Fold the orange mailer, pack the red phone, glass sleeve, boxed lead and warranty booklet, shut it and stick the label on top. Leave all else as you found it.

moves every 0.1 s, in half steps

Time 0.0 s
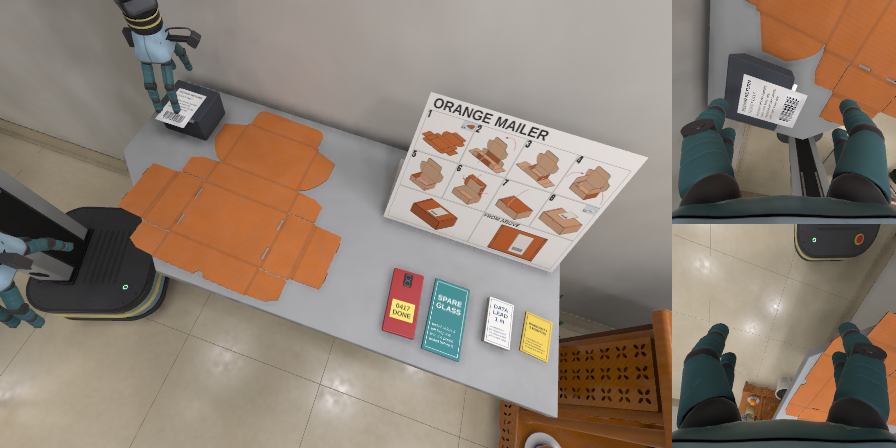C565 R385645284500600500499500600112t519434631i519566631m481566631r481434631e327600235 L418636395500600500501500400112t519566631i519434631m481434631r481566631e363606442

R499498502 L499498502
R499494502 L497494500
R499480502e502484501 L497480500e501482498
R497460500e502466501 L497460500e501464498
R497442500e502450501 L499444502e501448498
R496436502e503446500 L497436503e501442498
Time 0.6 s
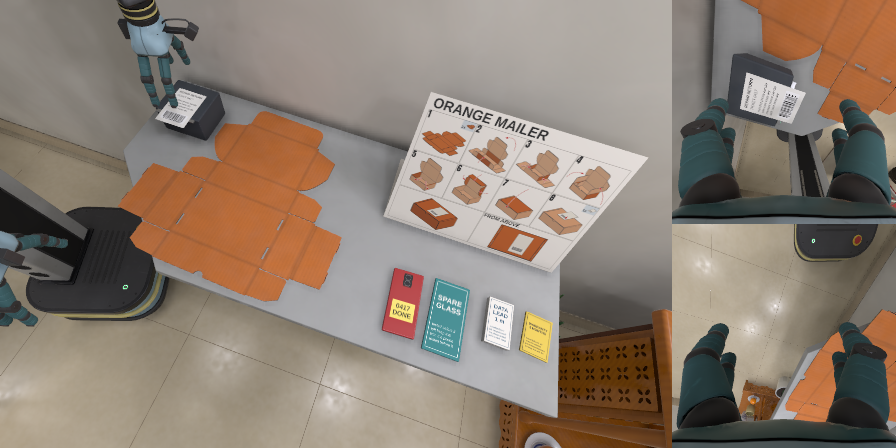C565 R385639284500600500499500600112t519434631i519566631m481566631r481434631e327595235 L418631395500600500501500400112t519566631i519434631m481434631r481566631e363601442

R497438500e504446501 L497440503e501444498
R499452502e502450501 L499450502e500448500
R499470502e500464503 L499470502e498462499
hold
hold
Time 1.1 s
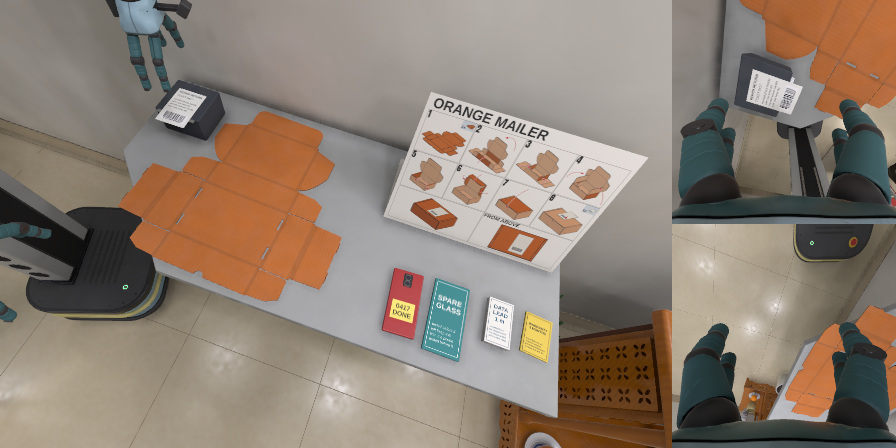C565 R385630284500600500499500600112t519434631i519566631m481566631r481434631e327585235 L418622395500600500501500400112t519566631i519434631m481434631r481566631e363591442

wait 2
R497498500 L497498500
hold
B501498502
B503493506
B505486510
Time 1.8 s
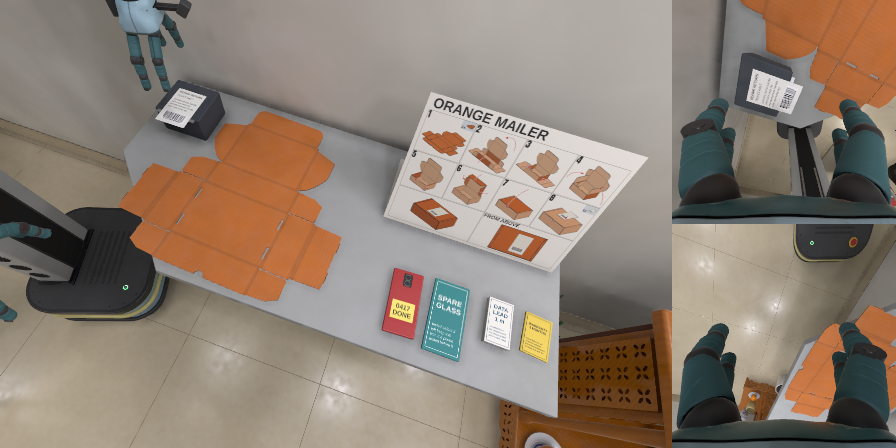C565 R385630284500600500498500600112t519434631i519566631m481566631r481434631e328585234 L418622395500600500502500400112t519566631i519434631m481434631r481566631e363591441

B507480515
B510474520
B513468525
B515462530
B517457534
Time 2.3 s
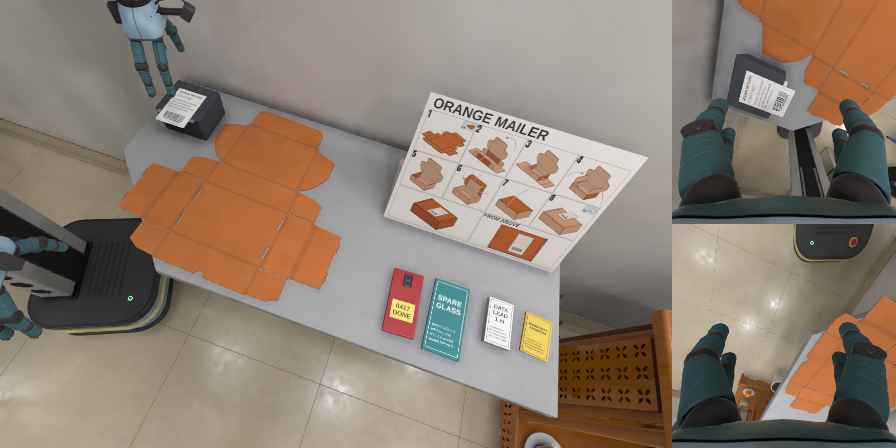C565 R397630278500600500491500600112t519434631i519566631m481566631r481434631e343585224 L420622391500600500509500400112t519566631i519434631m481434631r481566631e362591433

B519453537
B521448541
B523444544
B524441547
B526438549
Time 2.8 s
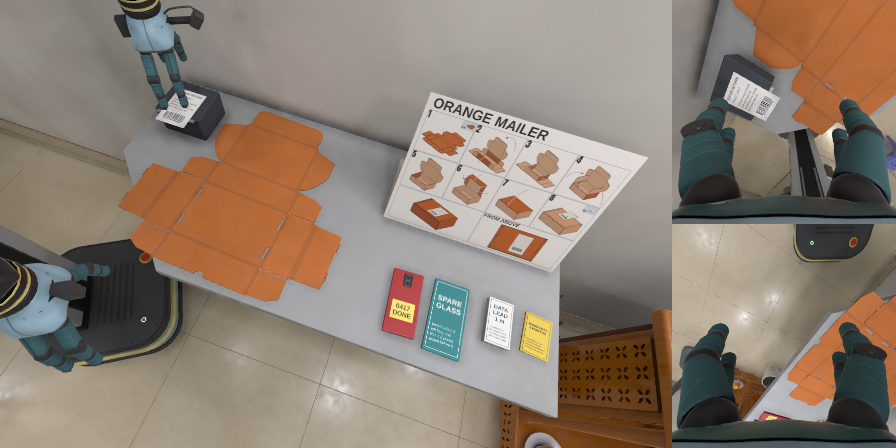C565 R419630268500600500476500597112t519434631i519566631m481566631r481434631e374585206 L426622383500600500524500403112t519566631i519434631m481434631r481566631e362591416

B527435552
B528433553
B528432554
B529431554
B529431555
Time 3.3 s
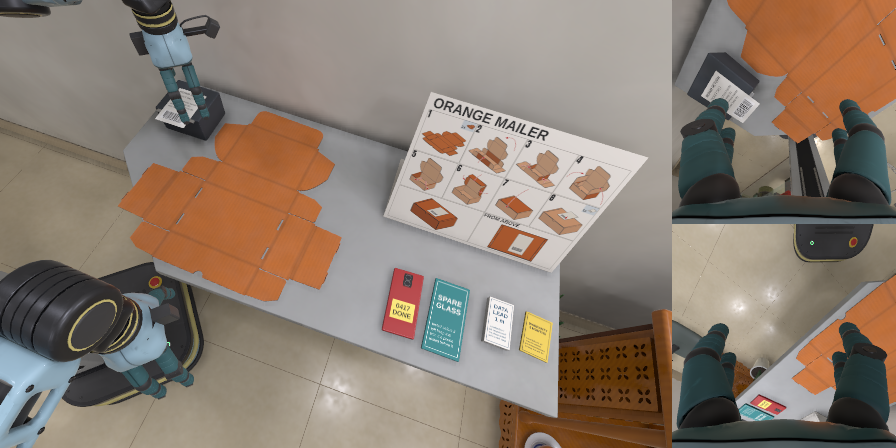C565 R446630261500600500460500592112t519434631i519566631m481566631r481434631e417585192 L434622375500600500540500408112t519566631i519434631m481434631r481566631e365591395

B529431554
B528432554
B528434552
B527436551
B526439549
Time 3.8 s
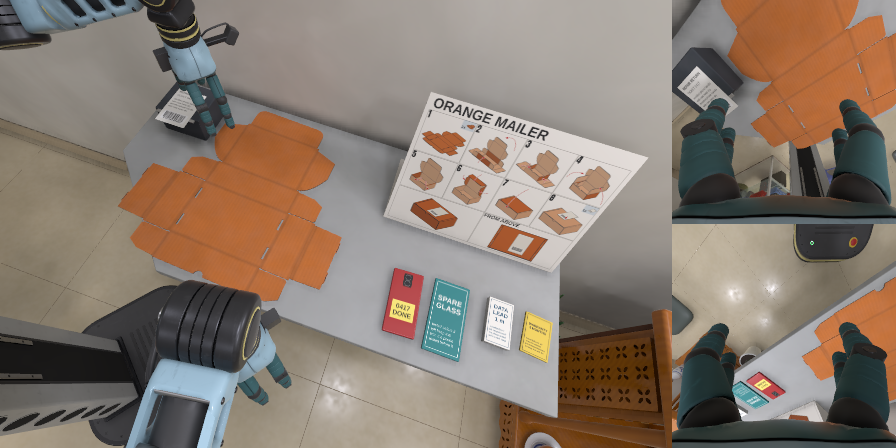C565 R481630258500600500442500581112t519434631i519566631m481566631r481434631e462585185 L445622368500600500558500419112t519566631i519434631m481434631r481566631e373591375

B524442546
B522446543
B520449540
B518454536
B516459532
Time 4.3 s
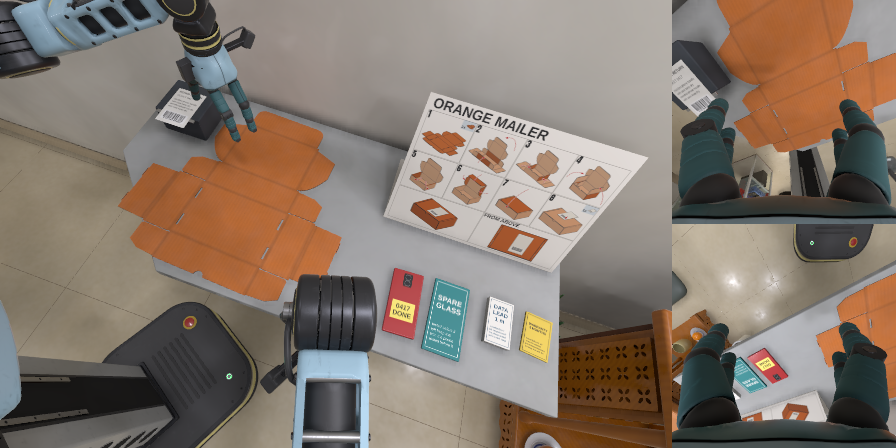C565 R506630261500600500430500572112t519434631i519566631m481566631r481434631e498585186 L454622364500600500570500428112t519566631i519434631m481434631r481566631e381591361

B514465528
B512470524
B509476519
B507482514
B504489509
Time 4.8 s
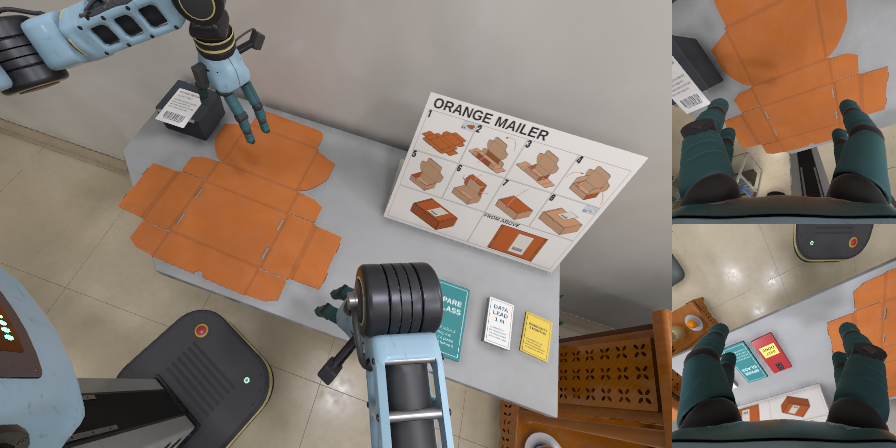C565 R519630265500600500425500566112t519434631i519566631m481566631r481434631e517585189 L459622363500600500575500434112t519566631i519434631m481434631r481566631e386591354

B502495504
hold
hold
hold
hold
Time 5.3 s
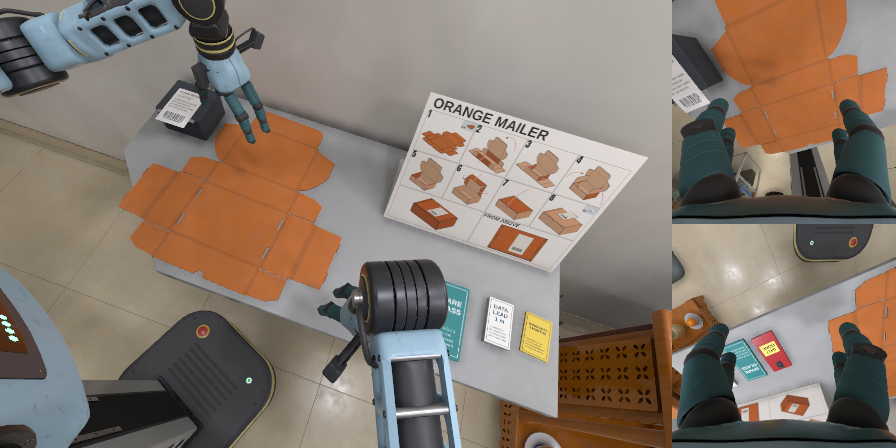C565 R520630265500600500424500565112t519434631i519566631m481566631r481434631e519585189 L458622363500600500576500435112t519566631i519434631m481434631r481566631e387591353

R504508520513494498500t500504500i500496500m500496500r500504500 L498498496494502495500t500495500i500505500m500505500r500495500e490494505
R510516543528484495500t500512500i500488500m500488500r500512500 L495498493485506490500t500488500i500512500m500512500r500488500e478490510
R518526580546474490500t500512500 L492500493473510479500t500488500i500512500m500512500r500488500e460486515
R525530602561464485500t500511500i500489500m500489500r500511500 L495500493464514471500t500489500i500511500m500511500r500489500e455494511
R527530614571462483500t500501500i500499500m500499500r500501500 L498500493462516464500t500489500i500511500m500511500r500489500e454506504
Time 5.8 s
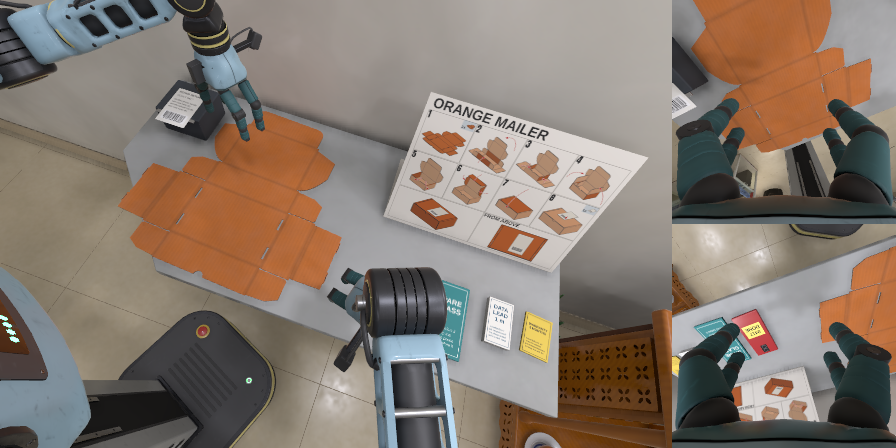C565 R523634277502598521417490554091t519447631i519554632m481554632r481446632e518587189 L459622362509599487572485432090t519553631i519446631m481446631r481554631e382590355

R523526610574460480500t500508500i500487501m500487501r500513501 L501500493461518460500t500489500i500511500m500511500r500489500
R515520601574464480500t500504500i500497500m500497500r500503500 L499500492464518456500t500489500i500511500m500511500r500489500
R503516591572468481500 L498500493467518453500t500489500i500511500m500511500r500489500
R492510578573474487500t500505500i500494500m500494500r500506500 L497500495471518448500t500489500i500511500m500511500r500489500
R483506568572482491500t500515500i500477499m500477499r500523499 L495500496474518445500t500488500i500511500m500511500r500489500
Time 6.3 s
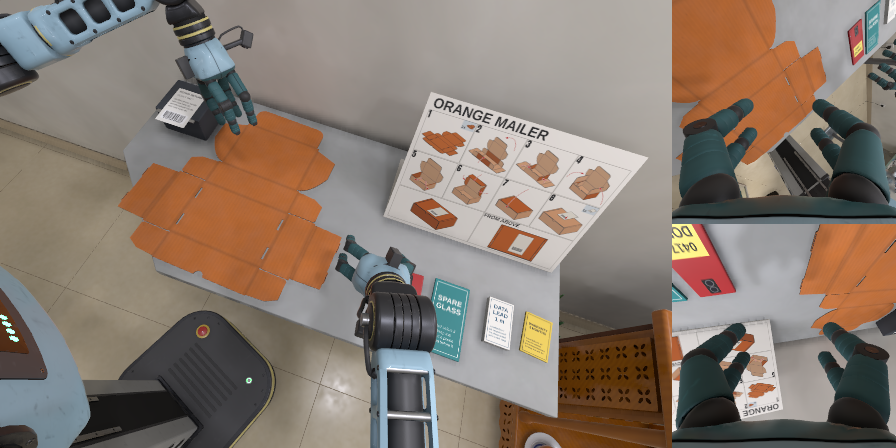C565 R526639299502574567404481523079t519453631i519548632m481548632r481452632e513593187 L460622360535585460551447432058t519536631i519462632m481462632r481538632e372595353

R478498552572492497500t500503500i500496500m500496500r500504500 L494500495478516441500t500488500i500512500m500512500r500488500
R474494541570502505500t500494500i500506499m500506499r500494499 L493502496483514437500t500487500i500512500m500512500r500488500e455548466
R478488528566512515500 L490502499493510435500t500487500i500513500m500513500r500487500
R483486522560520523500e469536496 L489502501499508435500t500494499i500513499m500513499r500487499
R492488515553532533500t500498499e436570497 L486504501506504436500t500495499i500506499m500506499r500494499
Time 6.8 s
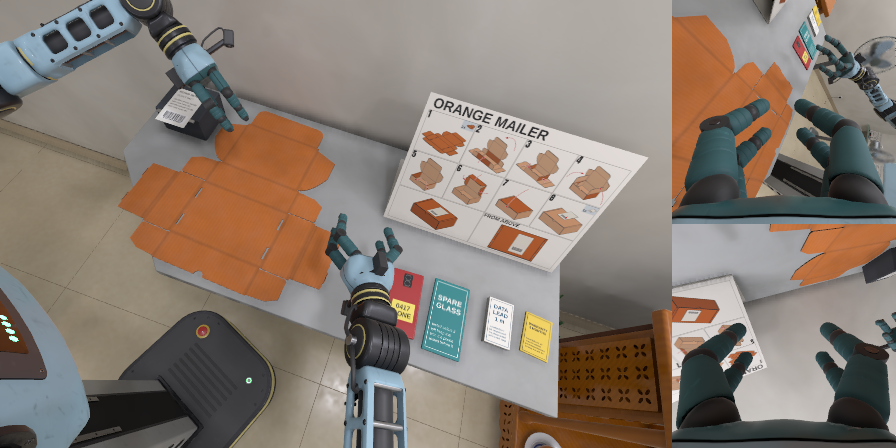C565 R521636309500534594406468511078t519452632i519546631m481546631r481454631e508599184 L459621359562558447514425435022t519518631i519479632m481479632r481521631e362604347

R504492511548546545500 L482506503514502432500i500506500m500506500r500494500
R512498508541556557500e408586507 L478508504522498432500t500495499i500506498m500506498r500494498
R516506506533560566500e454546516 L475508504530494433500t500499500i500503500m500503500r500497500
R517518507522558569500 L473508506536492438500t500495498i500508497m500508497r500492497
R512528511512556572500 L473510503539490446500t500501501i500499501m500499501r500501501
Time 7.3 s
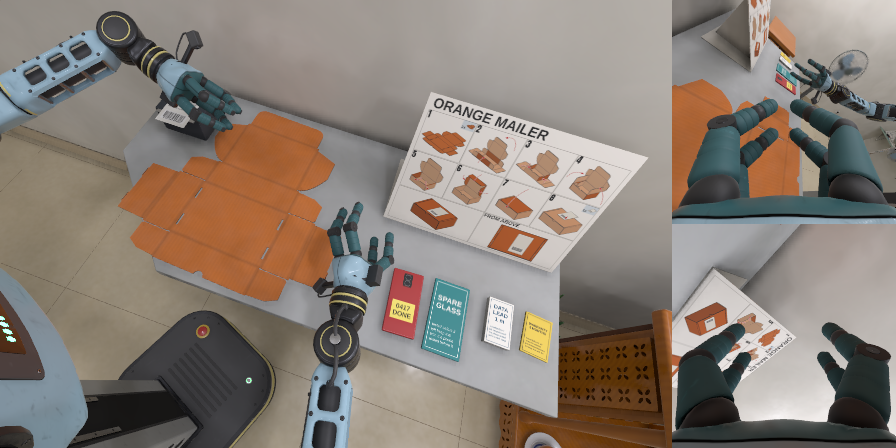C565 R524636312528512595434430528080t519452631i519548631m481548631r481452631e496612186 L455622361584529455481438424011t519513630i519487630m481487630r481513630e352613335

R505538512503552572500 L473512503542488455500
R494544516493546571500 L472514502544488462500
R483546520488540569500 L467514501547488467500
R470546525482534566500 L466516499549488471500
R462546525476528564500 L464518498551488475500
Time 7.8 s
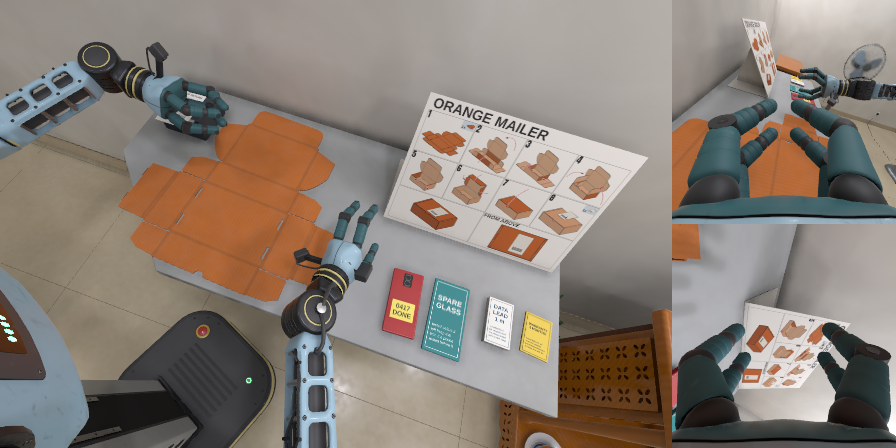C565 R524645316547534581489411544080t519452631i519548631m481548631r481452631e499615195 L449625362594516470475474407013t519515631i519485631m481485631r481515631e346619322

R454544526470524561500 L462522498551488478500
R449540525461518559500 L457524497551490484500
R445538521453514554500 L451528495553492488500
R444534512444508552500 L446534495558494492500
R445530502434502548500 L439538494559496496500
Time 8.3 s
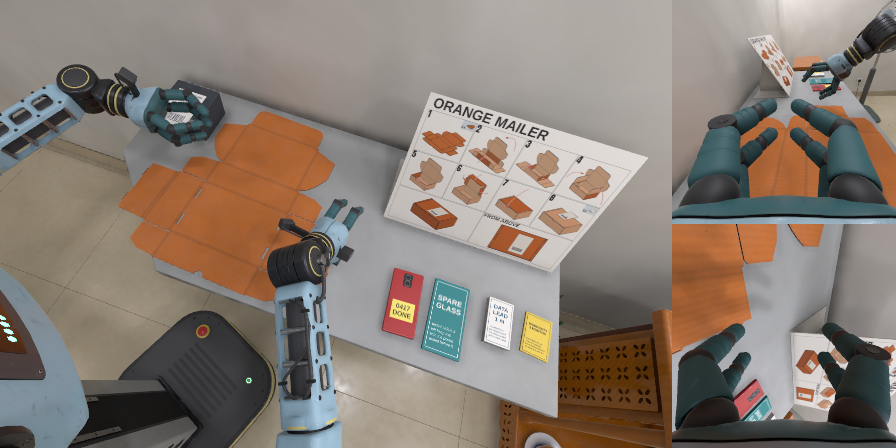C565 R513655320535572559531431565080t519452631i519548631m481548631r481452631e500618211 L440630362598513483481514403013t519515631i519485631m481485631r481515631e341622309

R449522485425496546500e517484605 L432542493559498499500
R455512469416488544500e521472606 L427544489557502502500
R466502457420484539500e522464596 L431542490550504504500
R477494456431484533500 L441534491539504505500
R488490465450488523500 L458522493526504504500
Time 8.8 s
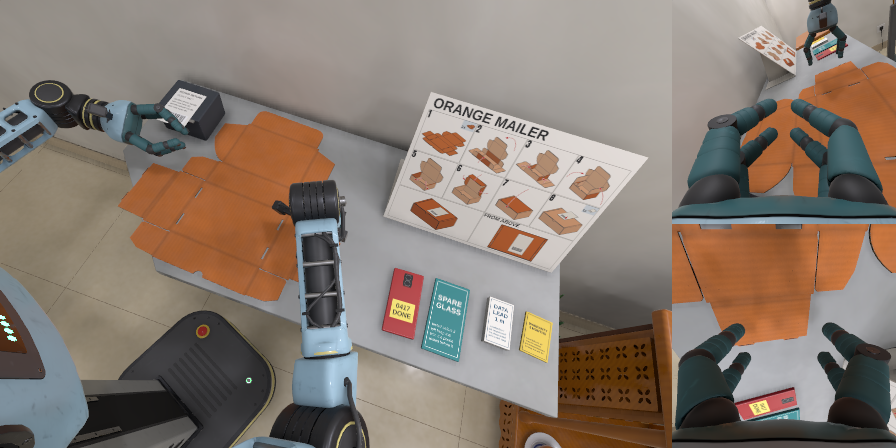C565 R503659314506599512538486591080t519452631i519548631m481548631r481452631e504613231 L425639361598519489481551416013t519515631i519485631m481485631r481515631e336621300

R494492479473494513500 L477512493513502503500
hold
L498500499
R501500496
hold
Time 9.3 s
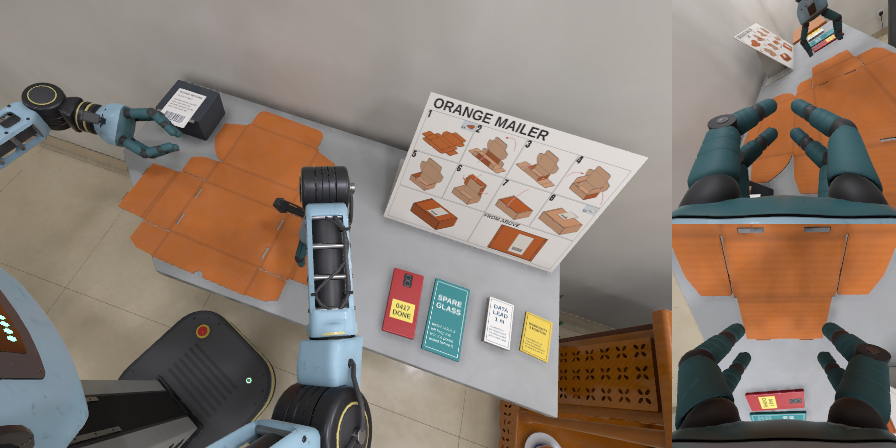C565 R502658311500600500536500593080t519452631i519548631m481548631r481452631e504611235 L422641361597521489479555419013t519515631i519485631m481485631r481515631e334620299

L500498497
hold
R501500496
hold
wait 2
R500524503 L505516504499500492500
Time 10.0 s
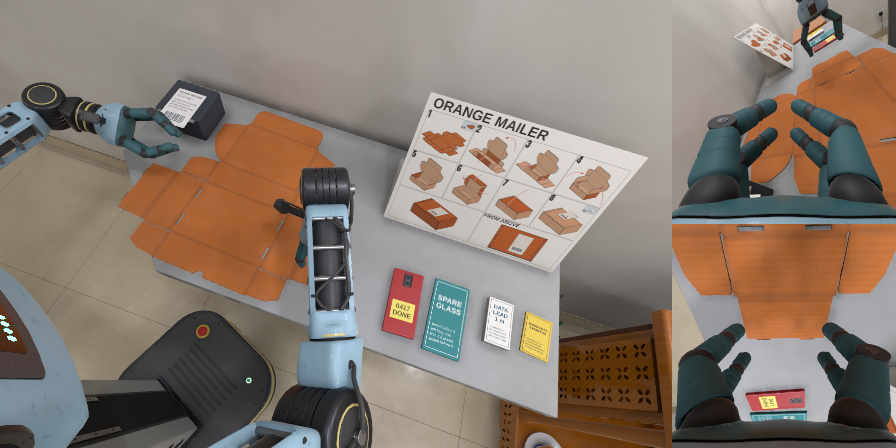C565 R503658311500600500536500593080t519452631i519548631m481548631r481452631e504611234 L422641361597521489479555419013t519515631i519485631m481485631r481515631e334620299

R499548510 L511532509496500483500
R498568514 L517544515493500478500
R498568514500500500500 L518548516491500476500
R499558510 L517548515493500475500
R499544504 L517548515493500475500
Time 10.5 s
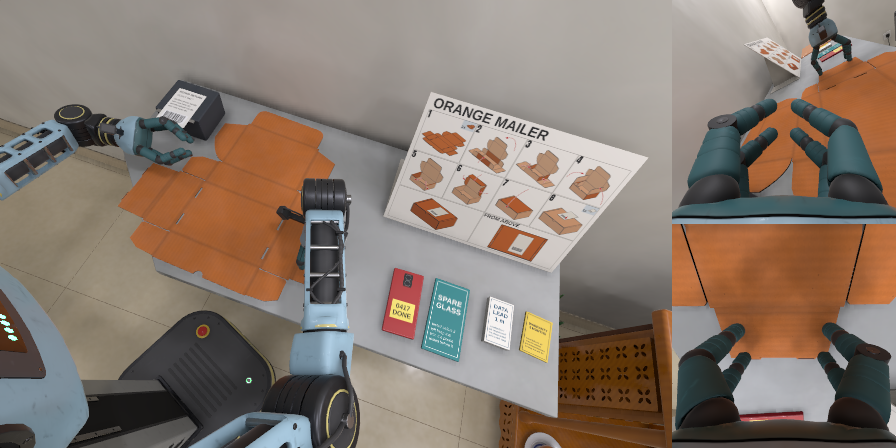C565 R503670314500600499536501593080t519452631i519548631m481548631r481452631e501613237 L425649364599506488487553416013t519515631i519485631m481485631r481515631e344625301

R499534502 L517546515493498475500
R498528496 L517544515493498478500
R503518481 L512532508495500485500
R509518463500498500500i500501500
R512518447500496500500 L504504501498500499500
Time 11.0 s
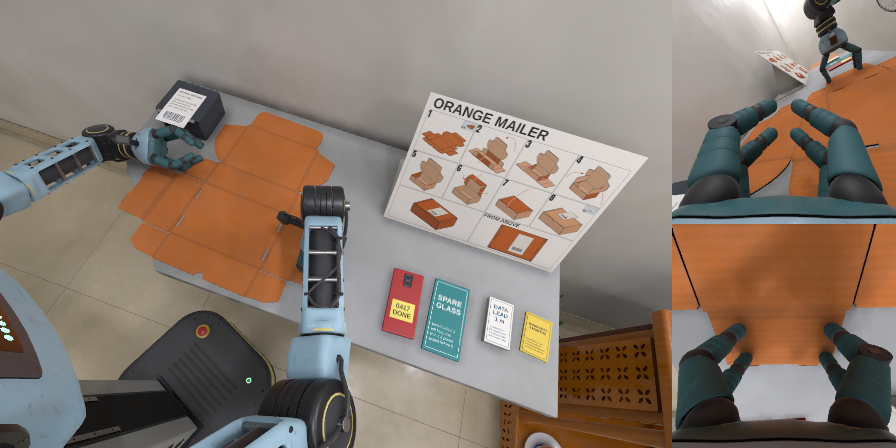C565 R503674312500600500536500593080t519453631i519550631m481549631r481454631e500614236 L428657367599490489495551414013t519515631i519485631m481485631r481515631e354627308

R516518437r500497500
R517518435500496500500i500498500
R518518436500496500500t500498501r500496501
R517518438500496500500i500497501
R516516439500496500500m500497501
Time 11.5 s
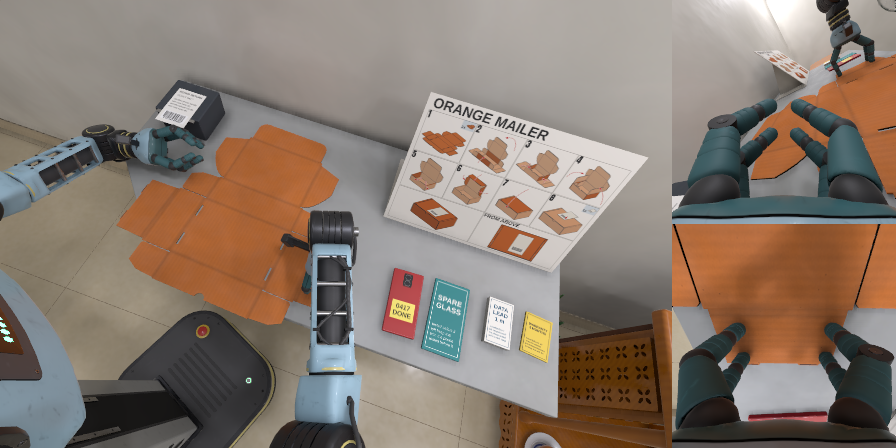C565 R506674300499600500534500594081t519453631i519550631m481549631r481451631e503614225 L428657367599490489495551414013t519515631i519485631m481485631r481515631e354627307

R516516437t499498501i500496501
R516518437500496497500r500501500
R516518437500496497500m500497500
R517518438t499499500r500501500
R516518439500494500500t500504500i500493501m500492501r500506501
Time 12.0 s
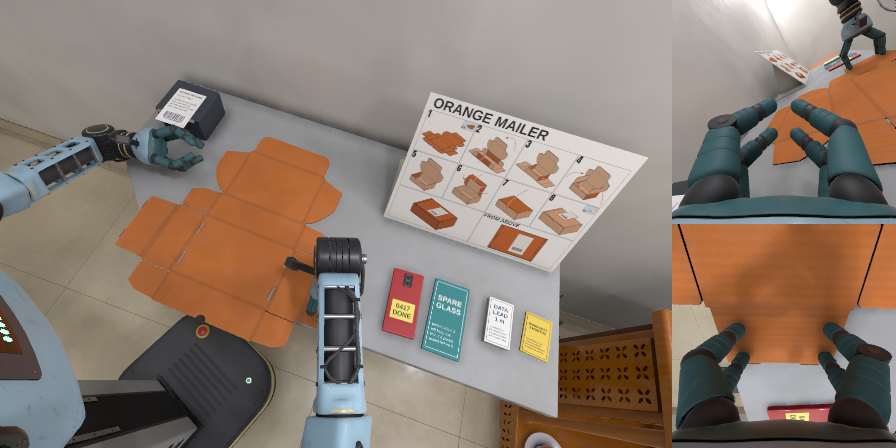C565 R509674289499600500532500595081t519452631i519549631m481548631r481451631e506613214 L428657367599490489495551414013t519515631i519485631m481485631r481515631e354627307

R517518438t500508500i500487500m500487500r500512500
R516518437500494497500i500486500r500512500
R516518437t499503500i500490500m500493500r500508500
R518518436500496497500t499497500i500497500m500499500r500500501
R517518441498496499500t499495500i500501500m500503500r500497500
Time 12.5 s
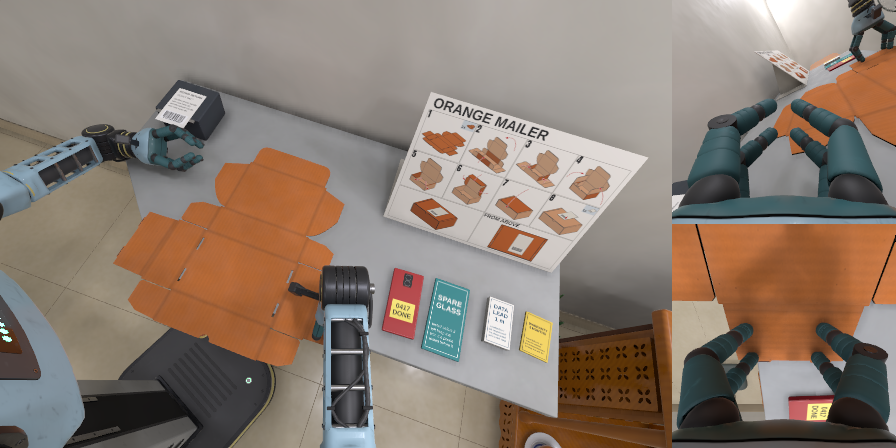C565 R512673277500600500530500595065t519459631i519541631m481541631r481462631e508609202 L428657367599490489495551414013t519515631i519485631m481485631r481515631e354627307

R511518457t500494501i500503501m500504501r500495501
Rr500492501
Rt500496500i500502500m500502500
R503520487t500495500i500501500m500502500r500491500
hold
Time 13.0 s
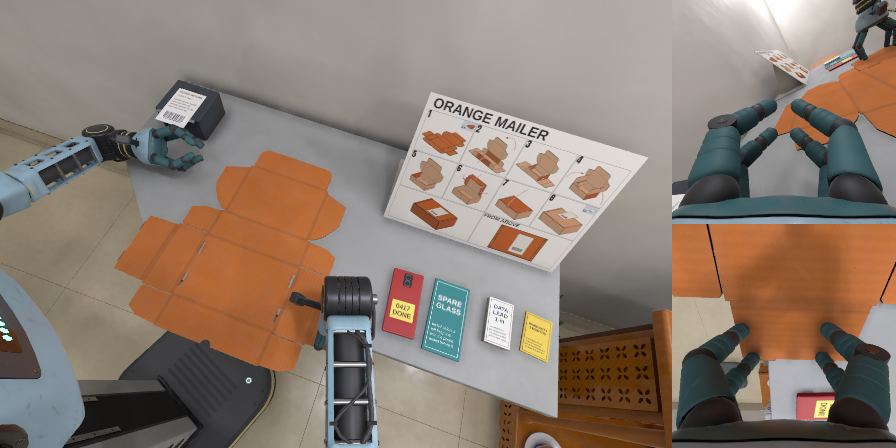C565 R512673274500600500529500596073t519456631i519546631m481545631r481463631e508607199 L428657367599490489496551414013t519515631i519485631m481485631r481515631e354627307

Rt500497500i500501500
hold
R504518490500500500500 L504498495
Rt500496500m500501500 L507498495
hold
Rr500493500
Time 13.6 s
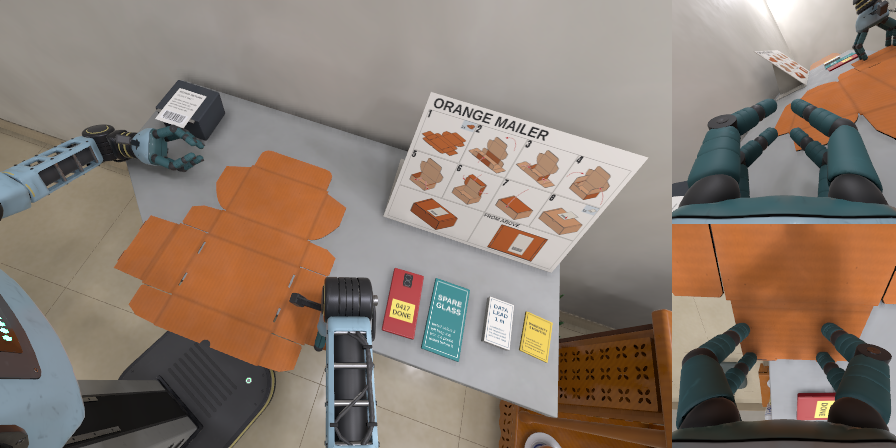C565 R512673274500600500528500596074t519457631i519547631m481546631r481460631e508607198 L428657366599490489496551414013t519515631i519485631m481485631r481515631e354627307

hold
R504518493
hold
R504518493504500498500 L507498498
R504518490512500495500 L517494499500502503500
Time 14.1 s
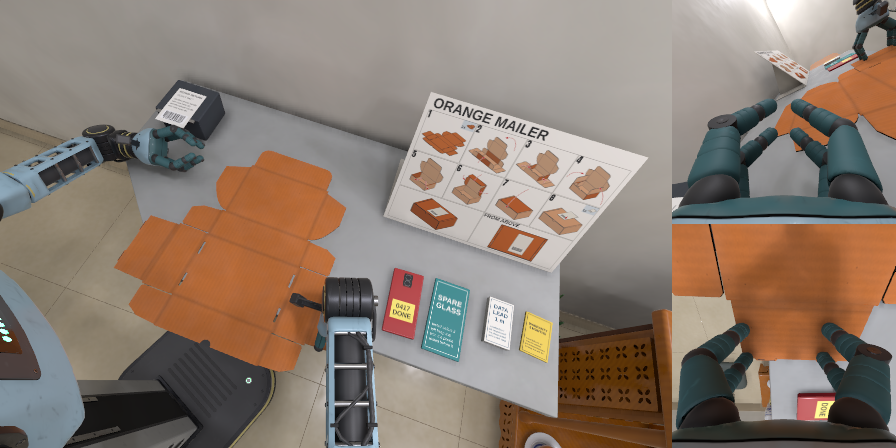C565 R512673274500600500528500596074t519457631i519547631m481546631r481455631e508607198 L428657366599490489496551414013t519515631i519485631m481485631r481515631e355627307

R502516489522500493500 L521492500
R503516487528500490500e501474448 L518492500
R503516487530500489500 L510496498
R503516487530500489500
R502516489530500489500
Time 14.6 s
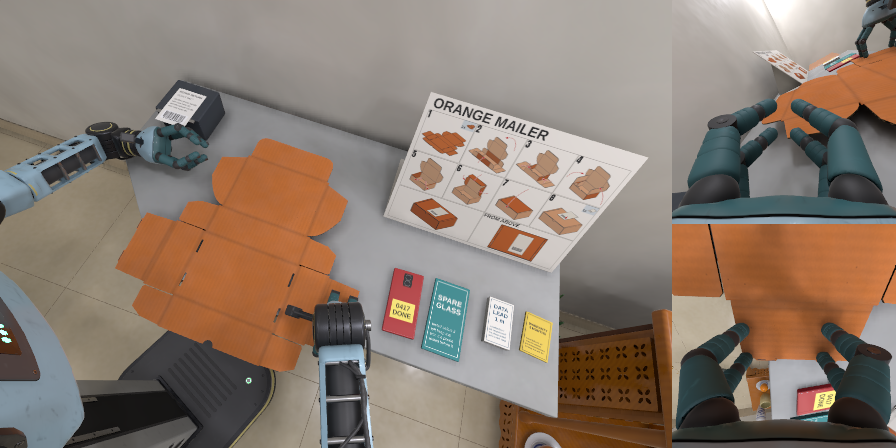C565 R512673273506598518528481594074t519456631i519547631m481546631r481454631e509602189 L431656366599491488494551414013t519515631i519485631m481485631r481515631e355627308

R502516489530500489500
R504516490530500489500
R502516491530500489500
R504516493530500489500
R504516493530500489500
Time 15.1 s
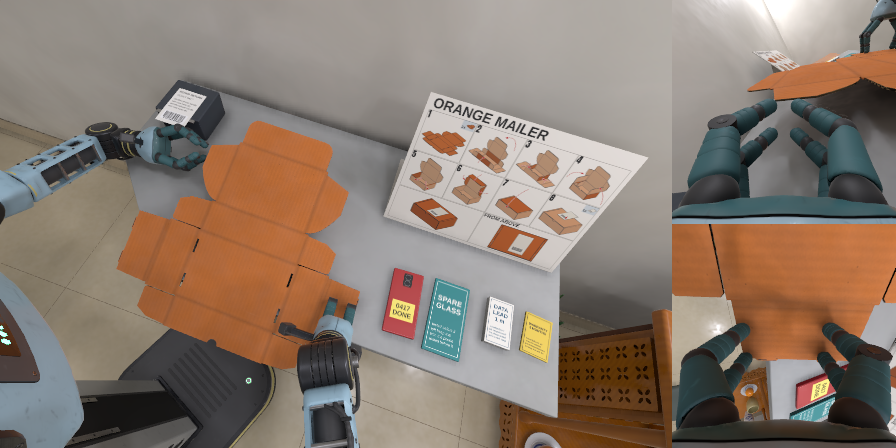C565 R512672272512592538526460588074t519457631i519548631m481547631r481454631e508595179 L431655366599491488494551414013t519515631i519485631m481485631r481515631e355627308

R504516495526500491500 L518500497
R504516498 L550500491
R504516501508500497500 L584498483
R506516502 L605496478
L610496477
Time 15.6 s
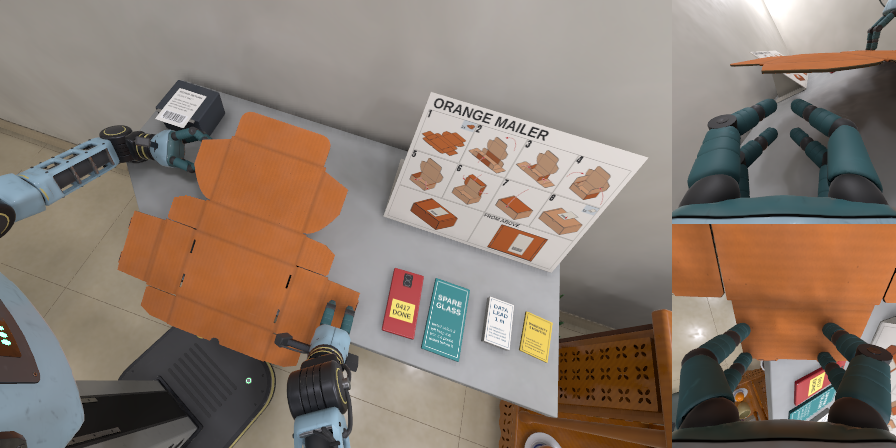C565 R511672271515586548524449583074t519457631i519548631m481548631r481454631e507591176 L442655364599491488494551414013t519515631i519485631m481485631r481515631e360629307

L609496476
R507516504498500499500 L596498478499500502500
R508516507493500502500 L564506487495500503500
R508518507486500504500 L532514496489498506500
R508518507483500504500 L509520502488498508500
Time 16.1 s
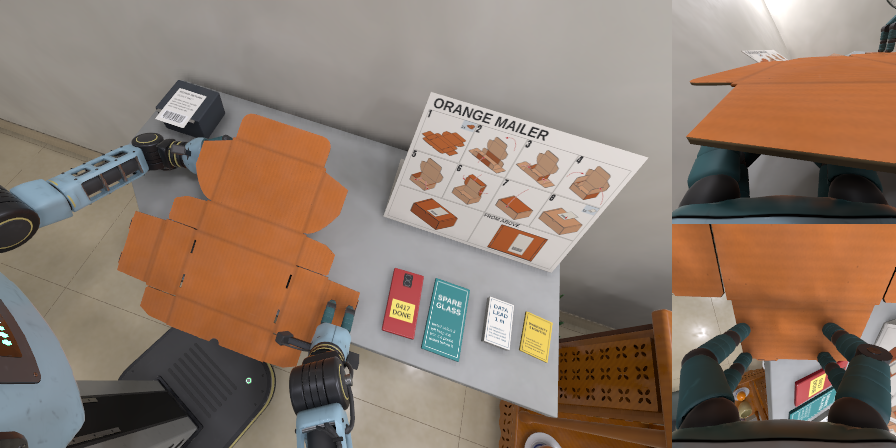C565 R512672271514588545525453585074t519457631i519548631m481548631r481454631e508592177 L458655360599492488494548413013t519515631i519485631m481485631r481515631e369629306

R508518507483500504500 L505520504485498508500
R508518507483500504500 L502520504485498508500
R505510504486500504500 L503516503486498507500
R502492494
R499480489
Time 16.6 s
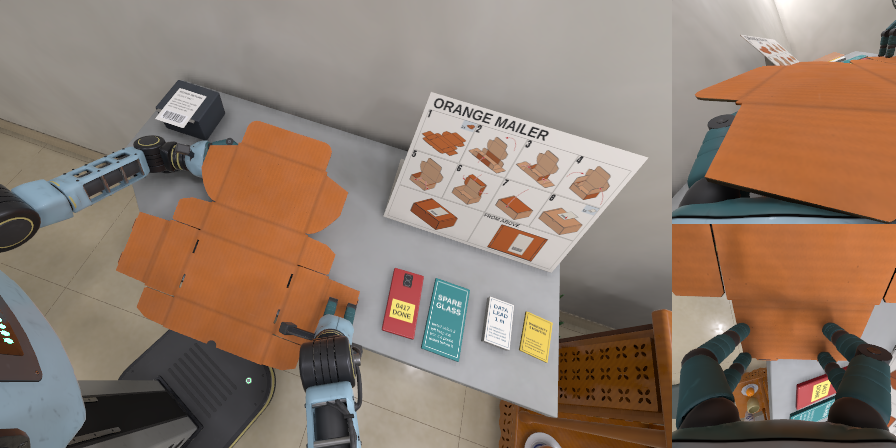C565 R512672271511593534526464590076t519455631i519548631m481548631r481453631e509595181 L459659360599495490493539408013t519515631i519485631m481485631r481515631e369630306

R498476490
Rt500498500i500501500m500501500r500499500
hold
L497500500
hold
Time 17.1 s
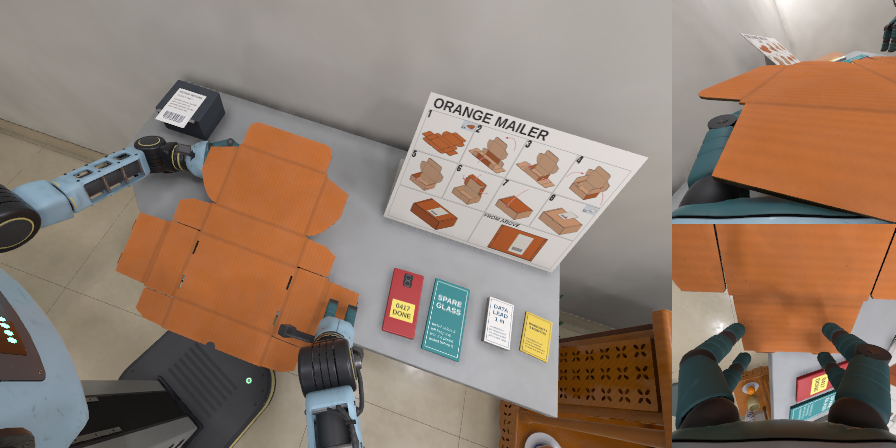C565 R512669270511593534526464590080t519452631i519548631m481548631r481452631e509592179 L459659360599496490493539408013t519515631i519485631m481485631r481515631e369629306

hold
hold
L494500500
hold
hold
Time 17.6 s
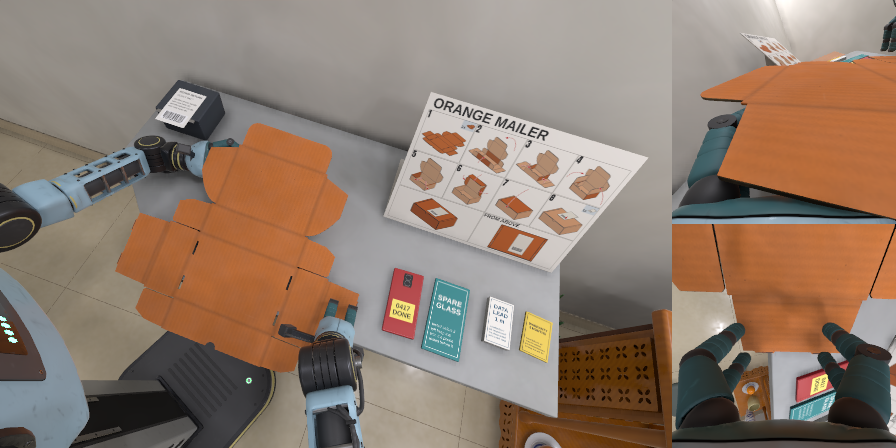C565 R512669270511593534526464590080t519452631i519548631m481548631r481452631e509592179 L459659361599496490493539408013t519515631i519485631m481485631r481515631e369629306

L497500500
L497500500
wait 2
R475484502500494494500t500512500i500488500m500487500r500513500
R452470506502486486500
R430466513505466470500t500512500i500488500m500488500r500513500
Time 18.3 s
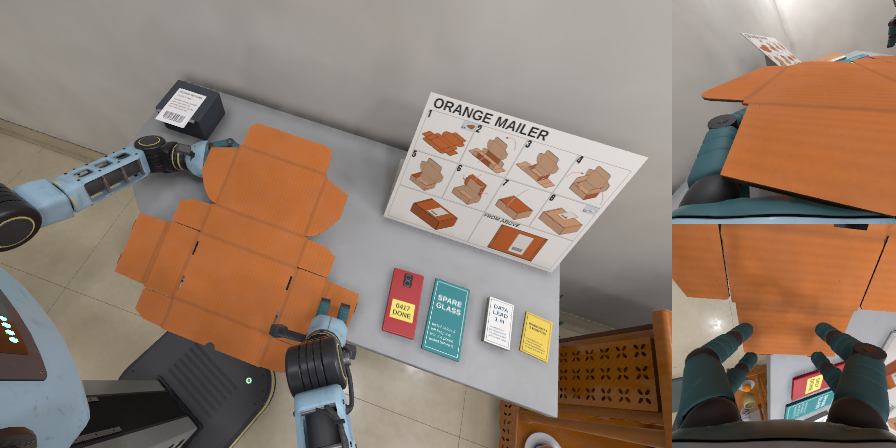C565 R508666271514593535520463591061t519462631i519539631m481538631r481462631e509593179 L459659361599496490493539408013t519515631i519485631m481485631r481515631e368629306

R425472519508450454500t500512500i500488500m500488500r500512500
R421478524509438444500t500512500i500488500m500488500r500512500
R421480526509434438500t500511500i500488500m500489500r500510500
R420480528509432438500t500507499i500488498m500488498r500512498
R421480526510432437500t500503500i500496500m500496500r500504500
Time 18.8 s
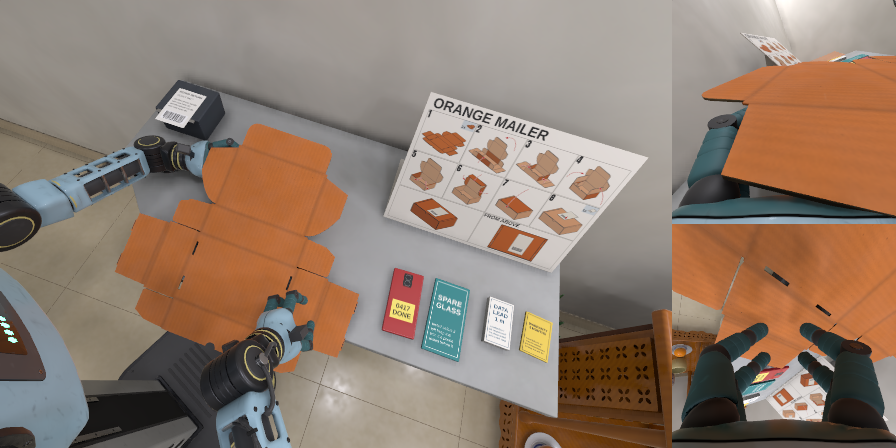C565 R492662277530581551462461584029t519477631i519523630m481522630r481478630e504600180 L458659361599496490493539408013t519515631i519485631m481485631r481515631e368629306

R421482526512432438500t500508498i500488497m500488497r500512497
R422482525512432438500t500500501i500501501m500501501r500498501
R424484526510434440500r500497501
R428488527510436443500t500496501
R438506531507448453500
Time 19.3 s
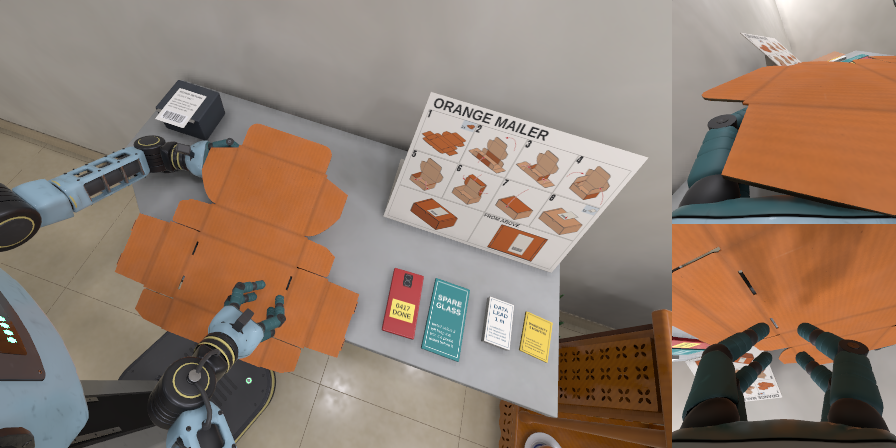C565 R477658282533564570418482555028t519478631i519522631m481521631r481478631e498607181 L458659361599496490493539408013t519515631i519485631m481485631r481515631e369629306

R448524535506458463500
R457538537504470474500m500501500
R467544535503478481500
R478546526502486489500
R488542514 L498498496503500500500
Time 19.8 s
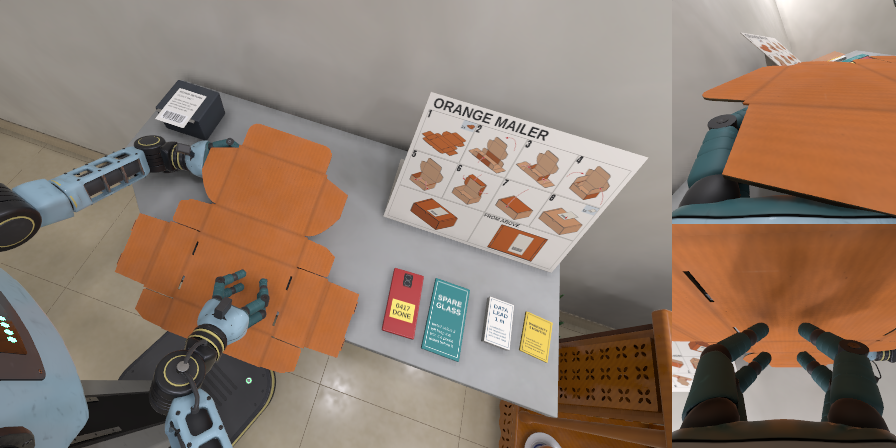C565 R468666290528555579406500534030t519477631i519523631m481523631r481477631e494614186 L458659361599496490493539408013t519515631i519485631m481485631r481515631e369629306

R495540503 L495490488517504493500
R498536499500498500500 L493480478533508486500
R498530496 L493474472544512480500
Rt500501500 L492470469548514478500
Ri500502500 L491470468548516481500e493500508
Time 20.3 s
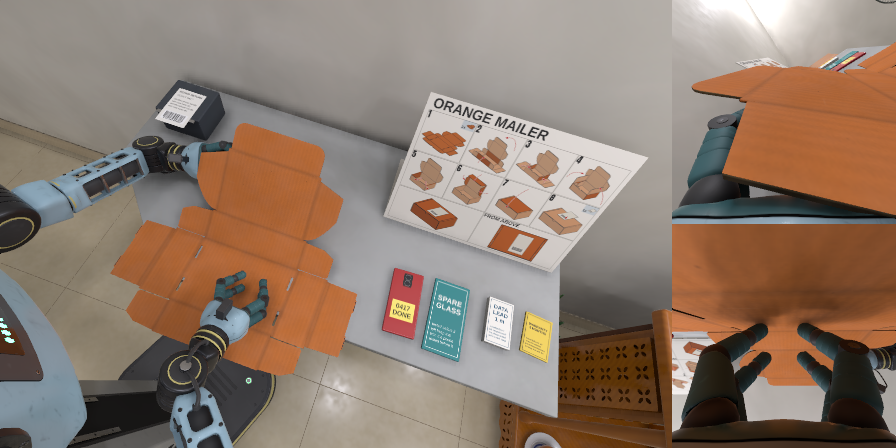C565 R468670291527553580405500533029t518476631i519522631m481523631r481477631e492615187 L457655356598488482493562422014t519515631i519485631m481485631r481515631e369629306

L489470464549518484500e486498509
Rt501502500 L484474457547524488500t500501500e478498510
Ri500503501 L478476452546528493500e472498507
L472482444547528498500e466498499
L469488438548526500500
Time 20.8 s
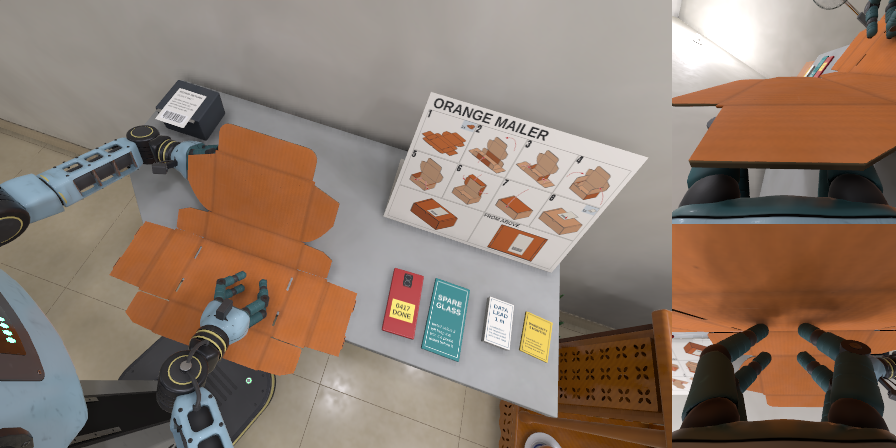C565 R468670291527554580405500533029t518477631i519522630m481523631r481477631e492615187 L453650346592492461486585450015t519515631i519484632m481485631r481515631e364629307

Ri500503502 L469496433551522497500i500502499
L469504433552518495500
L472508435554514496500
Ri500504502 L475510444555512498500
Rt502502499 L478510449555512498500
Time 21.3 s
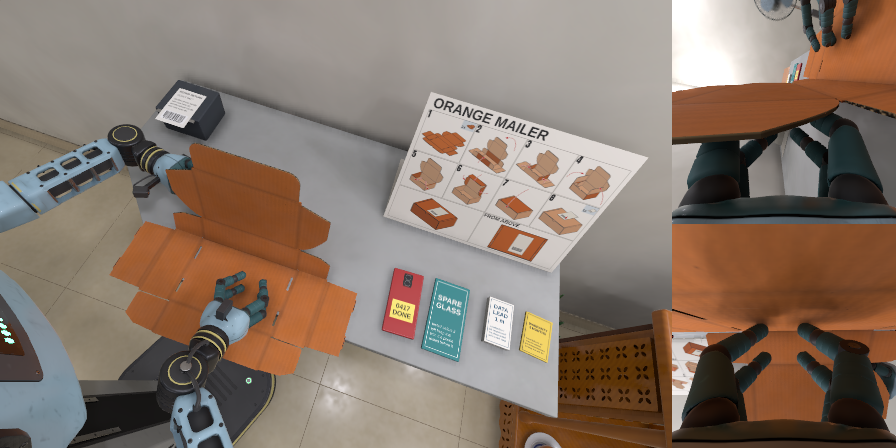C565 R468670291527554580405500532029t518476631i519522631m481523631r481477631e492615187 L446652333587508451484598488015t519515631i519484631m481485631r481515631e355628301

Rt502503499 L480508450554512499500
Ri500505502 L485498444553512506500i500502500
L490488435551514515500
L493488430547514522500
L494500428543512530500
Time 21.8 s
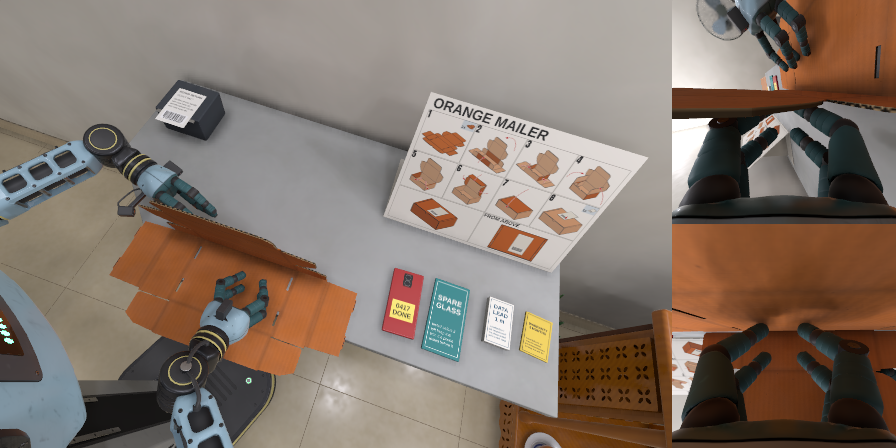C565 R468670291527553580405500532029t519477631i519522631m481523631r481477631e492615187 L443652320580535451476593527014t518516631i519486631m481485631r481515631e345626295

Ri500506502 L496522432538510536500t500499500
L497538439534506537500i500499500
L499534459522504527500
L500520479511502515500
Rt501502500 Lt501502501
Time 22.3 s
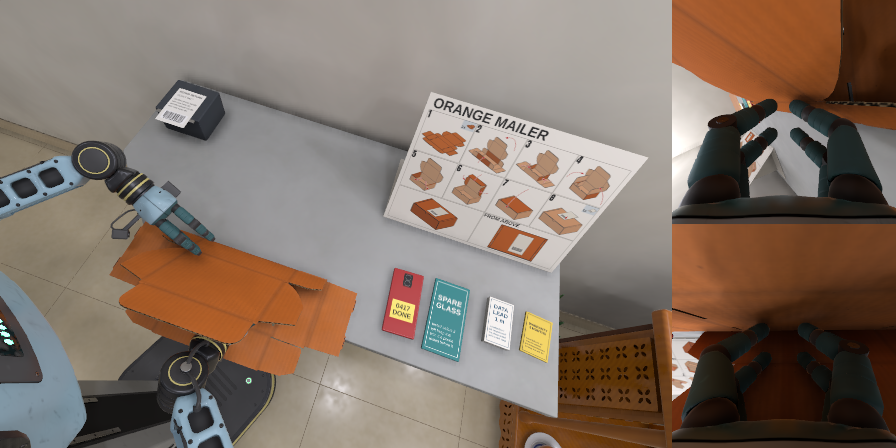C565 R468670291527553580405500532029t519477631i519522631m481523631r481477631e492615187 L442657310569558457460580545011t518513631i519485631m481485631r481515631e340623294

Ri500506502 L500502500t501503501
hold
L500496506497500497500t501504501
Ri500507501 L503478527485498481500
L504460554469494462500t500504501
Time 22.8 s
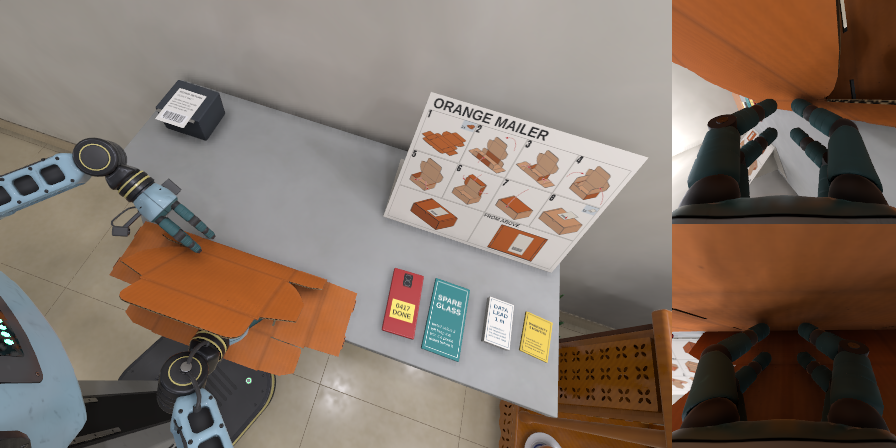C565 R468670291527553580405500532029t519478631i519523631m481523631r481477631e492615187 L443656312572553455464584541014t519516631i519485631m481485631r481515631e340623294

L505468582453488453500e538518512
L505490597442484457500e558524519
L509512596432480472500
L511522587425480485500t500500499
Rt501500501 L511524576423482497500t500499500
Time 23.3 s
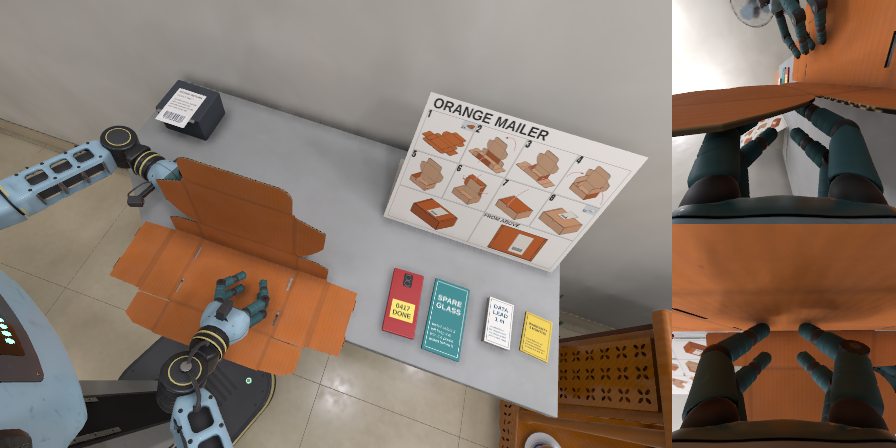C565 R468670291527554580405500532029t519478631i519523631m481523631r481477631e492615187 L445654331586512450483598494016t519517631i519485631m481485631r481515631e351627299

R500510497 L503524566426486502500t500498500
R498494496493502505500e509496505 L475516558445490505500t500498500
R498478496486504507500 L444510552465494504500
R502468504468508515500t501499500 L414504547485496502500
R507468514449512522500i500498500 L398500544
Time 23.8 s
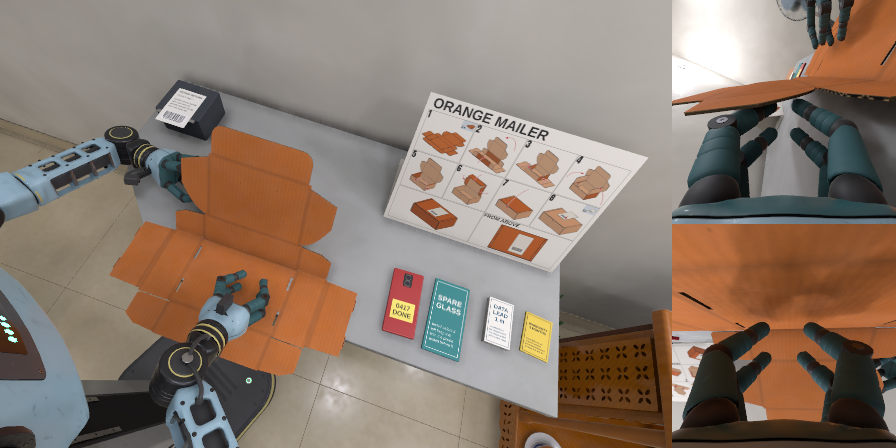C565 R468667291527563573407499536035t520478632i519529632m481523631r481477631e494615188 L436657343589498454482591462014t519515631i519485631m481485631r481515631e355628306

R507476522434512530500t499499499i500495499 L391500543
R506482527427512535500 L398500541
R505482528426512536500 L428500530
R506482529423514536500 L463500515
R507482528423514536500
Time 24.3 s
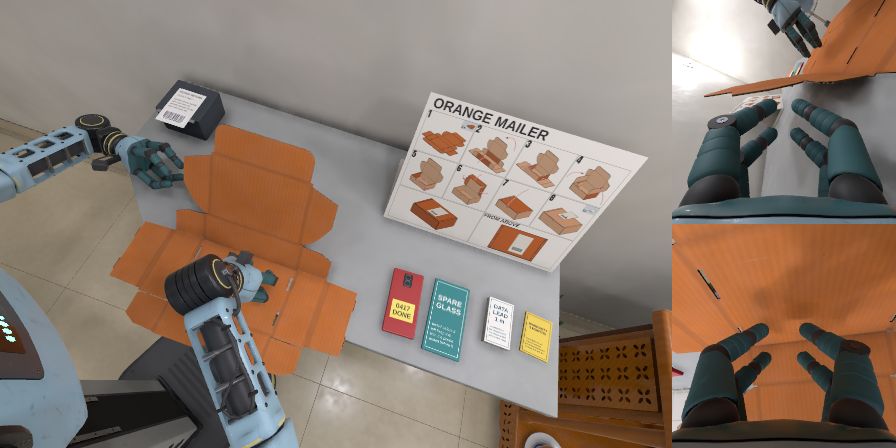C565 R470664296513595528411498546031t519477631i519524631m481523631r481477631e495620208 L420657350589498454482591462014t519515631i519485631m481485631r481515631e348625310

R507482525427512535500
R504486517449508525500
R501490508473504513500
hold
hold
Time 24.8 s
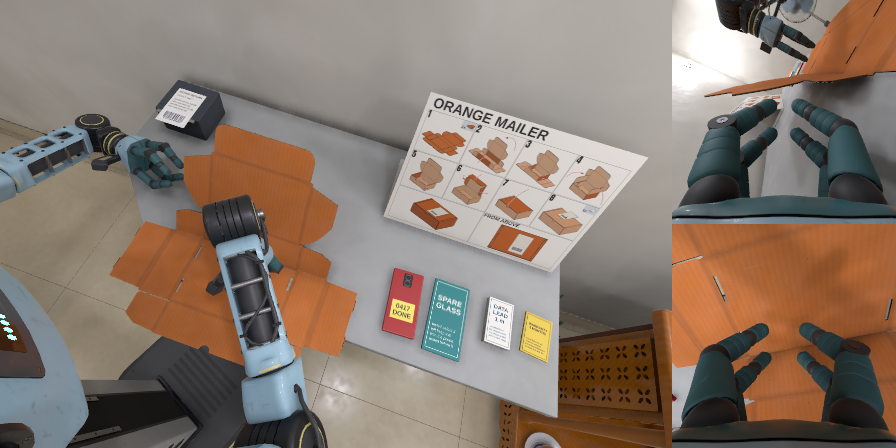C565 R470663298500600500413500550031t518477631i519524631m481523631r481477631e492622226 L420657350589498454482591462014t519515631i519485631m481485631r481515631e348625310

hold
hold
hold
hold
L501498496
hold
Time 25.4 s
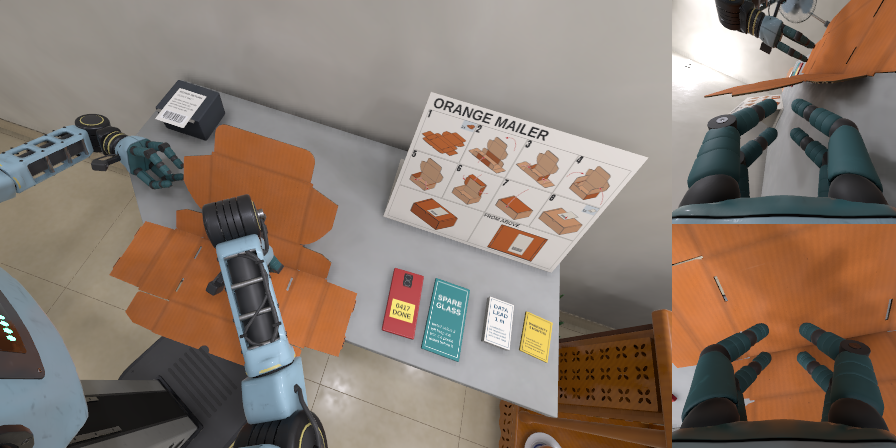C565 R470662298500600500413500550031t518477631i519524631m481523631r481477631e492622226 L420657350589498454482591462014t519515631i519485631m481485631r481515631e348625310

hold
hold
B500499501
B496494509
B490483523
B484470540
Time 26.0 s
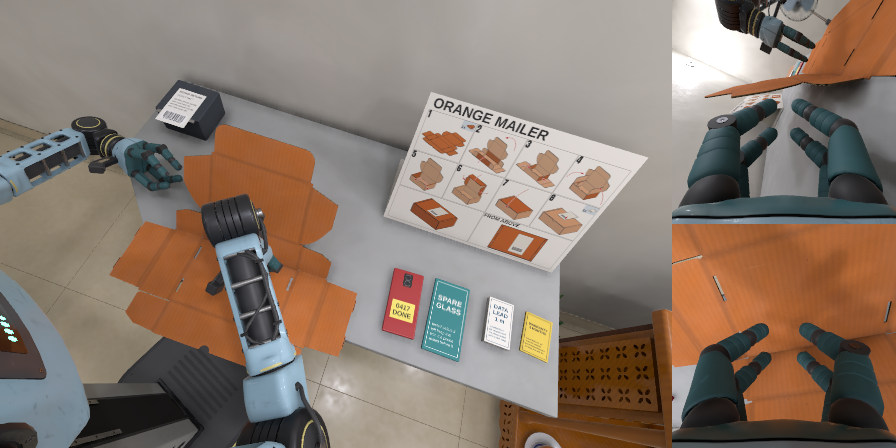C565 R470663298500600500412500548031t518477631i519524631m481523631r481477631e494622225 L418657348590498456483591461014t519515631i519485631m481485631r481515631e347625305

B479459555
B474451566
B472446572
L500500500 B472445572
B474449569
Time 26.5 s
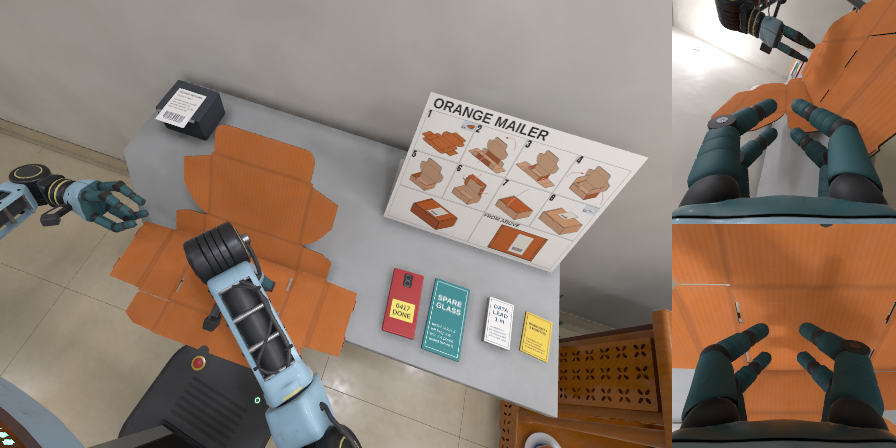C565 R467662285500600500404500527031t518477631i519524631m481523631r481477631e507621221 L405657322597498478492591459014t519515631i519485631m481485631r481515631e346625266

B477455561
B481464549
B487476532
B494489515
hold
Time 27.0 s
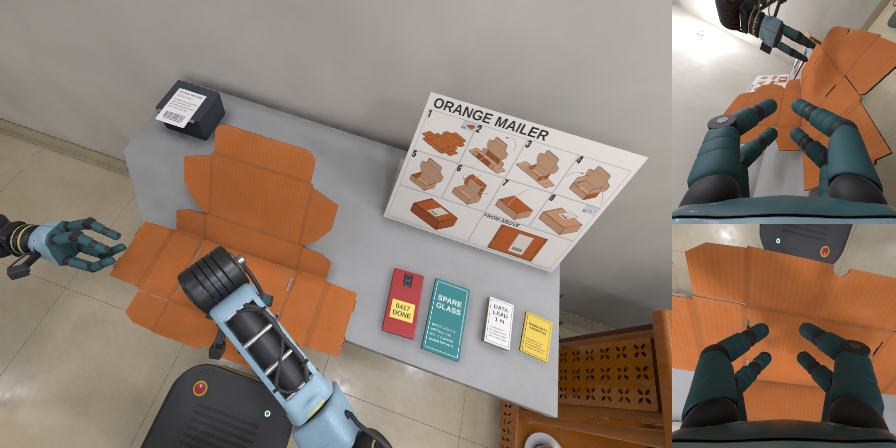C565 R468662277500600501401500512031t518477631i519524631m481523631r481477631e516621221 L401656305600499492498591459014t519515631i519485631m481485631r481515631e350625241

hold
hold
hold
hold
hold
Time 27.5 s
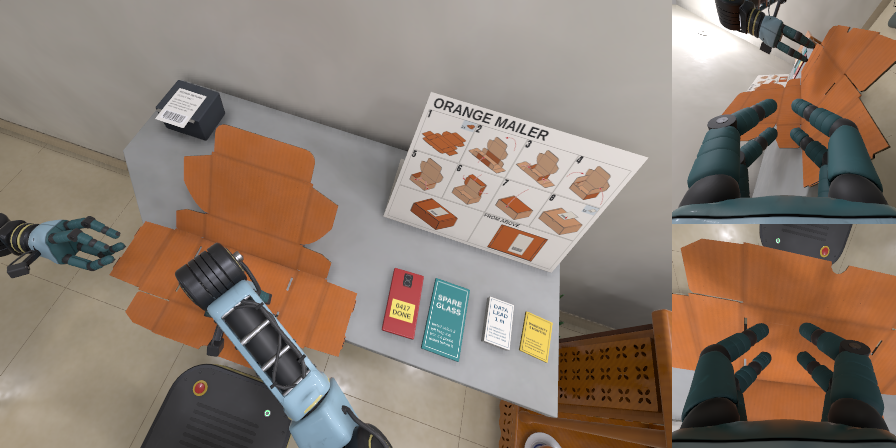C565 R467662278500600500401500512031t518477631i519524631m481523631r481477631e515622221 L400657305600498492498591458014t519515631i519485631m481485631r481515631e350625241

hold
hold
hold
hold
hold
hold
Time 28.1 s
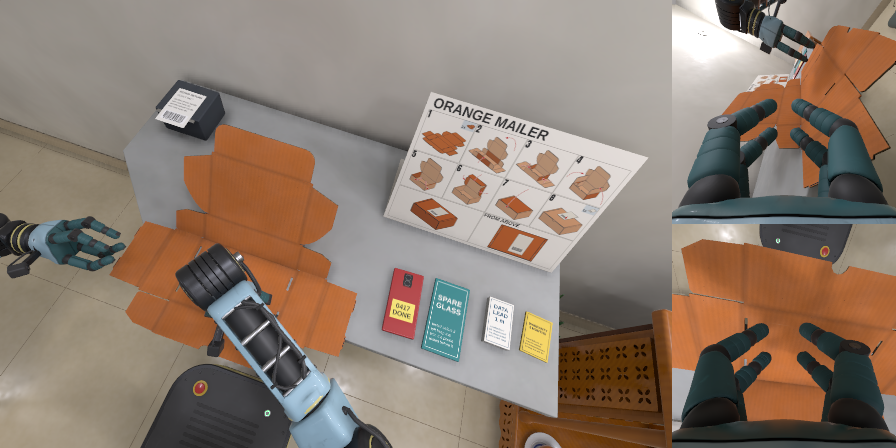C565 R467663278500600500401500512031t518477631i519524631m481523631r481477631e515622221 L400657306600498492498591458014t519515631i519485631m481485631r481515631e350625241

hold
R505502531500510500500 L501502490510506519500
R508504563500520500500 L502504483520512538500
R510508589500526500500 L503506476528516553500
R511514587500526500500 L503508476529516558500
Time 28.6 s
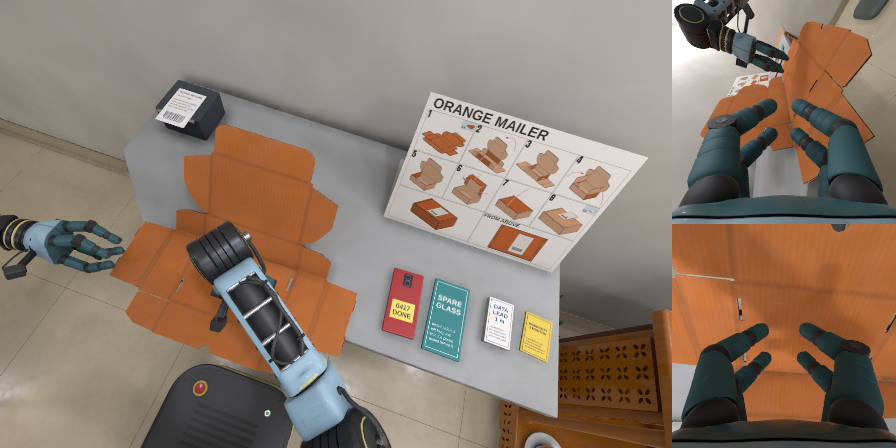C565 R468663286500600499402500520031t518477631i519524631m481523631r481477631e512621226 L400658303598516488480592467014t519515631i519485631m481485631r481515631e346623238

R509526566502520501500 L504508474531516559500
R506540542503514500500 L504508474531516559500
R504548520 L505508473531518559500
R502550507 L505508473529518558500
R503544500 L505508473529518558500
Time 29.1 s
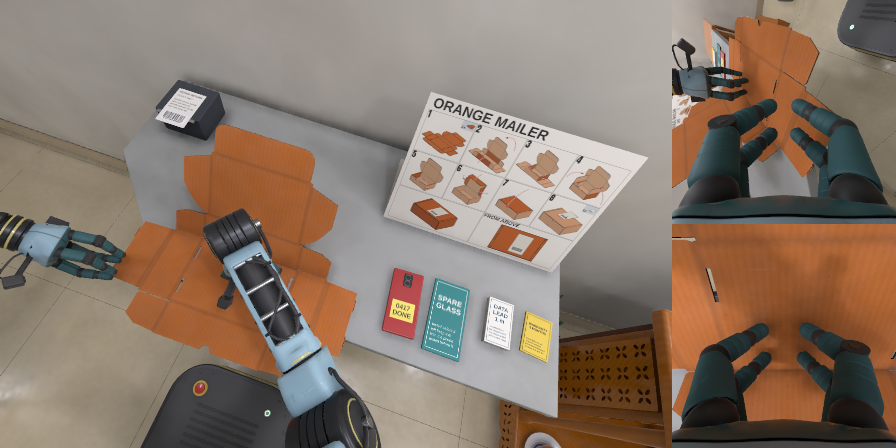C565 R469673296500600500405500530031t518477631i519524631m481523631r481477631e508620231 L401662298576563486436577494014t519515631i519485631m481485631r481515631e337617233

R501536498 L505508473529516558500
R503524497 L505510473529516558500
L508510475529516558500
Rm500499500r500501500 L510512477529518558500
Rt500503500i500495499m500494499r500506499 L510512477528518559500
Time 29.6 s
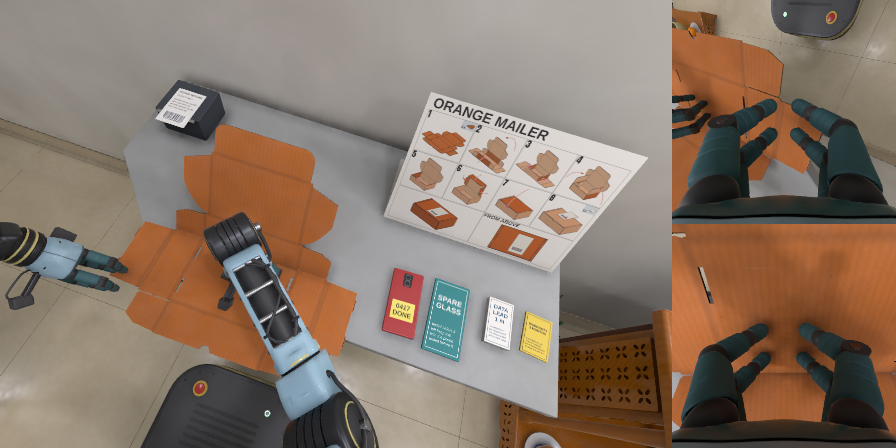C565 R469673296500600501405500530030t519476630i519523630m481522631r481476631e508620231 L401665292542591496411542517014t519515631i519485631m481485631r481515631e331612235

Rt500507498i500489497m500489497r500511497 L510512474529516558500
Rt500510498i500485496m500485496r500516496 L514510469529514555500
L528510453533510542500e521520494
Rt500507499i500494498m500493498r500506498 L545508433536506529500e525522469
Rt500504501i500502501m500502501r500498501 L563508409539502513500e525520442
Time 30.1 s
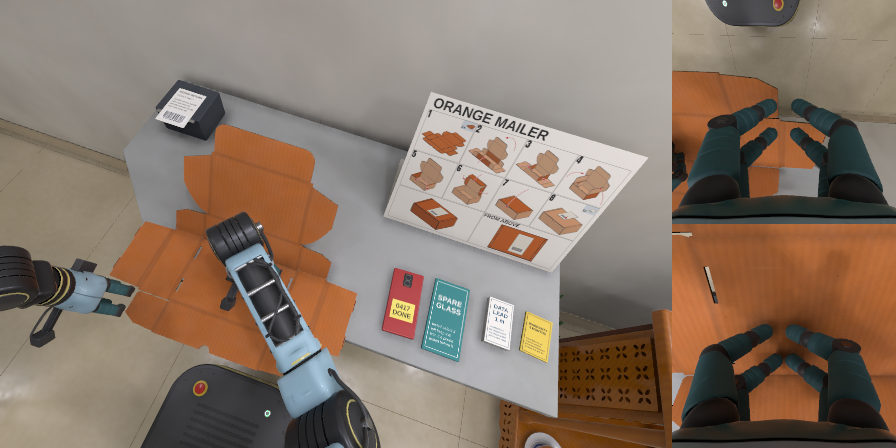C565 R470674296501600499405501530012t519481628i519510627m481509627r481491627e508620231 L404667284512598514405507530014t519515631i519485631m481485631r481515631e333615236

Rt500495503i500514504m500514504r500486504 L574508397541500502500e526516427
Rt500494504i500513504m500514504 L577518394542498494500
Rt500494504i500512503m500515504r500488503 L573530402545498491500
Rt500495503i500510503m500513503r500490502 L566552412549498487500
Rt500495503i500510503m500512503r500491502 L561568421551500484500
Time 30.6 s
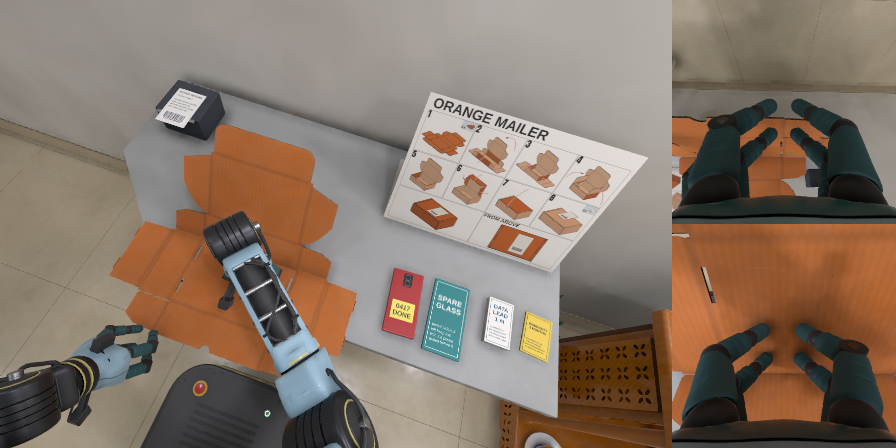C565 R469673296501600500405501530025t519478631i519520630m481520630r481478630e507619231 L420674262514587548404499529014t519515631i519485631m481485631r481515631e339617220

Rm500512503r500493502 L557576435549502484500
Ri500509503r500494502 L554572454542504486500
Ri500509502m500510502 L552556492528504490500
Rt500494502i500509502m500510502r500496501 L546536530
Ri500509502 L540518551504502498500
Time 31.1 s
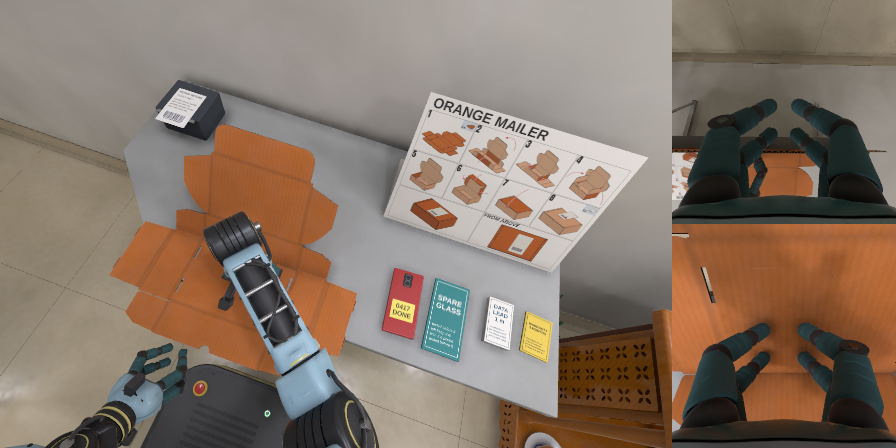C565 R469673296501600500405501530028t518478631i519522631m481524631r481476631e507620231 L432685258521572567405500530014t519515631i519485631m481485631r481515631e348620213

Ri500509502r500497501 L532502552
L519478530
L508452512
Rt500493502i500509502m500508502 L503434508
Rr500498501 L505428515499500502500
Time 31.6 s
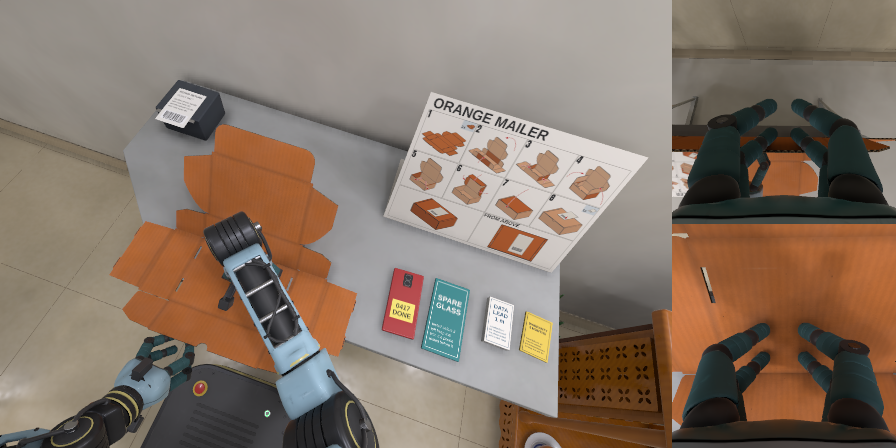C565 R469673296501600500405500530028t518478631i519522631m481524631r481476631e508620231 L435679262521572566405500531014t519515631i519485631m481485631r481516631e350622214

Rm500507502 L511430530496500502500
Ri500509502 L513436543493500502500
Rr500499500 L518448558492500503500r500499500
Ri500509502 L520462568492500503500
Rt500492501m500506501 L522478572489498504500r500499499
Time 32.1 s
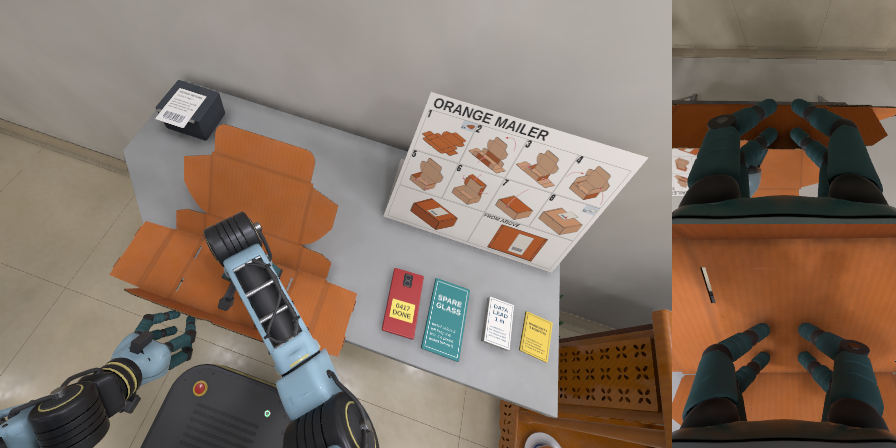C565 R469673296500600500405500530029t518478631i519523631m481524631r481476631e508620231 L438667272520576562405500531014t519515631i519485631m481485631r481516631e353624216

L522494572485498505500
Rr500499500 L522506569481500507500r500499499
Ri500510502r500501500 L518512564481500507500
L514510547486500504500
L507508528492500503500r500501501
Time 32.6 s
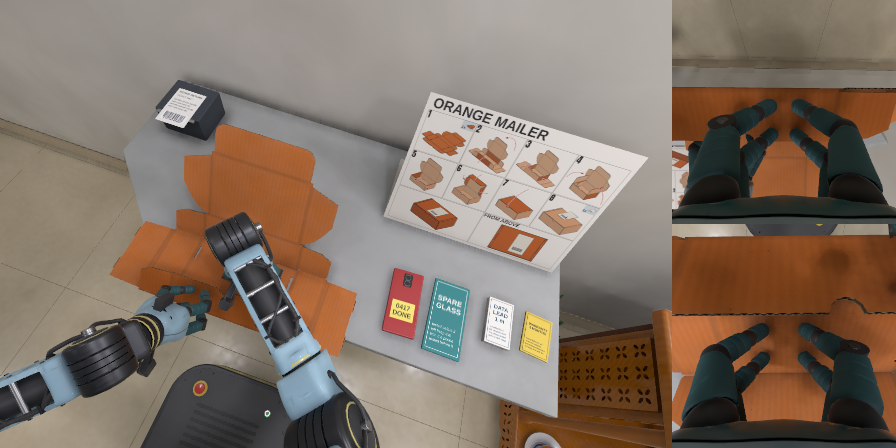C565 R469673296500600501405500530029t518477631i519523631m481524631r481475631e508620231 L442667283517583553405500530014t519515631i519485631m481486631r481514630e363628224

Rm500505501
L499504507
Rr500502500 Lm500498501
L499502502501500498500
Rt501492502 L490496475511500496500m500498501
Ri500510502r500503500 L479488445521500494500m500497501r500502501
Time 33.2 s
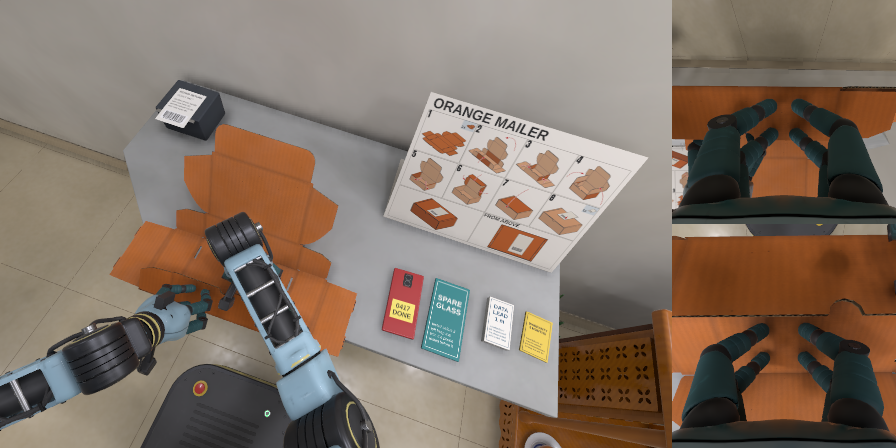C565 R469673296500600501405500530029t519477631i519523631m481524631r481475631e508620231 L442667282517583554405500530014t519515631i519485631m481486631r481514631e362628224

Rm500504501 L468494421522500493500
L459504416517500493500
Rt500492502i500510502r500503500 L452514431502502491500m500499500
Rr500504500 L444516451486506488500m500501500
L438512480469510481500r500500499e400452532
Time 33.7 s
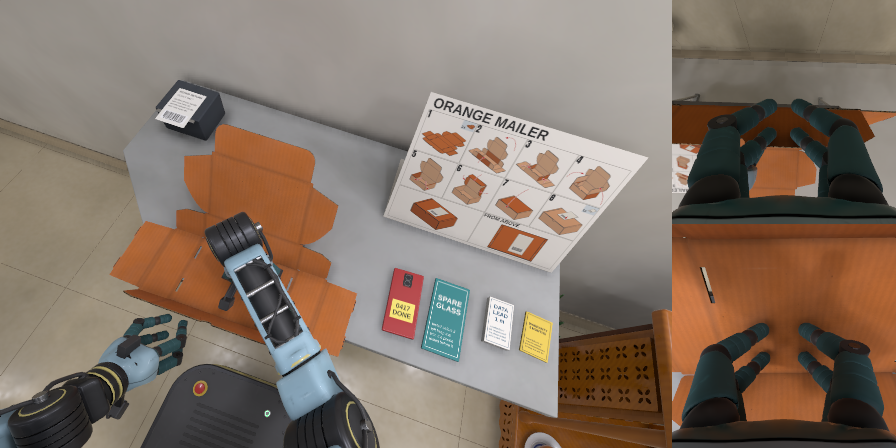C565 R469673296500600501405500530029t519477631i519523631m481524631r481476631e508620231 L433667267523577560405504532014t519515631i519485631m481483632r481516632e347621215

Ri500511502m500503501 L434508503456514475500
Rr500504500 L433504519446516471500
L434502524443518468500
Rm500502501r500505500 L434502524441520470500
L434502524443520468500
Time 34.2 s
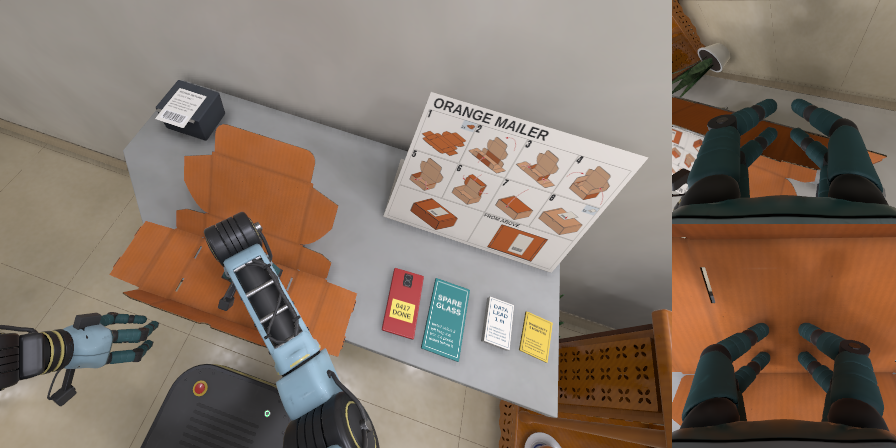C565 R469673296500600501405500530030t519477631i519523631m481524631r481476631e508620231 L419669268545586525413535536014t519515631i519485631m481485632r481515631e323604234

Rt500492502 L436502524443518471500
L437500527446516471500
R503524497499500502500m500502501r500506499 L441502536449512474500
L449502546456510475500
Rm500501501 L476500561467508479500
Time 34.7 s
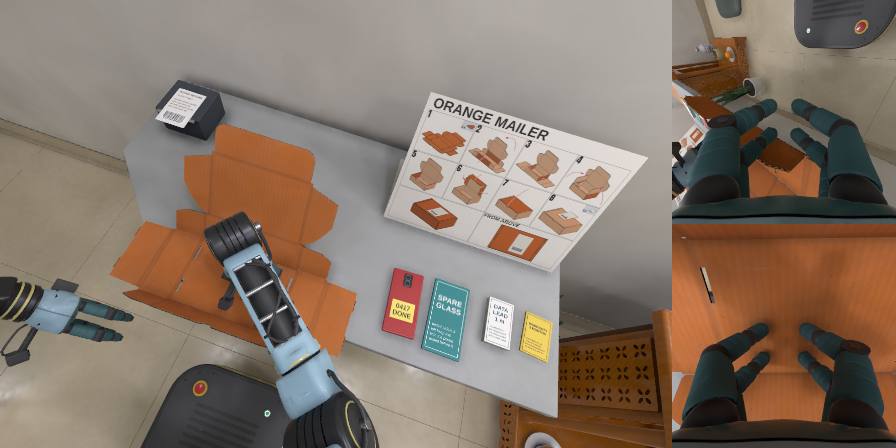C565 R469673296500600500405500530031t519477631i519523631m481524631r481476631e508620231 L407669271561579489426561527014t519515631i519485631m481485632r481516631e315584254

Rr500505499 L504496575
R503524497r500499500 L531492580
Ri500509502r500497500 L549486578499500502500
L564484567502500515500m500500499
Rt500494501i500508502r500497500 L577486554506500529500
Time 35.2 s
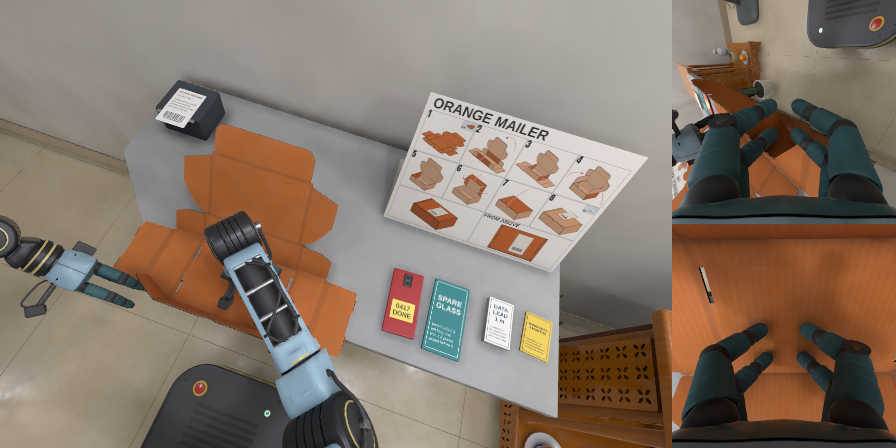C565 R469673296500600500405500530033t519476631i519524631m481523631r481479631e508620231 L411667287565573479430568522014t519515631i519485631m481486631r481516631e321594257

L585488545507502543500
Rt500495501 L588492540506504553500
Ri500508502m500503501 L585494521500506558500
L581496496493506560500
Rt500496502i500507502 L570504468484508555500i500497501
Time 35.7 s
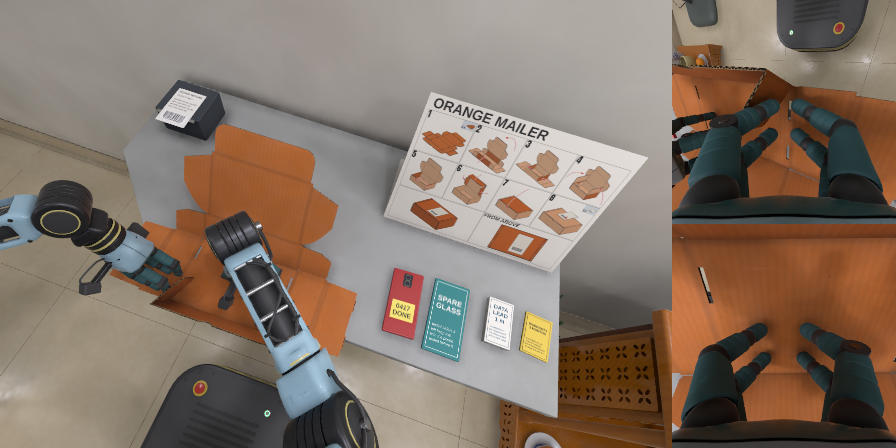C565 R469673296499600500405499530033t519475631i519524631m481523631r481477631e508620231 L428666293534591478412539526011t519515631i519488630m481485630r481516631e342608271

L553514451479508548500
Rt500496502 L534518455484506534500i500496502
L517514472490504518500
Rt500496501i500506501 Li500496501
Ri500505501 Li500499500
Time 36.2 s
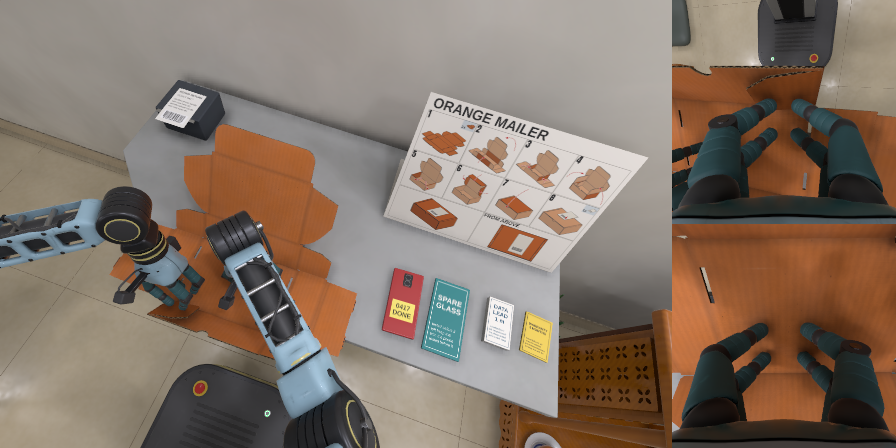C565 R469673296499600500405499530032t519476631i519525631m481523631r481477631e508620231 L434668286511594468406521527015t519515631i519484632m481485630r481516631e357612276

hold
Ri500504501 Li500501500
Rt499497501
Rt499497502
Rt499498502 L502502501
Ri500503502
hold
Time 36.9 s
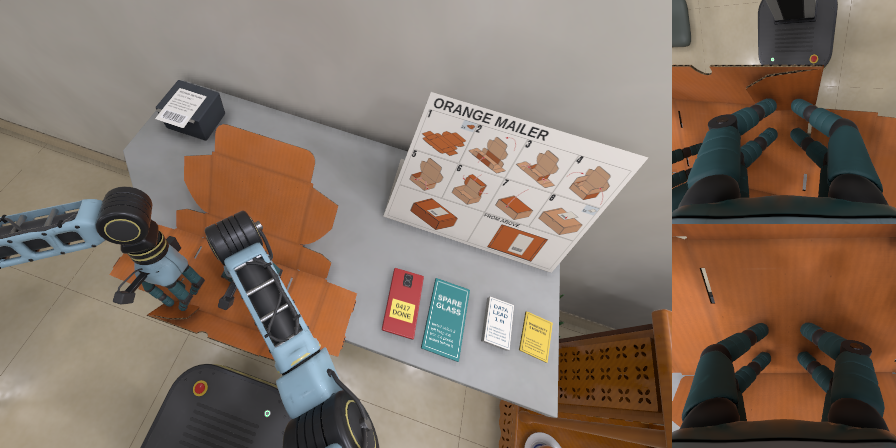C565 R469673296500600500405500531032t518476632i519525632m481524631r481477631e508620231 L434668286512594468406521527014t519515631i519484632m481485630r481516631e357612276

Ri500502501
Rt500498501
Ri500501501
L498498506503500497500t499500500
L485482524509496484500
Ri500500501m500501501 L466470542516494466500
L442472551521490452500i500501499
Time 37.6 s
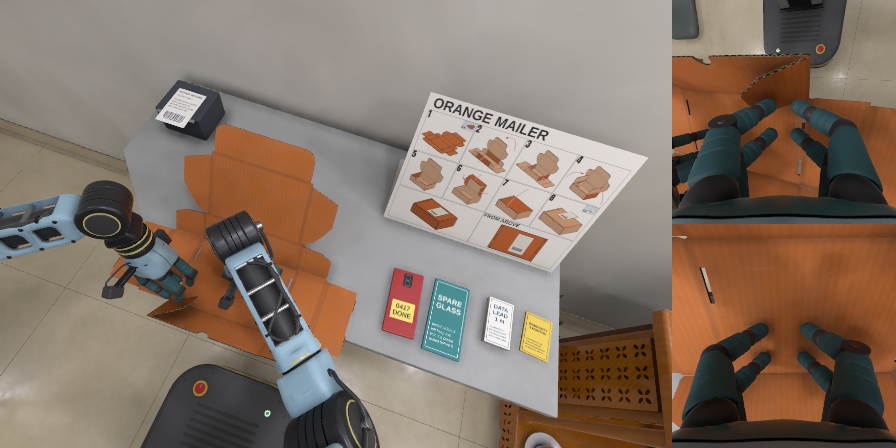C565 R469673296499600500405499530032t519476631i519525632m481523631r481477631e508620231 L431665290523594474408530526014t518515631i519485632m481485631r481516631e351611275

L426480554519490451500t501500500
Ri500499500 L412482564515492462500
Rt500499500 L412478580508496473500
Rm500502500 L426480600501498477500
Rt500500501 L446486620497498473500i500499500
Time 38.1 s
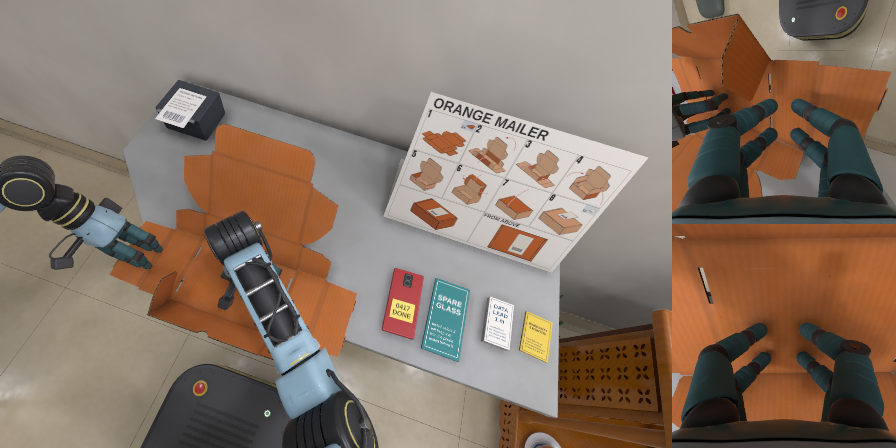C565 R469673296499600500405499530032t519475631i519524631m481523631r481477631e508620231 L415661306547586482418551525013t519515631i519486631m481485631r481516631e331600268

Rt500501501 L464494636493498465500
Ri500499501 L480502642493498462500
L499512640495498469500
Rt500501501i500498501m500502501 L521522630497498479500
L543534615
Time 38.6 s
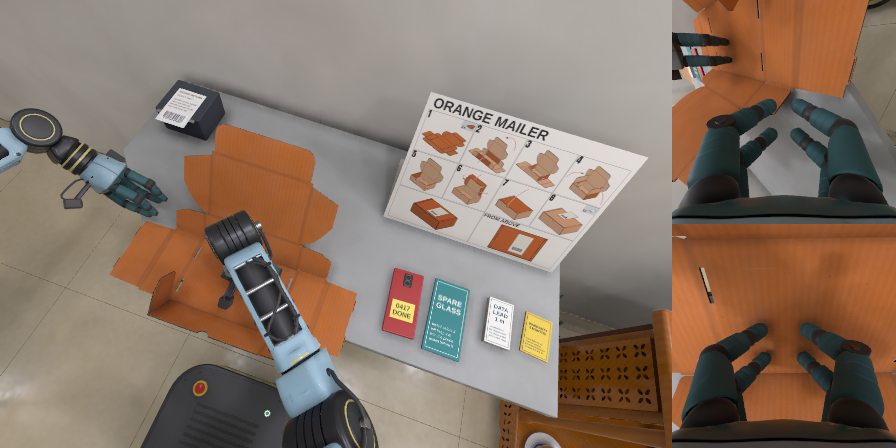C565 R469673296500600499405500530032t519476631i519524631m481523631r481477631e508620231 L413662335566572478432570522014t519515631i519485631m481485631r481516631e345605277

Ri500498500 L561540588
Rt500502500i500497500 L571540544
L566534497
L538524454
Ri500496500 L511510427
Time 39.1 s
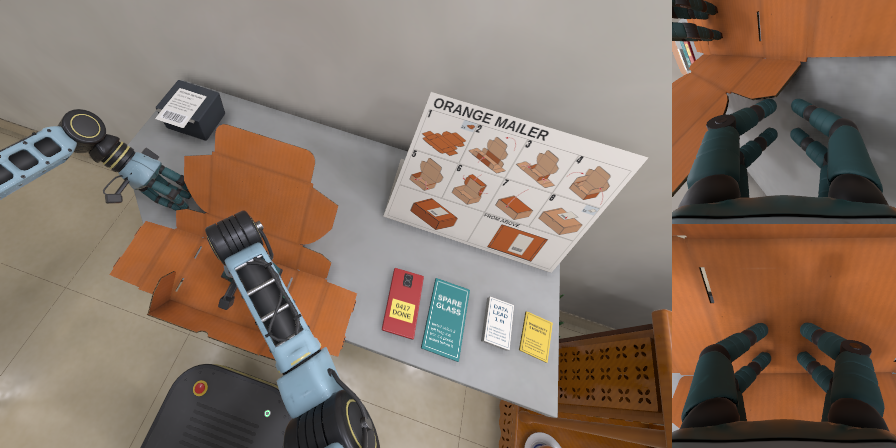C565 R469673296499600500405499530032t519476631i519525631m481523631r481477631e508620231 L424669339566572479431569522014t519515631i519485631m481485631r481516631e362606284

Rt499502501 L497494412
Rr500500501 L504484408502500507500e416506447
Rt499503501i500495500 L524482406505500518500e431494463
L539482410512500532500i500500501
Rt500503500 L550488413518498543500
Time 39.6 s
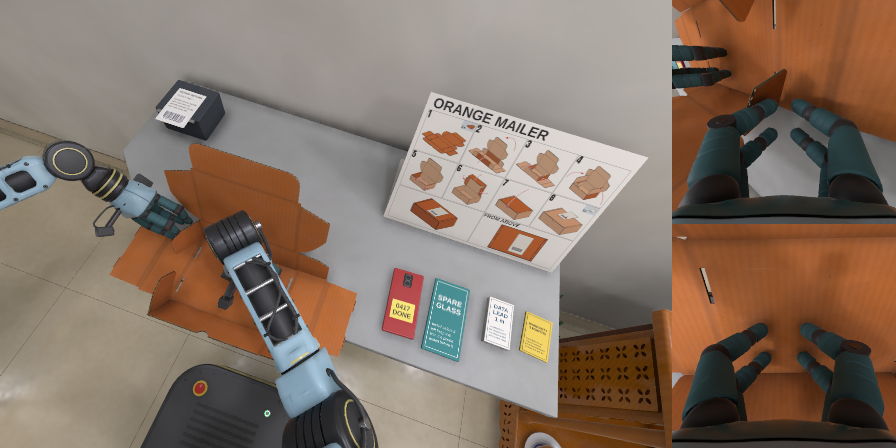C565 R469673296500600499405500531032t518476632i519525631m481523631r481477631e508620231 L427666320557581484423559525013t519515631i519486631m481485631r481516631e346607275

L556494424527496548500
Rt500503500i500494500 L566498449536494544500
Rt500504500 L576502477544492538500i500499500m500499501
L577512503546492530500
L568520517541492520500
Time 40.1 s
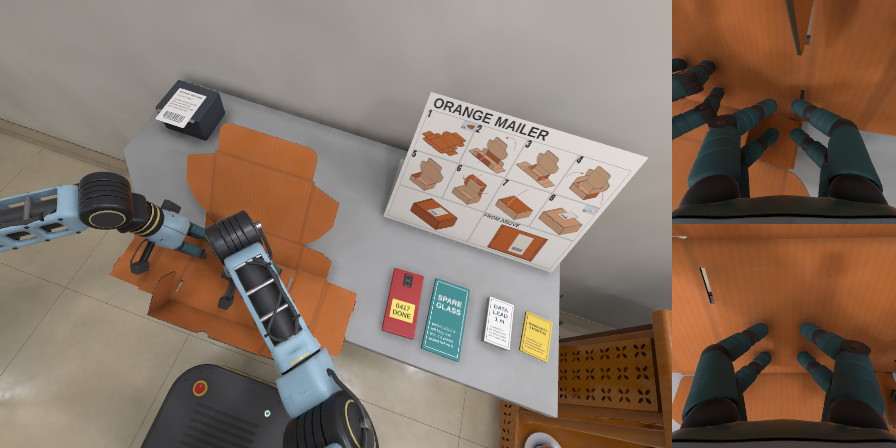C565 R469673296500600500405500530032t519476632i519525632m481523631r481477631e508620231 L438667312532594508409529531014t519515631i519485631m481487630r481516631e352609277

Rt500504499i500493499 L544518517528496511500m500497502
Rr500499500 L522510511
Ri500492499
hold
Rm500502501
Lm500499500
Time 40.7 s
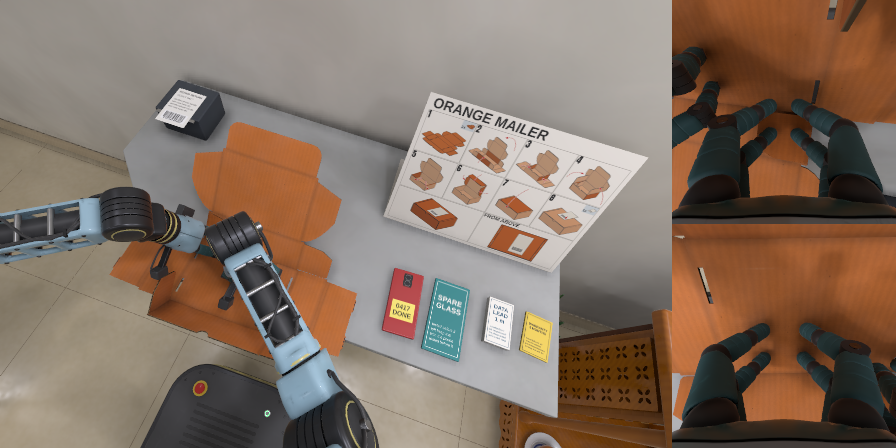C565 R469673296499600500405499530030t519478631i519524631m481523631r481476631e508620231 L444669315528594520408521533014t519515631i519485631m481484632r481516631e357611277

Ri500492499
hold
Rt500501501 Lm500499499
L503500503
Rr500501501 Lm500500499
Ri500494499m500502501
Rt500499501i500501500
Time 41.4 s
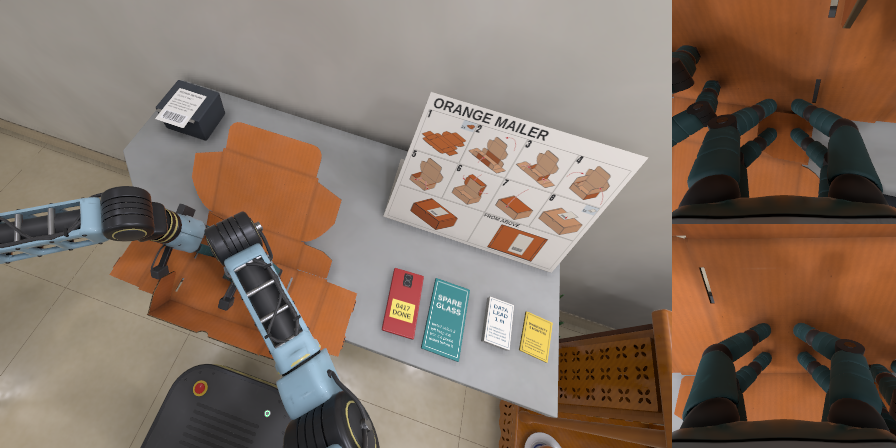C565 R469673296500600500405500530022t519479631i519518630m481524631r481477631e508620231 L444669315528594520408520533014t519515631i519485631m481484631r481516631e357611277

Ri500505501 Lt500503500i500497500m500497500r500502500
Ri500506501r500499501 L487490497491500495500t500508500i500492500m500491500r500508500
Rt499498501 L468474488478504489500m500489501
Rt499497501i500505501 L445468489463506481500m500490501
L430476497456510475500m500493500
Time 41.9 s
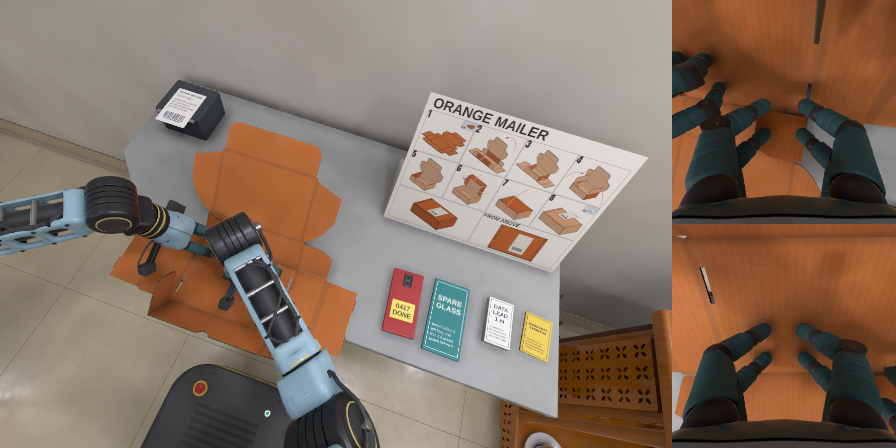C565 R469673296500600501405500530024t519479631i519520631m481524631r481478631e508620231 L440665313533594510409528532028t519522631i519478631m481475631r481522631e352609277

Rt500496501i500505501m500500501r500498501 L422478501461508481500
Ri500506501 L419472495471506493500m500502500
Rt500496501 L421458484485502514500m500504500
Rt500496501i500506501 L423450475495502527500
Ri500506501 L442458478499502528500m500503500
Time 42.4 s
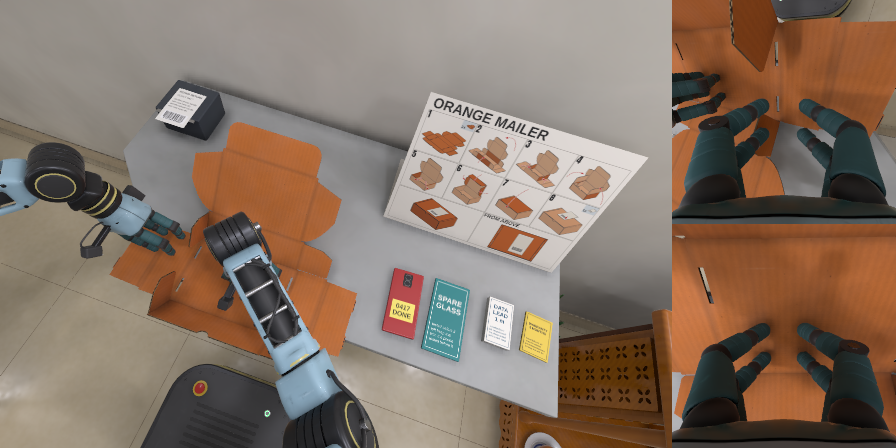C565 R469673296500600501405500530027t519478631i519522631m481523631r481477631e508620231 L423658310534594492411535529030t519523631i519477631m481475631r481523631e339601275

Rt499495501i500506501 L465474488
L488492495499500510500
Ri500506501 L500498500
Rt500495501
Rt500498501i500503501m500499501r500502500 L504500501
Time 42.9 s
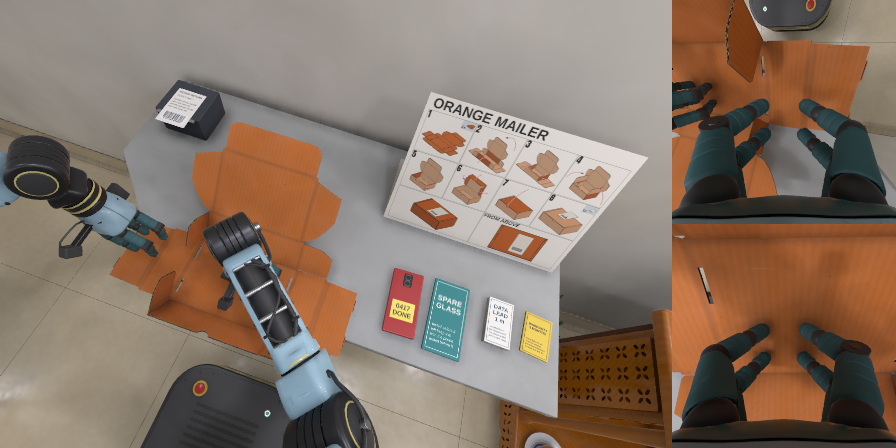C565 R469673296500600501405500530029t518478631i519523631m481523631r481477631e508620231 L418655309526596492408527529030t519523631i519477631m481477631r481523631e337599276

R507502492t500503501i500497501m500495500r500505500 L532502491502500507500
R510470485500500503500t500504500 L569502476505500515500
R535450475502500513500t500505500i500495500r500505500 L604502463507500522500
R569438467507500528500t500505500i500494500m500495500r500505500 L617500454509500526500
R604450463511500542500t500502500i500495500m500497500r500503500 L609510457509500526500
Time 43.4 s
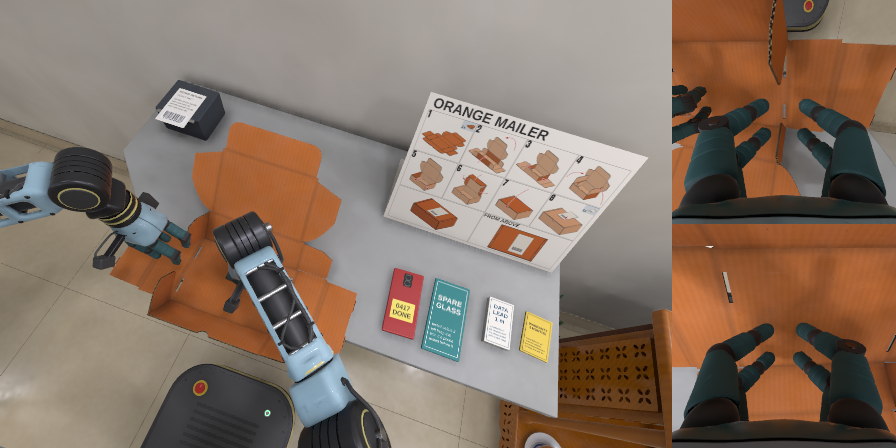C565 R473667294494600502405493531020t518483631i519519631m481518631r481482631e514620226 L432656304516599495406517530030t519523631i519477631m481477631r481523631e351605281

R627462465515500550500t500512496i500481493m500482493r500518493 L596526470509500524500
R641474482517500557500t500502499i500497499m500497499r500503499 L576552487505500518500
R645482505520498560500t500499501i500501501m500502501r500498501 L558572500505500512500
R646488527520500562500m500507503r500493503e540478466 L540578509505500510500
R642492542520500560500 L527572508505500507500
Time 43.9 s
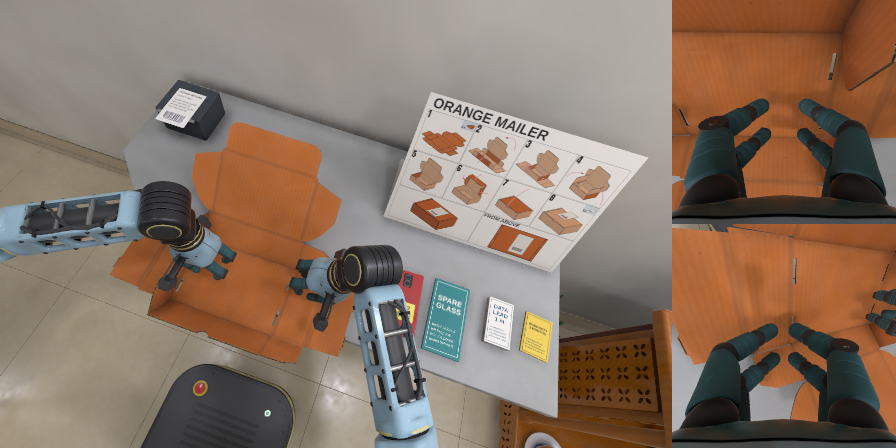C565 R501661292455588513416453526011t518486631i519513631m481513630r481487630e531616208 L448666301502600499405502530030t519523631i519477631m481477631r481523631e372610283

R619502562517502550500 L516560506
R592516580514502536500i500501500 L506550502
R552530596508502521500 L499536502
R519538602
R481540582 L494524500500500500500
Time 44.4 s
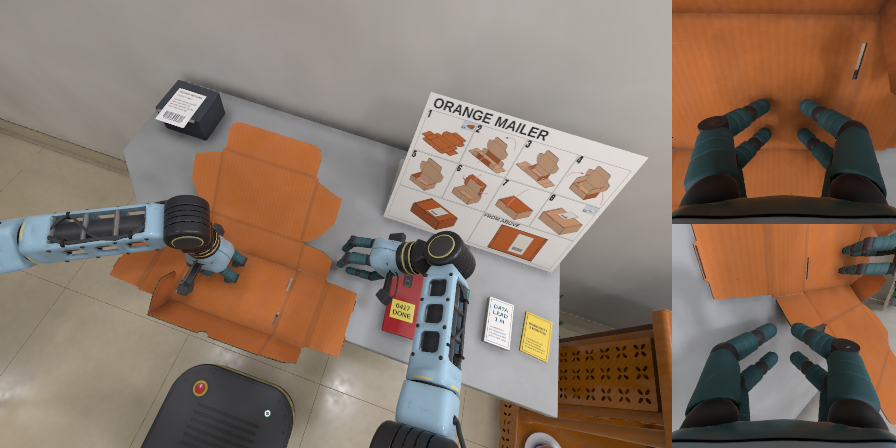C565 R519663306433571521432430522014t518485631i519515631m481515631r481485631e529610227 L450673302500600500405500530030t519524631i519478631m481478631r481523631e377611282

R452536551 Lm500499501
R441526501500500494500 Lt500498500i500504500m500504500r500496500
R446514458 Lt500494499i500509498m500509498r500491498
R453498432500500497500 Lt500492498i500512497m500513497r500487497
R451484425498500496500 Lm500512497r500489497
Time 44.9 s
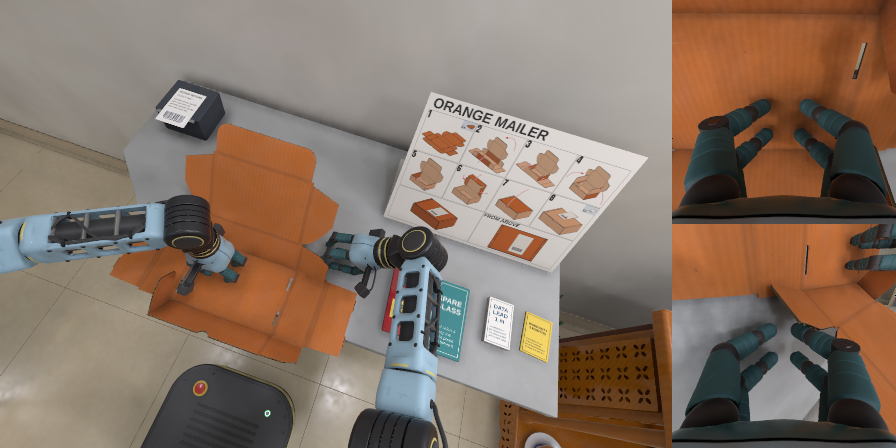C565 R510669310434572521431430522013t518485631i519515631m481515631r481485631e525614225 L450673302500600500405500530028t519523630i519479630m481480630r481520630e377611282

R436476433495500488500 Li500508498m500506498r500495499
R424474444493500475500 Lt500496501i500500501m500499501r500501501
R416482453492500461500 Lt500498502i500495502m500495502r500504502
R412490460494502449500 Lt500499501i500494502m500493502r500506501
R415496479499504443500 Lt500499501i500493502m500493502r500506502
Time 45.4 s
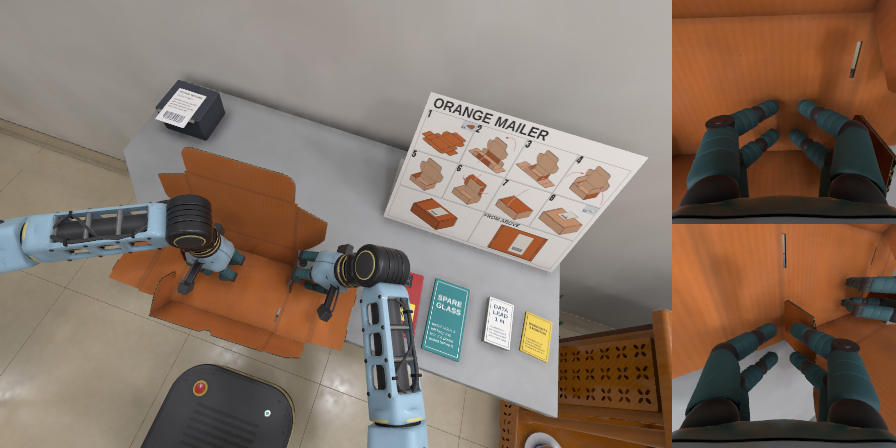C565 R495665297451585518419447525013t518485631i519514631m481514631r481485631e526619210 L450674303498600500405498530018t519521629i519487629m481487628r481514629e378611282

R418500503509508444500i500502501 Lt500500501i500493502m500493502
R430508529518508449500i500501500 Lm500493502r500505501
R445520545524508454500m500502501 Li500493502
R464520541521506467500m500503501 Lt500501501
Li500493502m500494502r500505501
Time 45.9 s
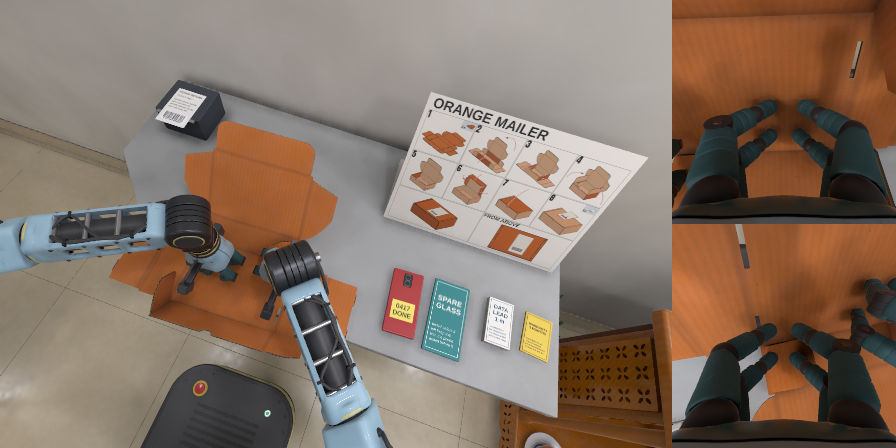C565 R482668300483594528407475527014t518485631i519515631m481514631r481485631e520621215 L450674303498600500405498531020t519521629i519485629m481485629r481517629e378611282

R494506510507502492500 L500520497
R500502503
Rm500502501 Lm500493502
Lm500494502
R515488492492494512500m500502500 Lt500499501i500495502m500495502r500502501
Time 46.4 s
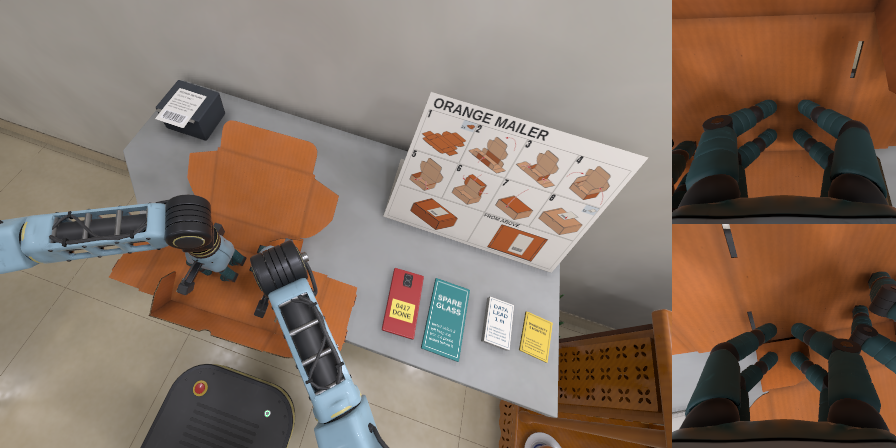C565 R481668303489594533406479527014t518485631i519515631m481515631r481485631e519622215 L450674303499600500405499530021t519522629i519485629m481484629r481518629e378611282

R534472482482488530500 Lm500496502
R559466472477484544500
R578472465475484553500 Lm500495502
R590476452482488545500 Lt500500501i500495502
R596474436489494530500m500499500 Li500494502r500503501
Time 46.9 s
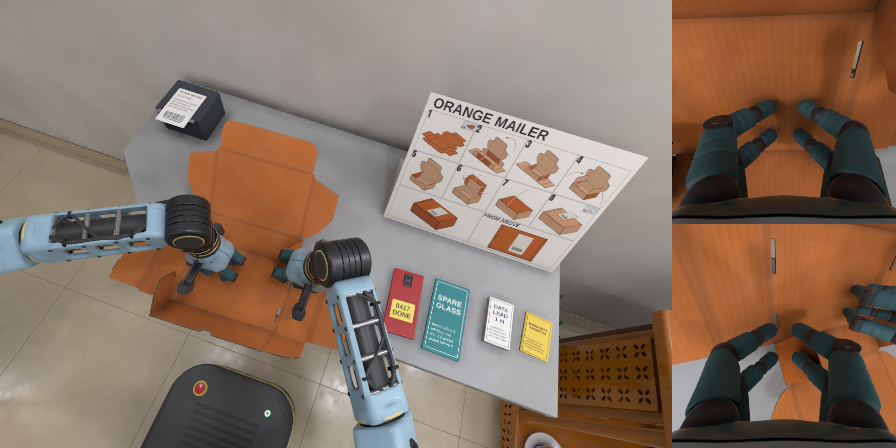C565 R492663296461590518412458523014t518485631i519516631m481517631r481485631e528618212 L450674303499600500405499530021t519522629i519485629m481484629r481518629e378611282

R585476412497498524500m500498500e548476409 Lm500494502
R566484388500498524500e542474382
R545494369504498532500e529470363
R530500359505496537500e519462357
R513510357504496535500e504460362
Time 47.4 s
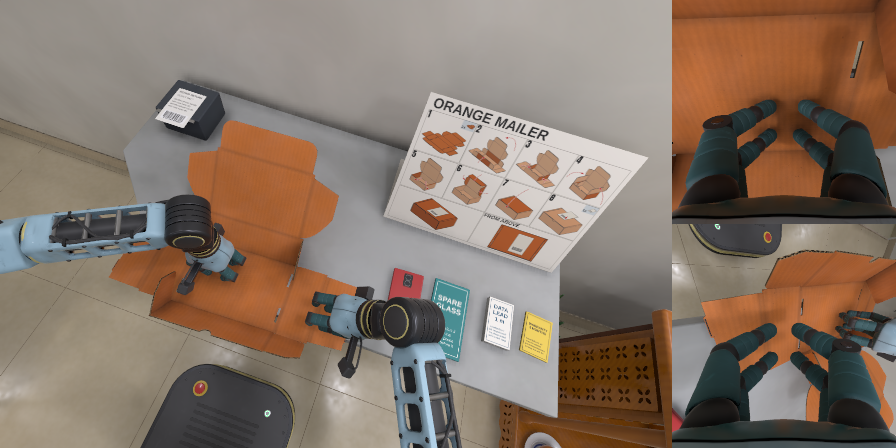C565 R505660273443580518423440521014t518485631i519516631m481515631r481485631e536612187 L450674303499600500405499530021t519522630i519485629m481484629r481518629e378611282

R497518361502498528500e489460373
R476530373500498518500 Lt500501501
R459538387
R444540424
R433538470 Lt500500501
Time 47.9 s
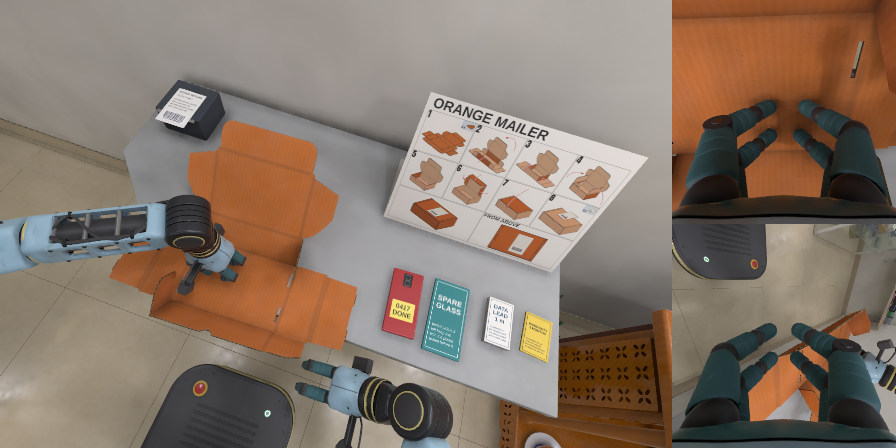C565 R500665247433572519431430519014t518485631i519516631m481515631r481485631e531605164 L450674303499600500405499530021t519522630i519485629m481484629r481519629e378611282

R448528523 Lt500499501i500495502m500495502r500502501
R474516563
R496500584
R500486591500500497500
R487478590498500487500 Lt500500501i500494502m500495502r500503501
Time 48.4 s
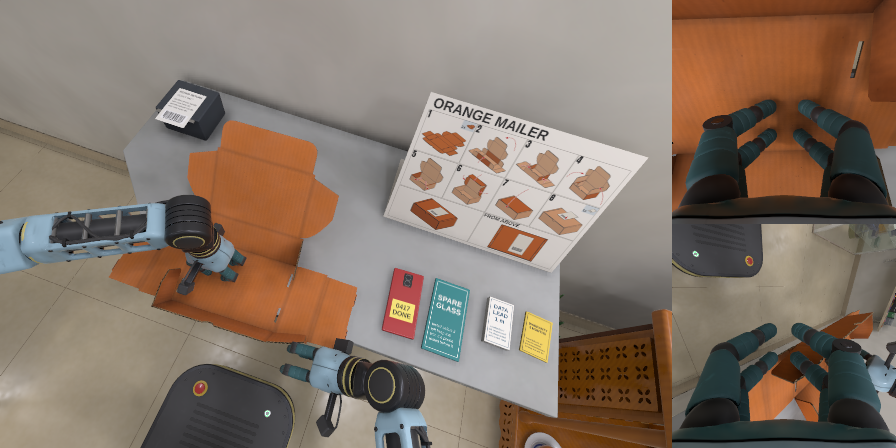C565 R493669256433572518431430519014t518485631i519516631m481515631r481485631e530612174 L450674303499600500405499530021t519522630i519484629m481484629r481519629e378611282

R469476587493500475500 Lm500494502
R455482585486498461500
R450488581478498452500m500502500
R442494566468496451500
R432498544461494453500m500503500e450528639
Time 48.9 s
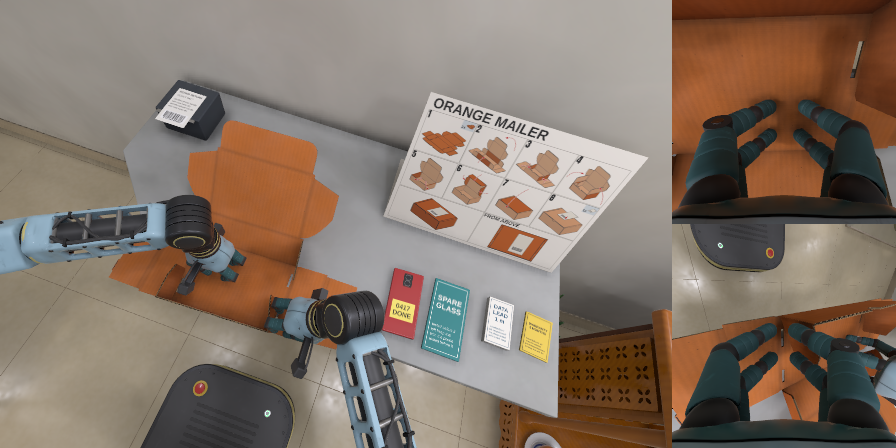C565 R487665273450586509417450524011t518485631i519512630m481514631r481485631e529618197 L450674303499600500405498530022t519522630i519484629m481484629r481519629e378611282

R423508518456492462500i500504502m500501500
R427518495457490470500i500504502
R448520484466492481500i500504502m500499500
Ri500504501 Li500494502
R491506495493498496500
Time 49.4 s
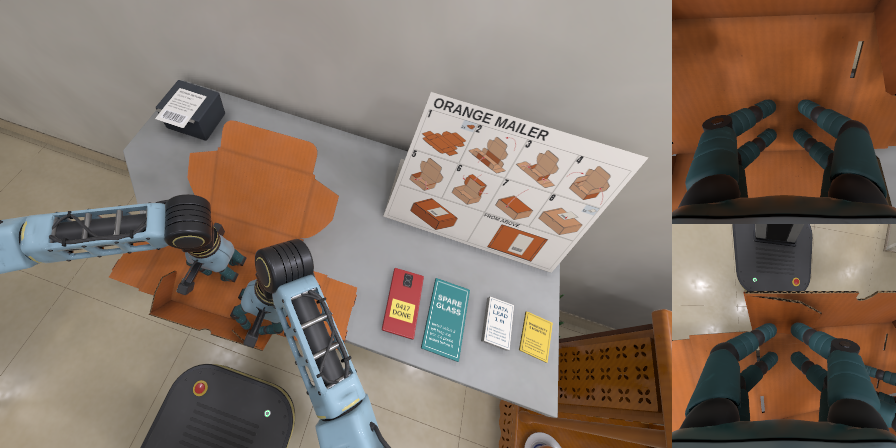C565 R473668275473594480407479529014t518485631i519515631m481515631r481485631e518622216 L450674303499600500405499531022t519522630i519484629m481484629r481519629e378611282

R497502497i500501500
Ri500499499
hold
hold
R517484507510504506500t501498499i500502500m500503500r500497500
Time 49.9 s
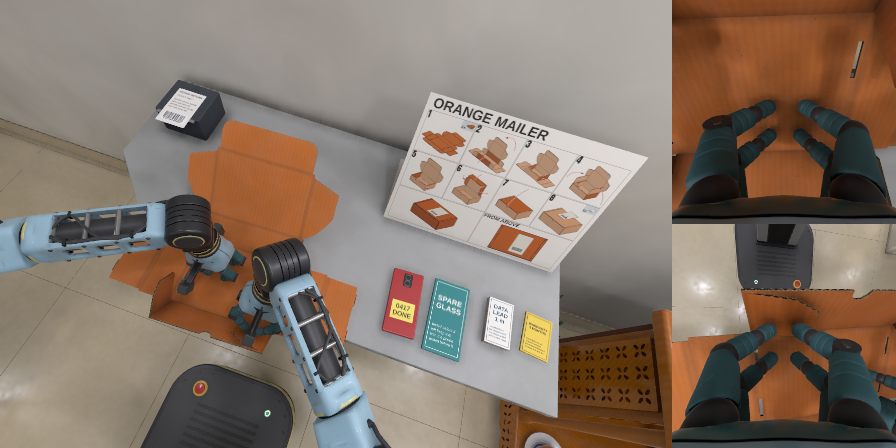C565 R473668275473594479406480528014t518485631i519515631m481515631r481485631e518622216 L450674303499600500405499530022t519522630i519484629m481484629r481519629e378611282

R535470512524506513500t501484499i500514500m500514500r500486500
R556468509534508522500t501472499i500527500m500526500r500474500
R568480501539508529500t500478500i500529499
R579486498536508526500i500525498
R588486500530506521500i500509499
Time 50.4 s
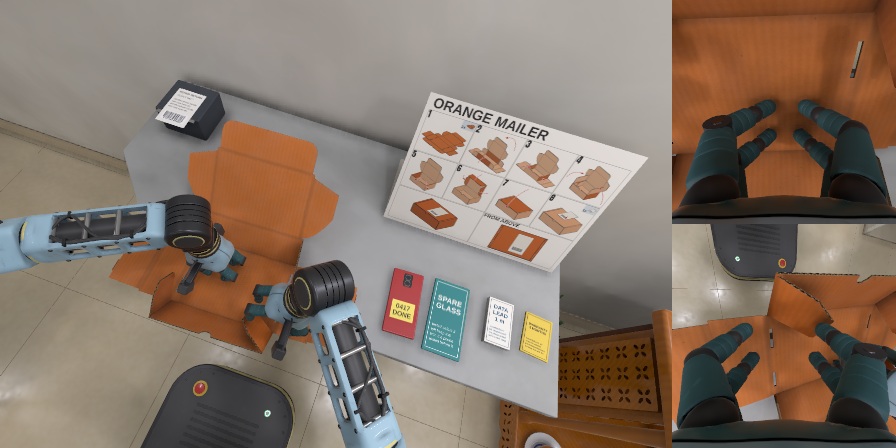C565 R484663276459591501412460527068t519459631i519543631m481539631r481461631e527619203 L450674303499600500405499530022t519522630i519484629m481484629r481519629e378611282

R594480505519504514500i500499500
R596478509i500495501r500499500
R570482508i500495501
hold
R511498502
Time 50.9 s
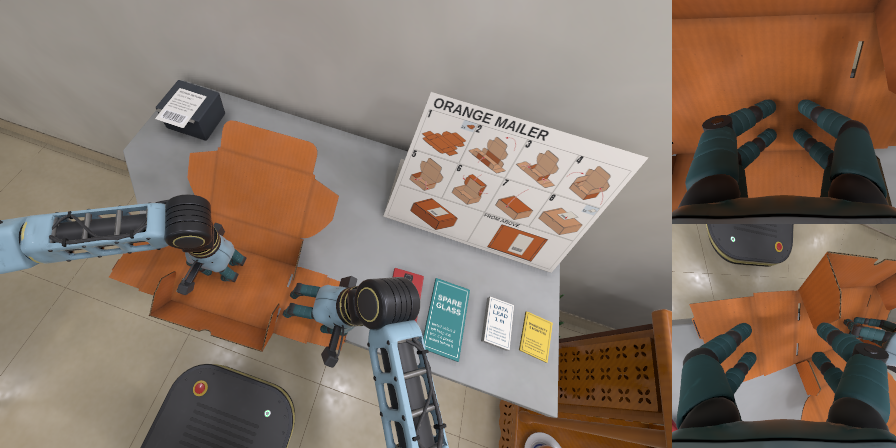C565 R500659277453588510415452524067t519459631i519542631m481541631r481459631e534614197 L450674303499600500405499530022t519522630i519484629m481484629r481519629e378611282

hold
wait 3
R499502502
hold
hold
hold
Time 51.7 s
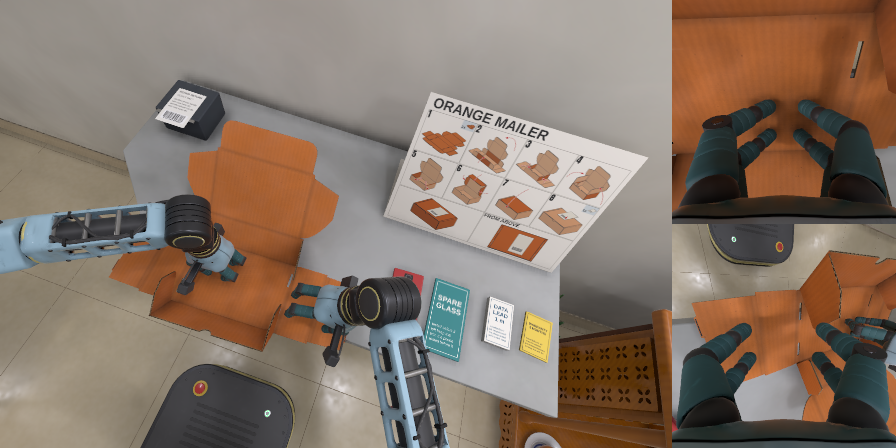C565 R500660277454588510415453524066t519459631i519541631m481541631r481459631e534614197 L450674303499600500405499530022t519522630i519484629m481484629r481519629e378611282

R514502475506502484500e506492463
R528504447512506471500
R539506425517508459500
R541506419520508456500
R540508421521506455500
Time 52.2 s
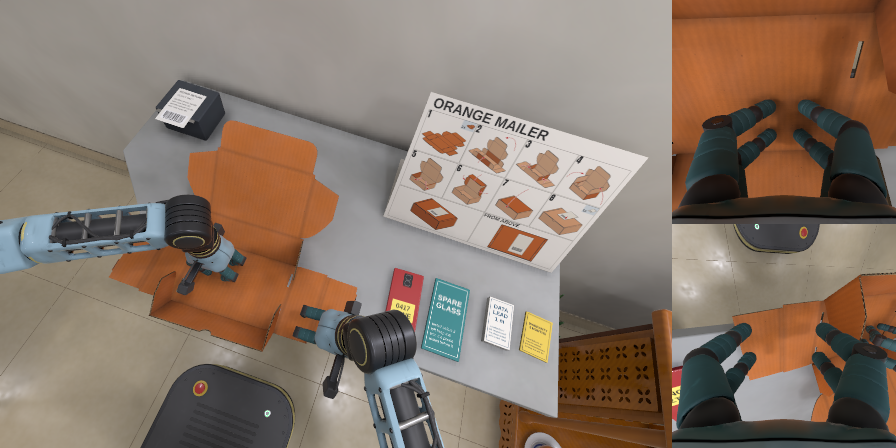C565 R506661267473594519408468525066t519459631i519541631m481541631r481459631e538608183 L450674303499600500405499530022t519522630i519484629m481484629r481519629e378611282

R536512423523506456500
R526524427526506461500e496442401
R518538431530506465500e472456398
R511550435535506467500
R510558440537506466500
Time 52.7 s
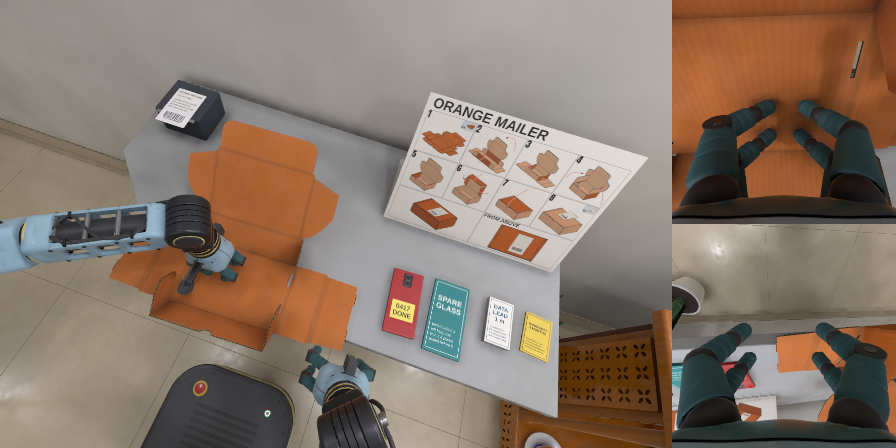C565 R512666252501592539404490525066t519459631i519541631m481541631r481459631e536597161 L450674303499600500405499530022t519522630i519484629m481484629r481519629e378611282

R508566451536506471500
R506570463535506475500
R503576484531504482500
R503574503527502487500
R506560529519500493500
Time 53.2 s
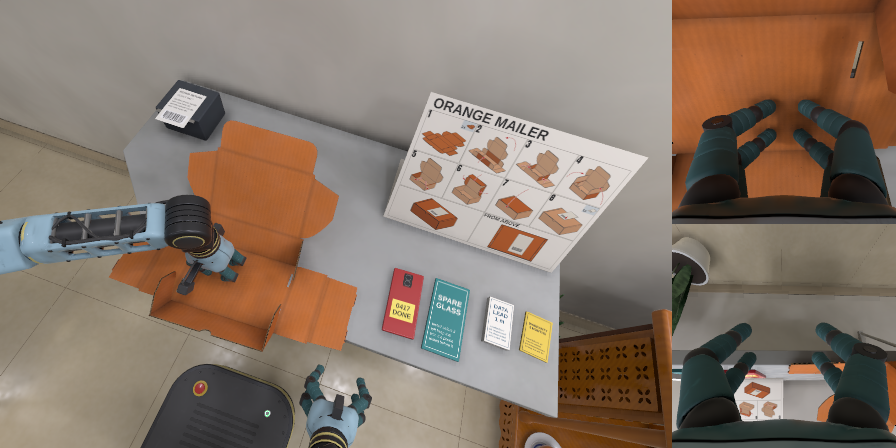C565 R514680246517578560404500527066t519459631i519541631m481541631r481459631e517600148 L450674303499600500405499530022t519522630i519484629m481484629r481519629e378611282

R512540547513500498500
R515516561507500501500
R518498561503498505500
R516474546503494518500
R513454527501488530500
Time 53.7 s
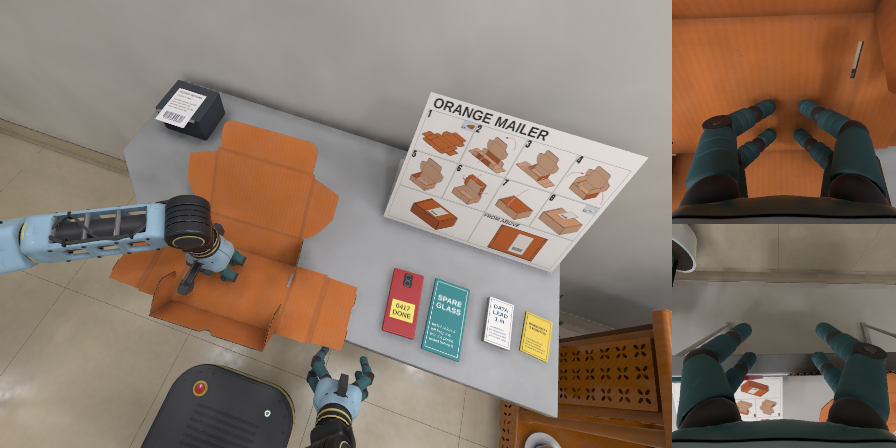C565 R517683257515574565403497526066t519459631i519541631m481541631r481459631e519606155 L450674303499600500405499530022t519522630i519484629m481484629r481519629e378611282

R504440514494486537500
R498438511486484541500
R489444512477482538500
R485452514473480537500
R484458512471478533500
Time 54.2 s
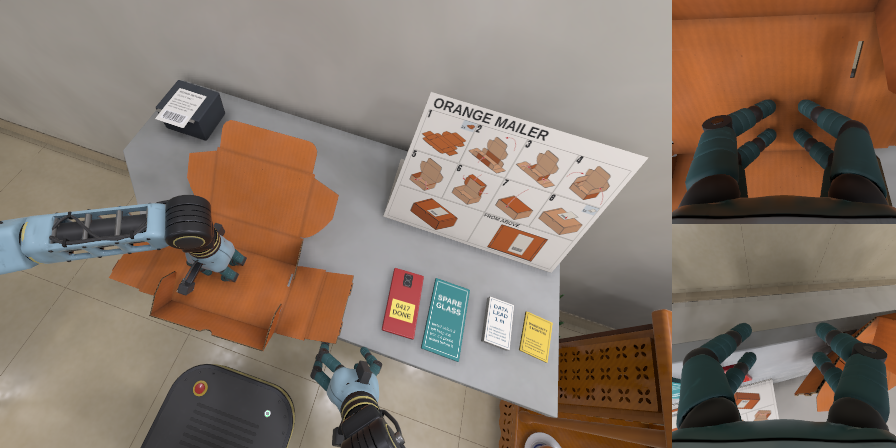C565 R515672259486580558405472516066t519459631i519541631m481541631r481459631e546586167 L450674303499600501405499530022t519522630i519484629m481484629r481519630e378611282

R491464511469478532500m500499501
R492466512469478529500
R488468514469478529500
R478468516468476530500
R471470517469474532500m500501500
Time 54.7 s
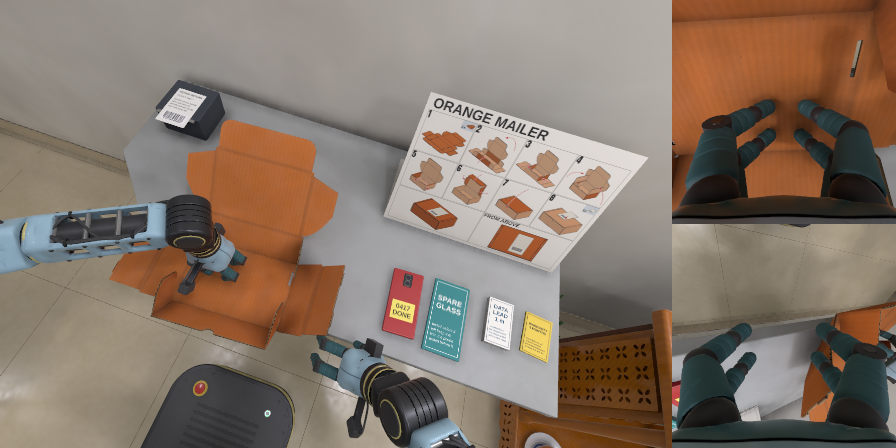C565 R513665260462585535411456509066t519459631i519541631m481540632r481459631e554577180 L450674303499600501405499530022t519522630i519483629m481483629r481519630e378611282

R470470519469474532500
R470472519469474532500
R470474525469474529500m500502499
R469474529471474527500
R465474543475472523500
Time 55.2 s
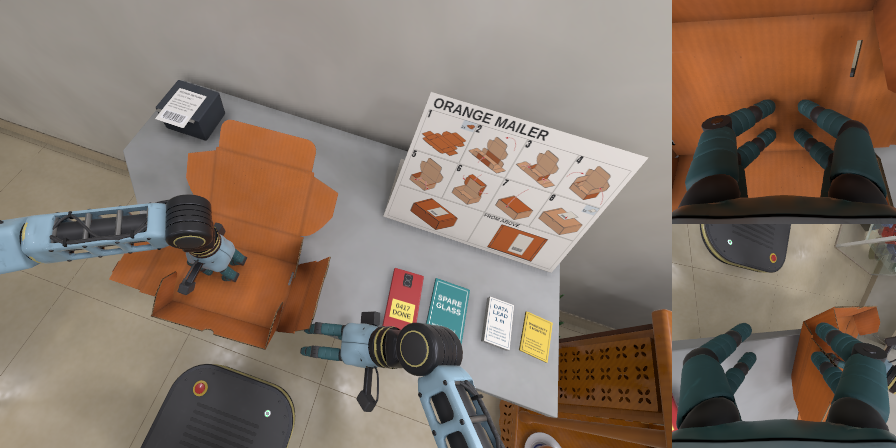C565 R507659264439579508421439505066t519459631i519541631m481540631r481459631e550593187 L450674303499600501405499530022t519522630i519483629m481483629r481519630e378611282

R463474555477474520500
R460476566485484514500m500503500
R462480571492500509500
R466486566503518503500m500504500
R473490558508534497500
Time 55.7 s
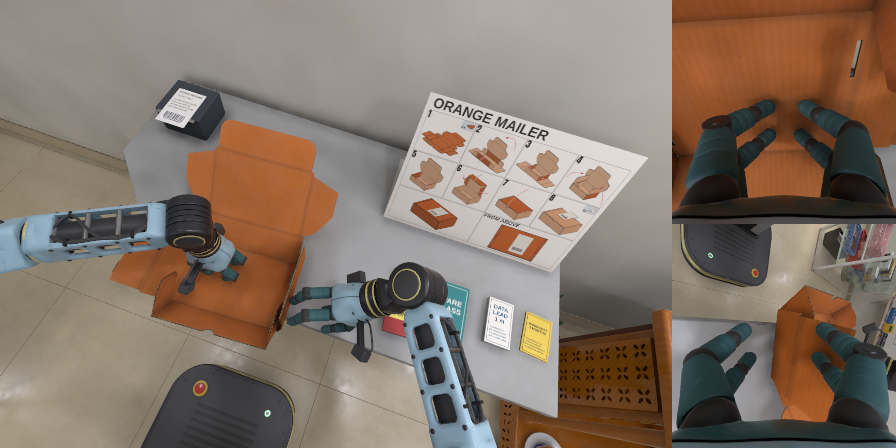C565 R499655277431572496427431506066t519459631i519541631m481540631r481459631e543604204 L450674303499600500405499530022t519522630i519483629m481483629r481519630e378611282

R482494545512542495500
R495498533511544494500
R521506513508532497500
R547514498
R563526486
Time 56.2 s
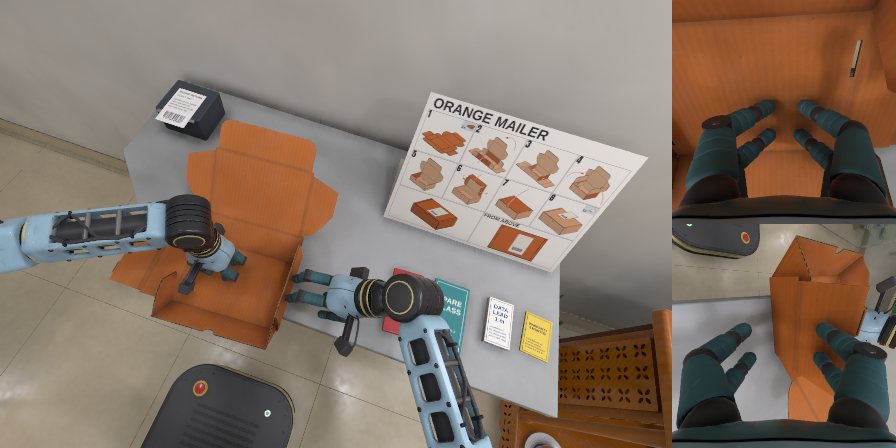C565 R501655283435574517428433520066t519459631i519541631m481542631r481459631e544604198 L450674303499600500405499530022t519522630i519483629m481483629r481519630e378611282

R565532483
R561538482
R554536484m500500501
R537526488
Rm500499500
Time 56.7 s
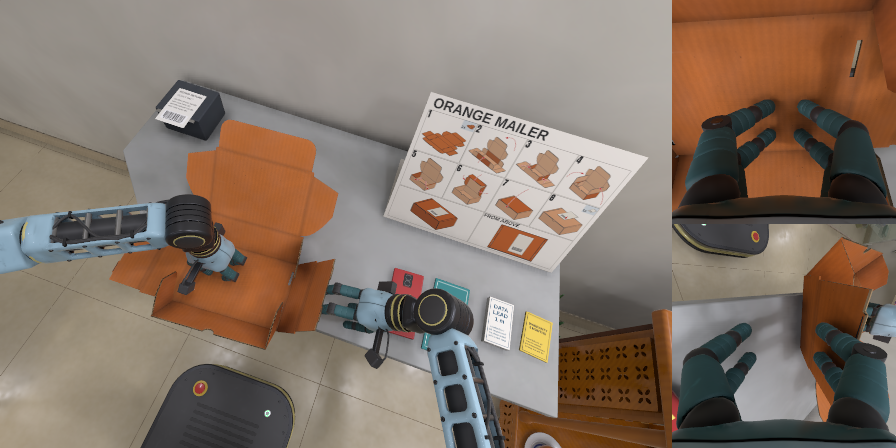C565 R513662279435574518429432520066t519459631i519541631m481543631r481459631e545603196 L450674303499600500405499530022t519522630i519483629m481483629r481519630e378611282

Rm500498500
hold
R499500502
L495516496t500501502i500494502m500494502r500503502
L494492492t500511504i500484504m500484504r500513504
L492462488500498497500t500526505i500468505m500468505r500532505
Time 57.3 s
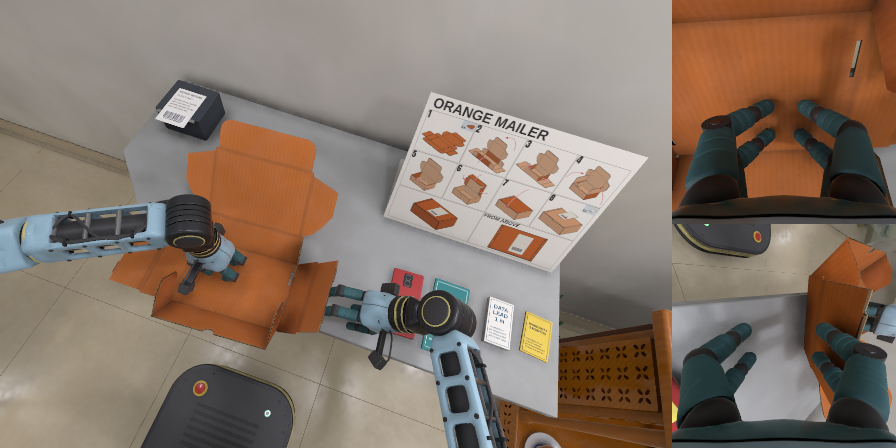C565 R514662279435574518429433520066t519459631i519541631m481541631r481459631e545603196 L450673302499600500405499530026t518522631i519480630m481480630r481521631e377611282

L491434486500496497500t500542500i500457501m500457501r500540501
L491414486500494497500i500464498m500464498r500535497
L489416485495490496500t500520496r500522496
L489428488492486493500
L487444494488480487500
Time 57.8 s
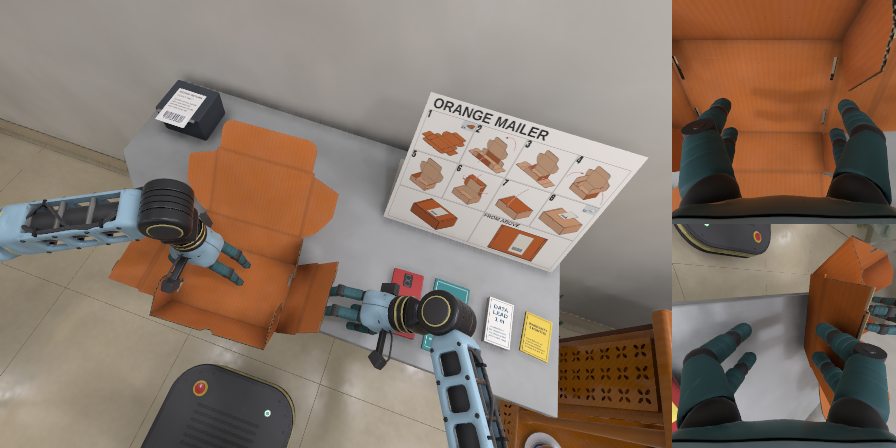C565 R514662279435574518429433520066t519459631i519541631m481541631r481459631e545602195 L449658300502600499403502525112t519565631i519436632m481436632r481564631e373609284

L486460498482474481500t500501500
L483470501479468476500
L483478501477466475500
L483480501476464473500
L483482501477464472500
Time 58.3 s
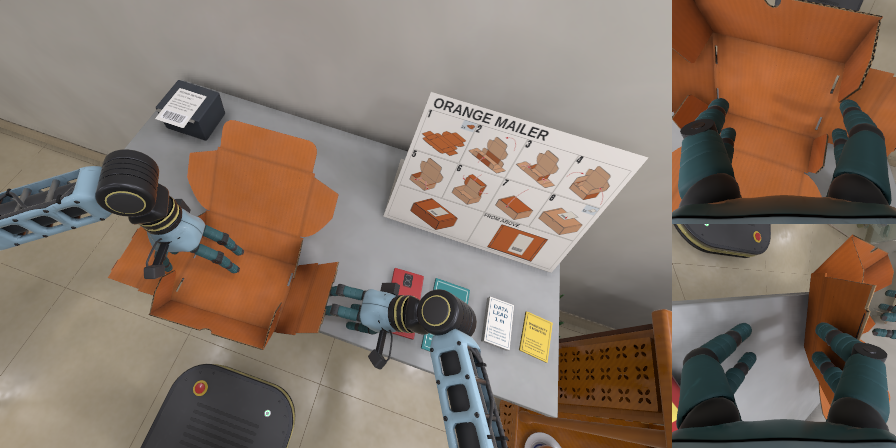C565 R514662279435574518429433520066t519459631i519541631m481541631r481459631e545602195 L447651299520597487402520502112t519566631i519434631m481434631r481566631e365610281

L483482501477462472500
L482482503477462472500
L483482501476464473500
L483482501477464472500
L483484498477464472500
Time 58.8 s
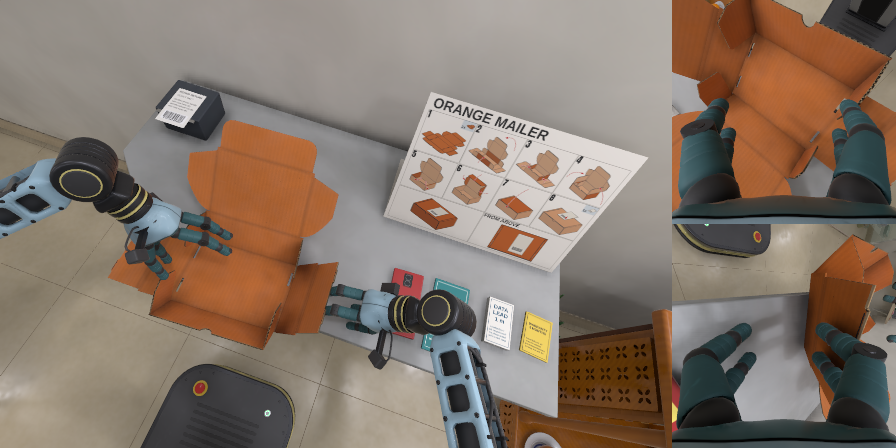C565 R514662279435574518429433520066t519459631i519541631m481541631r481459631e545602195 L444647300543588479412537471112t519566631i519434631m481434631r481566631e354612274

L482484500477464472500
L483484498476464473500
L483484501476466473500
L485490502473468473500
L483496504469472475500
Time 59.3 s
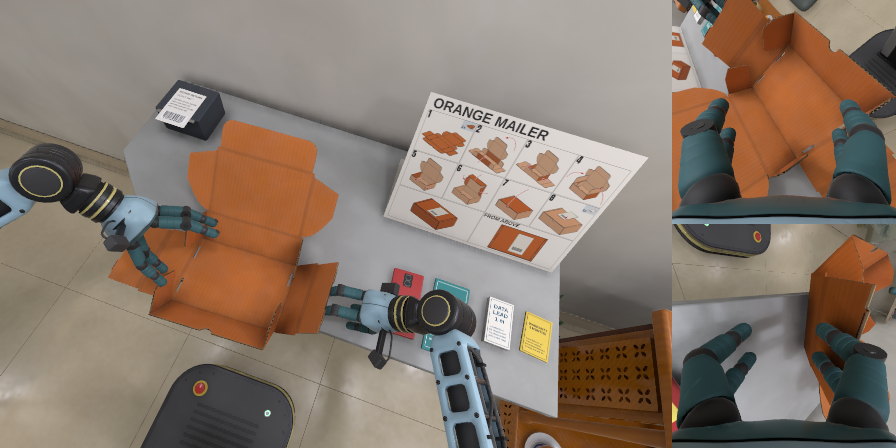C565 R514662279435574518429433520066t519459631i519541631m481541631r481459631e545602195 L441643300565573479431544442112t519566631i519434631m481434631r481566631e345614265

L483504504466478475500
L482506505463482476500
L482510505462484477500
L482510505462484477500
L482512505460484479500
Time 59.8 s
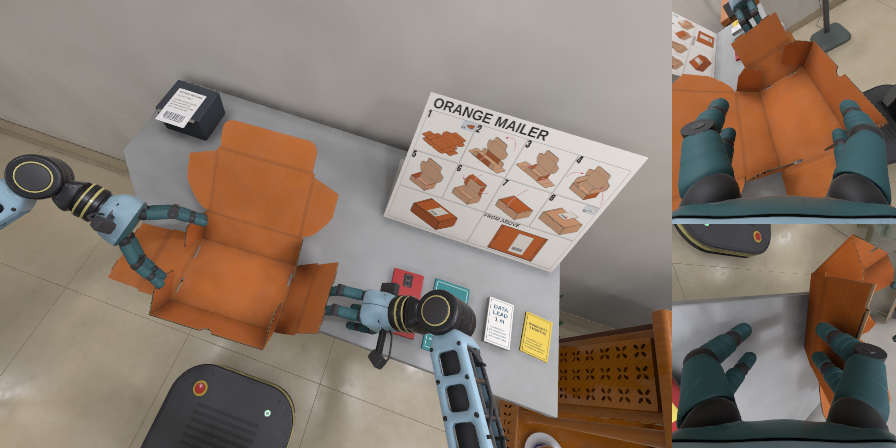C565 R514662279435574518429433520066t519459631i519541631m481541631r481459631e545603196 L438644301580554472448536422112t519566631i519434631m481434631r481566631e344616259

L483512504460484479500
L483512504462484477500
L483510504462484477500
L483510504462484477500
L483512504460484479500
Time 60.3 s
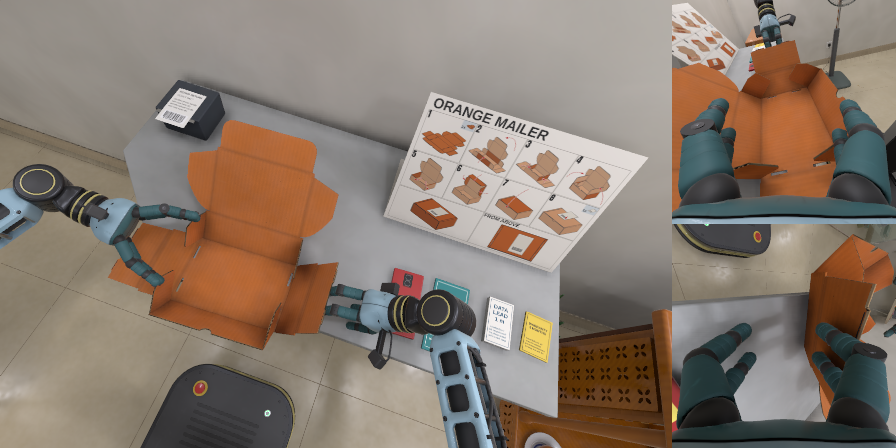C565 R514662279435574518429433520066t519459631i519541631m481541631r481459631e545602195 L435646303589533469462520410112t519566631i519434631m481434631r481566631e346619255

L483512504462484477500
L483512504463486478500
L487506502473490485500
L494502500
L498500499
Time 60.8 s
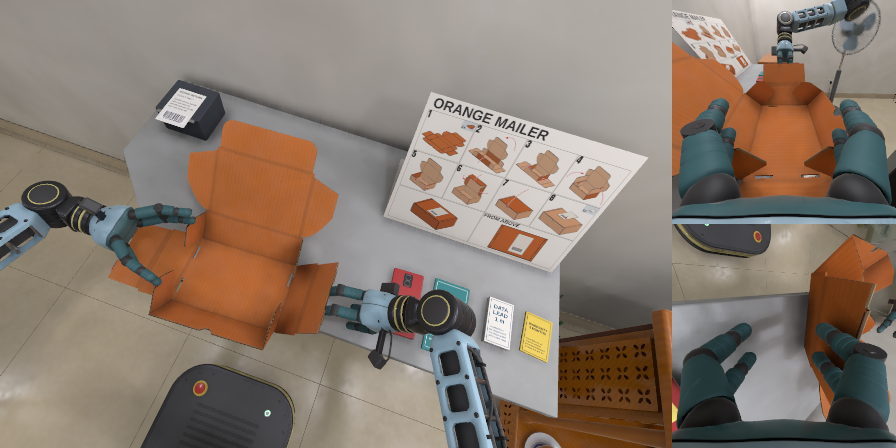C565 R514662279435574518429433520066t519459631i519541631m481541631r481459631e545603196 L432648304595512473473500404112t519566631i519434631m481434631r481566631e348622251

hold
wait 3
L495498496
L495496496
hold
hold
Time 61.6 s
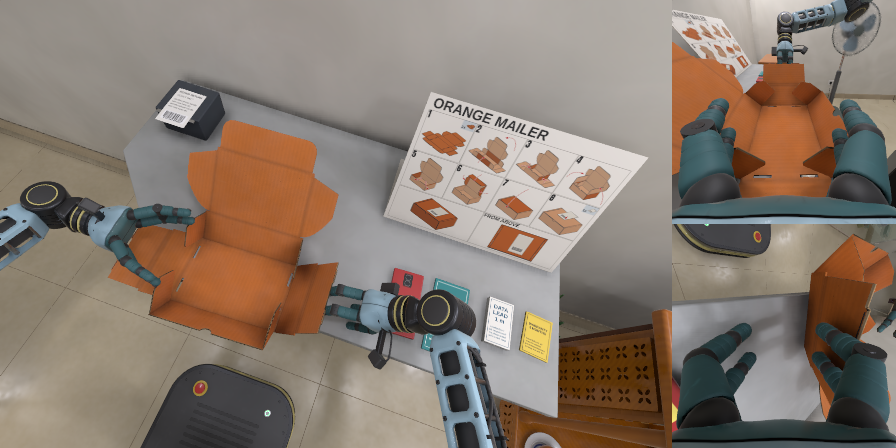C565 R514662279435574518429433520066t519459631i519541631m481541631r481459631e545603196 L432647303596512473473500404112t519566631i519434631m481434631r481566631e348622251

hold
L498508499
L498516499
L497522500500498500500
L499520502
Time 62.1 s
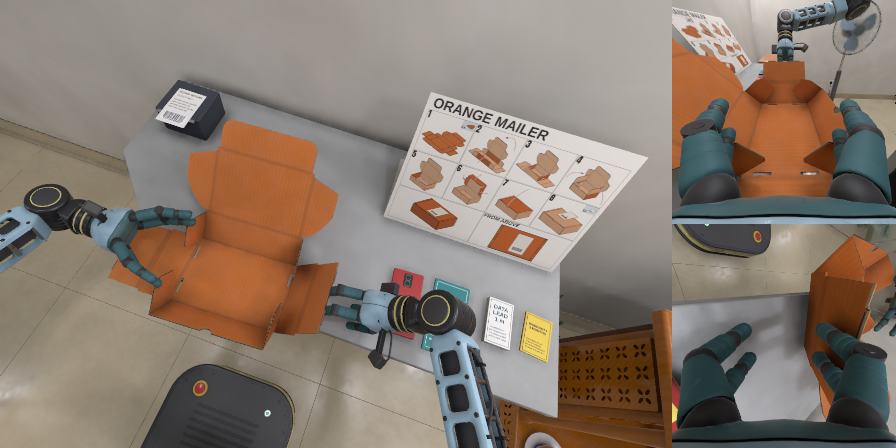C565 R514662279435574518429433520066t519459631i519541631m481541631r481459631e545603196 L432650304596512473473500404112t519566631i519434631m481434631r481566631e349622251

L499514502
hold
L498504499500500500500
Lm500499500
hold
Lt500495500i500505500m500505500r500495500
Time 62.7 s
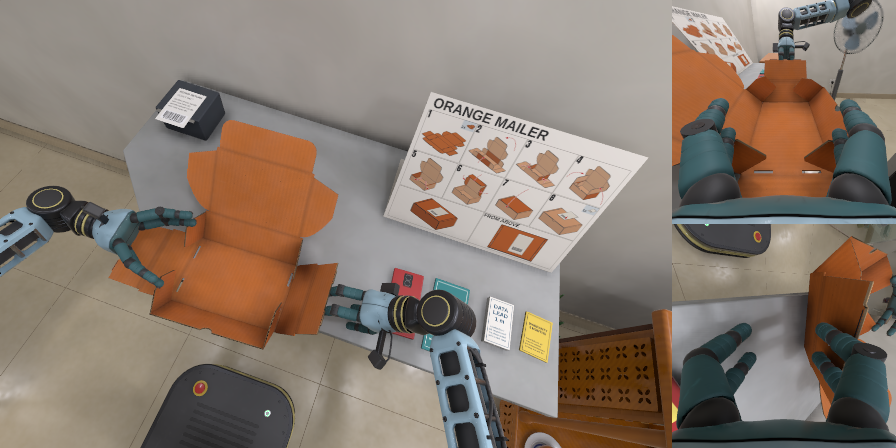C565 R514662279435574518429433520066t519459631i519541631m481541631r481459631e545603196 L432651304596512474474501404112t519566631i519434631m481434631r481566631e350622251

Lm500505500
L500504497499500502500t500495500i500505500r500495500
L498504496t500495500i500504500m500504500r500495500
L498504496499500504500t500495500i500504500m500504500r500495500
L498504496t500495500i500504500m500504500r500495500
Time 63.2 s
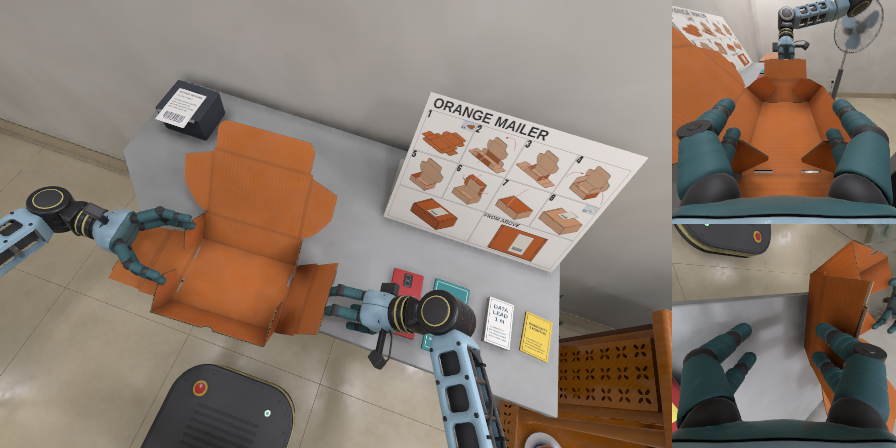C565 R514662279435574518429433520066t519459631i519541631m481541631r481459631e545603196 L432651304596512474474501404100t519558631i519441631m481441631r481558631e349622251

L500506497t500495500i500504500m500504500r500496500
L498506496497500503500t500495500i500504500m500504500r500496500
L498506496499500504500t500495500i500504500m500504500r500496500
Lt500495500i500504500m500504500r500496500
Lt500495500i500504500m500504500r500496500
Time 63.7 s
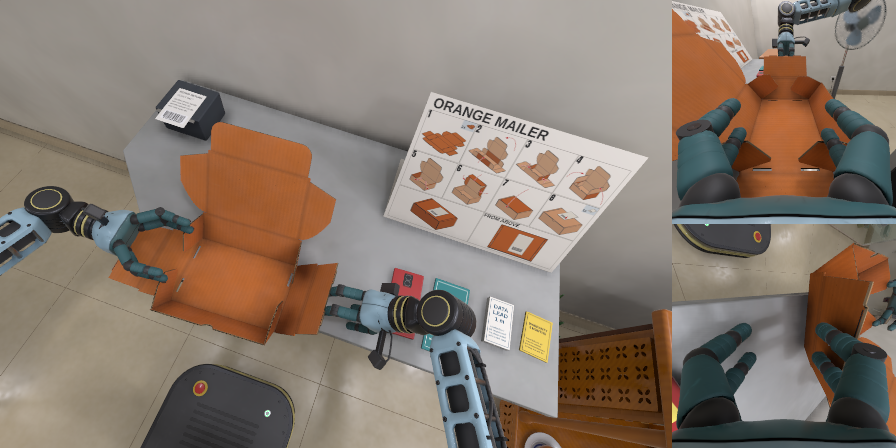C565 R514662279435574518429433520066t519459631i519541631m481541631r481459631e545603196 L432651303595515474474501404088t519551631i519447631m481447632r481553631e349622251

L498506496t500495500i500504500m500504500r500496500
L498506496499500504500t500495500i500504500m500503500r500496500
L498508496t500495500i500504500m500503500r500496500
Lt500495500i500504500m500503500r500496500
Lt500495500i500504500m500503500r500495500
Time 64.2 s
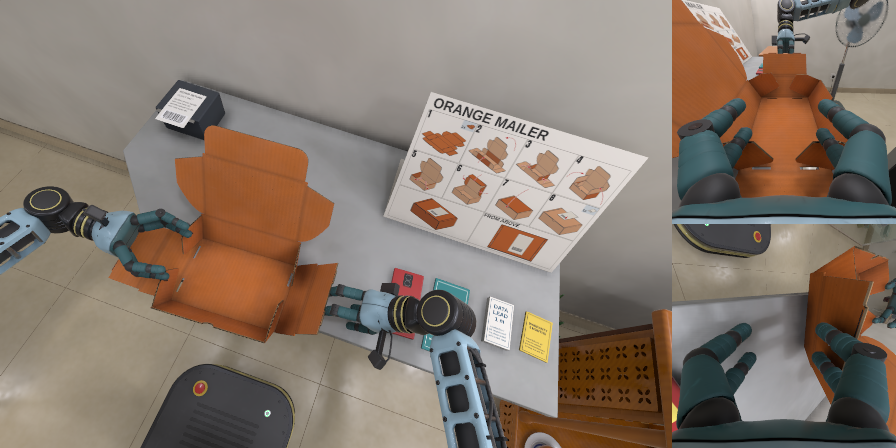C565 R514662279435574518429433520066t519459631i519541631m481541631r481459631e545603196 L432652303595516474474501404074t519542631i519453631m481455632r481546631e348622251

L498508496499500504500t500495500i500504500m500503500r500496500
Lt500495500i500504500m500504500r500495500
L498508496t500495500i500504500m500504500r500495500
L498506496500500503500t500495500i500504500m500504500r500495500
L498506496t500495500i500504500m500504500r500495500
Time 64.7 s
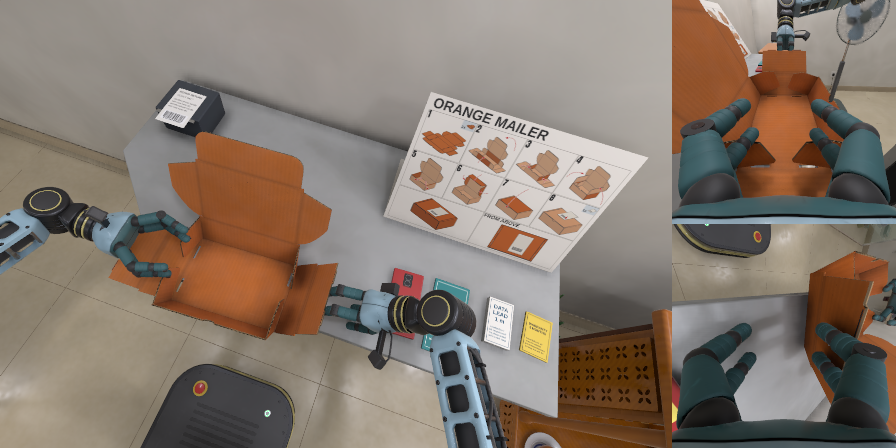C565 R514662279435574518429433520066t519459631i519541631m481541631r481459631e545603196 L432653303595518474474500403062t519536631i519457631m481462632r481539631e348622250

L497506497500500503500t500495500i500504500m500505500r500495500
L498506499t500495500i500505500m500505500r500495500
L498506499500500503500t500495500i500505500m500505500r500495500
L500506497t500495500i500505500m500506500r500495500
L500506497500500503500t500495500i500505500m500506500r500495500
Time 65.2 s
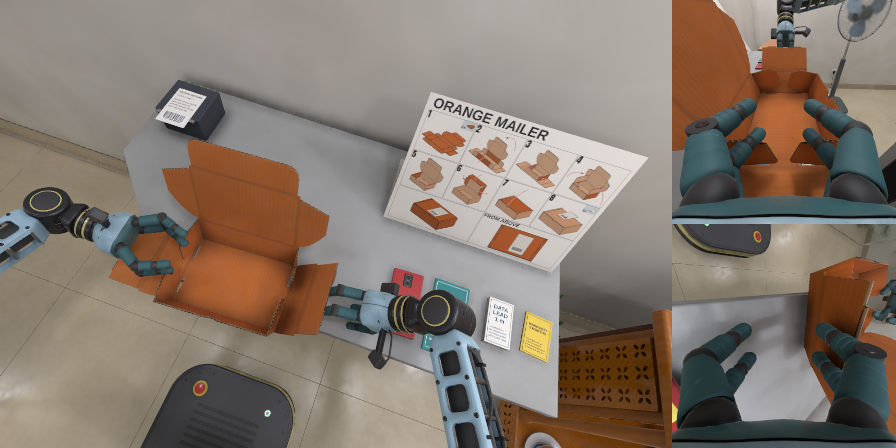C565 R514662279435574518429433520066t519459631i519541631m481541631r481459631e545603196 L432654303595520475474501403047t519527631i519464631m481471631r481530631e347622250

L498506499t500495500i500505500m500506500r500495500
L498506499t500495500i500505500m500506500r500495500
Lt500495500i500505500m500506500r500495500
L497506497t500495500i500505500m500506500r500495500
Lt500495500i500506500m500506500r500495500
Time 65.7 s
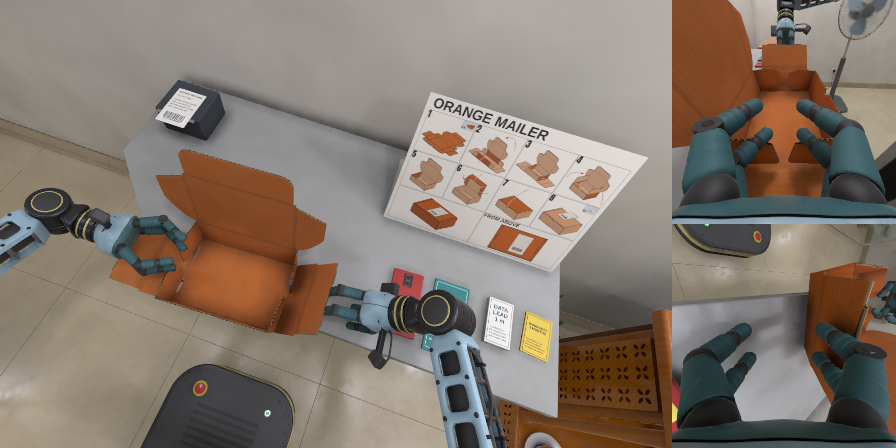C565 R514662279435574518429433520066t519459631i519541631m481541631r481459631e545603196 L432655303594521475474500403034t519520631i519470631m481479631r481523631e348622250

L498504499t500495500i500506500m500506500r500495500
L500504497t500495500i500506500m500506500r500495500
L500504497t500495500i500506500m500506500r500495500
L498506499t500495500i500506500m500506500r500495500
Lt500495500i500506500m500506500r500496500
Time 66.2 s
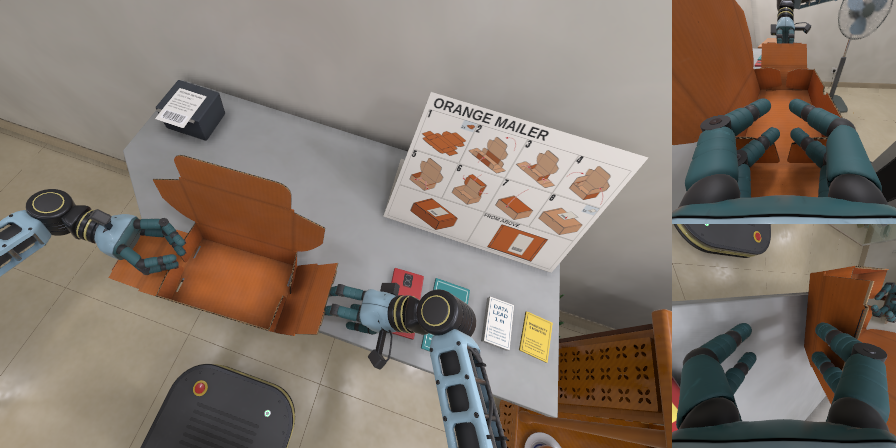C565 R514662279435574518429433520066t519459631i519541631m481541631r481459631e545603196 L432656303594521475474500403018t519513631i519479631m481488631r481516631e348622250

L498506499t500495500i500506500m500506500r500496500
Lt500495500i500506500m500506500r500496500
L498506496t500495500i500506500r500496501
L497506497i500506500r500496501
L497508497i500506500r500495500
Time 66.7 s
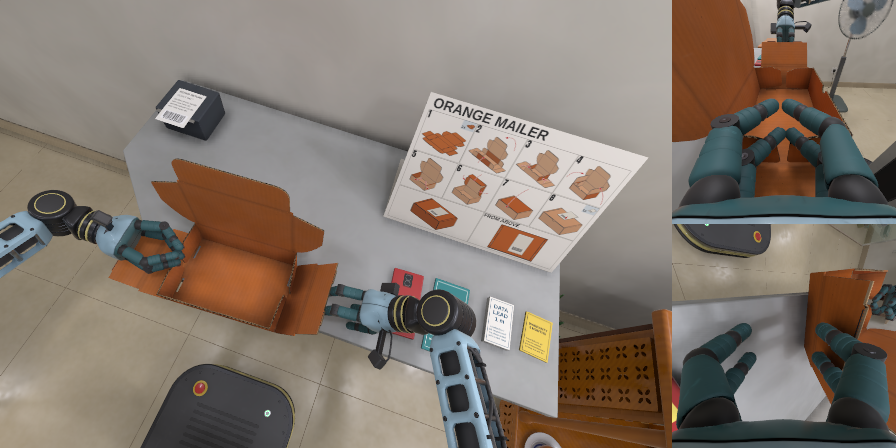C565 R514662279435574518429433520066t519459631i519541631m481541631r481459631e545603196 L432657303594521475474500403001t519505631i519488631m481495632r481509631e348622251

Li500506500r500495500
L498508499i500506500
Lt500497498i500505497m500505497r500494497
Lt500496498i500506497m500506497r500494497
Lt500497499i500503498m500503498r500496498
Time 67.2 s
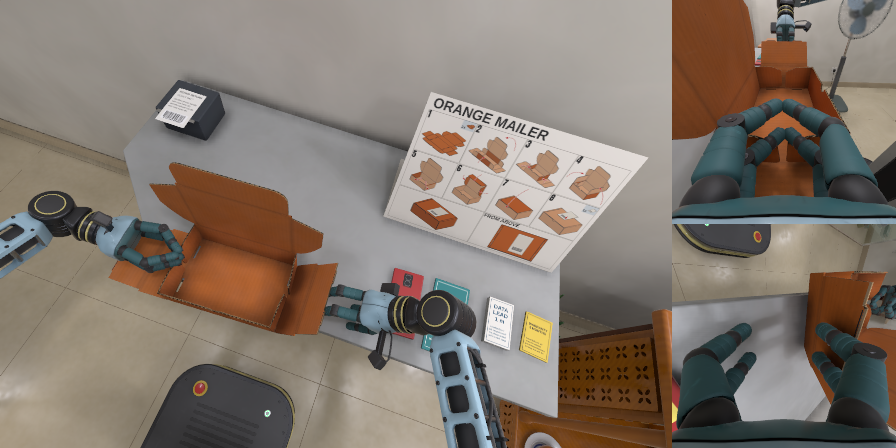C565 R514662279435574518429433520066t519459631i519541631m481541631r481459631e545603196 L431657302594521475474500403000t519505631i519492632m481496631r481507632e349622251

Lt500496499i500505498m500504498r500495498
hold
Lt500497499i500505498m500503498r500496498
Li500504498m500502498r500497498
Lt500498498m500501498
Li500505498m500502498r500497498
R496496502
R478484507 L498510499i500505498m500501499
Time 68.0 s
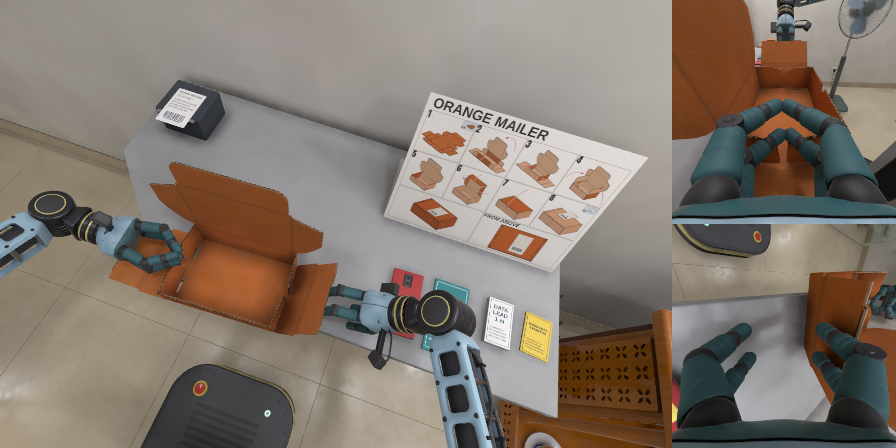C565 R514662279435574518429433520066t519459631i519541631m481541631r481459631e545603196 L431657302594521475474500403000t519504631i519492631m481496630r481507631e349622251

R457470516
R441464522 L498512499r500498499
R434464524 Lm500500499
R429470523 Lr500499499
R428476522 Lm500499499r500500499
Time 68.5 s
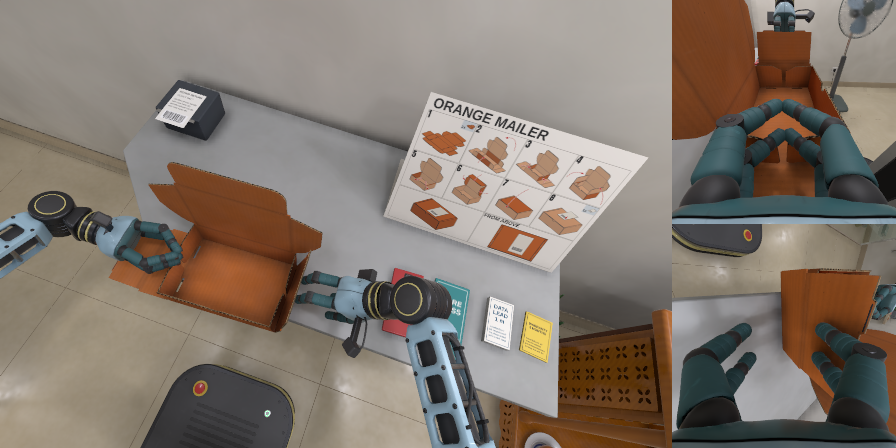C565 R502655284436574518428433520065t519459631i519540631m481540631r481459631e544604198 L431657302594521475474501403000t519504631i519492631m481496629r481507630e349622251

R428486522i500501500 Lm500499500
R430494519 Lm500498500r500501500
R435504517m500501499 Li500504498r500501500
R440512517
R447524515500498500500i500502500 Lm500498500r500502500
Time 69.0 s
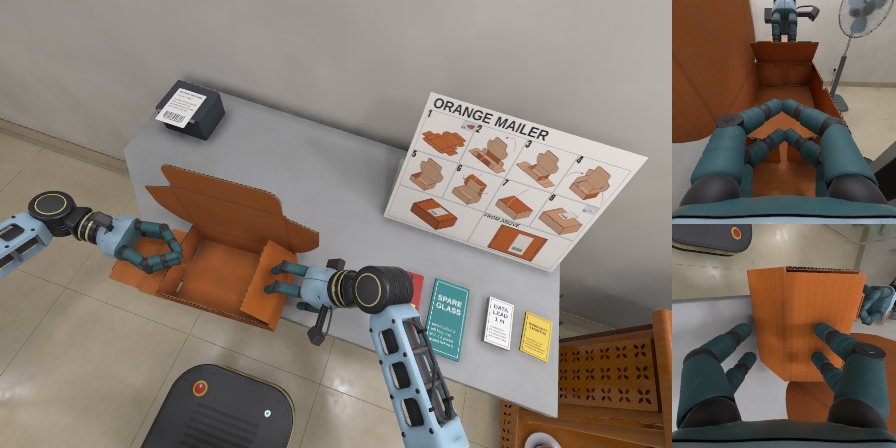C565 R488655287435574518429433520064t519459631i519539631m481541631r481459631e540608203 L431657303594521475474501403000t519504631i519492631m481495628r481507629e349622251

R454532513i500503500m500502500 Lt500498499
R464540508500500497500i500504500m500501500
R473542506
R483532504
Rm500500501
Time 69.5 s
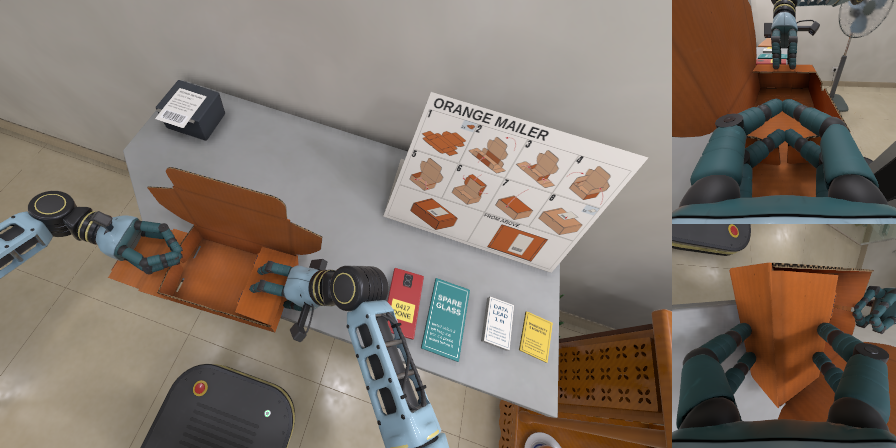C565 R482663289436575517428433520068t519459631i519543631m481542631r481458631e536612206 L431657303594521475474501403000t519505631i519492631m481495628r481507628e349622251

hold
Rm500499501
Ri500499501
R497502500500500497500i500494500m500500501
R496504502496500489500i500488500m500501500
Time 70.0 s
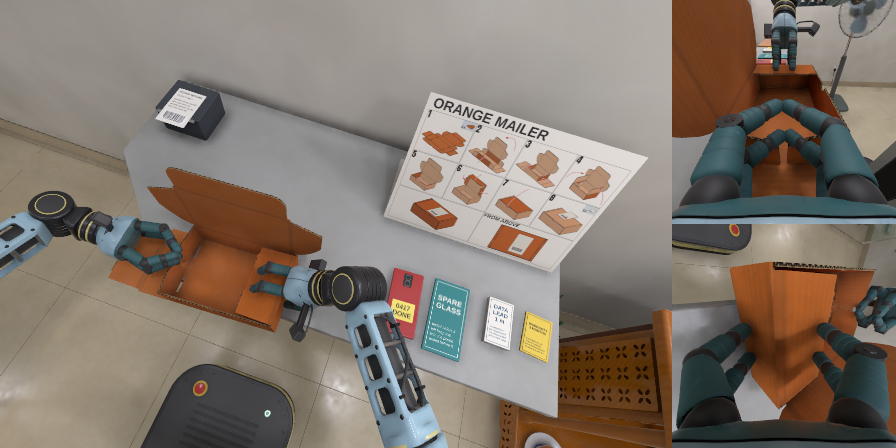C565 R482663289436575518428434520067t519458631i519542631m481542631r481458631e536612206 L431657303594521475474501403000t519505631i519492631m481495628r481507628e349622251

R494508500494500479500t500506500i500492500m500491499r500509500 Lt500498499
R496510502493500472500t500507500m500490499r500510500 Li500503498
R496512502492500469500t500507500r500510500
R496510502491500471500m500495500
R497510500493500472500i500496500
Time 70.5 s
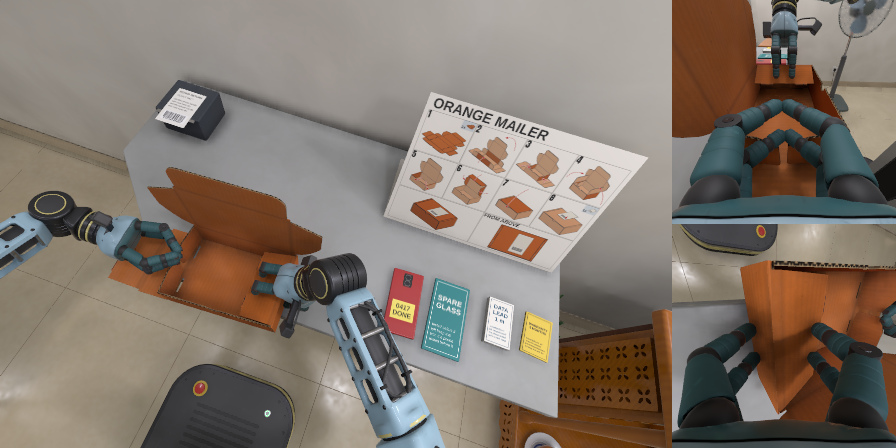C565 R482665289453587513416451523055t519464631i519536631m481535631r481465631e535612211 L431657303594521475474501403000t519504630i519491630m481495627r481507628e349622251

R497510500493500472500
R500510500494500473500
R500510500493500475500
R503510500493500475500
R503510500493500475500t500507500i500491499m500491499r500508499
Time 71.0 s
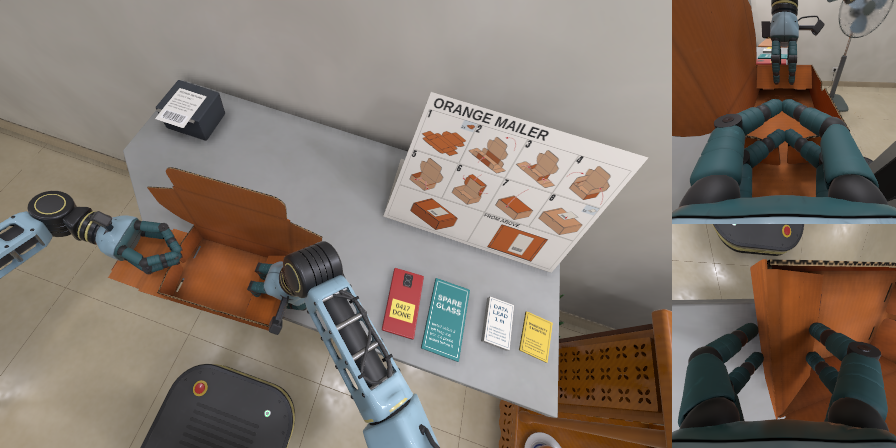C565 R482667289468594509409467525052t519466631i519534631m481534631r481468631e533612216 L431657303594521475474501403000t519504630i519491630m481495627r481507628e349622251

R504510498493500475500
R503512500491500471500t500507499i500491499m500491499r500507499
R503514500491500465500t500504499m500493499r500506499
R500522500491500465500i500495499
R500526500492500469500t500505500i500493499m500492499r500507499
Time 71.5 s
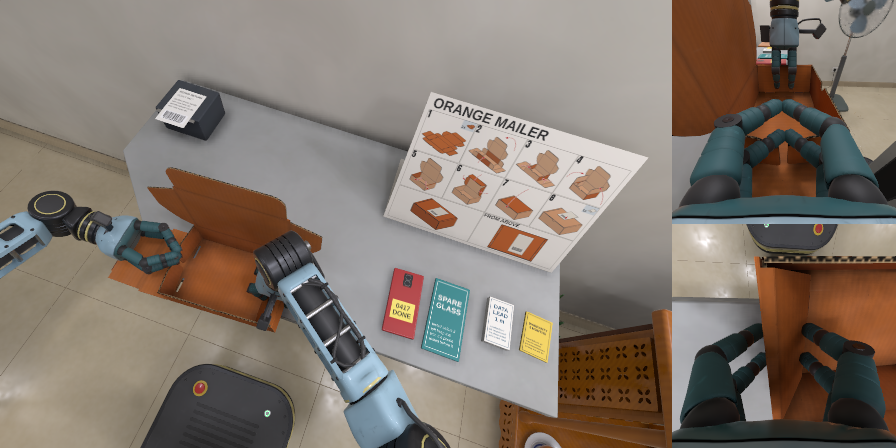C565 R483670289489599503404489526036t519474630i519526630m481526630r481475630e529612223 L431657303594521475474501403000t519504630i519491630m481495627r481507628e349622251

R500522500494500479500t500505500i500493499m500493499r500507499
Rt500506499i500492498m500492498r500508498
Rt500507499i500492499m500492499r500510498
Rt500508498i500492498m500491498r500512497
Rt500508498i500491498m500491498r500513497
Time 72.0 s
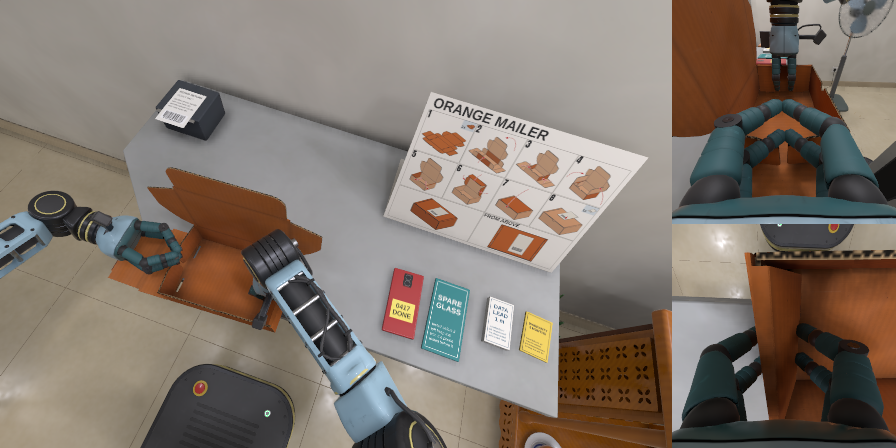C565 R483672289499600500404499527024t519479630i519520630m481519629r481479630e527613226 L431657303594521475474501403000t519504630i519491630m481495627r481507628e349622251

Rt500508498i500490497m500490497r500513496
R500504500500500503500t500509498i500489497m500488497r500514496
R501506498500500506500t500509497i500488496m500487496r500516495
R503506500502500510500t500510497i500488496m500487496r500517494
R504506498504500511500t500511497i500487495m500486495r500517494
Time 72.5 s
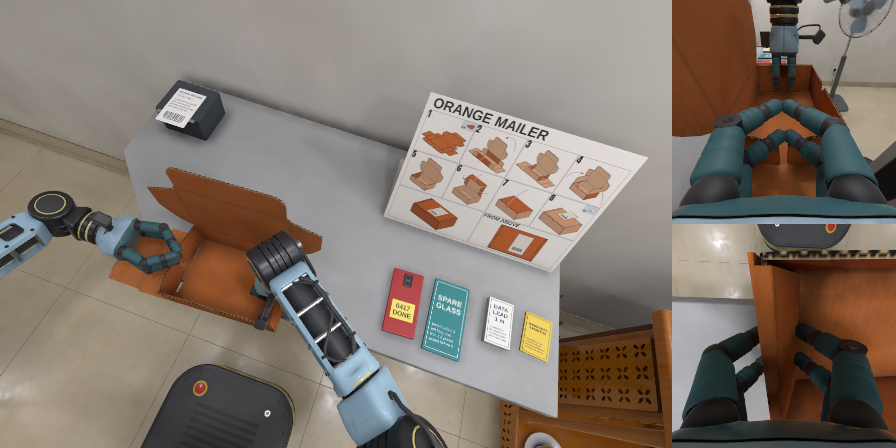C565 R484672289496600501404496527021t519481630i519518629m481518629r481481630e527613225 L431657303594521475474501403000t519504630i519491630m481495627r481507628e349622251

R507506498504500514500t500511496i500485494m500484494r500518493
R507506498504500514500t500511496i500484494m500483493r500519493 Lm500498501
R507506498502500515500t500511496i500482493m500481493
R504504498502500513500i500482493m500481492r500518493
Rt500509497i500484493r500517493
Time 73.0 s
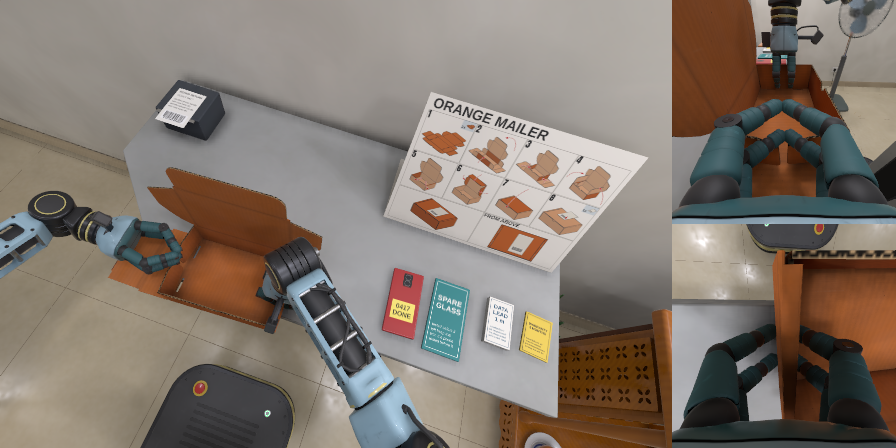C565 R485673288487599504405487527005t519488627i519509627m481509627r481488627e530613221 L431657303594521475474501403000t519504630i519491630m481495627r481507628e349622251

R500502500500498500500t500508497i500486493m500485493r500516493
R497500500498498493500t500512496i500486494m500484493r500521491
R497500500496498486500t500513496i500484493m500483492r500522490
R494500500495500482500t500513495i500483491m500481490r500522489
R494502500494500479500t500513494i500481490m500480489r500523488
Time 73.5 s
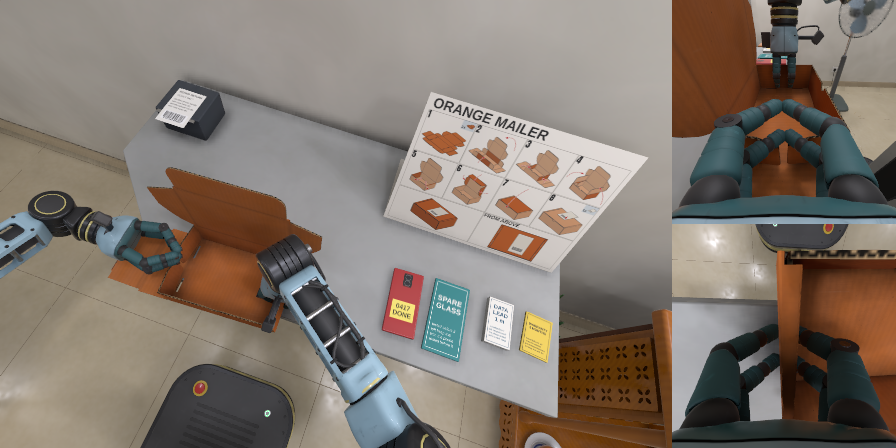C565 R485673288495600501404495526004t519490628i519509628m481509628r481490628e529612223 L431657303594521475474501403000t519504630i519491630m481495627r481507628e349622251

Ri500479489m500479488r500524487
Rt500514493i500479488m500478487r500525486
Rt500515492i500478487m500477486r500526484
hold
Rt500517491i500477486m500475485r500528482
Rt500513494i500481490m500481490r500522488
Rt500504498i500493497m500493497r500508497
Rt500499500i500501500m500501500r500499500
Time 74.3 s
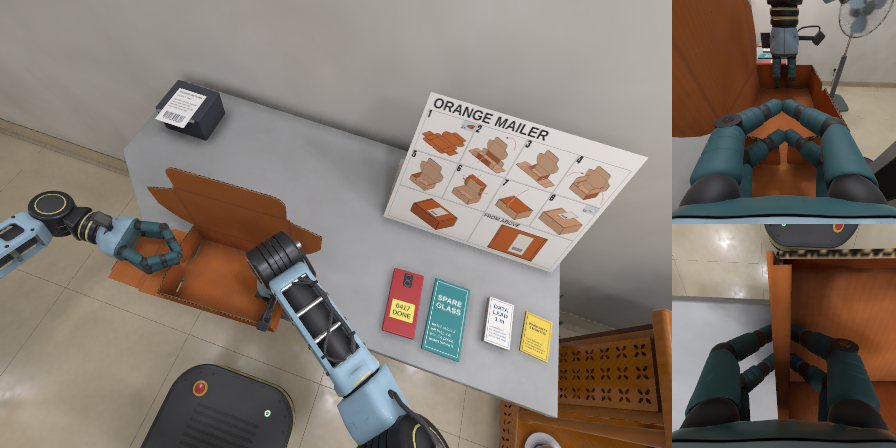C565 R485673288500600500404500526003t519489628i519509627m481509627r481489628e528613225 L431657303594521475474501403000t519504630i519491630m481495627r481507628e349622251

Rt500497500i500503500m500503500r500497500
Rt500496500i500505500m500505500r500496500
Rt500492501i500510502m500510502r500492501
Rt500490503i500510503m500509503r500490502
Rt500494502m500508503r500493502 Li500504499
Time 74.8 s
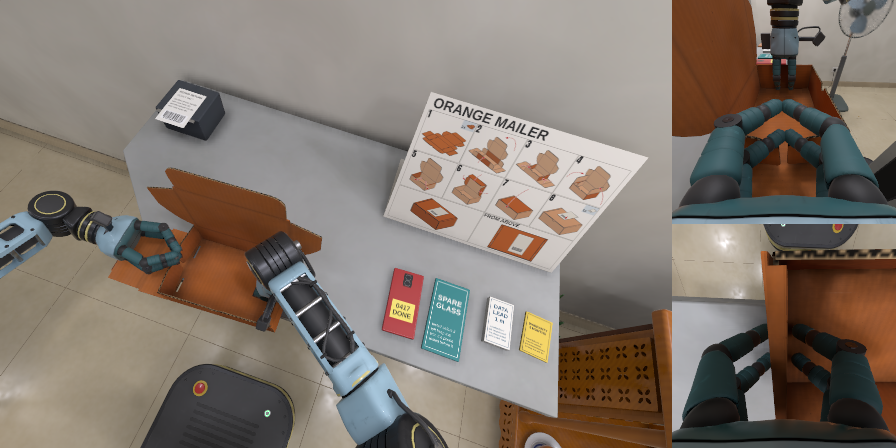C565 R485673288500600500404500526021t519480630i519518629m481518629r481481630e527613225 L431657303594521475474501403000t519504630i519491630m481495627r481507628e349622251

R500496500i500505502
R500484500m500503501
R500468500
R500446500
R500430500t500499500m500501500
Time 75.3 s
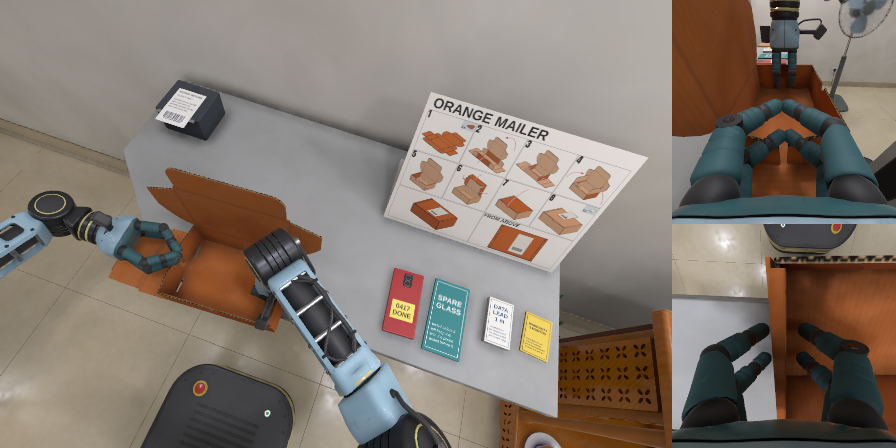C565 R485669288500600500404500526028t519478631i519522631m481522631r481477631e528612225 L431657303594521475474501403000t519504630i519491631m481495627r481507628e349622251

R500418500
R500418500
R500442500
R500470500
hold
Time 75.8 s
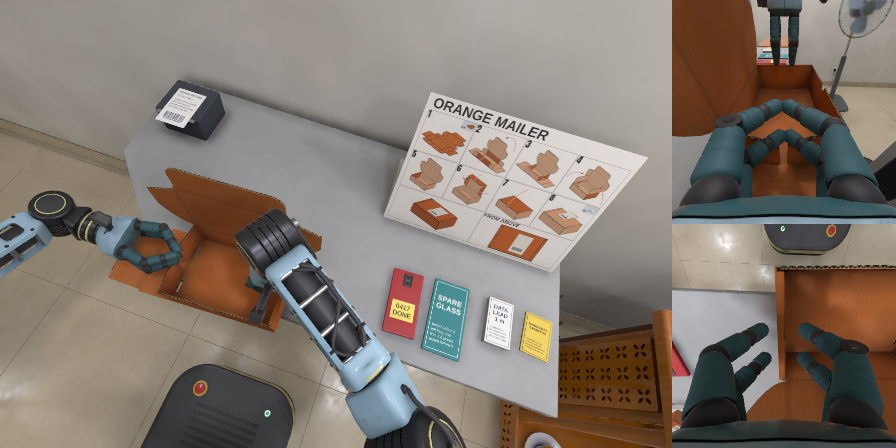C565 R485655288500600501404500526029t519477631i519522631m481523631r481477631e530609228 L431657303594521475474501403000t519504630i519491631m481495627r481507628e349622251

hold
hold
R497500500504500520500t500504500i500495500m500495500r500504500
R494500500510500538500
R492500501513500552500i500495500m500495500r500505500
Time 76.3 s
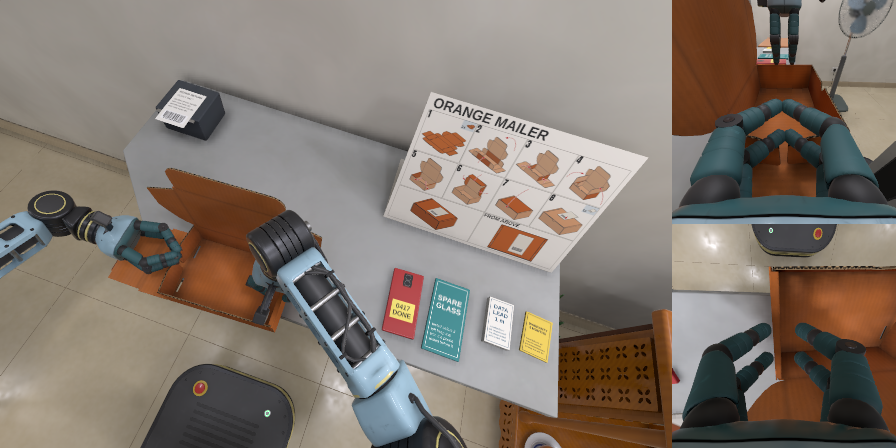C565 R484654289487599503404487526022t519480631i519519631m481519631r481480631e532609225 L431657303594521475474501403000t519504630i519491631m481495627r481507628e349622251

R490500502517500557500t500504500i500495500m500495500r500504500
R490500502515500559500i500495500m500495500r500504500
R490500502515500559500t500504500i500495500m500495500r500504500
R490504502513500554500t500504500i500495500m500495500r500504500
R493508502514500547500i500495500m500495500r500504500
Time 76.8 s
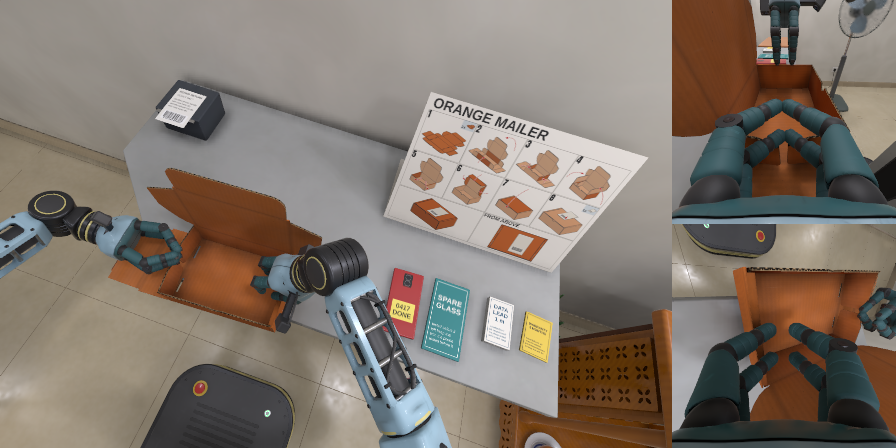C565 R480654289449585513418447522010t519485631i519512631m481512631r481486631e536611212 L431657303594521475474501403000t519504630i519491631m481495627r481507628e349622251

R496518502509502532500t500504500i500495500m500495500r500504500
R499528502t500504500i500495500m500495500r500504500
R500536500t500504500i500495500m500495500r500504500
R500538500t500503501i500496500m500495500r500504501 Lt500499499
R498534499500500500500t500501502i500497500r500502502 Li500503498
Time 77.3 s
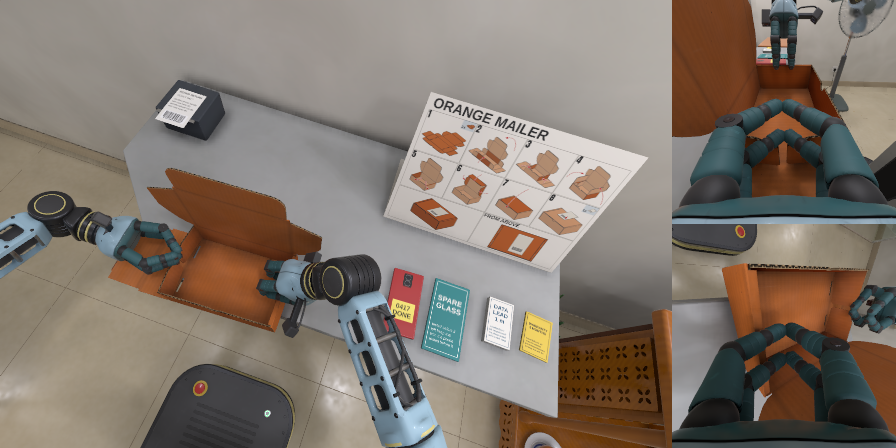C565 R481658290441579517424439521000t519496629i519508632m481509632r481497629e535612208 L431657302594521475474501403000t519505630i519492631m481494628r481506628e349622251

Rt500500502r500500502
Rt500499501i500488495m500488495r500502499
Rt500509495i500471484m500471484r500517490 Li500503499
Rt500517488i500459469m500458469r500529477
R492520501t500519487i500457465m500456465r500531474 L497506500m500499501
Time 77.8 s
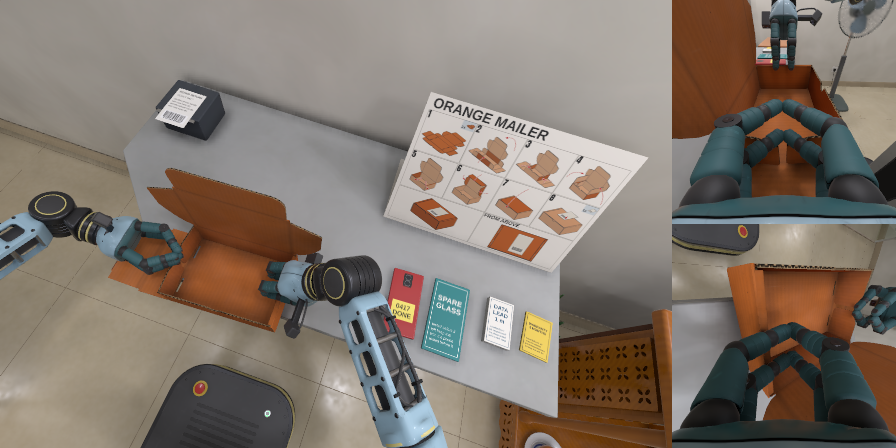C565 R481658289442579516423439521000t519501626i519509633m481509633r481502627e535612208 L431657302594521475474501403000t519505630i519492630m481494628r481506628e349622251

R492496501501500508500t500509494i500467477m500467477r500519485 L489490501499502502500t500508502i500494501m500489503r500513504
R489474501502500510500t500490502i500492493m500492493r500495500 L476474503502504501500t500525503i500478502m500471505r500530505
R480466504500500497500t500477505i500512498m500511498r500477504 L460466503512510505500t500535501i500468501m500460503r500541504
R473468506496498478500t500479504i500516500m500514499r500477505 L447464496523516510500t500529499i500472500m500466500r500534500
R465484507490498457500 L437474490536524516500m500482498r500520498
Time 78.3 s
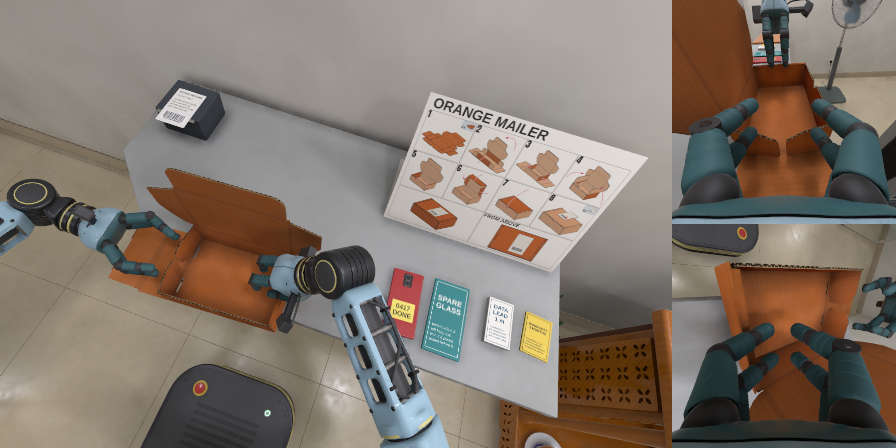C565 R478654291445582514421443522021t519480631i519518631m481518631r481483630e536612210 L424652303592527471468507406060t519539632i519463632m481457632r481543632e344620251

R463500512485500444500 L430480489544530520500t500505499m500495498r500506498
R463518515485502439500r500496500 L427488489547536522500i500497499r500499499
R463534515485502439500i500501500 L427490489548536524500m500502500r500497500e447450515
R463556512488500444500 L430492486548536524500m500502500r500497500
R465572509488500450500 L437492484548534524500
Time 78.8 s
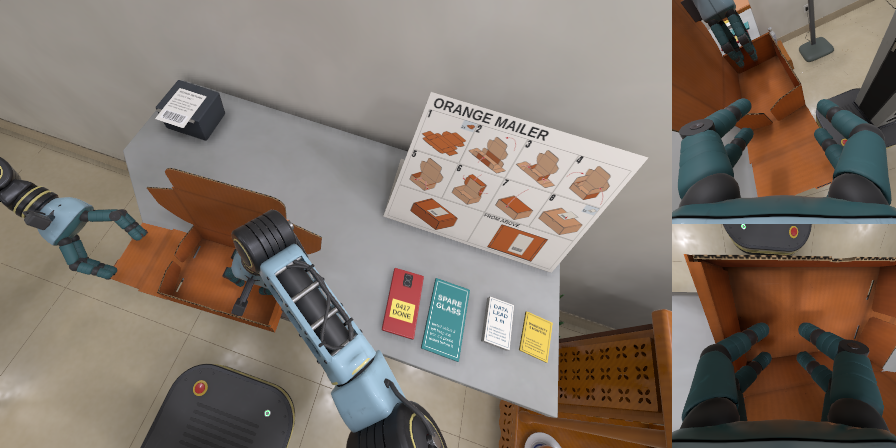C565 R471660293480598505406479526030t519477631i519523631m481523631r481477631e526612228 L410651301579551465446529421068t519542631i519458631m481456631r481544631e332610253

R472576505492500461500 L451498483544534523500i500501500m500502500r500498500
R482572503494500471500 L465502485543532521500t500499500
R490562499 L478508486541528520500
R497550500 L483510485539528519500m500501500r500499500
R500532497 L486510482537526519500r500499500
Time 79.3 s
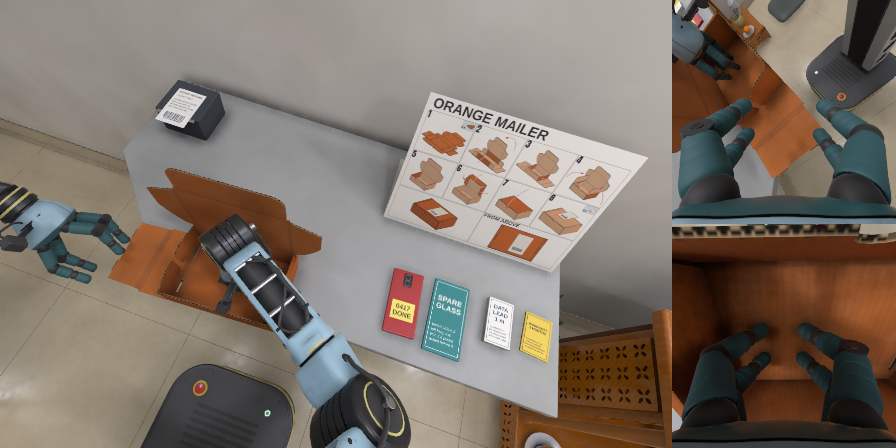C565 R467673295500600500404500526029t519477631i519522631m481522631r481477631e515614235 L401652298560574470424541450066t519541631i519459631m481457631r481543631e325603253

Ri500501500 L486512482537526519500m500502500r500498500
Rm500501500 L488514487537526519500
Rt499500501 L488514489537526519500m500501500r500499500
Ri500502501m500502501 L488512487537526519500
Rt500501500i500498500m500497500r500503500 L488512487537526519500
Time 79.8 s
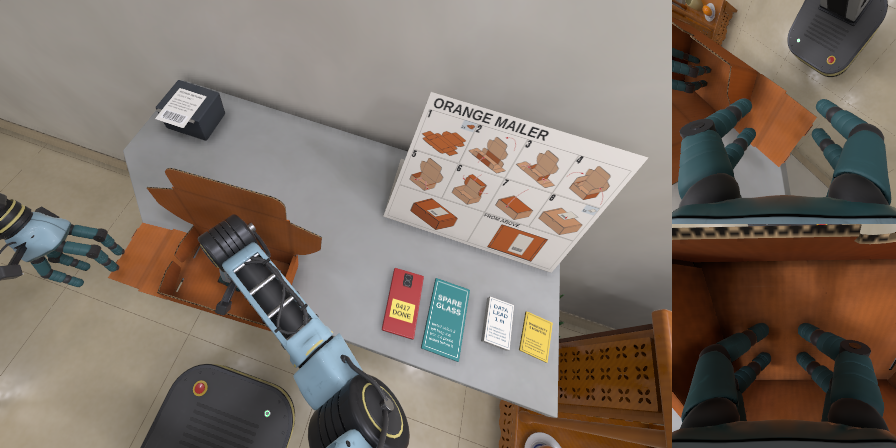C565 R467673295500600500404500527029t519477631i519522630m481522630r481477631e515614235 L398655295544588483411540477066t519541631i519459631m481459631r481541631e321597251

Rt500505499i500492498m500492498r500508498 L488512487537528519500
Rt500506499i500490498m500489498r500511498 L488514487537528519500
Rm500489497r500511497 L488514487537526519500
Rt500506499i500493498 L486512485538526517500
Rt500504500i500499500m500499500r500501500 L486512485538526517500
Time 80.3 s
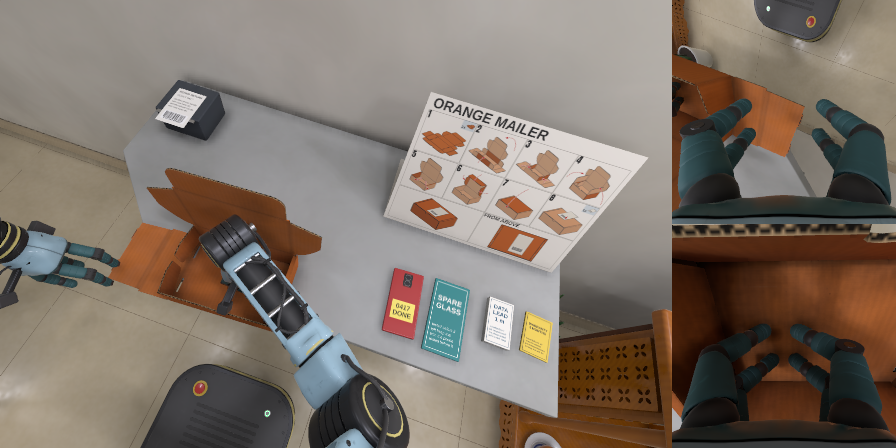C565 R468674294501600499404501526018t519480629i519514628m481512628r481487628e515614235 L394658292530595501405530505066t519541631i519459631m481459631r481541631e317591250

Rt500502501i500502501m500504501r500497501 L486512485538526517500
Rt500501501i500504502m500506502r500495502 L486514485538526520500
Rt500500502i500505502m500507502r500494502 L488514487535524518500
Rt500499502i500506502r500494502 L492510491526518512500
Rm500507503r500494502
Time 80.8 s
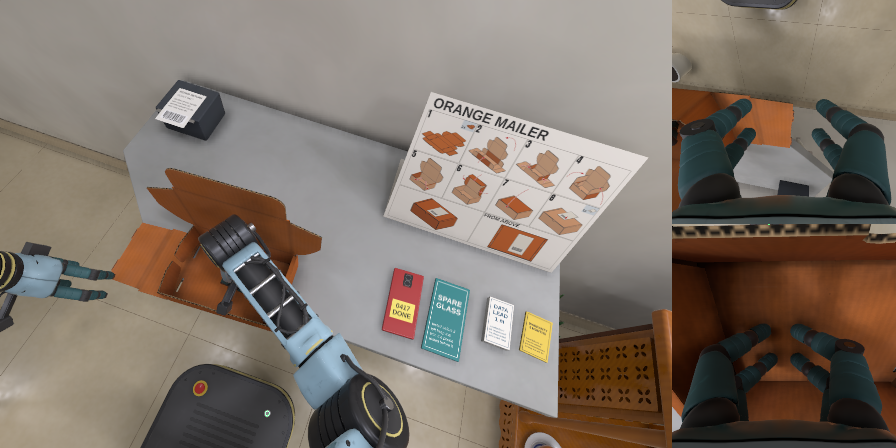C565 R468674294501600500404501526019t519479629i519515629m481515629r481484629e515614235 L391661290521596521405515527066t519541631i519459631m481459631r481541631e314586248

Ri500506502m500506502
Ri500506502r500495501
Rt500499501m500506502
Ri500506502r500495501
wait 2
Rm500506502 L502502504
hold
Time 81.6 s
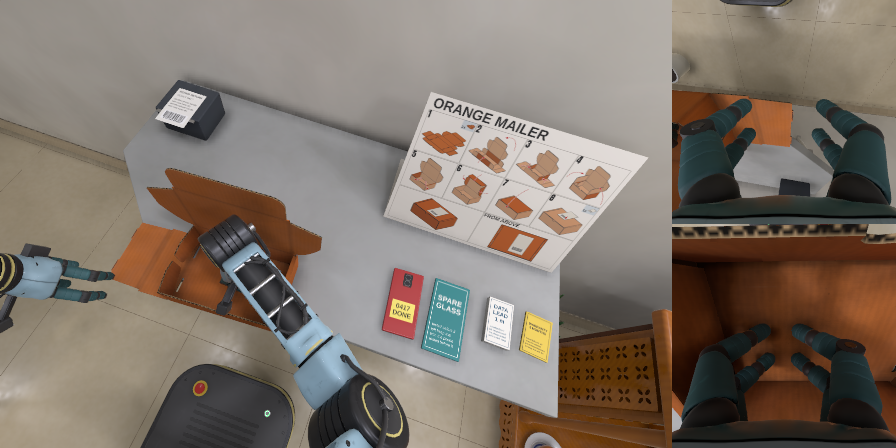C565 R468674294501600500404501526021t519479630i519516629m481516629r481482629e515614235 L391661290520595522405514528066t519541631i519459631m481459631r481541631e314586248

hold
hold
hold
L489522482516498503500
L478544465533496505500e492506440
L470560450546494505500e495518405
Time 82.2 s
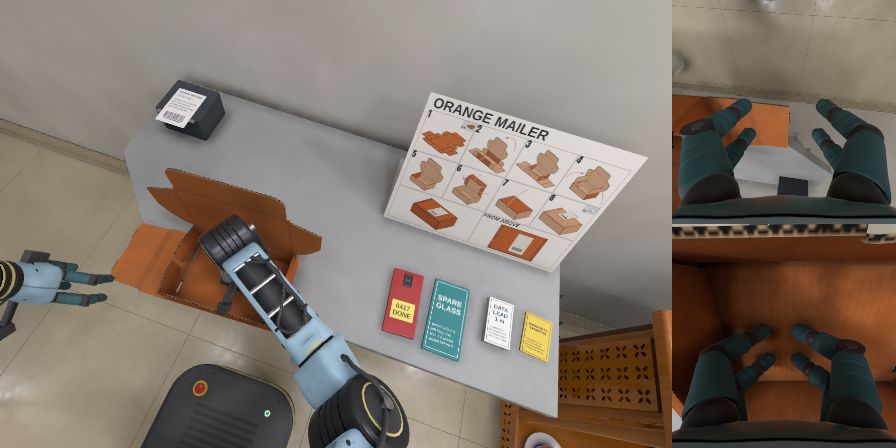C565 R468674294501600500404501526021t519479630i519516629m481516629r481482629e515614235 L390664288519594529405511528066t519541631i519459631m481459631r481541631e314586245

L468564448549492505500e506532381
L475566459547494504500
L484568473541496502500
L494570492535498499500
L502570510528498498500
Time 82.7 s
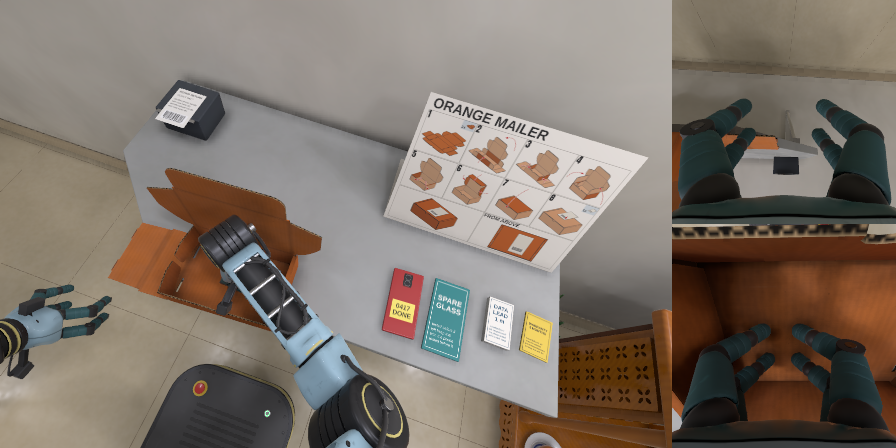C565 R468674294501600500404501526021t519479629i519516629m481516629r481482629e515614235 L385678282516580558403501526066t519541631i519459631m481459631r481541631e318594222

L511554530520500496500
L516534549511500496500
L517510560504502495500
L514492560499504492500
L509470545492508482500
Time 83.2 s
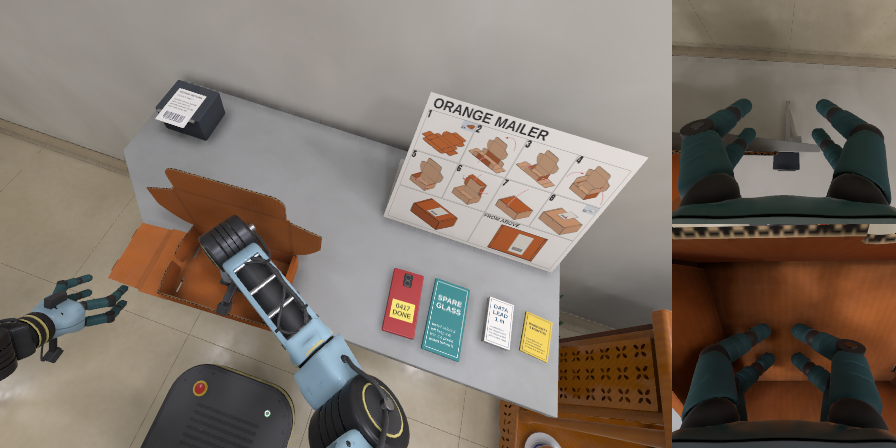C565 R468674294501600500404501526021t519479629i519516629m481516629r481481629e515614235 L387684291519574564404502526066t519541631i519459631m481459631r481541631e323602221

L503450527486510474500
L505438512475514470500
L509438508467516474500
L514446505462518480500
L520454504459520483500
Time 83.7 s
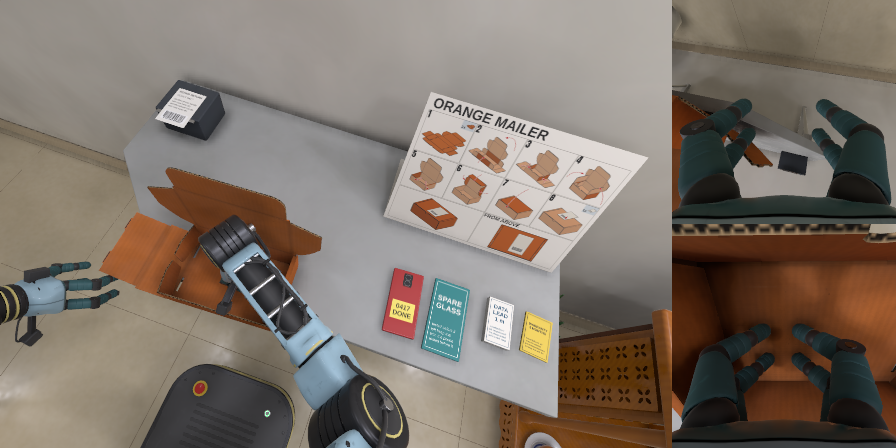C565 R468674295501600500404501526021t519479629i519516629m481516629r481481629e515614235 L389673294538579548409524533066t519541631i519459631m481459631r481541631e313585240

L520460504459522486500
L517462505458522487500
L516464506458522490500
L519466506458522490500
L527468505460524488500
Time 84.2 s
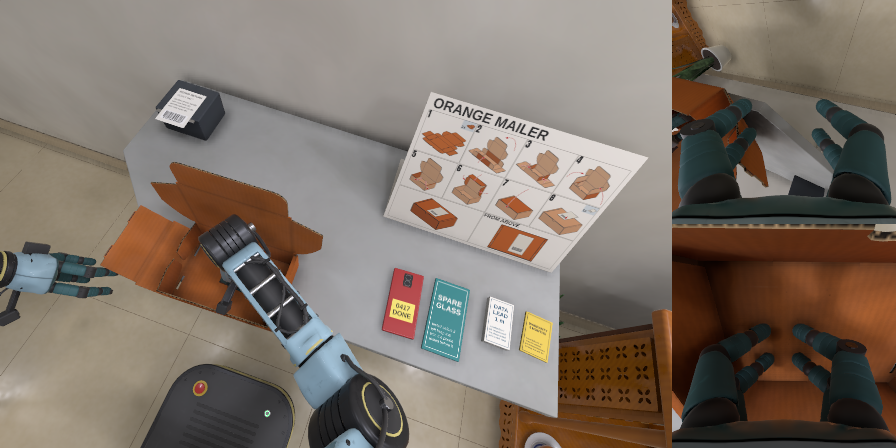C565 R468674295501600500404501527021t519479629i519517629m481517629r481481629e515614235 L392666294550585517417541537066t519541631i519459631m481460631r481541631e313571257

L533470502460526488500m500499501
L537472500460526488500
L537472500458526490500
L539474505458526490500m500499500
L542474510461526490500
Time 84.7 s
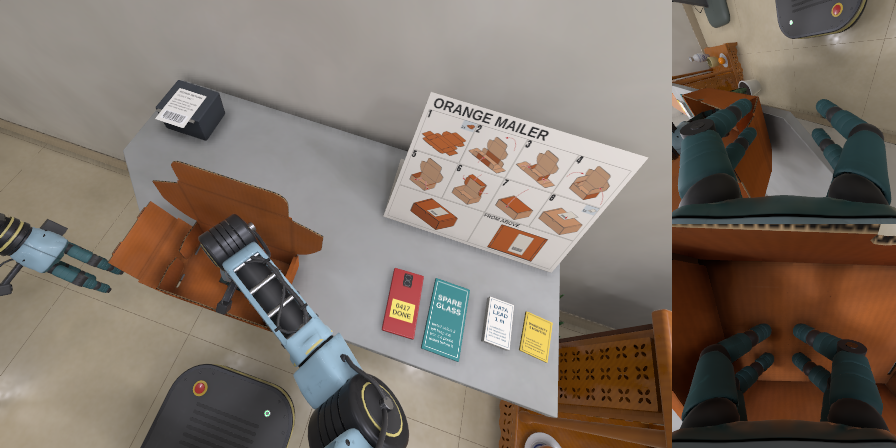C565 R468674295501600500404501527021t519479629i519517629m481517629r481481629e515614235 L399660293556581482427558537066t519541631i519459631m481459632r481541631e316585257

L552474519465528491500
L561474530471526493500
L568476538480514496500
L568480541490500496500m500497499
L561486537501480498500
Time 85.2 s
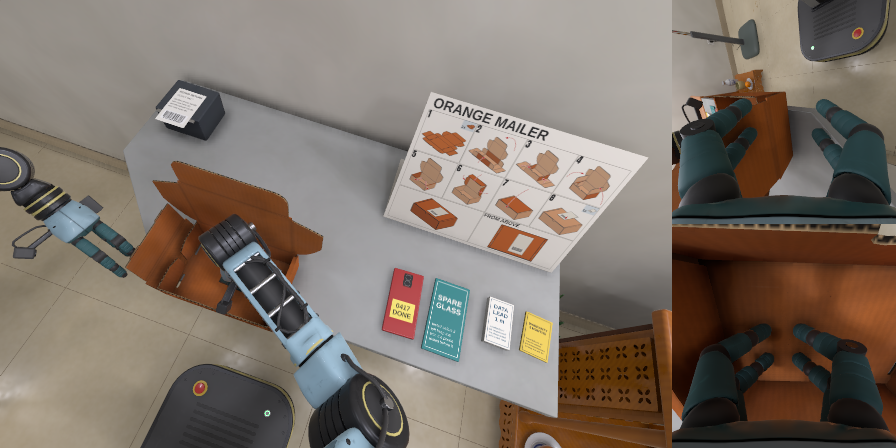C565 R468674295501600500404500527021t519479629i519517629m481517629r481481629e515614235 L409656298555573460435568534066t519541631i519459631m481460631r481541631e330601265

L552492535508466499500
L537494530513456498500
L528498522513456498500
L532500509508468499500m500498500
L544500499
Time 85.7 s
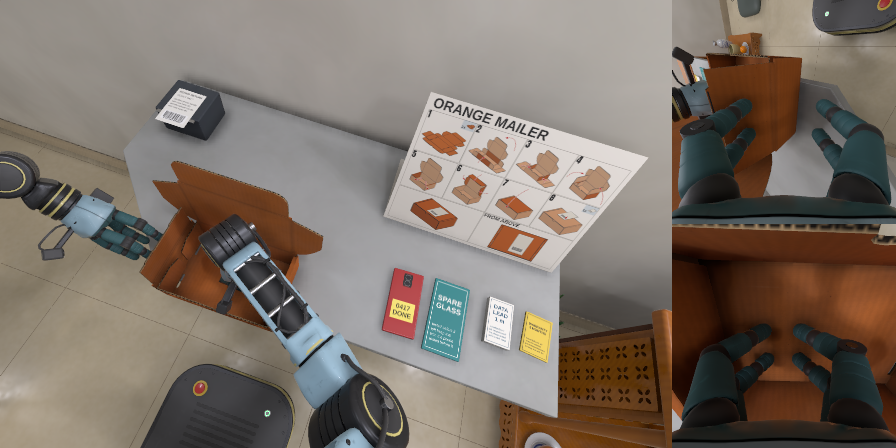C565 R468674295501600500404501527021t519480629i519517629m481517629r481481629e515614235 L419654305564574481429567520065t519541631i519459631m481458631r481541631e330602263

L552502490m500500501
L554506487
L550512485m500501500
L546518487i500496501
L539526489
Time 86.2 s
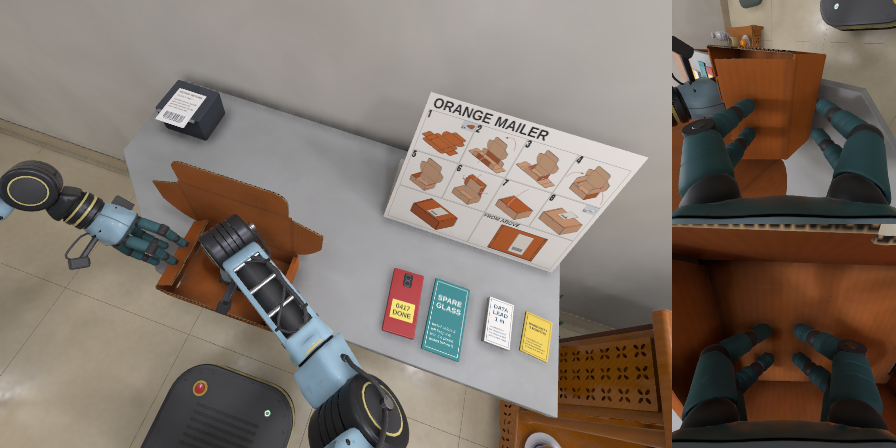C565 R468674295501600500404501527021t519480629i519517629m481517629r481481629e515614235 L429656303565574482428567519063t519541631i519462631m481459631r481541631e335607264

L533532489502500501500i500495501
L528536493
L522536493
L514526496
hold
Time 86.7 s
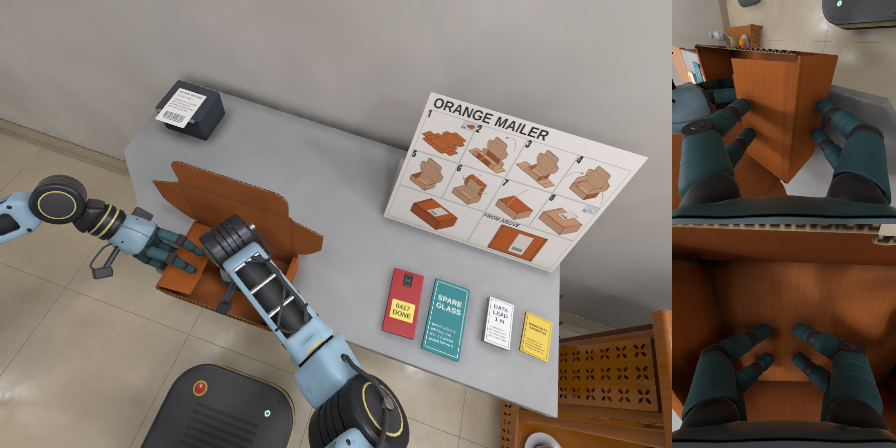C565 R468674295501600500404500527021t519480629i519517629m481517629r481481629e515614235 L434662302565574482428567519068t519541631i519457632m481459631r481541631e340611264

Li500500499
hold
L503502500i500501499m500501501
L503502500502500504500i500499500r500494500
L506506505504504511500r500488500
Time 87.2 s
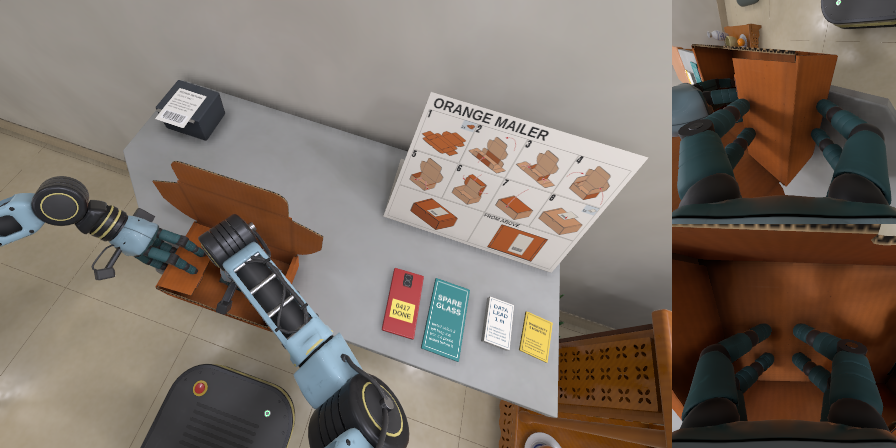C565 R468674295501600500404500527021t519480629i519517629m481517629r481481629e515614235 L434663302564575483427566520069t519541631i519457631m481459631r481539631e340611264

L508508509506508521500r500488500
L508510509507508528500t500494500i500511500m500510500r500493500
L508510507511506530500m500510499r500493499
L507510504511502530500
L504510501509500529500
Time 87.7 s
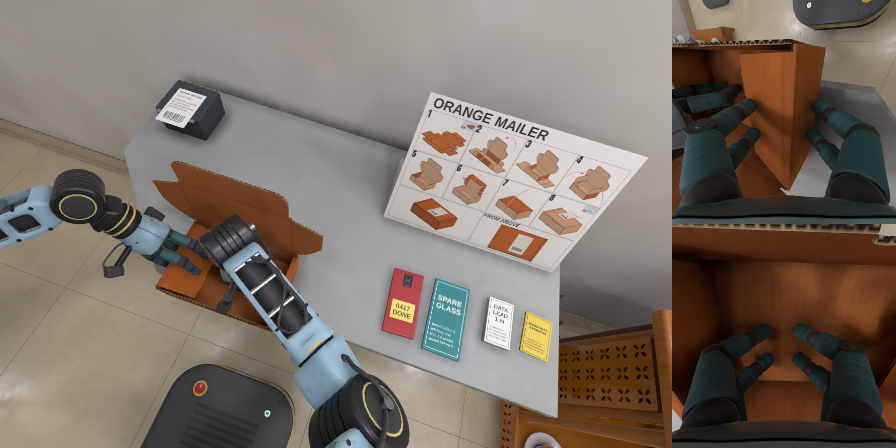C565 R468674295500600500404500527021t519480629i519517629m481517629r481481629e515614235 L435665303547587486417549526055t519536631i519464631m481465631r481534631e345611269

L502510501507500528500r500496500
L500510503507500528500
L499510502509500526500
L499510502507500525500
L497510500507500525500t500493499i500508499m500508499r500492499
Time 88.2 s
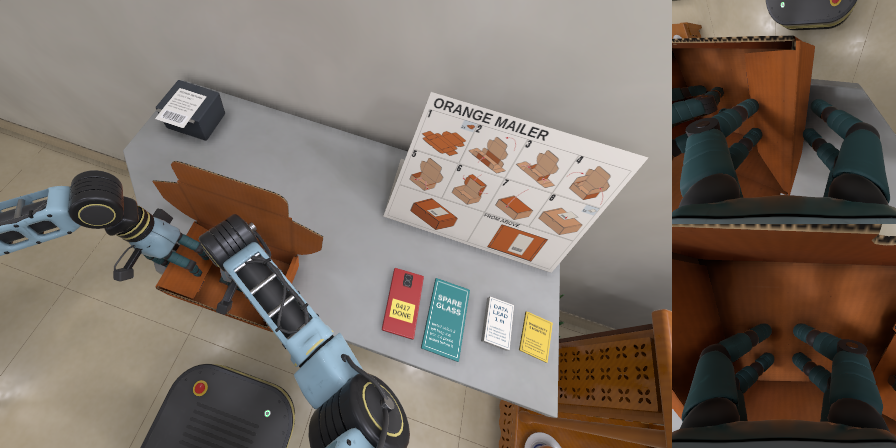C565 R468674295500600500404500527021t519480629i519517629m481517629r481481629e515614235 L434667303532594490410534528053t519536631i519466631m481467630r481530631e350612273

L497510500507500525500
L497512500509500529500t500493499i500508499m500508499r500493499
L499514502509500535500t500495499i500507499m500507499r500494499
L500518500511500533500t500497500m500506500
L500514500507500522500t500495500i500506499m500507500r500494499
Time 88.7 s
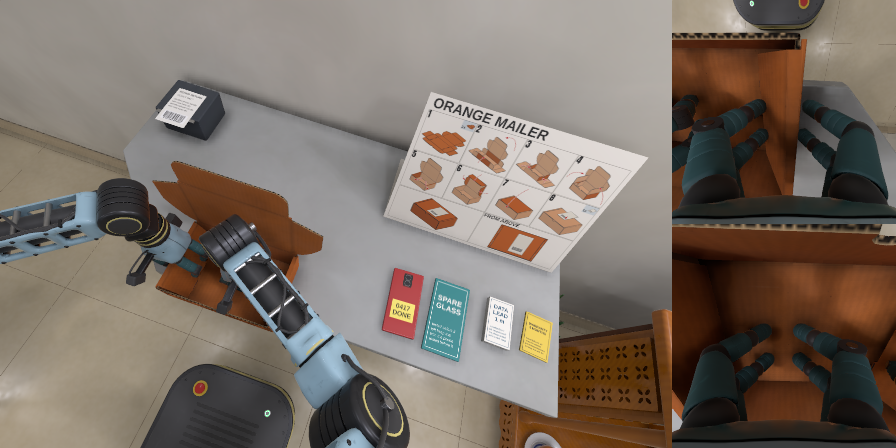C565 R468674295500600500404500527021t519480629i519517629m481517629r481481629e515614235 L434670304509600497405510530035t519526630i519475630m481475630r481522630e357612276

Lt500495500i500507499m500507499r500494499
Lt500494499i500508499m500508499r500492499
Lt500494499i500509499m500510498r500490498
R500500500500500500500 L500500500t500494499i500510498m500511498r500489497
Lt500494499i500509498m500510498r500488497
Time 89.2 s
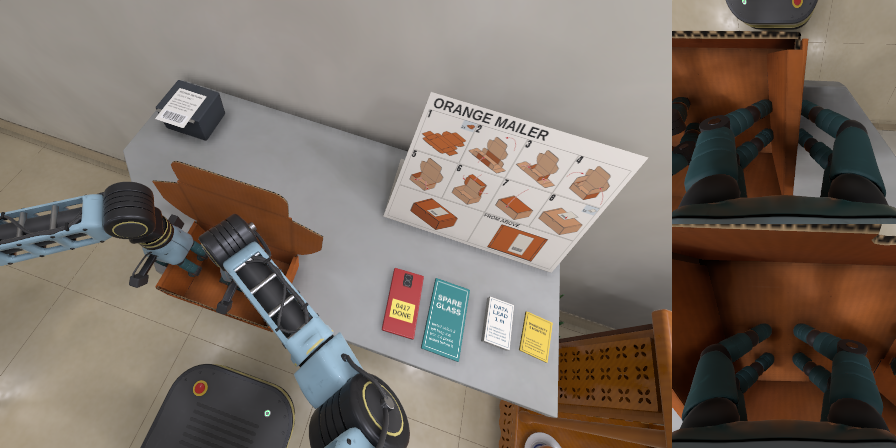C565 R468674295501600500404501527022t519480630i519518629m481518629r481480630e515614235 L433671304507600498405507530022t519520630i519481629m481481629r481519629e359612277

Lt500494498i500509497m500510497r500487496
Lt500493498i500510497m500511496r500486495
Rr500499501 Lt500493498i500511496m500512496r500485495
Lt500492498i500512496m500513495r500484494
R501504496 L503500497t500492497i500513495m500514494r500483493
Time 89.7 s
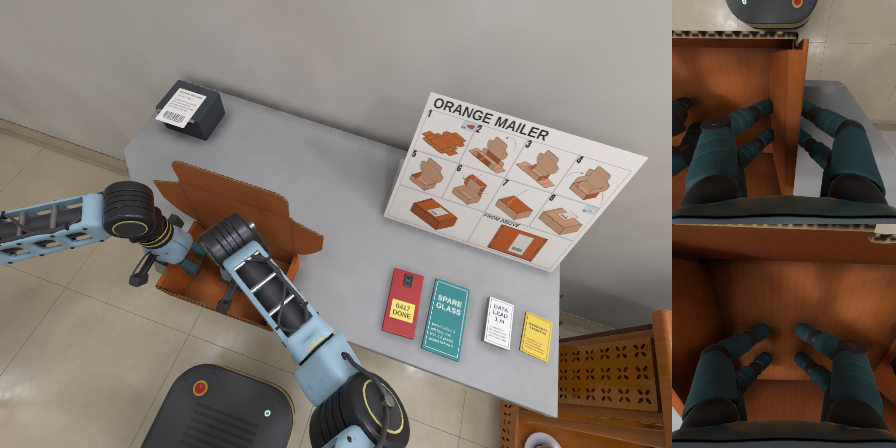C565 R468673295501600500404501527025t519478630i519519630m481520630r481478631e515614235 L433671304507600498405507530020t519518629i519483629m481482629r481518629e358612277

R501514493 L504506495500500506500t500491497i500514495m500515494r500481493
R501522487500498503500 L505512494504500511500t500490497i500515494m500516494r500480492
R501524487 L505512494t500490496i500516493m500517493
L505512494t500491497i500514495m500515495r500482493
Lt500491497i500512496m500513495r500482493
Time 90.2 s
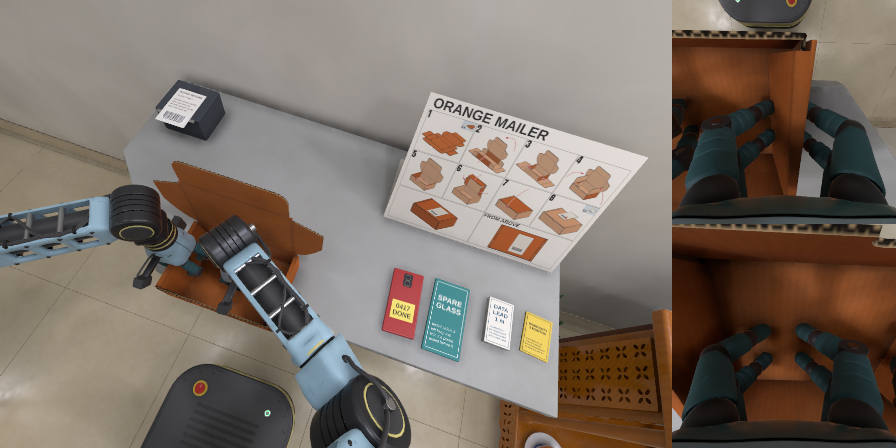C565 R468673295500600501403500526025t518479630i519520630m481520630r481479630e515614235 L433671304502600500404502529019t518519629i519484629m481484629r481519630e361612277

Li500511496m500512496r500482493
Rt500500501i500501501m500501500r500501500
Ri500500501m500500501 Lt500487495i500516493m500517493r500476489
Rr500502500 L503514497t500484494i500521491m500522490r500471486
Rm500499500 L500514497497500497500t500483493i500522490m500523489r500470485
L497514497495500493500t500483493i500524488m500525488
Rm500501500r500501500 L496514499496502489500t500483493i500524488m500525488r500470485
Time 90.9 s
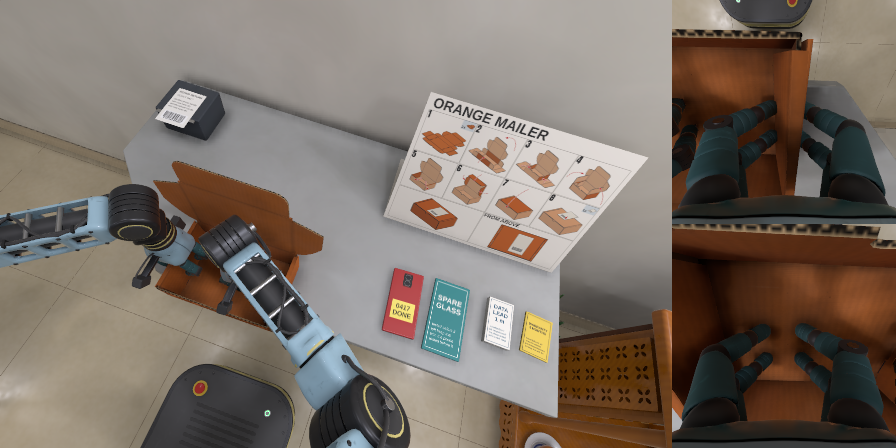C565 R468673295500600501403500526024t518479630i519519630m481520630r481479630e515614235 L433671304504600499404504529010t518516628i519489627m481489627r481515628e360613277

Ri500502501 L497512497495502488500t500485493m500521489r500472485
Rm500502501r500500501 L500508497496502486500t500483493i500519490m500520489r500471484
Rt500500501 L500508497493500486500i500520489m500521488r500470483
L498508499495500488500t500483493i500522488m500523487r500470483
Lt500483492i500524485m500525484r500470482
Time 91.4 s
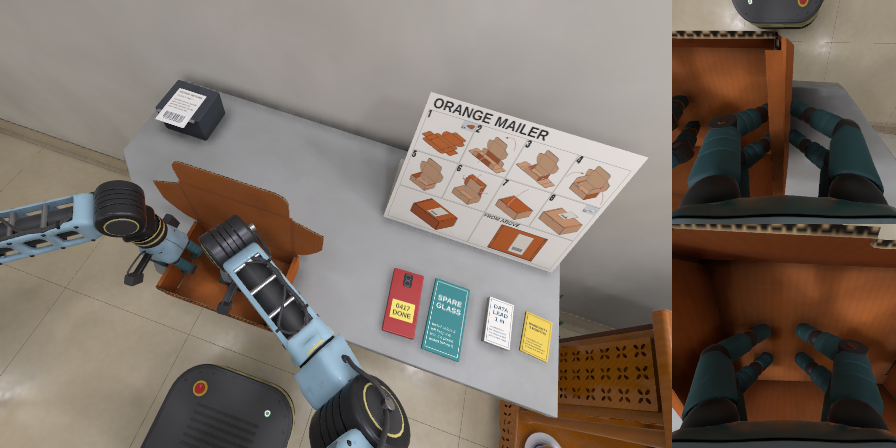C565 R468673295501600501403500526024t518479630i519520630m481520630r481479630e515614235 L432672304513599496405513529003t518511627i519492627m481491627r481511627e355612275

Ri500502501 L500510497499500502500i500526483m500527482r500469481
Rt501499501 L501510496502500510500t500483491i500527481m500529480r500469480
L503510497504500517500
Ri500502501 L503510497504502520500
L503510497506502521500
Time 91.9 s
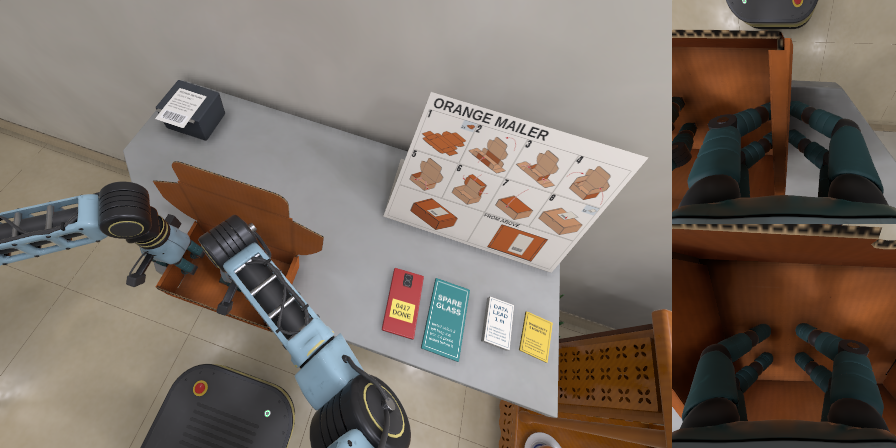C565 R468673295500600501403500526024t518479630i519520630m481520630r481479630e515614235 L432672304507600498405507529003t518511627i519492626m481492627r481510627e358612276

hold
hold
L500508497500500503500i500526483m500528482
Rr500498501
hold
Rm500502501 Lt500486494i500520488m500522487r500475486
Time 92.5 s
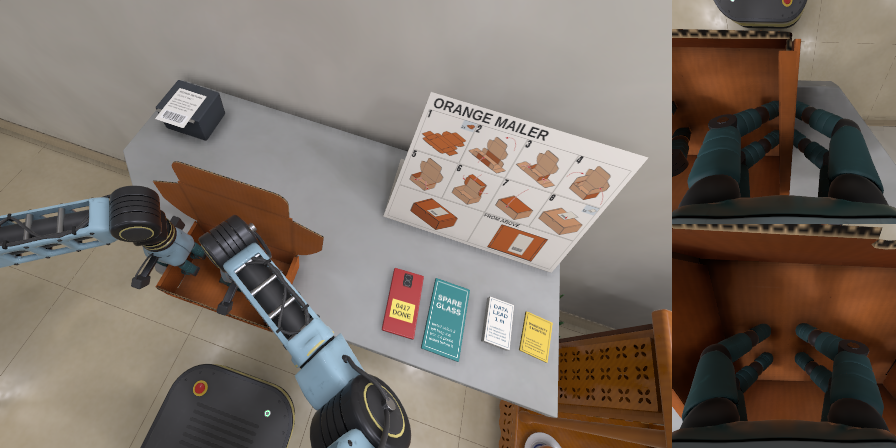C565 R468673295500600501403500526024t518479630i519520630m481520630r481479630e515614235 L432672304501600501405500530003t518511627i519492626m481492626r481511628e360612277

Lt500495498i500507496m500508496r500491496
Lt500501500i500499500m500499500r500501500
Lt500503500i500497500m500497500r500503500
Lt500503500i500497500m500497500r500503500
Li500498500
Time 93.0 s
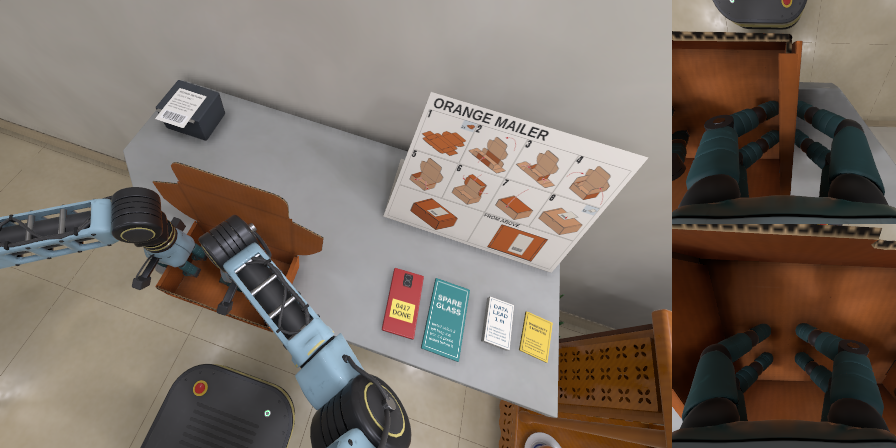C565 R468673295500600501403500526024t518479630i519520630m481520630r481479630e515614235 L432673304500600500405500530010t518515628i519489626m481488627r481514628e360613277

hold
hold
L500498500t500499500
L500486500
L501470498
L503446500
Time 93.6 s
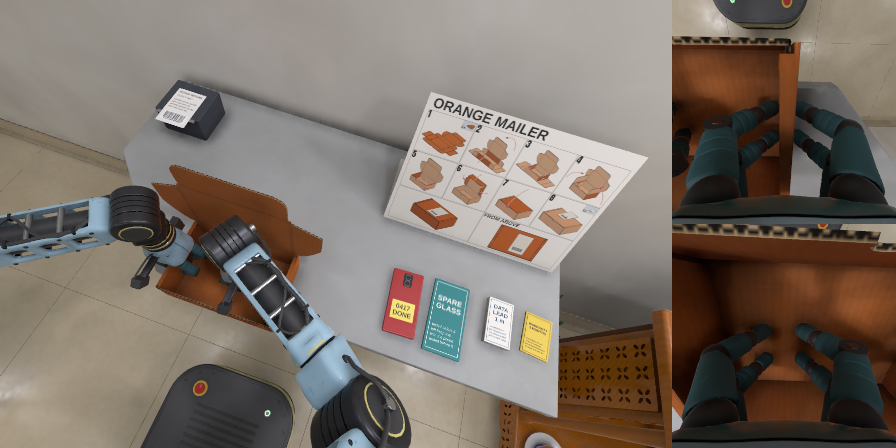C565 R468673295500600501403500526024t518479630i519520630m481520630r481479630e515614235 L432671304500600500405500530010t518514628i519488626m481488627r481515628e360612277

L501430498t500502501i500497502m500497502r500502501
L500418500
L500418500i500498501m500497501
L500442500t500503501i500496501m500496501r500503501
L500470500t500505502i500494502m500494502r500505502
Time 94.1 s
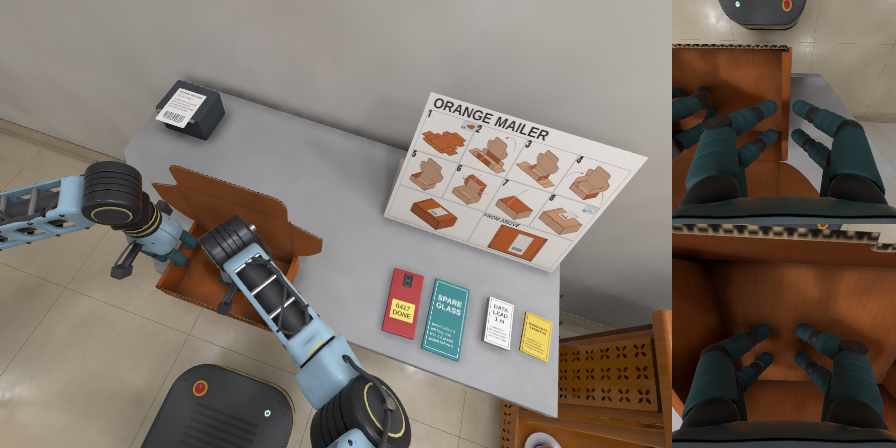C565 R468673295500600501403500526024t518479630i519520630m481520630r481479630e515614235 L432655304501600501405500530015t518517629i519485628m481485628r481517629e359609280

Lt500505502i500493502m500494502
Lt500504501i500495502m500495502r500504501
Lt500503501i500496502r500503501
Lm500498501
hold
L501500498m500499500
Lm500499500
hold
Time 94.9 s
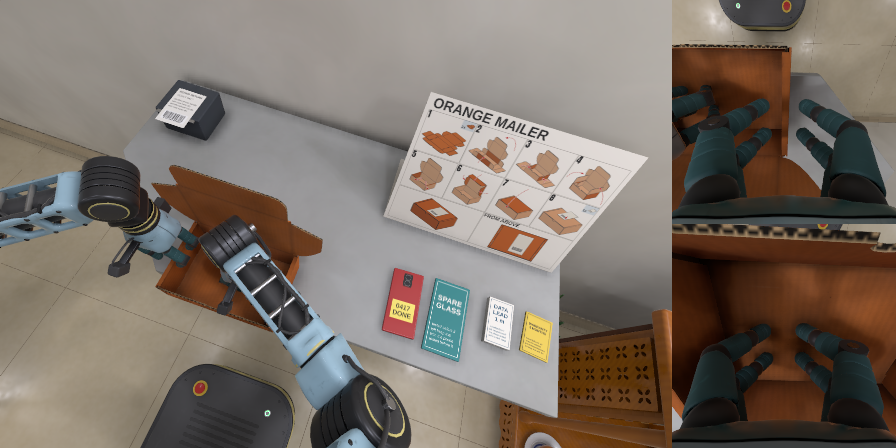C565 R468673295500600501403500526024t518479630i519520630m481520630r481479630e515614235 L432654304500600500405500530030t518523631i519477631m481477631r481523631e360609281

hold
L504500498495500482500t500495500i500505500m500505500r500495500
L508500497488500463500
L510500495482500447500t500495500i500506500r500495500
L510500495481500443500t500495500i500506500m500505500r500495500
L510500495482500442500t500495500i500506500m500505500r500495500
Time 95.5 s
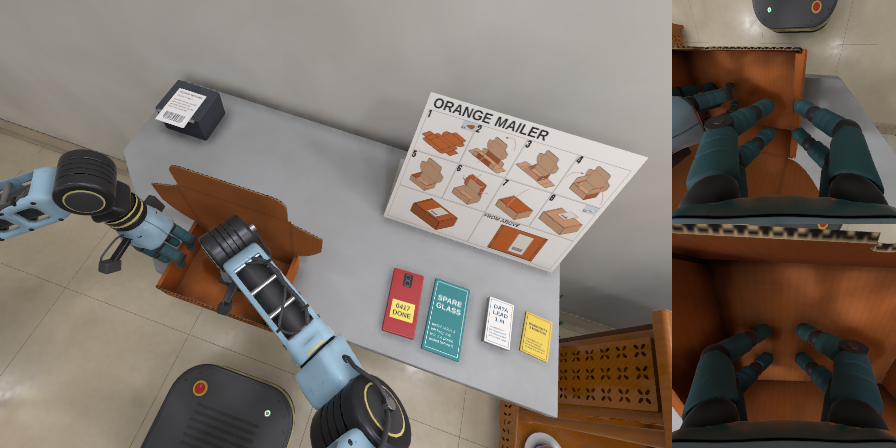C565 R468673295500600501403500526024t518479630i519520630m481520630r481479630e515614235 L434654303525597492408526529018t518517631i519483631m481482631r481517631e351610276

L511500496483500443500t500495500i500506500r500495500
L510504498485500447500t500495500i500506500m500505500r500495500
L508508499487500454500t500495500i500506500m500505500r500495500
L506518500491498468500t500495500i500506500m500505500r500495500
L503528500t500495500i500506500m500505500r500495500
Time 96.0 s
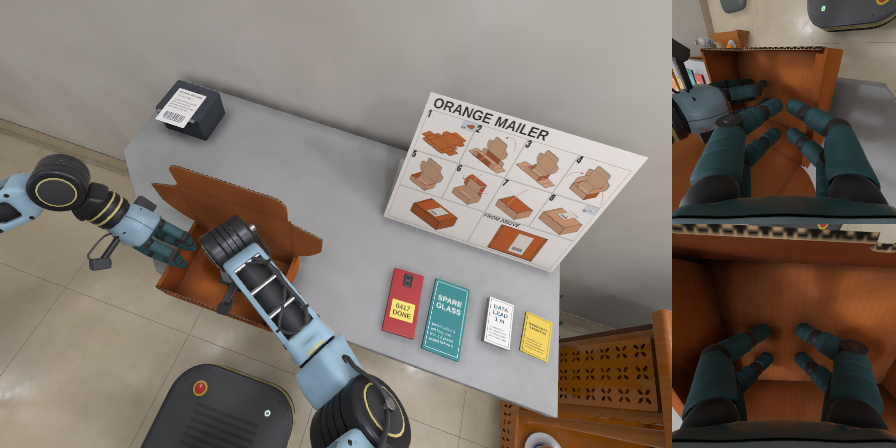C565 R468673295500600501403500526024t518479630i519520630m481520630r481479630e515614235 L436655302557580482423559524001t518509631i519492631m481490631r481510631e343611268

L501534498t500495500m500505500r500495500
L501536498m500505500r500496500
L501532498t500495498i500511495m500509496r500493497
Lt500486492i500528483m500526485r500479487
Lt500480486i500541470m500538472r500470476
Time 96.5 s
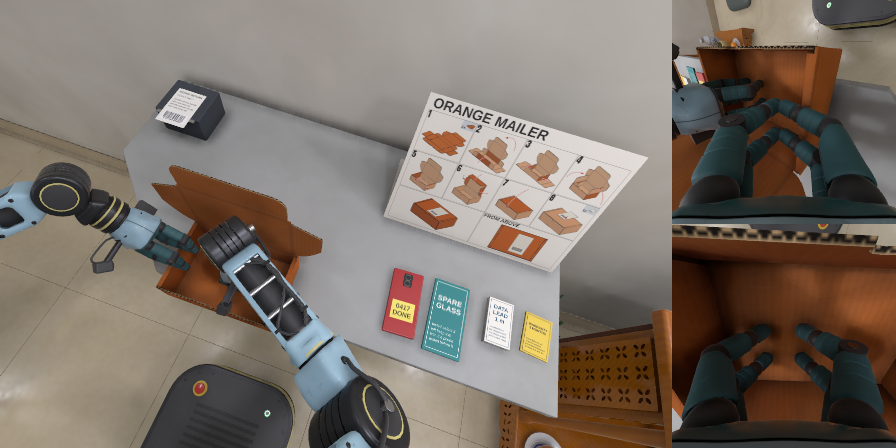C565 R468673295501600501403500526024t518479630i519520630m481520630r481479630e515614235 L436658303559579482424561524000t518500629i519491633m481490632r481500628e343612267

Lt500478484i500544464m500542466r500468472
L508520497t500480486r500469474
L508514497t500482487i500543465m500541467r500471476
L508492497498500493500t500492495i500532478m500530480r500483488
L504470498495498488500t500514502i500504494m500503494r500510501
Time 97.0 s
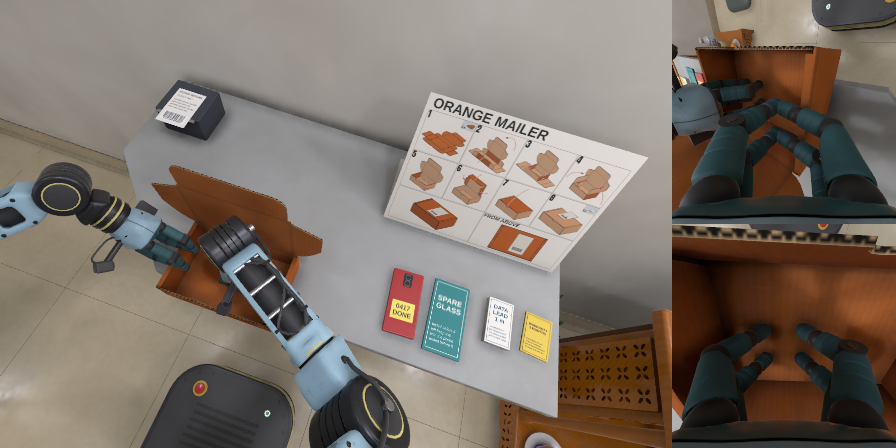C565 R468673295501600501403500525024t518479630i519519630m481520630r481479630e515614235 L436658302559579481425562523000t518500628i519492632m481490632r481498627e343612267

L489454504485488487500t500527504i500482499m500482499r500530505
L468450512473474492500i500477499m500480499r500530504
L446460519456460499500t500519502i500479501m500481501r500523503
L434470524446450504500
L424478526441444507500
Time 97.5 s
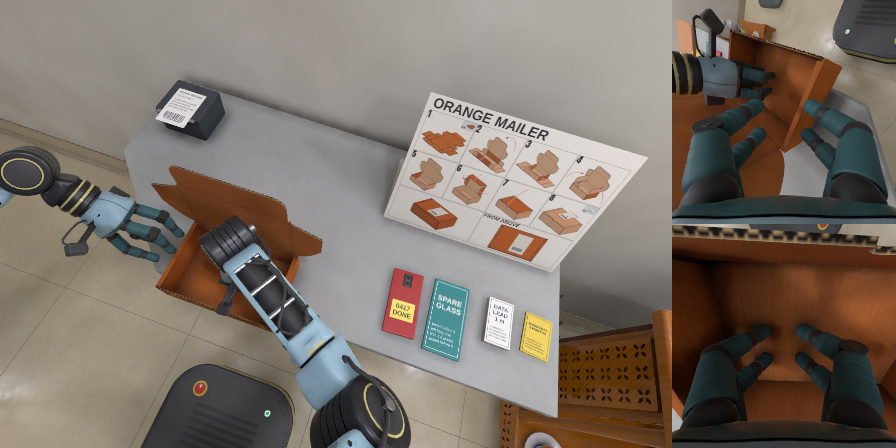C565 R468673295500600501403500525024t518479630i519520630m481520630r481479630e515614235 L429650305566572478426566494040t518528631i519472631m481471631r481528631e337608265

L422480528440442508500
L422480528440442508500
L425480528440444508500
L437482535439448505500
L453486547441452501500
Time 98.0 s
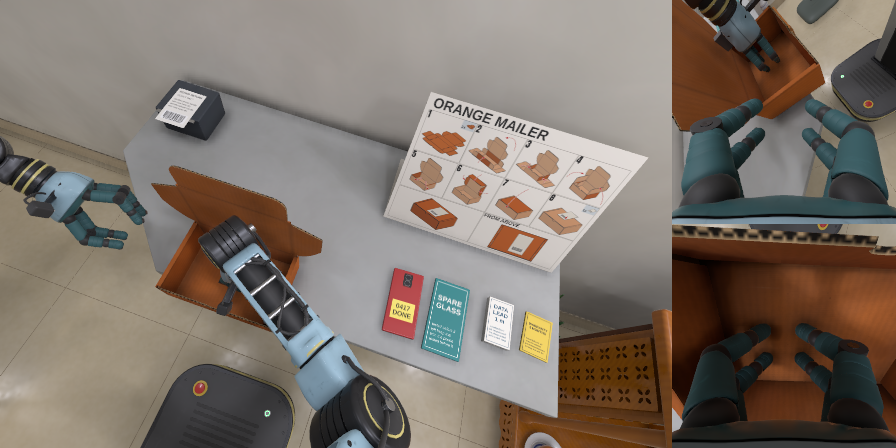C565 R468673295500600501403500525024t518479630i519520630m481520630r481479630e515614235 L411645312573565476439543433043t518530631i519470631m481470631r481529631e329602262

L486492570440460493500
L517498590442466484500
L539504604442472478500
L551506606443474477500
L557506598448476478500
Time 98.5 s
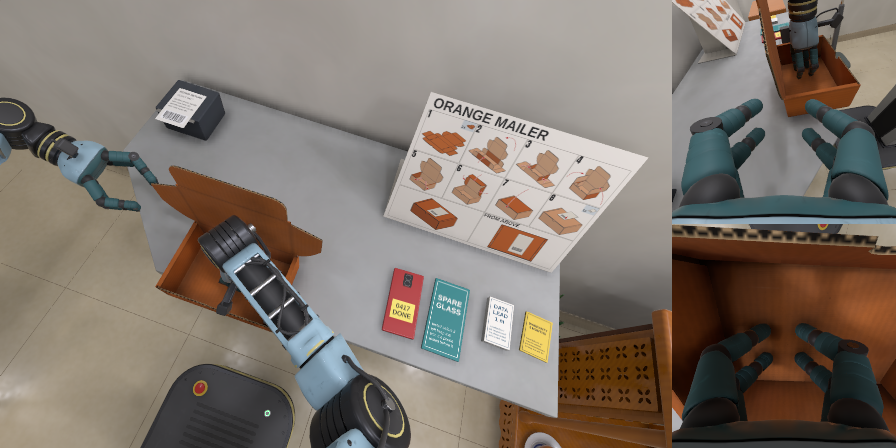C565 R468673295500600501403500525024t518479630i519520630m481520630r481479630e515614235 L414644330584545471460517410043t518530631i519470631m481470631r481529631e345607274

L565504581455478482500
L572504539471484488500
L574502498
L550502461
L520498441
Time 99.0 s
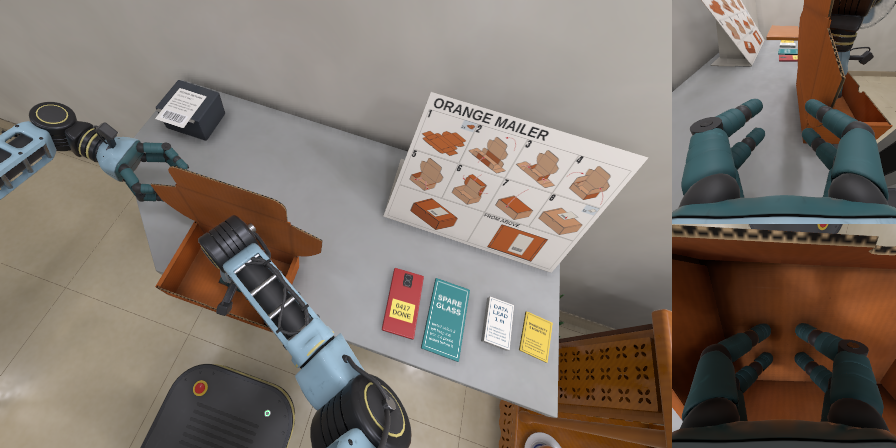C565 R468673295500600501403500525024t519479630i519520630m481520630r481479630e515614235 L428644336591531472470500404043t518529631i519470631m481470631r481529631e359609281

L503498430
L505498425t500501500e445520444
L522498429e460516454
L540498436
L555498452r500502500
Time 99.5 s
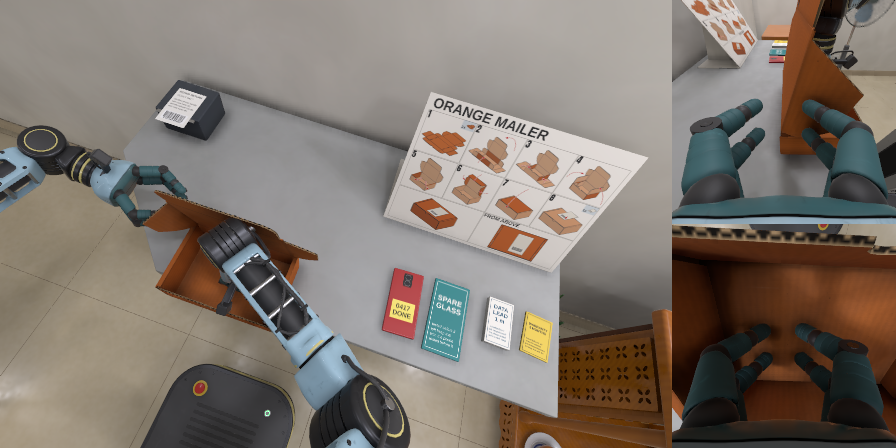C565 R468673295501600501403500525024t518479630i519519630m481520630r481479630e515614235 L431644322591531472471500404040t518526630i519470631m481470631r481529631e349613270

L562500466t501505501r500501500
L550498480t501506501
Lt501505501
hold
hold
hold
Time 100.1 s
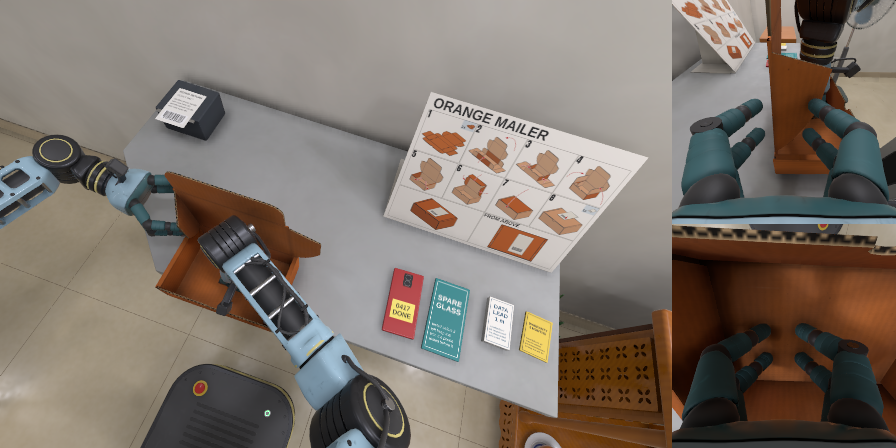C565 R468673295501600501403500525024t518479630i519519630m481520630r481479630e515614235 L438644318591531472470500405046t519533631i519470631m481470631r481530631e351615268

L510502498t500495500i500505500m500505500r500495500
L515502495
L521502494t499495500
L520500496t499500500i500505500m500505500r500495500
L520500499i500505500m500505500r500495500
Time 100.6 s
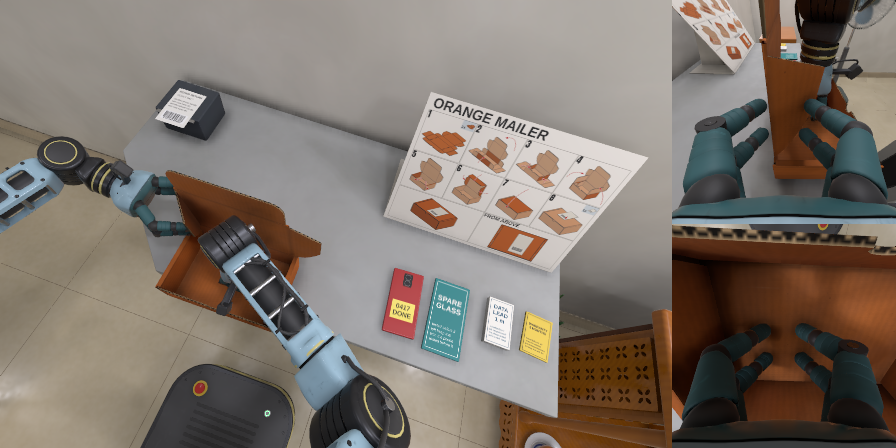C565 R468673295501600501403500525024t518479630i519520630m481520630r481479630e515614235 L440644318591531472470500405037t519528631i519475631m481475631r481525631e352616269

L520500499i500505500
L521502500i500505500m500504500r500495500
L518502500i500505500m500504500r500496500
L514502502i500505500m500504500r500496500
L511500502i500505500m500504500r500501500
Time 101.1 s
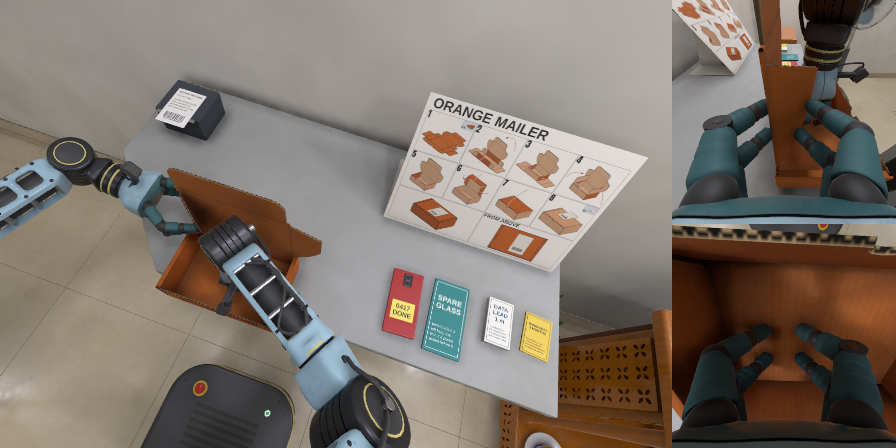C565 R468673295501600501403500525024t518479630i519520630m481520630r481479630e515614235 L444644318591531472470500405032t518530631i519482631m481481631r481519631e354616269

L511500502i500499500m500504500
L511500502i500499500m500504500
L510500501m500504500
L510500501m500504500
Lm500502500
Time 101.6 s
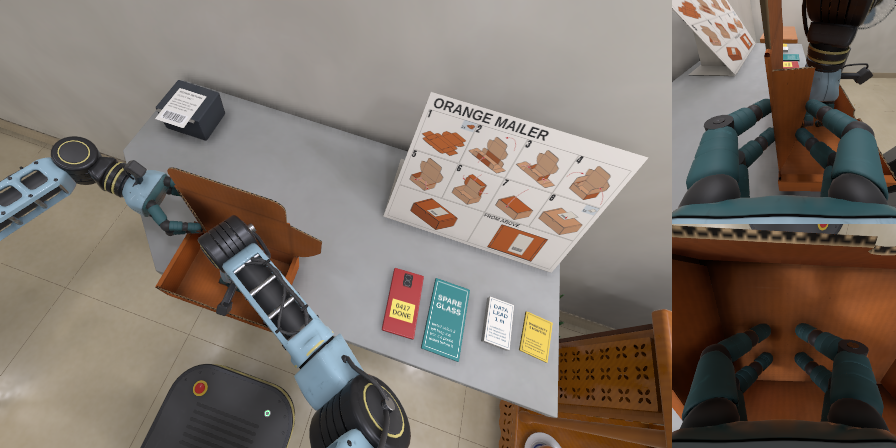C565 R468673295501600501403500525024t518479630i519520630m481520630r481479630e515614235 L445644318591531472470500405032t518530631i519482631m481486631r481521631e355616270

Lt500488497i500516494m500515494r500484495
Lt500477492i500531483m500529483r500469485
Lt500471488i500538474m500537473r500460475
Lt500481491i500527480m500531476r500468478
Lt500487494i500521486m500527480r500472482
Lt501486494i500522485m500528479r500471481
Lt500489495i500518488m500524484r500476486
L497500500t500496499i500507497m500509496r500491497
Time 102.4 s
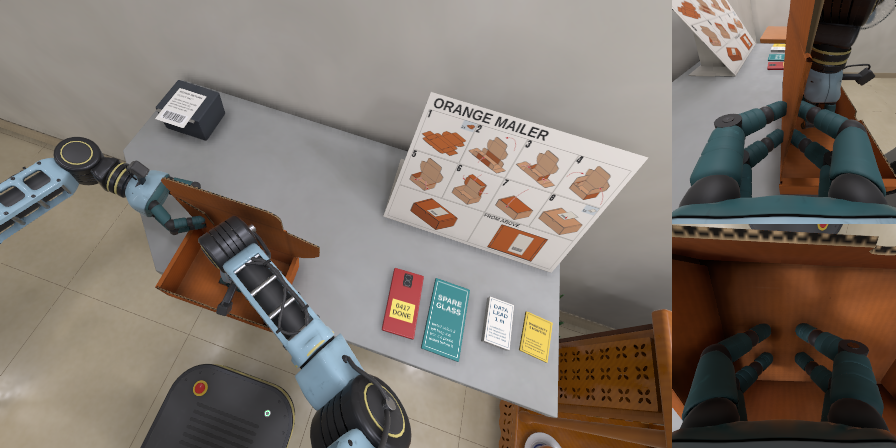C565 R468673295500600501403500525024t519479630i519520630m481520630r481479630e515614235 L446644318591531472470500405003t518516627i519497625m481494628r481511628e356616270

L496500499t500501500i500499500m500499500r500501500
L494500498t500503500i500497500m500497500r500503500
L491500498t500505500i500496500m500496500r500505500
L491500498t500514502i500479503m500480501r500515501
L491500498t500517503i500474503m500476501r500518502
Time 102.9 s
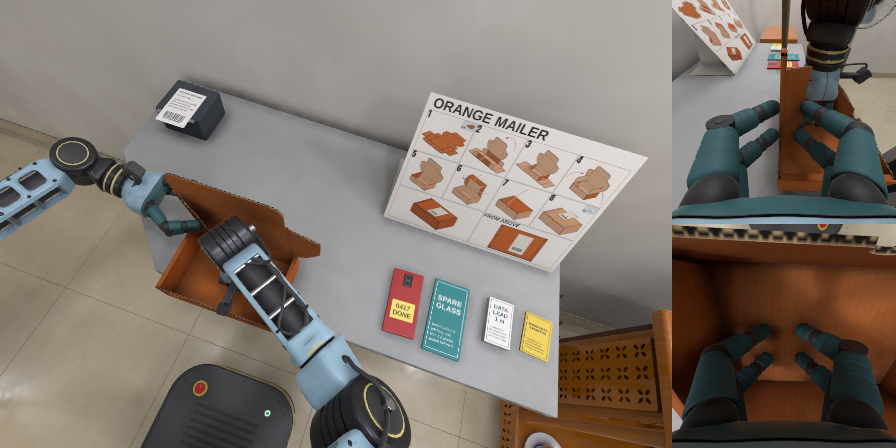C565 R468673295500600501403500525024t518479630i519520630m481520630r481479630e515614235 L445644318591531472470500404019t518524628i519488628m481486629r481518629e355616270

L491500498t500516503i500473503r500513502
L489500498t500512502i500489502m500492501r500505502
L487500499t501507501i500499501m500499501r500501501
L486500498
L484500500t501500500
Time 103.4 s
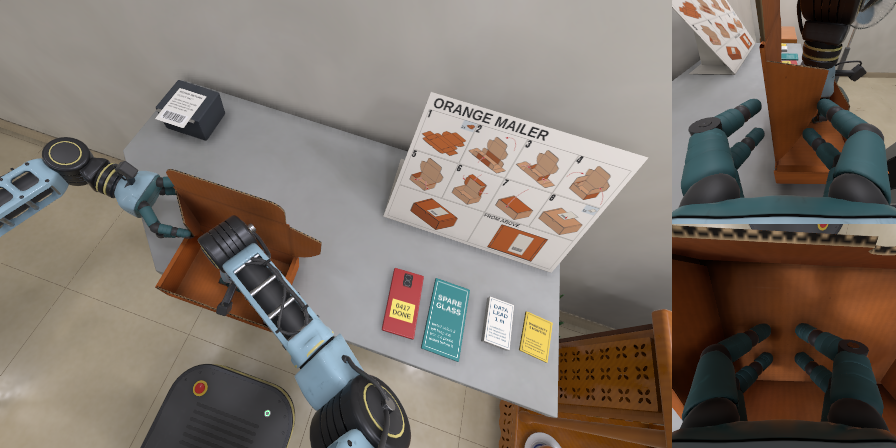C565 R468673295500600501403500525024t518479630i519520630m481520630r481479630e515614235 L442644318591531472470500404057t519542631i519469631m481469631r481530631e353616269

L482500503t500498500
L467498508t500496500
L450500515t500495500
L428500519t500495500
R503524497 L415502521t500496500
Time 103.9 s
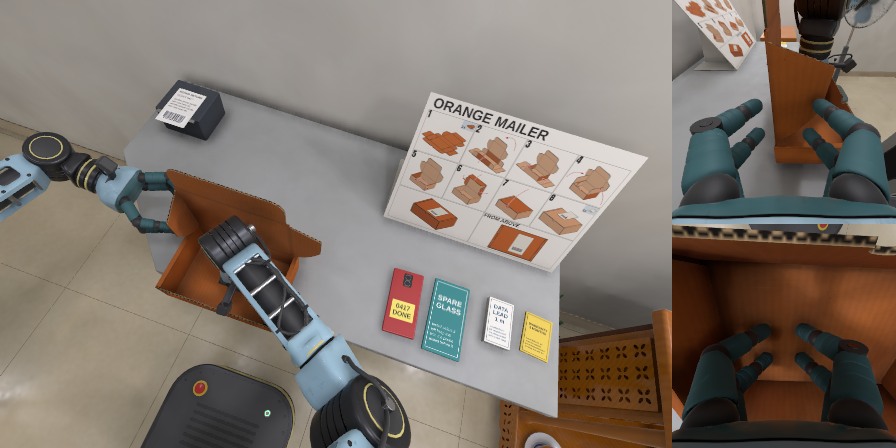C565 R468673295500600501403500525024t519479630i519520630m481520630r481479630e515614235 L432644320591531472471500404051t519537631i519470631m481470631r481530631e349615268

R506520511 L406500522t500494500
R513518527 L409500522502502501500t500494500
R519516546 L427500516517510507500
R522516554 L451502513534518516500e473470513
R523516555 L468502509547526522500e471468515
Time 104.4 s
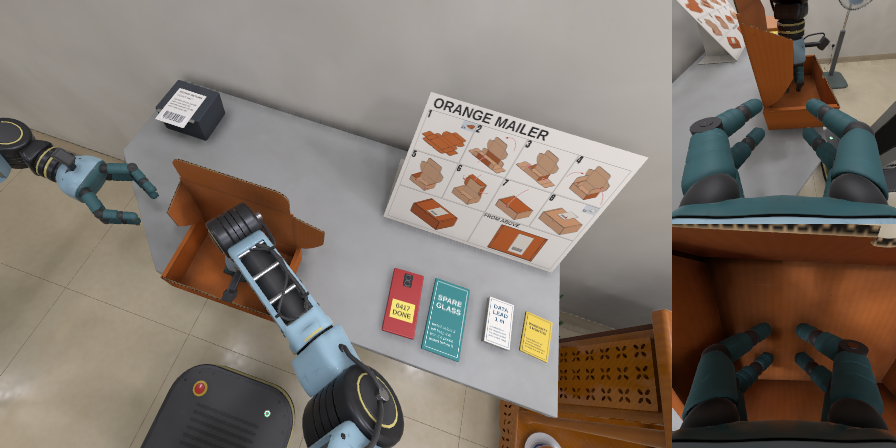C565 R470673301500600500403500526024t519480630i519520630m481520630r481480630e513612238 L415644323588539471465510407044t519531631i519470631m481470631r481530631e343610268

R523516555 L473500506553528525500
R523516552 L473500503553528525500
R522516554 L473500503553528525500
R523516552 L473502503553528525500
R522516551 L477502501550526522500
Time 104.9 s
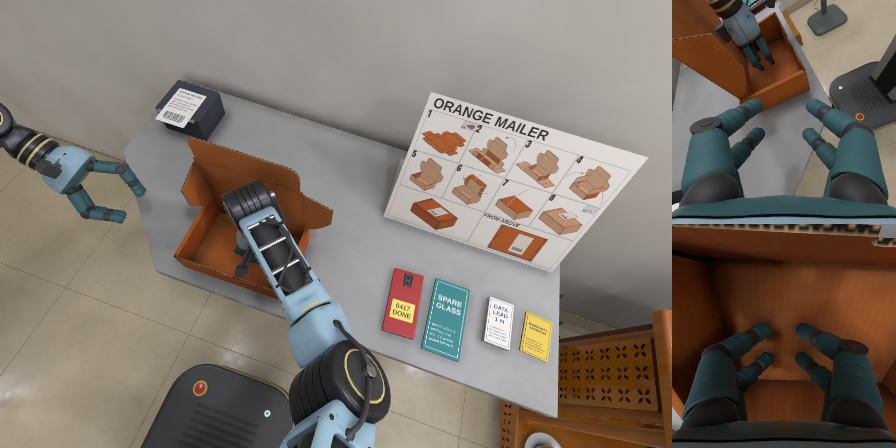C565 R473673312500600500403500526024t519480630i519520630m481520630r481480630e509609245 L409645324572564475443536426044t519530631i519470631m481470631r481530631e336604270

R518516537 L485500502536518516500
hold
hold
hold
hold
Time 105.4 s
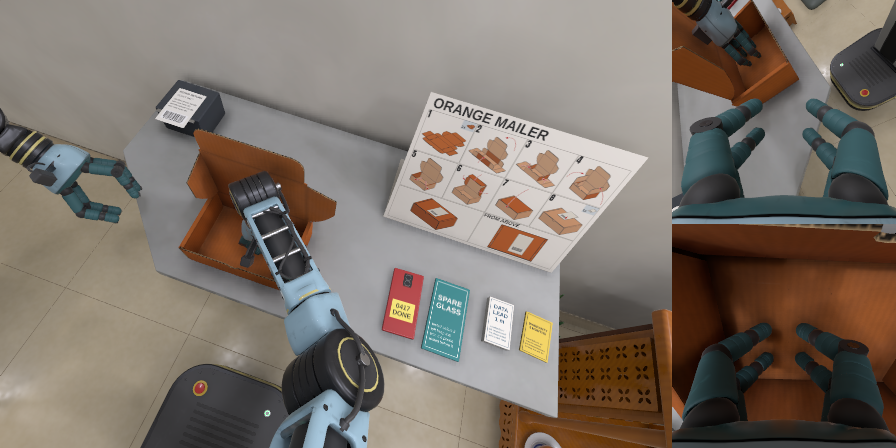C565 R475673316500600500403500526024t519480630i519520630m481521630r481480630e507607248 L407645324568571479437541434044t519530631i519470631m481470631r481530631e333602269

L503502500
hold
hold
L504502501
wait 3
R504480498i500502501
R504442498t499492501i500508501m500507501r500492501
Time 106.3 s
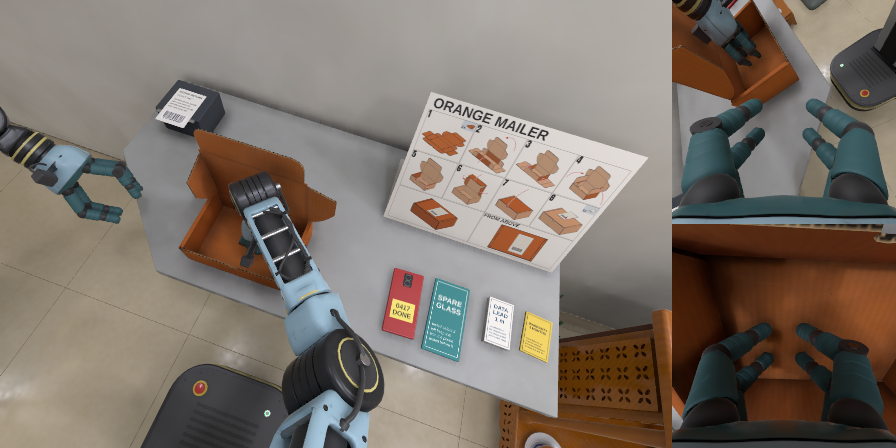C565 R475673316500600500403500526025t519479631i519521630m481521631r481479631e507607248 L407645325568571479437541434044t519530631i519470631m481470631r481530631e334602269

R504406498t499482501i500518501m500518501r500482501
R506392490t500477500i500524500m500523500r500477500
R529406467t500482500m500520500r500480500
R556430442r500488499
R582456418
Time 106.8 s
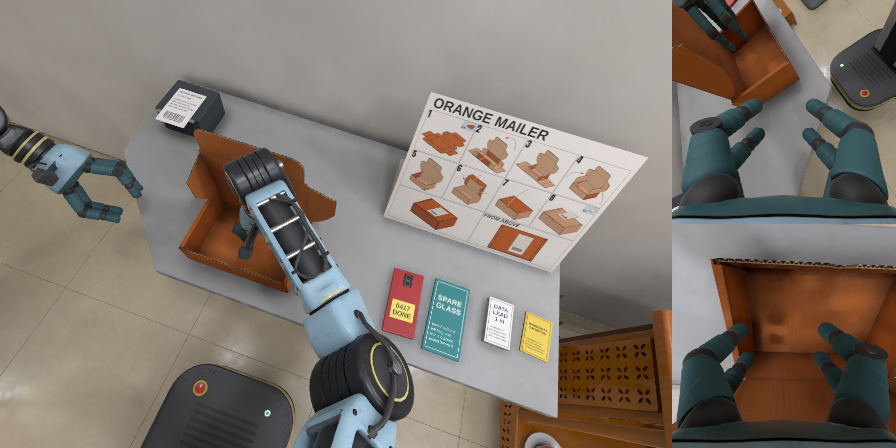C565 R478655312500600501403500526074t519455631i519545631m481545632r481455632e517605245 L407645325568570479437541434044t519530631i519470631m481470631r481530631e333602269

R601472403
R606482394
R606486394i500501500
R598488400
R586488414 L500500497
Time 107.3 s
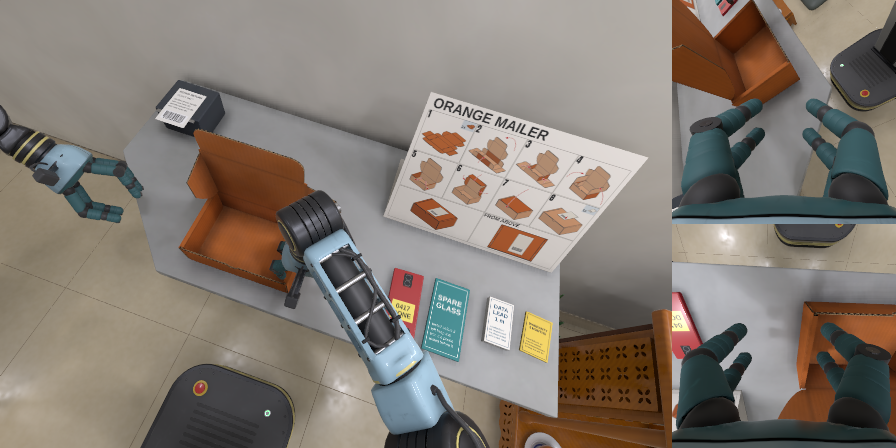C565 R500650292500600502403499526076t519454631i519546631m481547631r481453631e537605225 L407645325568571479437541434044t519530631i519470631m481470631r481530631e334602269

R560492441
hold
hold
hold
R500498497
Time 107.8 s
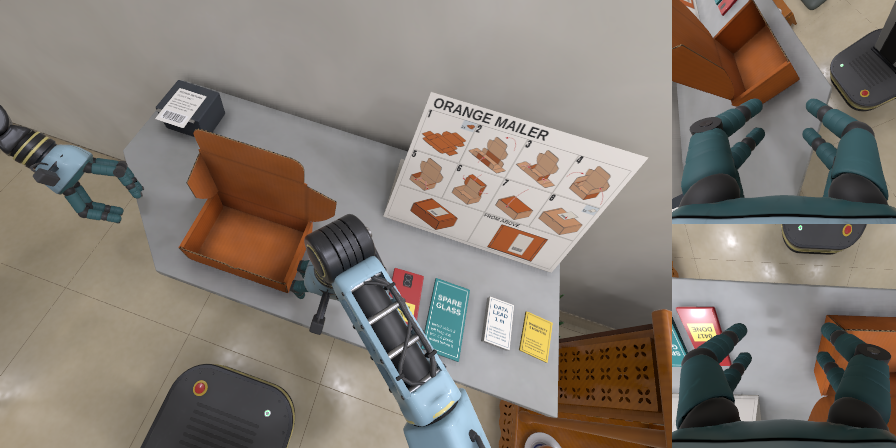C565 R507649285500600501403499526076t519454631i519547631m481547631r481453631e542602217 L407645325568571479437541434044t519530631i519470631m481470631r481530631e334602269

B501499500
B508495499
B520488498
B533480497
B542474496
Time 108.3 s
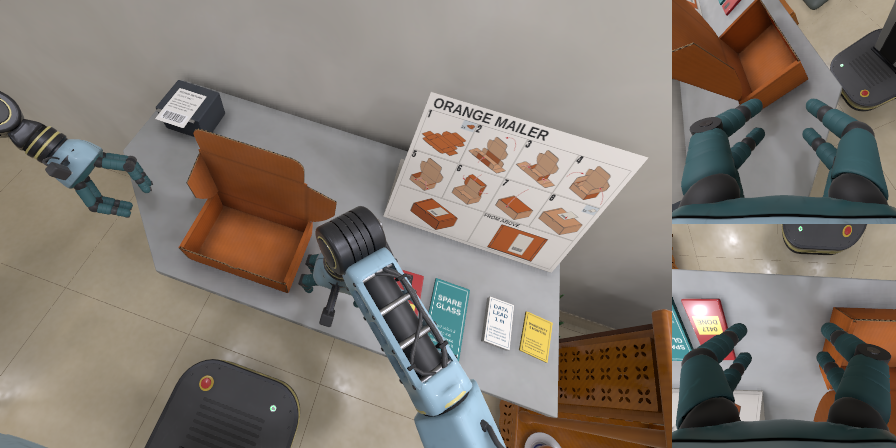C565 R513648289500600501403500526076t519454631i519547631m481547631r481453631e549602222 L413645329568570479437541434044t519530631i519470631m481470631r481530631e340602275

B545472495
R503502500 B541475495
B531481496
B517490498
hold
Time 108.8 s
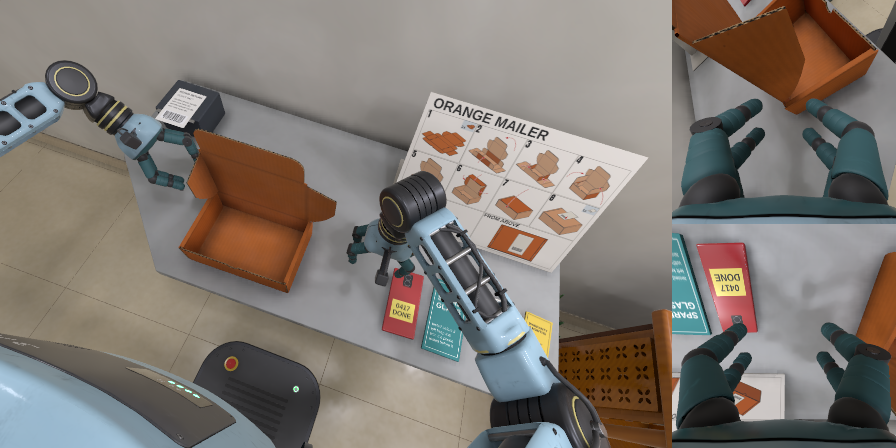C565 R532650303499600500404499528076t519454631i519547631m481547631r481453631e565602233 L433645345567571478436540435044t519530631i519470631m481470631r481530631e357602289

hold
hold
hold
hold
hold
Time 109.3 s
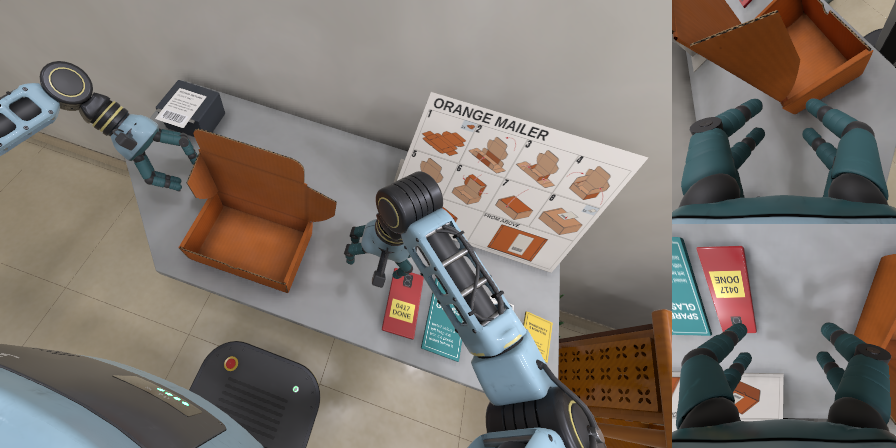C565 R531649302500600500404500528076t519454631i519547631m481547631r481453631e565602234 L432645344567571478436541435044t519530631i519470631m481470631r481530631e357602290

hold
hold
hold
hold
hold
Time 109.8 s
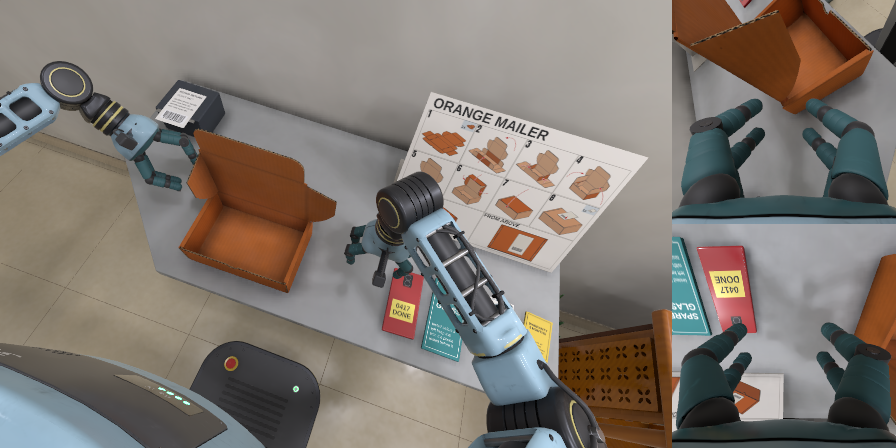C565 R530649302500600500404500528076t519454631i519547631m481547631r481453631e565602234 L432645344567571478436541435044t519530631i519470631m481470631r481530631e357602290

R526508461
R550516424
R568522398
R568524395500498500500
R563522404
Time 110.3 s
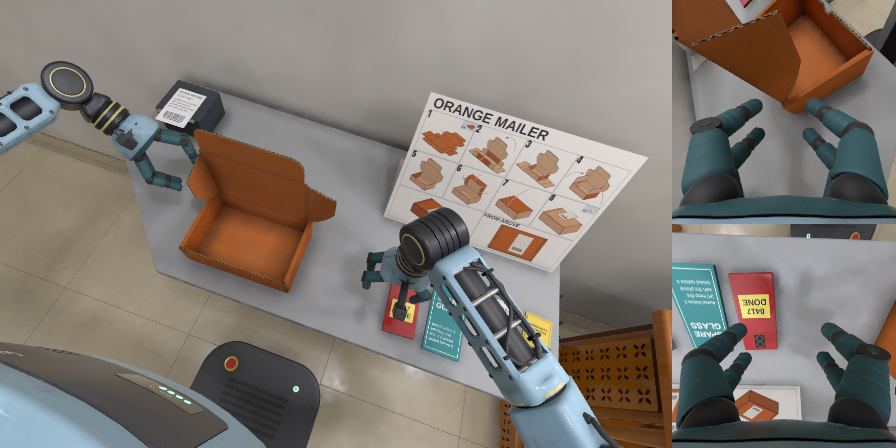C565 R540652288500600501404499527077t519454631i519547631m481547631r481453631e572595218 L432645344567571478436541435044t519530631i519470631m481470631r481530631e357602290

R555520416498498499500
R537512442
hold
hold
hold
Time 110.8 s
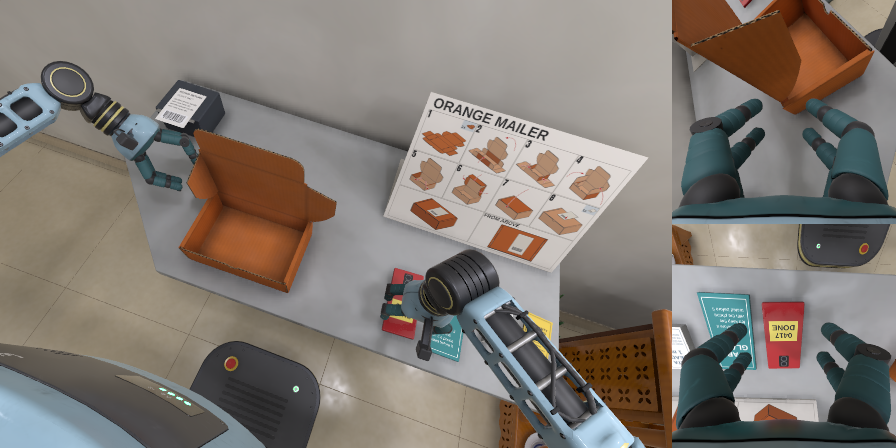C565 R547655277500600501404500527077t519454631i519547631m481547631r481453631e576585207 L432645344567571478436541435044t519530631i519470631m481470631r481530631e357602290

hold
hold
hold
R501498496
hold
hold
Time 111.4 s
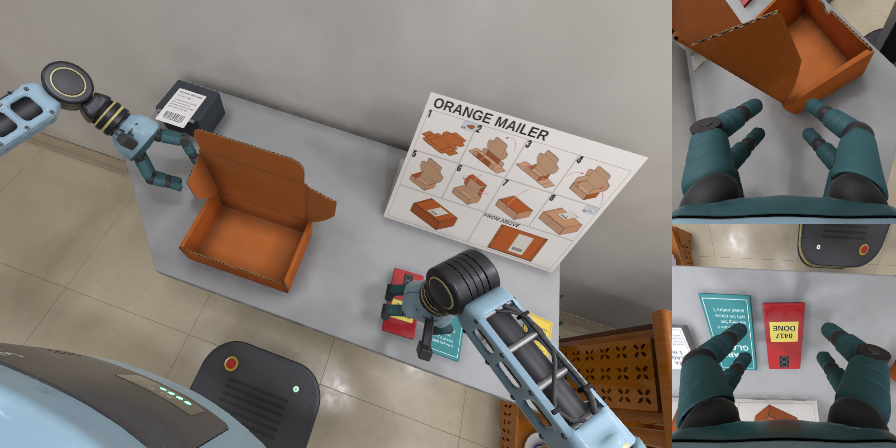C565 R547655277500600500404500527077t519454631i519547631m481547631r481453631e576584207 L432645344567571478436541435044t519530631i519470631m481470631r481530631e357602290

R500500497
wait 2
R504524517
R508548536
R510568549
R510570549
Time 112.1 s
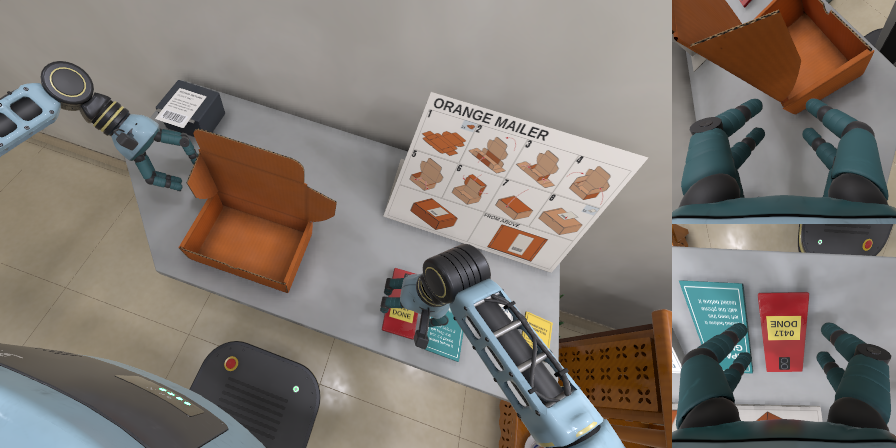C565 R549663283500600500404500527077t519454631i519547631m481547631r481453631e574591211 L432645344567571478436541435044t519530631i519470631m481470631r481530631e357602290

R507562535
R503552518
R500544506
R500540500
R500528500
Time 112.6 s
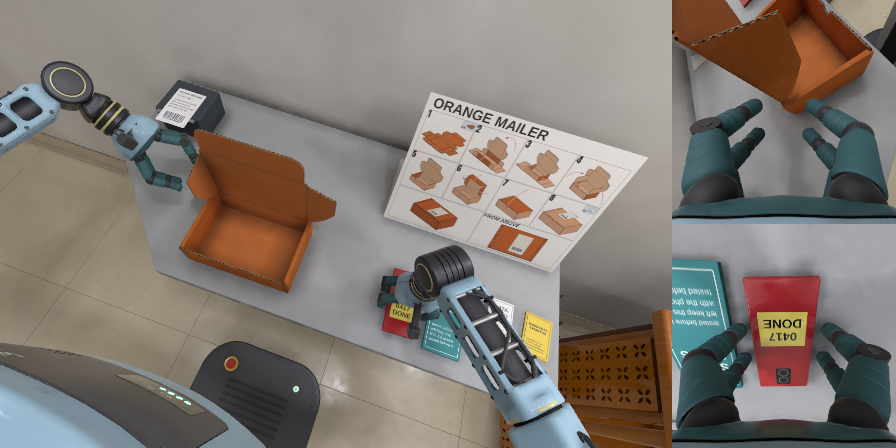C565 R550674286500600500404500527077t519454631i519547631m481547631r481453631e570598215 L432645344567571478436541435044t519530631i519470631m481470631r481530631e357602290

hold
Rt500499500
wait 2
Rt500504500i500495500m500495500r500506500
hold
Rt500505500i500495500
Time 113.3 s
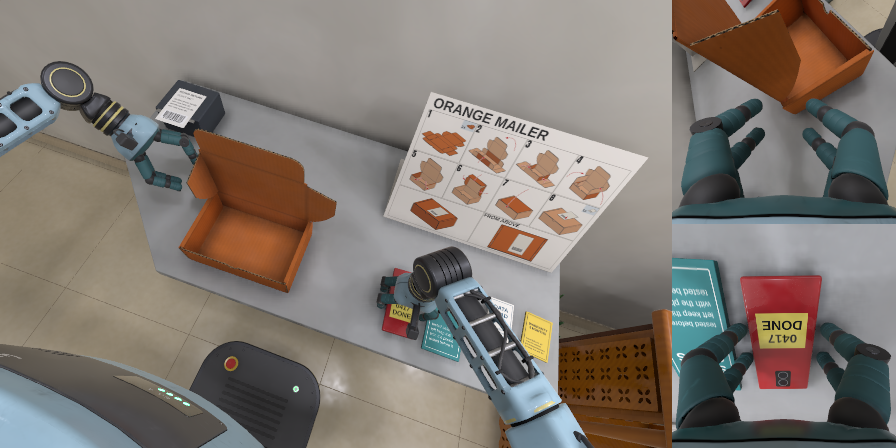C565 R550674286500600500404500527074t519454631i519545631m481546631r481456631e570599215 L432645344567571478436541435044t519530631i519470631m481470631r481530631e357602290

Rt500505500i500494500m500495500r500501500
Rt500505500m500495500
Rt500505500i500494500m500495500
Rt500505500i500494500m500495500
Rt500501500m500494500
Ri500499500
Rt500503500i500496500m500497500r500504500
Rt500508500i500489500m500490500r500511500
Rt500512500i500483499m500484499r500518499
R500506497t500513499i500481498m500481498r500519498
Ri500481498
hold
R500508497
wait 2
R500504497
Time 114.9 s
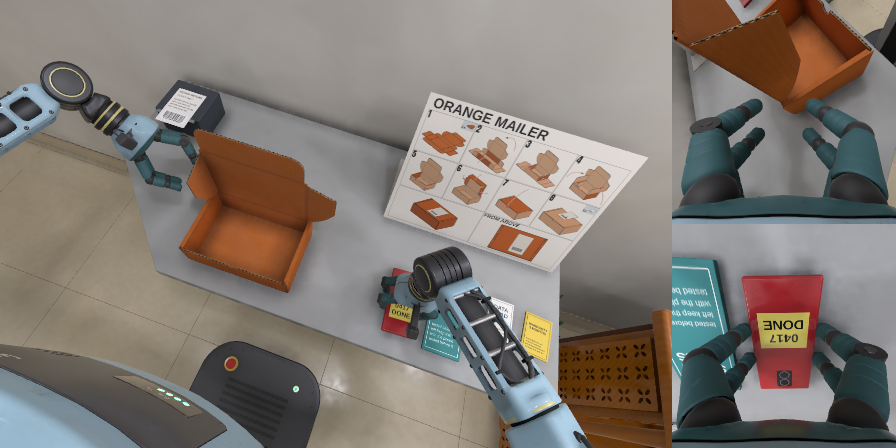C565 R549674286500600500404500527065t519459631i519540631m481540631r481459631e570599215 L432645344567571478436541435044t519530631i519470631m481470631r481530631e357602290

R500494497
R500480494
R498464493
R498448487
R495436485
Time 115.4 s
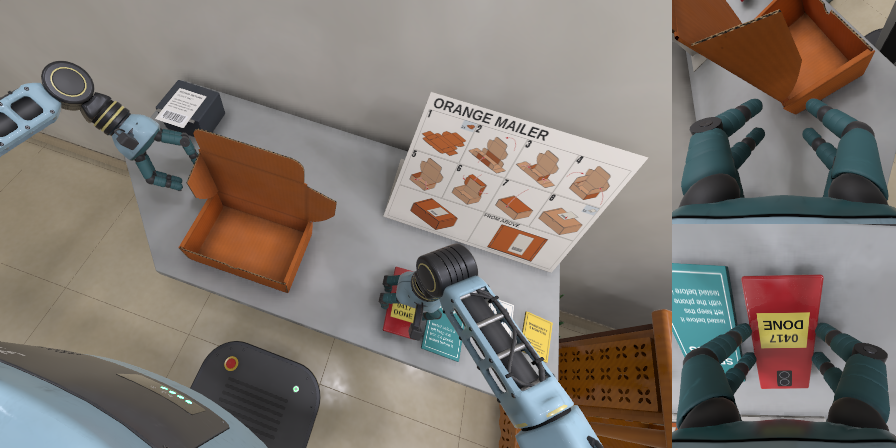C565 R549670286500600500404500527064t519459631i519540631m481540631r481459631e571597214 L432645344567571478436541435044t519530631i519470631m481470631r481530631e357602290

R496442486
R496462489
R498484496
hold
hold
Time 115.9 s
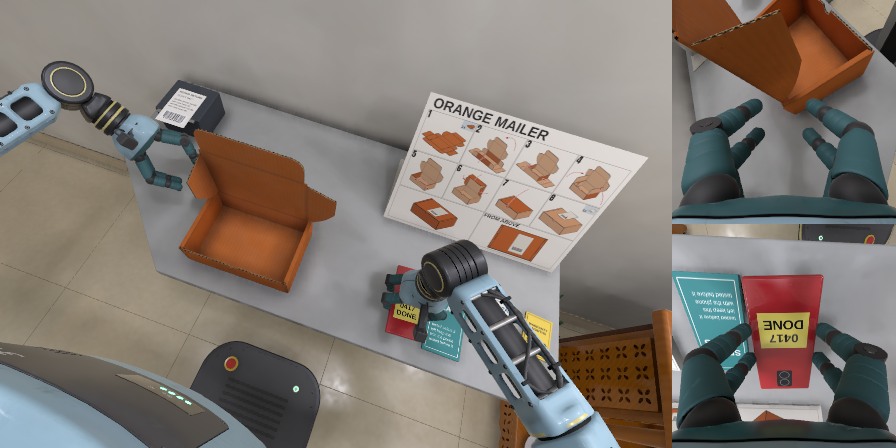C565 R549662284500600500404500527064t519459631i519540631m481540631r481459631e573593212 L432645344567571478436541435044t519530631i519470631m481470631r481530631e357602290

hold
R454484510500476500500
R408470523500454500500
R369460534500434500500
R359460539500428500500
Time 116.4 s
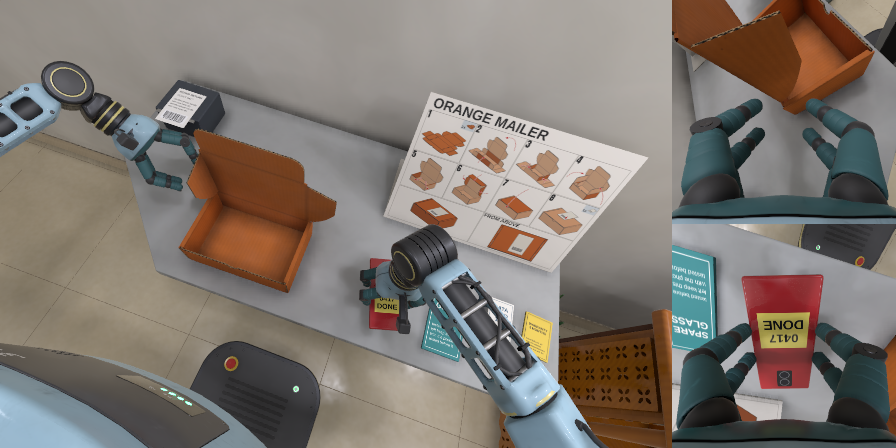C565 R534658288500600500400500501064t519459631i519540631m481540631r481460631e570598218 L432645344567571478436541435044t519530631i519470631m481470631r481530631e357602290

R358464541500426500500
R358468541500424500500
R358472543500424500500
R358478546500424500500
R360482550500424503500
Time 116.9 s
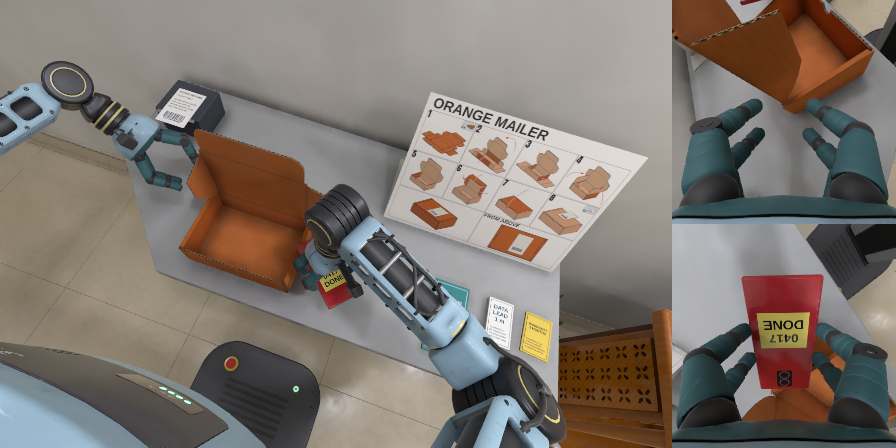C565 R504652298501600499415500447064t519459631i519540631m481540631r481460631e558607241 L432645344567571478436541435044t519530631i519470631m481470631r481530631e357602290

R360488553500426503500
R363492556502428501500
R365496557502430501500
R373500557502436501500
R387506553502444501500
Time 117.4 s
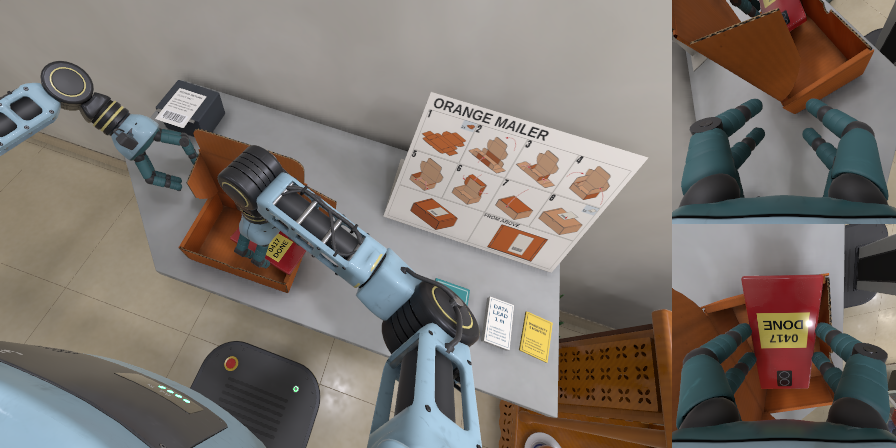C565 R475652311501600499453499412064t519459631i519540631m481540631r481460631e537606263 L432645344567571478436541435044t519530631i519470631m481470631r481530631e357602290

R415520542503456503500
R441538531503470503500
R470560516502484504500
R489574506
R501580498
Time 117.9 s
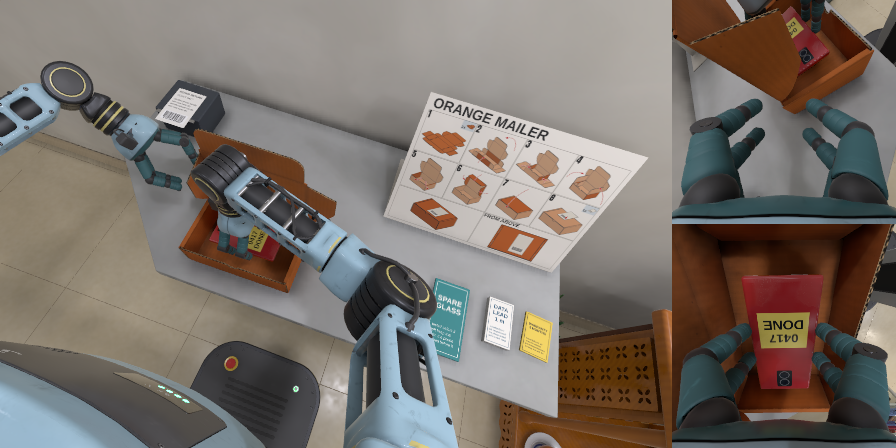C565 R465662316500600499470499405064t519459631i519540631m481540631r481460631e524605268 L432645344567571478436541435044t519530631i519470631m481470631r481530631e357602290

R503574497
R503560497
R503546497
R503526497
hold
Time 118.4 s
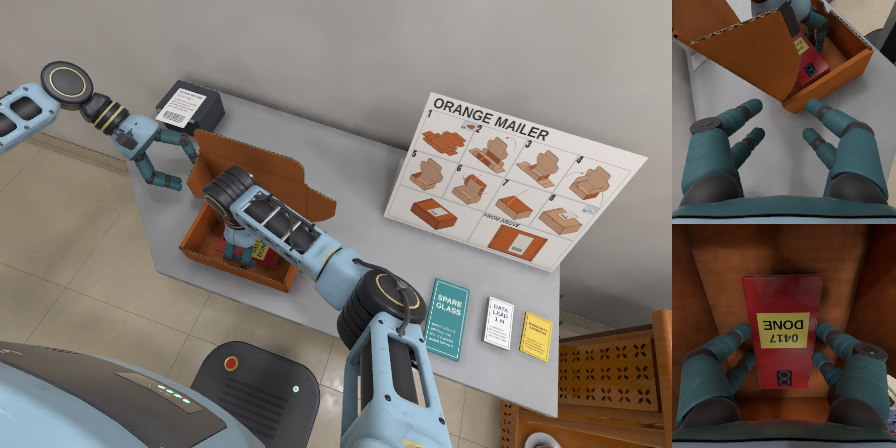C565 R465673316500600499469499405064t519459631i519540631m481540631r481460631e522608266 L432645344567571478436541435044t519530631i519470631m481470631r481530631e357602290

R503502497
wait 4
R503498497
hold
hold
hold
Rt500509500i500486499m500487499r500513499
Rt500503500i500495500m500495500r500504500
Rt500499500i500501500m500501500r500499500
Rt500497500i500503500m500503500r500497500
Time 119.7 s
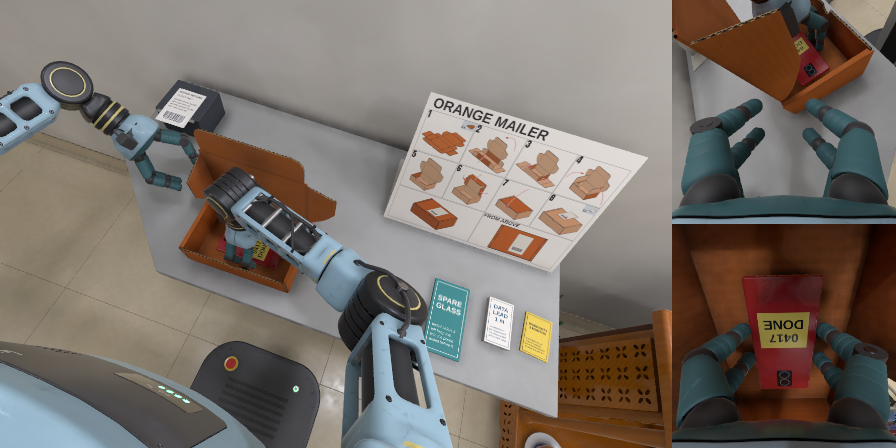C565 R465673316500600500469500405067t519458631i519542631m481542631r481458631e523608266 L432645344567571478436541435044t519530631i519470631m481470631r481530631e357602290

Rt500495500i500505500m500505500r500495500
Rt500494500i500506500m500506500r500494500
Rt500496500m500504500r500496500
Rt500499500i500502500
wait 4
R501492498
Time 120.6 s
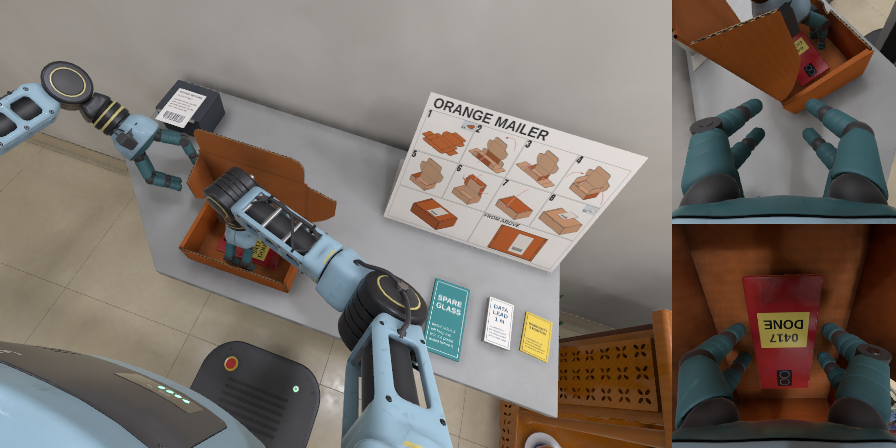C565 R465673316500600500469499405078t519453631i519547631m481547631r481453631e523608266 L432645344567571478436541435044t519530631i519470631m481470631r481530631e357602290

R501460498
R503424497
R507400495501502498500
R516398490500506500500
R551422473498520499500
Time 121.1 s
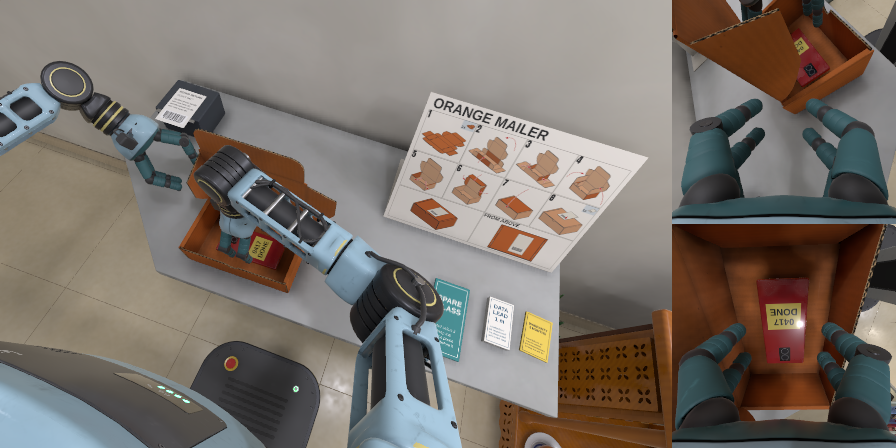C565 R467657315500600501467500406078t519453631i519547631m481547631r481453631e526605268 L432645344567570478436541435044t519530631i519470631m481470631r481530631e357602290

R586450453500536500500
R618476438498550499500
R634488432498558499500
R641494430497562500500
R643498431497564500500
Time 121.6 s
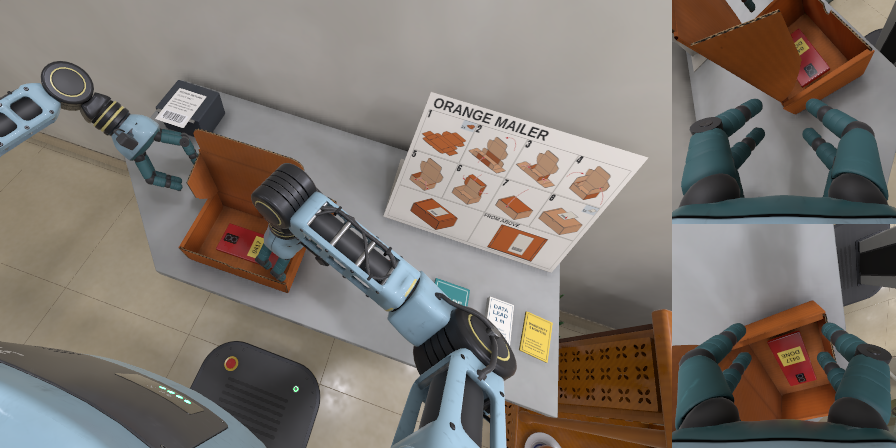C565 R489652304499600501438500422078t519453631i519547631m481547631r481453631e547607255 L432645344567571478436541435044t519530631i519470631m481470631r481530631e357602290

R643502434497564500500
R645504435497564497500
R646504437497564497500
R648506438498564499500
R648506438498564499500
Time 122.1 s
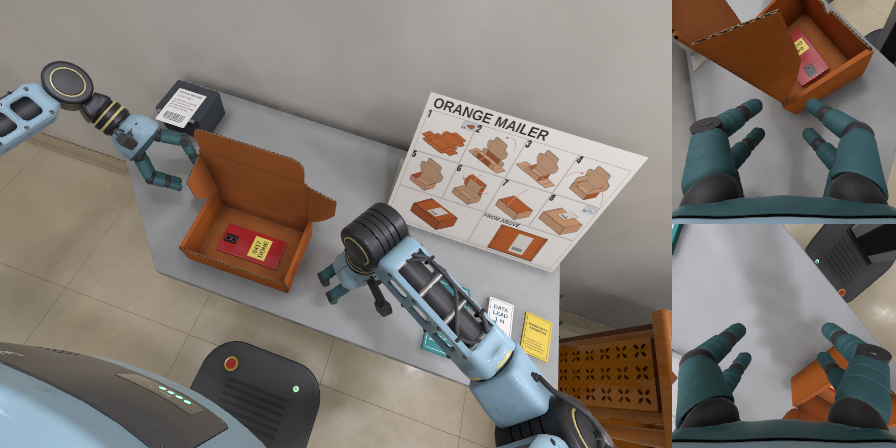C565 R522653290499600501407500463078t519453631i519547631m481547631r481453631e566601230 L432645344567570478436541435044t519530631i519470631m481470631r481530631e357602290

R646508437498564499500
R645506435498562499500
R640506434498562499500
R637504431498558499500
R632502432498556499500
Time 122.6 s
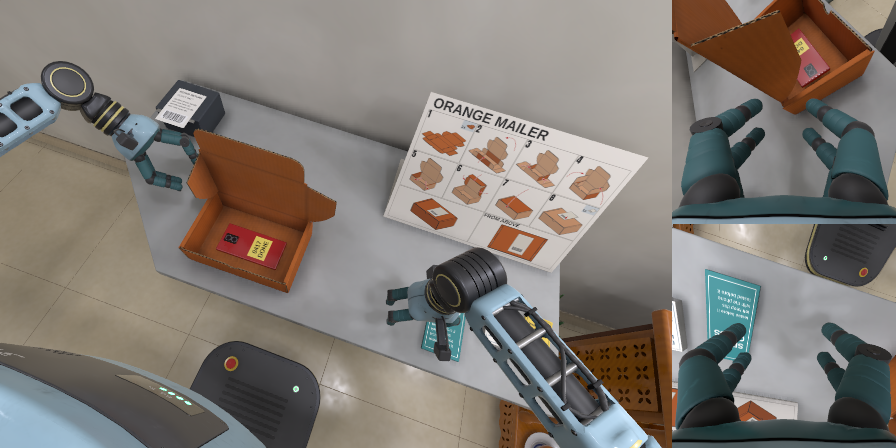C565 R552655276500600500400500507078t519453631i519547631m481547631r481453631e577582208 L432645344567571478436541435044t519530631i519470631m481470631r481530631e357602290

R623500435500552500500
R607500442500544500500
R571498458501530498500
hold
R509498492
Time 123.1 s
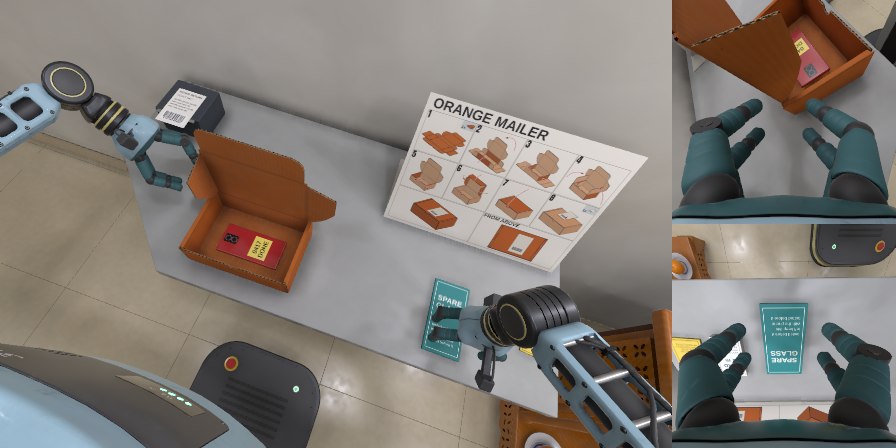C565 R569655267500600501405500532078t519453631i519547631m481547631r481453631e578563200 L432645344567571478436541435044t519530631i519470631m481470631r481530631e357602290

hold
R498500499
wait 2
R497500497
R496500499
R496500499
hold
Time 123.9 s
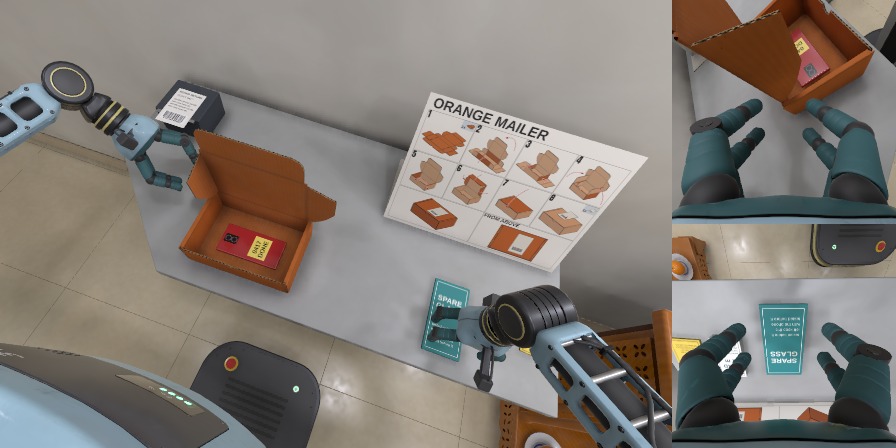C565 R569655267500600500405500532078t519453631i519547631m481547631r481453631e578564200 L432645344567571478436541435044t519530631i519470631m481470631r481530631e357602290

hold
R506522521t500502500i500498500m500498500r500502500
R513544543t500505501i500492501m500493501r500508501
R518560561t500501500i500499500m500499500r500501500
R520562562t500501500i500499500m500499500r500501500
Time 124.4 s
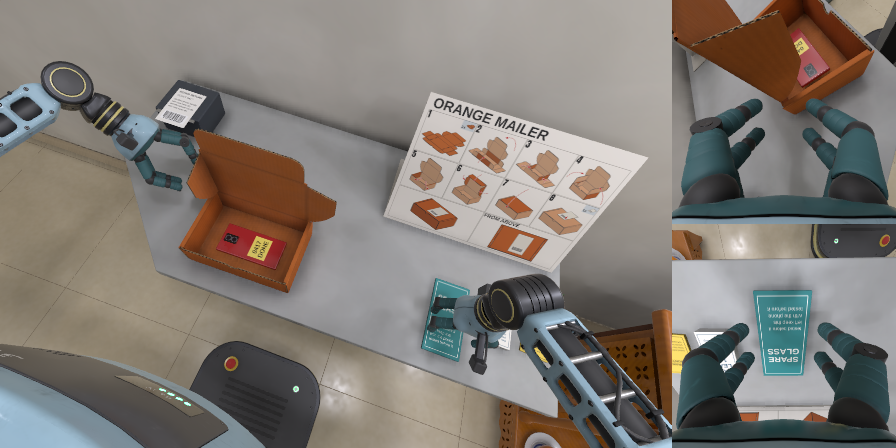C565 R571662274499600500405499532072t519455631i519544631m481544631r481456631e578574203 L432645344567571478436541435044t519530631i519470631m481470631r481530631e357602290

R514556544
R507550525
R501546508
R499542502
R498528499
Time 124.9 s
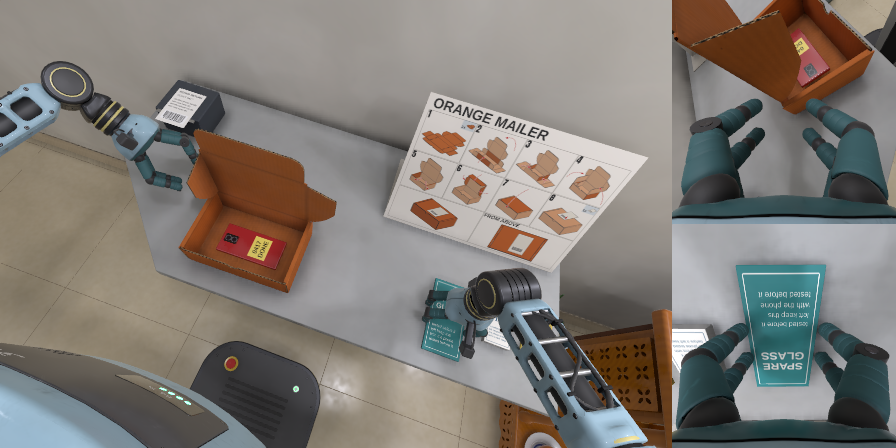C565 R573672279500600500405500532072t519455631i519544631m481544631r481456631e576586208 L432645344567571478436541435044t519530631i519470631m481470631r481530631e357602290

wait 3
Rt500505500i500495500m500495500r500505500
R500504497
Rt500506500i500499500m500499500r500506500
R498504499t500506500
Rr500506500
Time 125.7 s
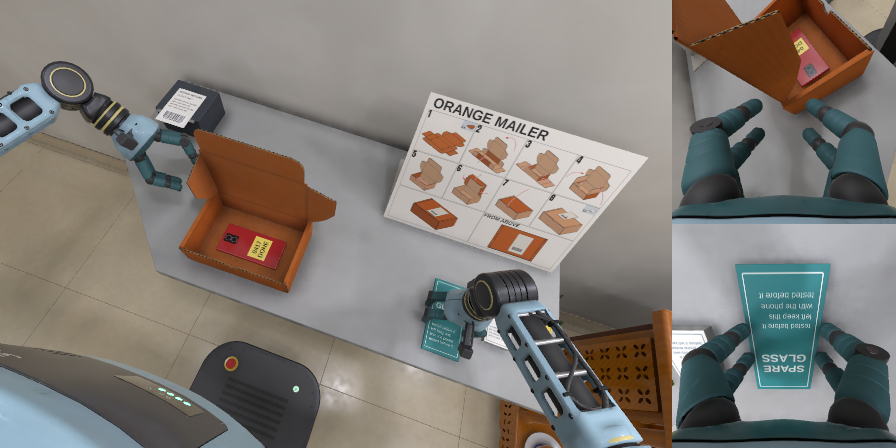C565 R573673279501600500405501532070t519458631i519544631m481544631r481458631e575587208 L432645344567571478436541435044t519530631i519470631m481470631r481530631e357602290

Ri500499500
Rt500506500i500499500m500499500
Rr500506500
Rt500502500m500499500r500501500
Rt500505500i500492500m500492500r500507500
Rt500506500i500489500m500489500r500510500
Rt500507500r500511500
hold
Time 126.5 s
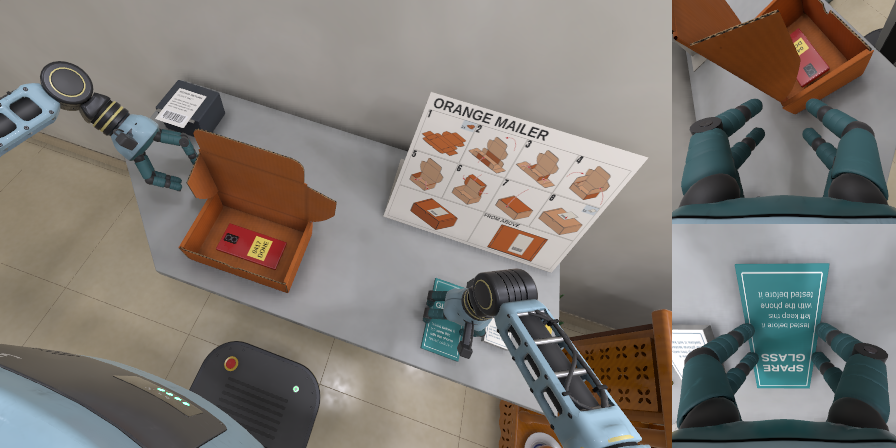C565 R573673279501600500405501532063t519462630i519541631m481540631r481462631e575587209 L432645344567571478436541435044t519530631i519470631m481470631r481530631e357602290

Rt500507500i500490500m500490500r500511500
R500508497499500502500t500508500i500489500m500489500r500512500
Rt500509500i500489500m500489500r500513499
Rt500509499i500489499m500489499r500514498
Rt500510499i500487499m500487499r500515498
Ri500486498m500486498r500517497
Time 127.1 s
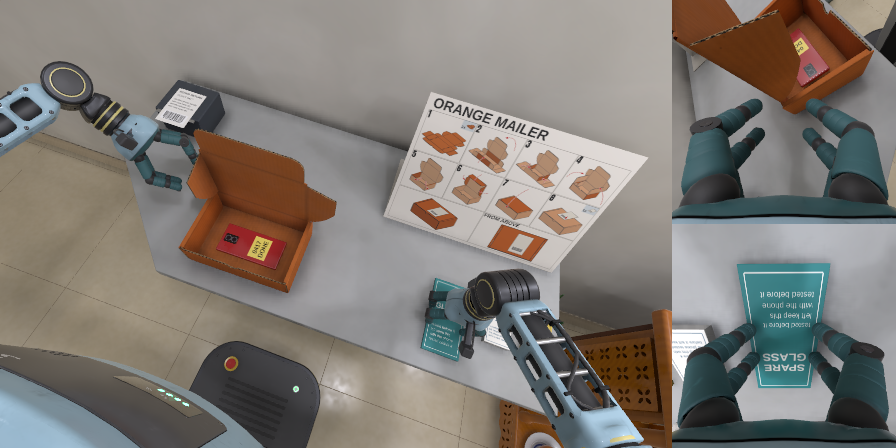C565 R573673279500600500405500532057t519464631i519537631m481537631r481464631e575587209 L432645344567571478436541435044t519530631i519470631m481470631r481530631e357602290

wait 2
R497500497
R497488497
R497472495
R497456492
R496442486
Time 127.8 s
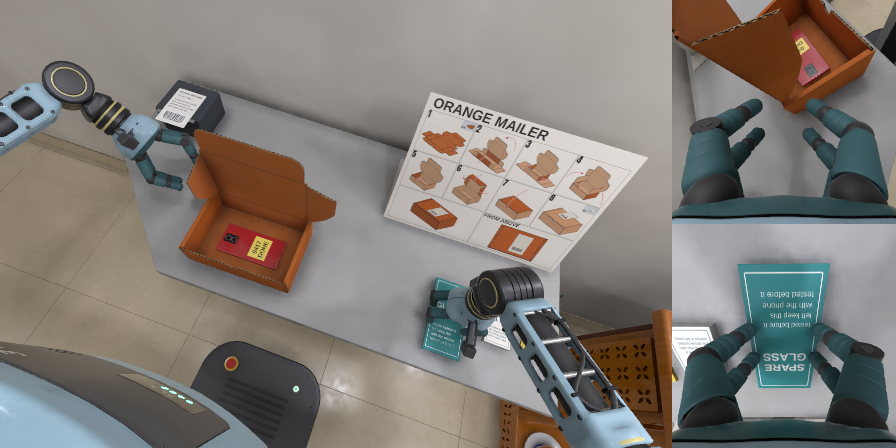C565 R573669278500600500405500532057t519464631i519537631m481537631r481464631e576584208 L432645344567571478436541435044t519530631i519470631m481470631r481530631e357602290

R493440483
R495454488
hold
hold
R500498497
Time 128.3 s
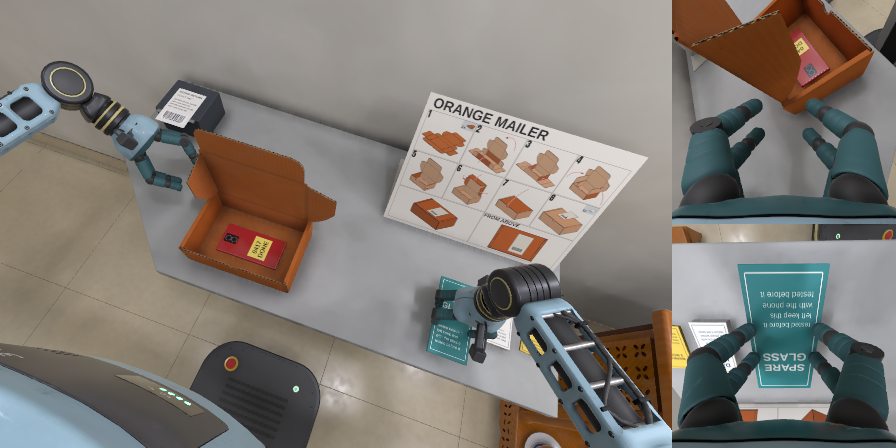C565 R572661276500600500405500532057t519464631i519537631m481537631r481464631e577578205 L432645344567571478436541435044t519530631i519470631m481470631r481530631e357602290

hold
hold
hold
hold
R500498500
hold
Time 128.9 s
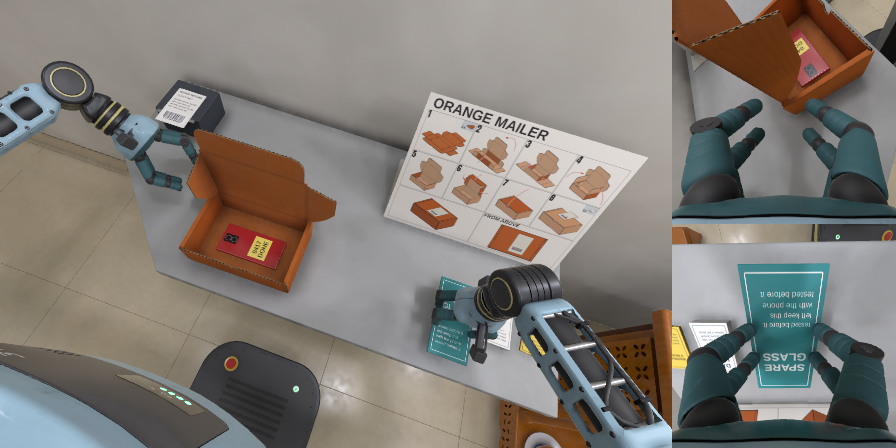C565 R572661276500600500405500532057t519464631i519537631m481537631r481464631e578578205 L432645344567571478436541435044t519530631i519470631m481470631r481530631e357602290

hold
R501498498
hold
hold
hold
R450490512500480500500
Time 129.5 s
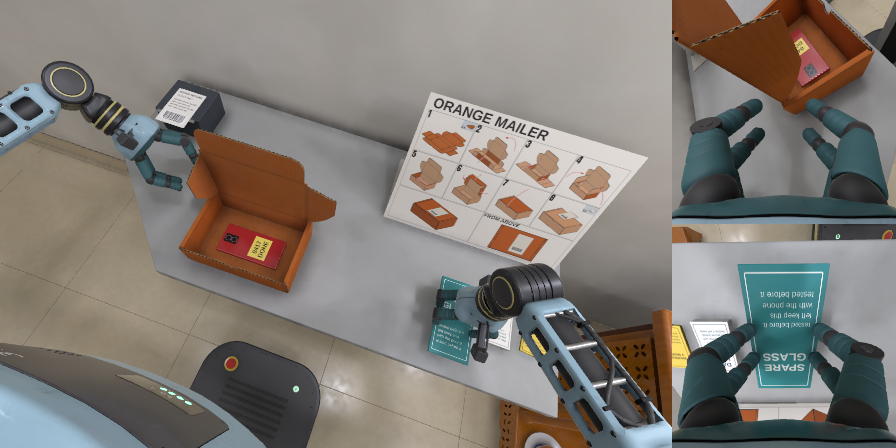C565 R572661276500600500405500532057t519464631i519537631m481537631r481464631e578578205 L432645344567571478436541435044t519530631i519470631m481470631r481530631e357602290

R400482526500460500500
R361476537500442500500
R350474541500436500500
R350474541500434500500
R348474540502432501500
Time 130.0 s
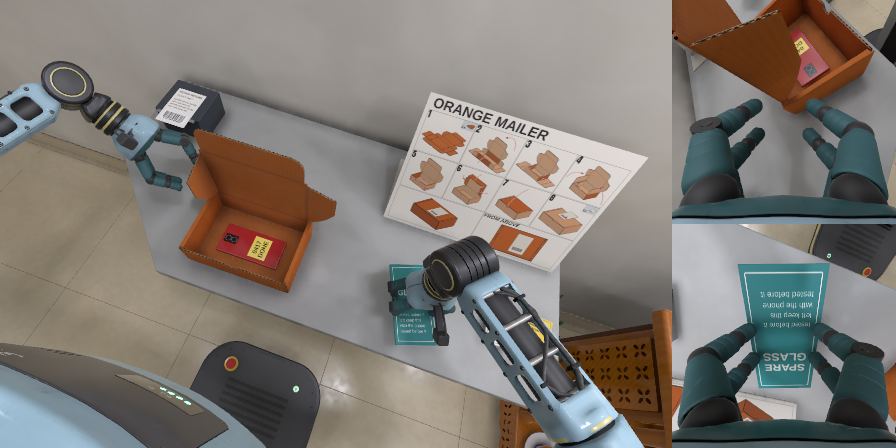C565 R547657284500600500400500495056t519464631i519537631m481537631r481464631e575590214 L432645344567571478436541435044t519530631i519470631m481470631r481530631e357602290

R351476540502430501500
R350478541502430501500
R351482542500432500500
R350484547500434500500
R353488549502436501500
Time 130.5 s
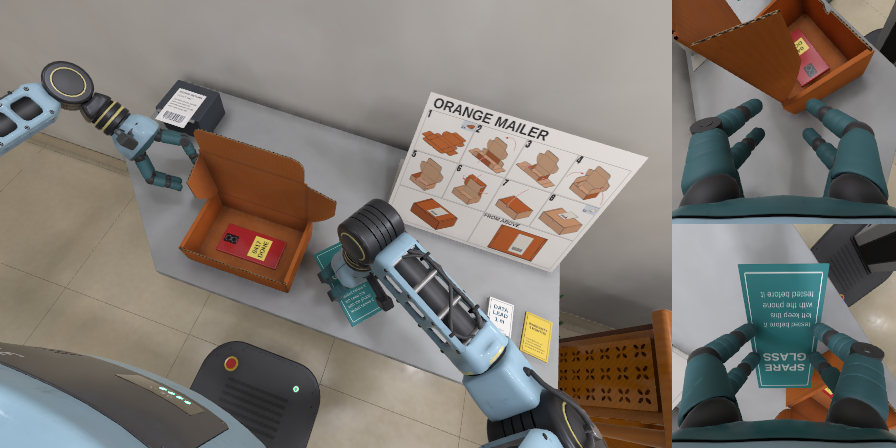C565 R515653293501600500415500447056t519464631i519537631m481537631r481464631e563604234 L432645344567571478436541435044t519530631i519470631m481470631r481530631e357602290

R353490552502438501500
R355492556502440501500
R358494559502442501500
R361498562502446501500
R368502563502450501500
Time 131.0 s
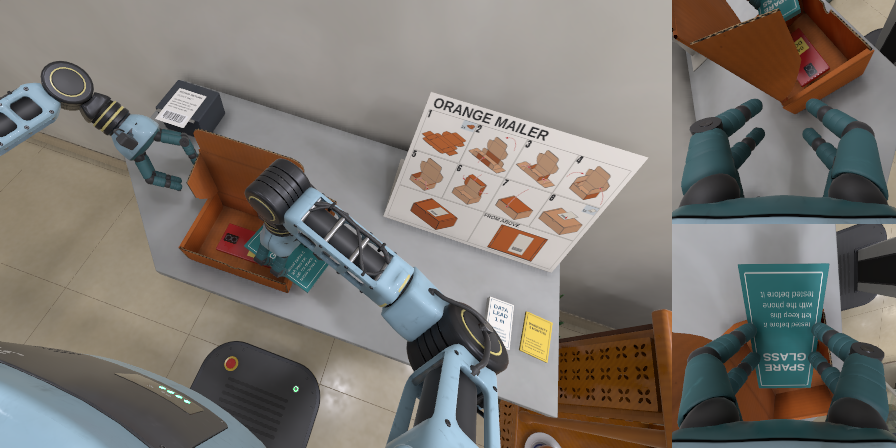C565 R484651306501600500447500415056t519464631i519537631m481537631r481464631e543607258 L432645344567571478436541435044t519530631i519470631m481470631r481530631e357602290

R380506557502458501500
R400512551502466501500
R433534534502478504500
R464558519502488504500
R489574506
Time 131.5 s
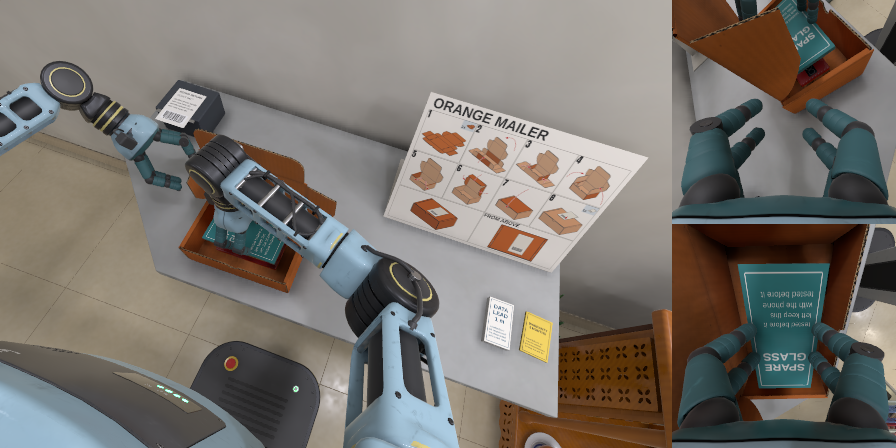C565 R464656316501600499469499405056t519464631i519537631m481537631r481464631e524604269 L431645344567571478436541435044t519530631i519470631m481470631r481530631e357602290

R500576500
R503564497
R505550497
R504530495
hold
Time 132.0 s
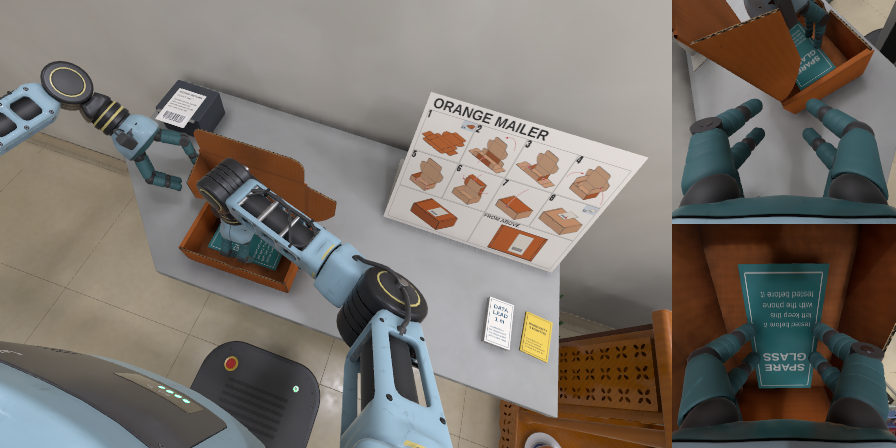C565 R464669316500600499469499405056t519464631i519537631m481537631r481464631e522607267 L432645344567571478436541435044t519530631i519470631m481470631r481530631e357602290

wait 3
R501500498
Rt500509499i500487499m500488499r500515498
Rt500503500i500495500m500495500r500506500
Rt500495500i500503500m500503500r500496500
Rt500492500i500506500m500506500r500492500
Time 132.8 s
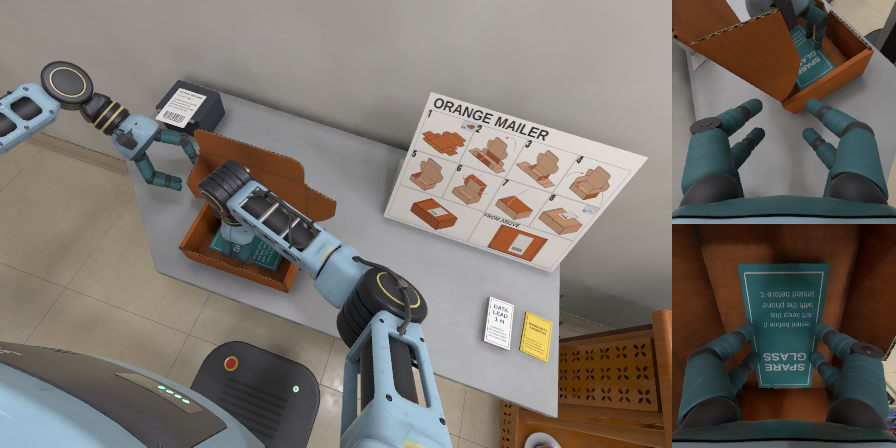C565 R464670316500600500469500405059t519462631i519537631m481537631r481463631e522607267 L432645344567571478436541435044t519530631i519470631m481470631r481530631e357602290

Rt500491500i500507500m500507500r500491500
Rt500494500i500505500r500494500
Rt500499500r500498500
Rm500501500
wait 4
R501478498
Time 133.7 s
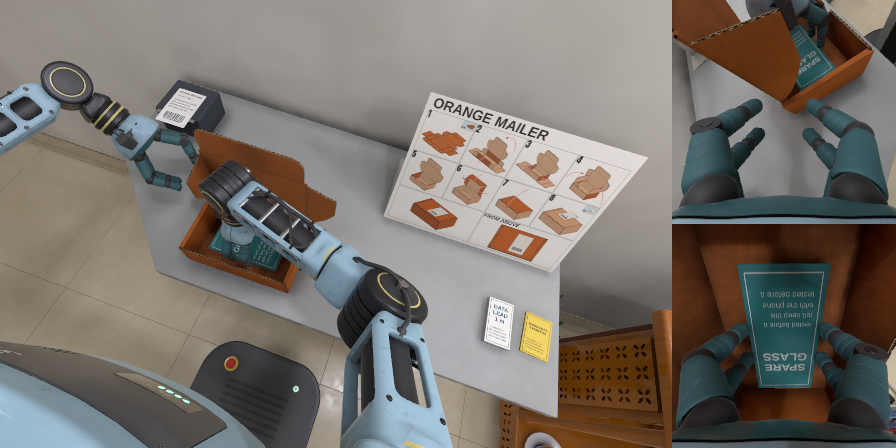C565 R464670316499600500469500405071t519456631i519543631m481543631r481457631e522607267 L432645344567571478436541435044t519530631i519470631m481470631r481530631e357602290

R501442498
R510414495501502498500
R523408486501508498500
R552428471498518499500
R589454453498532499500
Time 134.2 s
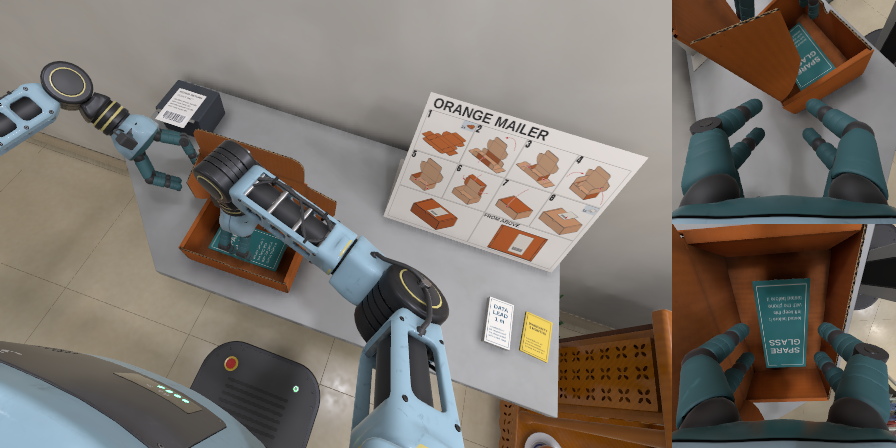C565 R469654314500600501463500407071t519456631i519543631m481543631r481457631e528605267 L432645344567570478436541435044t519530631i519470631m481470631r481530631e357602290

R621476441497544500500
R638488437498550499500
R643494440498552499500
R644498442498552499500
R645498447497552500500
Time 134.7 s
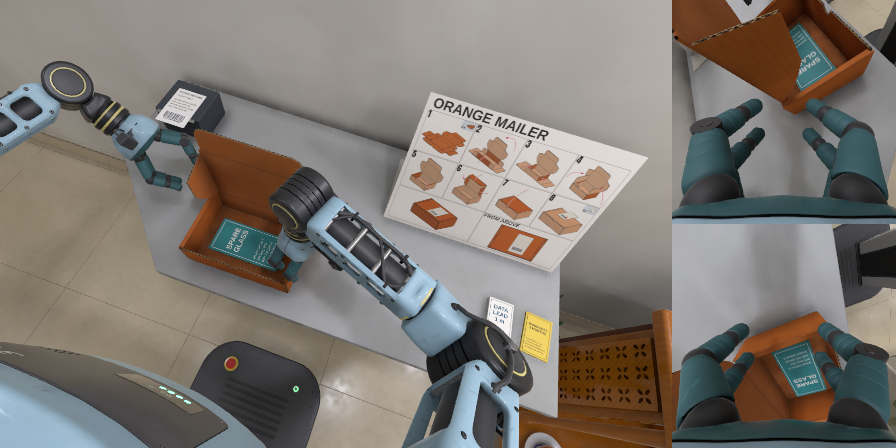C565 R497652302499600501432500426071t519456631i519543631m481543631r481457631e551606251 L432645344567571478436541435044t519530631i519470631m481470631r481530631e357602290

R647498451497550500500
R650500453498550499500
R650502456498550499500
R649502458498550499500
R649502460498548499500
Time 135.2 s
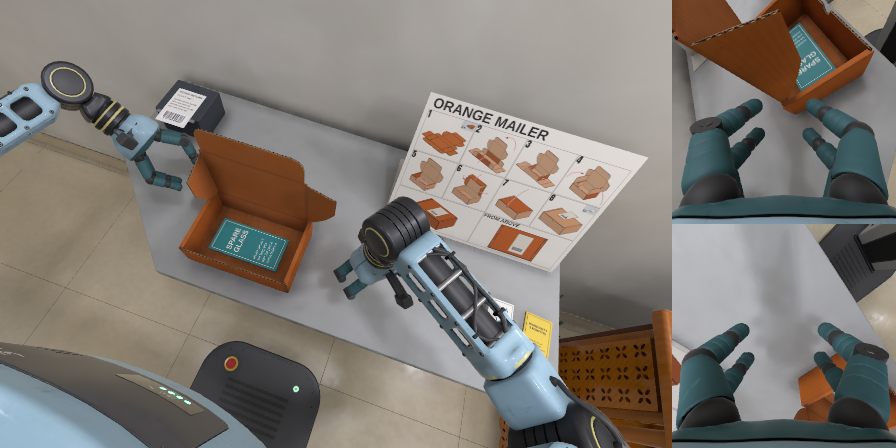C565 R529652293499600501410499456071t519456631i519543631m481543631r481457631e568599229 L432645344567571478436541435044t519530631i519470631m481470631r481530631e357602290

R649502460498548499500
R648502462498548499500
R648504462498548499500
R648504462500548497500
R648504459500546497500
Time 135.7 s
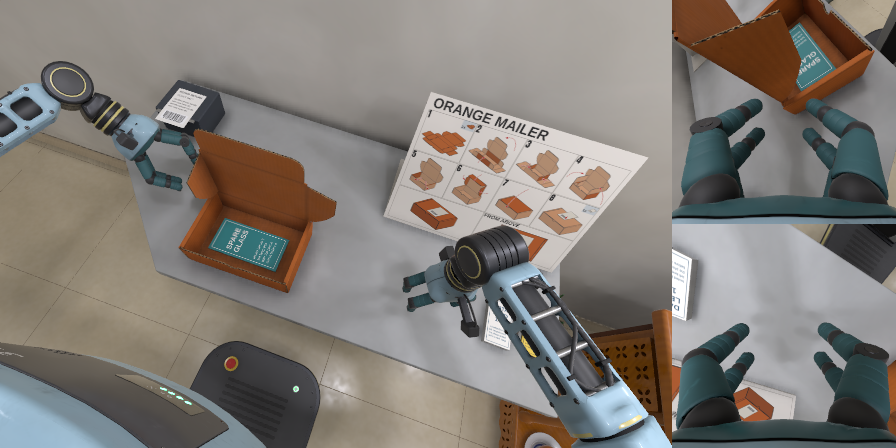C565 R560653285499600500400499490071t519456631i519543631m481543631r481457631e576585212 L432645344567571478436541435044t519530631i519470631m481470631r481530631e357602290

R646504458501546498500
R643504455500546500500
R640504455501546498500
R632504453498542499500
R622504455500540497500
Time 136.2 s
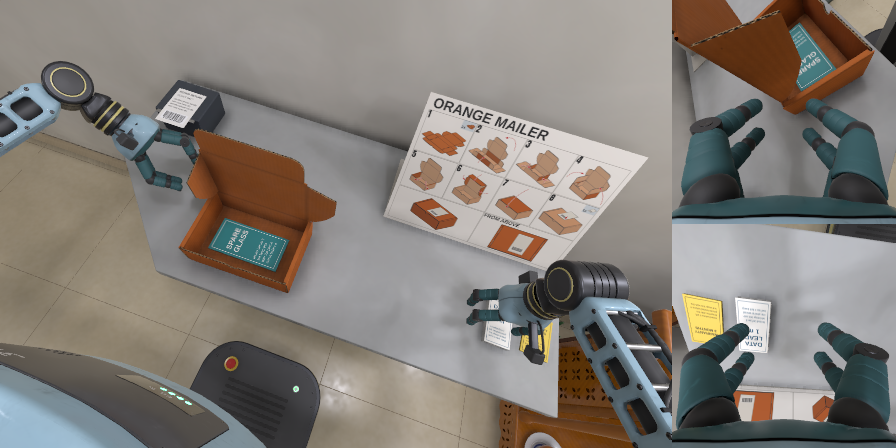C565 R588654276499600500402499520071t519456631i519543631m481543631r481457631e578574204 L432645344567571478436541435044t519530631i519470631m481470631r481530631e357602290

R591504463500530497500
R554502478500518497500
hold
R503498497
hold
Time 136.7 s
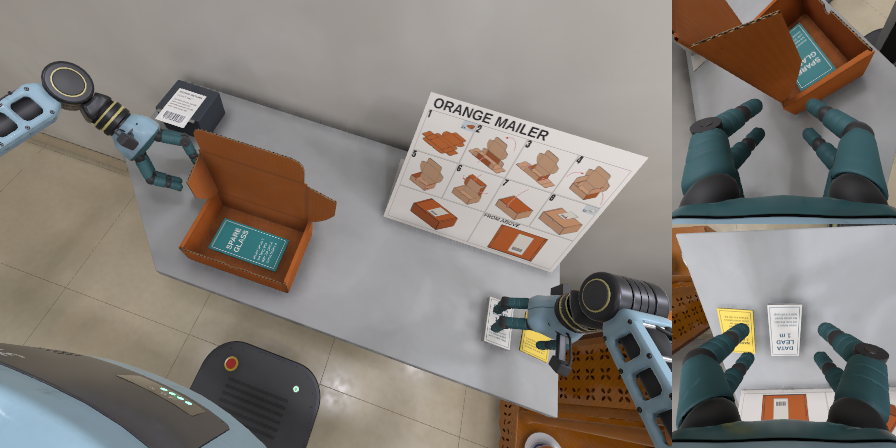C565 R600655272500600500406500533071t519456631i519543631m481543631r481457631e578572204 L432645344567571478436541435044t519530631i519470631m481470631r481530631e357602290

hold
hold
R501526508i500499500r500501500
R504552520t500504500i500494500m500494500r500506500
R506572527t500503500i500497500m500497500r500503500
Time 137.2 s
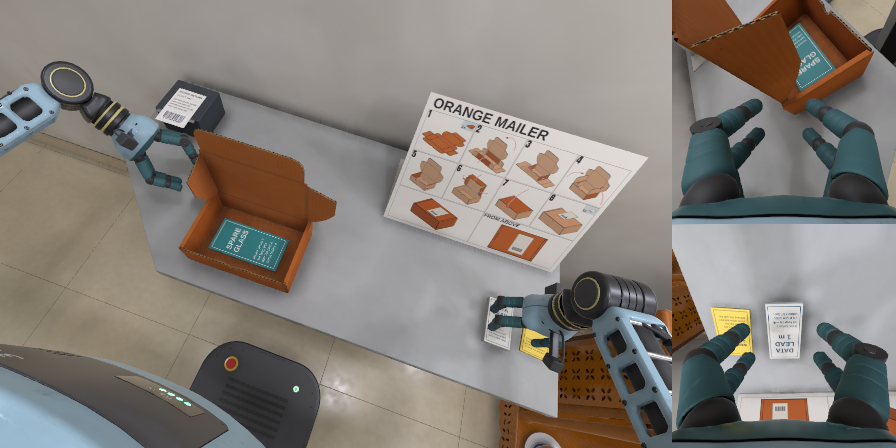C565 R600660274500600500406500533066t519458631i519541631m481541631r481459631e578576205 L432645344567571478436541435044t519530631i519470631m481470631r481530631e357602290

R506572527t500505500i500493500m500493500r500507500
R504562517t500501500i500501500m500500499r500499500
R501550508i500501500m500501500r500499500
R499542502t500499500
R498536499
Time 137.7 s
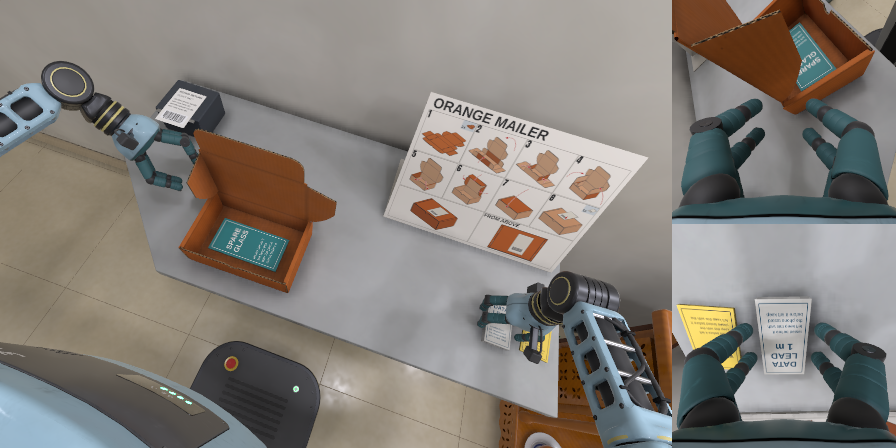C565 R601672277500600500406500533063t519460631i519540631m481540631r481460631e576586211 L432645344567571478436541435044t519530631i519470631m481470631r481530631e357602290

R498526499
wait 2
Ri500501500
hold
Rt500505500i500495500m500495500r500505500
hold
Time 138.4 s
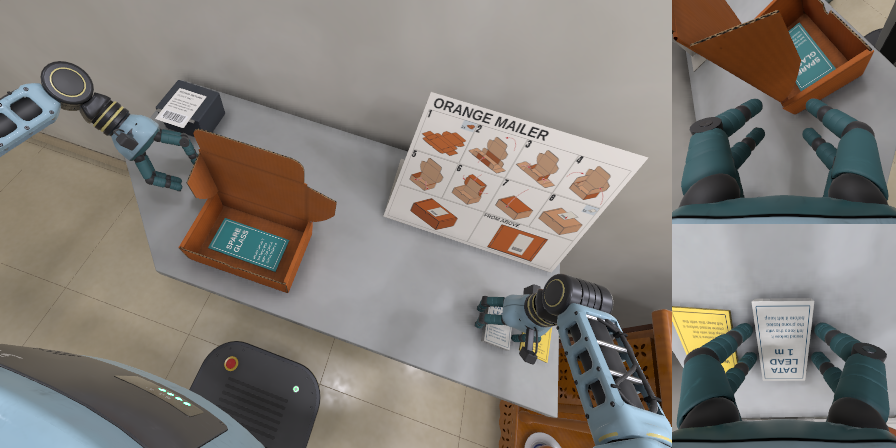C565 R601674277500600500406500533063t519460631i519540631m481540631r481460631e575588212 L432645344567571478436541435044t519530631i519470631m481470631r481530631e357602290

Rt500505500
Rt500505500i500495500m500495500r500505500
R500506497t500505500i500495500m500495500r500505500
Rt500505500i500495500m500495500r500505500
Rt500505500i500495500m500495500r500505500
Rt500499500i500499500m500495500r500505500
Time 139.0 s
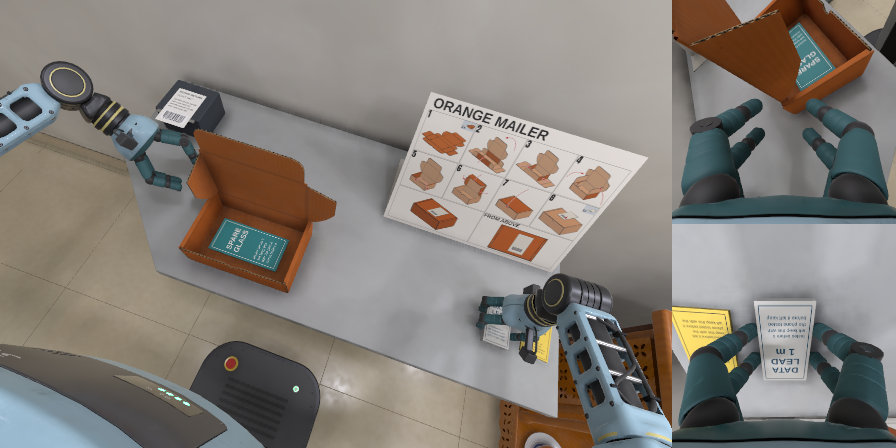C565 R601674277500600500406500533053t519467631i519536631m481536631r481466631e575588212 L432645344567571478436541435044t519530631i519470631m481470631r481530631e357602290

Rt500499500m500499500r500505500
Rt500504500i500494500m500494500r500506500
Rt500509498i500487498m500487498r500512498
Rt500513498i500481497m500481497r500518496
Rt500511498
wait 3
R500508497
hold
hold
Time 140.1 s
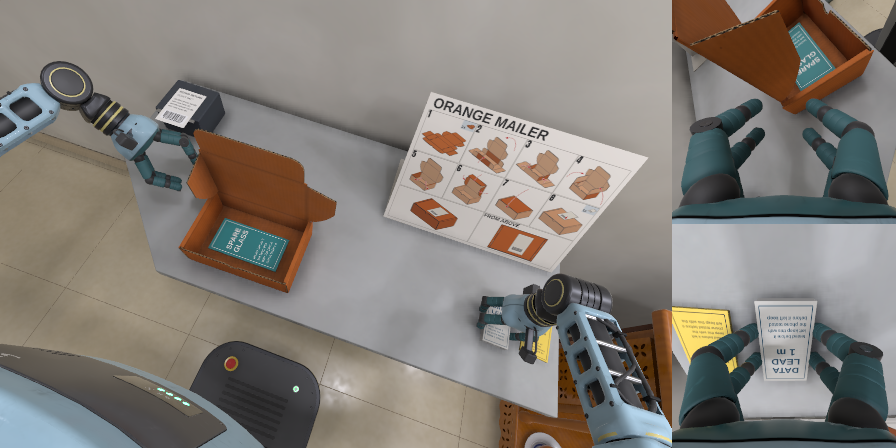C565 R601674277500600500406500533050t519469631i519535631m481535631r481468631e575588212 L432645344567571478436541435044t519530631i519470631m481470631r481530631e357602290

R500498497
R500488497
R500472494
R498456490
R495440485
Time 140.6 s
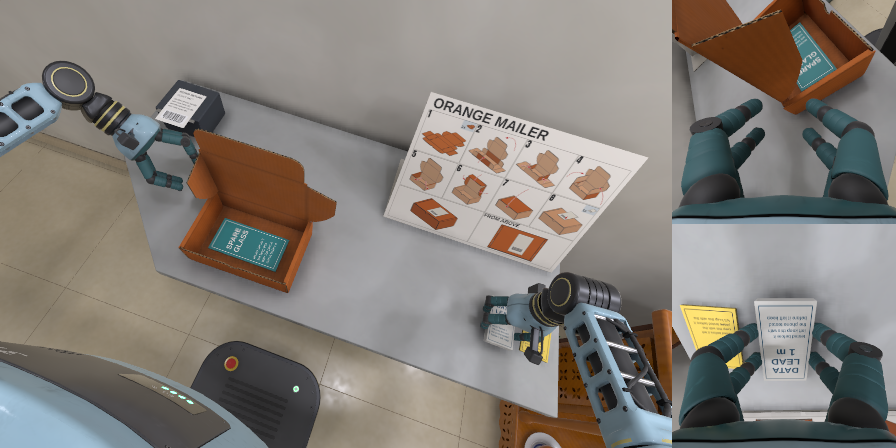C565 R601671276500600500406500533050t519469631i519535631m481534631r481468631e576585210 L432645344567571478436541435044t519530631i519470631m481470631r481530631e357602290

R493436483
R495452488
hold
R498492496
hold
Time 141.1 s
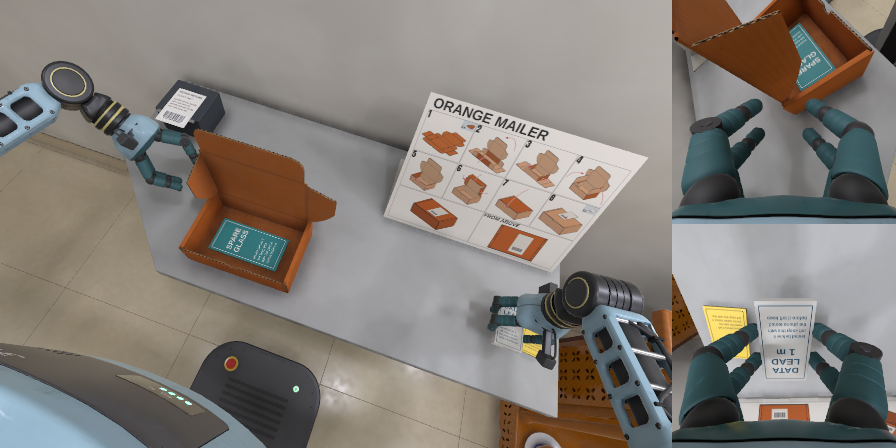C565 R601662274500600500406500533050t519469631i519535631m481534631r481468631e578579207 L432645344567571478436541435044t519530631i519470631m481470631r481530631e357602290

hold
hold
hold
R450494515
R401490531
R361484543
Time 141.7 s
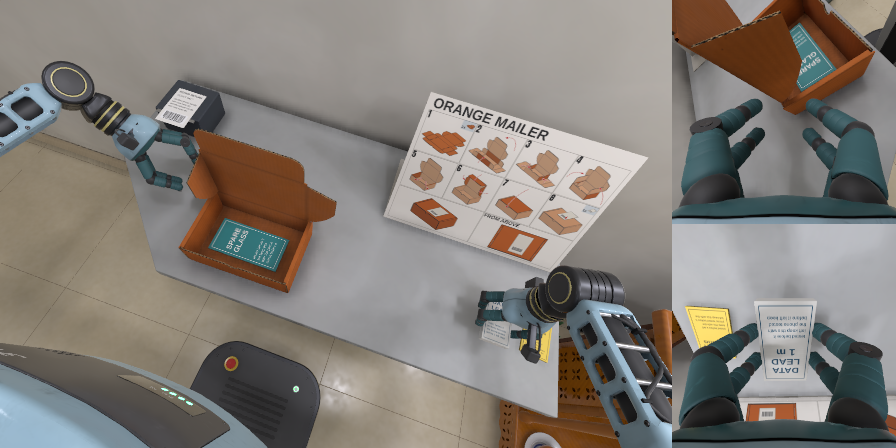C565 R591661277500600500406500533050t519469631i519535631m481534631r481468631e578579207 L432645344567571478436541435044t519530631i519470631m481470631r481530631e357602290

R351482545
R350482544
R348482543500498503500
R351482542
R351482542
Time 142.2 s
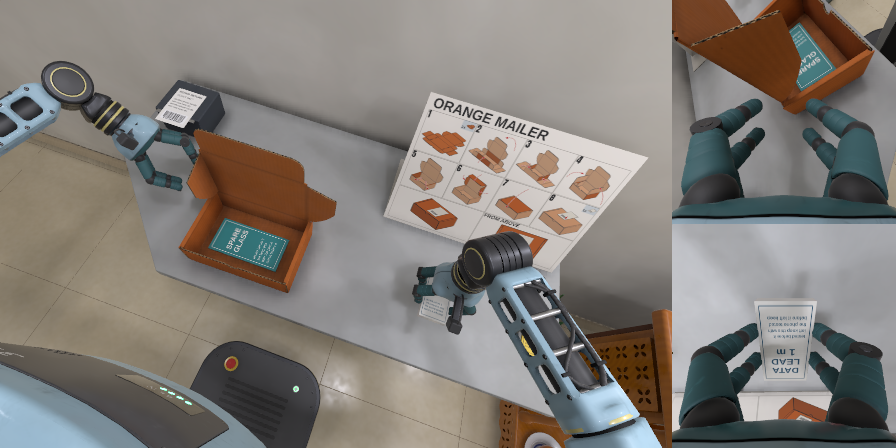C565 R563658286500600500405500533050t519469631i519535631m481534631r481468631e575587212 L432645344567571478436541435044t519530631i519470631m481470631r481530631e357602290

R351484542
R351484542
R351484542
R351484542
R351484542
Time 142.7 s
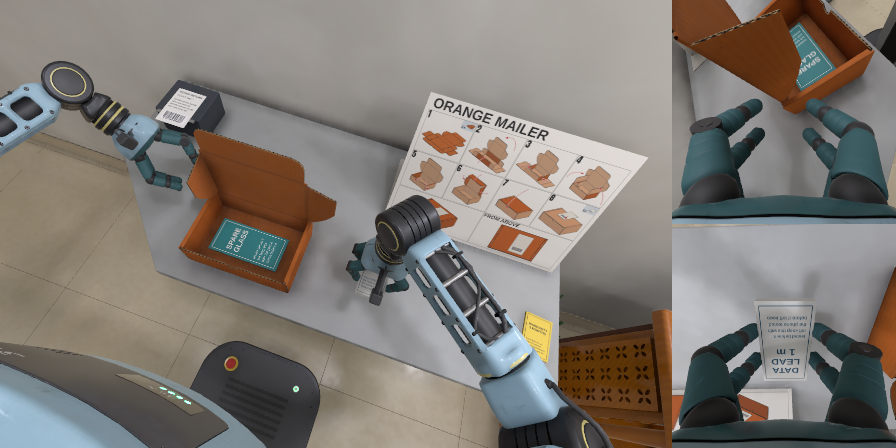C565 R531655296500600499405500533049t519469631i519535631m481534631r481468631e567601228 L432645344567571478436541435044t519530631i519470631m481470631r481530631e357602290

R350486544502498501500
R351488545
R351488545
R354490545
R354492545
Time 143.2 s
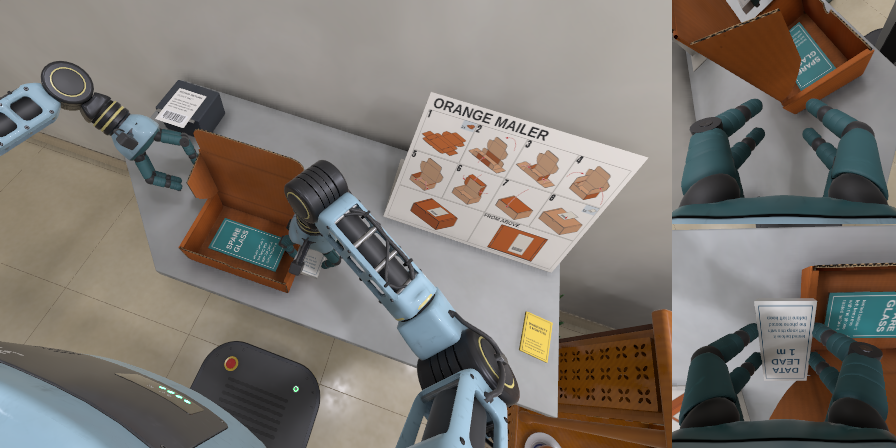C565 R499653306500600499405500532049t519469631i519535631m481534631r481468631e548610249 L432645344567571478436541435044t519530631i519470631m481470631r481530631e357602290

R356494546
R361496546503498500500
R374500544
R393508537
R428530525
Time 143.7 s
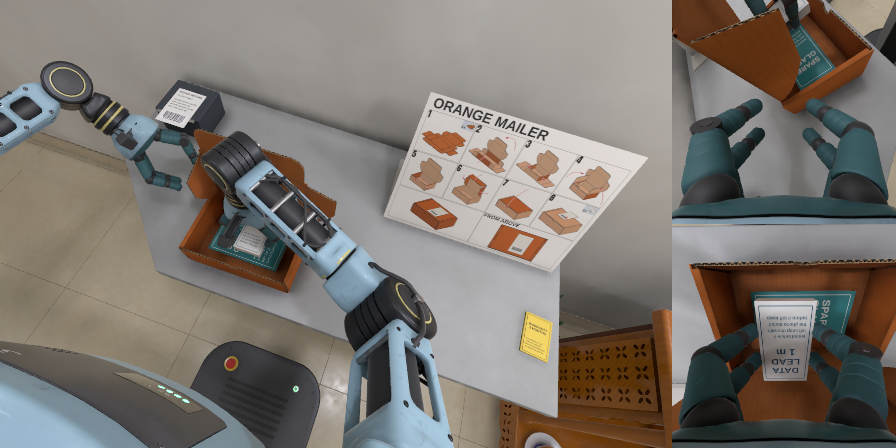C565 R471653316501600499405501531049t519469631i519535631m481534631r481468631e525609264 L432645344567571478436541435044t519530631i519470631m481470631r481530631e357602290

R461554514
R486572504
R498576499
R503564497
R505548497
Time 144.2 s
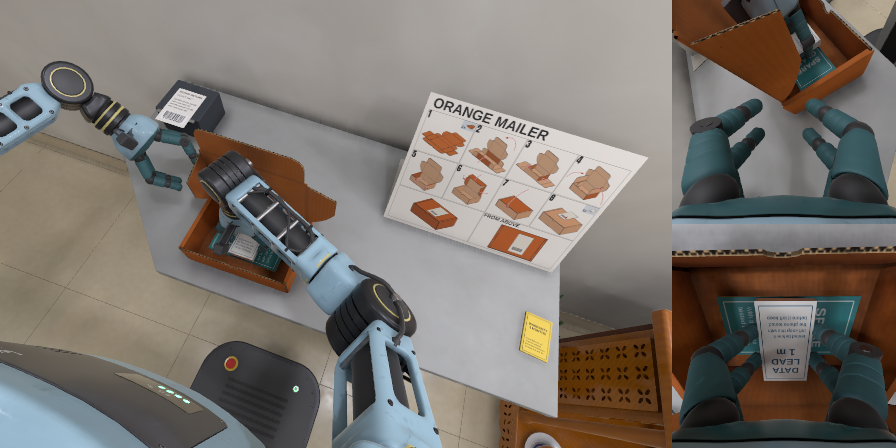C565 R465667318500600500405500531050t519469631i519535631m481534631r481468631e519611264 L432645344567571478436541435044t519530631i519470631m481470631r481530631e357602290

R504528498
hold
hold
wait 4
R503498497
hold
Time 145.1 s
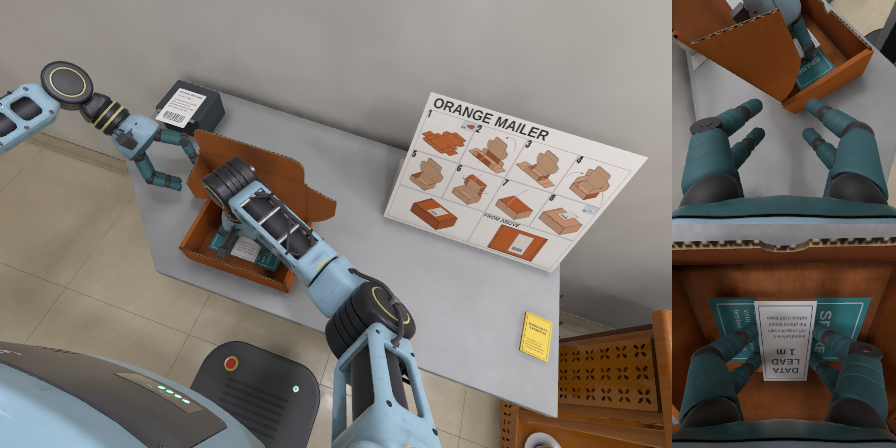C565 R466669318500600500405500531049t519469631i519535631m481534631r481468631e519612263 L432645344567571478436541435044t519530631i519470631m481470631r481530631e357602290

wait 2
Rt500508499i500486498m500487498r500512498
Rt500503500i500495500m500496500r500504500
Rt500499500i500501500m500501500r500499500
Rt500497500i500503500m500503500r500497500
Rt500495500i500505500m500505500r500495500
Rt500492500i500506500m500506500r500493500
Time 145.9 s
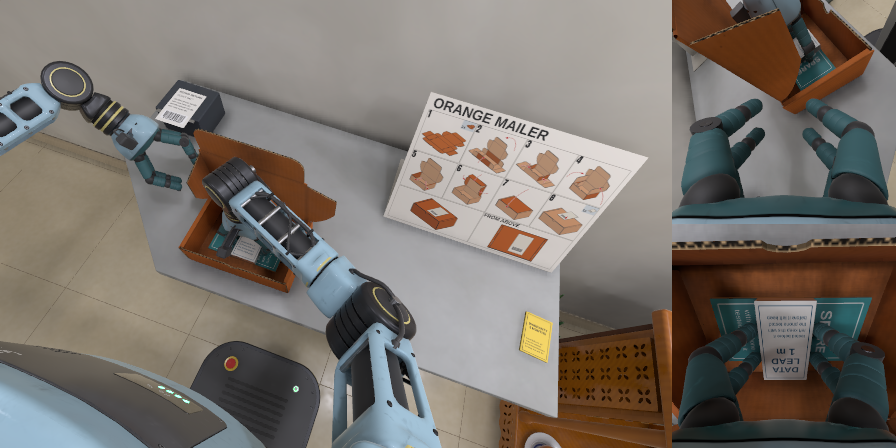C565 R466669318500600500405500531056t519465631i519538631m481537631r481465631e519612263 L432645344567571478436541435044t519530631i519470631m481470631r481530631e357602290

Rt500494500i500503500m500503500
Rt500497500
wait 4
R500492497
R501460498
R505426497
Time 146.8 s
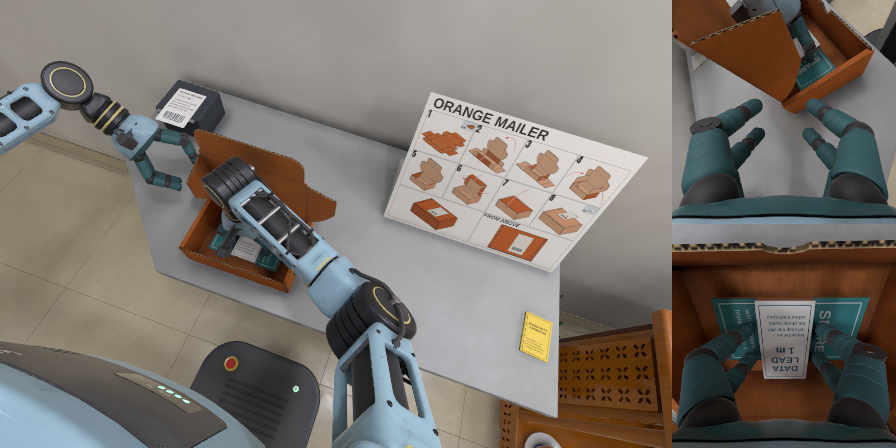C565 R466668318500600500405500531064t519460631i519541631m481540631r481460631e520611263 L432645344567571478436541435044t519530631i519470631m481470631r481530631e357602290

R522410490
R546418481
R586444469498502499500
R620468457
R643486450498504499500
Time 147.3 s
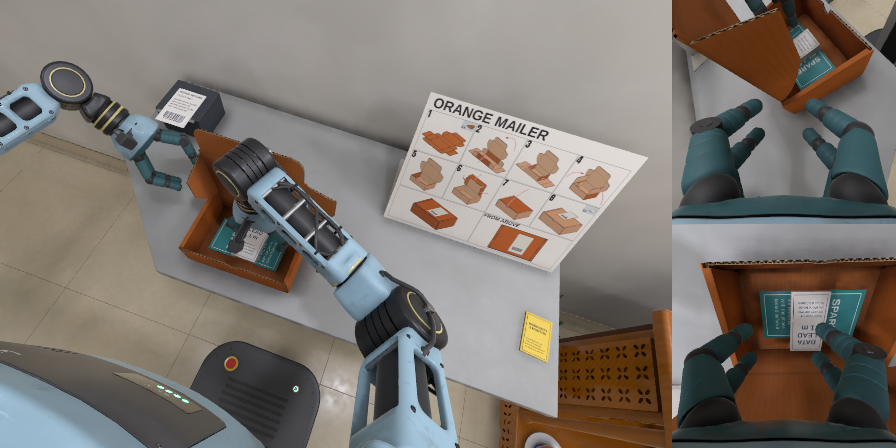C565 R477653314500600501405500532064t519460631i519541631m481540631r481460631e531611260 L432645344567570478436541435044t519530631i519470631m481470631r481530631e357602290

R651494446
R652498447e615484420
R652498447497502500500
R654498449
R654500449498504499500
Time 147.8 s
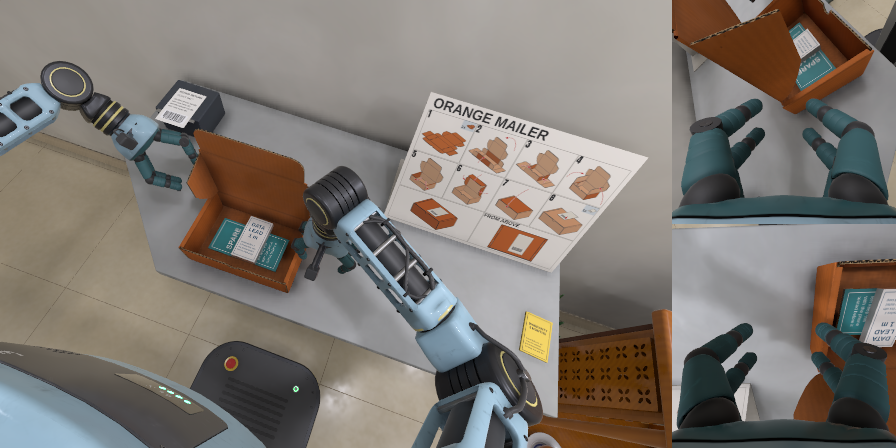C565 R509652303499600501406499533064t519460631i519541631m481540631r481460631e556608243 L432645344567570478436541435044t519530631i519470631m481470631r481530631e357602290

R654502449498504499500
R654502449
R653502450498504499500
R651502452
R651504452
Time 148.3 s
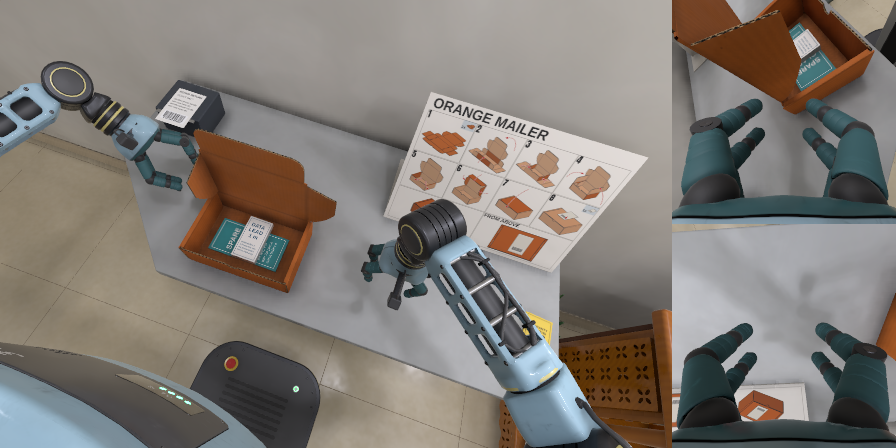C565 R541652293499600501407499536064t519460631i519541631m481540631r481460631e571596222 L432645344567571478436541435044t519530631i519470631m481470631r481530631e357602290

R650504450498502499500
R650504450498504499500
R650504450
R650504450
R650502450501504498500
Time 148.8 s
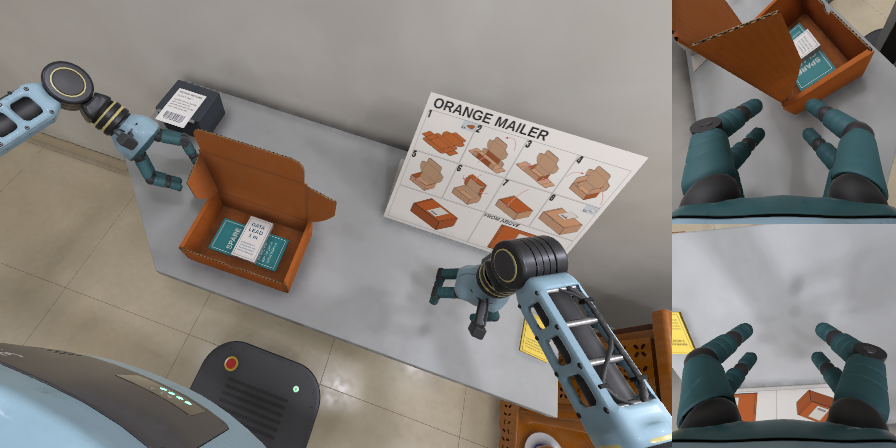C565 R573654283499600500407499538064t519460631i519541631m481540631r481460631e577581208 L432645344567571478436541435044t519530631i519470631m481470631r481530631e357602290

R650502450
R650502450
R647502451500502497500
R641502451
R630500455498504499500
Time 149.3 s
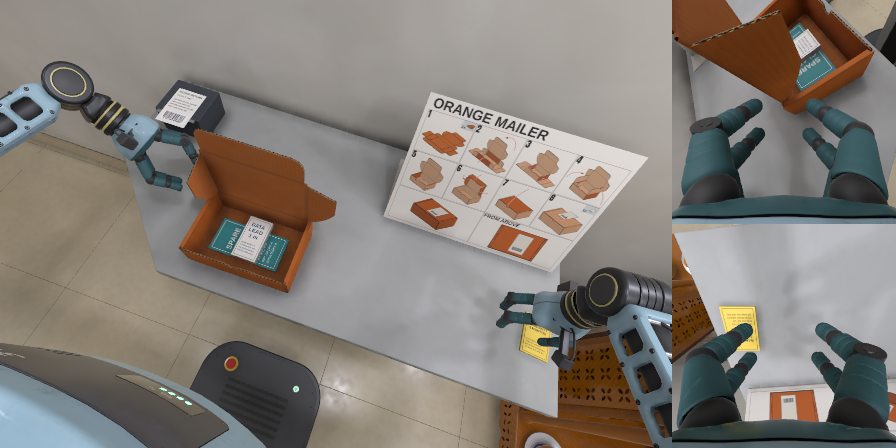C565 R605654272499600501408499539064t519460631i519541631m481540631r481460631e578575205 L432645344567571478436541435044t519530631i519470631m481470631r481530631e357602290

R613500459
R575500472
R534500485
R507500495
hold
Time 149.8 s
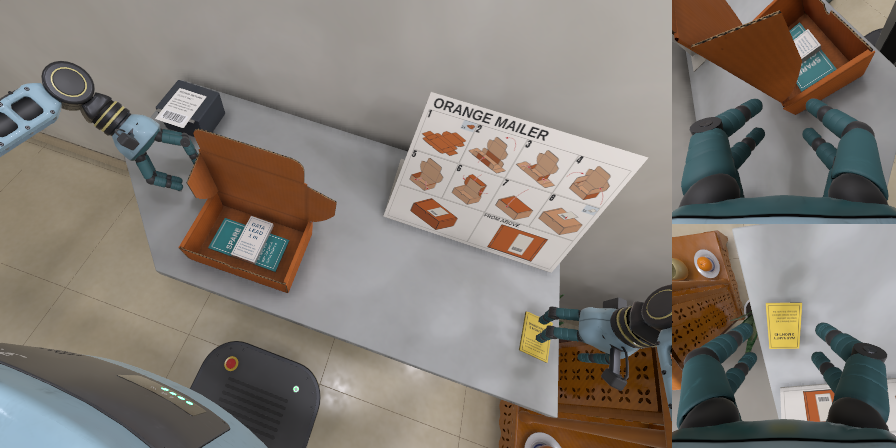C565 R621655267499600500409499541064t519460631i519541631m481540631r481460631e578578207 L432645344567571478436541435044t519530631i519470631m481470631r481530631e357602290

hold
hold
hold
R497498500
R494498500
hold
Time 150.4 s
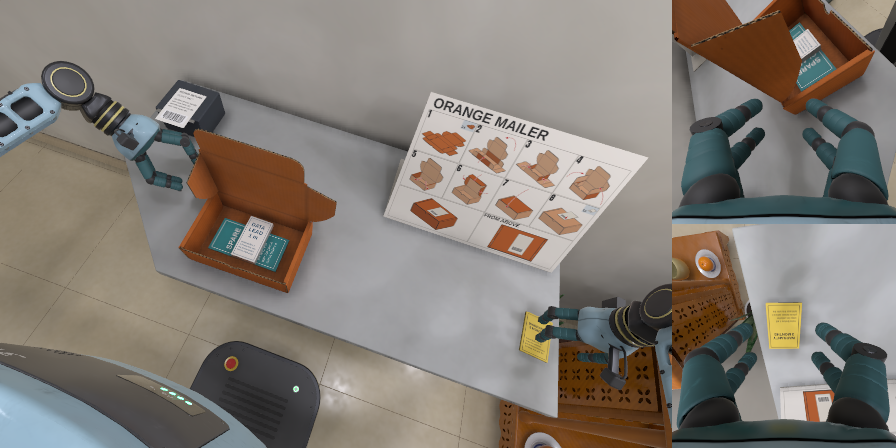C565 R621655267500600500409500541064t519460631i519541631m481540631r481460631e578578207 L432645344567571478436541435044t519530631i519470631m481470631r481530631e357602290

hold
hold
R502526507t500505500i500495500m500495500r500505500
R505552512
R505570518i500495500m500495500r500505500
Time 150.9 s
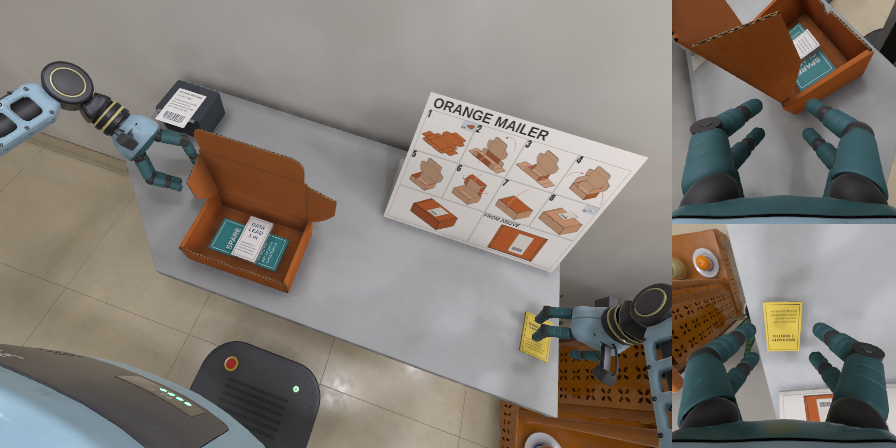C565 R621658268499600500409499541058t519463631i519538631m481538631r481463631e577581209 L432645344567571478436541435044t519530631i519470631m481470631r481530631e357602290

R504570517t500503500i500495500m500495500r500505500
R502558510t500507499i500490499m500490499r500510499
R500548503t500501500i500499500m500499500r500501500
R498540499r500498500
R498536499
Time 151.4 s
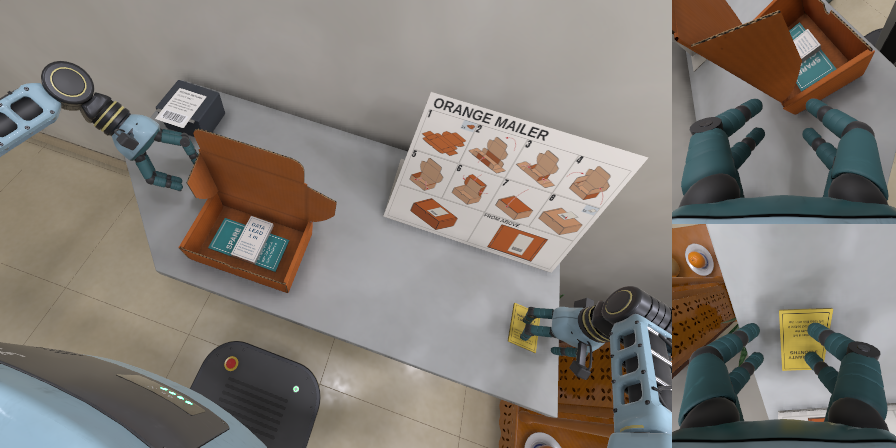C565 R622672270499600500409499541050t519467631i519533631m481533631r481467631e575589216 L432645344567571478436541435044t519530631i519470631m481470631r481530631e357602290

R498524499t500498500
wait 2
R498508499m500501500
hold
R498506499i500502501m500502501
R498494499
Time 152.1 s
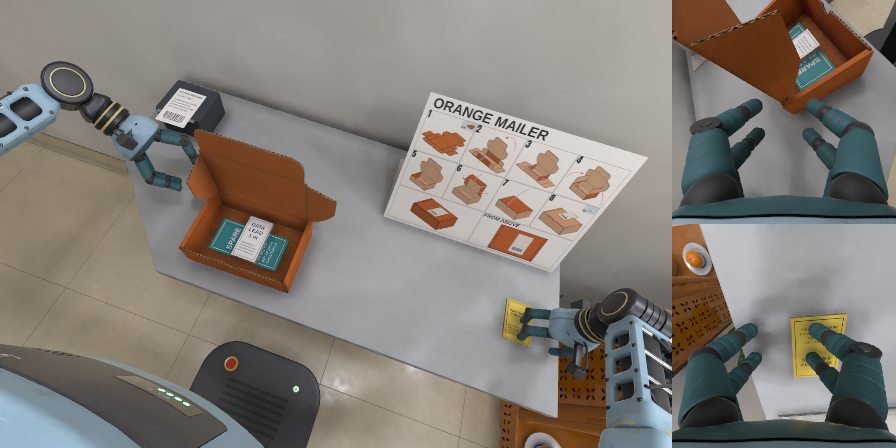C565 R622673271499600500409499541052t519465631i519533631m481533630r481466631e574590218 L432645344567571478436541435044t519530631i519470631m481470631r481530631e357602290

R498480496m500503501
R497460492
R495444485m500501500
R490436481i500499499m500499499
R489436479
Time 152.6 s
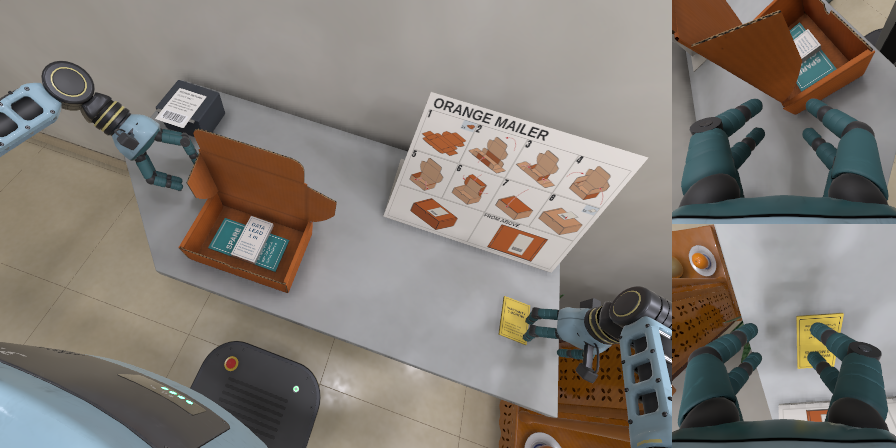C565 R621665269500600500409500541054t519465631i519535631m481535631r481466631e576585212 L432645344567571478436541435044t519530631i519470631m481470631r481530631e357602290

R492454485i500499500m500499500
hold
R498492496
hold
hold
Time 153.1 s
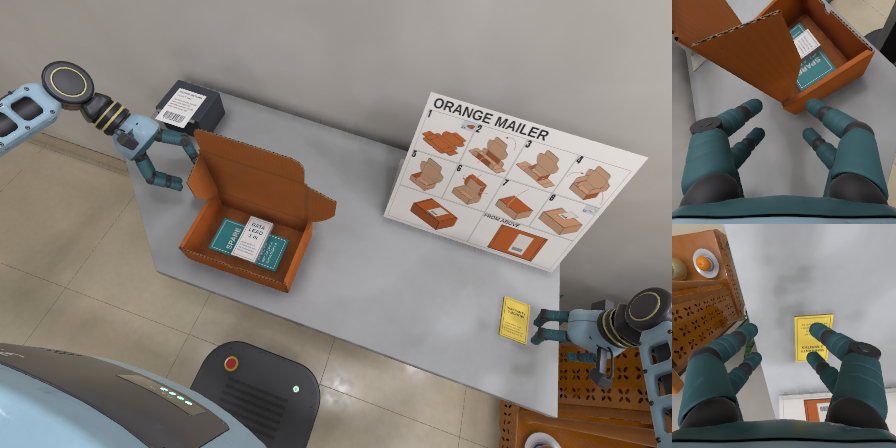C565 R620660267500600500409500541053t519465631i519534631m481534631r481466631e577581208 L432645344567571478436541435044t519530631i519470631m481470631r481530631e357602290

hold
hold
R497498497
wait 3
R482510521500498500500
R465524543500494500500
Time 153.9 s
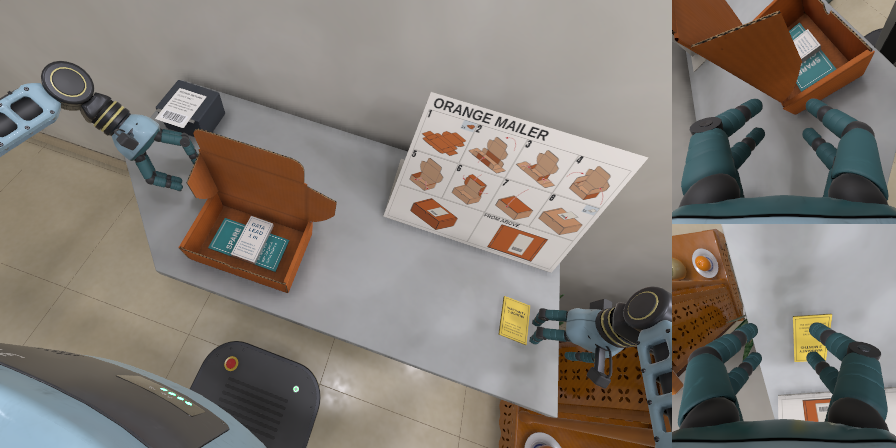C565 R620660267500600500409500540053t519465631i519534631m481534631r481466631e577581208 L432645344567571478436541435044t519530631i519470631m481470631r481530631e357602290

R453538560500492500500
R454540558501490498500
R466542542
R480540523
R492540506
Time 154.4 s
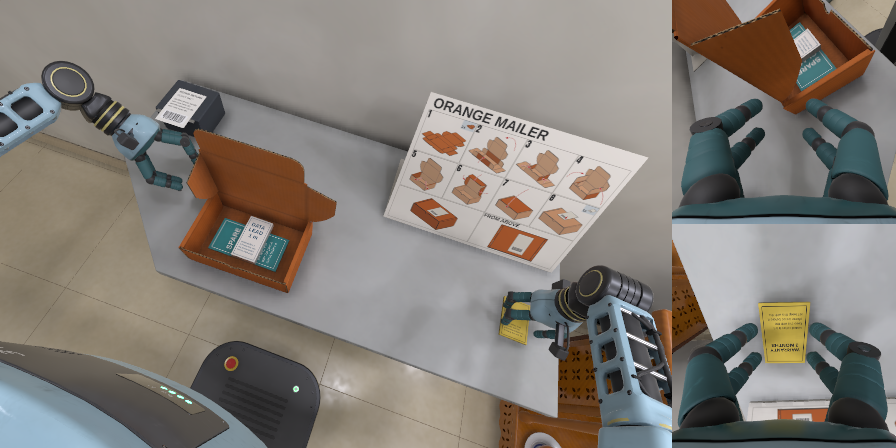C565 R612669278500600500407500535053t519465631i519534631m481534631r481466631e575589215 L432645344567571478436541435044t519530631i519470631m481470631r481530631e357602290

R497538500
R498526499
R498514499
hold
hold
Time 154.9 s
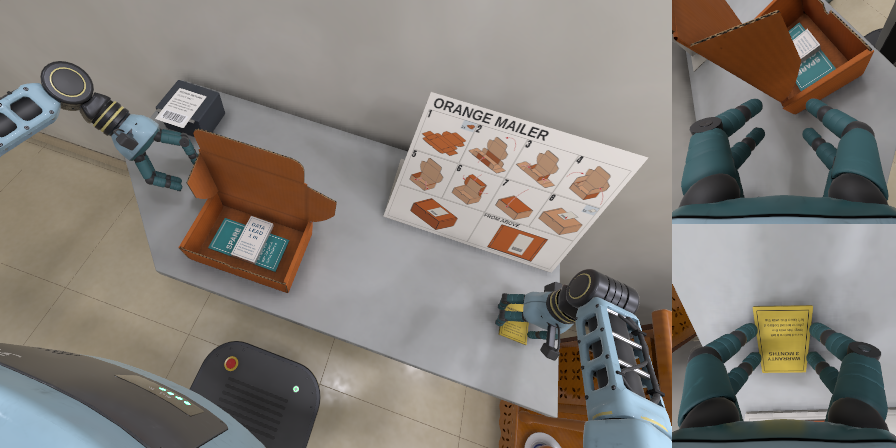C565 R612674278500600500406500535053t519465631i519534631m481534631r481465631e574592217 L432645344567571478436541435044t519530631i519470631m481470631r481530631e357602290

hold
Rt500502500i500497499m500497499r500503500
Rt500506499i500490498m500490498r500509499
Rm500491499
hold
R500504497t500506500i500491499m500491499r500510499
Rt500507500i500491499m500491499r500510499
Rt500507500i500491499m500490499r500510499
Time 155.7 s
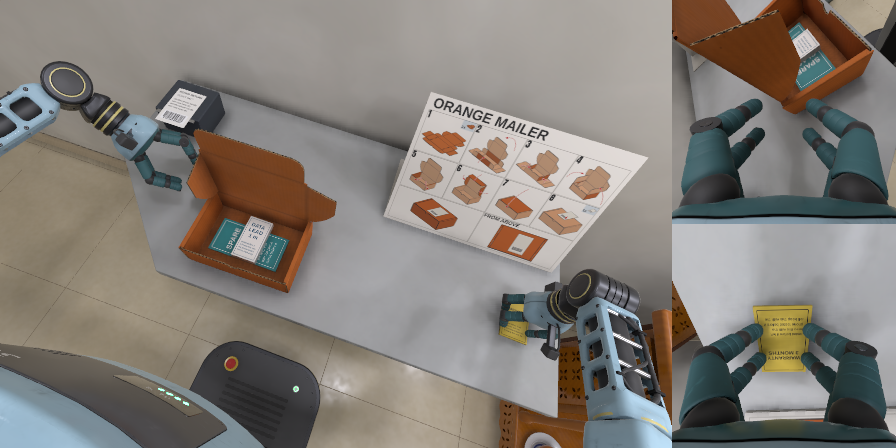C565 R612673278500600501406500535040t519471630i519527630m481527630r481471630e574592217 L432645344567571478436541435044t519530631i519470631m481470631r481530631e357602290

Rt500507499i500489498m500489498r500512498
Rt500508498i500487497m500487497r500513497
Ri500486497m500486497r500514497
Rt500509498i500485496m500485496r500515496
hold
R500506497
R500498497
R500486497e507486498
R498470493
R497454492
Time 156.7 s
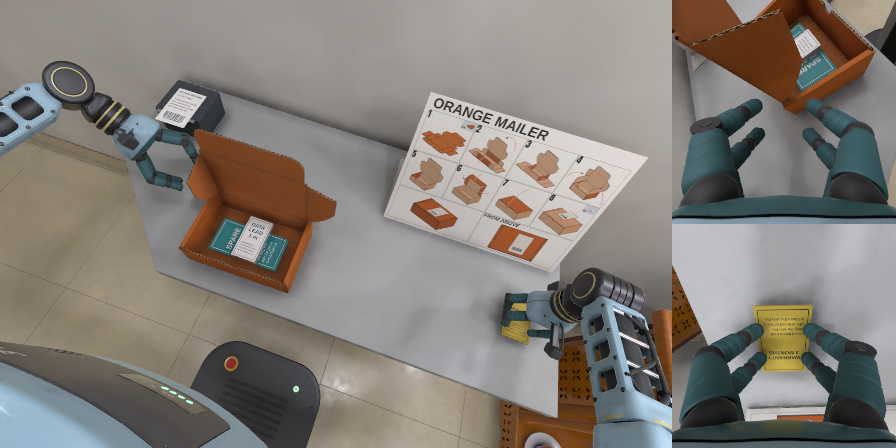C565 R612672278500600500407500536040t519472630i519527630m481528630r481472631e574590216 L432645344567571478436541435044t519530631i519470631m481470631r481530631e357602290

R493442486
R493438483
R493454486
R497476492
hold
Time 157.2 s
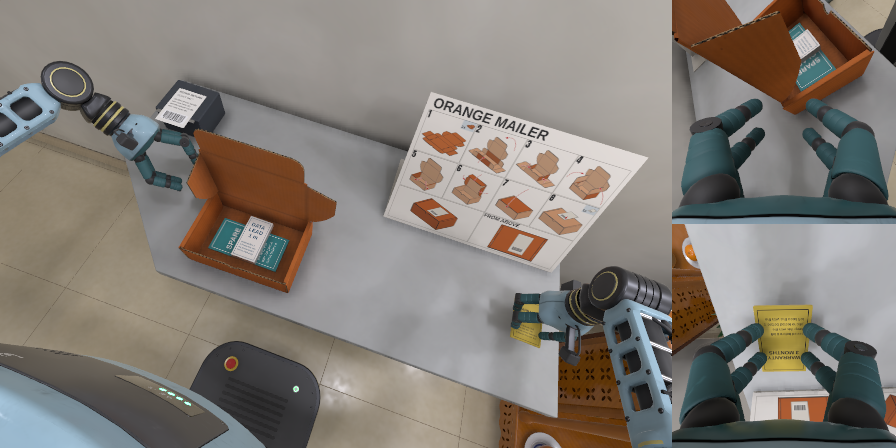C565 R611662276500600500406500535040t519472630i519527630m481528630r481472631e577583211 L432645344567571478436541435044t519530631i519470631m481470631r481530631e357602290

hold
hold
R448494510
R400490524500498500500
R358486535
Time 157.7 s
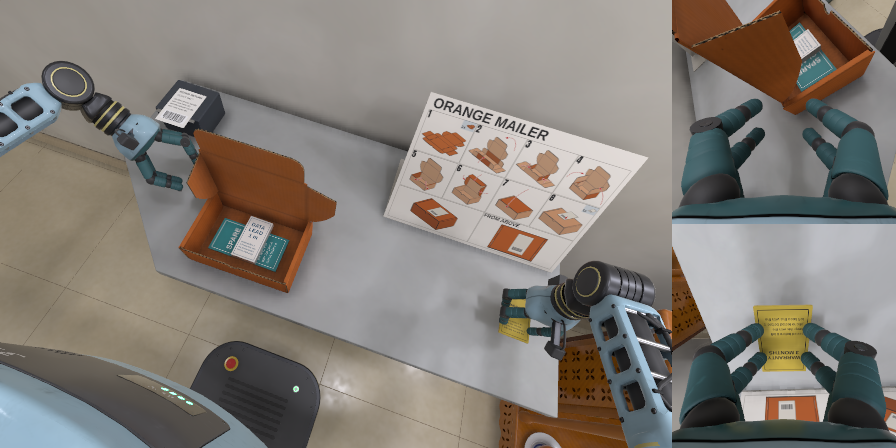C565 R602661279501600500406500535040t519472630i519527630m481528630r481472631e577582210 L432645344567571478436541435044t519530631i519470631m481470631r481530631e357602290

R345486537
R342484537
R344486536500498503500
R345484537
R345484537
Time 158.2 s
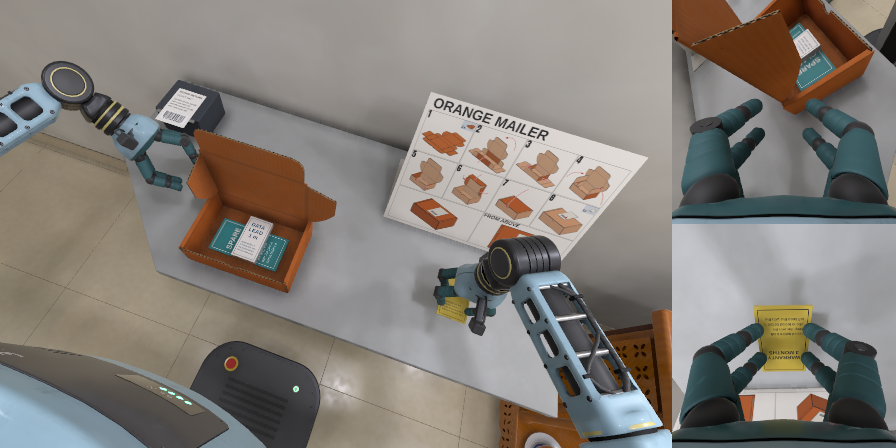C565 R569658287500600500406500534040t519472630i519527630m481527630r481472631e576586211 L432645344567571478436541435044t519530631i519470631m481470631r481530631e357602290

R345484537
R345486537
R347484538500498500500
R347486538
R348486540
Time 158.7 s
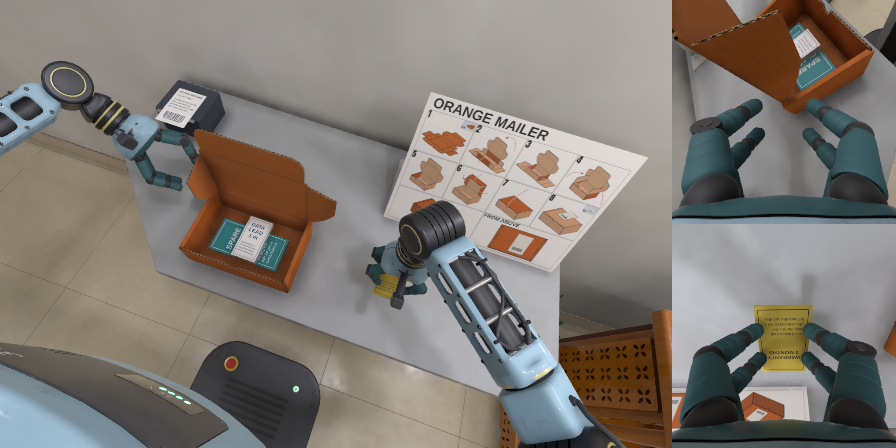C565 R537655295501600500406501533040t519472630i519527630m481527630r481472631e569598224 L432645344567571478436541435044t519530631i519470631m481470631r481530631e357602290

R348486540502498501500
R348486540
R348488540
R348490543500498503500
R350492544
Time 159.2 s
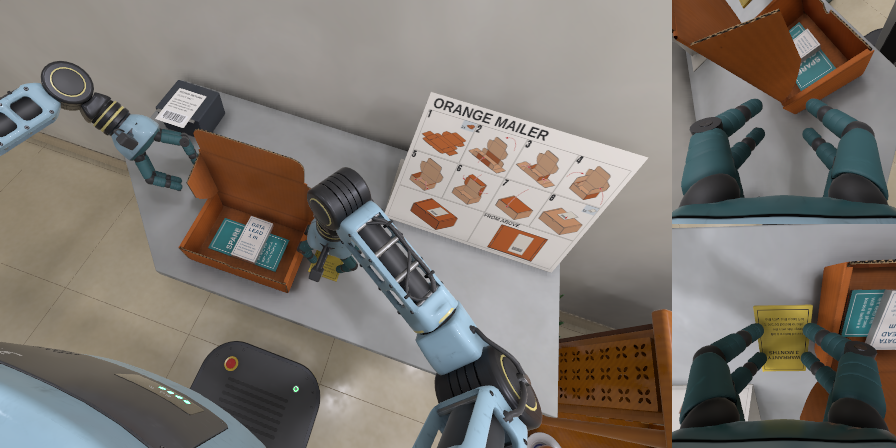C565 R504653305500600499405500532040t519472630i519527630m481527630r481472631e553609244 L432645344567571478436541435044t519530631i519470631m481470631r481530631e357602290

R350494544
R353494544502498501500
R358496543
R370500543
R392510535
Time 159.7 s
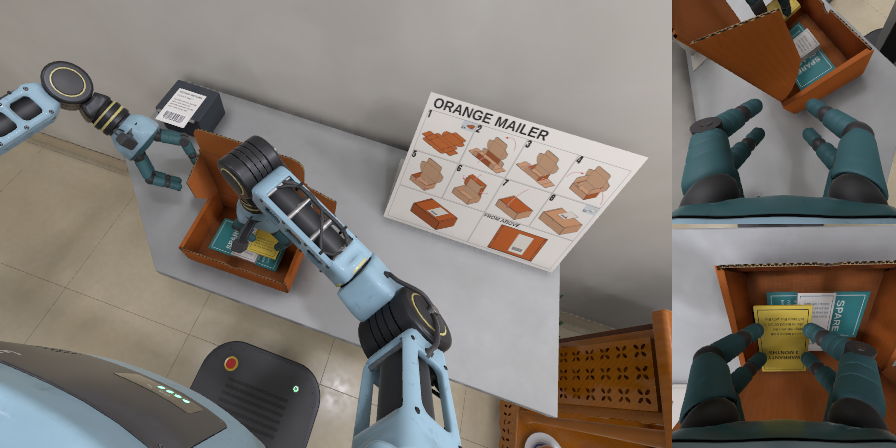C565 R474652315500600499405501531040t519472630i519527630m481527630r481472631e530610261 L432645344567571478436541435044t519530631i519470631m481470631r481530631e357602290

R418524527
R451546513
R479560506
R497560500
R504550498
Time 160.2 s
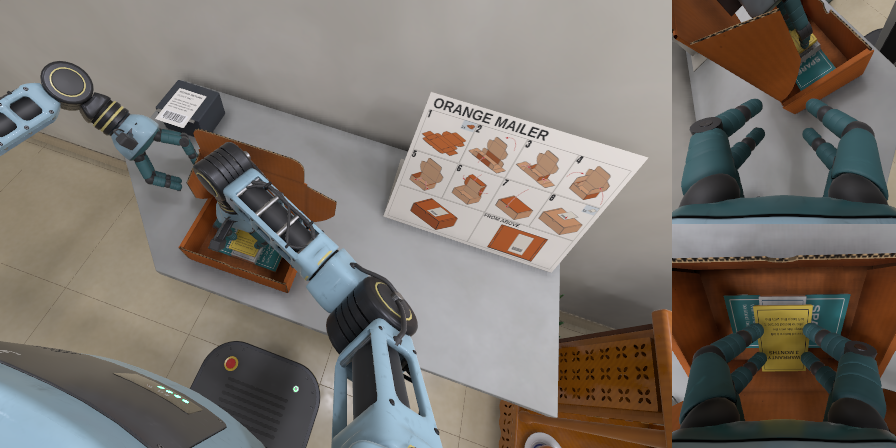C565 R465662318500600499405500531040t519472630i519527630m481527630r481472631e519610264 L432645344567571478436541435044t519530631i519470631m481470631r481530631e357602290

R504530498
hold
hold
hold
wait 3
R505500497
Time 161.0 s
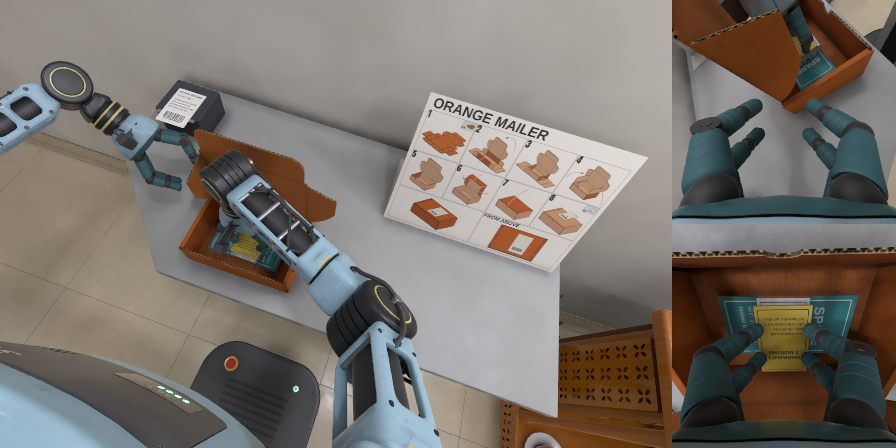C565 R465665318499600500405500531040t519472630i519527630m481527630r481472631e519611263 L432645344567571478436541435044t519530631i519470631m481470631r481530631e357602290

hold
hold
hold
hold
Rt500508498i500487497m500487497r500513497 Lt500494500i500505500m500505500r500495500
Rt500502500i500495499m500495499r500506499
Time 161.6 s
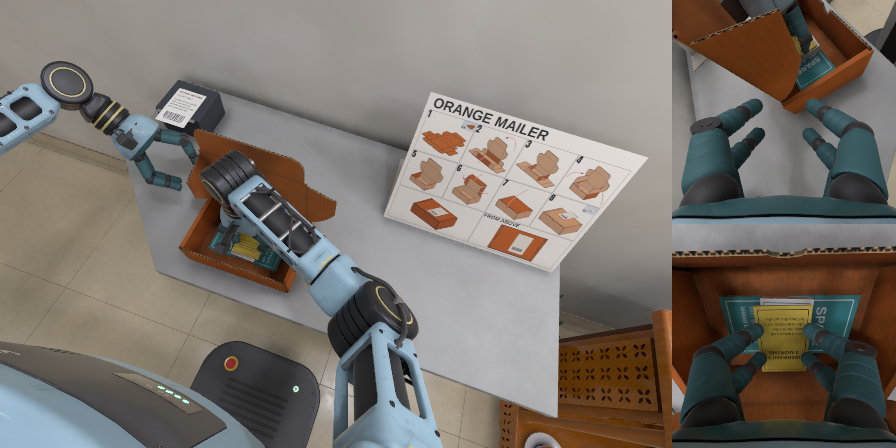C565 R466665318500600500405500531040t519472630i519527630m481528630r481472631e520611263 L432645344567571478436541435042t519529631i519471631m481470631r481529631e357602290

Rt500496500i500504500m500504500r500497500 Lt500494500m500505500r500495500
Rt500494501i500507501m500507501r500494501 Lt500494500i500505500m500505500r500495500
Rt500494501i500508501m500508501r500493501 Lt500494500i500505500m500505500r500495500
Ri500505501m500505501r500493501 Lt500494500m500505500r500495500
Rm500502500r500494500 Lt500494500i500504500m500505500r500495500
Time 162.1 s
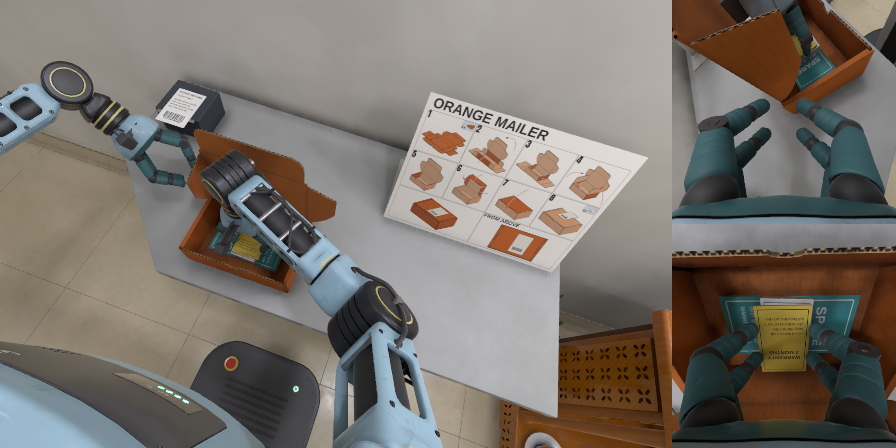C565 R466665318500600500405500531052t519466631i519534631m481534631r481466631e520611263 L432645344567571478436541435025t519519631i519478631m481478631r481522631e357602290

Rr500498500 Lt500494500i500504500m500505500r500495500
Rr500501500 Lt500494500i500504500m500505500r500495500
Lt500494500i500504500m500505500r500495500
Lt500494500i500504500m500505500r500495500
Lt500494499i500504500m500505500r500495500
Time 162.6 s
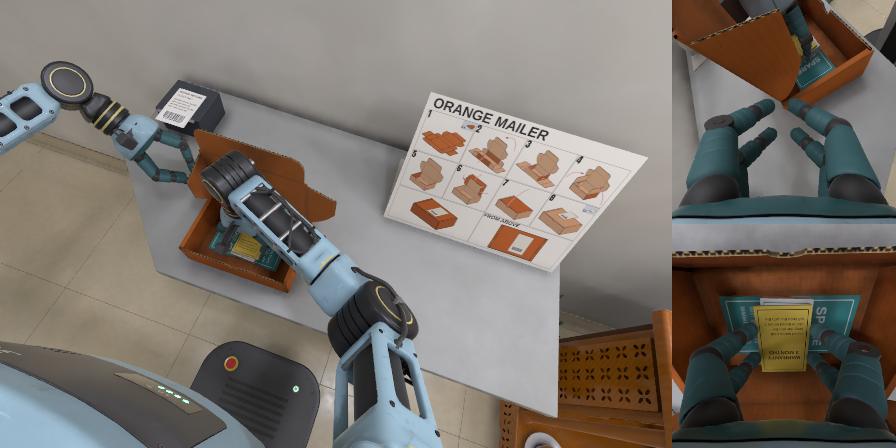C565 R466665318499600500405500531053t519466631i519535631m481534631r481465631e520611263 L432645344567571478436541435012t519511632i519483631m481484631r481515631e357602290

Lt500494499i500504500m500505500r500495500
Li500504500m500505500r500495500
Li500504500m500505500r500495500
Li500502500m500505500r500495500
Li500499500m500505500r500495500
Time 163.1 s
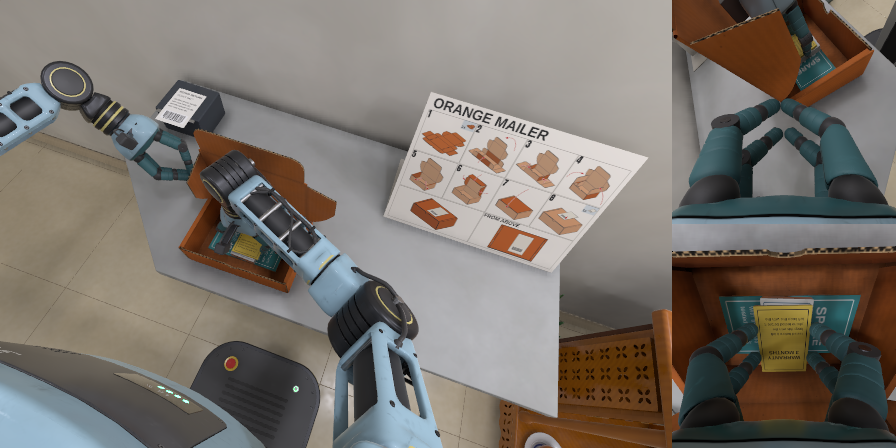C565 R466665318499600500405500531053t519466631i519535631m481534631r481465631e520611263 L432645344567571478436541435000t519504631i519489631m481492631r481508631e357602290

Lt500494497i500509496m500510495r500490495
Lt500485492i500524488m500523486r500477486
Lt499477485i500535476m500534473r500466473
R503478497 Lt500482490i500528483m500528481r500472481
R503444497 Lt500489494i500518490m500519489r500481488
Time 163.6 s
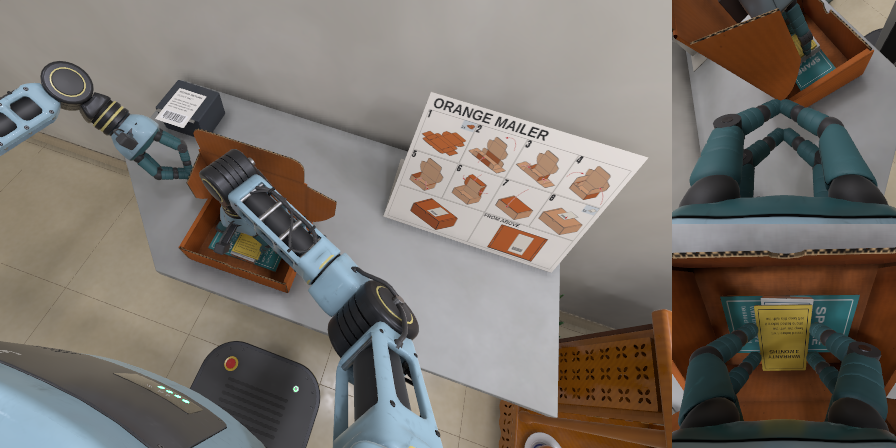C565 R466664318500600500405500531053t519466631i519535631m481534631r481465631e520611263 L432645344567571478436541435000t519501629i519492630m481495630r481505630e357602290

R522422487499508507500 Lt500496498i500509496m500509495r500491495
R553426470496522520500 Lt500502500i500500499m500500499r500500499
R588444452492538533500 L495498472505506504500m500500499
R612462442489550543500 L484500427511514509500t500501500i500500499m500500499
R621472441486556549500 L478500385517526517500m500501499
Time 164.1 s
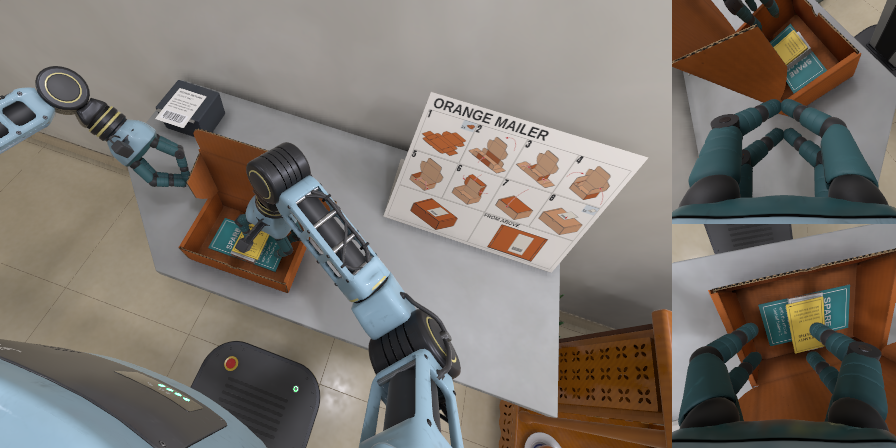C565 R480650311480598499416483552053t519465631i519535631m481534631r481465631e534614255 L430646338564573478432541439000t519504630i519490629m481493630r481507630e354601287

R618478444485560553500 L484500364524538524500t500490495i500516492m500516491r500484491
R613482453485560553500 L507498368529548531500t500481487i500529481m500529479r500471479
R608484462485560553500 L535496384532556533500t500479485i500532477m500532475r500469475
R606486470485560553500 L561496412534558537500t500486491i500523486m500523484r500477484
R602488478485560553500 L581498438535560536500t500493495i500514492m500514491r500486491
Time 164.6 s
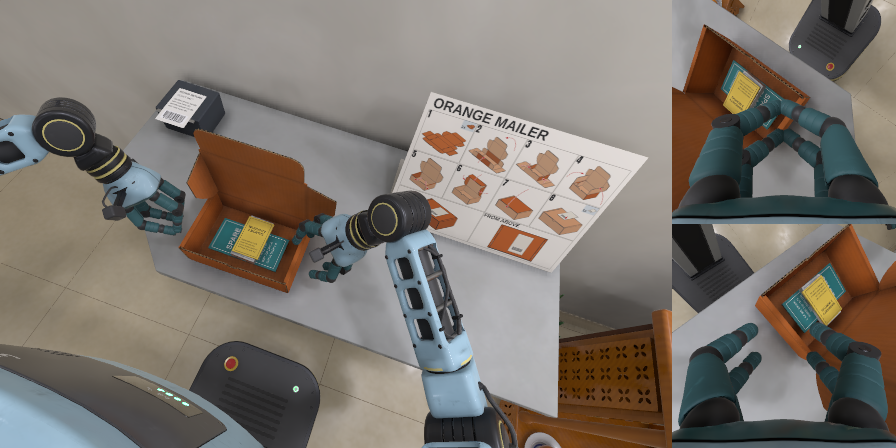C565 R502646302444583507457464583053t519465631i519535631m481535631r481465631e550618228 L434646314537590478408532477000t519502628i519492628m481495628r481505629e348595284

R597488489485560553500 L594500463536558537500t500507503i500494503m500494503r500505503
R590488504484558552500 L602504483538558536500r500505503
R577492530481552552500 L602512505536554534500t500506502m500494502r500505502
R558496564475544553500 L601522522533550532500t500502501i500498501m500498501r500501501
R540502594469536553500 L588538530527540527500t500499500i500501500m500501500r500499500
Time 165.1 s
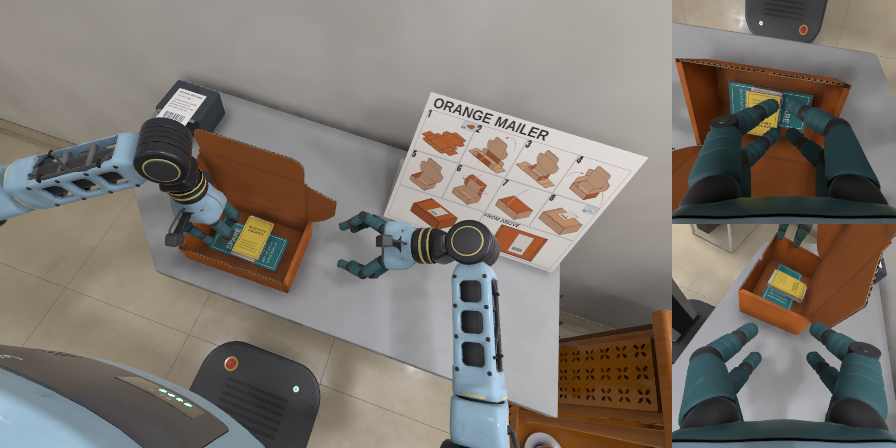C565 R517644306424561522502468595053t519465631i519535631m481535631r481465631e551618218 L452648312508599492402510518006t519509631i519487631m481489631r481510631e375608298

R527504612468530555500 L573554526520526517500i500502500r500498500
R519504615468528552500 L554566518511514509500t500498498i500505497m500504497r500495497
R509502611471526549500 L539568510t500488492i500521488m500520488r500479487
R485500593476522537500 L524562503t500479486i500533477m500532477r500467476
R452500564486514522500 L510554501t500478485i500532475m500533473r500467472
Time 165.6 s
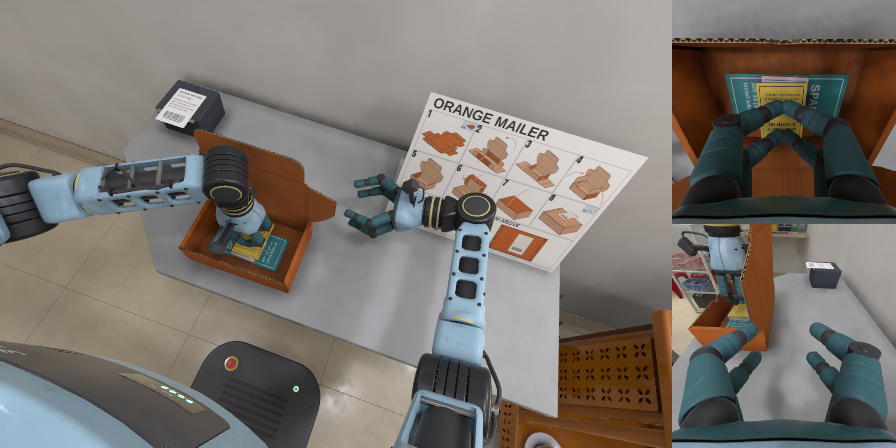C565 R521644329410534527527496596053t519465631i519535631m481535631r481465631e545616242 L465661317499600500405499531000t519504628i519494628m481494628r481504628e391611301

R439500537 L501538498t500485491i500525483m500526482r500474481
R453500514499504502500 L498522499t499491495i500516490m500518489r500482488
R478498504500502500500 Lt499497499i500507496m500509495r500491495
Lt500504502i500497501m500499500r500501500
Lt500505502i500495502m500496501r500504501
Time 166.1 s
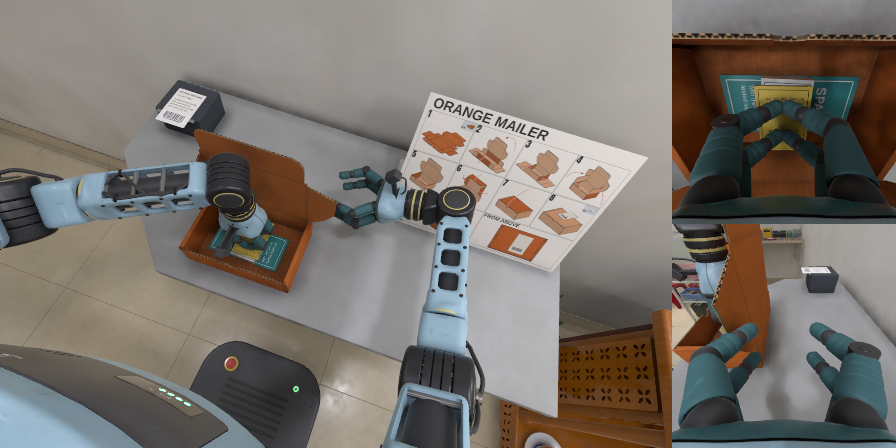C565 R513644334409531529530500595053t519465631i519535631m481535631r481465631e541617246 L465665317500600501405499530000t519505628i519492628m481492628r481505628e391612300

Lt500495497i500510494m500512493r500489493
Lt500484490i500525483m500526482r500474481
Lt500479486i500532476m500533475r500467474
R497498500 L497504497i500530478r500468476
Lt500480488i500530478m500532477
hold
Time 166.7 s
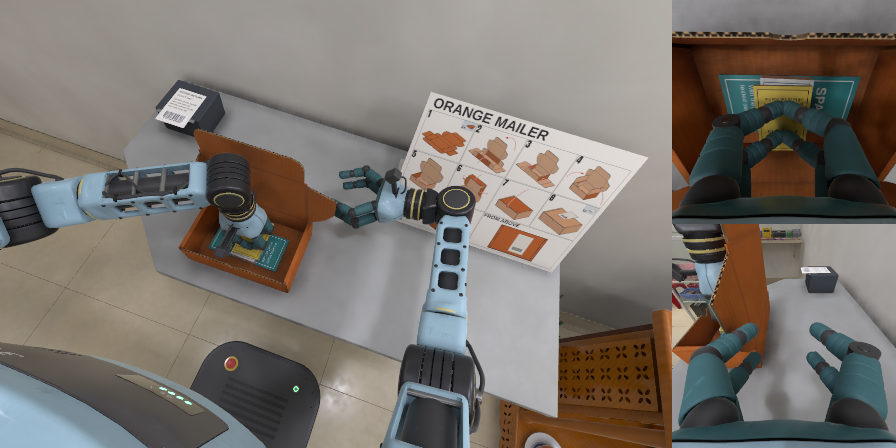C565 R513644335409531529531500595053t519465631i519535631m481535631r481465631e541617246 L465665317500600501405499530000t519504627i519494627m481494627r481504627e391612300

Lt500479488i500530478r500468476
Li500531478
Lm500533476
Rt500505500i500495500m500496500r500505500
R498500499t500508499i500488498m500488498r500512498 L497510497t500479487i500532477r500467475
R495500496t500504500i500496500m500496500r500504500 L497514497
R488498474t500509498i500486497m500486497r500514497 L497516497
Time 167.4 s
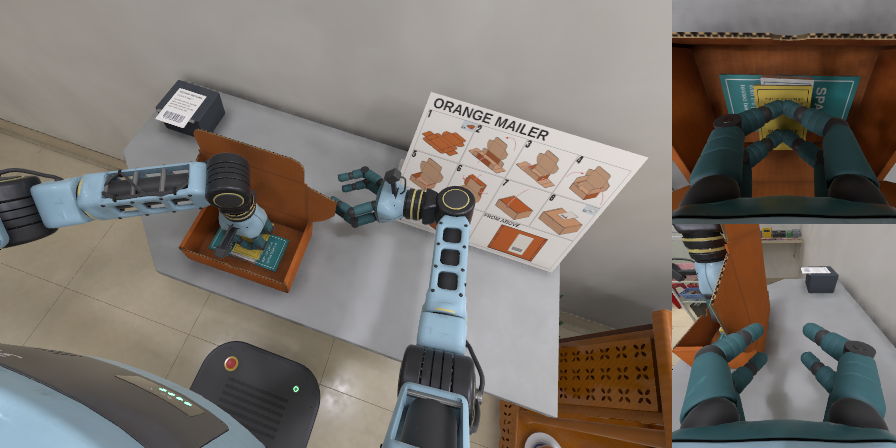C565 R513644334409531529531500595040t519471631i519527631m481528631r481472631e541617246 L465665317500600501405500530000t519504628i519494628m481494628r481504628e391612300

R478498452t500499500i500503500m500503500r500497500
R468498437
R456498438t500494501i500507501m500506501
R443498453m500503501r500497501
R434500469t500496501
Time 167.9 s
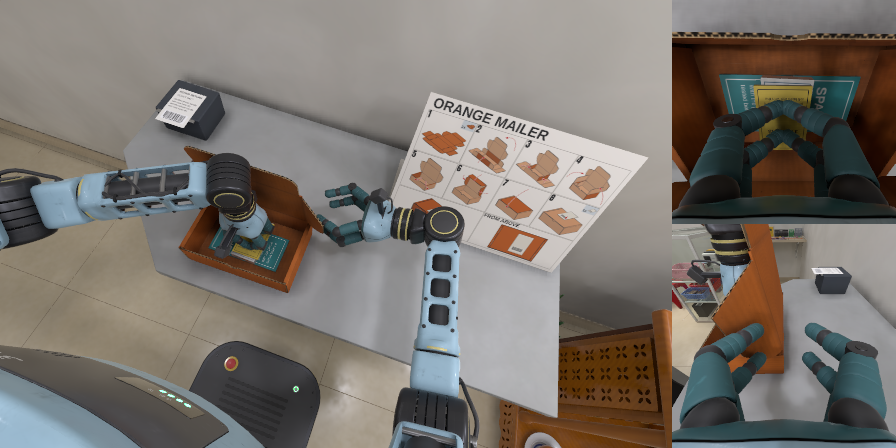C565 R505644323410531529531500595041t519472631i519530631m481530631r481471631e539622233 L465665317500600501405499530000t519504628i519494627m481494628r481504628e391612300

R427500489t500496501
R429500505t500495501
R448498510t500494501
hold
hold
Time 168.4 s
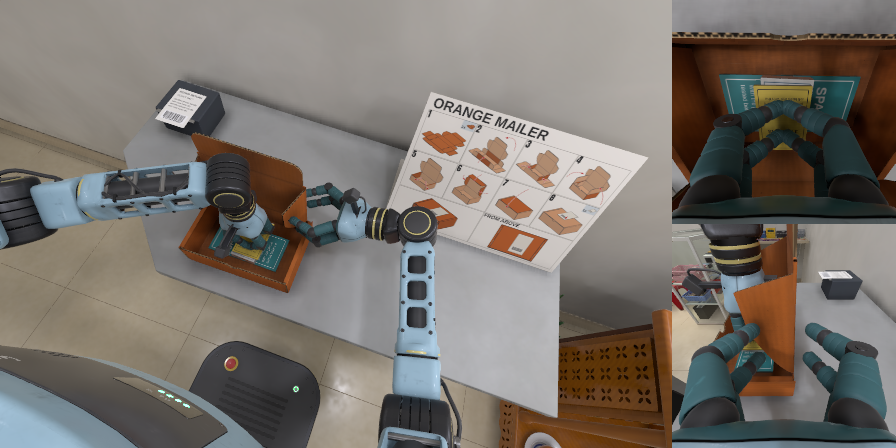C565 R495644323409531529530500595046t518467631i519530631m481530631r481470631e535625231 L465665317500600501405500530000t519504628i519494628m481494628r481504628e391612300

hold
Rt500501500
R496498502t500504500i500495500m500495500r500505500
R490498505t500505500
R486498507t500506500m500495500r500505500
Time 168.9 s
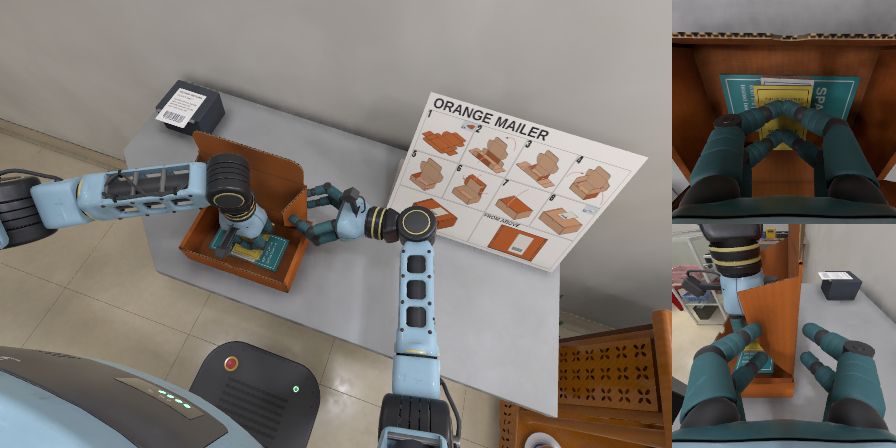C565 R494643323409531529530500595040t518470632i519526631m481526631r481474631e535625232 L465665317500600501405500530000t519504628i519494627m481494628r481504628e391612300

R482500508t500506500i500495500m500495500r500506500
R482500508t500501500i500495500m500495500r500506500
R484502510m500495500r500506500
R484502510i500496500m500495500r500506500
R485502511i500496500m500495500r500506500
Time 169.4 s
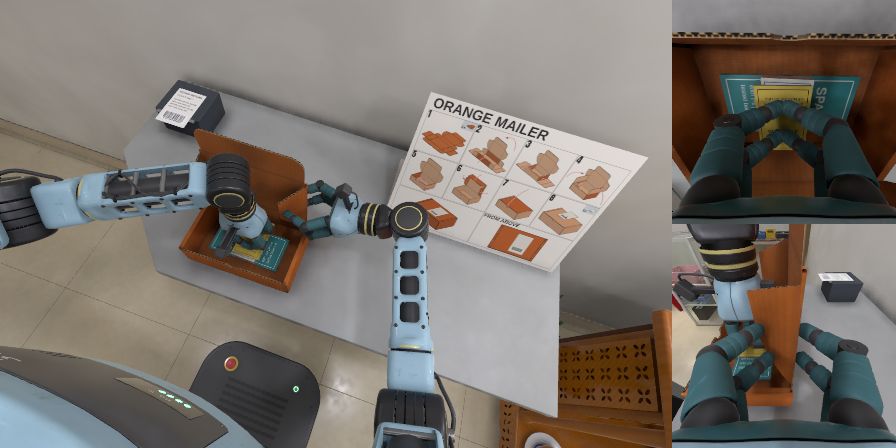C565 R491644325409531529530500595033t518472631i519521631m481520631r481481631e534625233 L465665317500600501405500530000t519504628i519494627m481494628r481504628e391612300

R485500511i500496500m500495500r500506500
R488500511i500496500m500495500r500501500
R489500509i500496500m500501500
R491500508i500496501m500501500r500499500
R492500506i500496500
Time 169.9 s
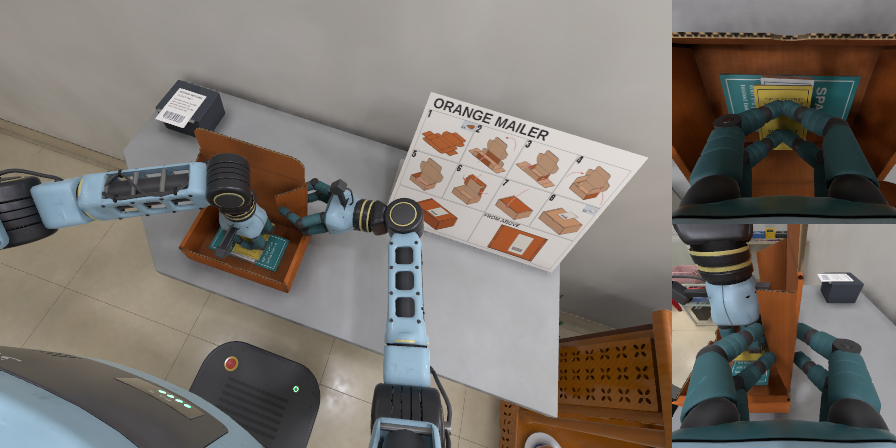C565 R489644327409531529530500595027t518472632i519516631m481518631r481483631e532625235 L465665317500600501405500530000t519504628i519494627m481494628r481504628e391612300

R495500506t500506499i500494498m500492498r500508498
R495500506t500517495i500478489m500476489r500525489
Rt500527489i500466478m500464478r500537477
Rt500524488i500466475m500465475r500538473
Rt500516492i500473480m500470478
Rr500534475
Ri500473480
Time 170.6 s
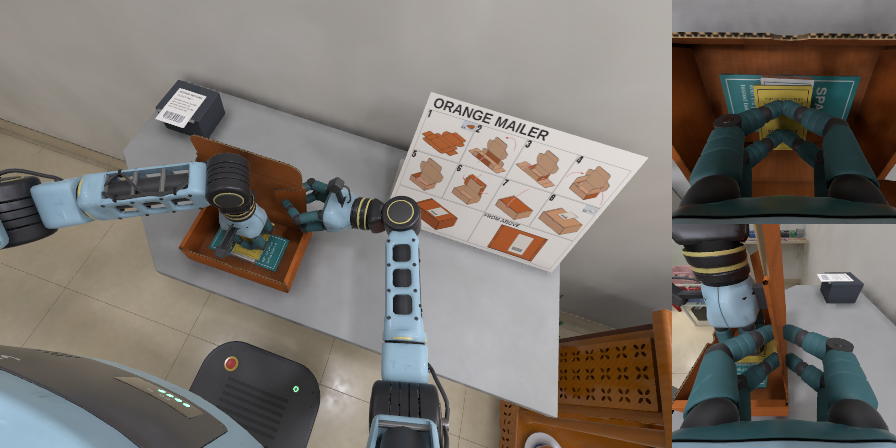C565 R488644328410531529530500595002t518486627i519504627m481507628r481490629e532624236 L465665317500600501405500530000t519504628i519494628m481494628r481503628e391612300

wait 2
R501498498t500508497i500485491m500483491r500519490
R503498497t500501500i500501500m500501500r500501500
R504498495t500498500i500502500m500502500r500498500
R505498494t500496500i500504500m500504500r500496500
R507500492t500487501i500516501m500515501r500485500
R507500492t500482503i500522502m500520502r500480501
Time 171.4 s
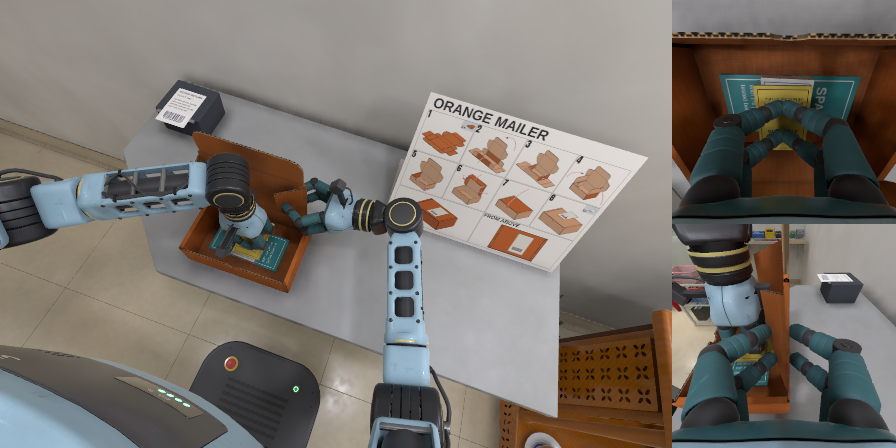C565 R489644327409531529531500595022t518477628i519516629m481517629r481481630e532625235 L465665317500600501405500530000t519504628i519494628m481494628r481503628e391612300

R507500492t500481503i500524502m500519502
R508500491t501485502i500512502m500510501r500492501
R511500491t501490500i500504501
R511500491t501495500
R512500492t500499500i500498500
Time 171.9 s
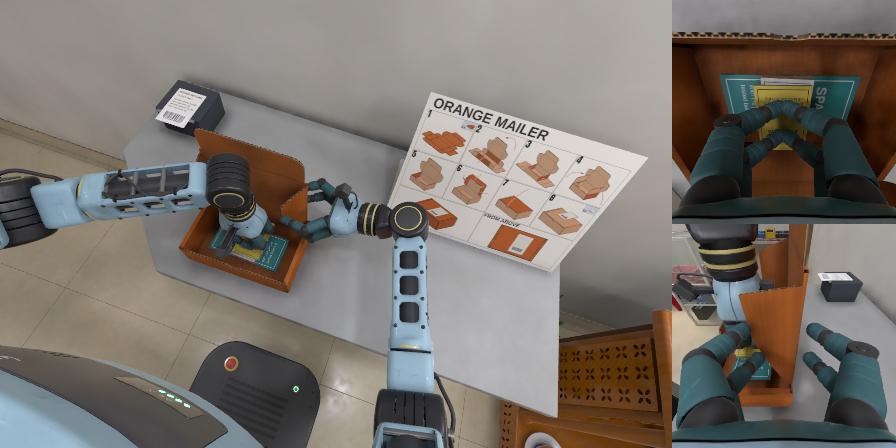C565 R491644325409531529531500595057t519458631i519531631m481530631r481469631e533625233 L465665317500600501405500530000t519504628i519494628m481494628r481503628e391612300

R516500490t500502501
R533500486t500504501
R554500481t500505500 L495510496
R573500474t500505500 L488486489498500499500
R584498468t500505500 L478458486498500496500m500534475
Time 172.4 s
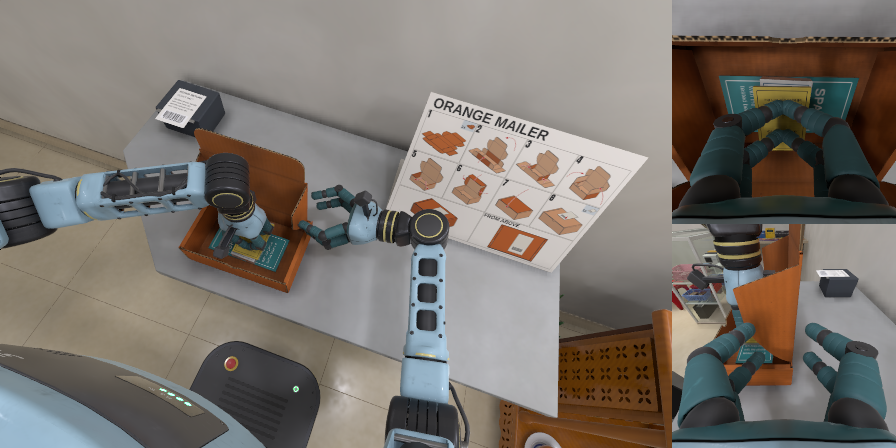C565 R501644321410531529531500595050t519463631i519530631m481530631r481470631e537624230 L465664316500600500405500531000t519504628i519494628m481494628r481503628e390612300

R584488462498500496500t500507500 L464440484493500483500r500467474
R572474460498500487500 L448438486489500470500
R546444466495502472500 L434452490483500453500t500478486i500532476
R518418470493504457500 L425462495479500442500
R494394473492504445500 L421470500477500435500
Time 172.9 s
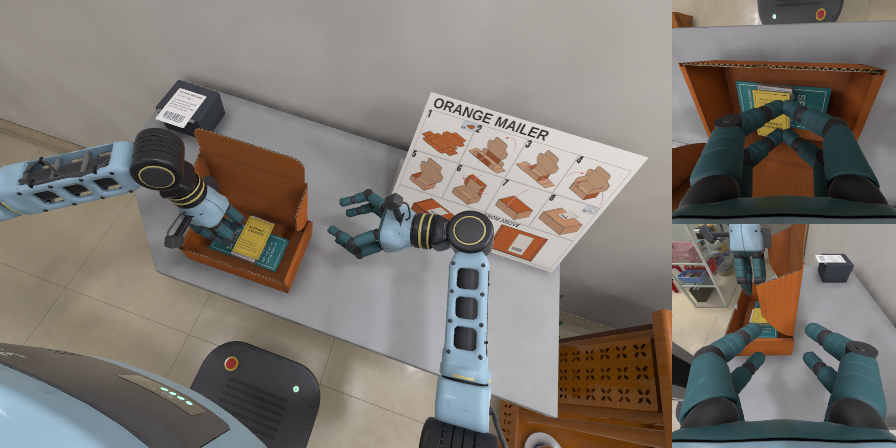C565 R513636315415544529532498595044t519469631i519530631m481530631r481470631e546621224 L456654314523597492408524530000t519504628i519494628m481494629r481504629e370607296

R481384476490504441500 L422474501479500433500
R475384480490506438500 L427486505479500433500t500481488i500529479m500531477r500469476
R470392489490506438500 L430500510479500433500t500487492i500521486m500523484r500477484
R459408504493508438500 L433510516480498432500t500493496i500513493m500515491r500485491
R449424522496508438500e512432625 L438516520482496436500t500499500i500503498m500505497r500495497
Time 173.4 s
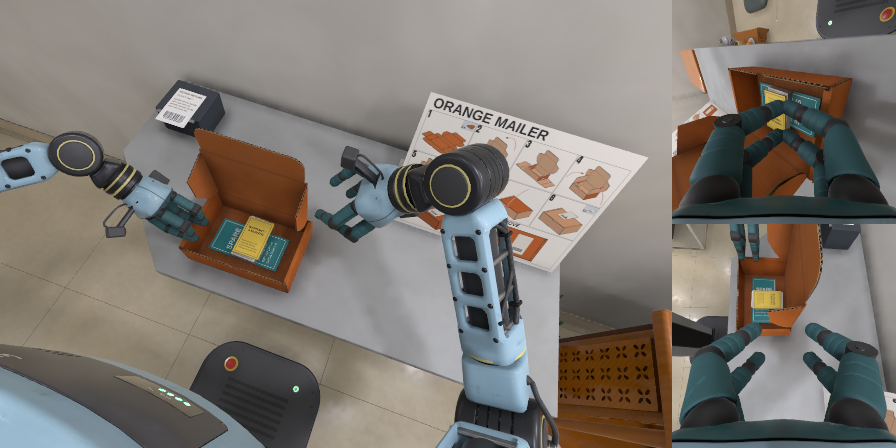C565 R507613312449581528534489594044t519469631i519530631m481530631r481470631e557611233 L440652315568569476434572521000t519505628i519494628m481494629r481504629e346594282

R437438535499510438500e499416640 L450526517488496453500t500504501i500495501m500497500r500502500
R429448544500510436500e486398647 L468536512494498473500t500504501r500502500
R427454547500510436500e466386645 L483544504t500503501i500497501
R428456549502508438500e445378635 L492542501t500491496i500513493m500514492r500487492
R426462545501508445500e434380615 L494532498t500483490i500528482m500528481r500474481
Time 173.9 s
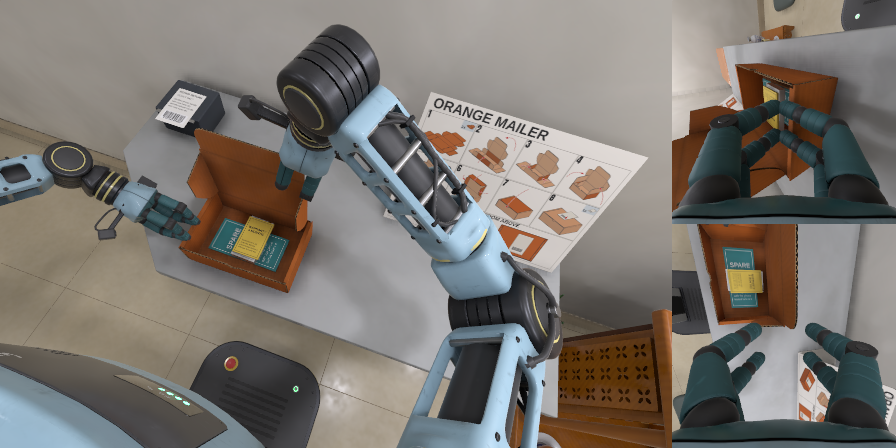C565 R493602322493595529531474591044t519469631i519530631m481530631r481470631e553590264 L435658317579556475447583517000t519500625i519490629m481490629r481500625e346597277

R426474542501506456500e428390591 Lt500483488i500535474m500535473r500472477
R423492536501504472500e431410567 L498516499t500486491m500536473r500475481
R425506528e446432543 Lt500488493i500536474m500537473r500477483
R446508516e466460523
L500510497t500488493i500537474r500477483
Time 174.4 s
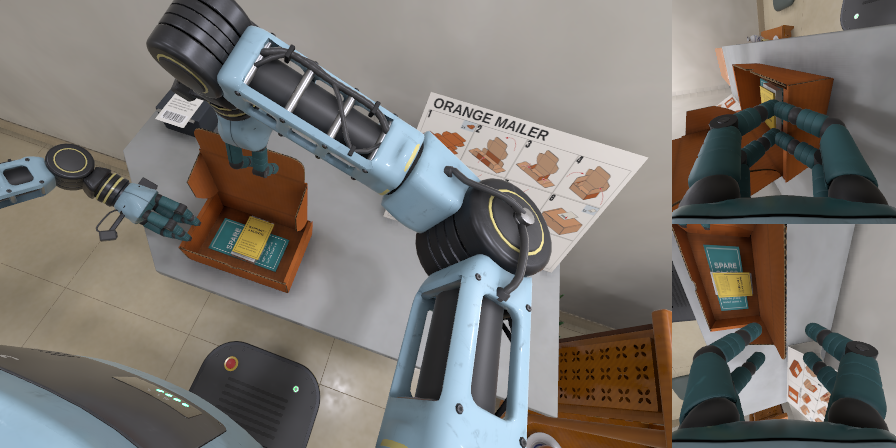C565 R480601329511595529529469590044t519469631i519530631m481530631r481470631e539571278 L434659317579556475447583517000t519496623i519489629m481489630r481496623e346598277

Lm500538472
Lt500488493r500477483
Lm500539472
Lt500487493i500538473r500476483
Lm500540471r500476482
R501502498
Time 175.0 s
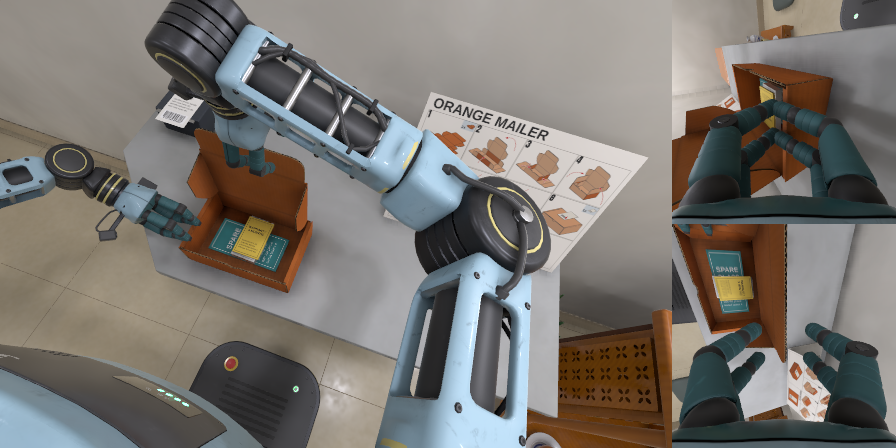C565 R479602329510595530529469591044t519469631i519530631m481530631r481470631e539570279 L434659317579556475447583517000t519496624i519488630m481489631r481496624e346598277

Lt500488492
Li500539472
R503500500
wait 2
R502510501t500505500i500495500m500496500r500505500
R505520504e508498497
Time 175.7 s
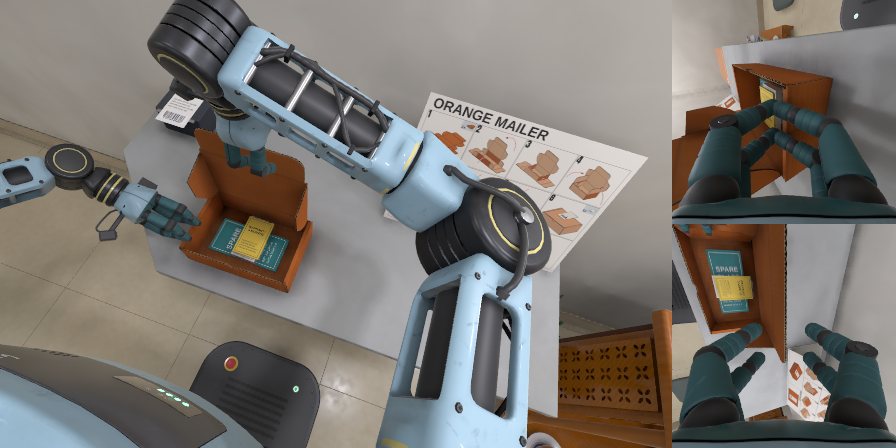C565 R479602329510595529529469591043t519470631i519529631m481530631r481470631e539571279 L434659317579556475447583517000t519496624i519488630m481489631r481496624e346598277

R505528507t500505500m500496500r500505500e507492498
R506530508t500506500i500496500m500496500r500505500e511490496
R503530508t500506500i500496500m500496500r500505500
R505528507t500506500i500496500m500496500r500505500
R503520505t500506500i500496500m500496500r500505500
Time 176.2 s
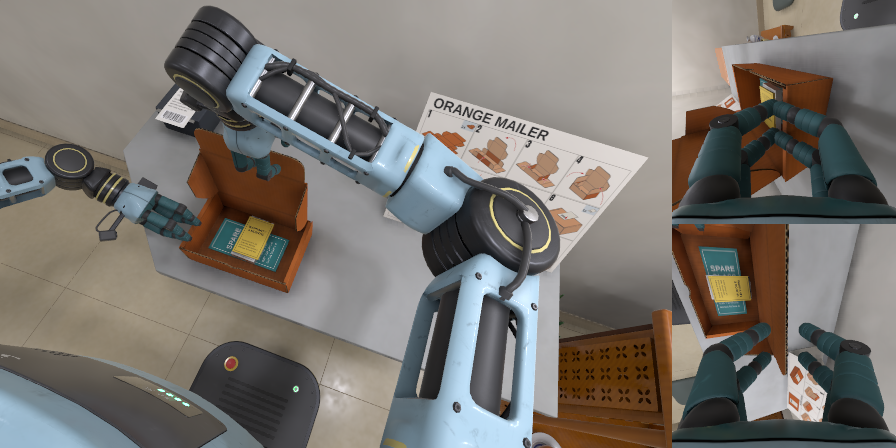C565 R480608331510595529529469591027t519480631i519523631m481524631r481478631e540570278 L434659317579556475447583517000t519496624i519488630m481489631r481496624e346598277

Rt500506500i500496500m500496500r500505500
Rt500506500i500496500m500496500r500505500
Rt500506500i500496501m500496501r500505500
Rt500506500i500496501m500496501r500505500
Rt500506500i500495500m500496500r500505500
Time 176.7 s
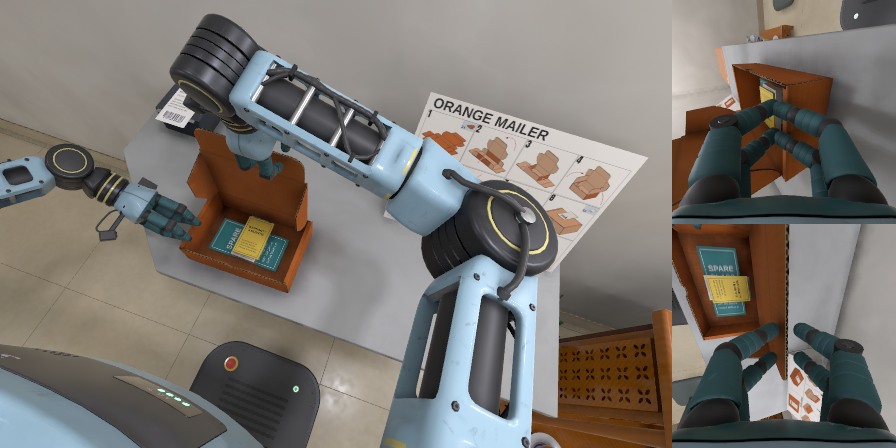C565 R480610331510595529529469591014t519488631i519518631m481519631r481484631e540571278 L434659317579556475447583517000t519496624i519488630m481489631r481496624e346598277

Rt500506500i500494500m500494500r500505500
Rt500506500i500494500m500494500r500505500
Ri500494500m500495500r500505500
R501500496503500500500t500501500i500497500m500494500r500505500
R496504483511500496500i500499499m500499500r500505500
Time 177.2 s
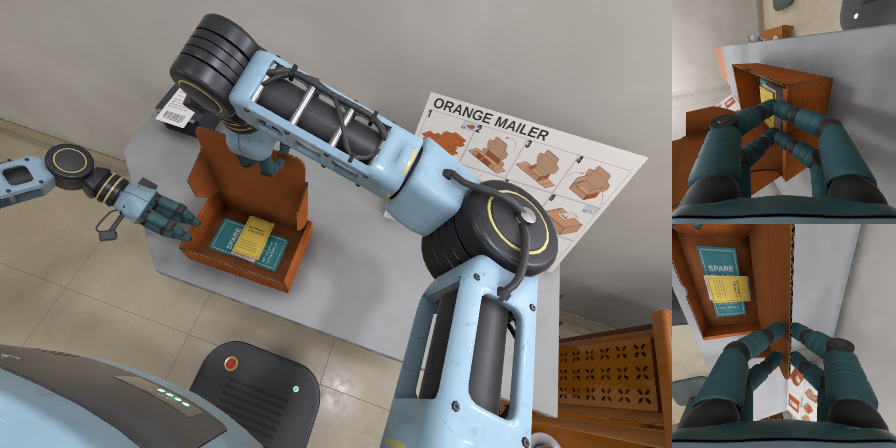C565 R480610331510595530529469591001t519494632i519512632m481512632r481492631e540571278 L434659317579556475447583517000t519496624i519488630m481489631r481496624e346598277

R491508468525500493500t499513494i500483492m500485493r500514493
R489512461537500488500t499523487i500469481m500471482r500527482
R489518461546500487500t500529480i500459469m500461470r500535471
R492524467550500485500r500533473
R493530472551500484500t500526482i500460469r500531475
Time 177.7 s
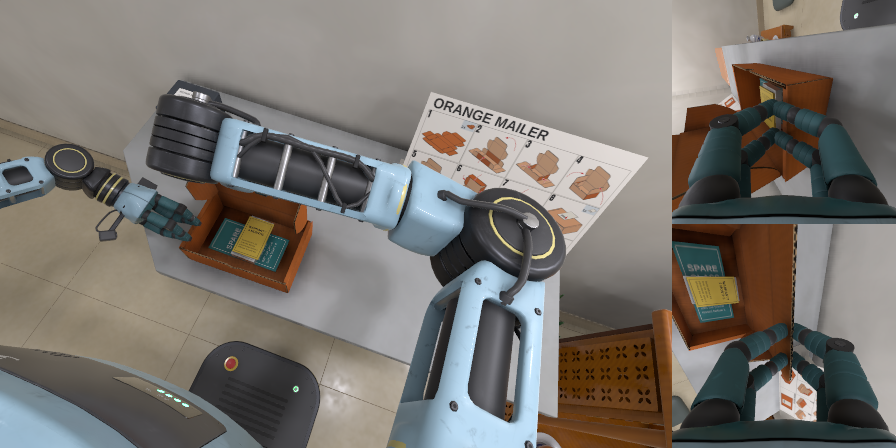C565 R478611325516585550526448581000t519498630i519510631m481510631r481498629e543572277 L434659317579556475447583517000t519496624i519488630m481489631r481496624e346598277

R494536476551502484500m500461470r500530476e485510505
R496542480551502484500r500531474
R498548487551500484500
R498550493551500484500
R500548497550500485500i500461470m500462471
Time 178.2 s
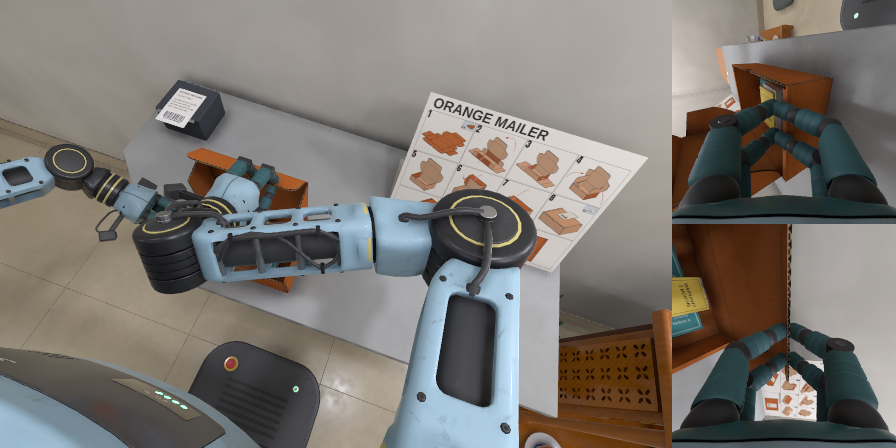C565 R477617321526554580516416551000t519498630i519510631m481509630r481497629e538575278 L434659317579556475447583517000t519496624i519488630m481489631r481496624e346598277

R503546500550500485500
R503548505549500484500t500526481i500462471m500463472r500533472
R505548510550500483500
R507552519549500484500i500463472m500464473e459552496
R509550524543500487500e468558488
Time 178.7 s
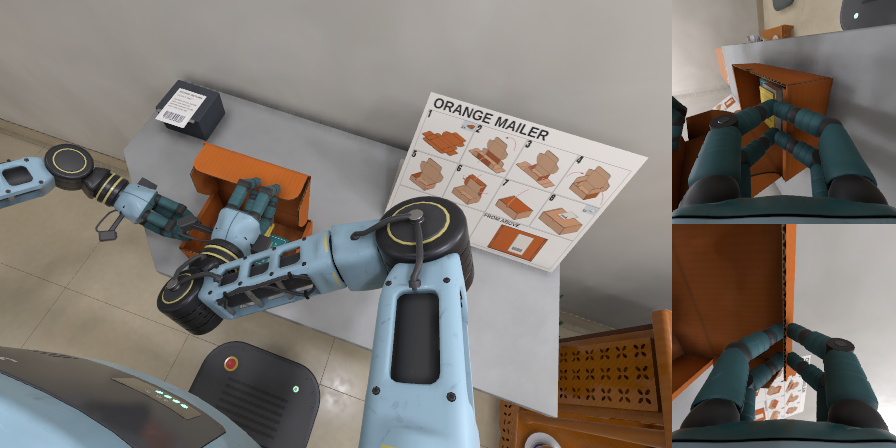C565 R477625323530517594505401516000t519497631i519509630m481509630r481496630e529583279 L434659317579556475447583517000t519496624i519488630m481489631r481496624e346598277

R507540519529500491500e482546487
Ri500464474m500465475r500535470
hold
hold
hold
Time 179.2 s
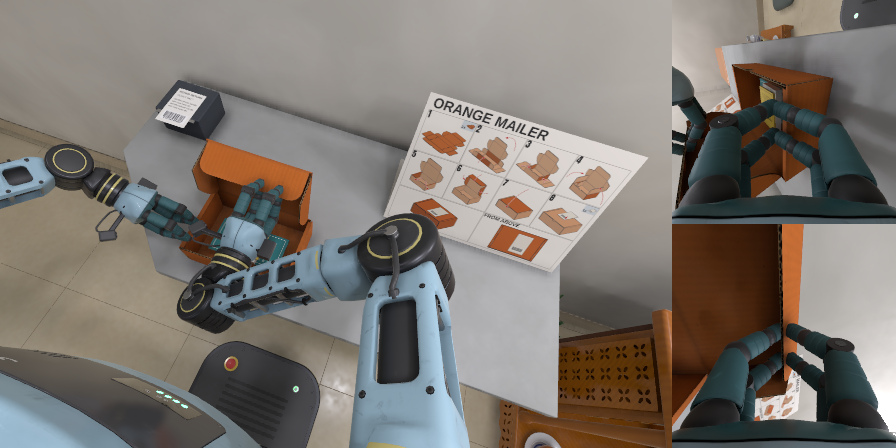C565 R478629325531502595501400502000t519496631i519508630m481508629r481496630e526588278 L434659317579556475447583517000t519496624i519488630m481489631r481496624e346598277

Rt500515492i500480490m500481490r500521487
R502502501t500501500i500499500m500499500r500499500
R502490501492500503500t500498500i500502500m500502500r500498500e517500496
R502474501485500505500t500496499i500504500m500504500r500496499e529498494
R497464500471500509500t500487499i500511500m500511500r500490499e538490493
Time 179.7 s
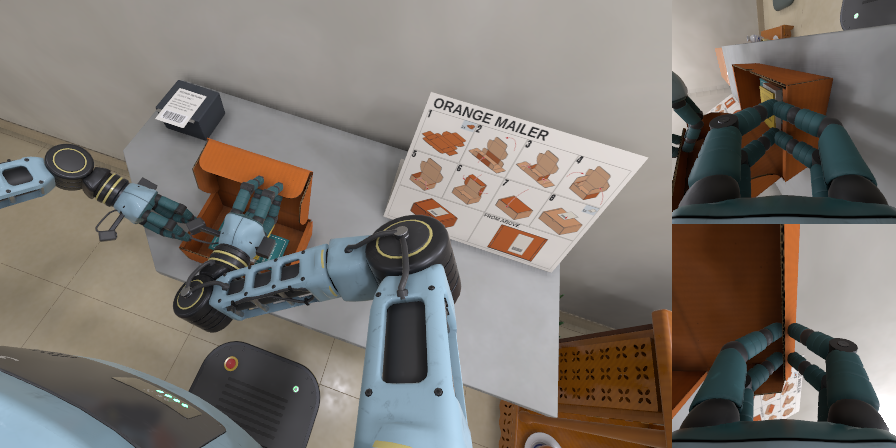C565 R478627325531508595503400508004t519492631i519512630m481512630r481492630e528588277 L434659317579556475447583517000t519496624i519488630m481489631r481496624e346598277

R490464499461500511500t500475499i500526500m500526500r500477500e535484496
R483470501450500515500t500470500i500541498m500541498r500468501e528482498 L500510497500494500500
R479478503444500518500t500469500i500538499m500539499r500467501e519476503 L498510496500488500500
R473486506440500520500i500518500m500519500e512478505 L495510496500478500500
R471494509438500520500i500503501m500503501e503484505 L495510496500470503500
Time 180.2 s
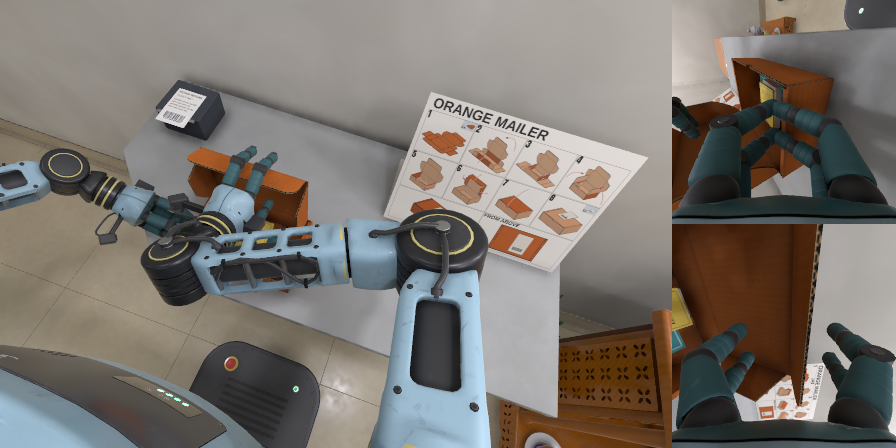C565 R474623326528547584514411544084t519453631i519553630m481553630r481455632e534584277 L434659317581555481446583513000t519495624i519488630m481489631r481496624e345597276

R468498515438500520500m500496501e496494505 L495510493500466503500
R467502519439498521500e489500504 L495508493500464503500
R469504523442498521500e485500505 L495508493502464501500r500476480
R472506523443498519500 L494508492502464501500
R476508521447500518500 L495508490502464501500
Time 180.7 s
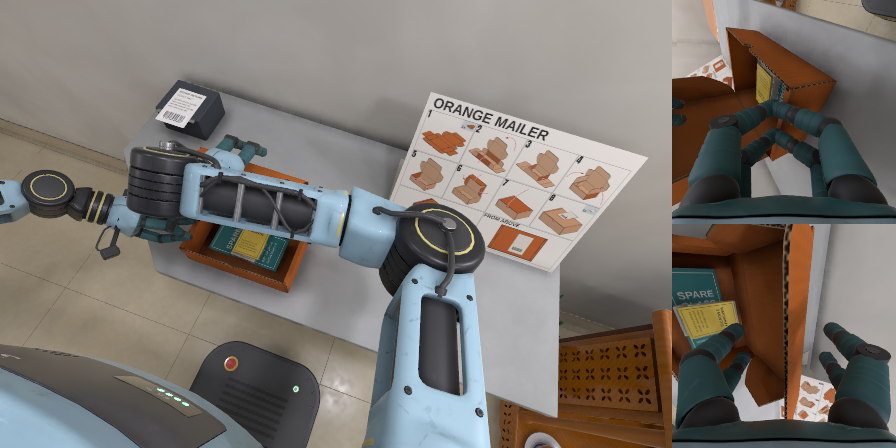C565 R467625330518581555525442578082t519451631i519549631m481550631r481452631e531584278 L433659317583556502444583498000t519495624i519488630m481489631r481496625e340590271

R478512516451500516500 L495508490500466500500
R480514504458500514500 L497508492502470501500
R482516490464500514500 L498508493503478500500
R483516474470500511500 L498508493502486501500
R486514461475500510500
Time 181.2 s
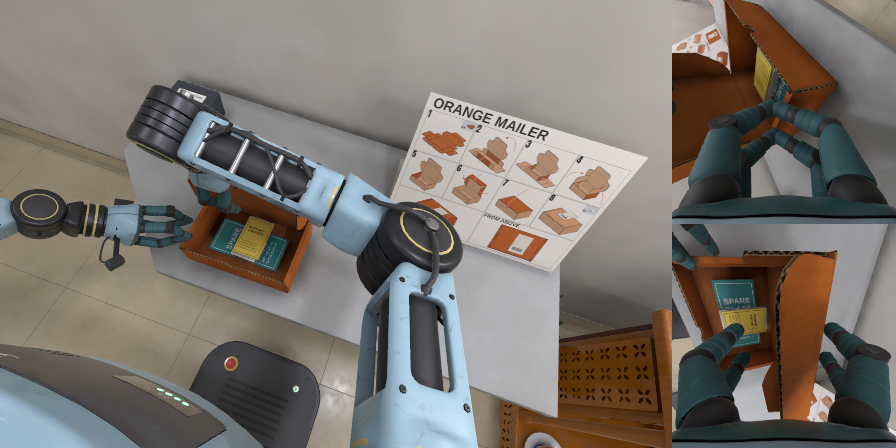C565 R462628328510595529529469591082t519451631i519549631m481550631r481452631e526585279 L432659317581556517446583488000t519495624i519488630m481489631r481496625e337586269

R486508453481500507500 Lt500491494i500536476m500537474r500479483
R485504447482500505500 Lt500497498i500529484m500529482r500486490
R485502447482500505500 Lt500503501i500520491m500521489r500494496
R485504450482500505500 L501508496t500509503i500510496m500511495r500503500
R486506453482500505500m500499500e498508496 Lt500513506i500502500m500502499r500510504
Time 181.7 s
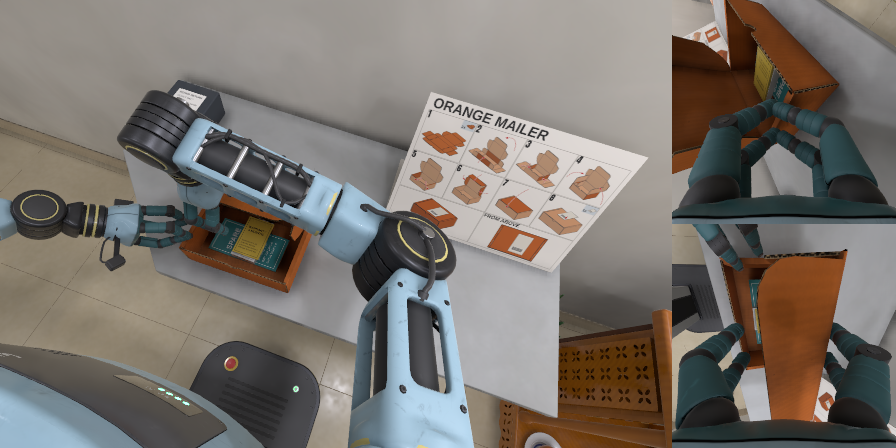C565 R459629318505599516530483594083t519451631i519551631m481551631r481452631e525589278 L432659317581556517446583487000t518496623i519487630m481489631r481499625e337586269

R487510454482500505500i500498500e497508497 Lt500513506
R487514454482500505500e501502498 Lt500510505i500509497m500508496r500500499
R489516455479500506500m500497500 L498502496t500501500i500525486m500523486r500482488
R487518460479500506500i500497500 L487476499502506501500t500493494i500537473m500533474r500469475
R489518464479500506500m500497501 L481448507502514501500i500536472m500531474r500470475
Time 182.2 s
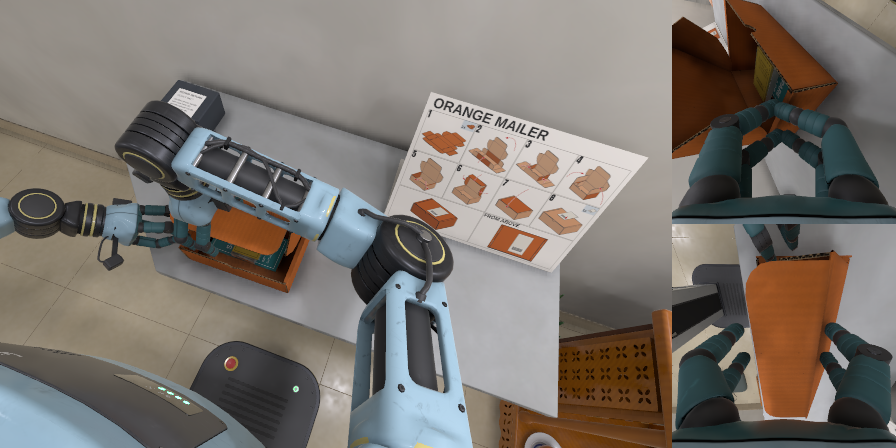C565 R456632309501600503531497595083t519451631i519550631m481550631r481452631e525590277 L431658317581556516445583488000t518498622i519490629m481494628r481503626e337585269

R491518468485500505500i500497500m500497501 L482444530496528502500t500496496i500527481m500524482r500478483
R494518473488500505500 L486462552489542506500t500501500i500518490m500516490r500486491e520532531
R497520476489500504500 L492484576484550510500t500506503i500508496m500507496r500495497e548590542
R496520480489500504500 L496498590482554514500t500511506i500498501m500498501r500505501
R497518482489500504500m500498500 L511504603487550512500t500512506i500495502m500495502r500507502
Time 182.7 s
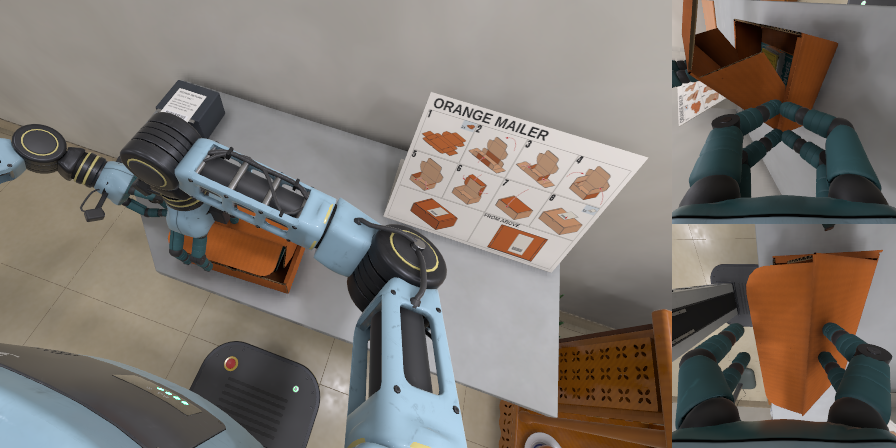C565 R454636303499600494530507595081t519451631i519548631m481549631r481452631e524593276 L428652330579560486439579499000t518506626i519491629m481492629r481506626e342591276

R499514486492500503500 L529510616496542510500i500495502
R501510490495500503500 L548516624505532507500t500493497i500512494m500512493r500489494
R501504493496500502500 L558520631512526505500t500480489i500529481m500529480r500473482
R501502496i500501500 L552516607510518504500t500476486i500534474m500534474r500467476
Rm500499500 L534508564509510502500t500483490i500525481m500528480r500474481
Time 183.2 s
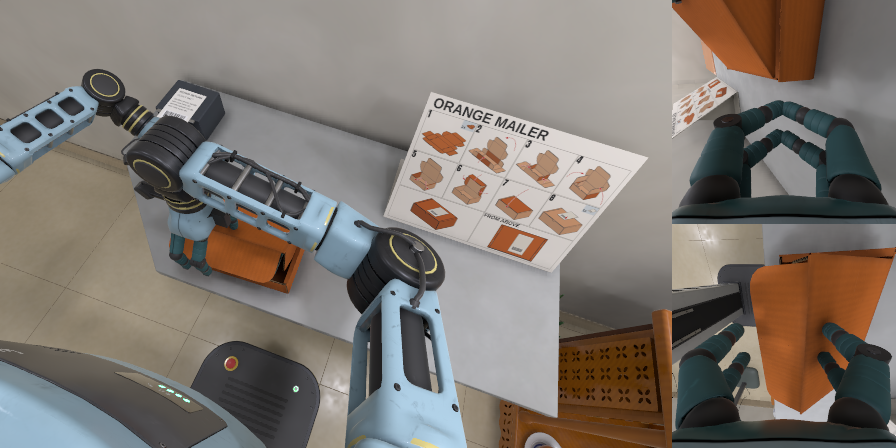C565 R454638302497599490530510595081t519451631i519548631m481548631r481452631e524595275 L437656355572563470439578515000t518504625i519495627m481494627r481503625e370605299

Rm500501500 L514502523506504502500t500490495i500517489m500520487r500482489
Rm500501500 Lt500496499i500509495m500512494r500491495
Lt500502501i500499500m500502499r500500501
Lt500507503i500492503m500495502r500507503
Lm500495502
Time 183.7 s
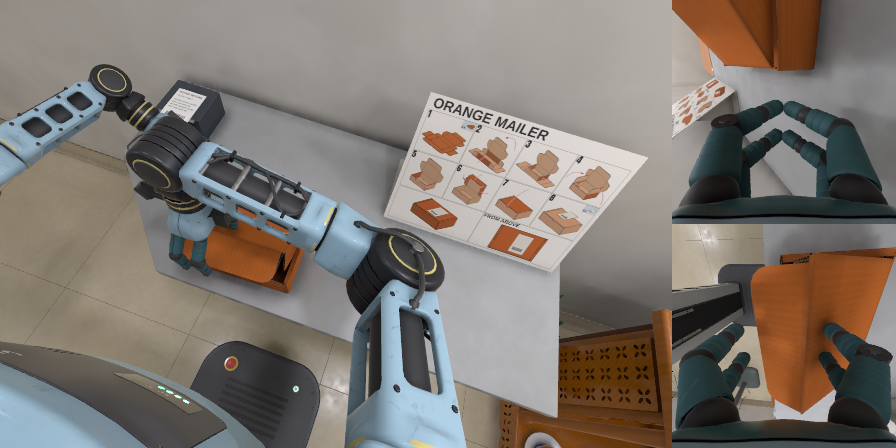C565 R454638302497599490530510595082t519451631i519549631m481549631r481452631e524595275 L437656356571564471438577517000t518507627i519492628m481491628r481505626e374604302

Lt500499500i500502499m500503499r500499499
L501496498t500486493i500521488m500521488r500480488
L500496497t500476486i500534475m500534475r500468476
Lm500530476r500471477
Lt500487493i500522486m500523484r500479485
Lt500493496i500513492m500515490r500487492
Lt500499500i500505498m500506497r500496498
Ri500500501 Lt500505502i500495502m500497501r500505502
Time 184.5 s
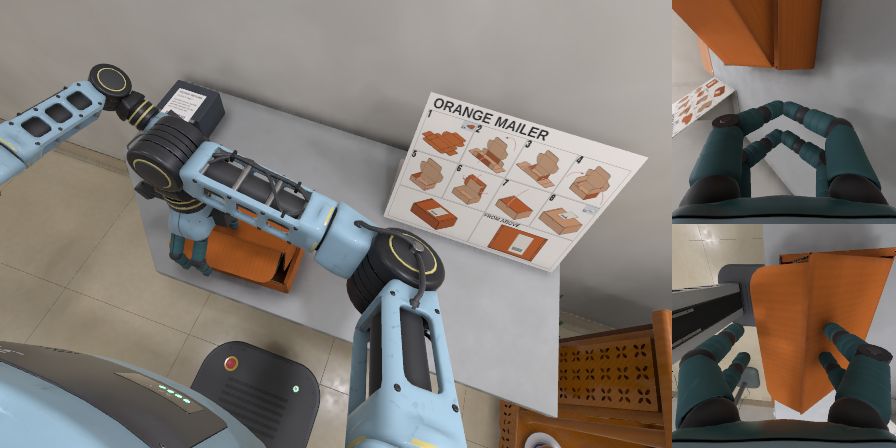C565 R454638302497599490530510595082t519451631i519549631m481549631r481452631e524595275 L437656357571564471438577517000t518505626i519494627m481493628r481504625e374604302

Lt500507503i500493503m500494502r500508503
Lm500495502
Lt500497499i500505498m500506498r500495498
Lt501483492i500523487m500524486r500477487
Lt501475485i500535474m500535473r500465474
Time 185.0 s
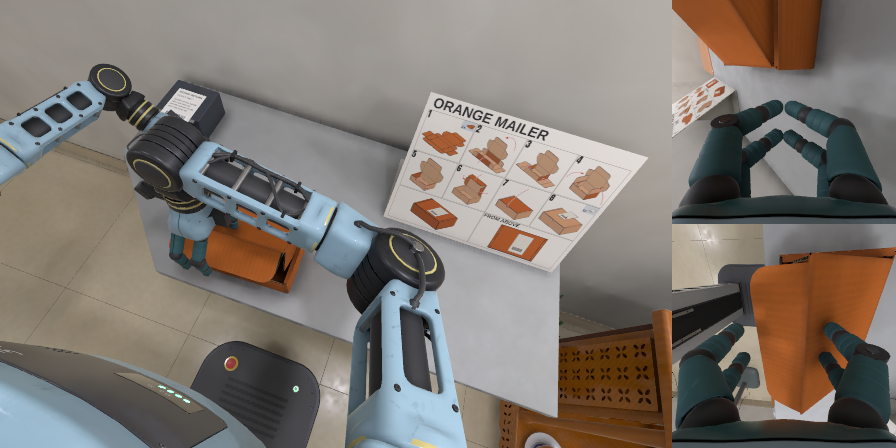C565 R454638302497599490530510595082t519451631i519549632m481549631r481452631e524595275 L437656357571564471438577517000t518506627i519494627m481494627r481505626e374604302

Ri500499500 Lt500480487i500528477m500530476r500471477
Lt500485491i500523484m500524482r500477483
Lt500492496i500515491m500517490r500485491
Ri500499499 Lt500498499i500506497m500508496r500493497
Lt500504502i500496502m500499501r500503502
Lt500507503i500492503m500494502r500507503
hold
Lt500495498i500507497m500509496r500492496
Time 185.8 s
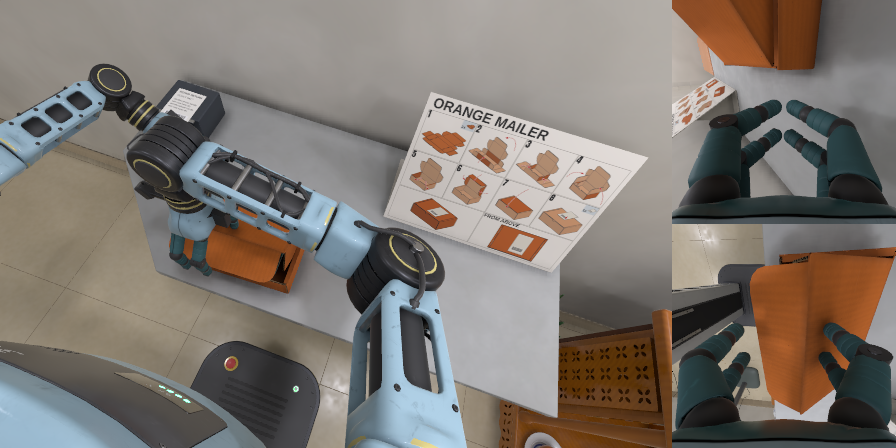C565 R454638302497599490530510595082t519451631i519549631m481549631r481452631e524595275 L437656357571564471438577517006t519511629i519489629m481489629r481509628e374604302

Lt500482490i500525484m500526484r500475484
Rm500499501 Lt500475484i500534474m500534474r500466474
Lt500481488i500527480m500529478r500472478
Lt500488493i500518488m500521486r500480486
Ri500500501 Lt500494497i500510494m500513492r500489493
Rm500499500 Lt500500501i500501500m500504498r500498499
Lt500507504i500492504m500494503r500507503
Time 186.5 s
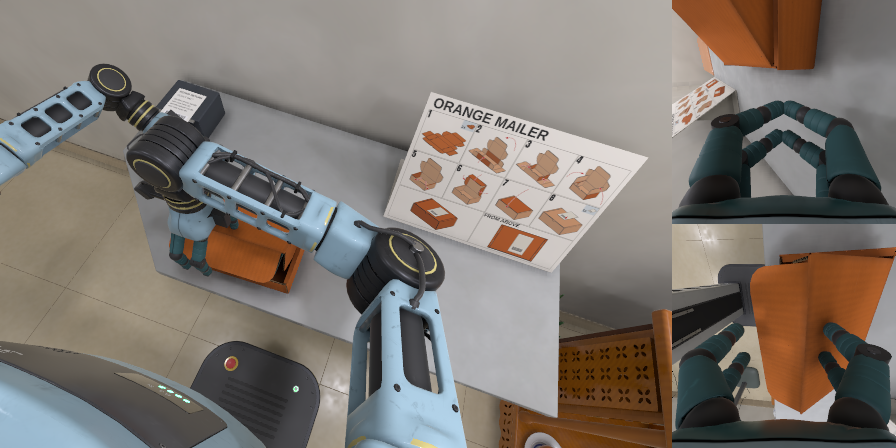C565 R454638302497599490530510595082t519451631i519549631m481549632r481452631e524595275 L437656357571564471438577517000t519506627i519493627m481493627r481505626e374604302

Lt500506503
Lt500502501i500497501m500499501r500502501
Lt500488493i500517490m500518489r500483490
Lt500477486i500532477m500532476r500469477
Ri500500499 Lt500478486i500531477m500531475r500469476
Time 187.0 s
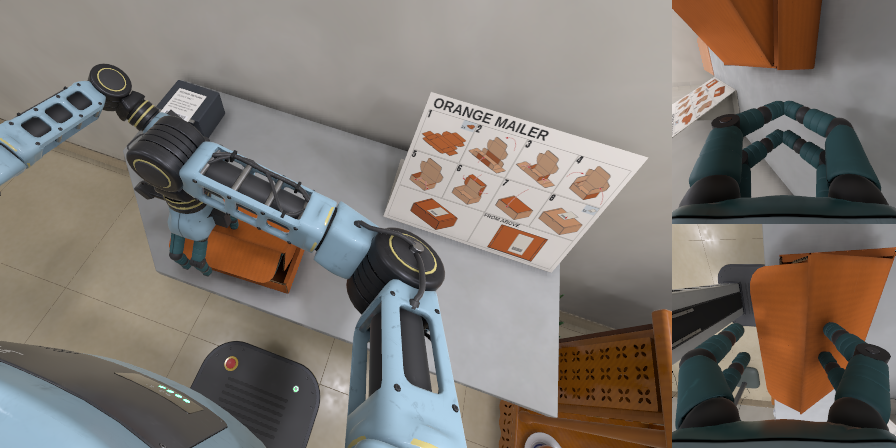C565 R454638302497599490530510595082t519451631i519549631m481549631r481452631e524595275 L437656357571564471438577517000t519505626i519495626m481494627r481504625e374604302

Rm500499499 Lt500485492i500523485m500524483r500476483
Lt500491496i500515492m500516490r500484490
Lt500497499i500506497m500507496r500493496
Lt500503502i500497502m500498501r500502501
Ri500500501 Lt500506503i500492503m500494503r500507503
hold
Rm500499501 Lt500495498i500507497m500508496r500492497
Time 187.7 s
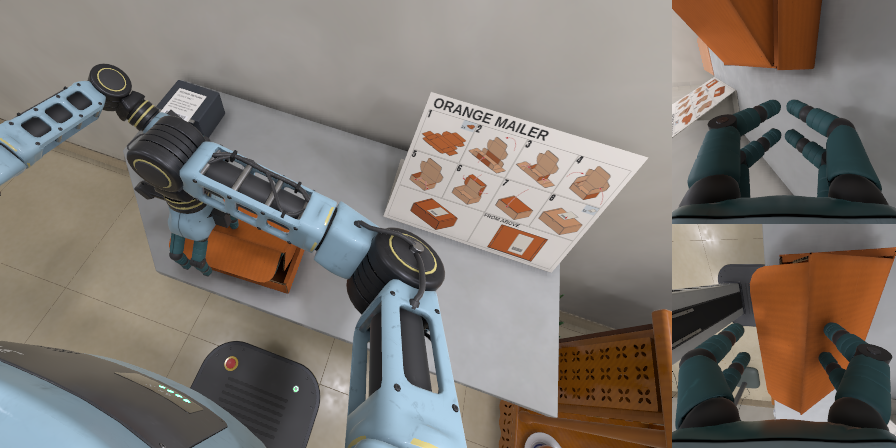C565 R454638302497599490530511595082t519451631i519550631m481549630r481452631e524595275 L437656357571564471438577517006t519510630i519488629m481489629r481509628e374604302

Lt500482490i500525485m500525484r500475485
Lt500475484i500534475m500534474r500466474
Ri500499500m500499501 Lt500481488i500527480m500529479r500472479
Lt500488493i500519488m500521486r500480486
Rt500501500i500501500 Lt500493496i500511493m500513492r500488492
R500500494500498500500t500512500m500501500r500511500 L522506487499500502500t500496497i500508495m500510494r500492494
R498500490500496500500 L552518471495500503500t500505501i500498501m500499500r500503500
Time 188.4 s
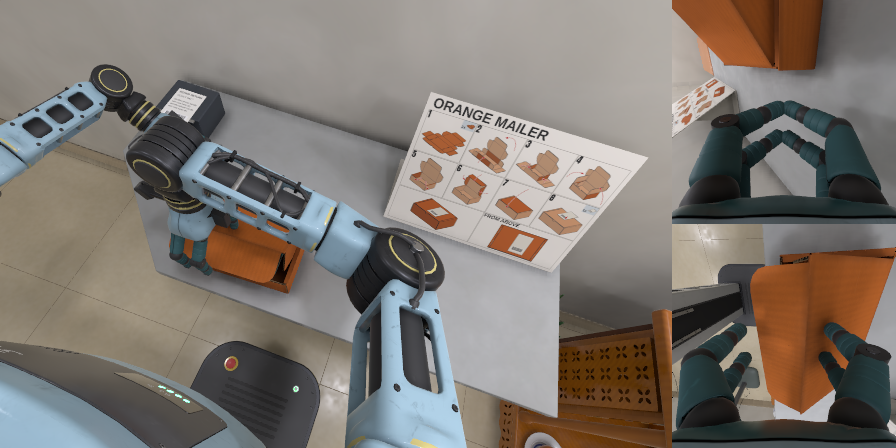C565 R454638302497599490530510595077t519457631i519550631m481550631r481456632e524595275 L439657356571564471438577517000t519506627i519494626m481493627r481504626e374604302

R499502489502496501500t500512500r500511500 L581530456492500503500t500514504i500487504m500487504r500515504
R502502494503496500500t500510500r500511500 L593536451492500503500t500515504i500484505m500484505r500518505
R503504500507498498500t500505500i500501500m500500499r500505500 L585532452493500502500t500510503i500487504m500488504r500514504
R503504503511500496500t500504500m500500499r500505500 L569526457t500503501i500495502m500495501r500506502
R502506501517500496500t500503500i500493501m500494501r500505499 L554518460t500499500m500500501r500500501e515512495
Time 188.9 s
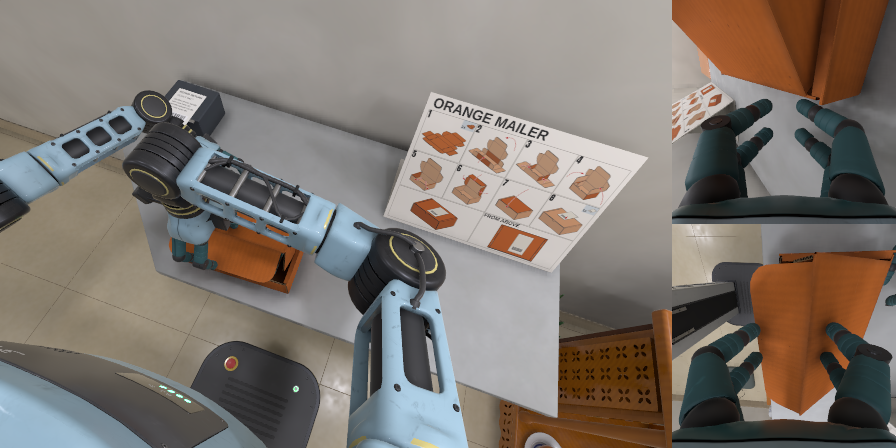C565 R454638302499600494528506596067t519468631i519552631m481551630r481467632e524595275 L456663347570564467437576513024t519520631i519480631m481480631r481521631e381609300

R502508501522500496500t500505499i500490501m500490501r500508498 L546516463t500498500i500502500m500502500
R502508501525500493500t500506499i500488500m500489501r500509498 L534510471t500498500i500502500r500498500
R503508503525500493500t500506499i500490500m500490500r500507499 L519506482500500500500t500498500i500502500m500502499r500498500
R503508503525500493500t500506499i500492499m500492499r500506499 Lm500502500r500498500
R503508503527500494500t500506499i500493499m500492499r500506499 Lt500498500i500501500m500502500r500498500
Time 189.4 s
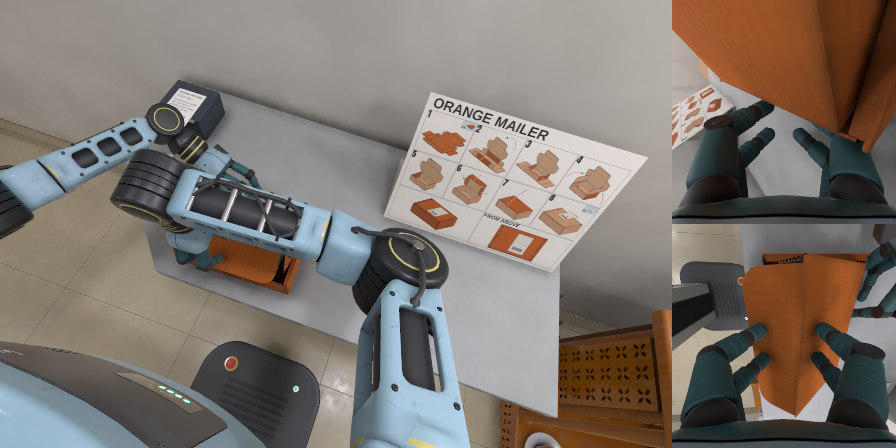C565 R454640303504599512528487595048t519476630i519540631m481539631r481477630e525594275 L461665343570564467437576513019t518517631i519482631m481482631r481518631e382611299

R502508501528500493500t500506499i500493499m500493499r500506499 Lt500498500i500501500r500498500
R502506501531500492500t500506500i500494500m500493500r500506500 Lt500497500
R502508501532500491500t500505500i500494500m500494500r500506500 Li500501500m500501500
R503512503532500491500t500505500i500494500m500494500r500506500e496492505
R503514505529500491500t500506499i500494499m500494499r500506499 Lt501498500i500501500m500501500r500499500
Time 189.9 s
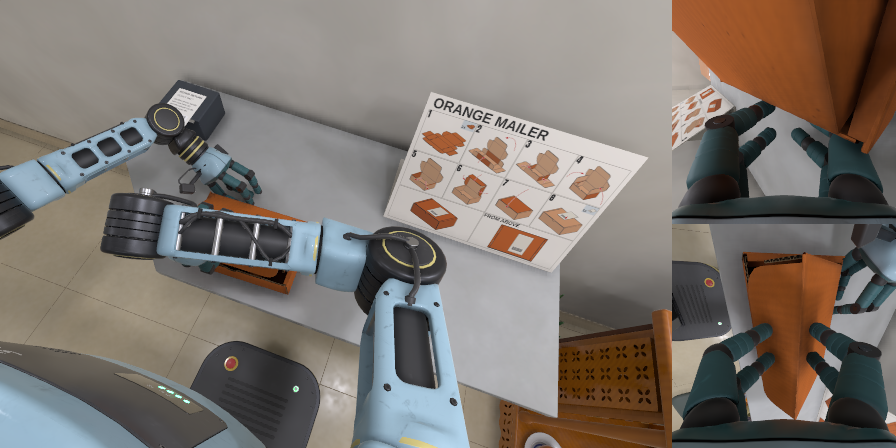C565 R455642304509594532527467590037t519481630i519534631m481534631r481481630e525594275 L461666343570564467437576513016t518515631i519483631m481483631r481517631e382611299

R505514510522500493500 Lm500501500
R506518511518500495500t500502500i500499500m500498500r500503500
R505522512513500498500t500501500i500502501m500501501r500501500
R506526511507500498500t500500501i500503501m500503501r500499500
R506528511500500500500t500499500i500503500r500498500
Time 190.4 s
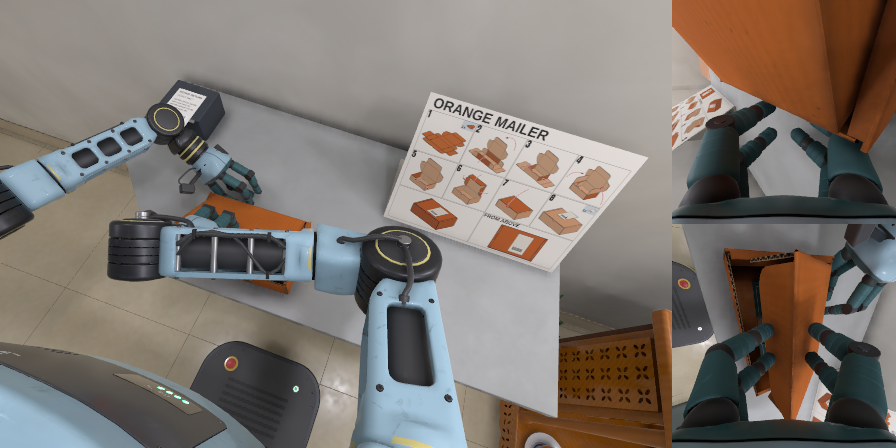C565 R455646307513589544525454585035t519482631i519534631m481533631r481482630e524594276 L461665343570564467437576513015t519515632i519484631m481484631r481516631e382611299

R505530507m500503500
R503528500504500498500t500499500i500502500r500499501 Lt500499499
R499526492510500498500
R498526485513500498500i500501500m500501500
R498522485503500500500i500501500r500499500
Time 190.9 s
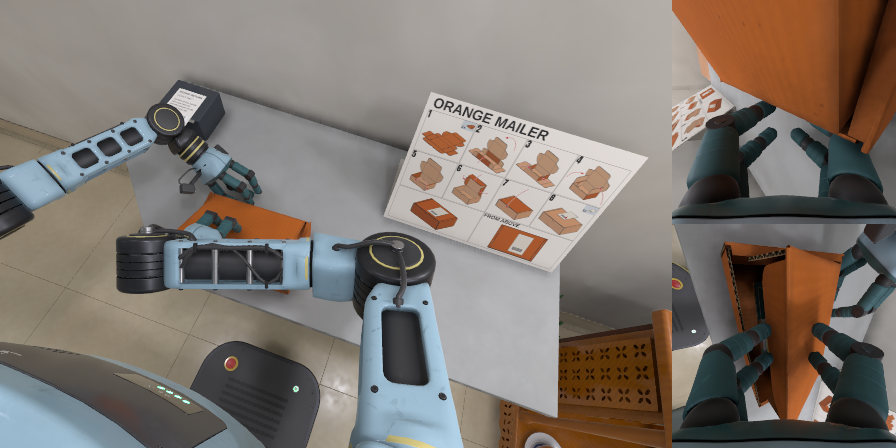C565 R455651307514587547524451584041t519480631i519537631m481536631r481479631e523596275 L461666343570564467437576513015t518515631i519484631m481484631r481516631e382611299

R499516486483500504500
R501510490468500509500e510502498
R501508493458500511500r500501500e513500498
R500508494457500513500e510502498 Lt501499500
R501508496456500514500e507504495
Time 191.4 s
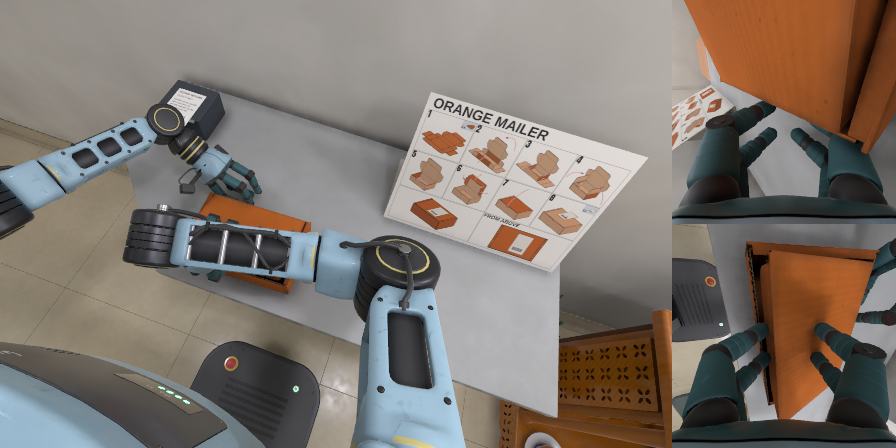C565 R455654304509596527527472592046t519477631i519539631m481539631r481477631e524597274 L461666343570564467437576513015t519515631i519484631m481484631r481516631e382611299

R501512496456502514500
R501514498456502514500
R501520498464500511500
R501522498475500507500
R501520498486500504500
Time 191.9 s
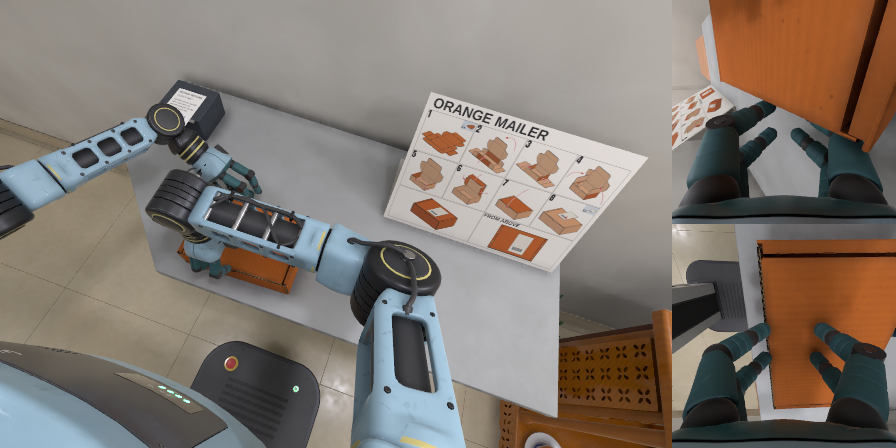C565 R454657304501600502528498596043t519479631i519539631m481538631r481478631e524598273 L461666343570564467437576513015t519515631i519484631m481484631r481516631e382611299

Rt500499500r500498500 Lt500500499
Rt500490500m500499500r500492499
R503508497r500492500
hold
Rt500499500m500499500r500501500 Lt500502501i500498501m500498500r500502501
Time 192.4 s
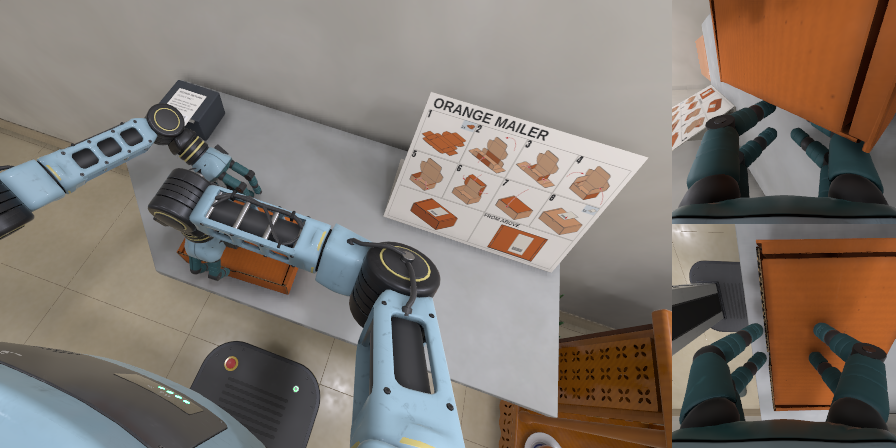C565 R454657304501600501528499596051t519471631i519539631m481537631r481471631e524599273 L461666342570564467437576513015t519515630i519484631m481484631r481516631e382611299

R503490497t500504500i500495500m500495500r500505500 L491486508t500506501i500495501m500495500r500505501
R503464497 L475466523t500507501i500496500r500505500
R521446497497500503500t500504500m500495500r500505500 L458452535507504504500t500506500i500497500
R549444498499500507500t500504500i500495500m500495500r500505500 L450452539519512509500t500501500
R588462500502500510500t500504500i500495500m500495500r500505500 L447462536536522516500
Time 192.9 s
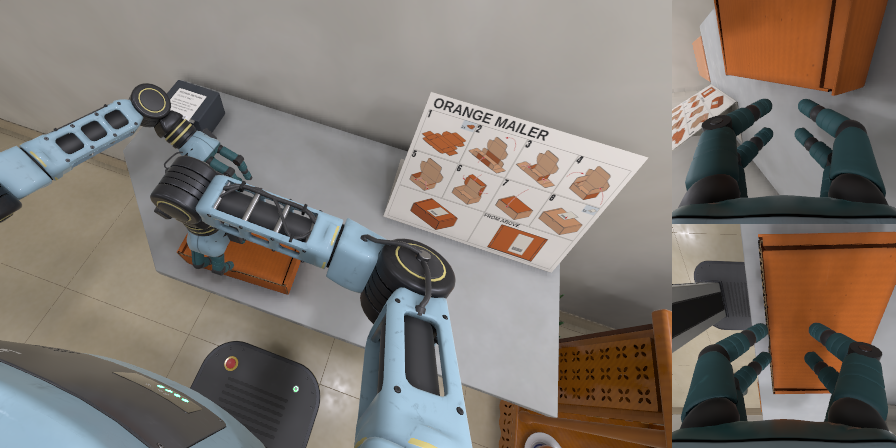C565 R459650304498600501528500596040t519477631i519533631m481531631r481478631e528597273 L454659348567567468435574520026t519522631i519480631m481480631r481521631e379607301

R618476502502500513500t500504500m500495500r500505500e618486460 L447472533551532524500
R636486502504500514500t500504500i500495500m500495500r500505500e628484442 L447478530561536527500t500499500
R642490502502500515500t500504500i500496500m500496500r500505500e627480428 L445482529564540530500
R640492501504500514500t500504500i500495500m500496500r500505500 L444482531567540530500
R635494501504500514500t500504500i500496500m500496500r500505500 L442482529567540530500
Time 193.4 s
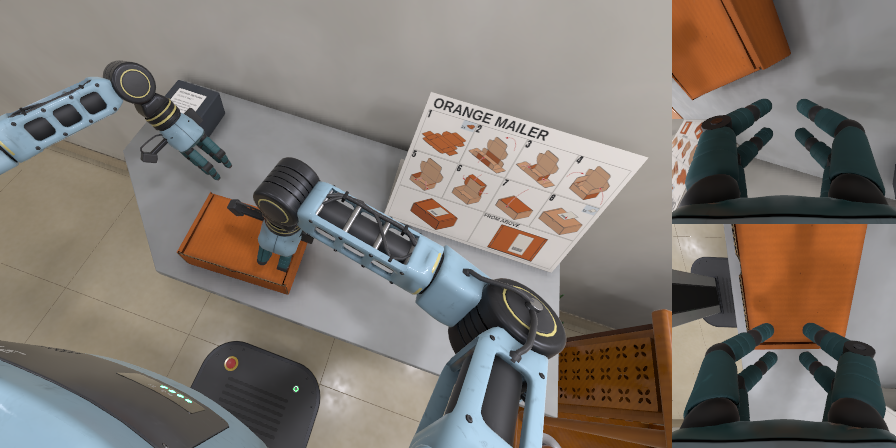C565 R487647304487599504528500596028t519483631i519527631m481525631r481485631e554594260 L442655356545589489435541565025t519521631i519480631m481479631r481521631e370601302

R625494500502500513500t500504500i500496500m500496500r500505500 L442484529567540530500
R616494501502500513500t500504500i500496500m500496500r500505500 L444486528566540531500
R588494500502500510500t500504500i500496500m500496500r500505500 L442486529566540531500
R551496499t500504500i500496500m500496500r500505500 L442486529566540528500
R520498499t500504500i500496500m500496500r500505500 L442486529566540528500
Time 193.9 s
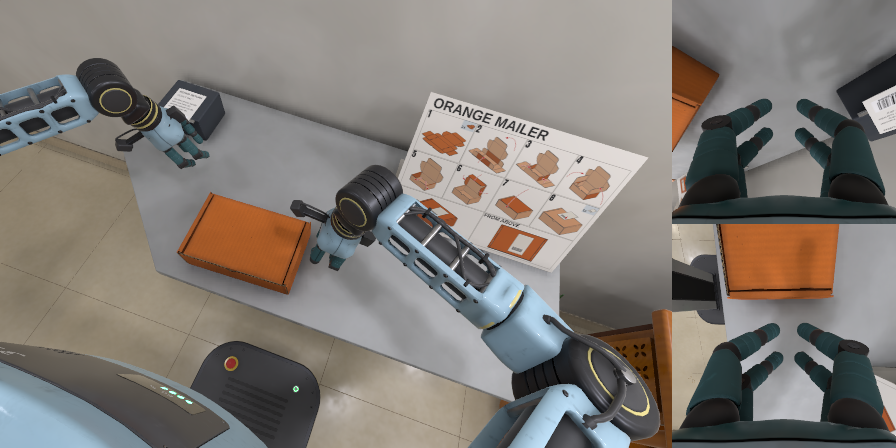C565 R506646305480598506528500596016t519489631i519521631m481519631r481492631e568590245 L429652364527593525456489589025t519521631i519480631m481479631r481521631e359595299

Rt500504500i500496500m500496500r500505500 L441488528566540528500
Rt500504500i500496500m500496500r500503500 L441488528567538530500
Rt500504500i500496500m500496500 L441488528567538530500
Rt500504500i500496500m500501500 L442488526567538530500
Ri500499500 L441488528567538530500
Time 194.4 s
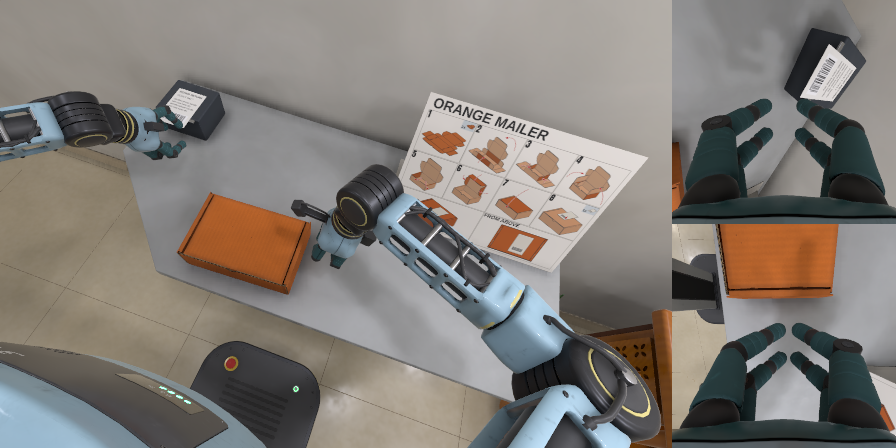C565 R506646305480598506528500596005t519494631i519516631m481515631r481496631e568589244 L417650371520579558485444582025t519521631i519480631m481479631r481521631e349588292

Rt500506497i500490496m500489496r500512494 L440488529567540530500
Rt500501500i500496500m500496500r500501500 L440490529567540530500
Ri500497501m500497501r500498501 L452492522552532522500
Ri500499502m500498502 L472496510531520514500
Ri500497501m500496501
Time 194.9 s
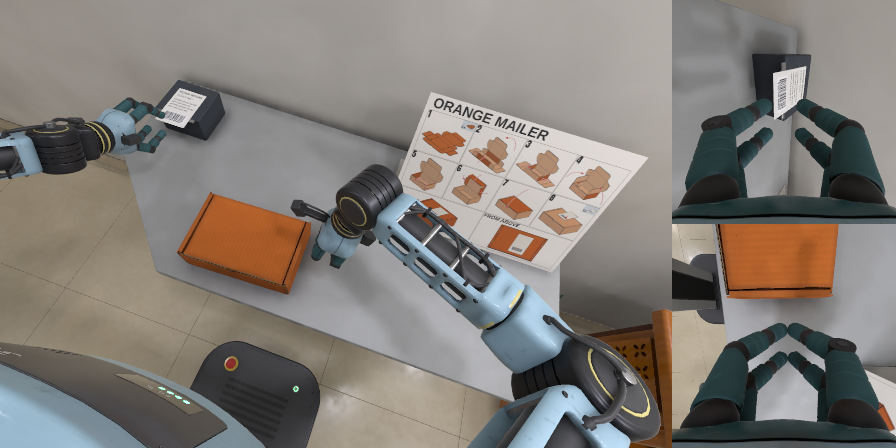C565 R506646305480598506528500596000t519496631i519512631m481512631r481497631e568589245 L406647377526554580516416552025t519521631i519480631m481479631r481521631e343584285

Ri500495500m500495500 L498498499
Ri500495500m500494499
Ri500494499m500494499
Rt500503498i500494497m500494497r500506497
Rt500504498
Rm500495497 L500498497
Ri500495498m500495498
hold
L500498497
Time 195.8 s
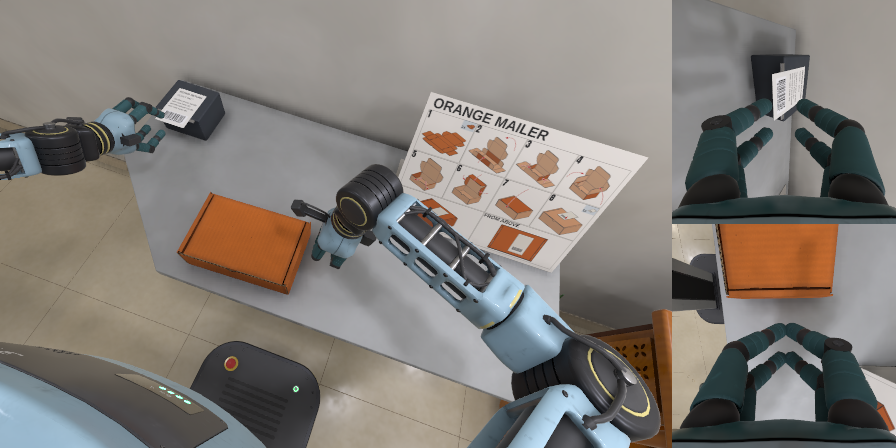C565 R506646305480598506528500596000t519496631i519508631m481508631r481496631e568589245 L406647377526553580517415551025t519521631i519480631m481479631r481521631e342583285

Rt500503499i500495498
hold
Rr500505498 L500502497504500498500
Rm500495498 L500518500517500496500
Ri500496498 L500536503530500489500
Rt500502499 L499548504540500487500
L499552504540500487500
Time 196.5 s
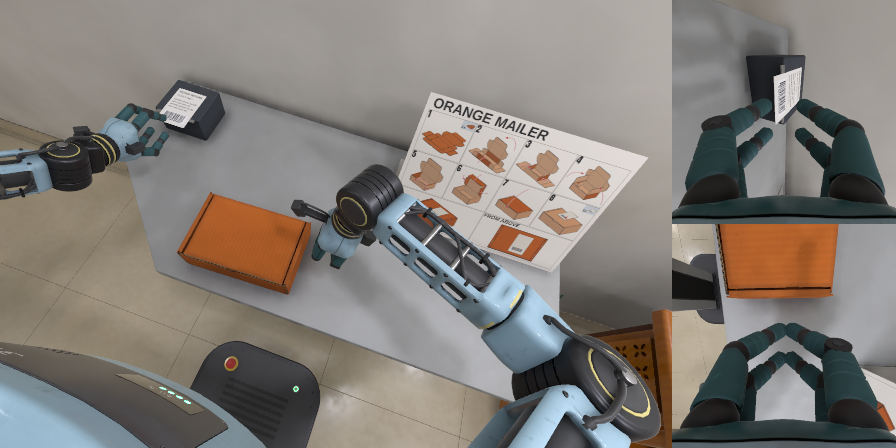C565 R506646305480598506528500596000t519496631i519509631m481508631r481496631e568589245 L406651378529541587513409539025t519521631i519480631m481479631r481521631e344592282

L498544509533500489500
L502534515522500493500
Rm500496498 L507518525514500496500
Rr500504498 L514508533
L515500537
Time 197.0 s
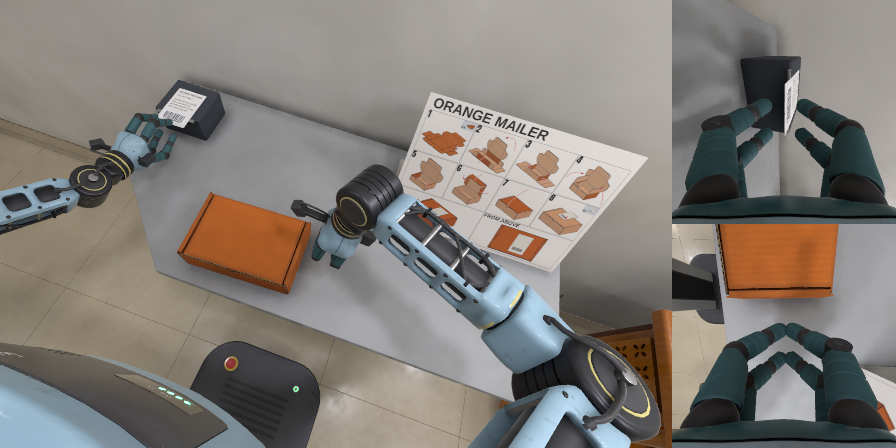C565 R506646305480598506528500596000t519496631i519509631m481508631r481496631e568589245 L407658382531525592508403523025t519521631i519480631m481479631r481521631e353607277

L514500536
L509498524
L504498511
hold
hold
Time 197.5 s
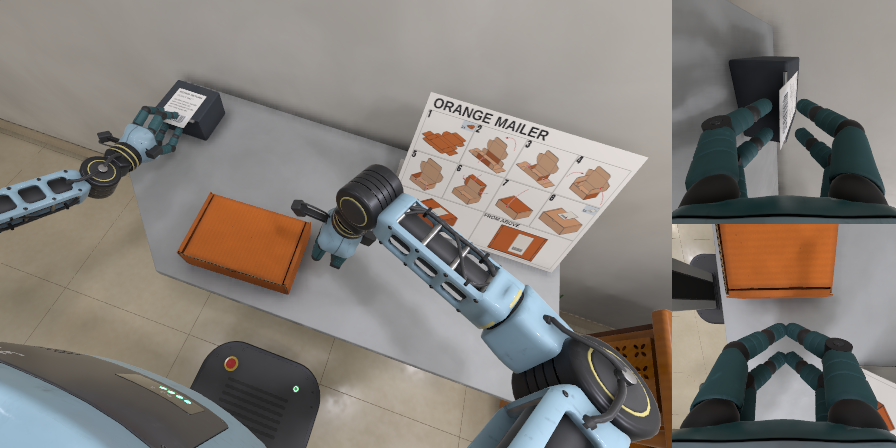C565 R506646305480598506528500596000t519496631i519509631m481508631r481496631e568589245 L409658388531524592508403523025t519521631i519480631m481479631r481521631e356609279

Lt500495500i500505500m500505500r500495500
Rm500496498 L501498498
Lt500495500i500505500m500505500
Lt500495500i500505500m500505500r500495500
Ri500497498 Lt500495500i500505500m500505500r500495500
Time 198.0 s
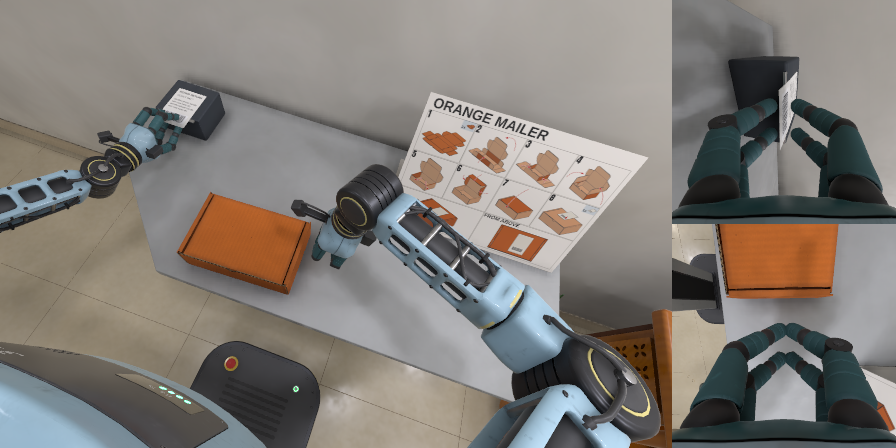C565 R506646305480598506528500596000t519496631i519509631m481508631r481496631e568589245 L409658388531524592508403523013t519515631i519485631m481485631r481516631e356609279

Lt500495500i500505500m500505500
Rt500501499r500503498 Lt500495500i500505500m500505500r500495500
Lt500495500i500505500m500505500r500495500
Lt500495500i500505500m500505500r500495500
Rt500502499m500497498 Lt500496500i500505500m500505500r500495500
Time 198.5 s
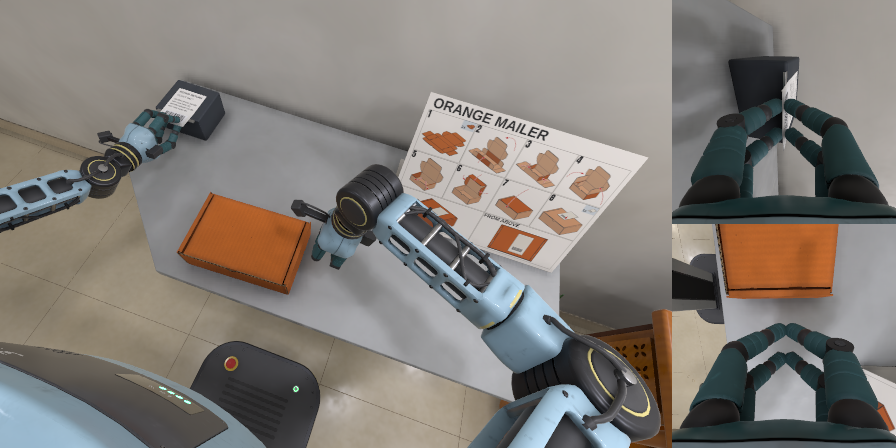C565 R506646305480598506528500596000t519495630i519509630m481508631r481495630e568589245 L409658388531524592508403523000t519507631i519492631m481492631r481509631e356609279

Lt500499500m500504500r500495500
Lt500496498i500506497m500505498r500496498
Ri500496499 L500494500t500493496i500510494m500509495r500492495
L500482500t500490495i500513493m500513493r500489494
L500466500r500489494
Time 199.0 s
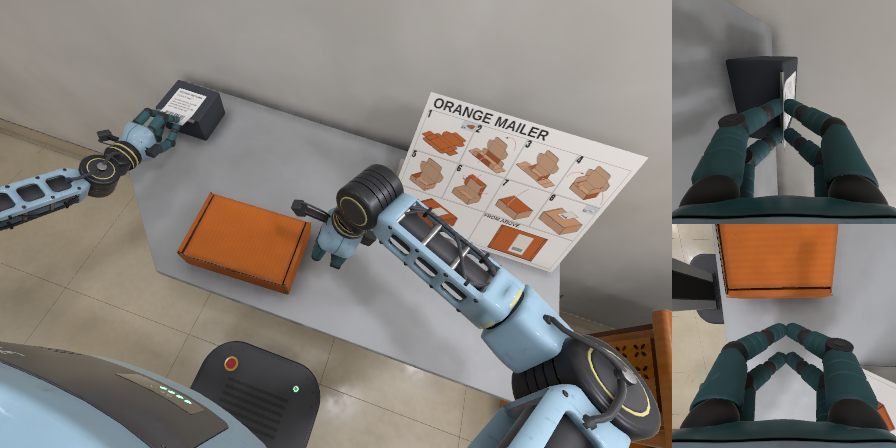C565 R506646305480598506528500596000t519496630i519509631m481509630r481495630e568589245 L409656388531524592508403523000t519506631i519494631m481494631r481506630e356608279

L498456499t500492496m500511494
L500452497
L501450498
L503450500
L502450501
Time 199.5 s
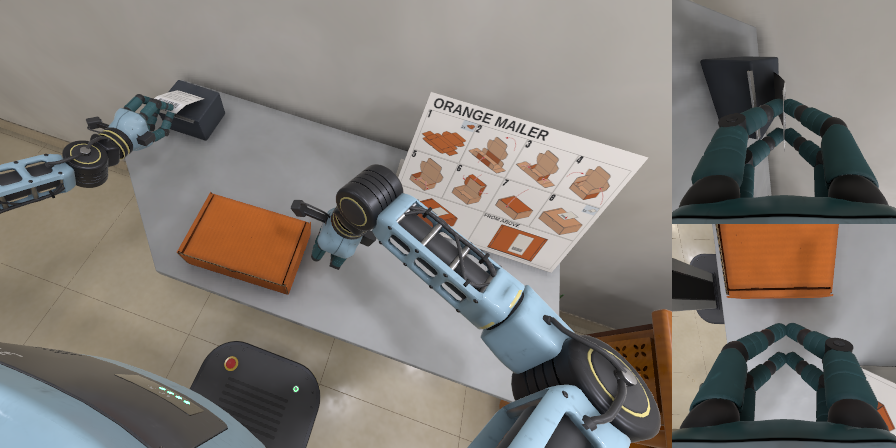C565 R506646305480598506528500596000t519496630i519509631m481509630r481496630e568589245 L409647388530524592508403523000t519505631i519494631m481495630r481506630e351602281

L502454501
L501468498
hold
hold
hold
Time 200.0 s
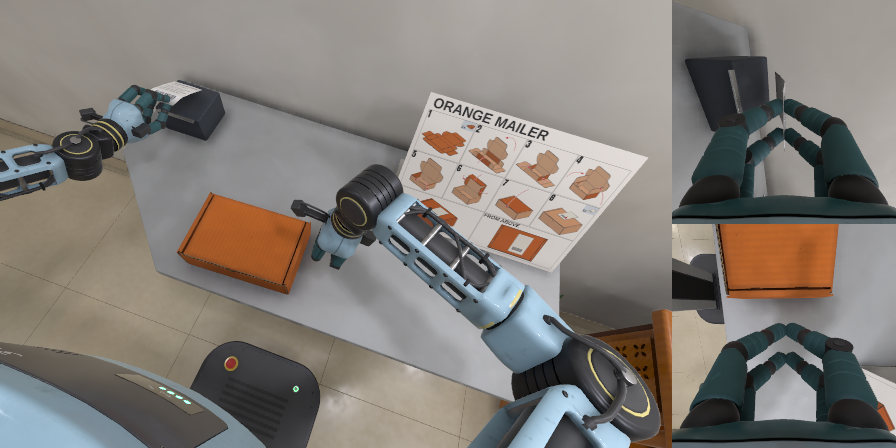C565 R506646305480598506528500596000t519496630i519509631m481509630r481496630e568589245 L409642388531524592508403523000t519505631i519494631m481495630r481506630e349598282

hold
L512492462498500499500
L521486425497500500500
L530482396496500502500
L535480387
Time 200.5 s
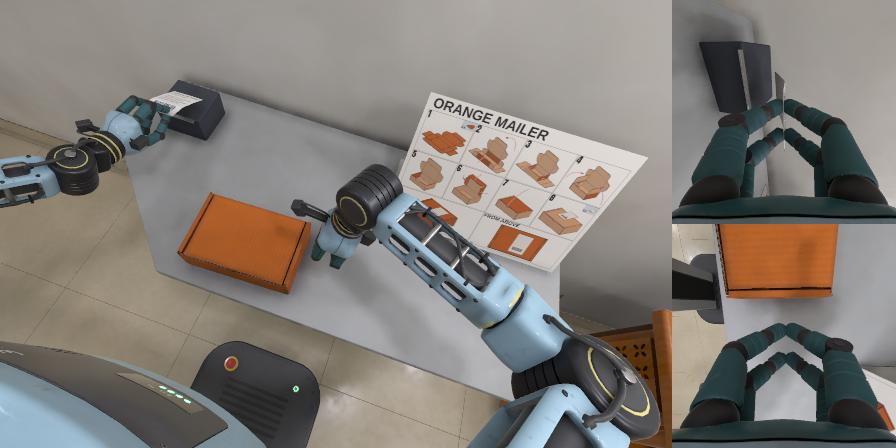C565 R506646305480598505528500596000t519496630i519509631m481509630r481496630e568589245 L411640379530525592508403524000t519505631i519494631m481495630r481506630e345594280

L544486389496498502500
L557490393
L568496395496498502500
L577498397496500502500
L583500397494500500500
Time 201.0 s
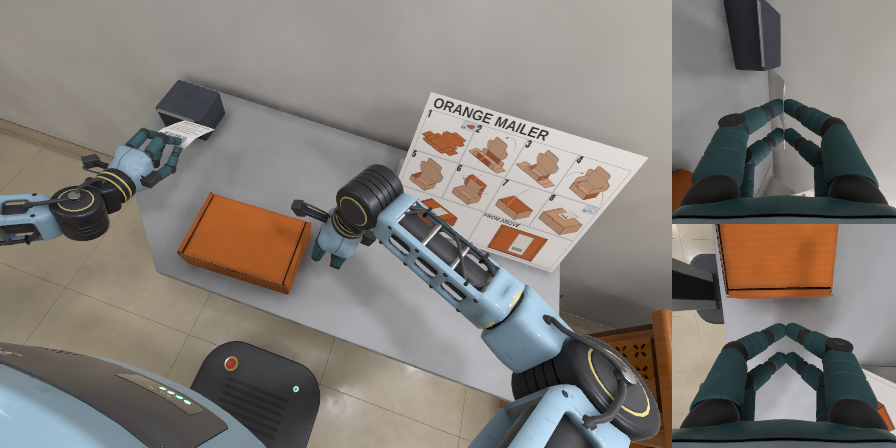C565 R506646305480598505528500596000t519496630i519509631m481509630r481496630e568589245 L425639354529529591509404528000t519505631i519494631m481495630r481506630e343594276

L583500400
L586500399494498500500
L583500400
L584500401496500502500e556572472
L583500400496500502500
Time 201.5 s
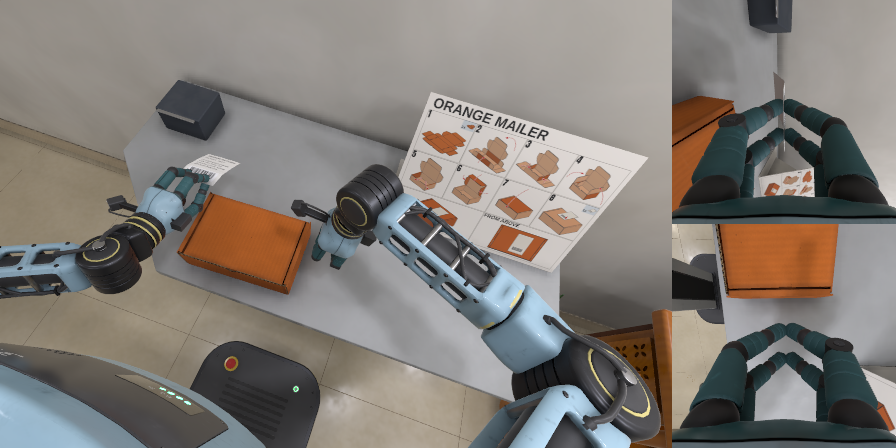C565 R506646305480598506528500596000t519496630i519509631m481509630r481496630e568589245 L441639335527532591509405531000t519505631i519494631m481495630r481506630e352608270

L583500400496500502500
L583500400494498500500
L583502400
L580502403494500500500
L572506414493500502500
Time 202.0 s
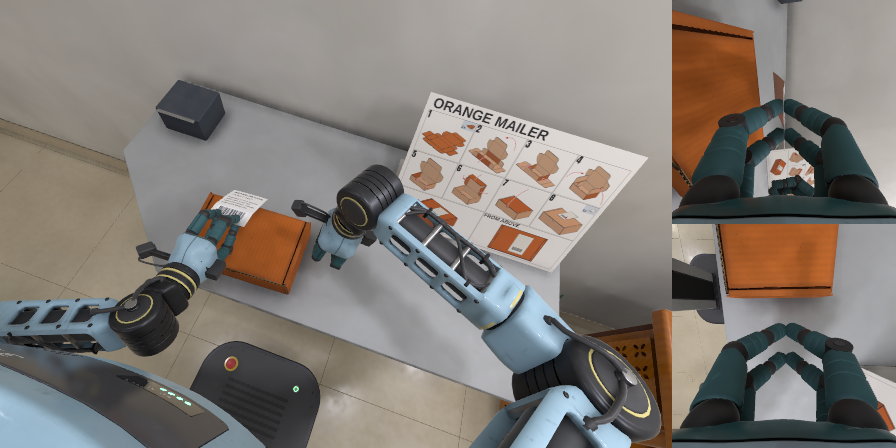C565 R506646305480598506528500596000t519496630i519509631m481509630r481496630e568589245 L460639312526536590510407535000t519505631i519494631m481495630r481506630e368622261

R493500502501500498500 L559510430492500503500
R462500520498500493500 L537520458489500504500
R425500540498500487500 L517530480486502504500
R395498557496500483500e411510611 L504536498480502504500
R385498561496500480500 L497534503473500506500
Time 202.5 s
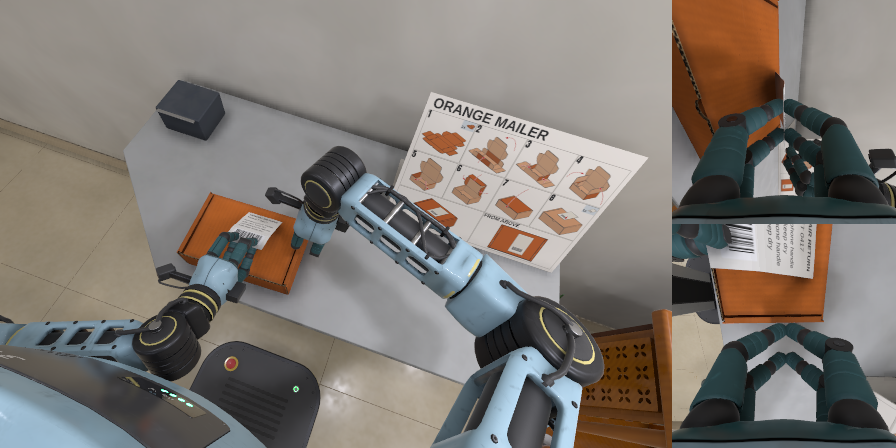C565 R495646312487599503528500596000t519496630i519509631m481509630r481496630e560592255 L466645305525546585513411544000t519505631i519494631m481495630r481506630e376627255

R384496563496500480500 L497530500469500508500
R388498558496500480500 L498526496465500509500
R400508551496500483500 L498522496465500509500
R418520539498500487500i500497499 L500518497465500509500
R449540525 L500512497475500507500
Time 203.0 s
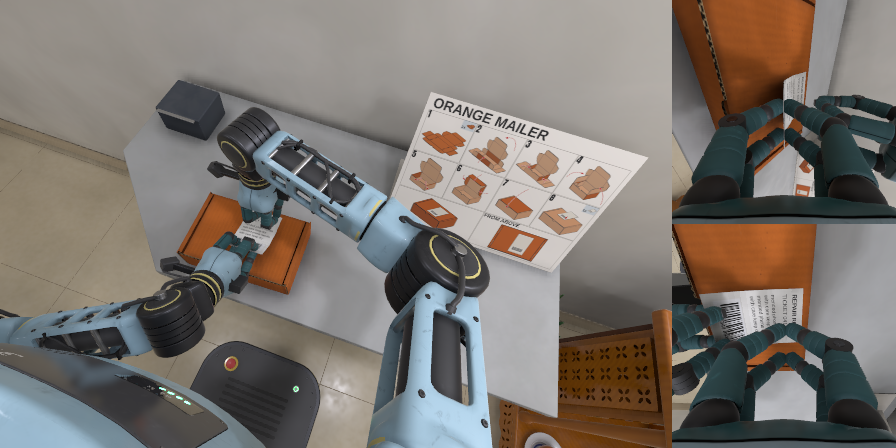C565 R474648323499600499528501596000t519496630i519509631m481509630r481496630e535591274 L466651305521567572519425564000t519505631i519494631m481495630r481506630e380628255

R477554511503498497500
R493556502t500501499i500497498
R500548497
R500530497
Ri500497499
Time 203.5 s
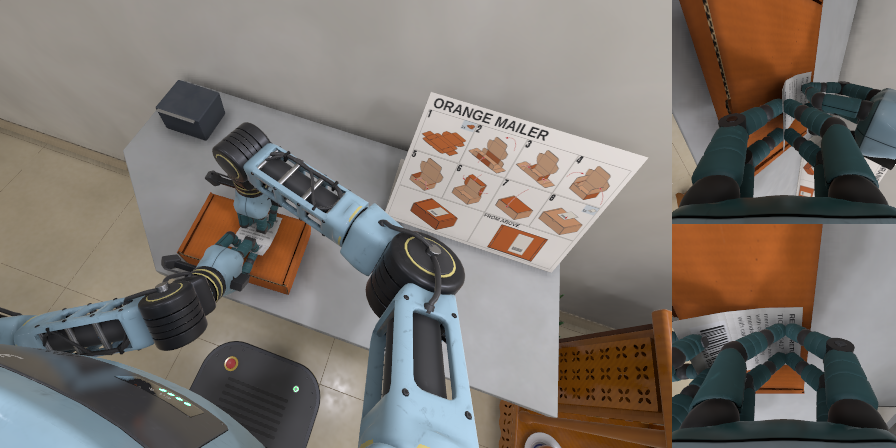C565 R472657324500600500527500596000t519495630i519508630m481508630r481496630e529594274 L466651305520569569519428567000t519505631i519494631m481495630r481506630e381628255

Rt500507497i500490496m500490496r500510495
Rt500517491i500475486m500475486r500525485
Rt500525483i500464473m500464473r500536471
R501512496t500525483i500464472m500463472r500536470
Lt500494497i500510495m500508496r500492496
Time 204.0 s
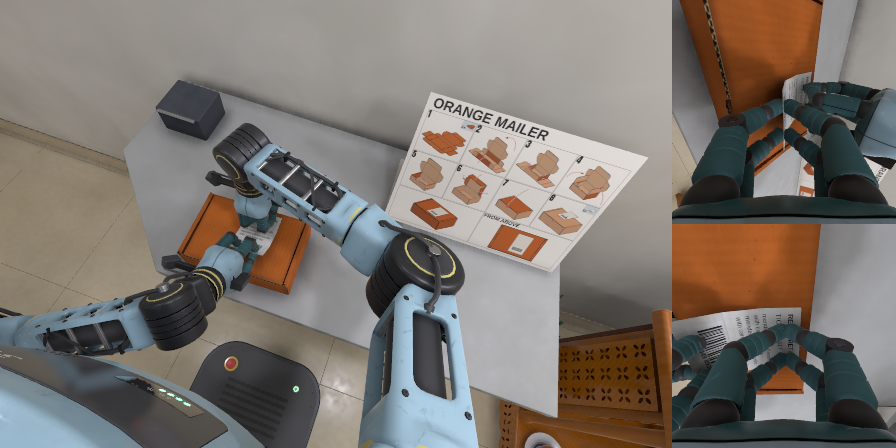C565 R472657325500600501527499596000t519498629i519507629m481507629r481497629e529594274 L466652305520569569519428567000t519506631i519494631m481494630r481506630e381628255

Rt500524484i500464473 Lt500498499i500503499m500503499r500497499
Rt500525484i500463473r500536471 Lt500501500i500499500m500499500r500501500
Lt500503500i500497500m500497500r500503500
Lt500505500i500495500m500495500r500505500
Ri500463472m500463472 Lt500513500i500486500m500486500r500514500
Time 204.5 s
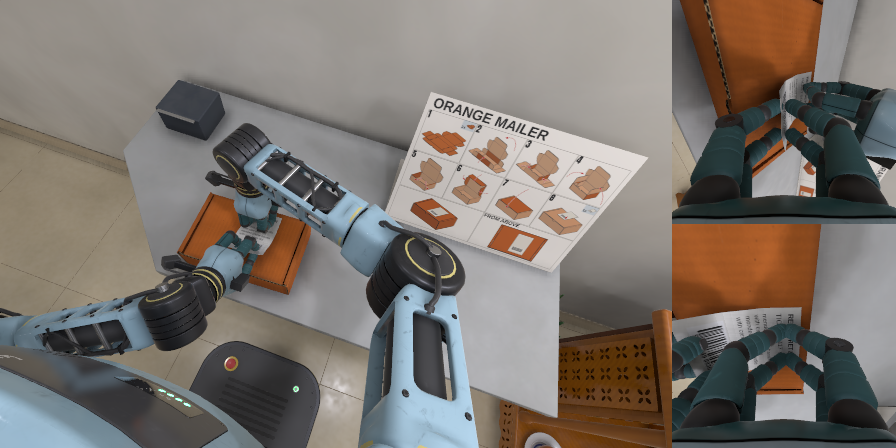C565 R472657325500600501527499596000t519498629i519507629m481507629r481498629e529594274 L466651305520569569519428567003t519510631i519490631m481490631r481510630e381628255

Li500484499m500489500r500511500
Li500486499
Li500490499m500497500r500503500
hold
L497498492i500496500
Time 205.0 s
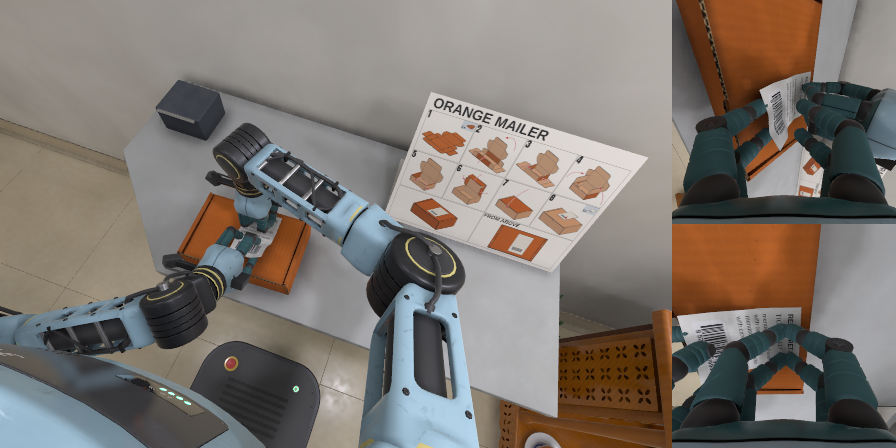C565 R472657325500600501527499596000t519498629i519507629m481507629r481498629e529594274 L466652305520569569519428566028t519520631i519476630m481480631r481520630e381628256

L494496479501500498500
Rr500536470 L489496464503500500500i500499500
L486494453504500498500i500501500
L482494457506500500500i500504500
L470494468i500505500
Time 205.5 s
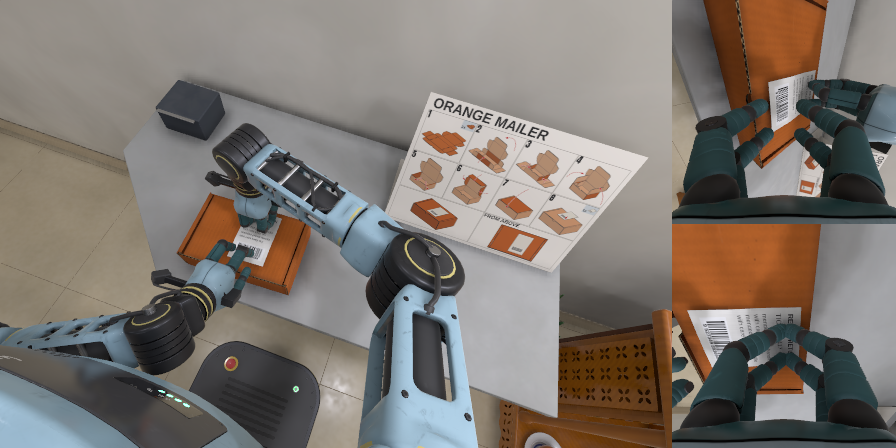C565 R472657324500600501527499596000t519498629i519507629m481507629r481498629e529594274 L463650298521567571519426564027t519520631i519477631m481480631r481520630e378627253

R501510496 L454494483
R501496496 L442494497506494502500
R501484490 L435494507512490505500
R494480471e514492499 L434494514519486509500
R488486450 L435494517523484510500
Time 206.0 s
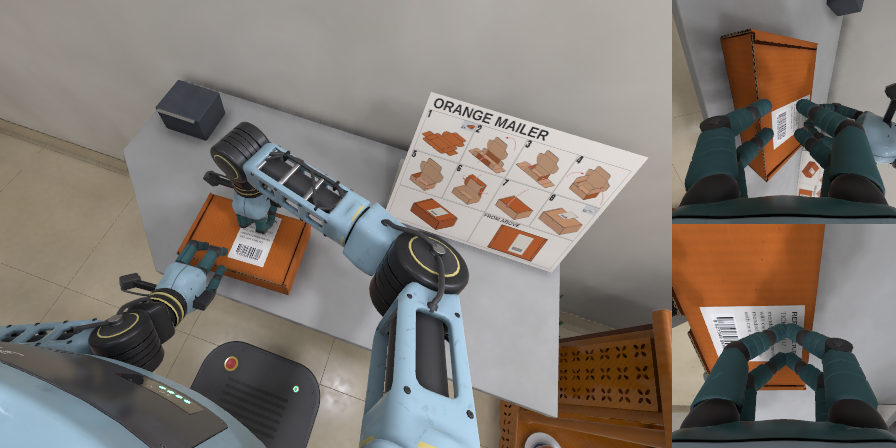C565 R471655322500600500527500596000t519498629i519507630m481506630r481497630e530594274 L451649299515562577518422560024t519520631i519480631m481480631r481520630e367623252

R488502453 L435494520525484508500
R492518469 L438494523523486507500
R496520489 L456496517517490505500
hold
R501494496t500519488i500469479m500469479r500530478
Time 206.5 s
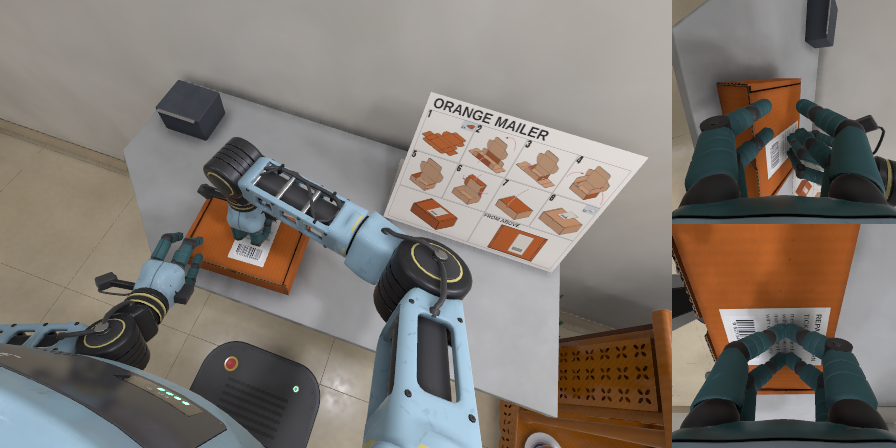C565 R470657317500600500527500596000t519498629i519507630m481506630r481497630e532595273 L441648303507553585516416551024t519520631i519480631m481480631r481520630e361618253

R501482490t500514492i500477486m500477486r500523485
R494480471t500507496i500486493m500486493r500514492
R488488453t500501499i500496498m500496498r500504498
R487506454t500499500i500499499m500499499r500501499 L500498497
R494518471i500500499m500499499r500501499
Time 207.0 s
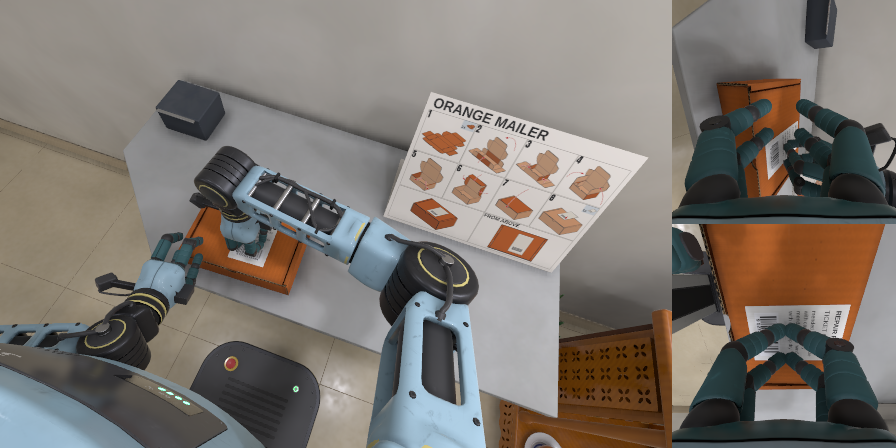C565 R468655311500600500527500596000t519495630i519508630m481508630r481495630e534596272 L441648303507552585516416551024t519520631i519480631m481480631r481520630e361619253

R499520489i500499499
R500514497
R500494497
R498480490t500506497i500491496m500491496r500510495
R493478472t500516491i500476486m500476486r500525484
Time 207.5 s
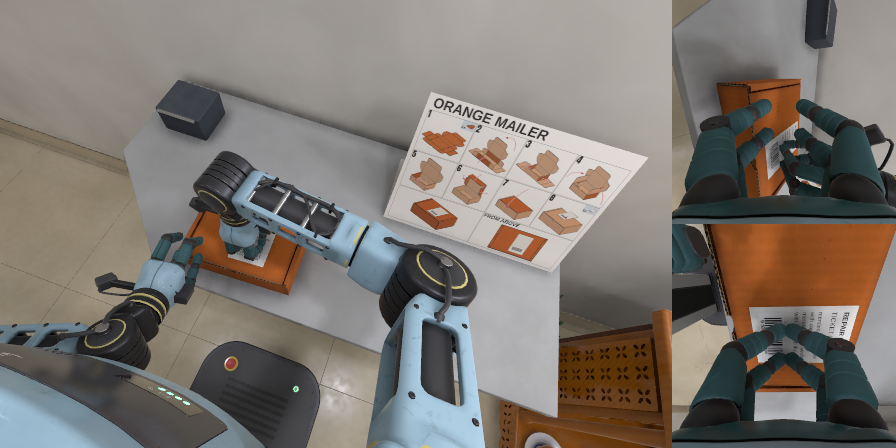C565 R468655310500600500527500596000t519496629i519508629m481508630r481496630e534596271 L441648303507552585516416551024t519520631i519480631m481480631r481520630e361619253

R489488455t500524483i500464473m500464472r500536471
R489506455t500524483i500464472m500464471r500536470
R494518471t500524484m500464472e501506496
R498522487r500535471
R500518497i500464473
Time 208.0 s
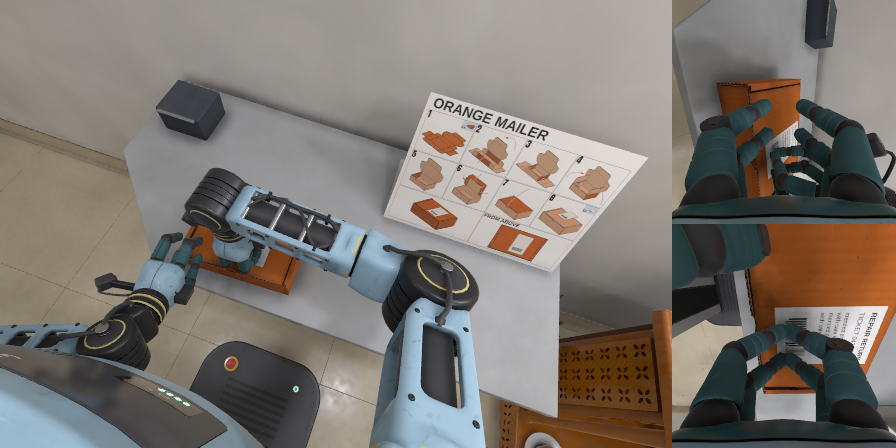C565 R466657304500600500527500596000t519498628i519507629m481507629r481497629e535598270 L441648303507552585516416551024t519520631i519480631m481480631r481520630e361619253

Rt500521486i500467476m500467475r500532474
R501506498t500516491i500475484m500474483r500525482
Rt500510495i500483491m500483491r500517490
Rt500503498i500493496m500492496r500508495
Rt500498501i500501500m500501500r500500499
Rt500504498i500493497m500493497r500508496
Rt500515492i500478487m500478487r500523485
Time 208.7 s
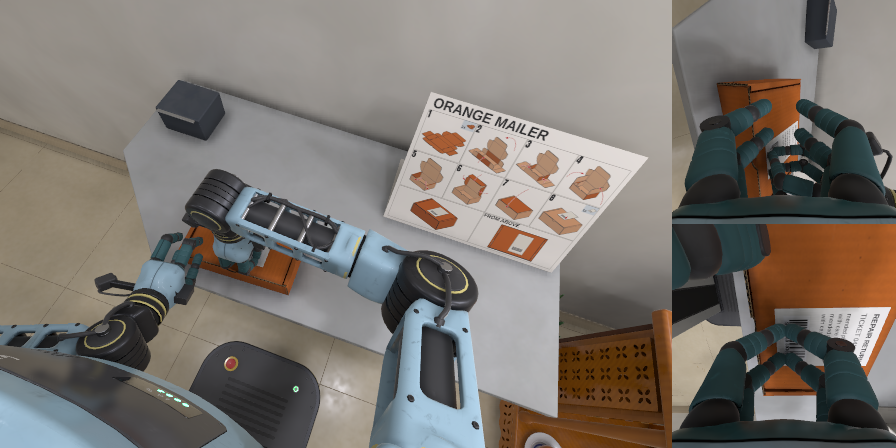C565 R466657304500600500527500596000t519495629i519508629m481507629r481495629e534598270 L441648302507552585516415551024t519520631i519480631m481480631r481520630e361619253

Rt500524484i500466474m500466474r500535472 L500500500
Rt500525484i500465473m500465473r500536471
Rm500465473 L500500500
L501500498
Ri500465473m500464473
Ri500464473r500536471
Rt500524484
Rt500525484
R501494498t500520487i500468478m500468478r500532476 L510492519498500499500t500513500i500487500m500487500r500513500
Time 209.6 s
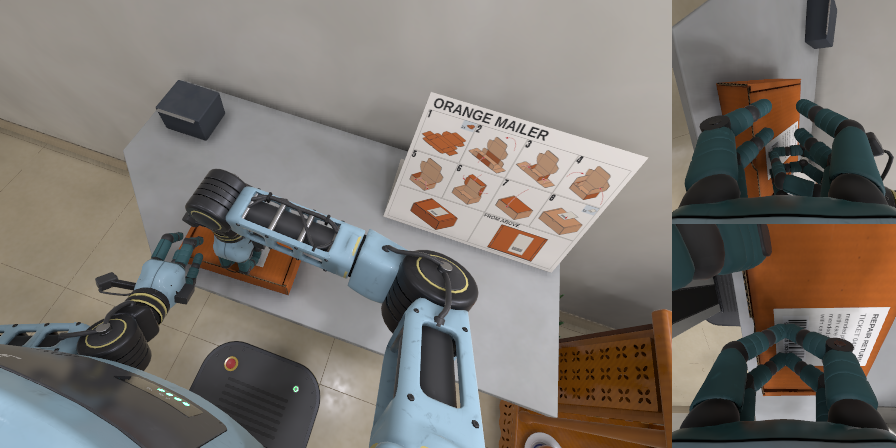C565 R466657304500600500527500596000t519497629i519507629m481506629r481497629e534598270 L441648303507552585516416551024t519520631i519480631m481480631r481520630e361619253

R503474497t500500498i500490494m500490494r500508494 L526476558494502500500t500518500i500482500m500482500r500518500
R514458496502500504500t500475502i500520502m500520502r500477502 L533468598489502501500
R534450495505498512500t500470503i500531502m500531502r500465502 L522470623484504500500i500491500r500509500
R562460487508492521500t500471502r500468502 L495476636477504499500r500508500
R588468487513488530500 L469484630470508498500m500498500
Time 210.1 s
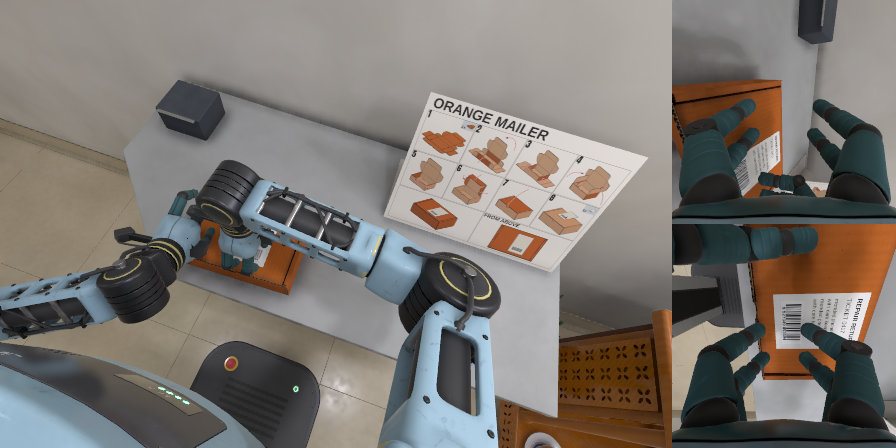C565 R470650303494600502527500596044t519469632i519530631m481530631r481470632e542596268 L445644322508559580518420558059t519538631i519463631m481463631r481537631e366621262

R604470485515488537500 L440486617467508498500r500502500
R612472484515488540500 L416484602466508499500
R615472484517488541500t500499500 L396476579464508498500r500499500
R614472485516486543500i500501500 L384466553466508499500e407402527
R614472485516486543500 L384458523466508499500e406390510
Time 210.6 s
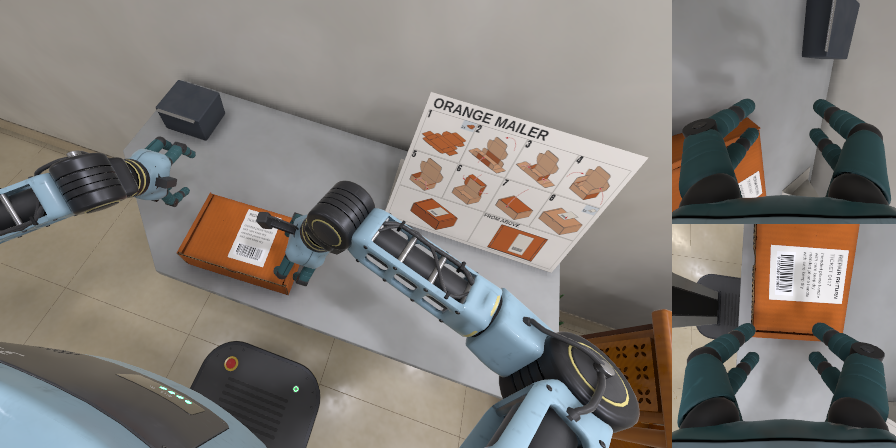C565 R493644301465593512518495598059t519462631i519537631m481537631r481462631e568591242 L427641343513577562521437574060t519538631i519462631m481462631r481538631e352608274

R614474485516488543500 L391454500464508498500e416386498
R596478488512490535500 L419460490469506499500e439404497
R561486495508494521500 L454474489
hold
R507498501
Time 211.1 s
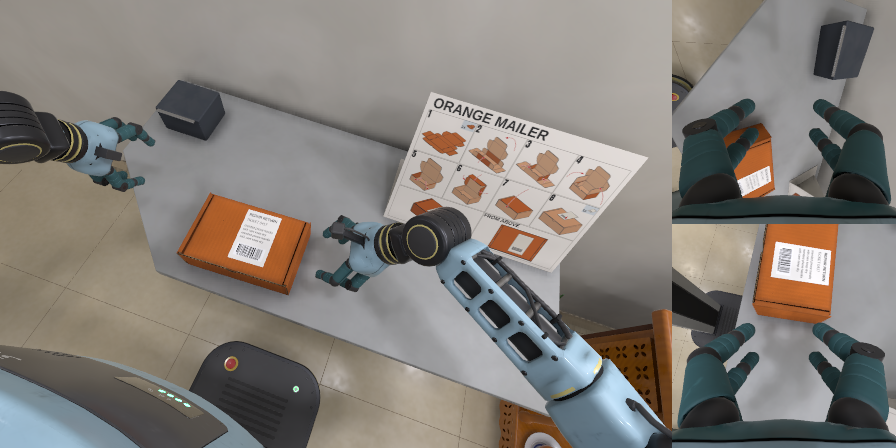C565 R509640299445582516513490599059t519462631i519538631m481537631r481462631e576584224 L412634342516587547524451583060t519538631i519462631m481462631r481538631e340590274

hold
hold
hold
hold
R500498497 L498500496
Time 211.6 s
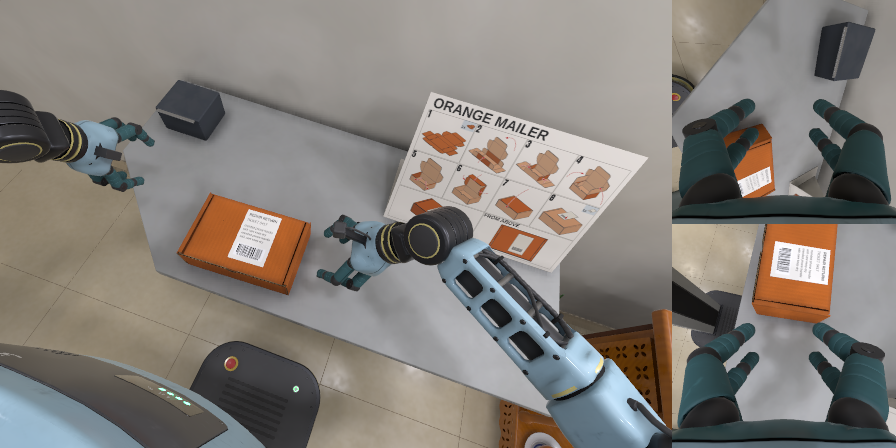C565 R509640299445582516513490599059t519462631i519538631m481537631r481462631e576584224 L412634342515587547524451584060t519538631i519462631m481462631r481538631e340590274

L498500496
hold
R500500497
hold
R500500497
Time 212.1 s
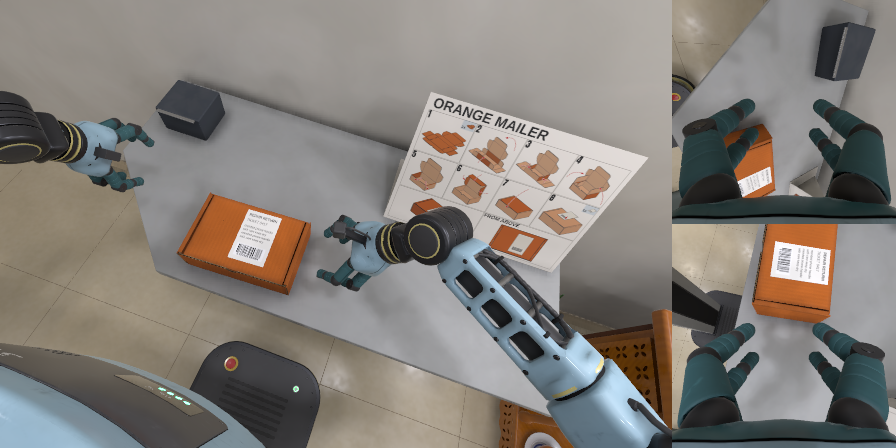C565 R509639299445582516513490599059t519462631i519538631m481537631r481462631e576584224 L412634342515587547524451584060t519538631i519462631m481462631r481538631e340590273

hold
hold
hold
hold
hold
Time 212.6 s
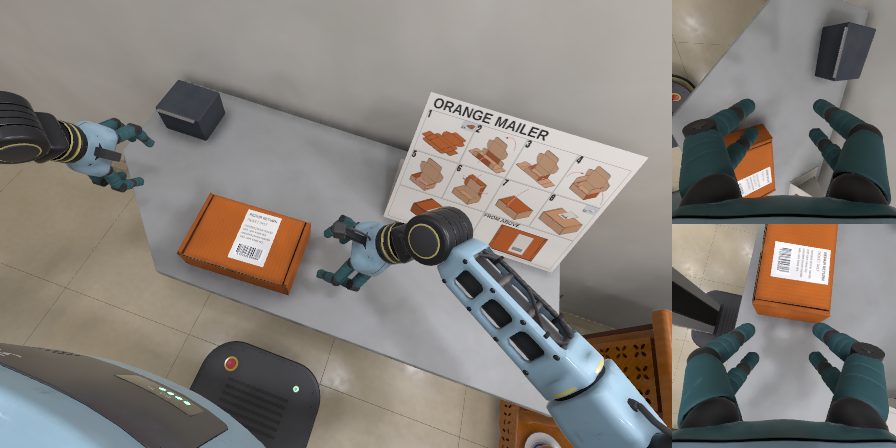C565 R509640299445582516513490599059t519462631i519538631m481537631r481462631e576584224 L412635342515587547524451584060t519538631i519462631m481462631r481538631e340590273

done
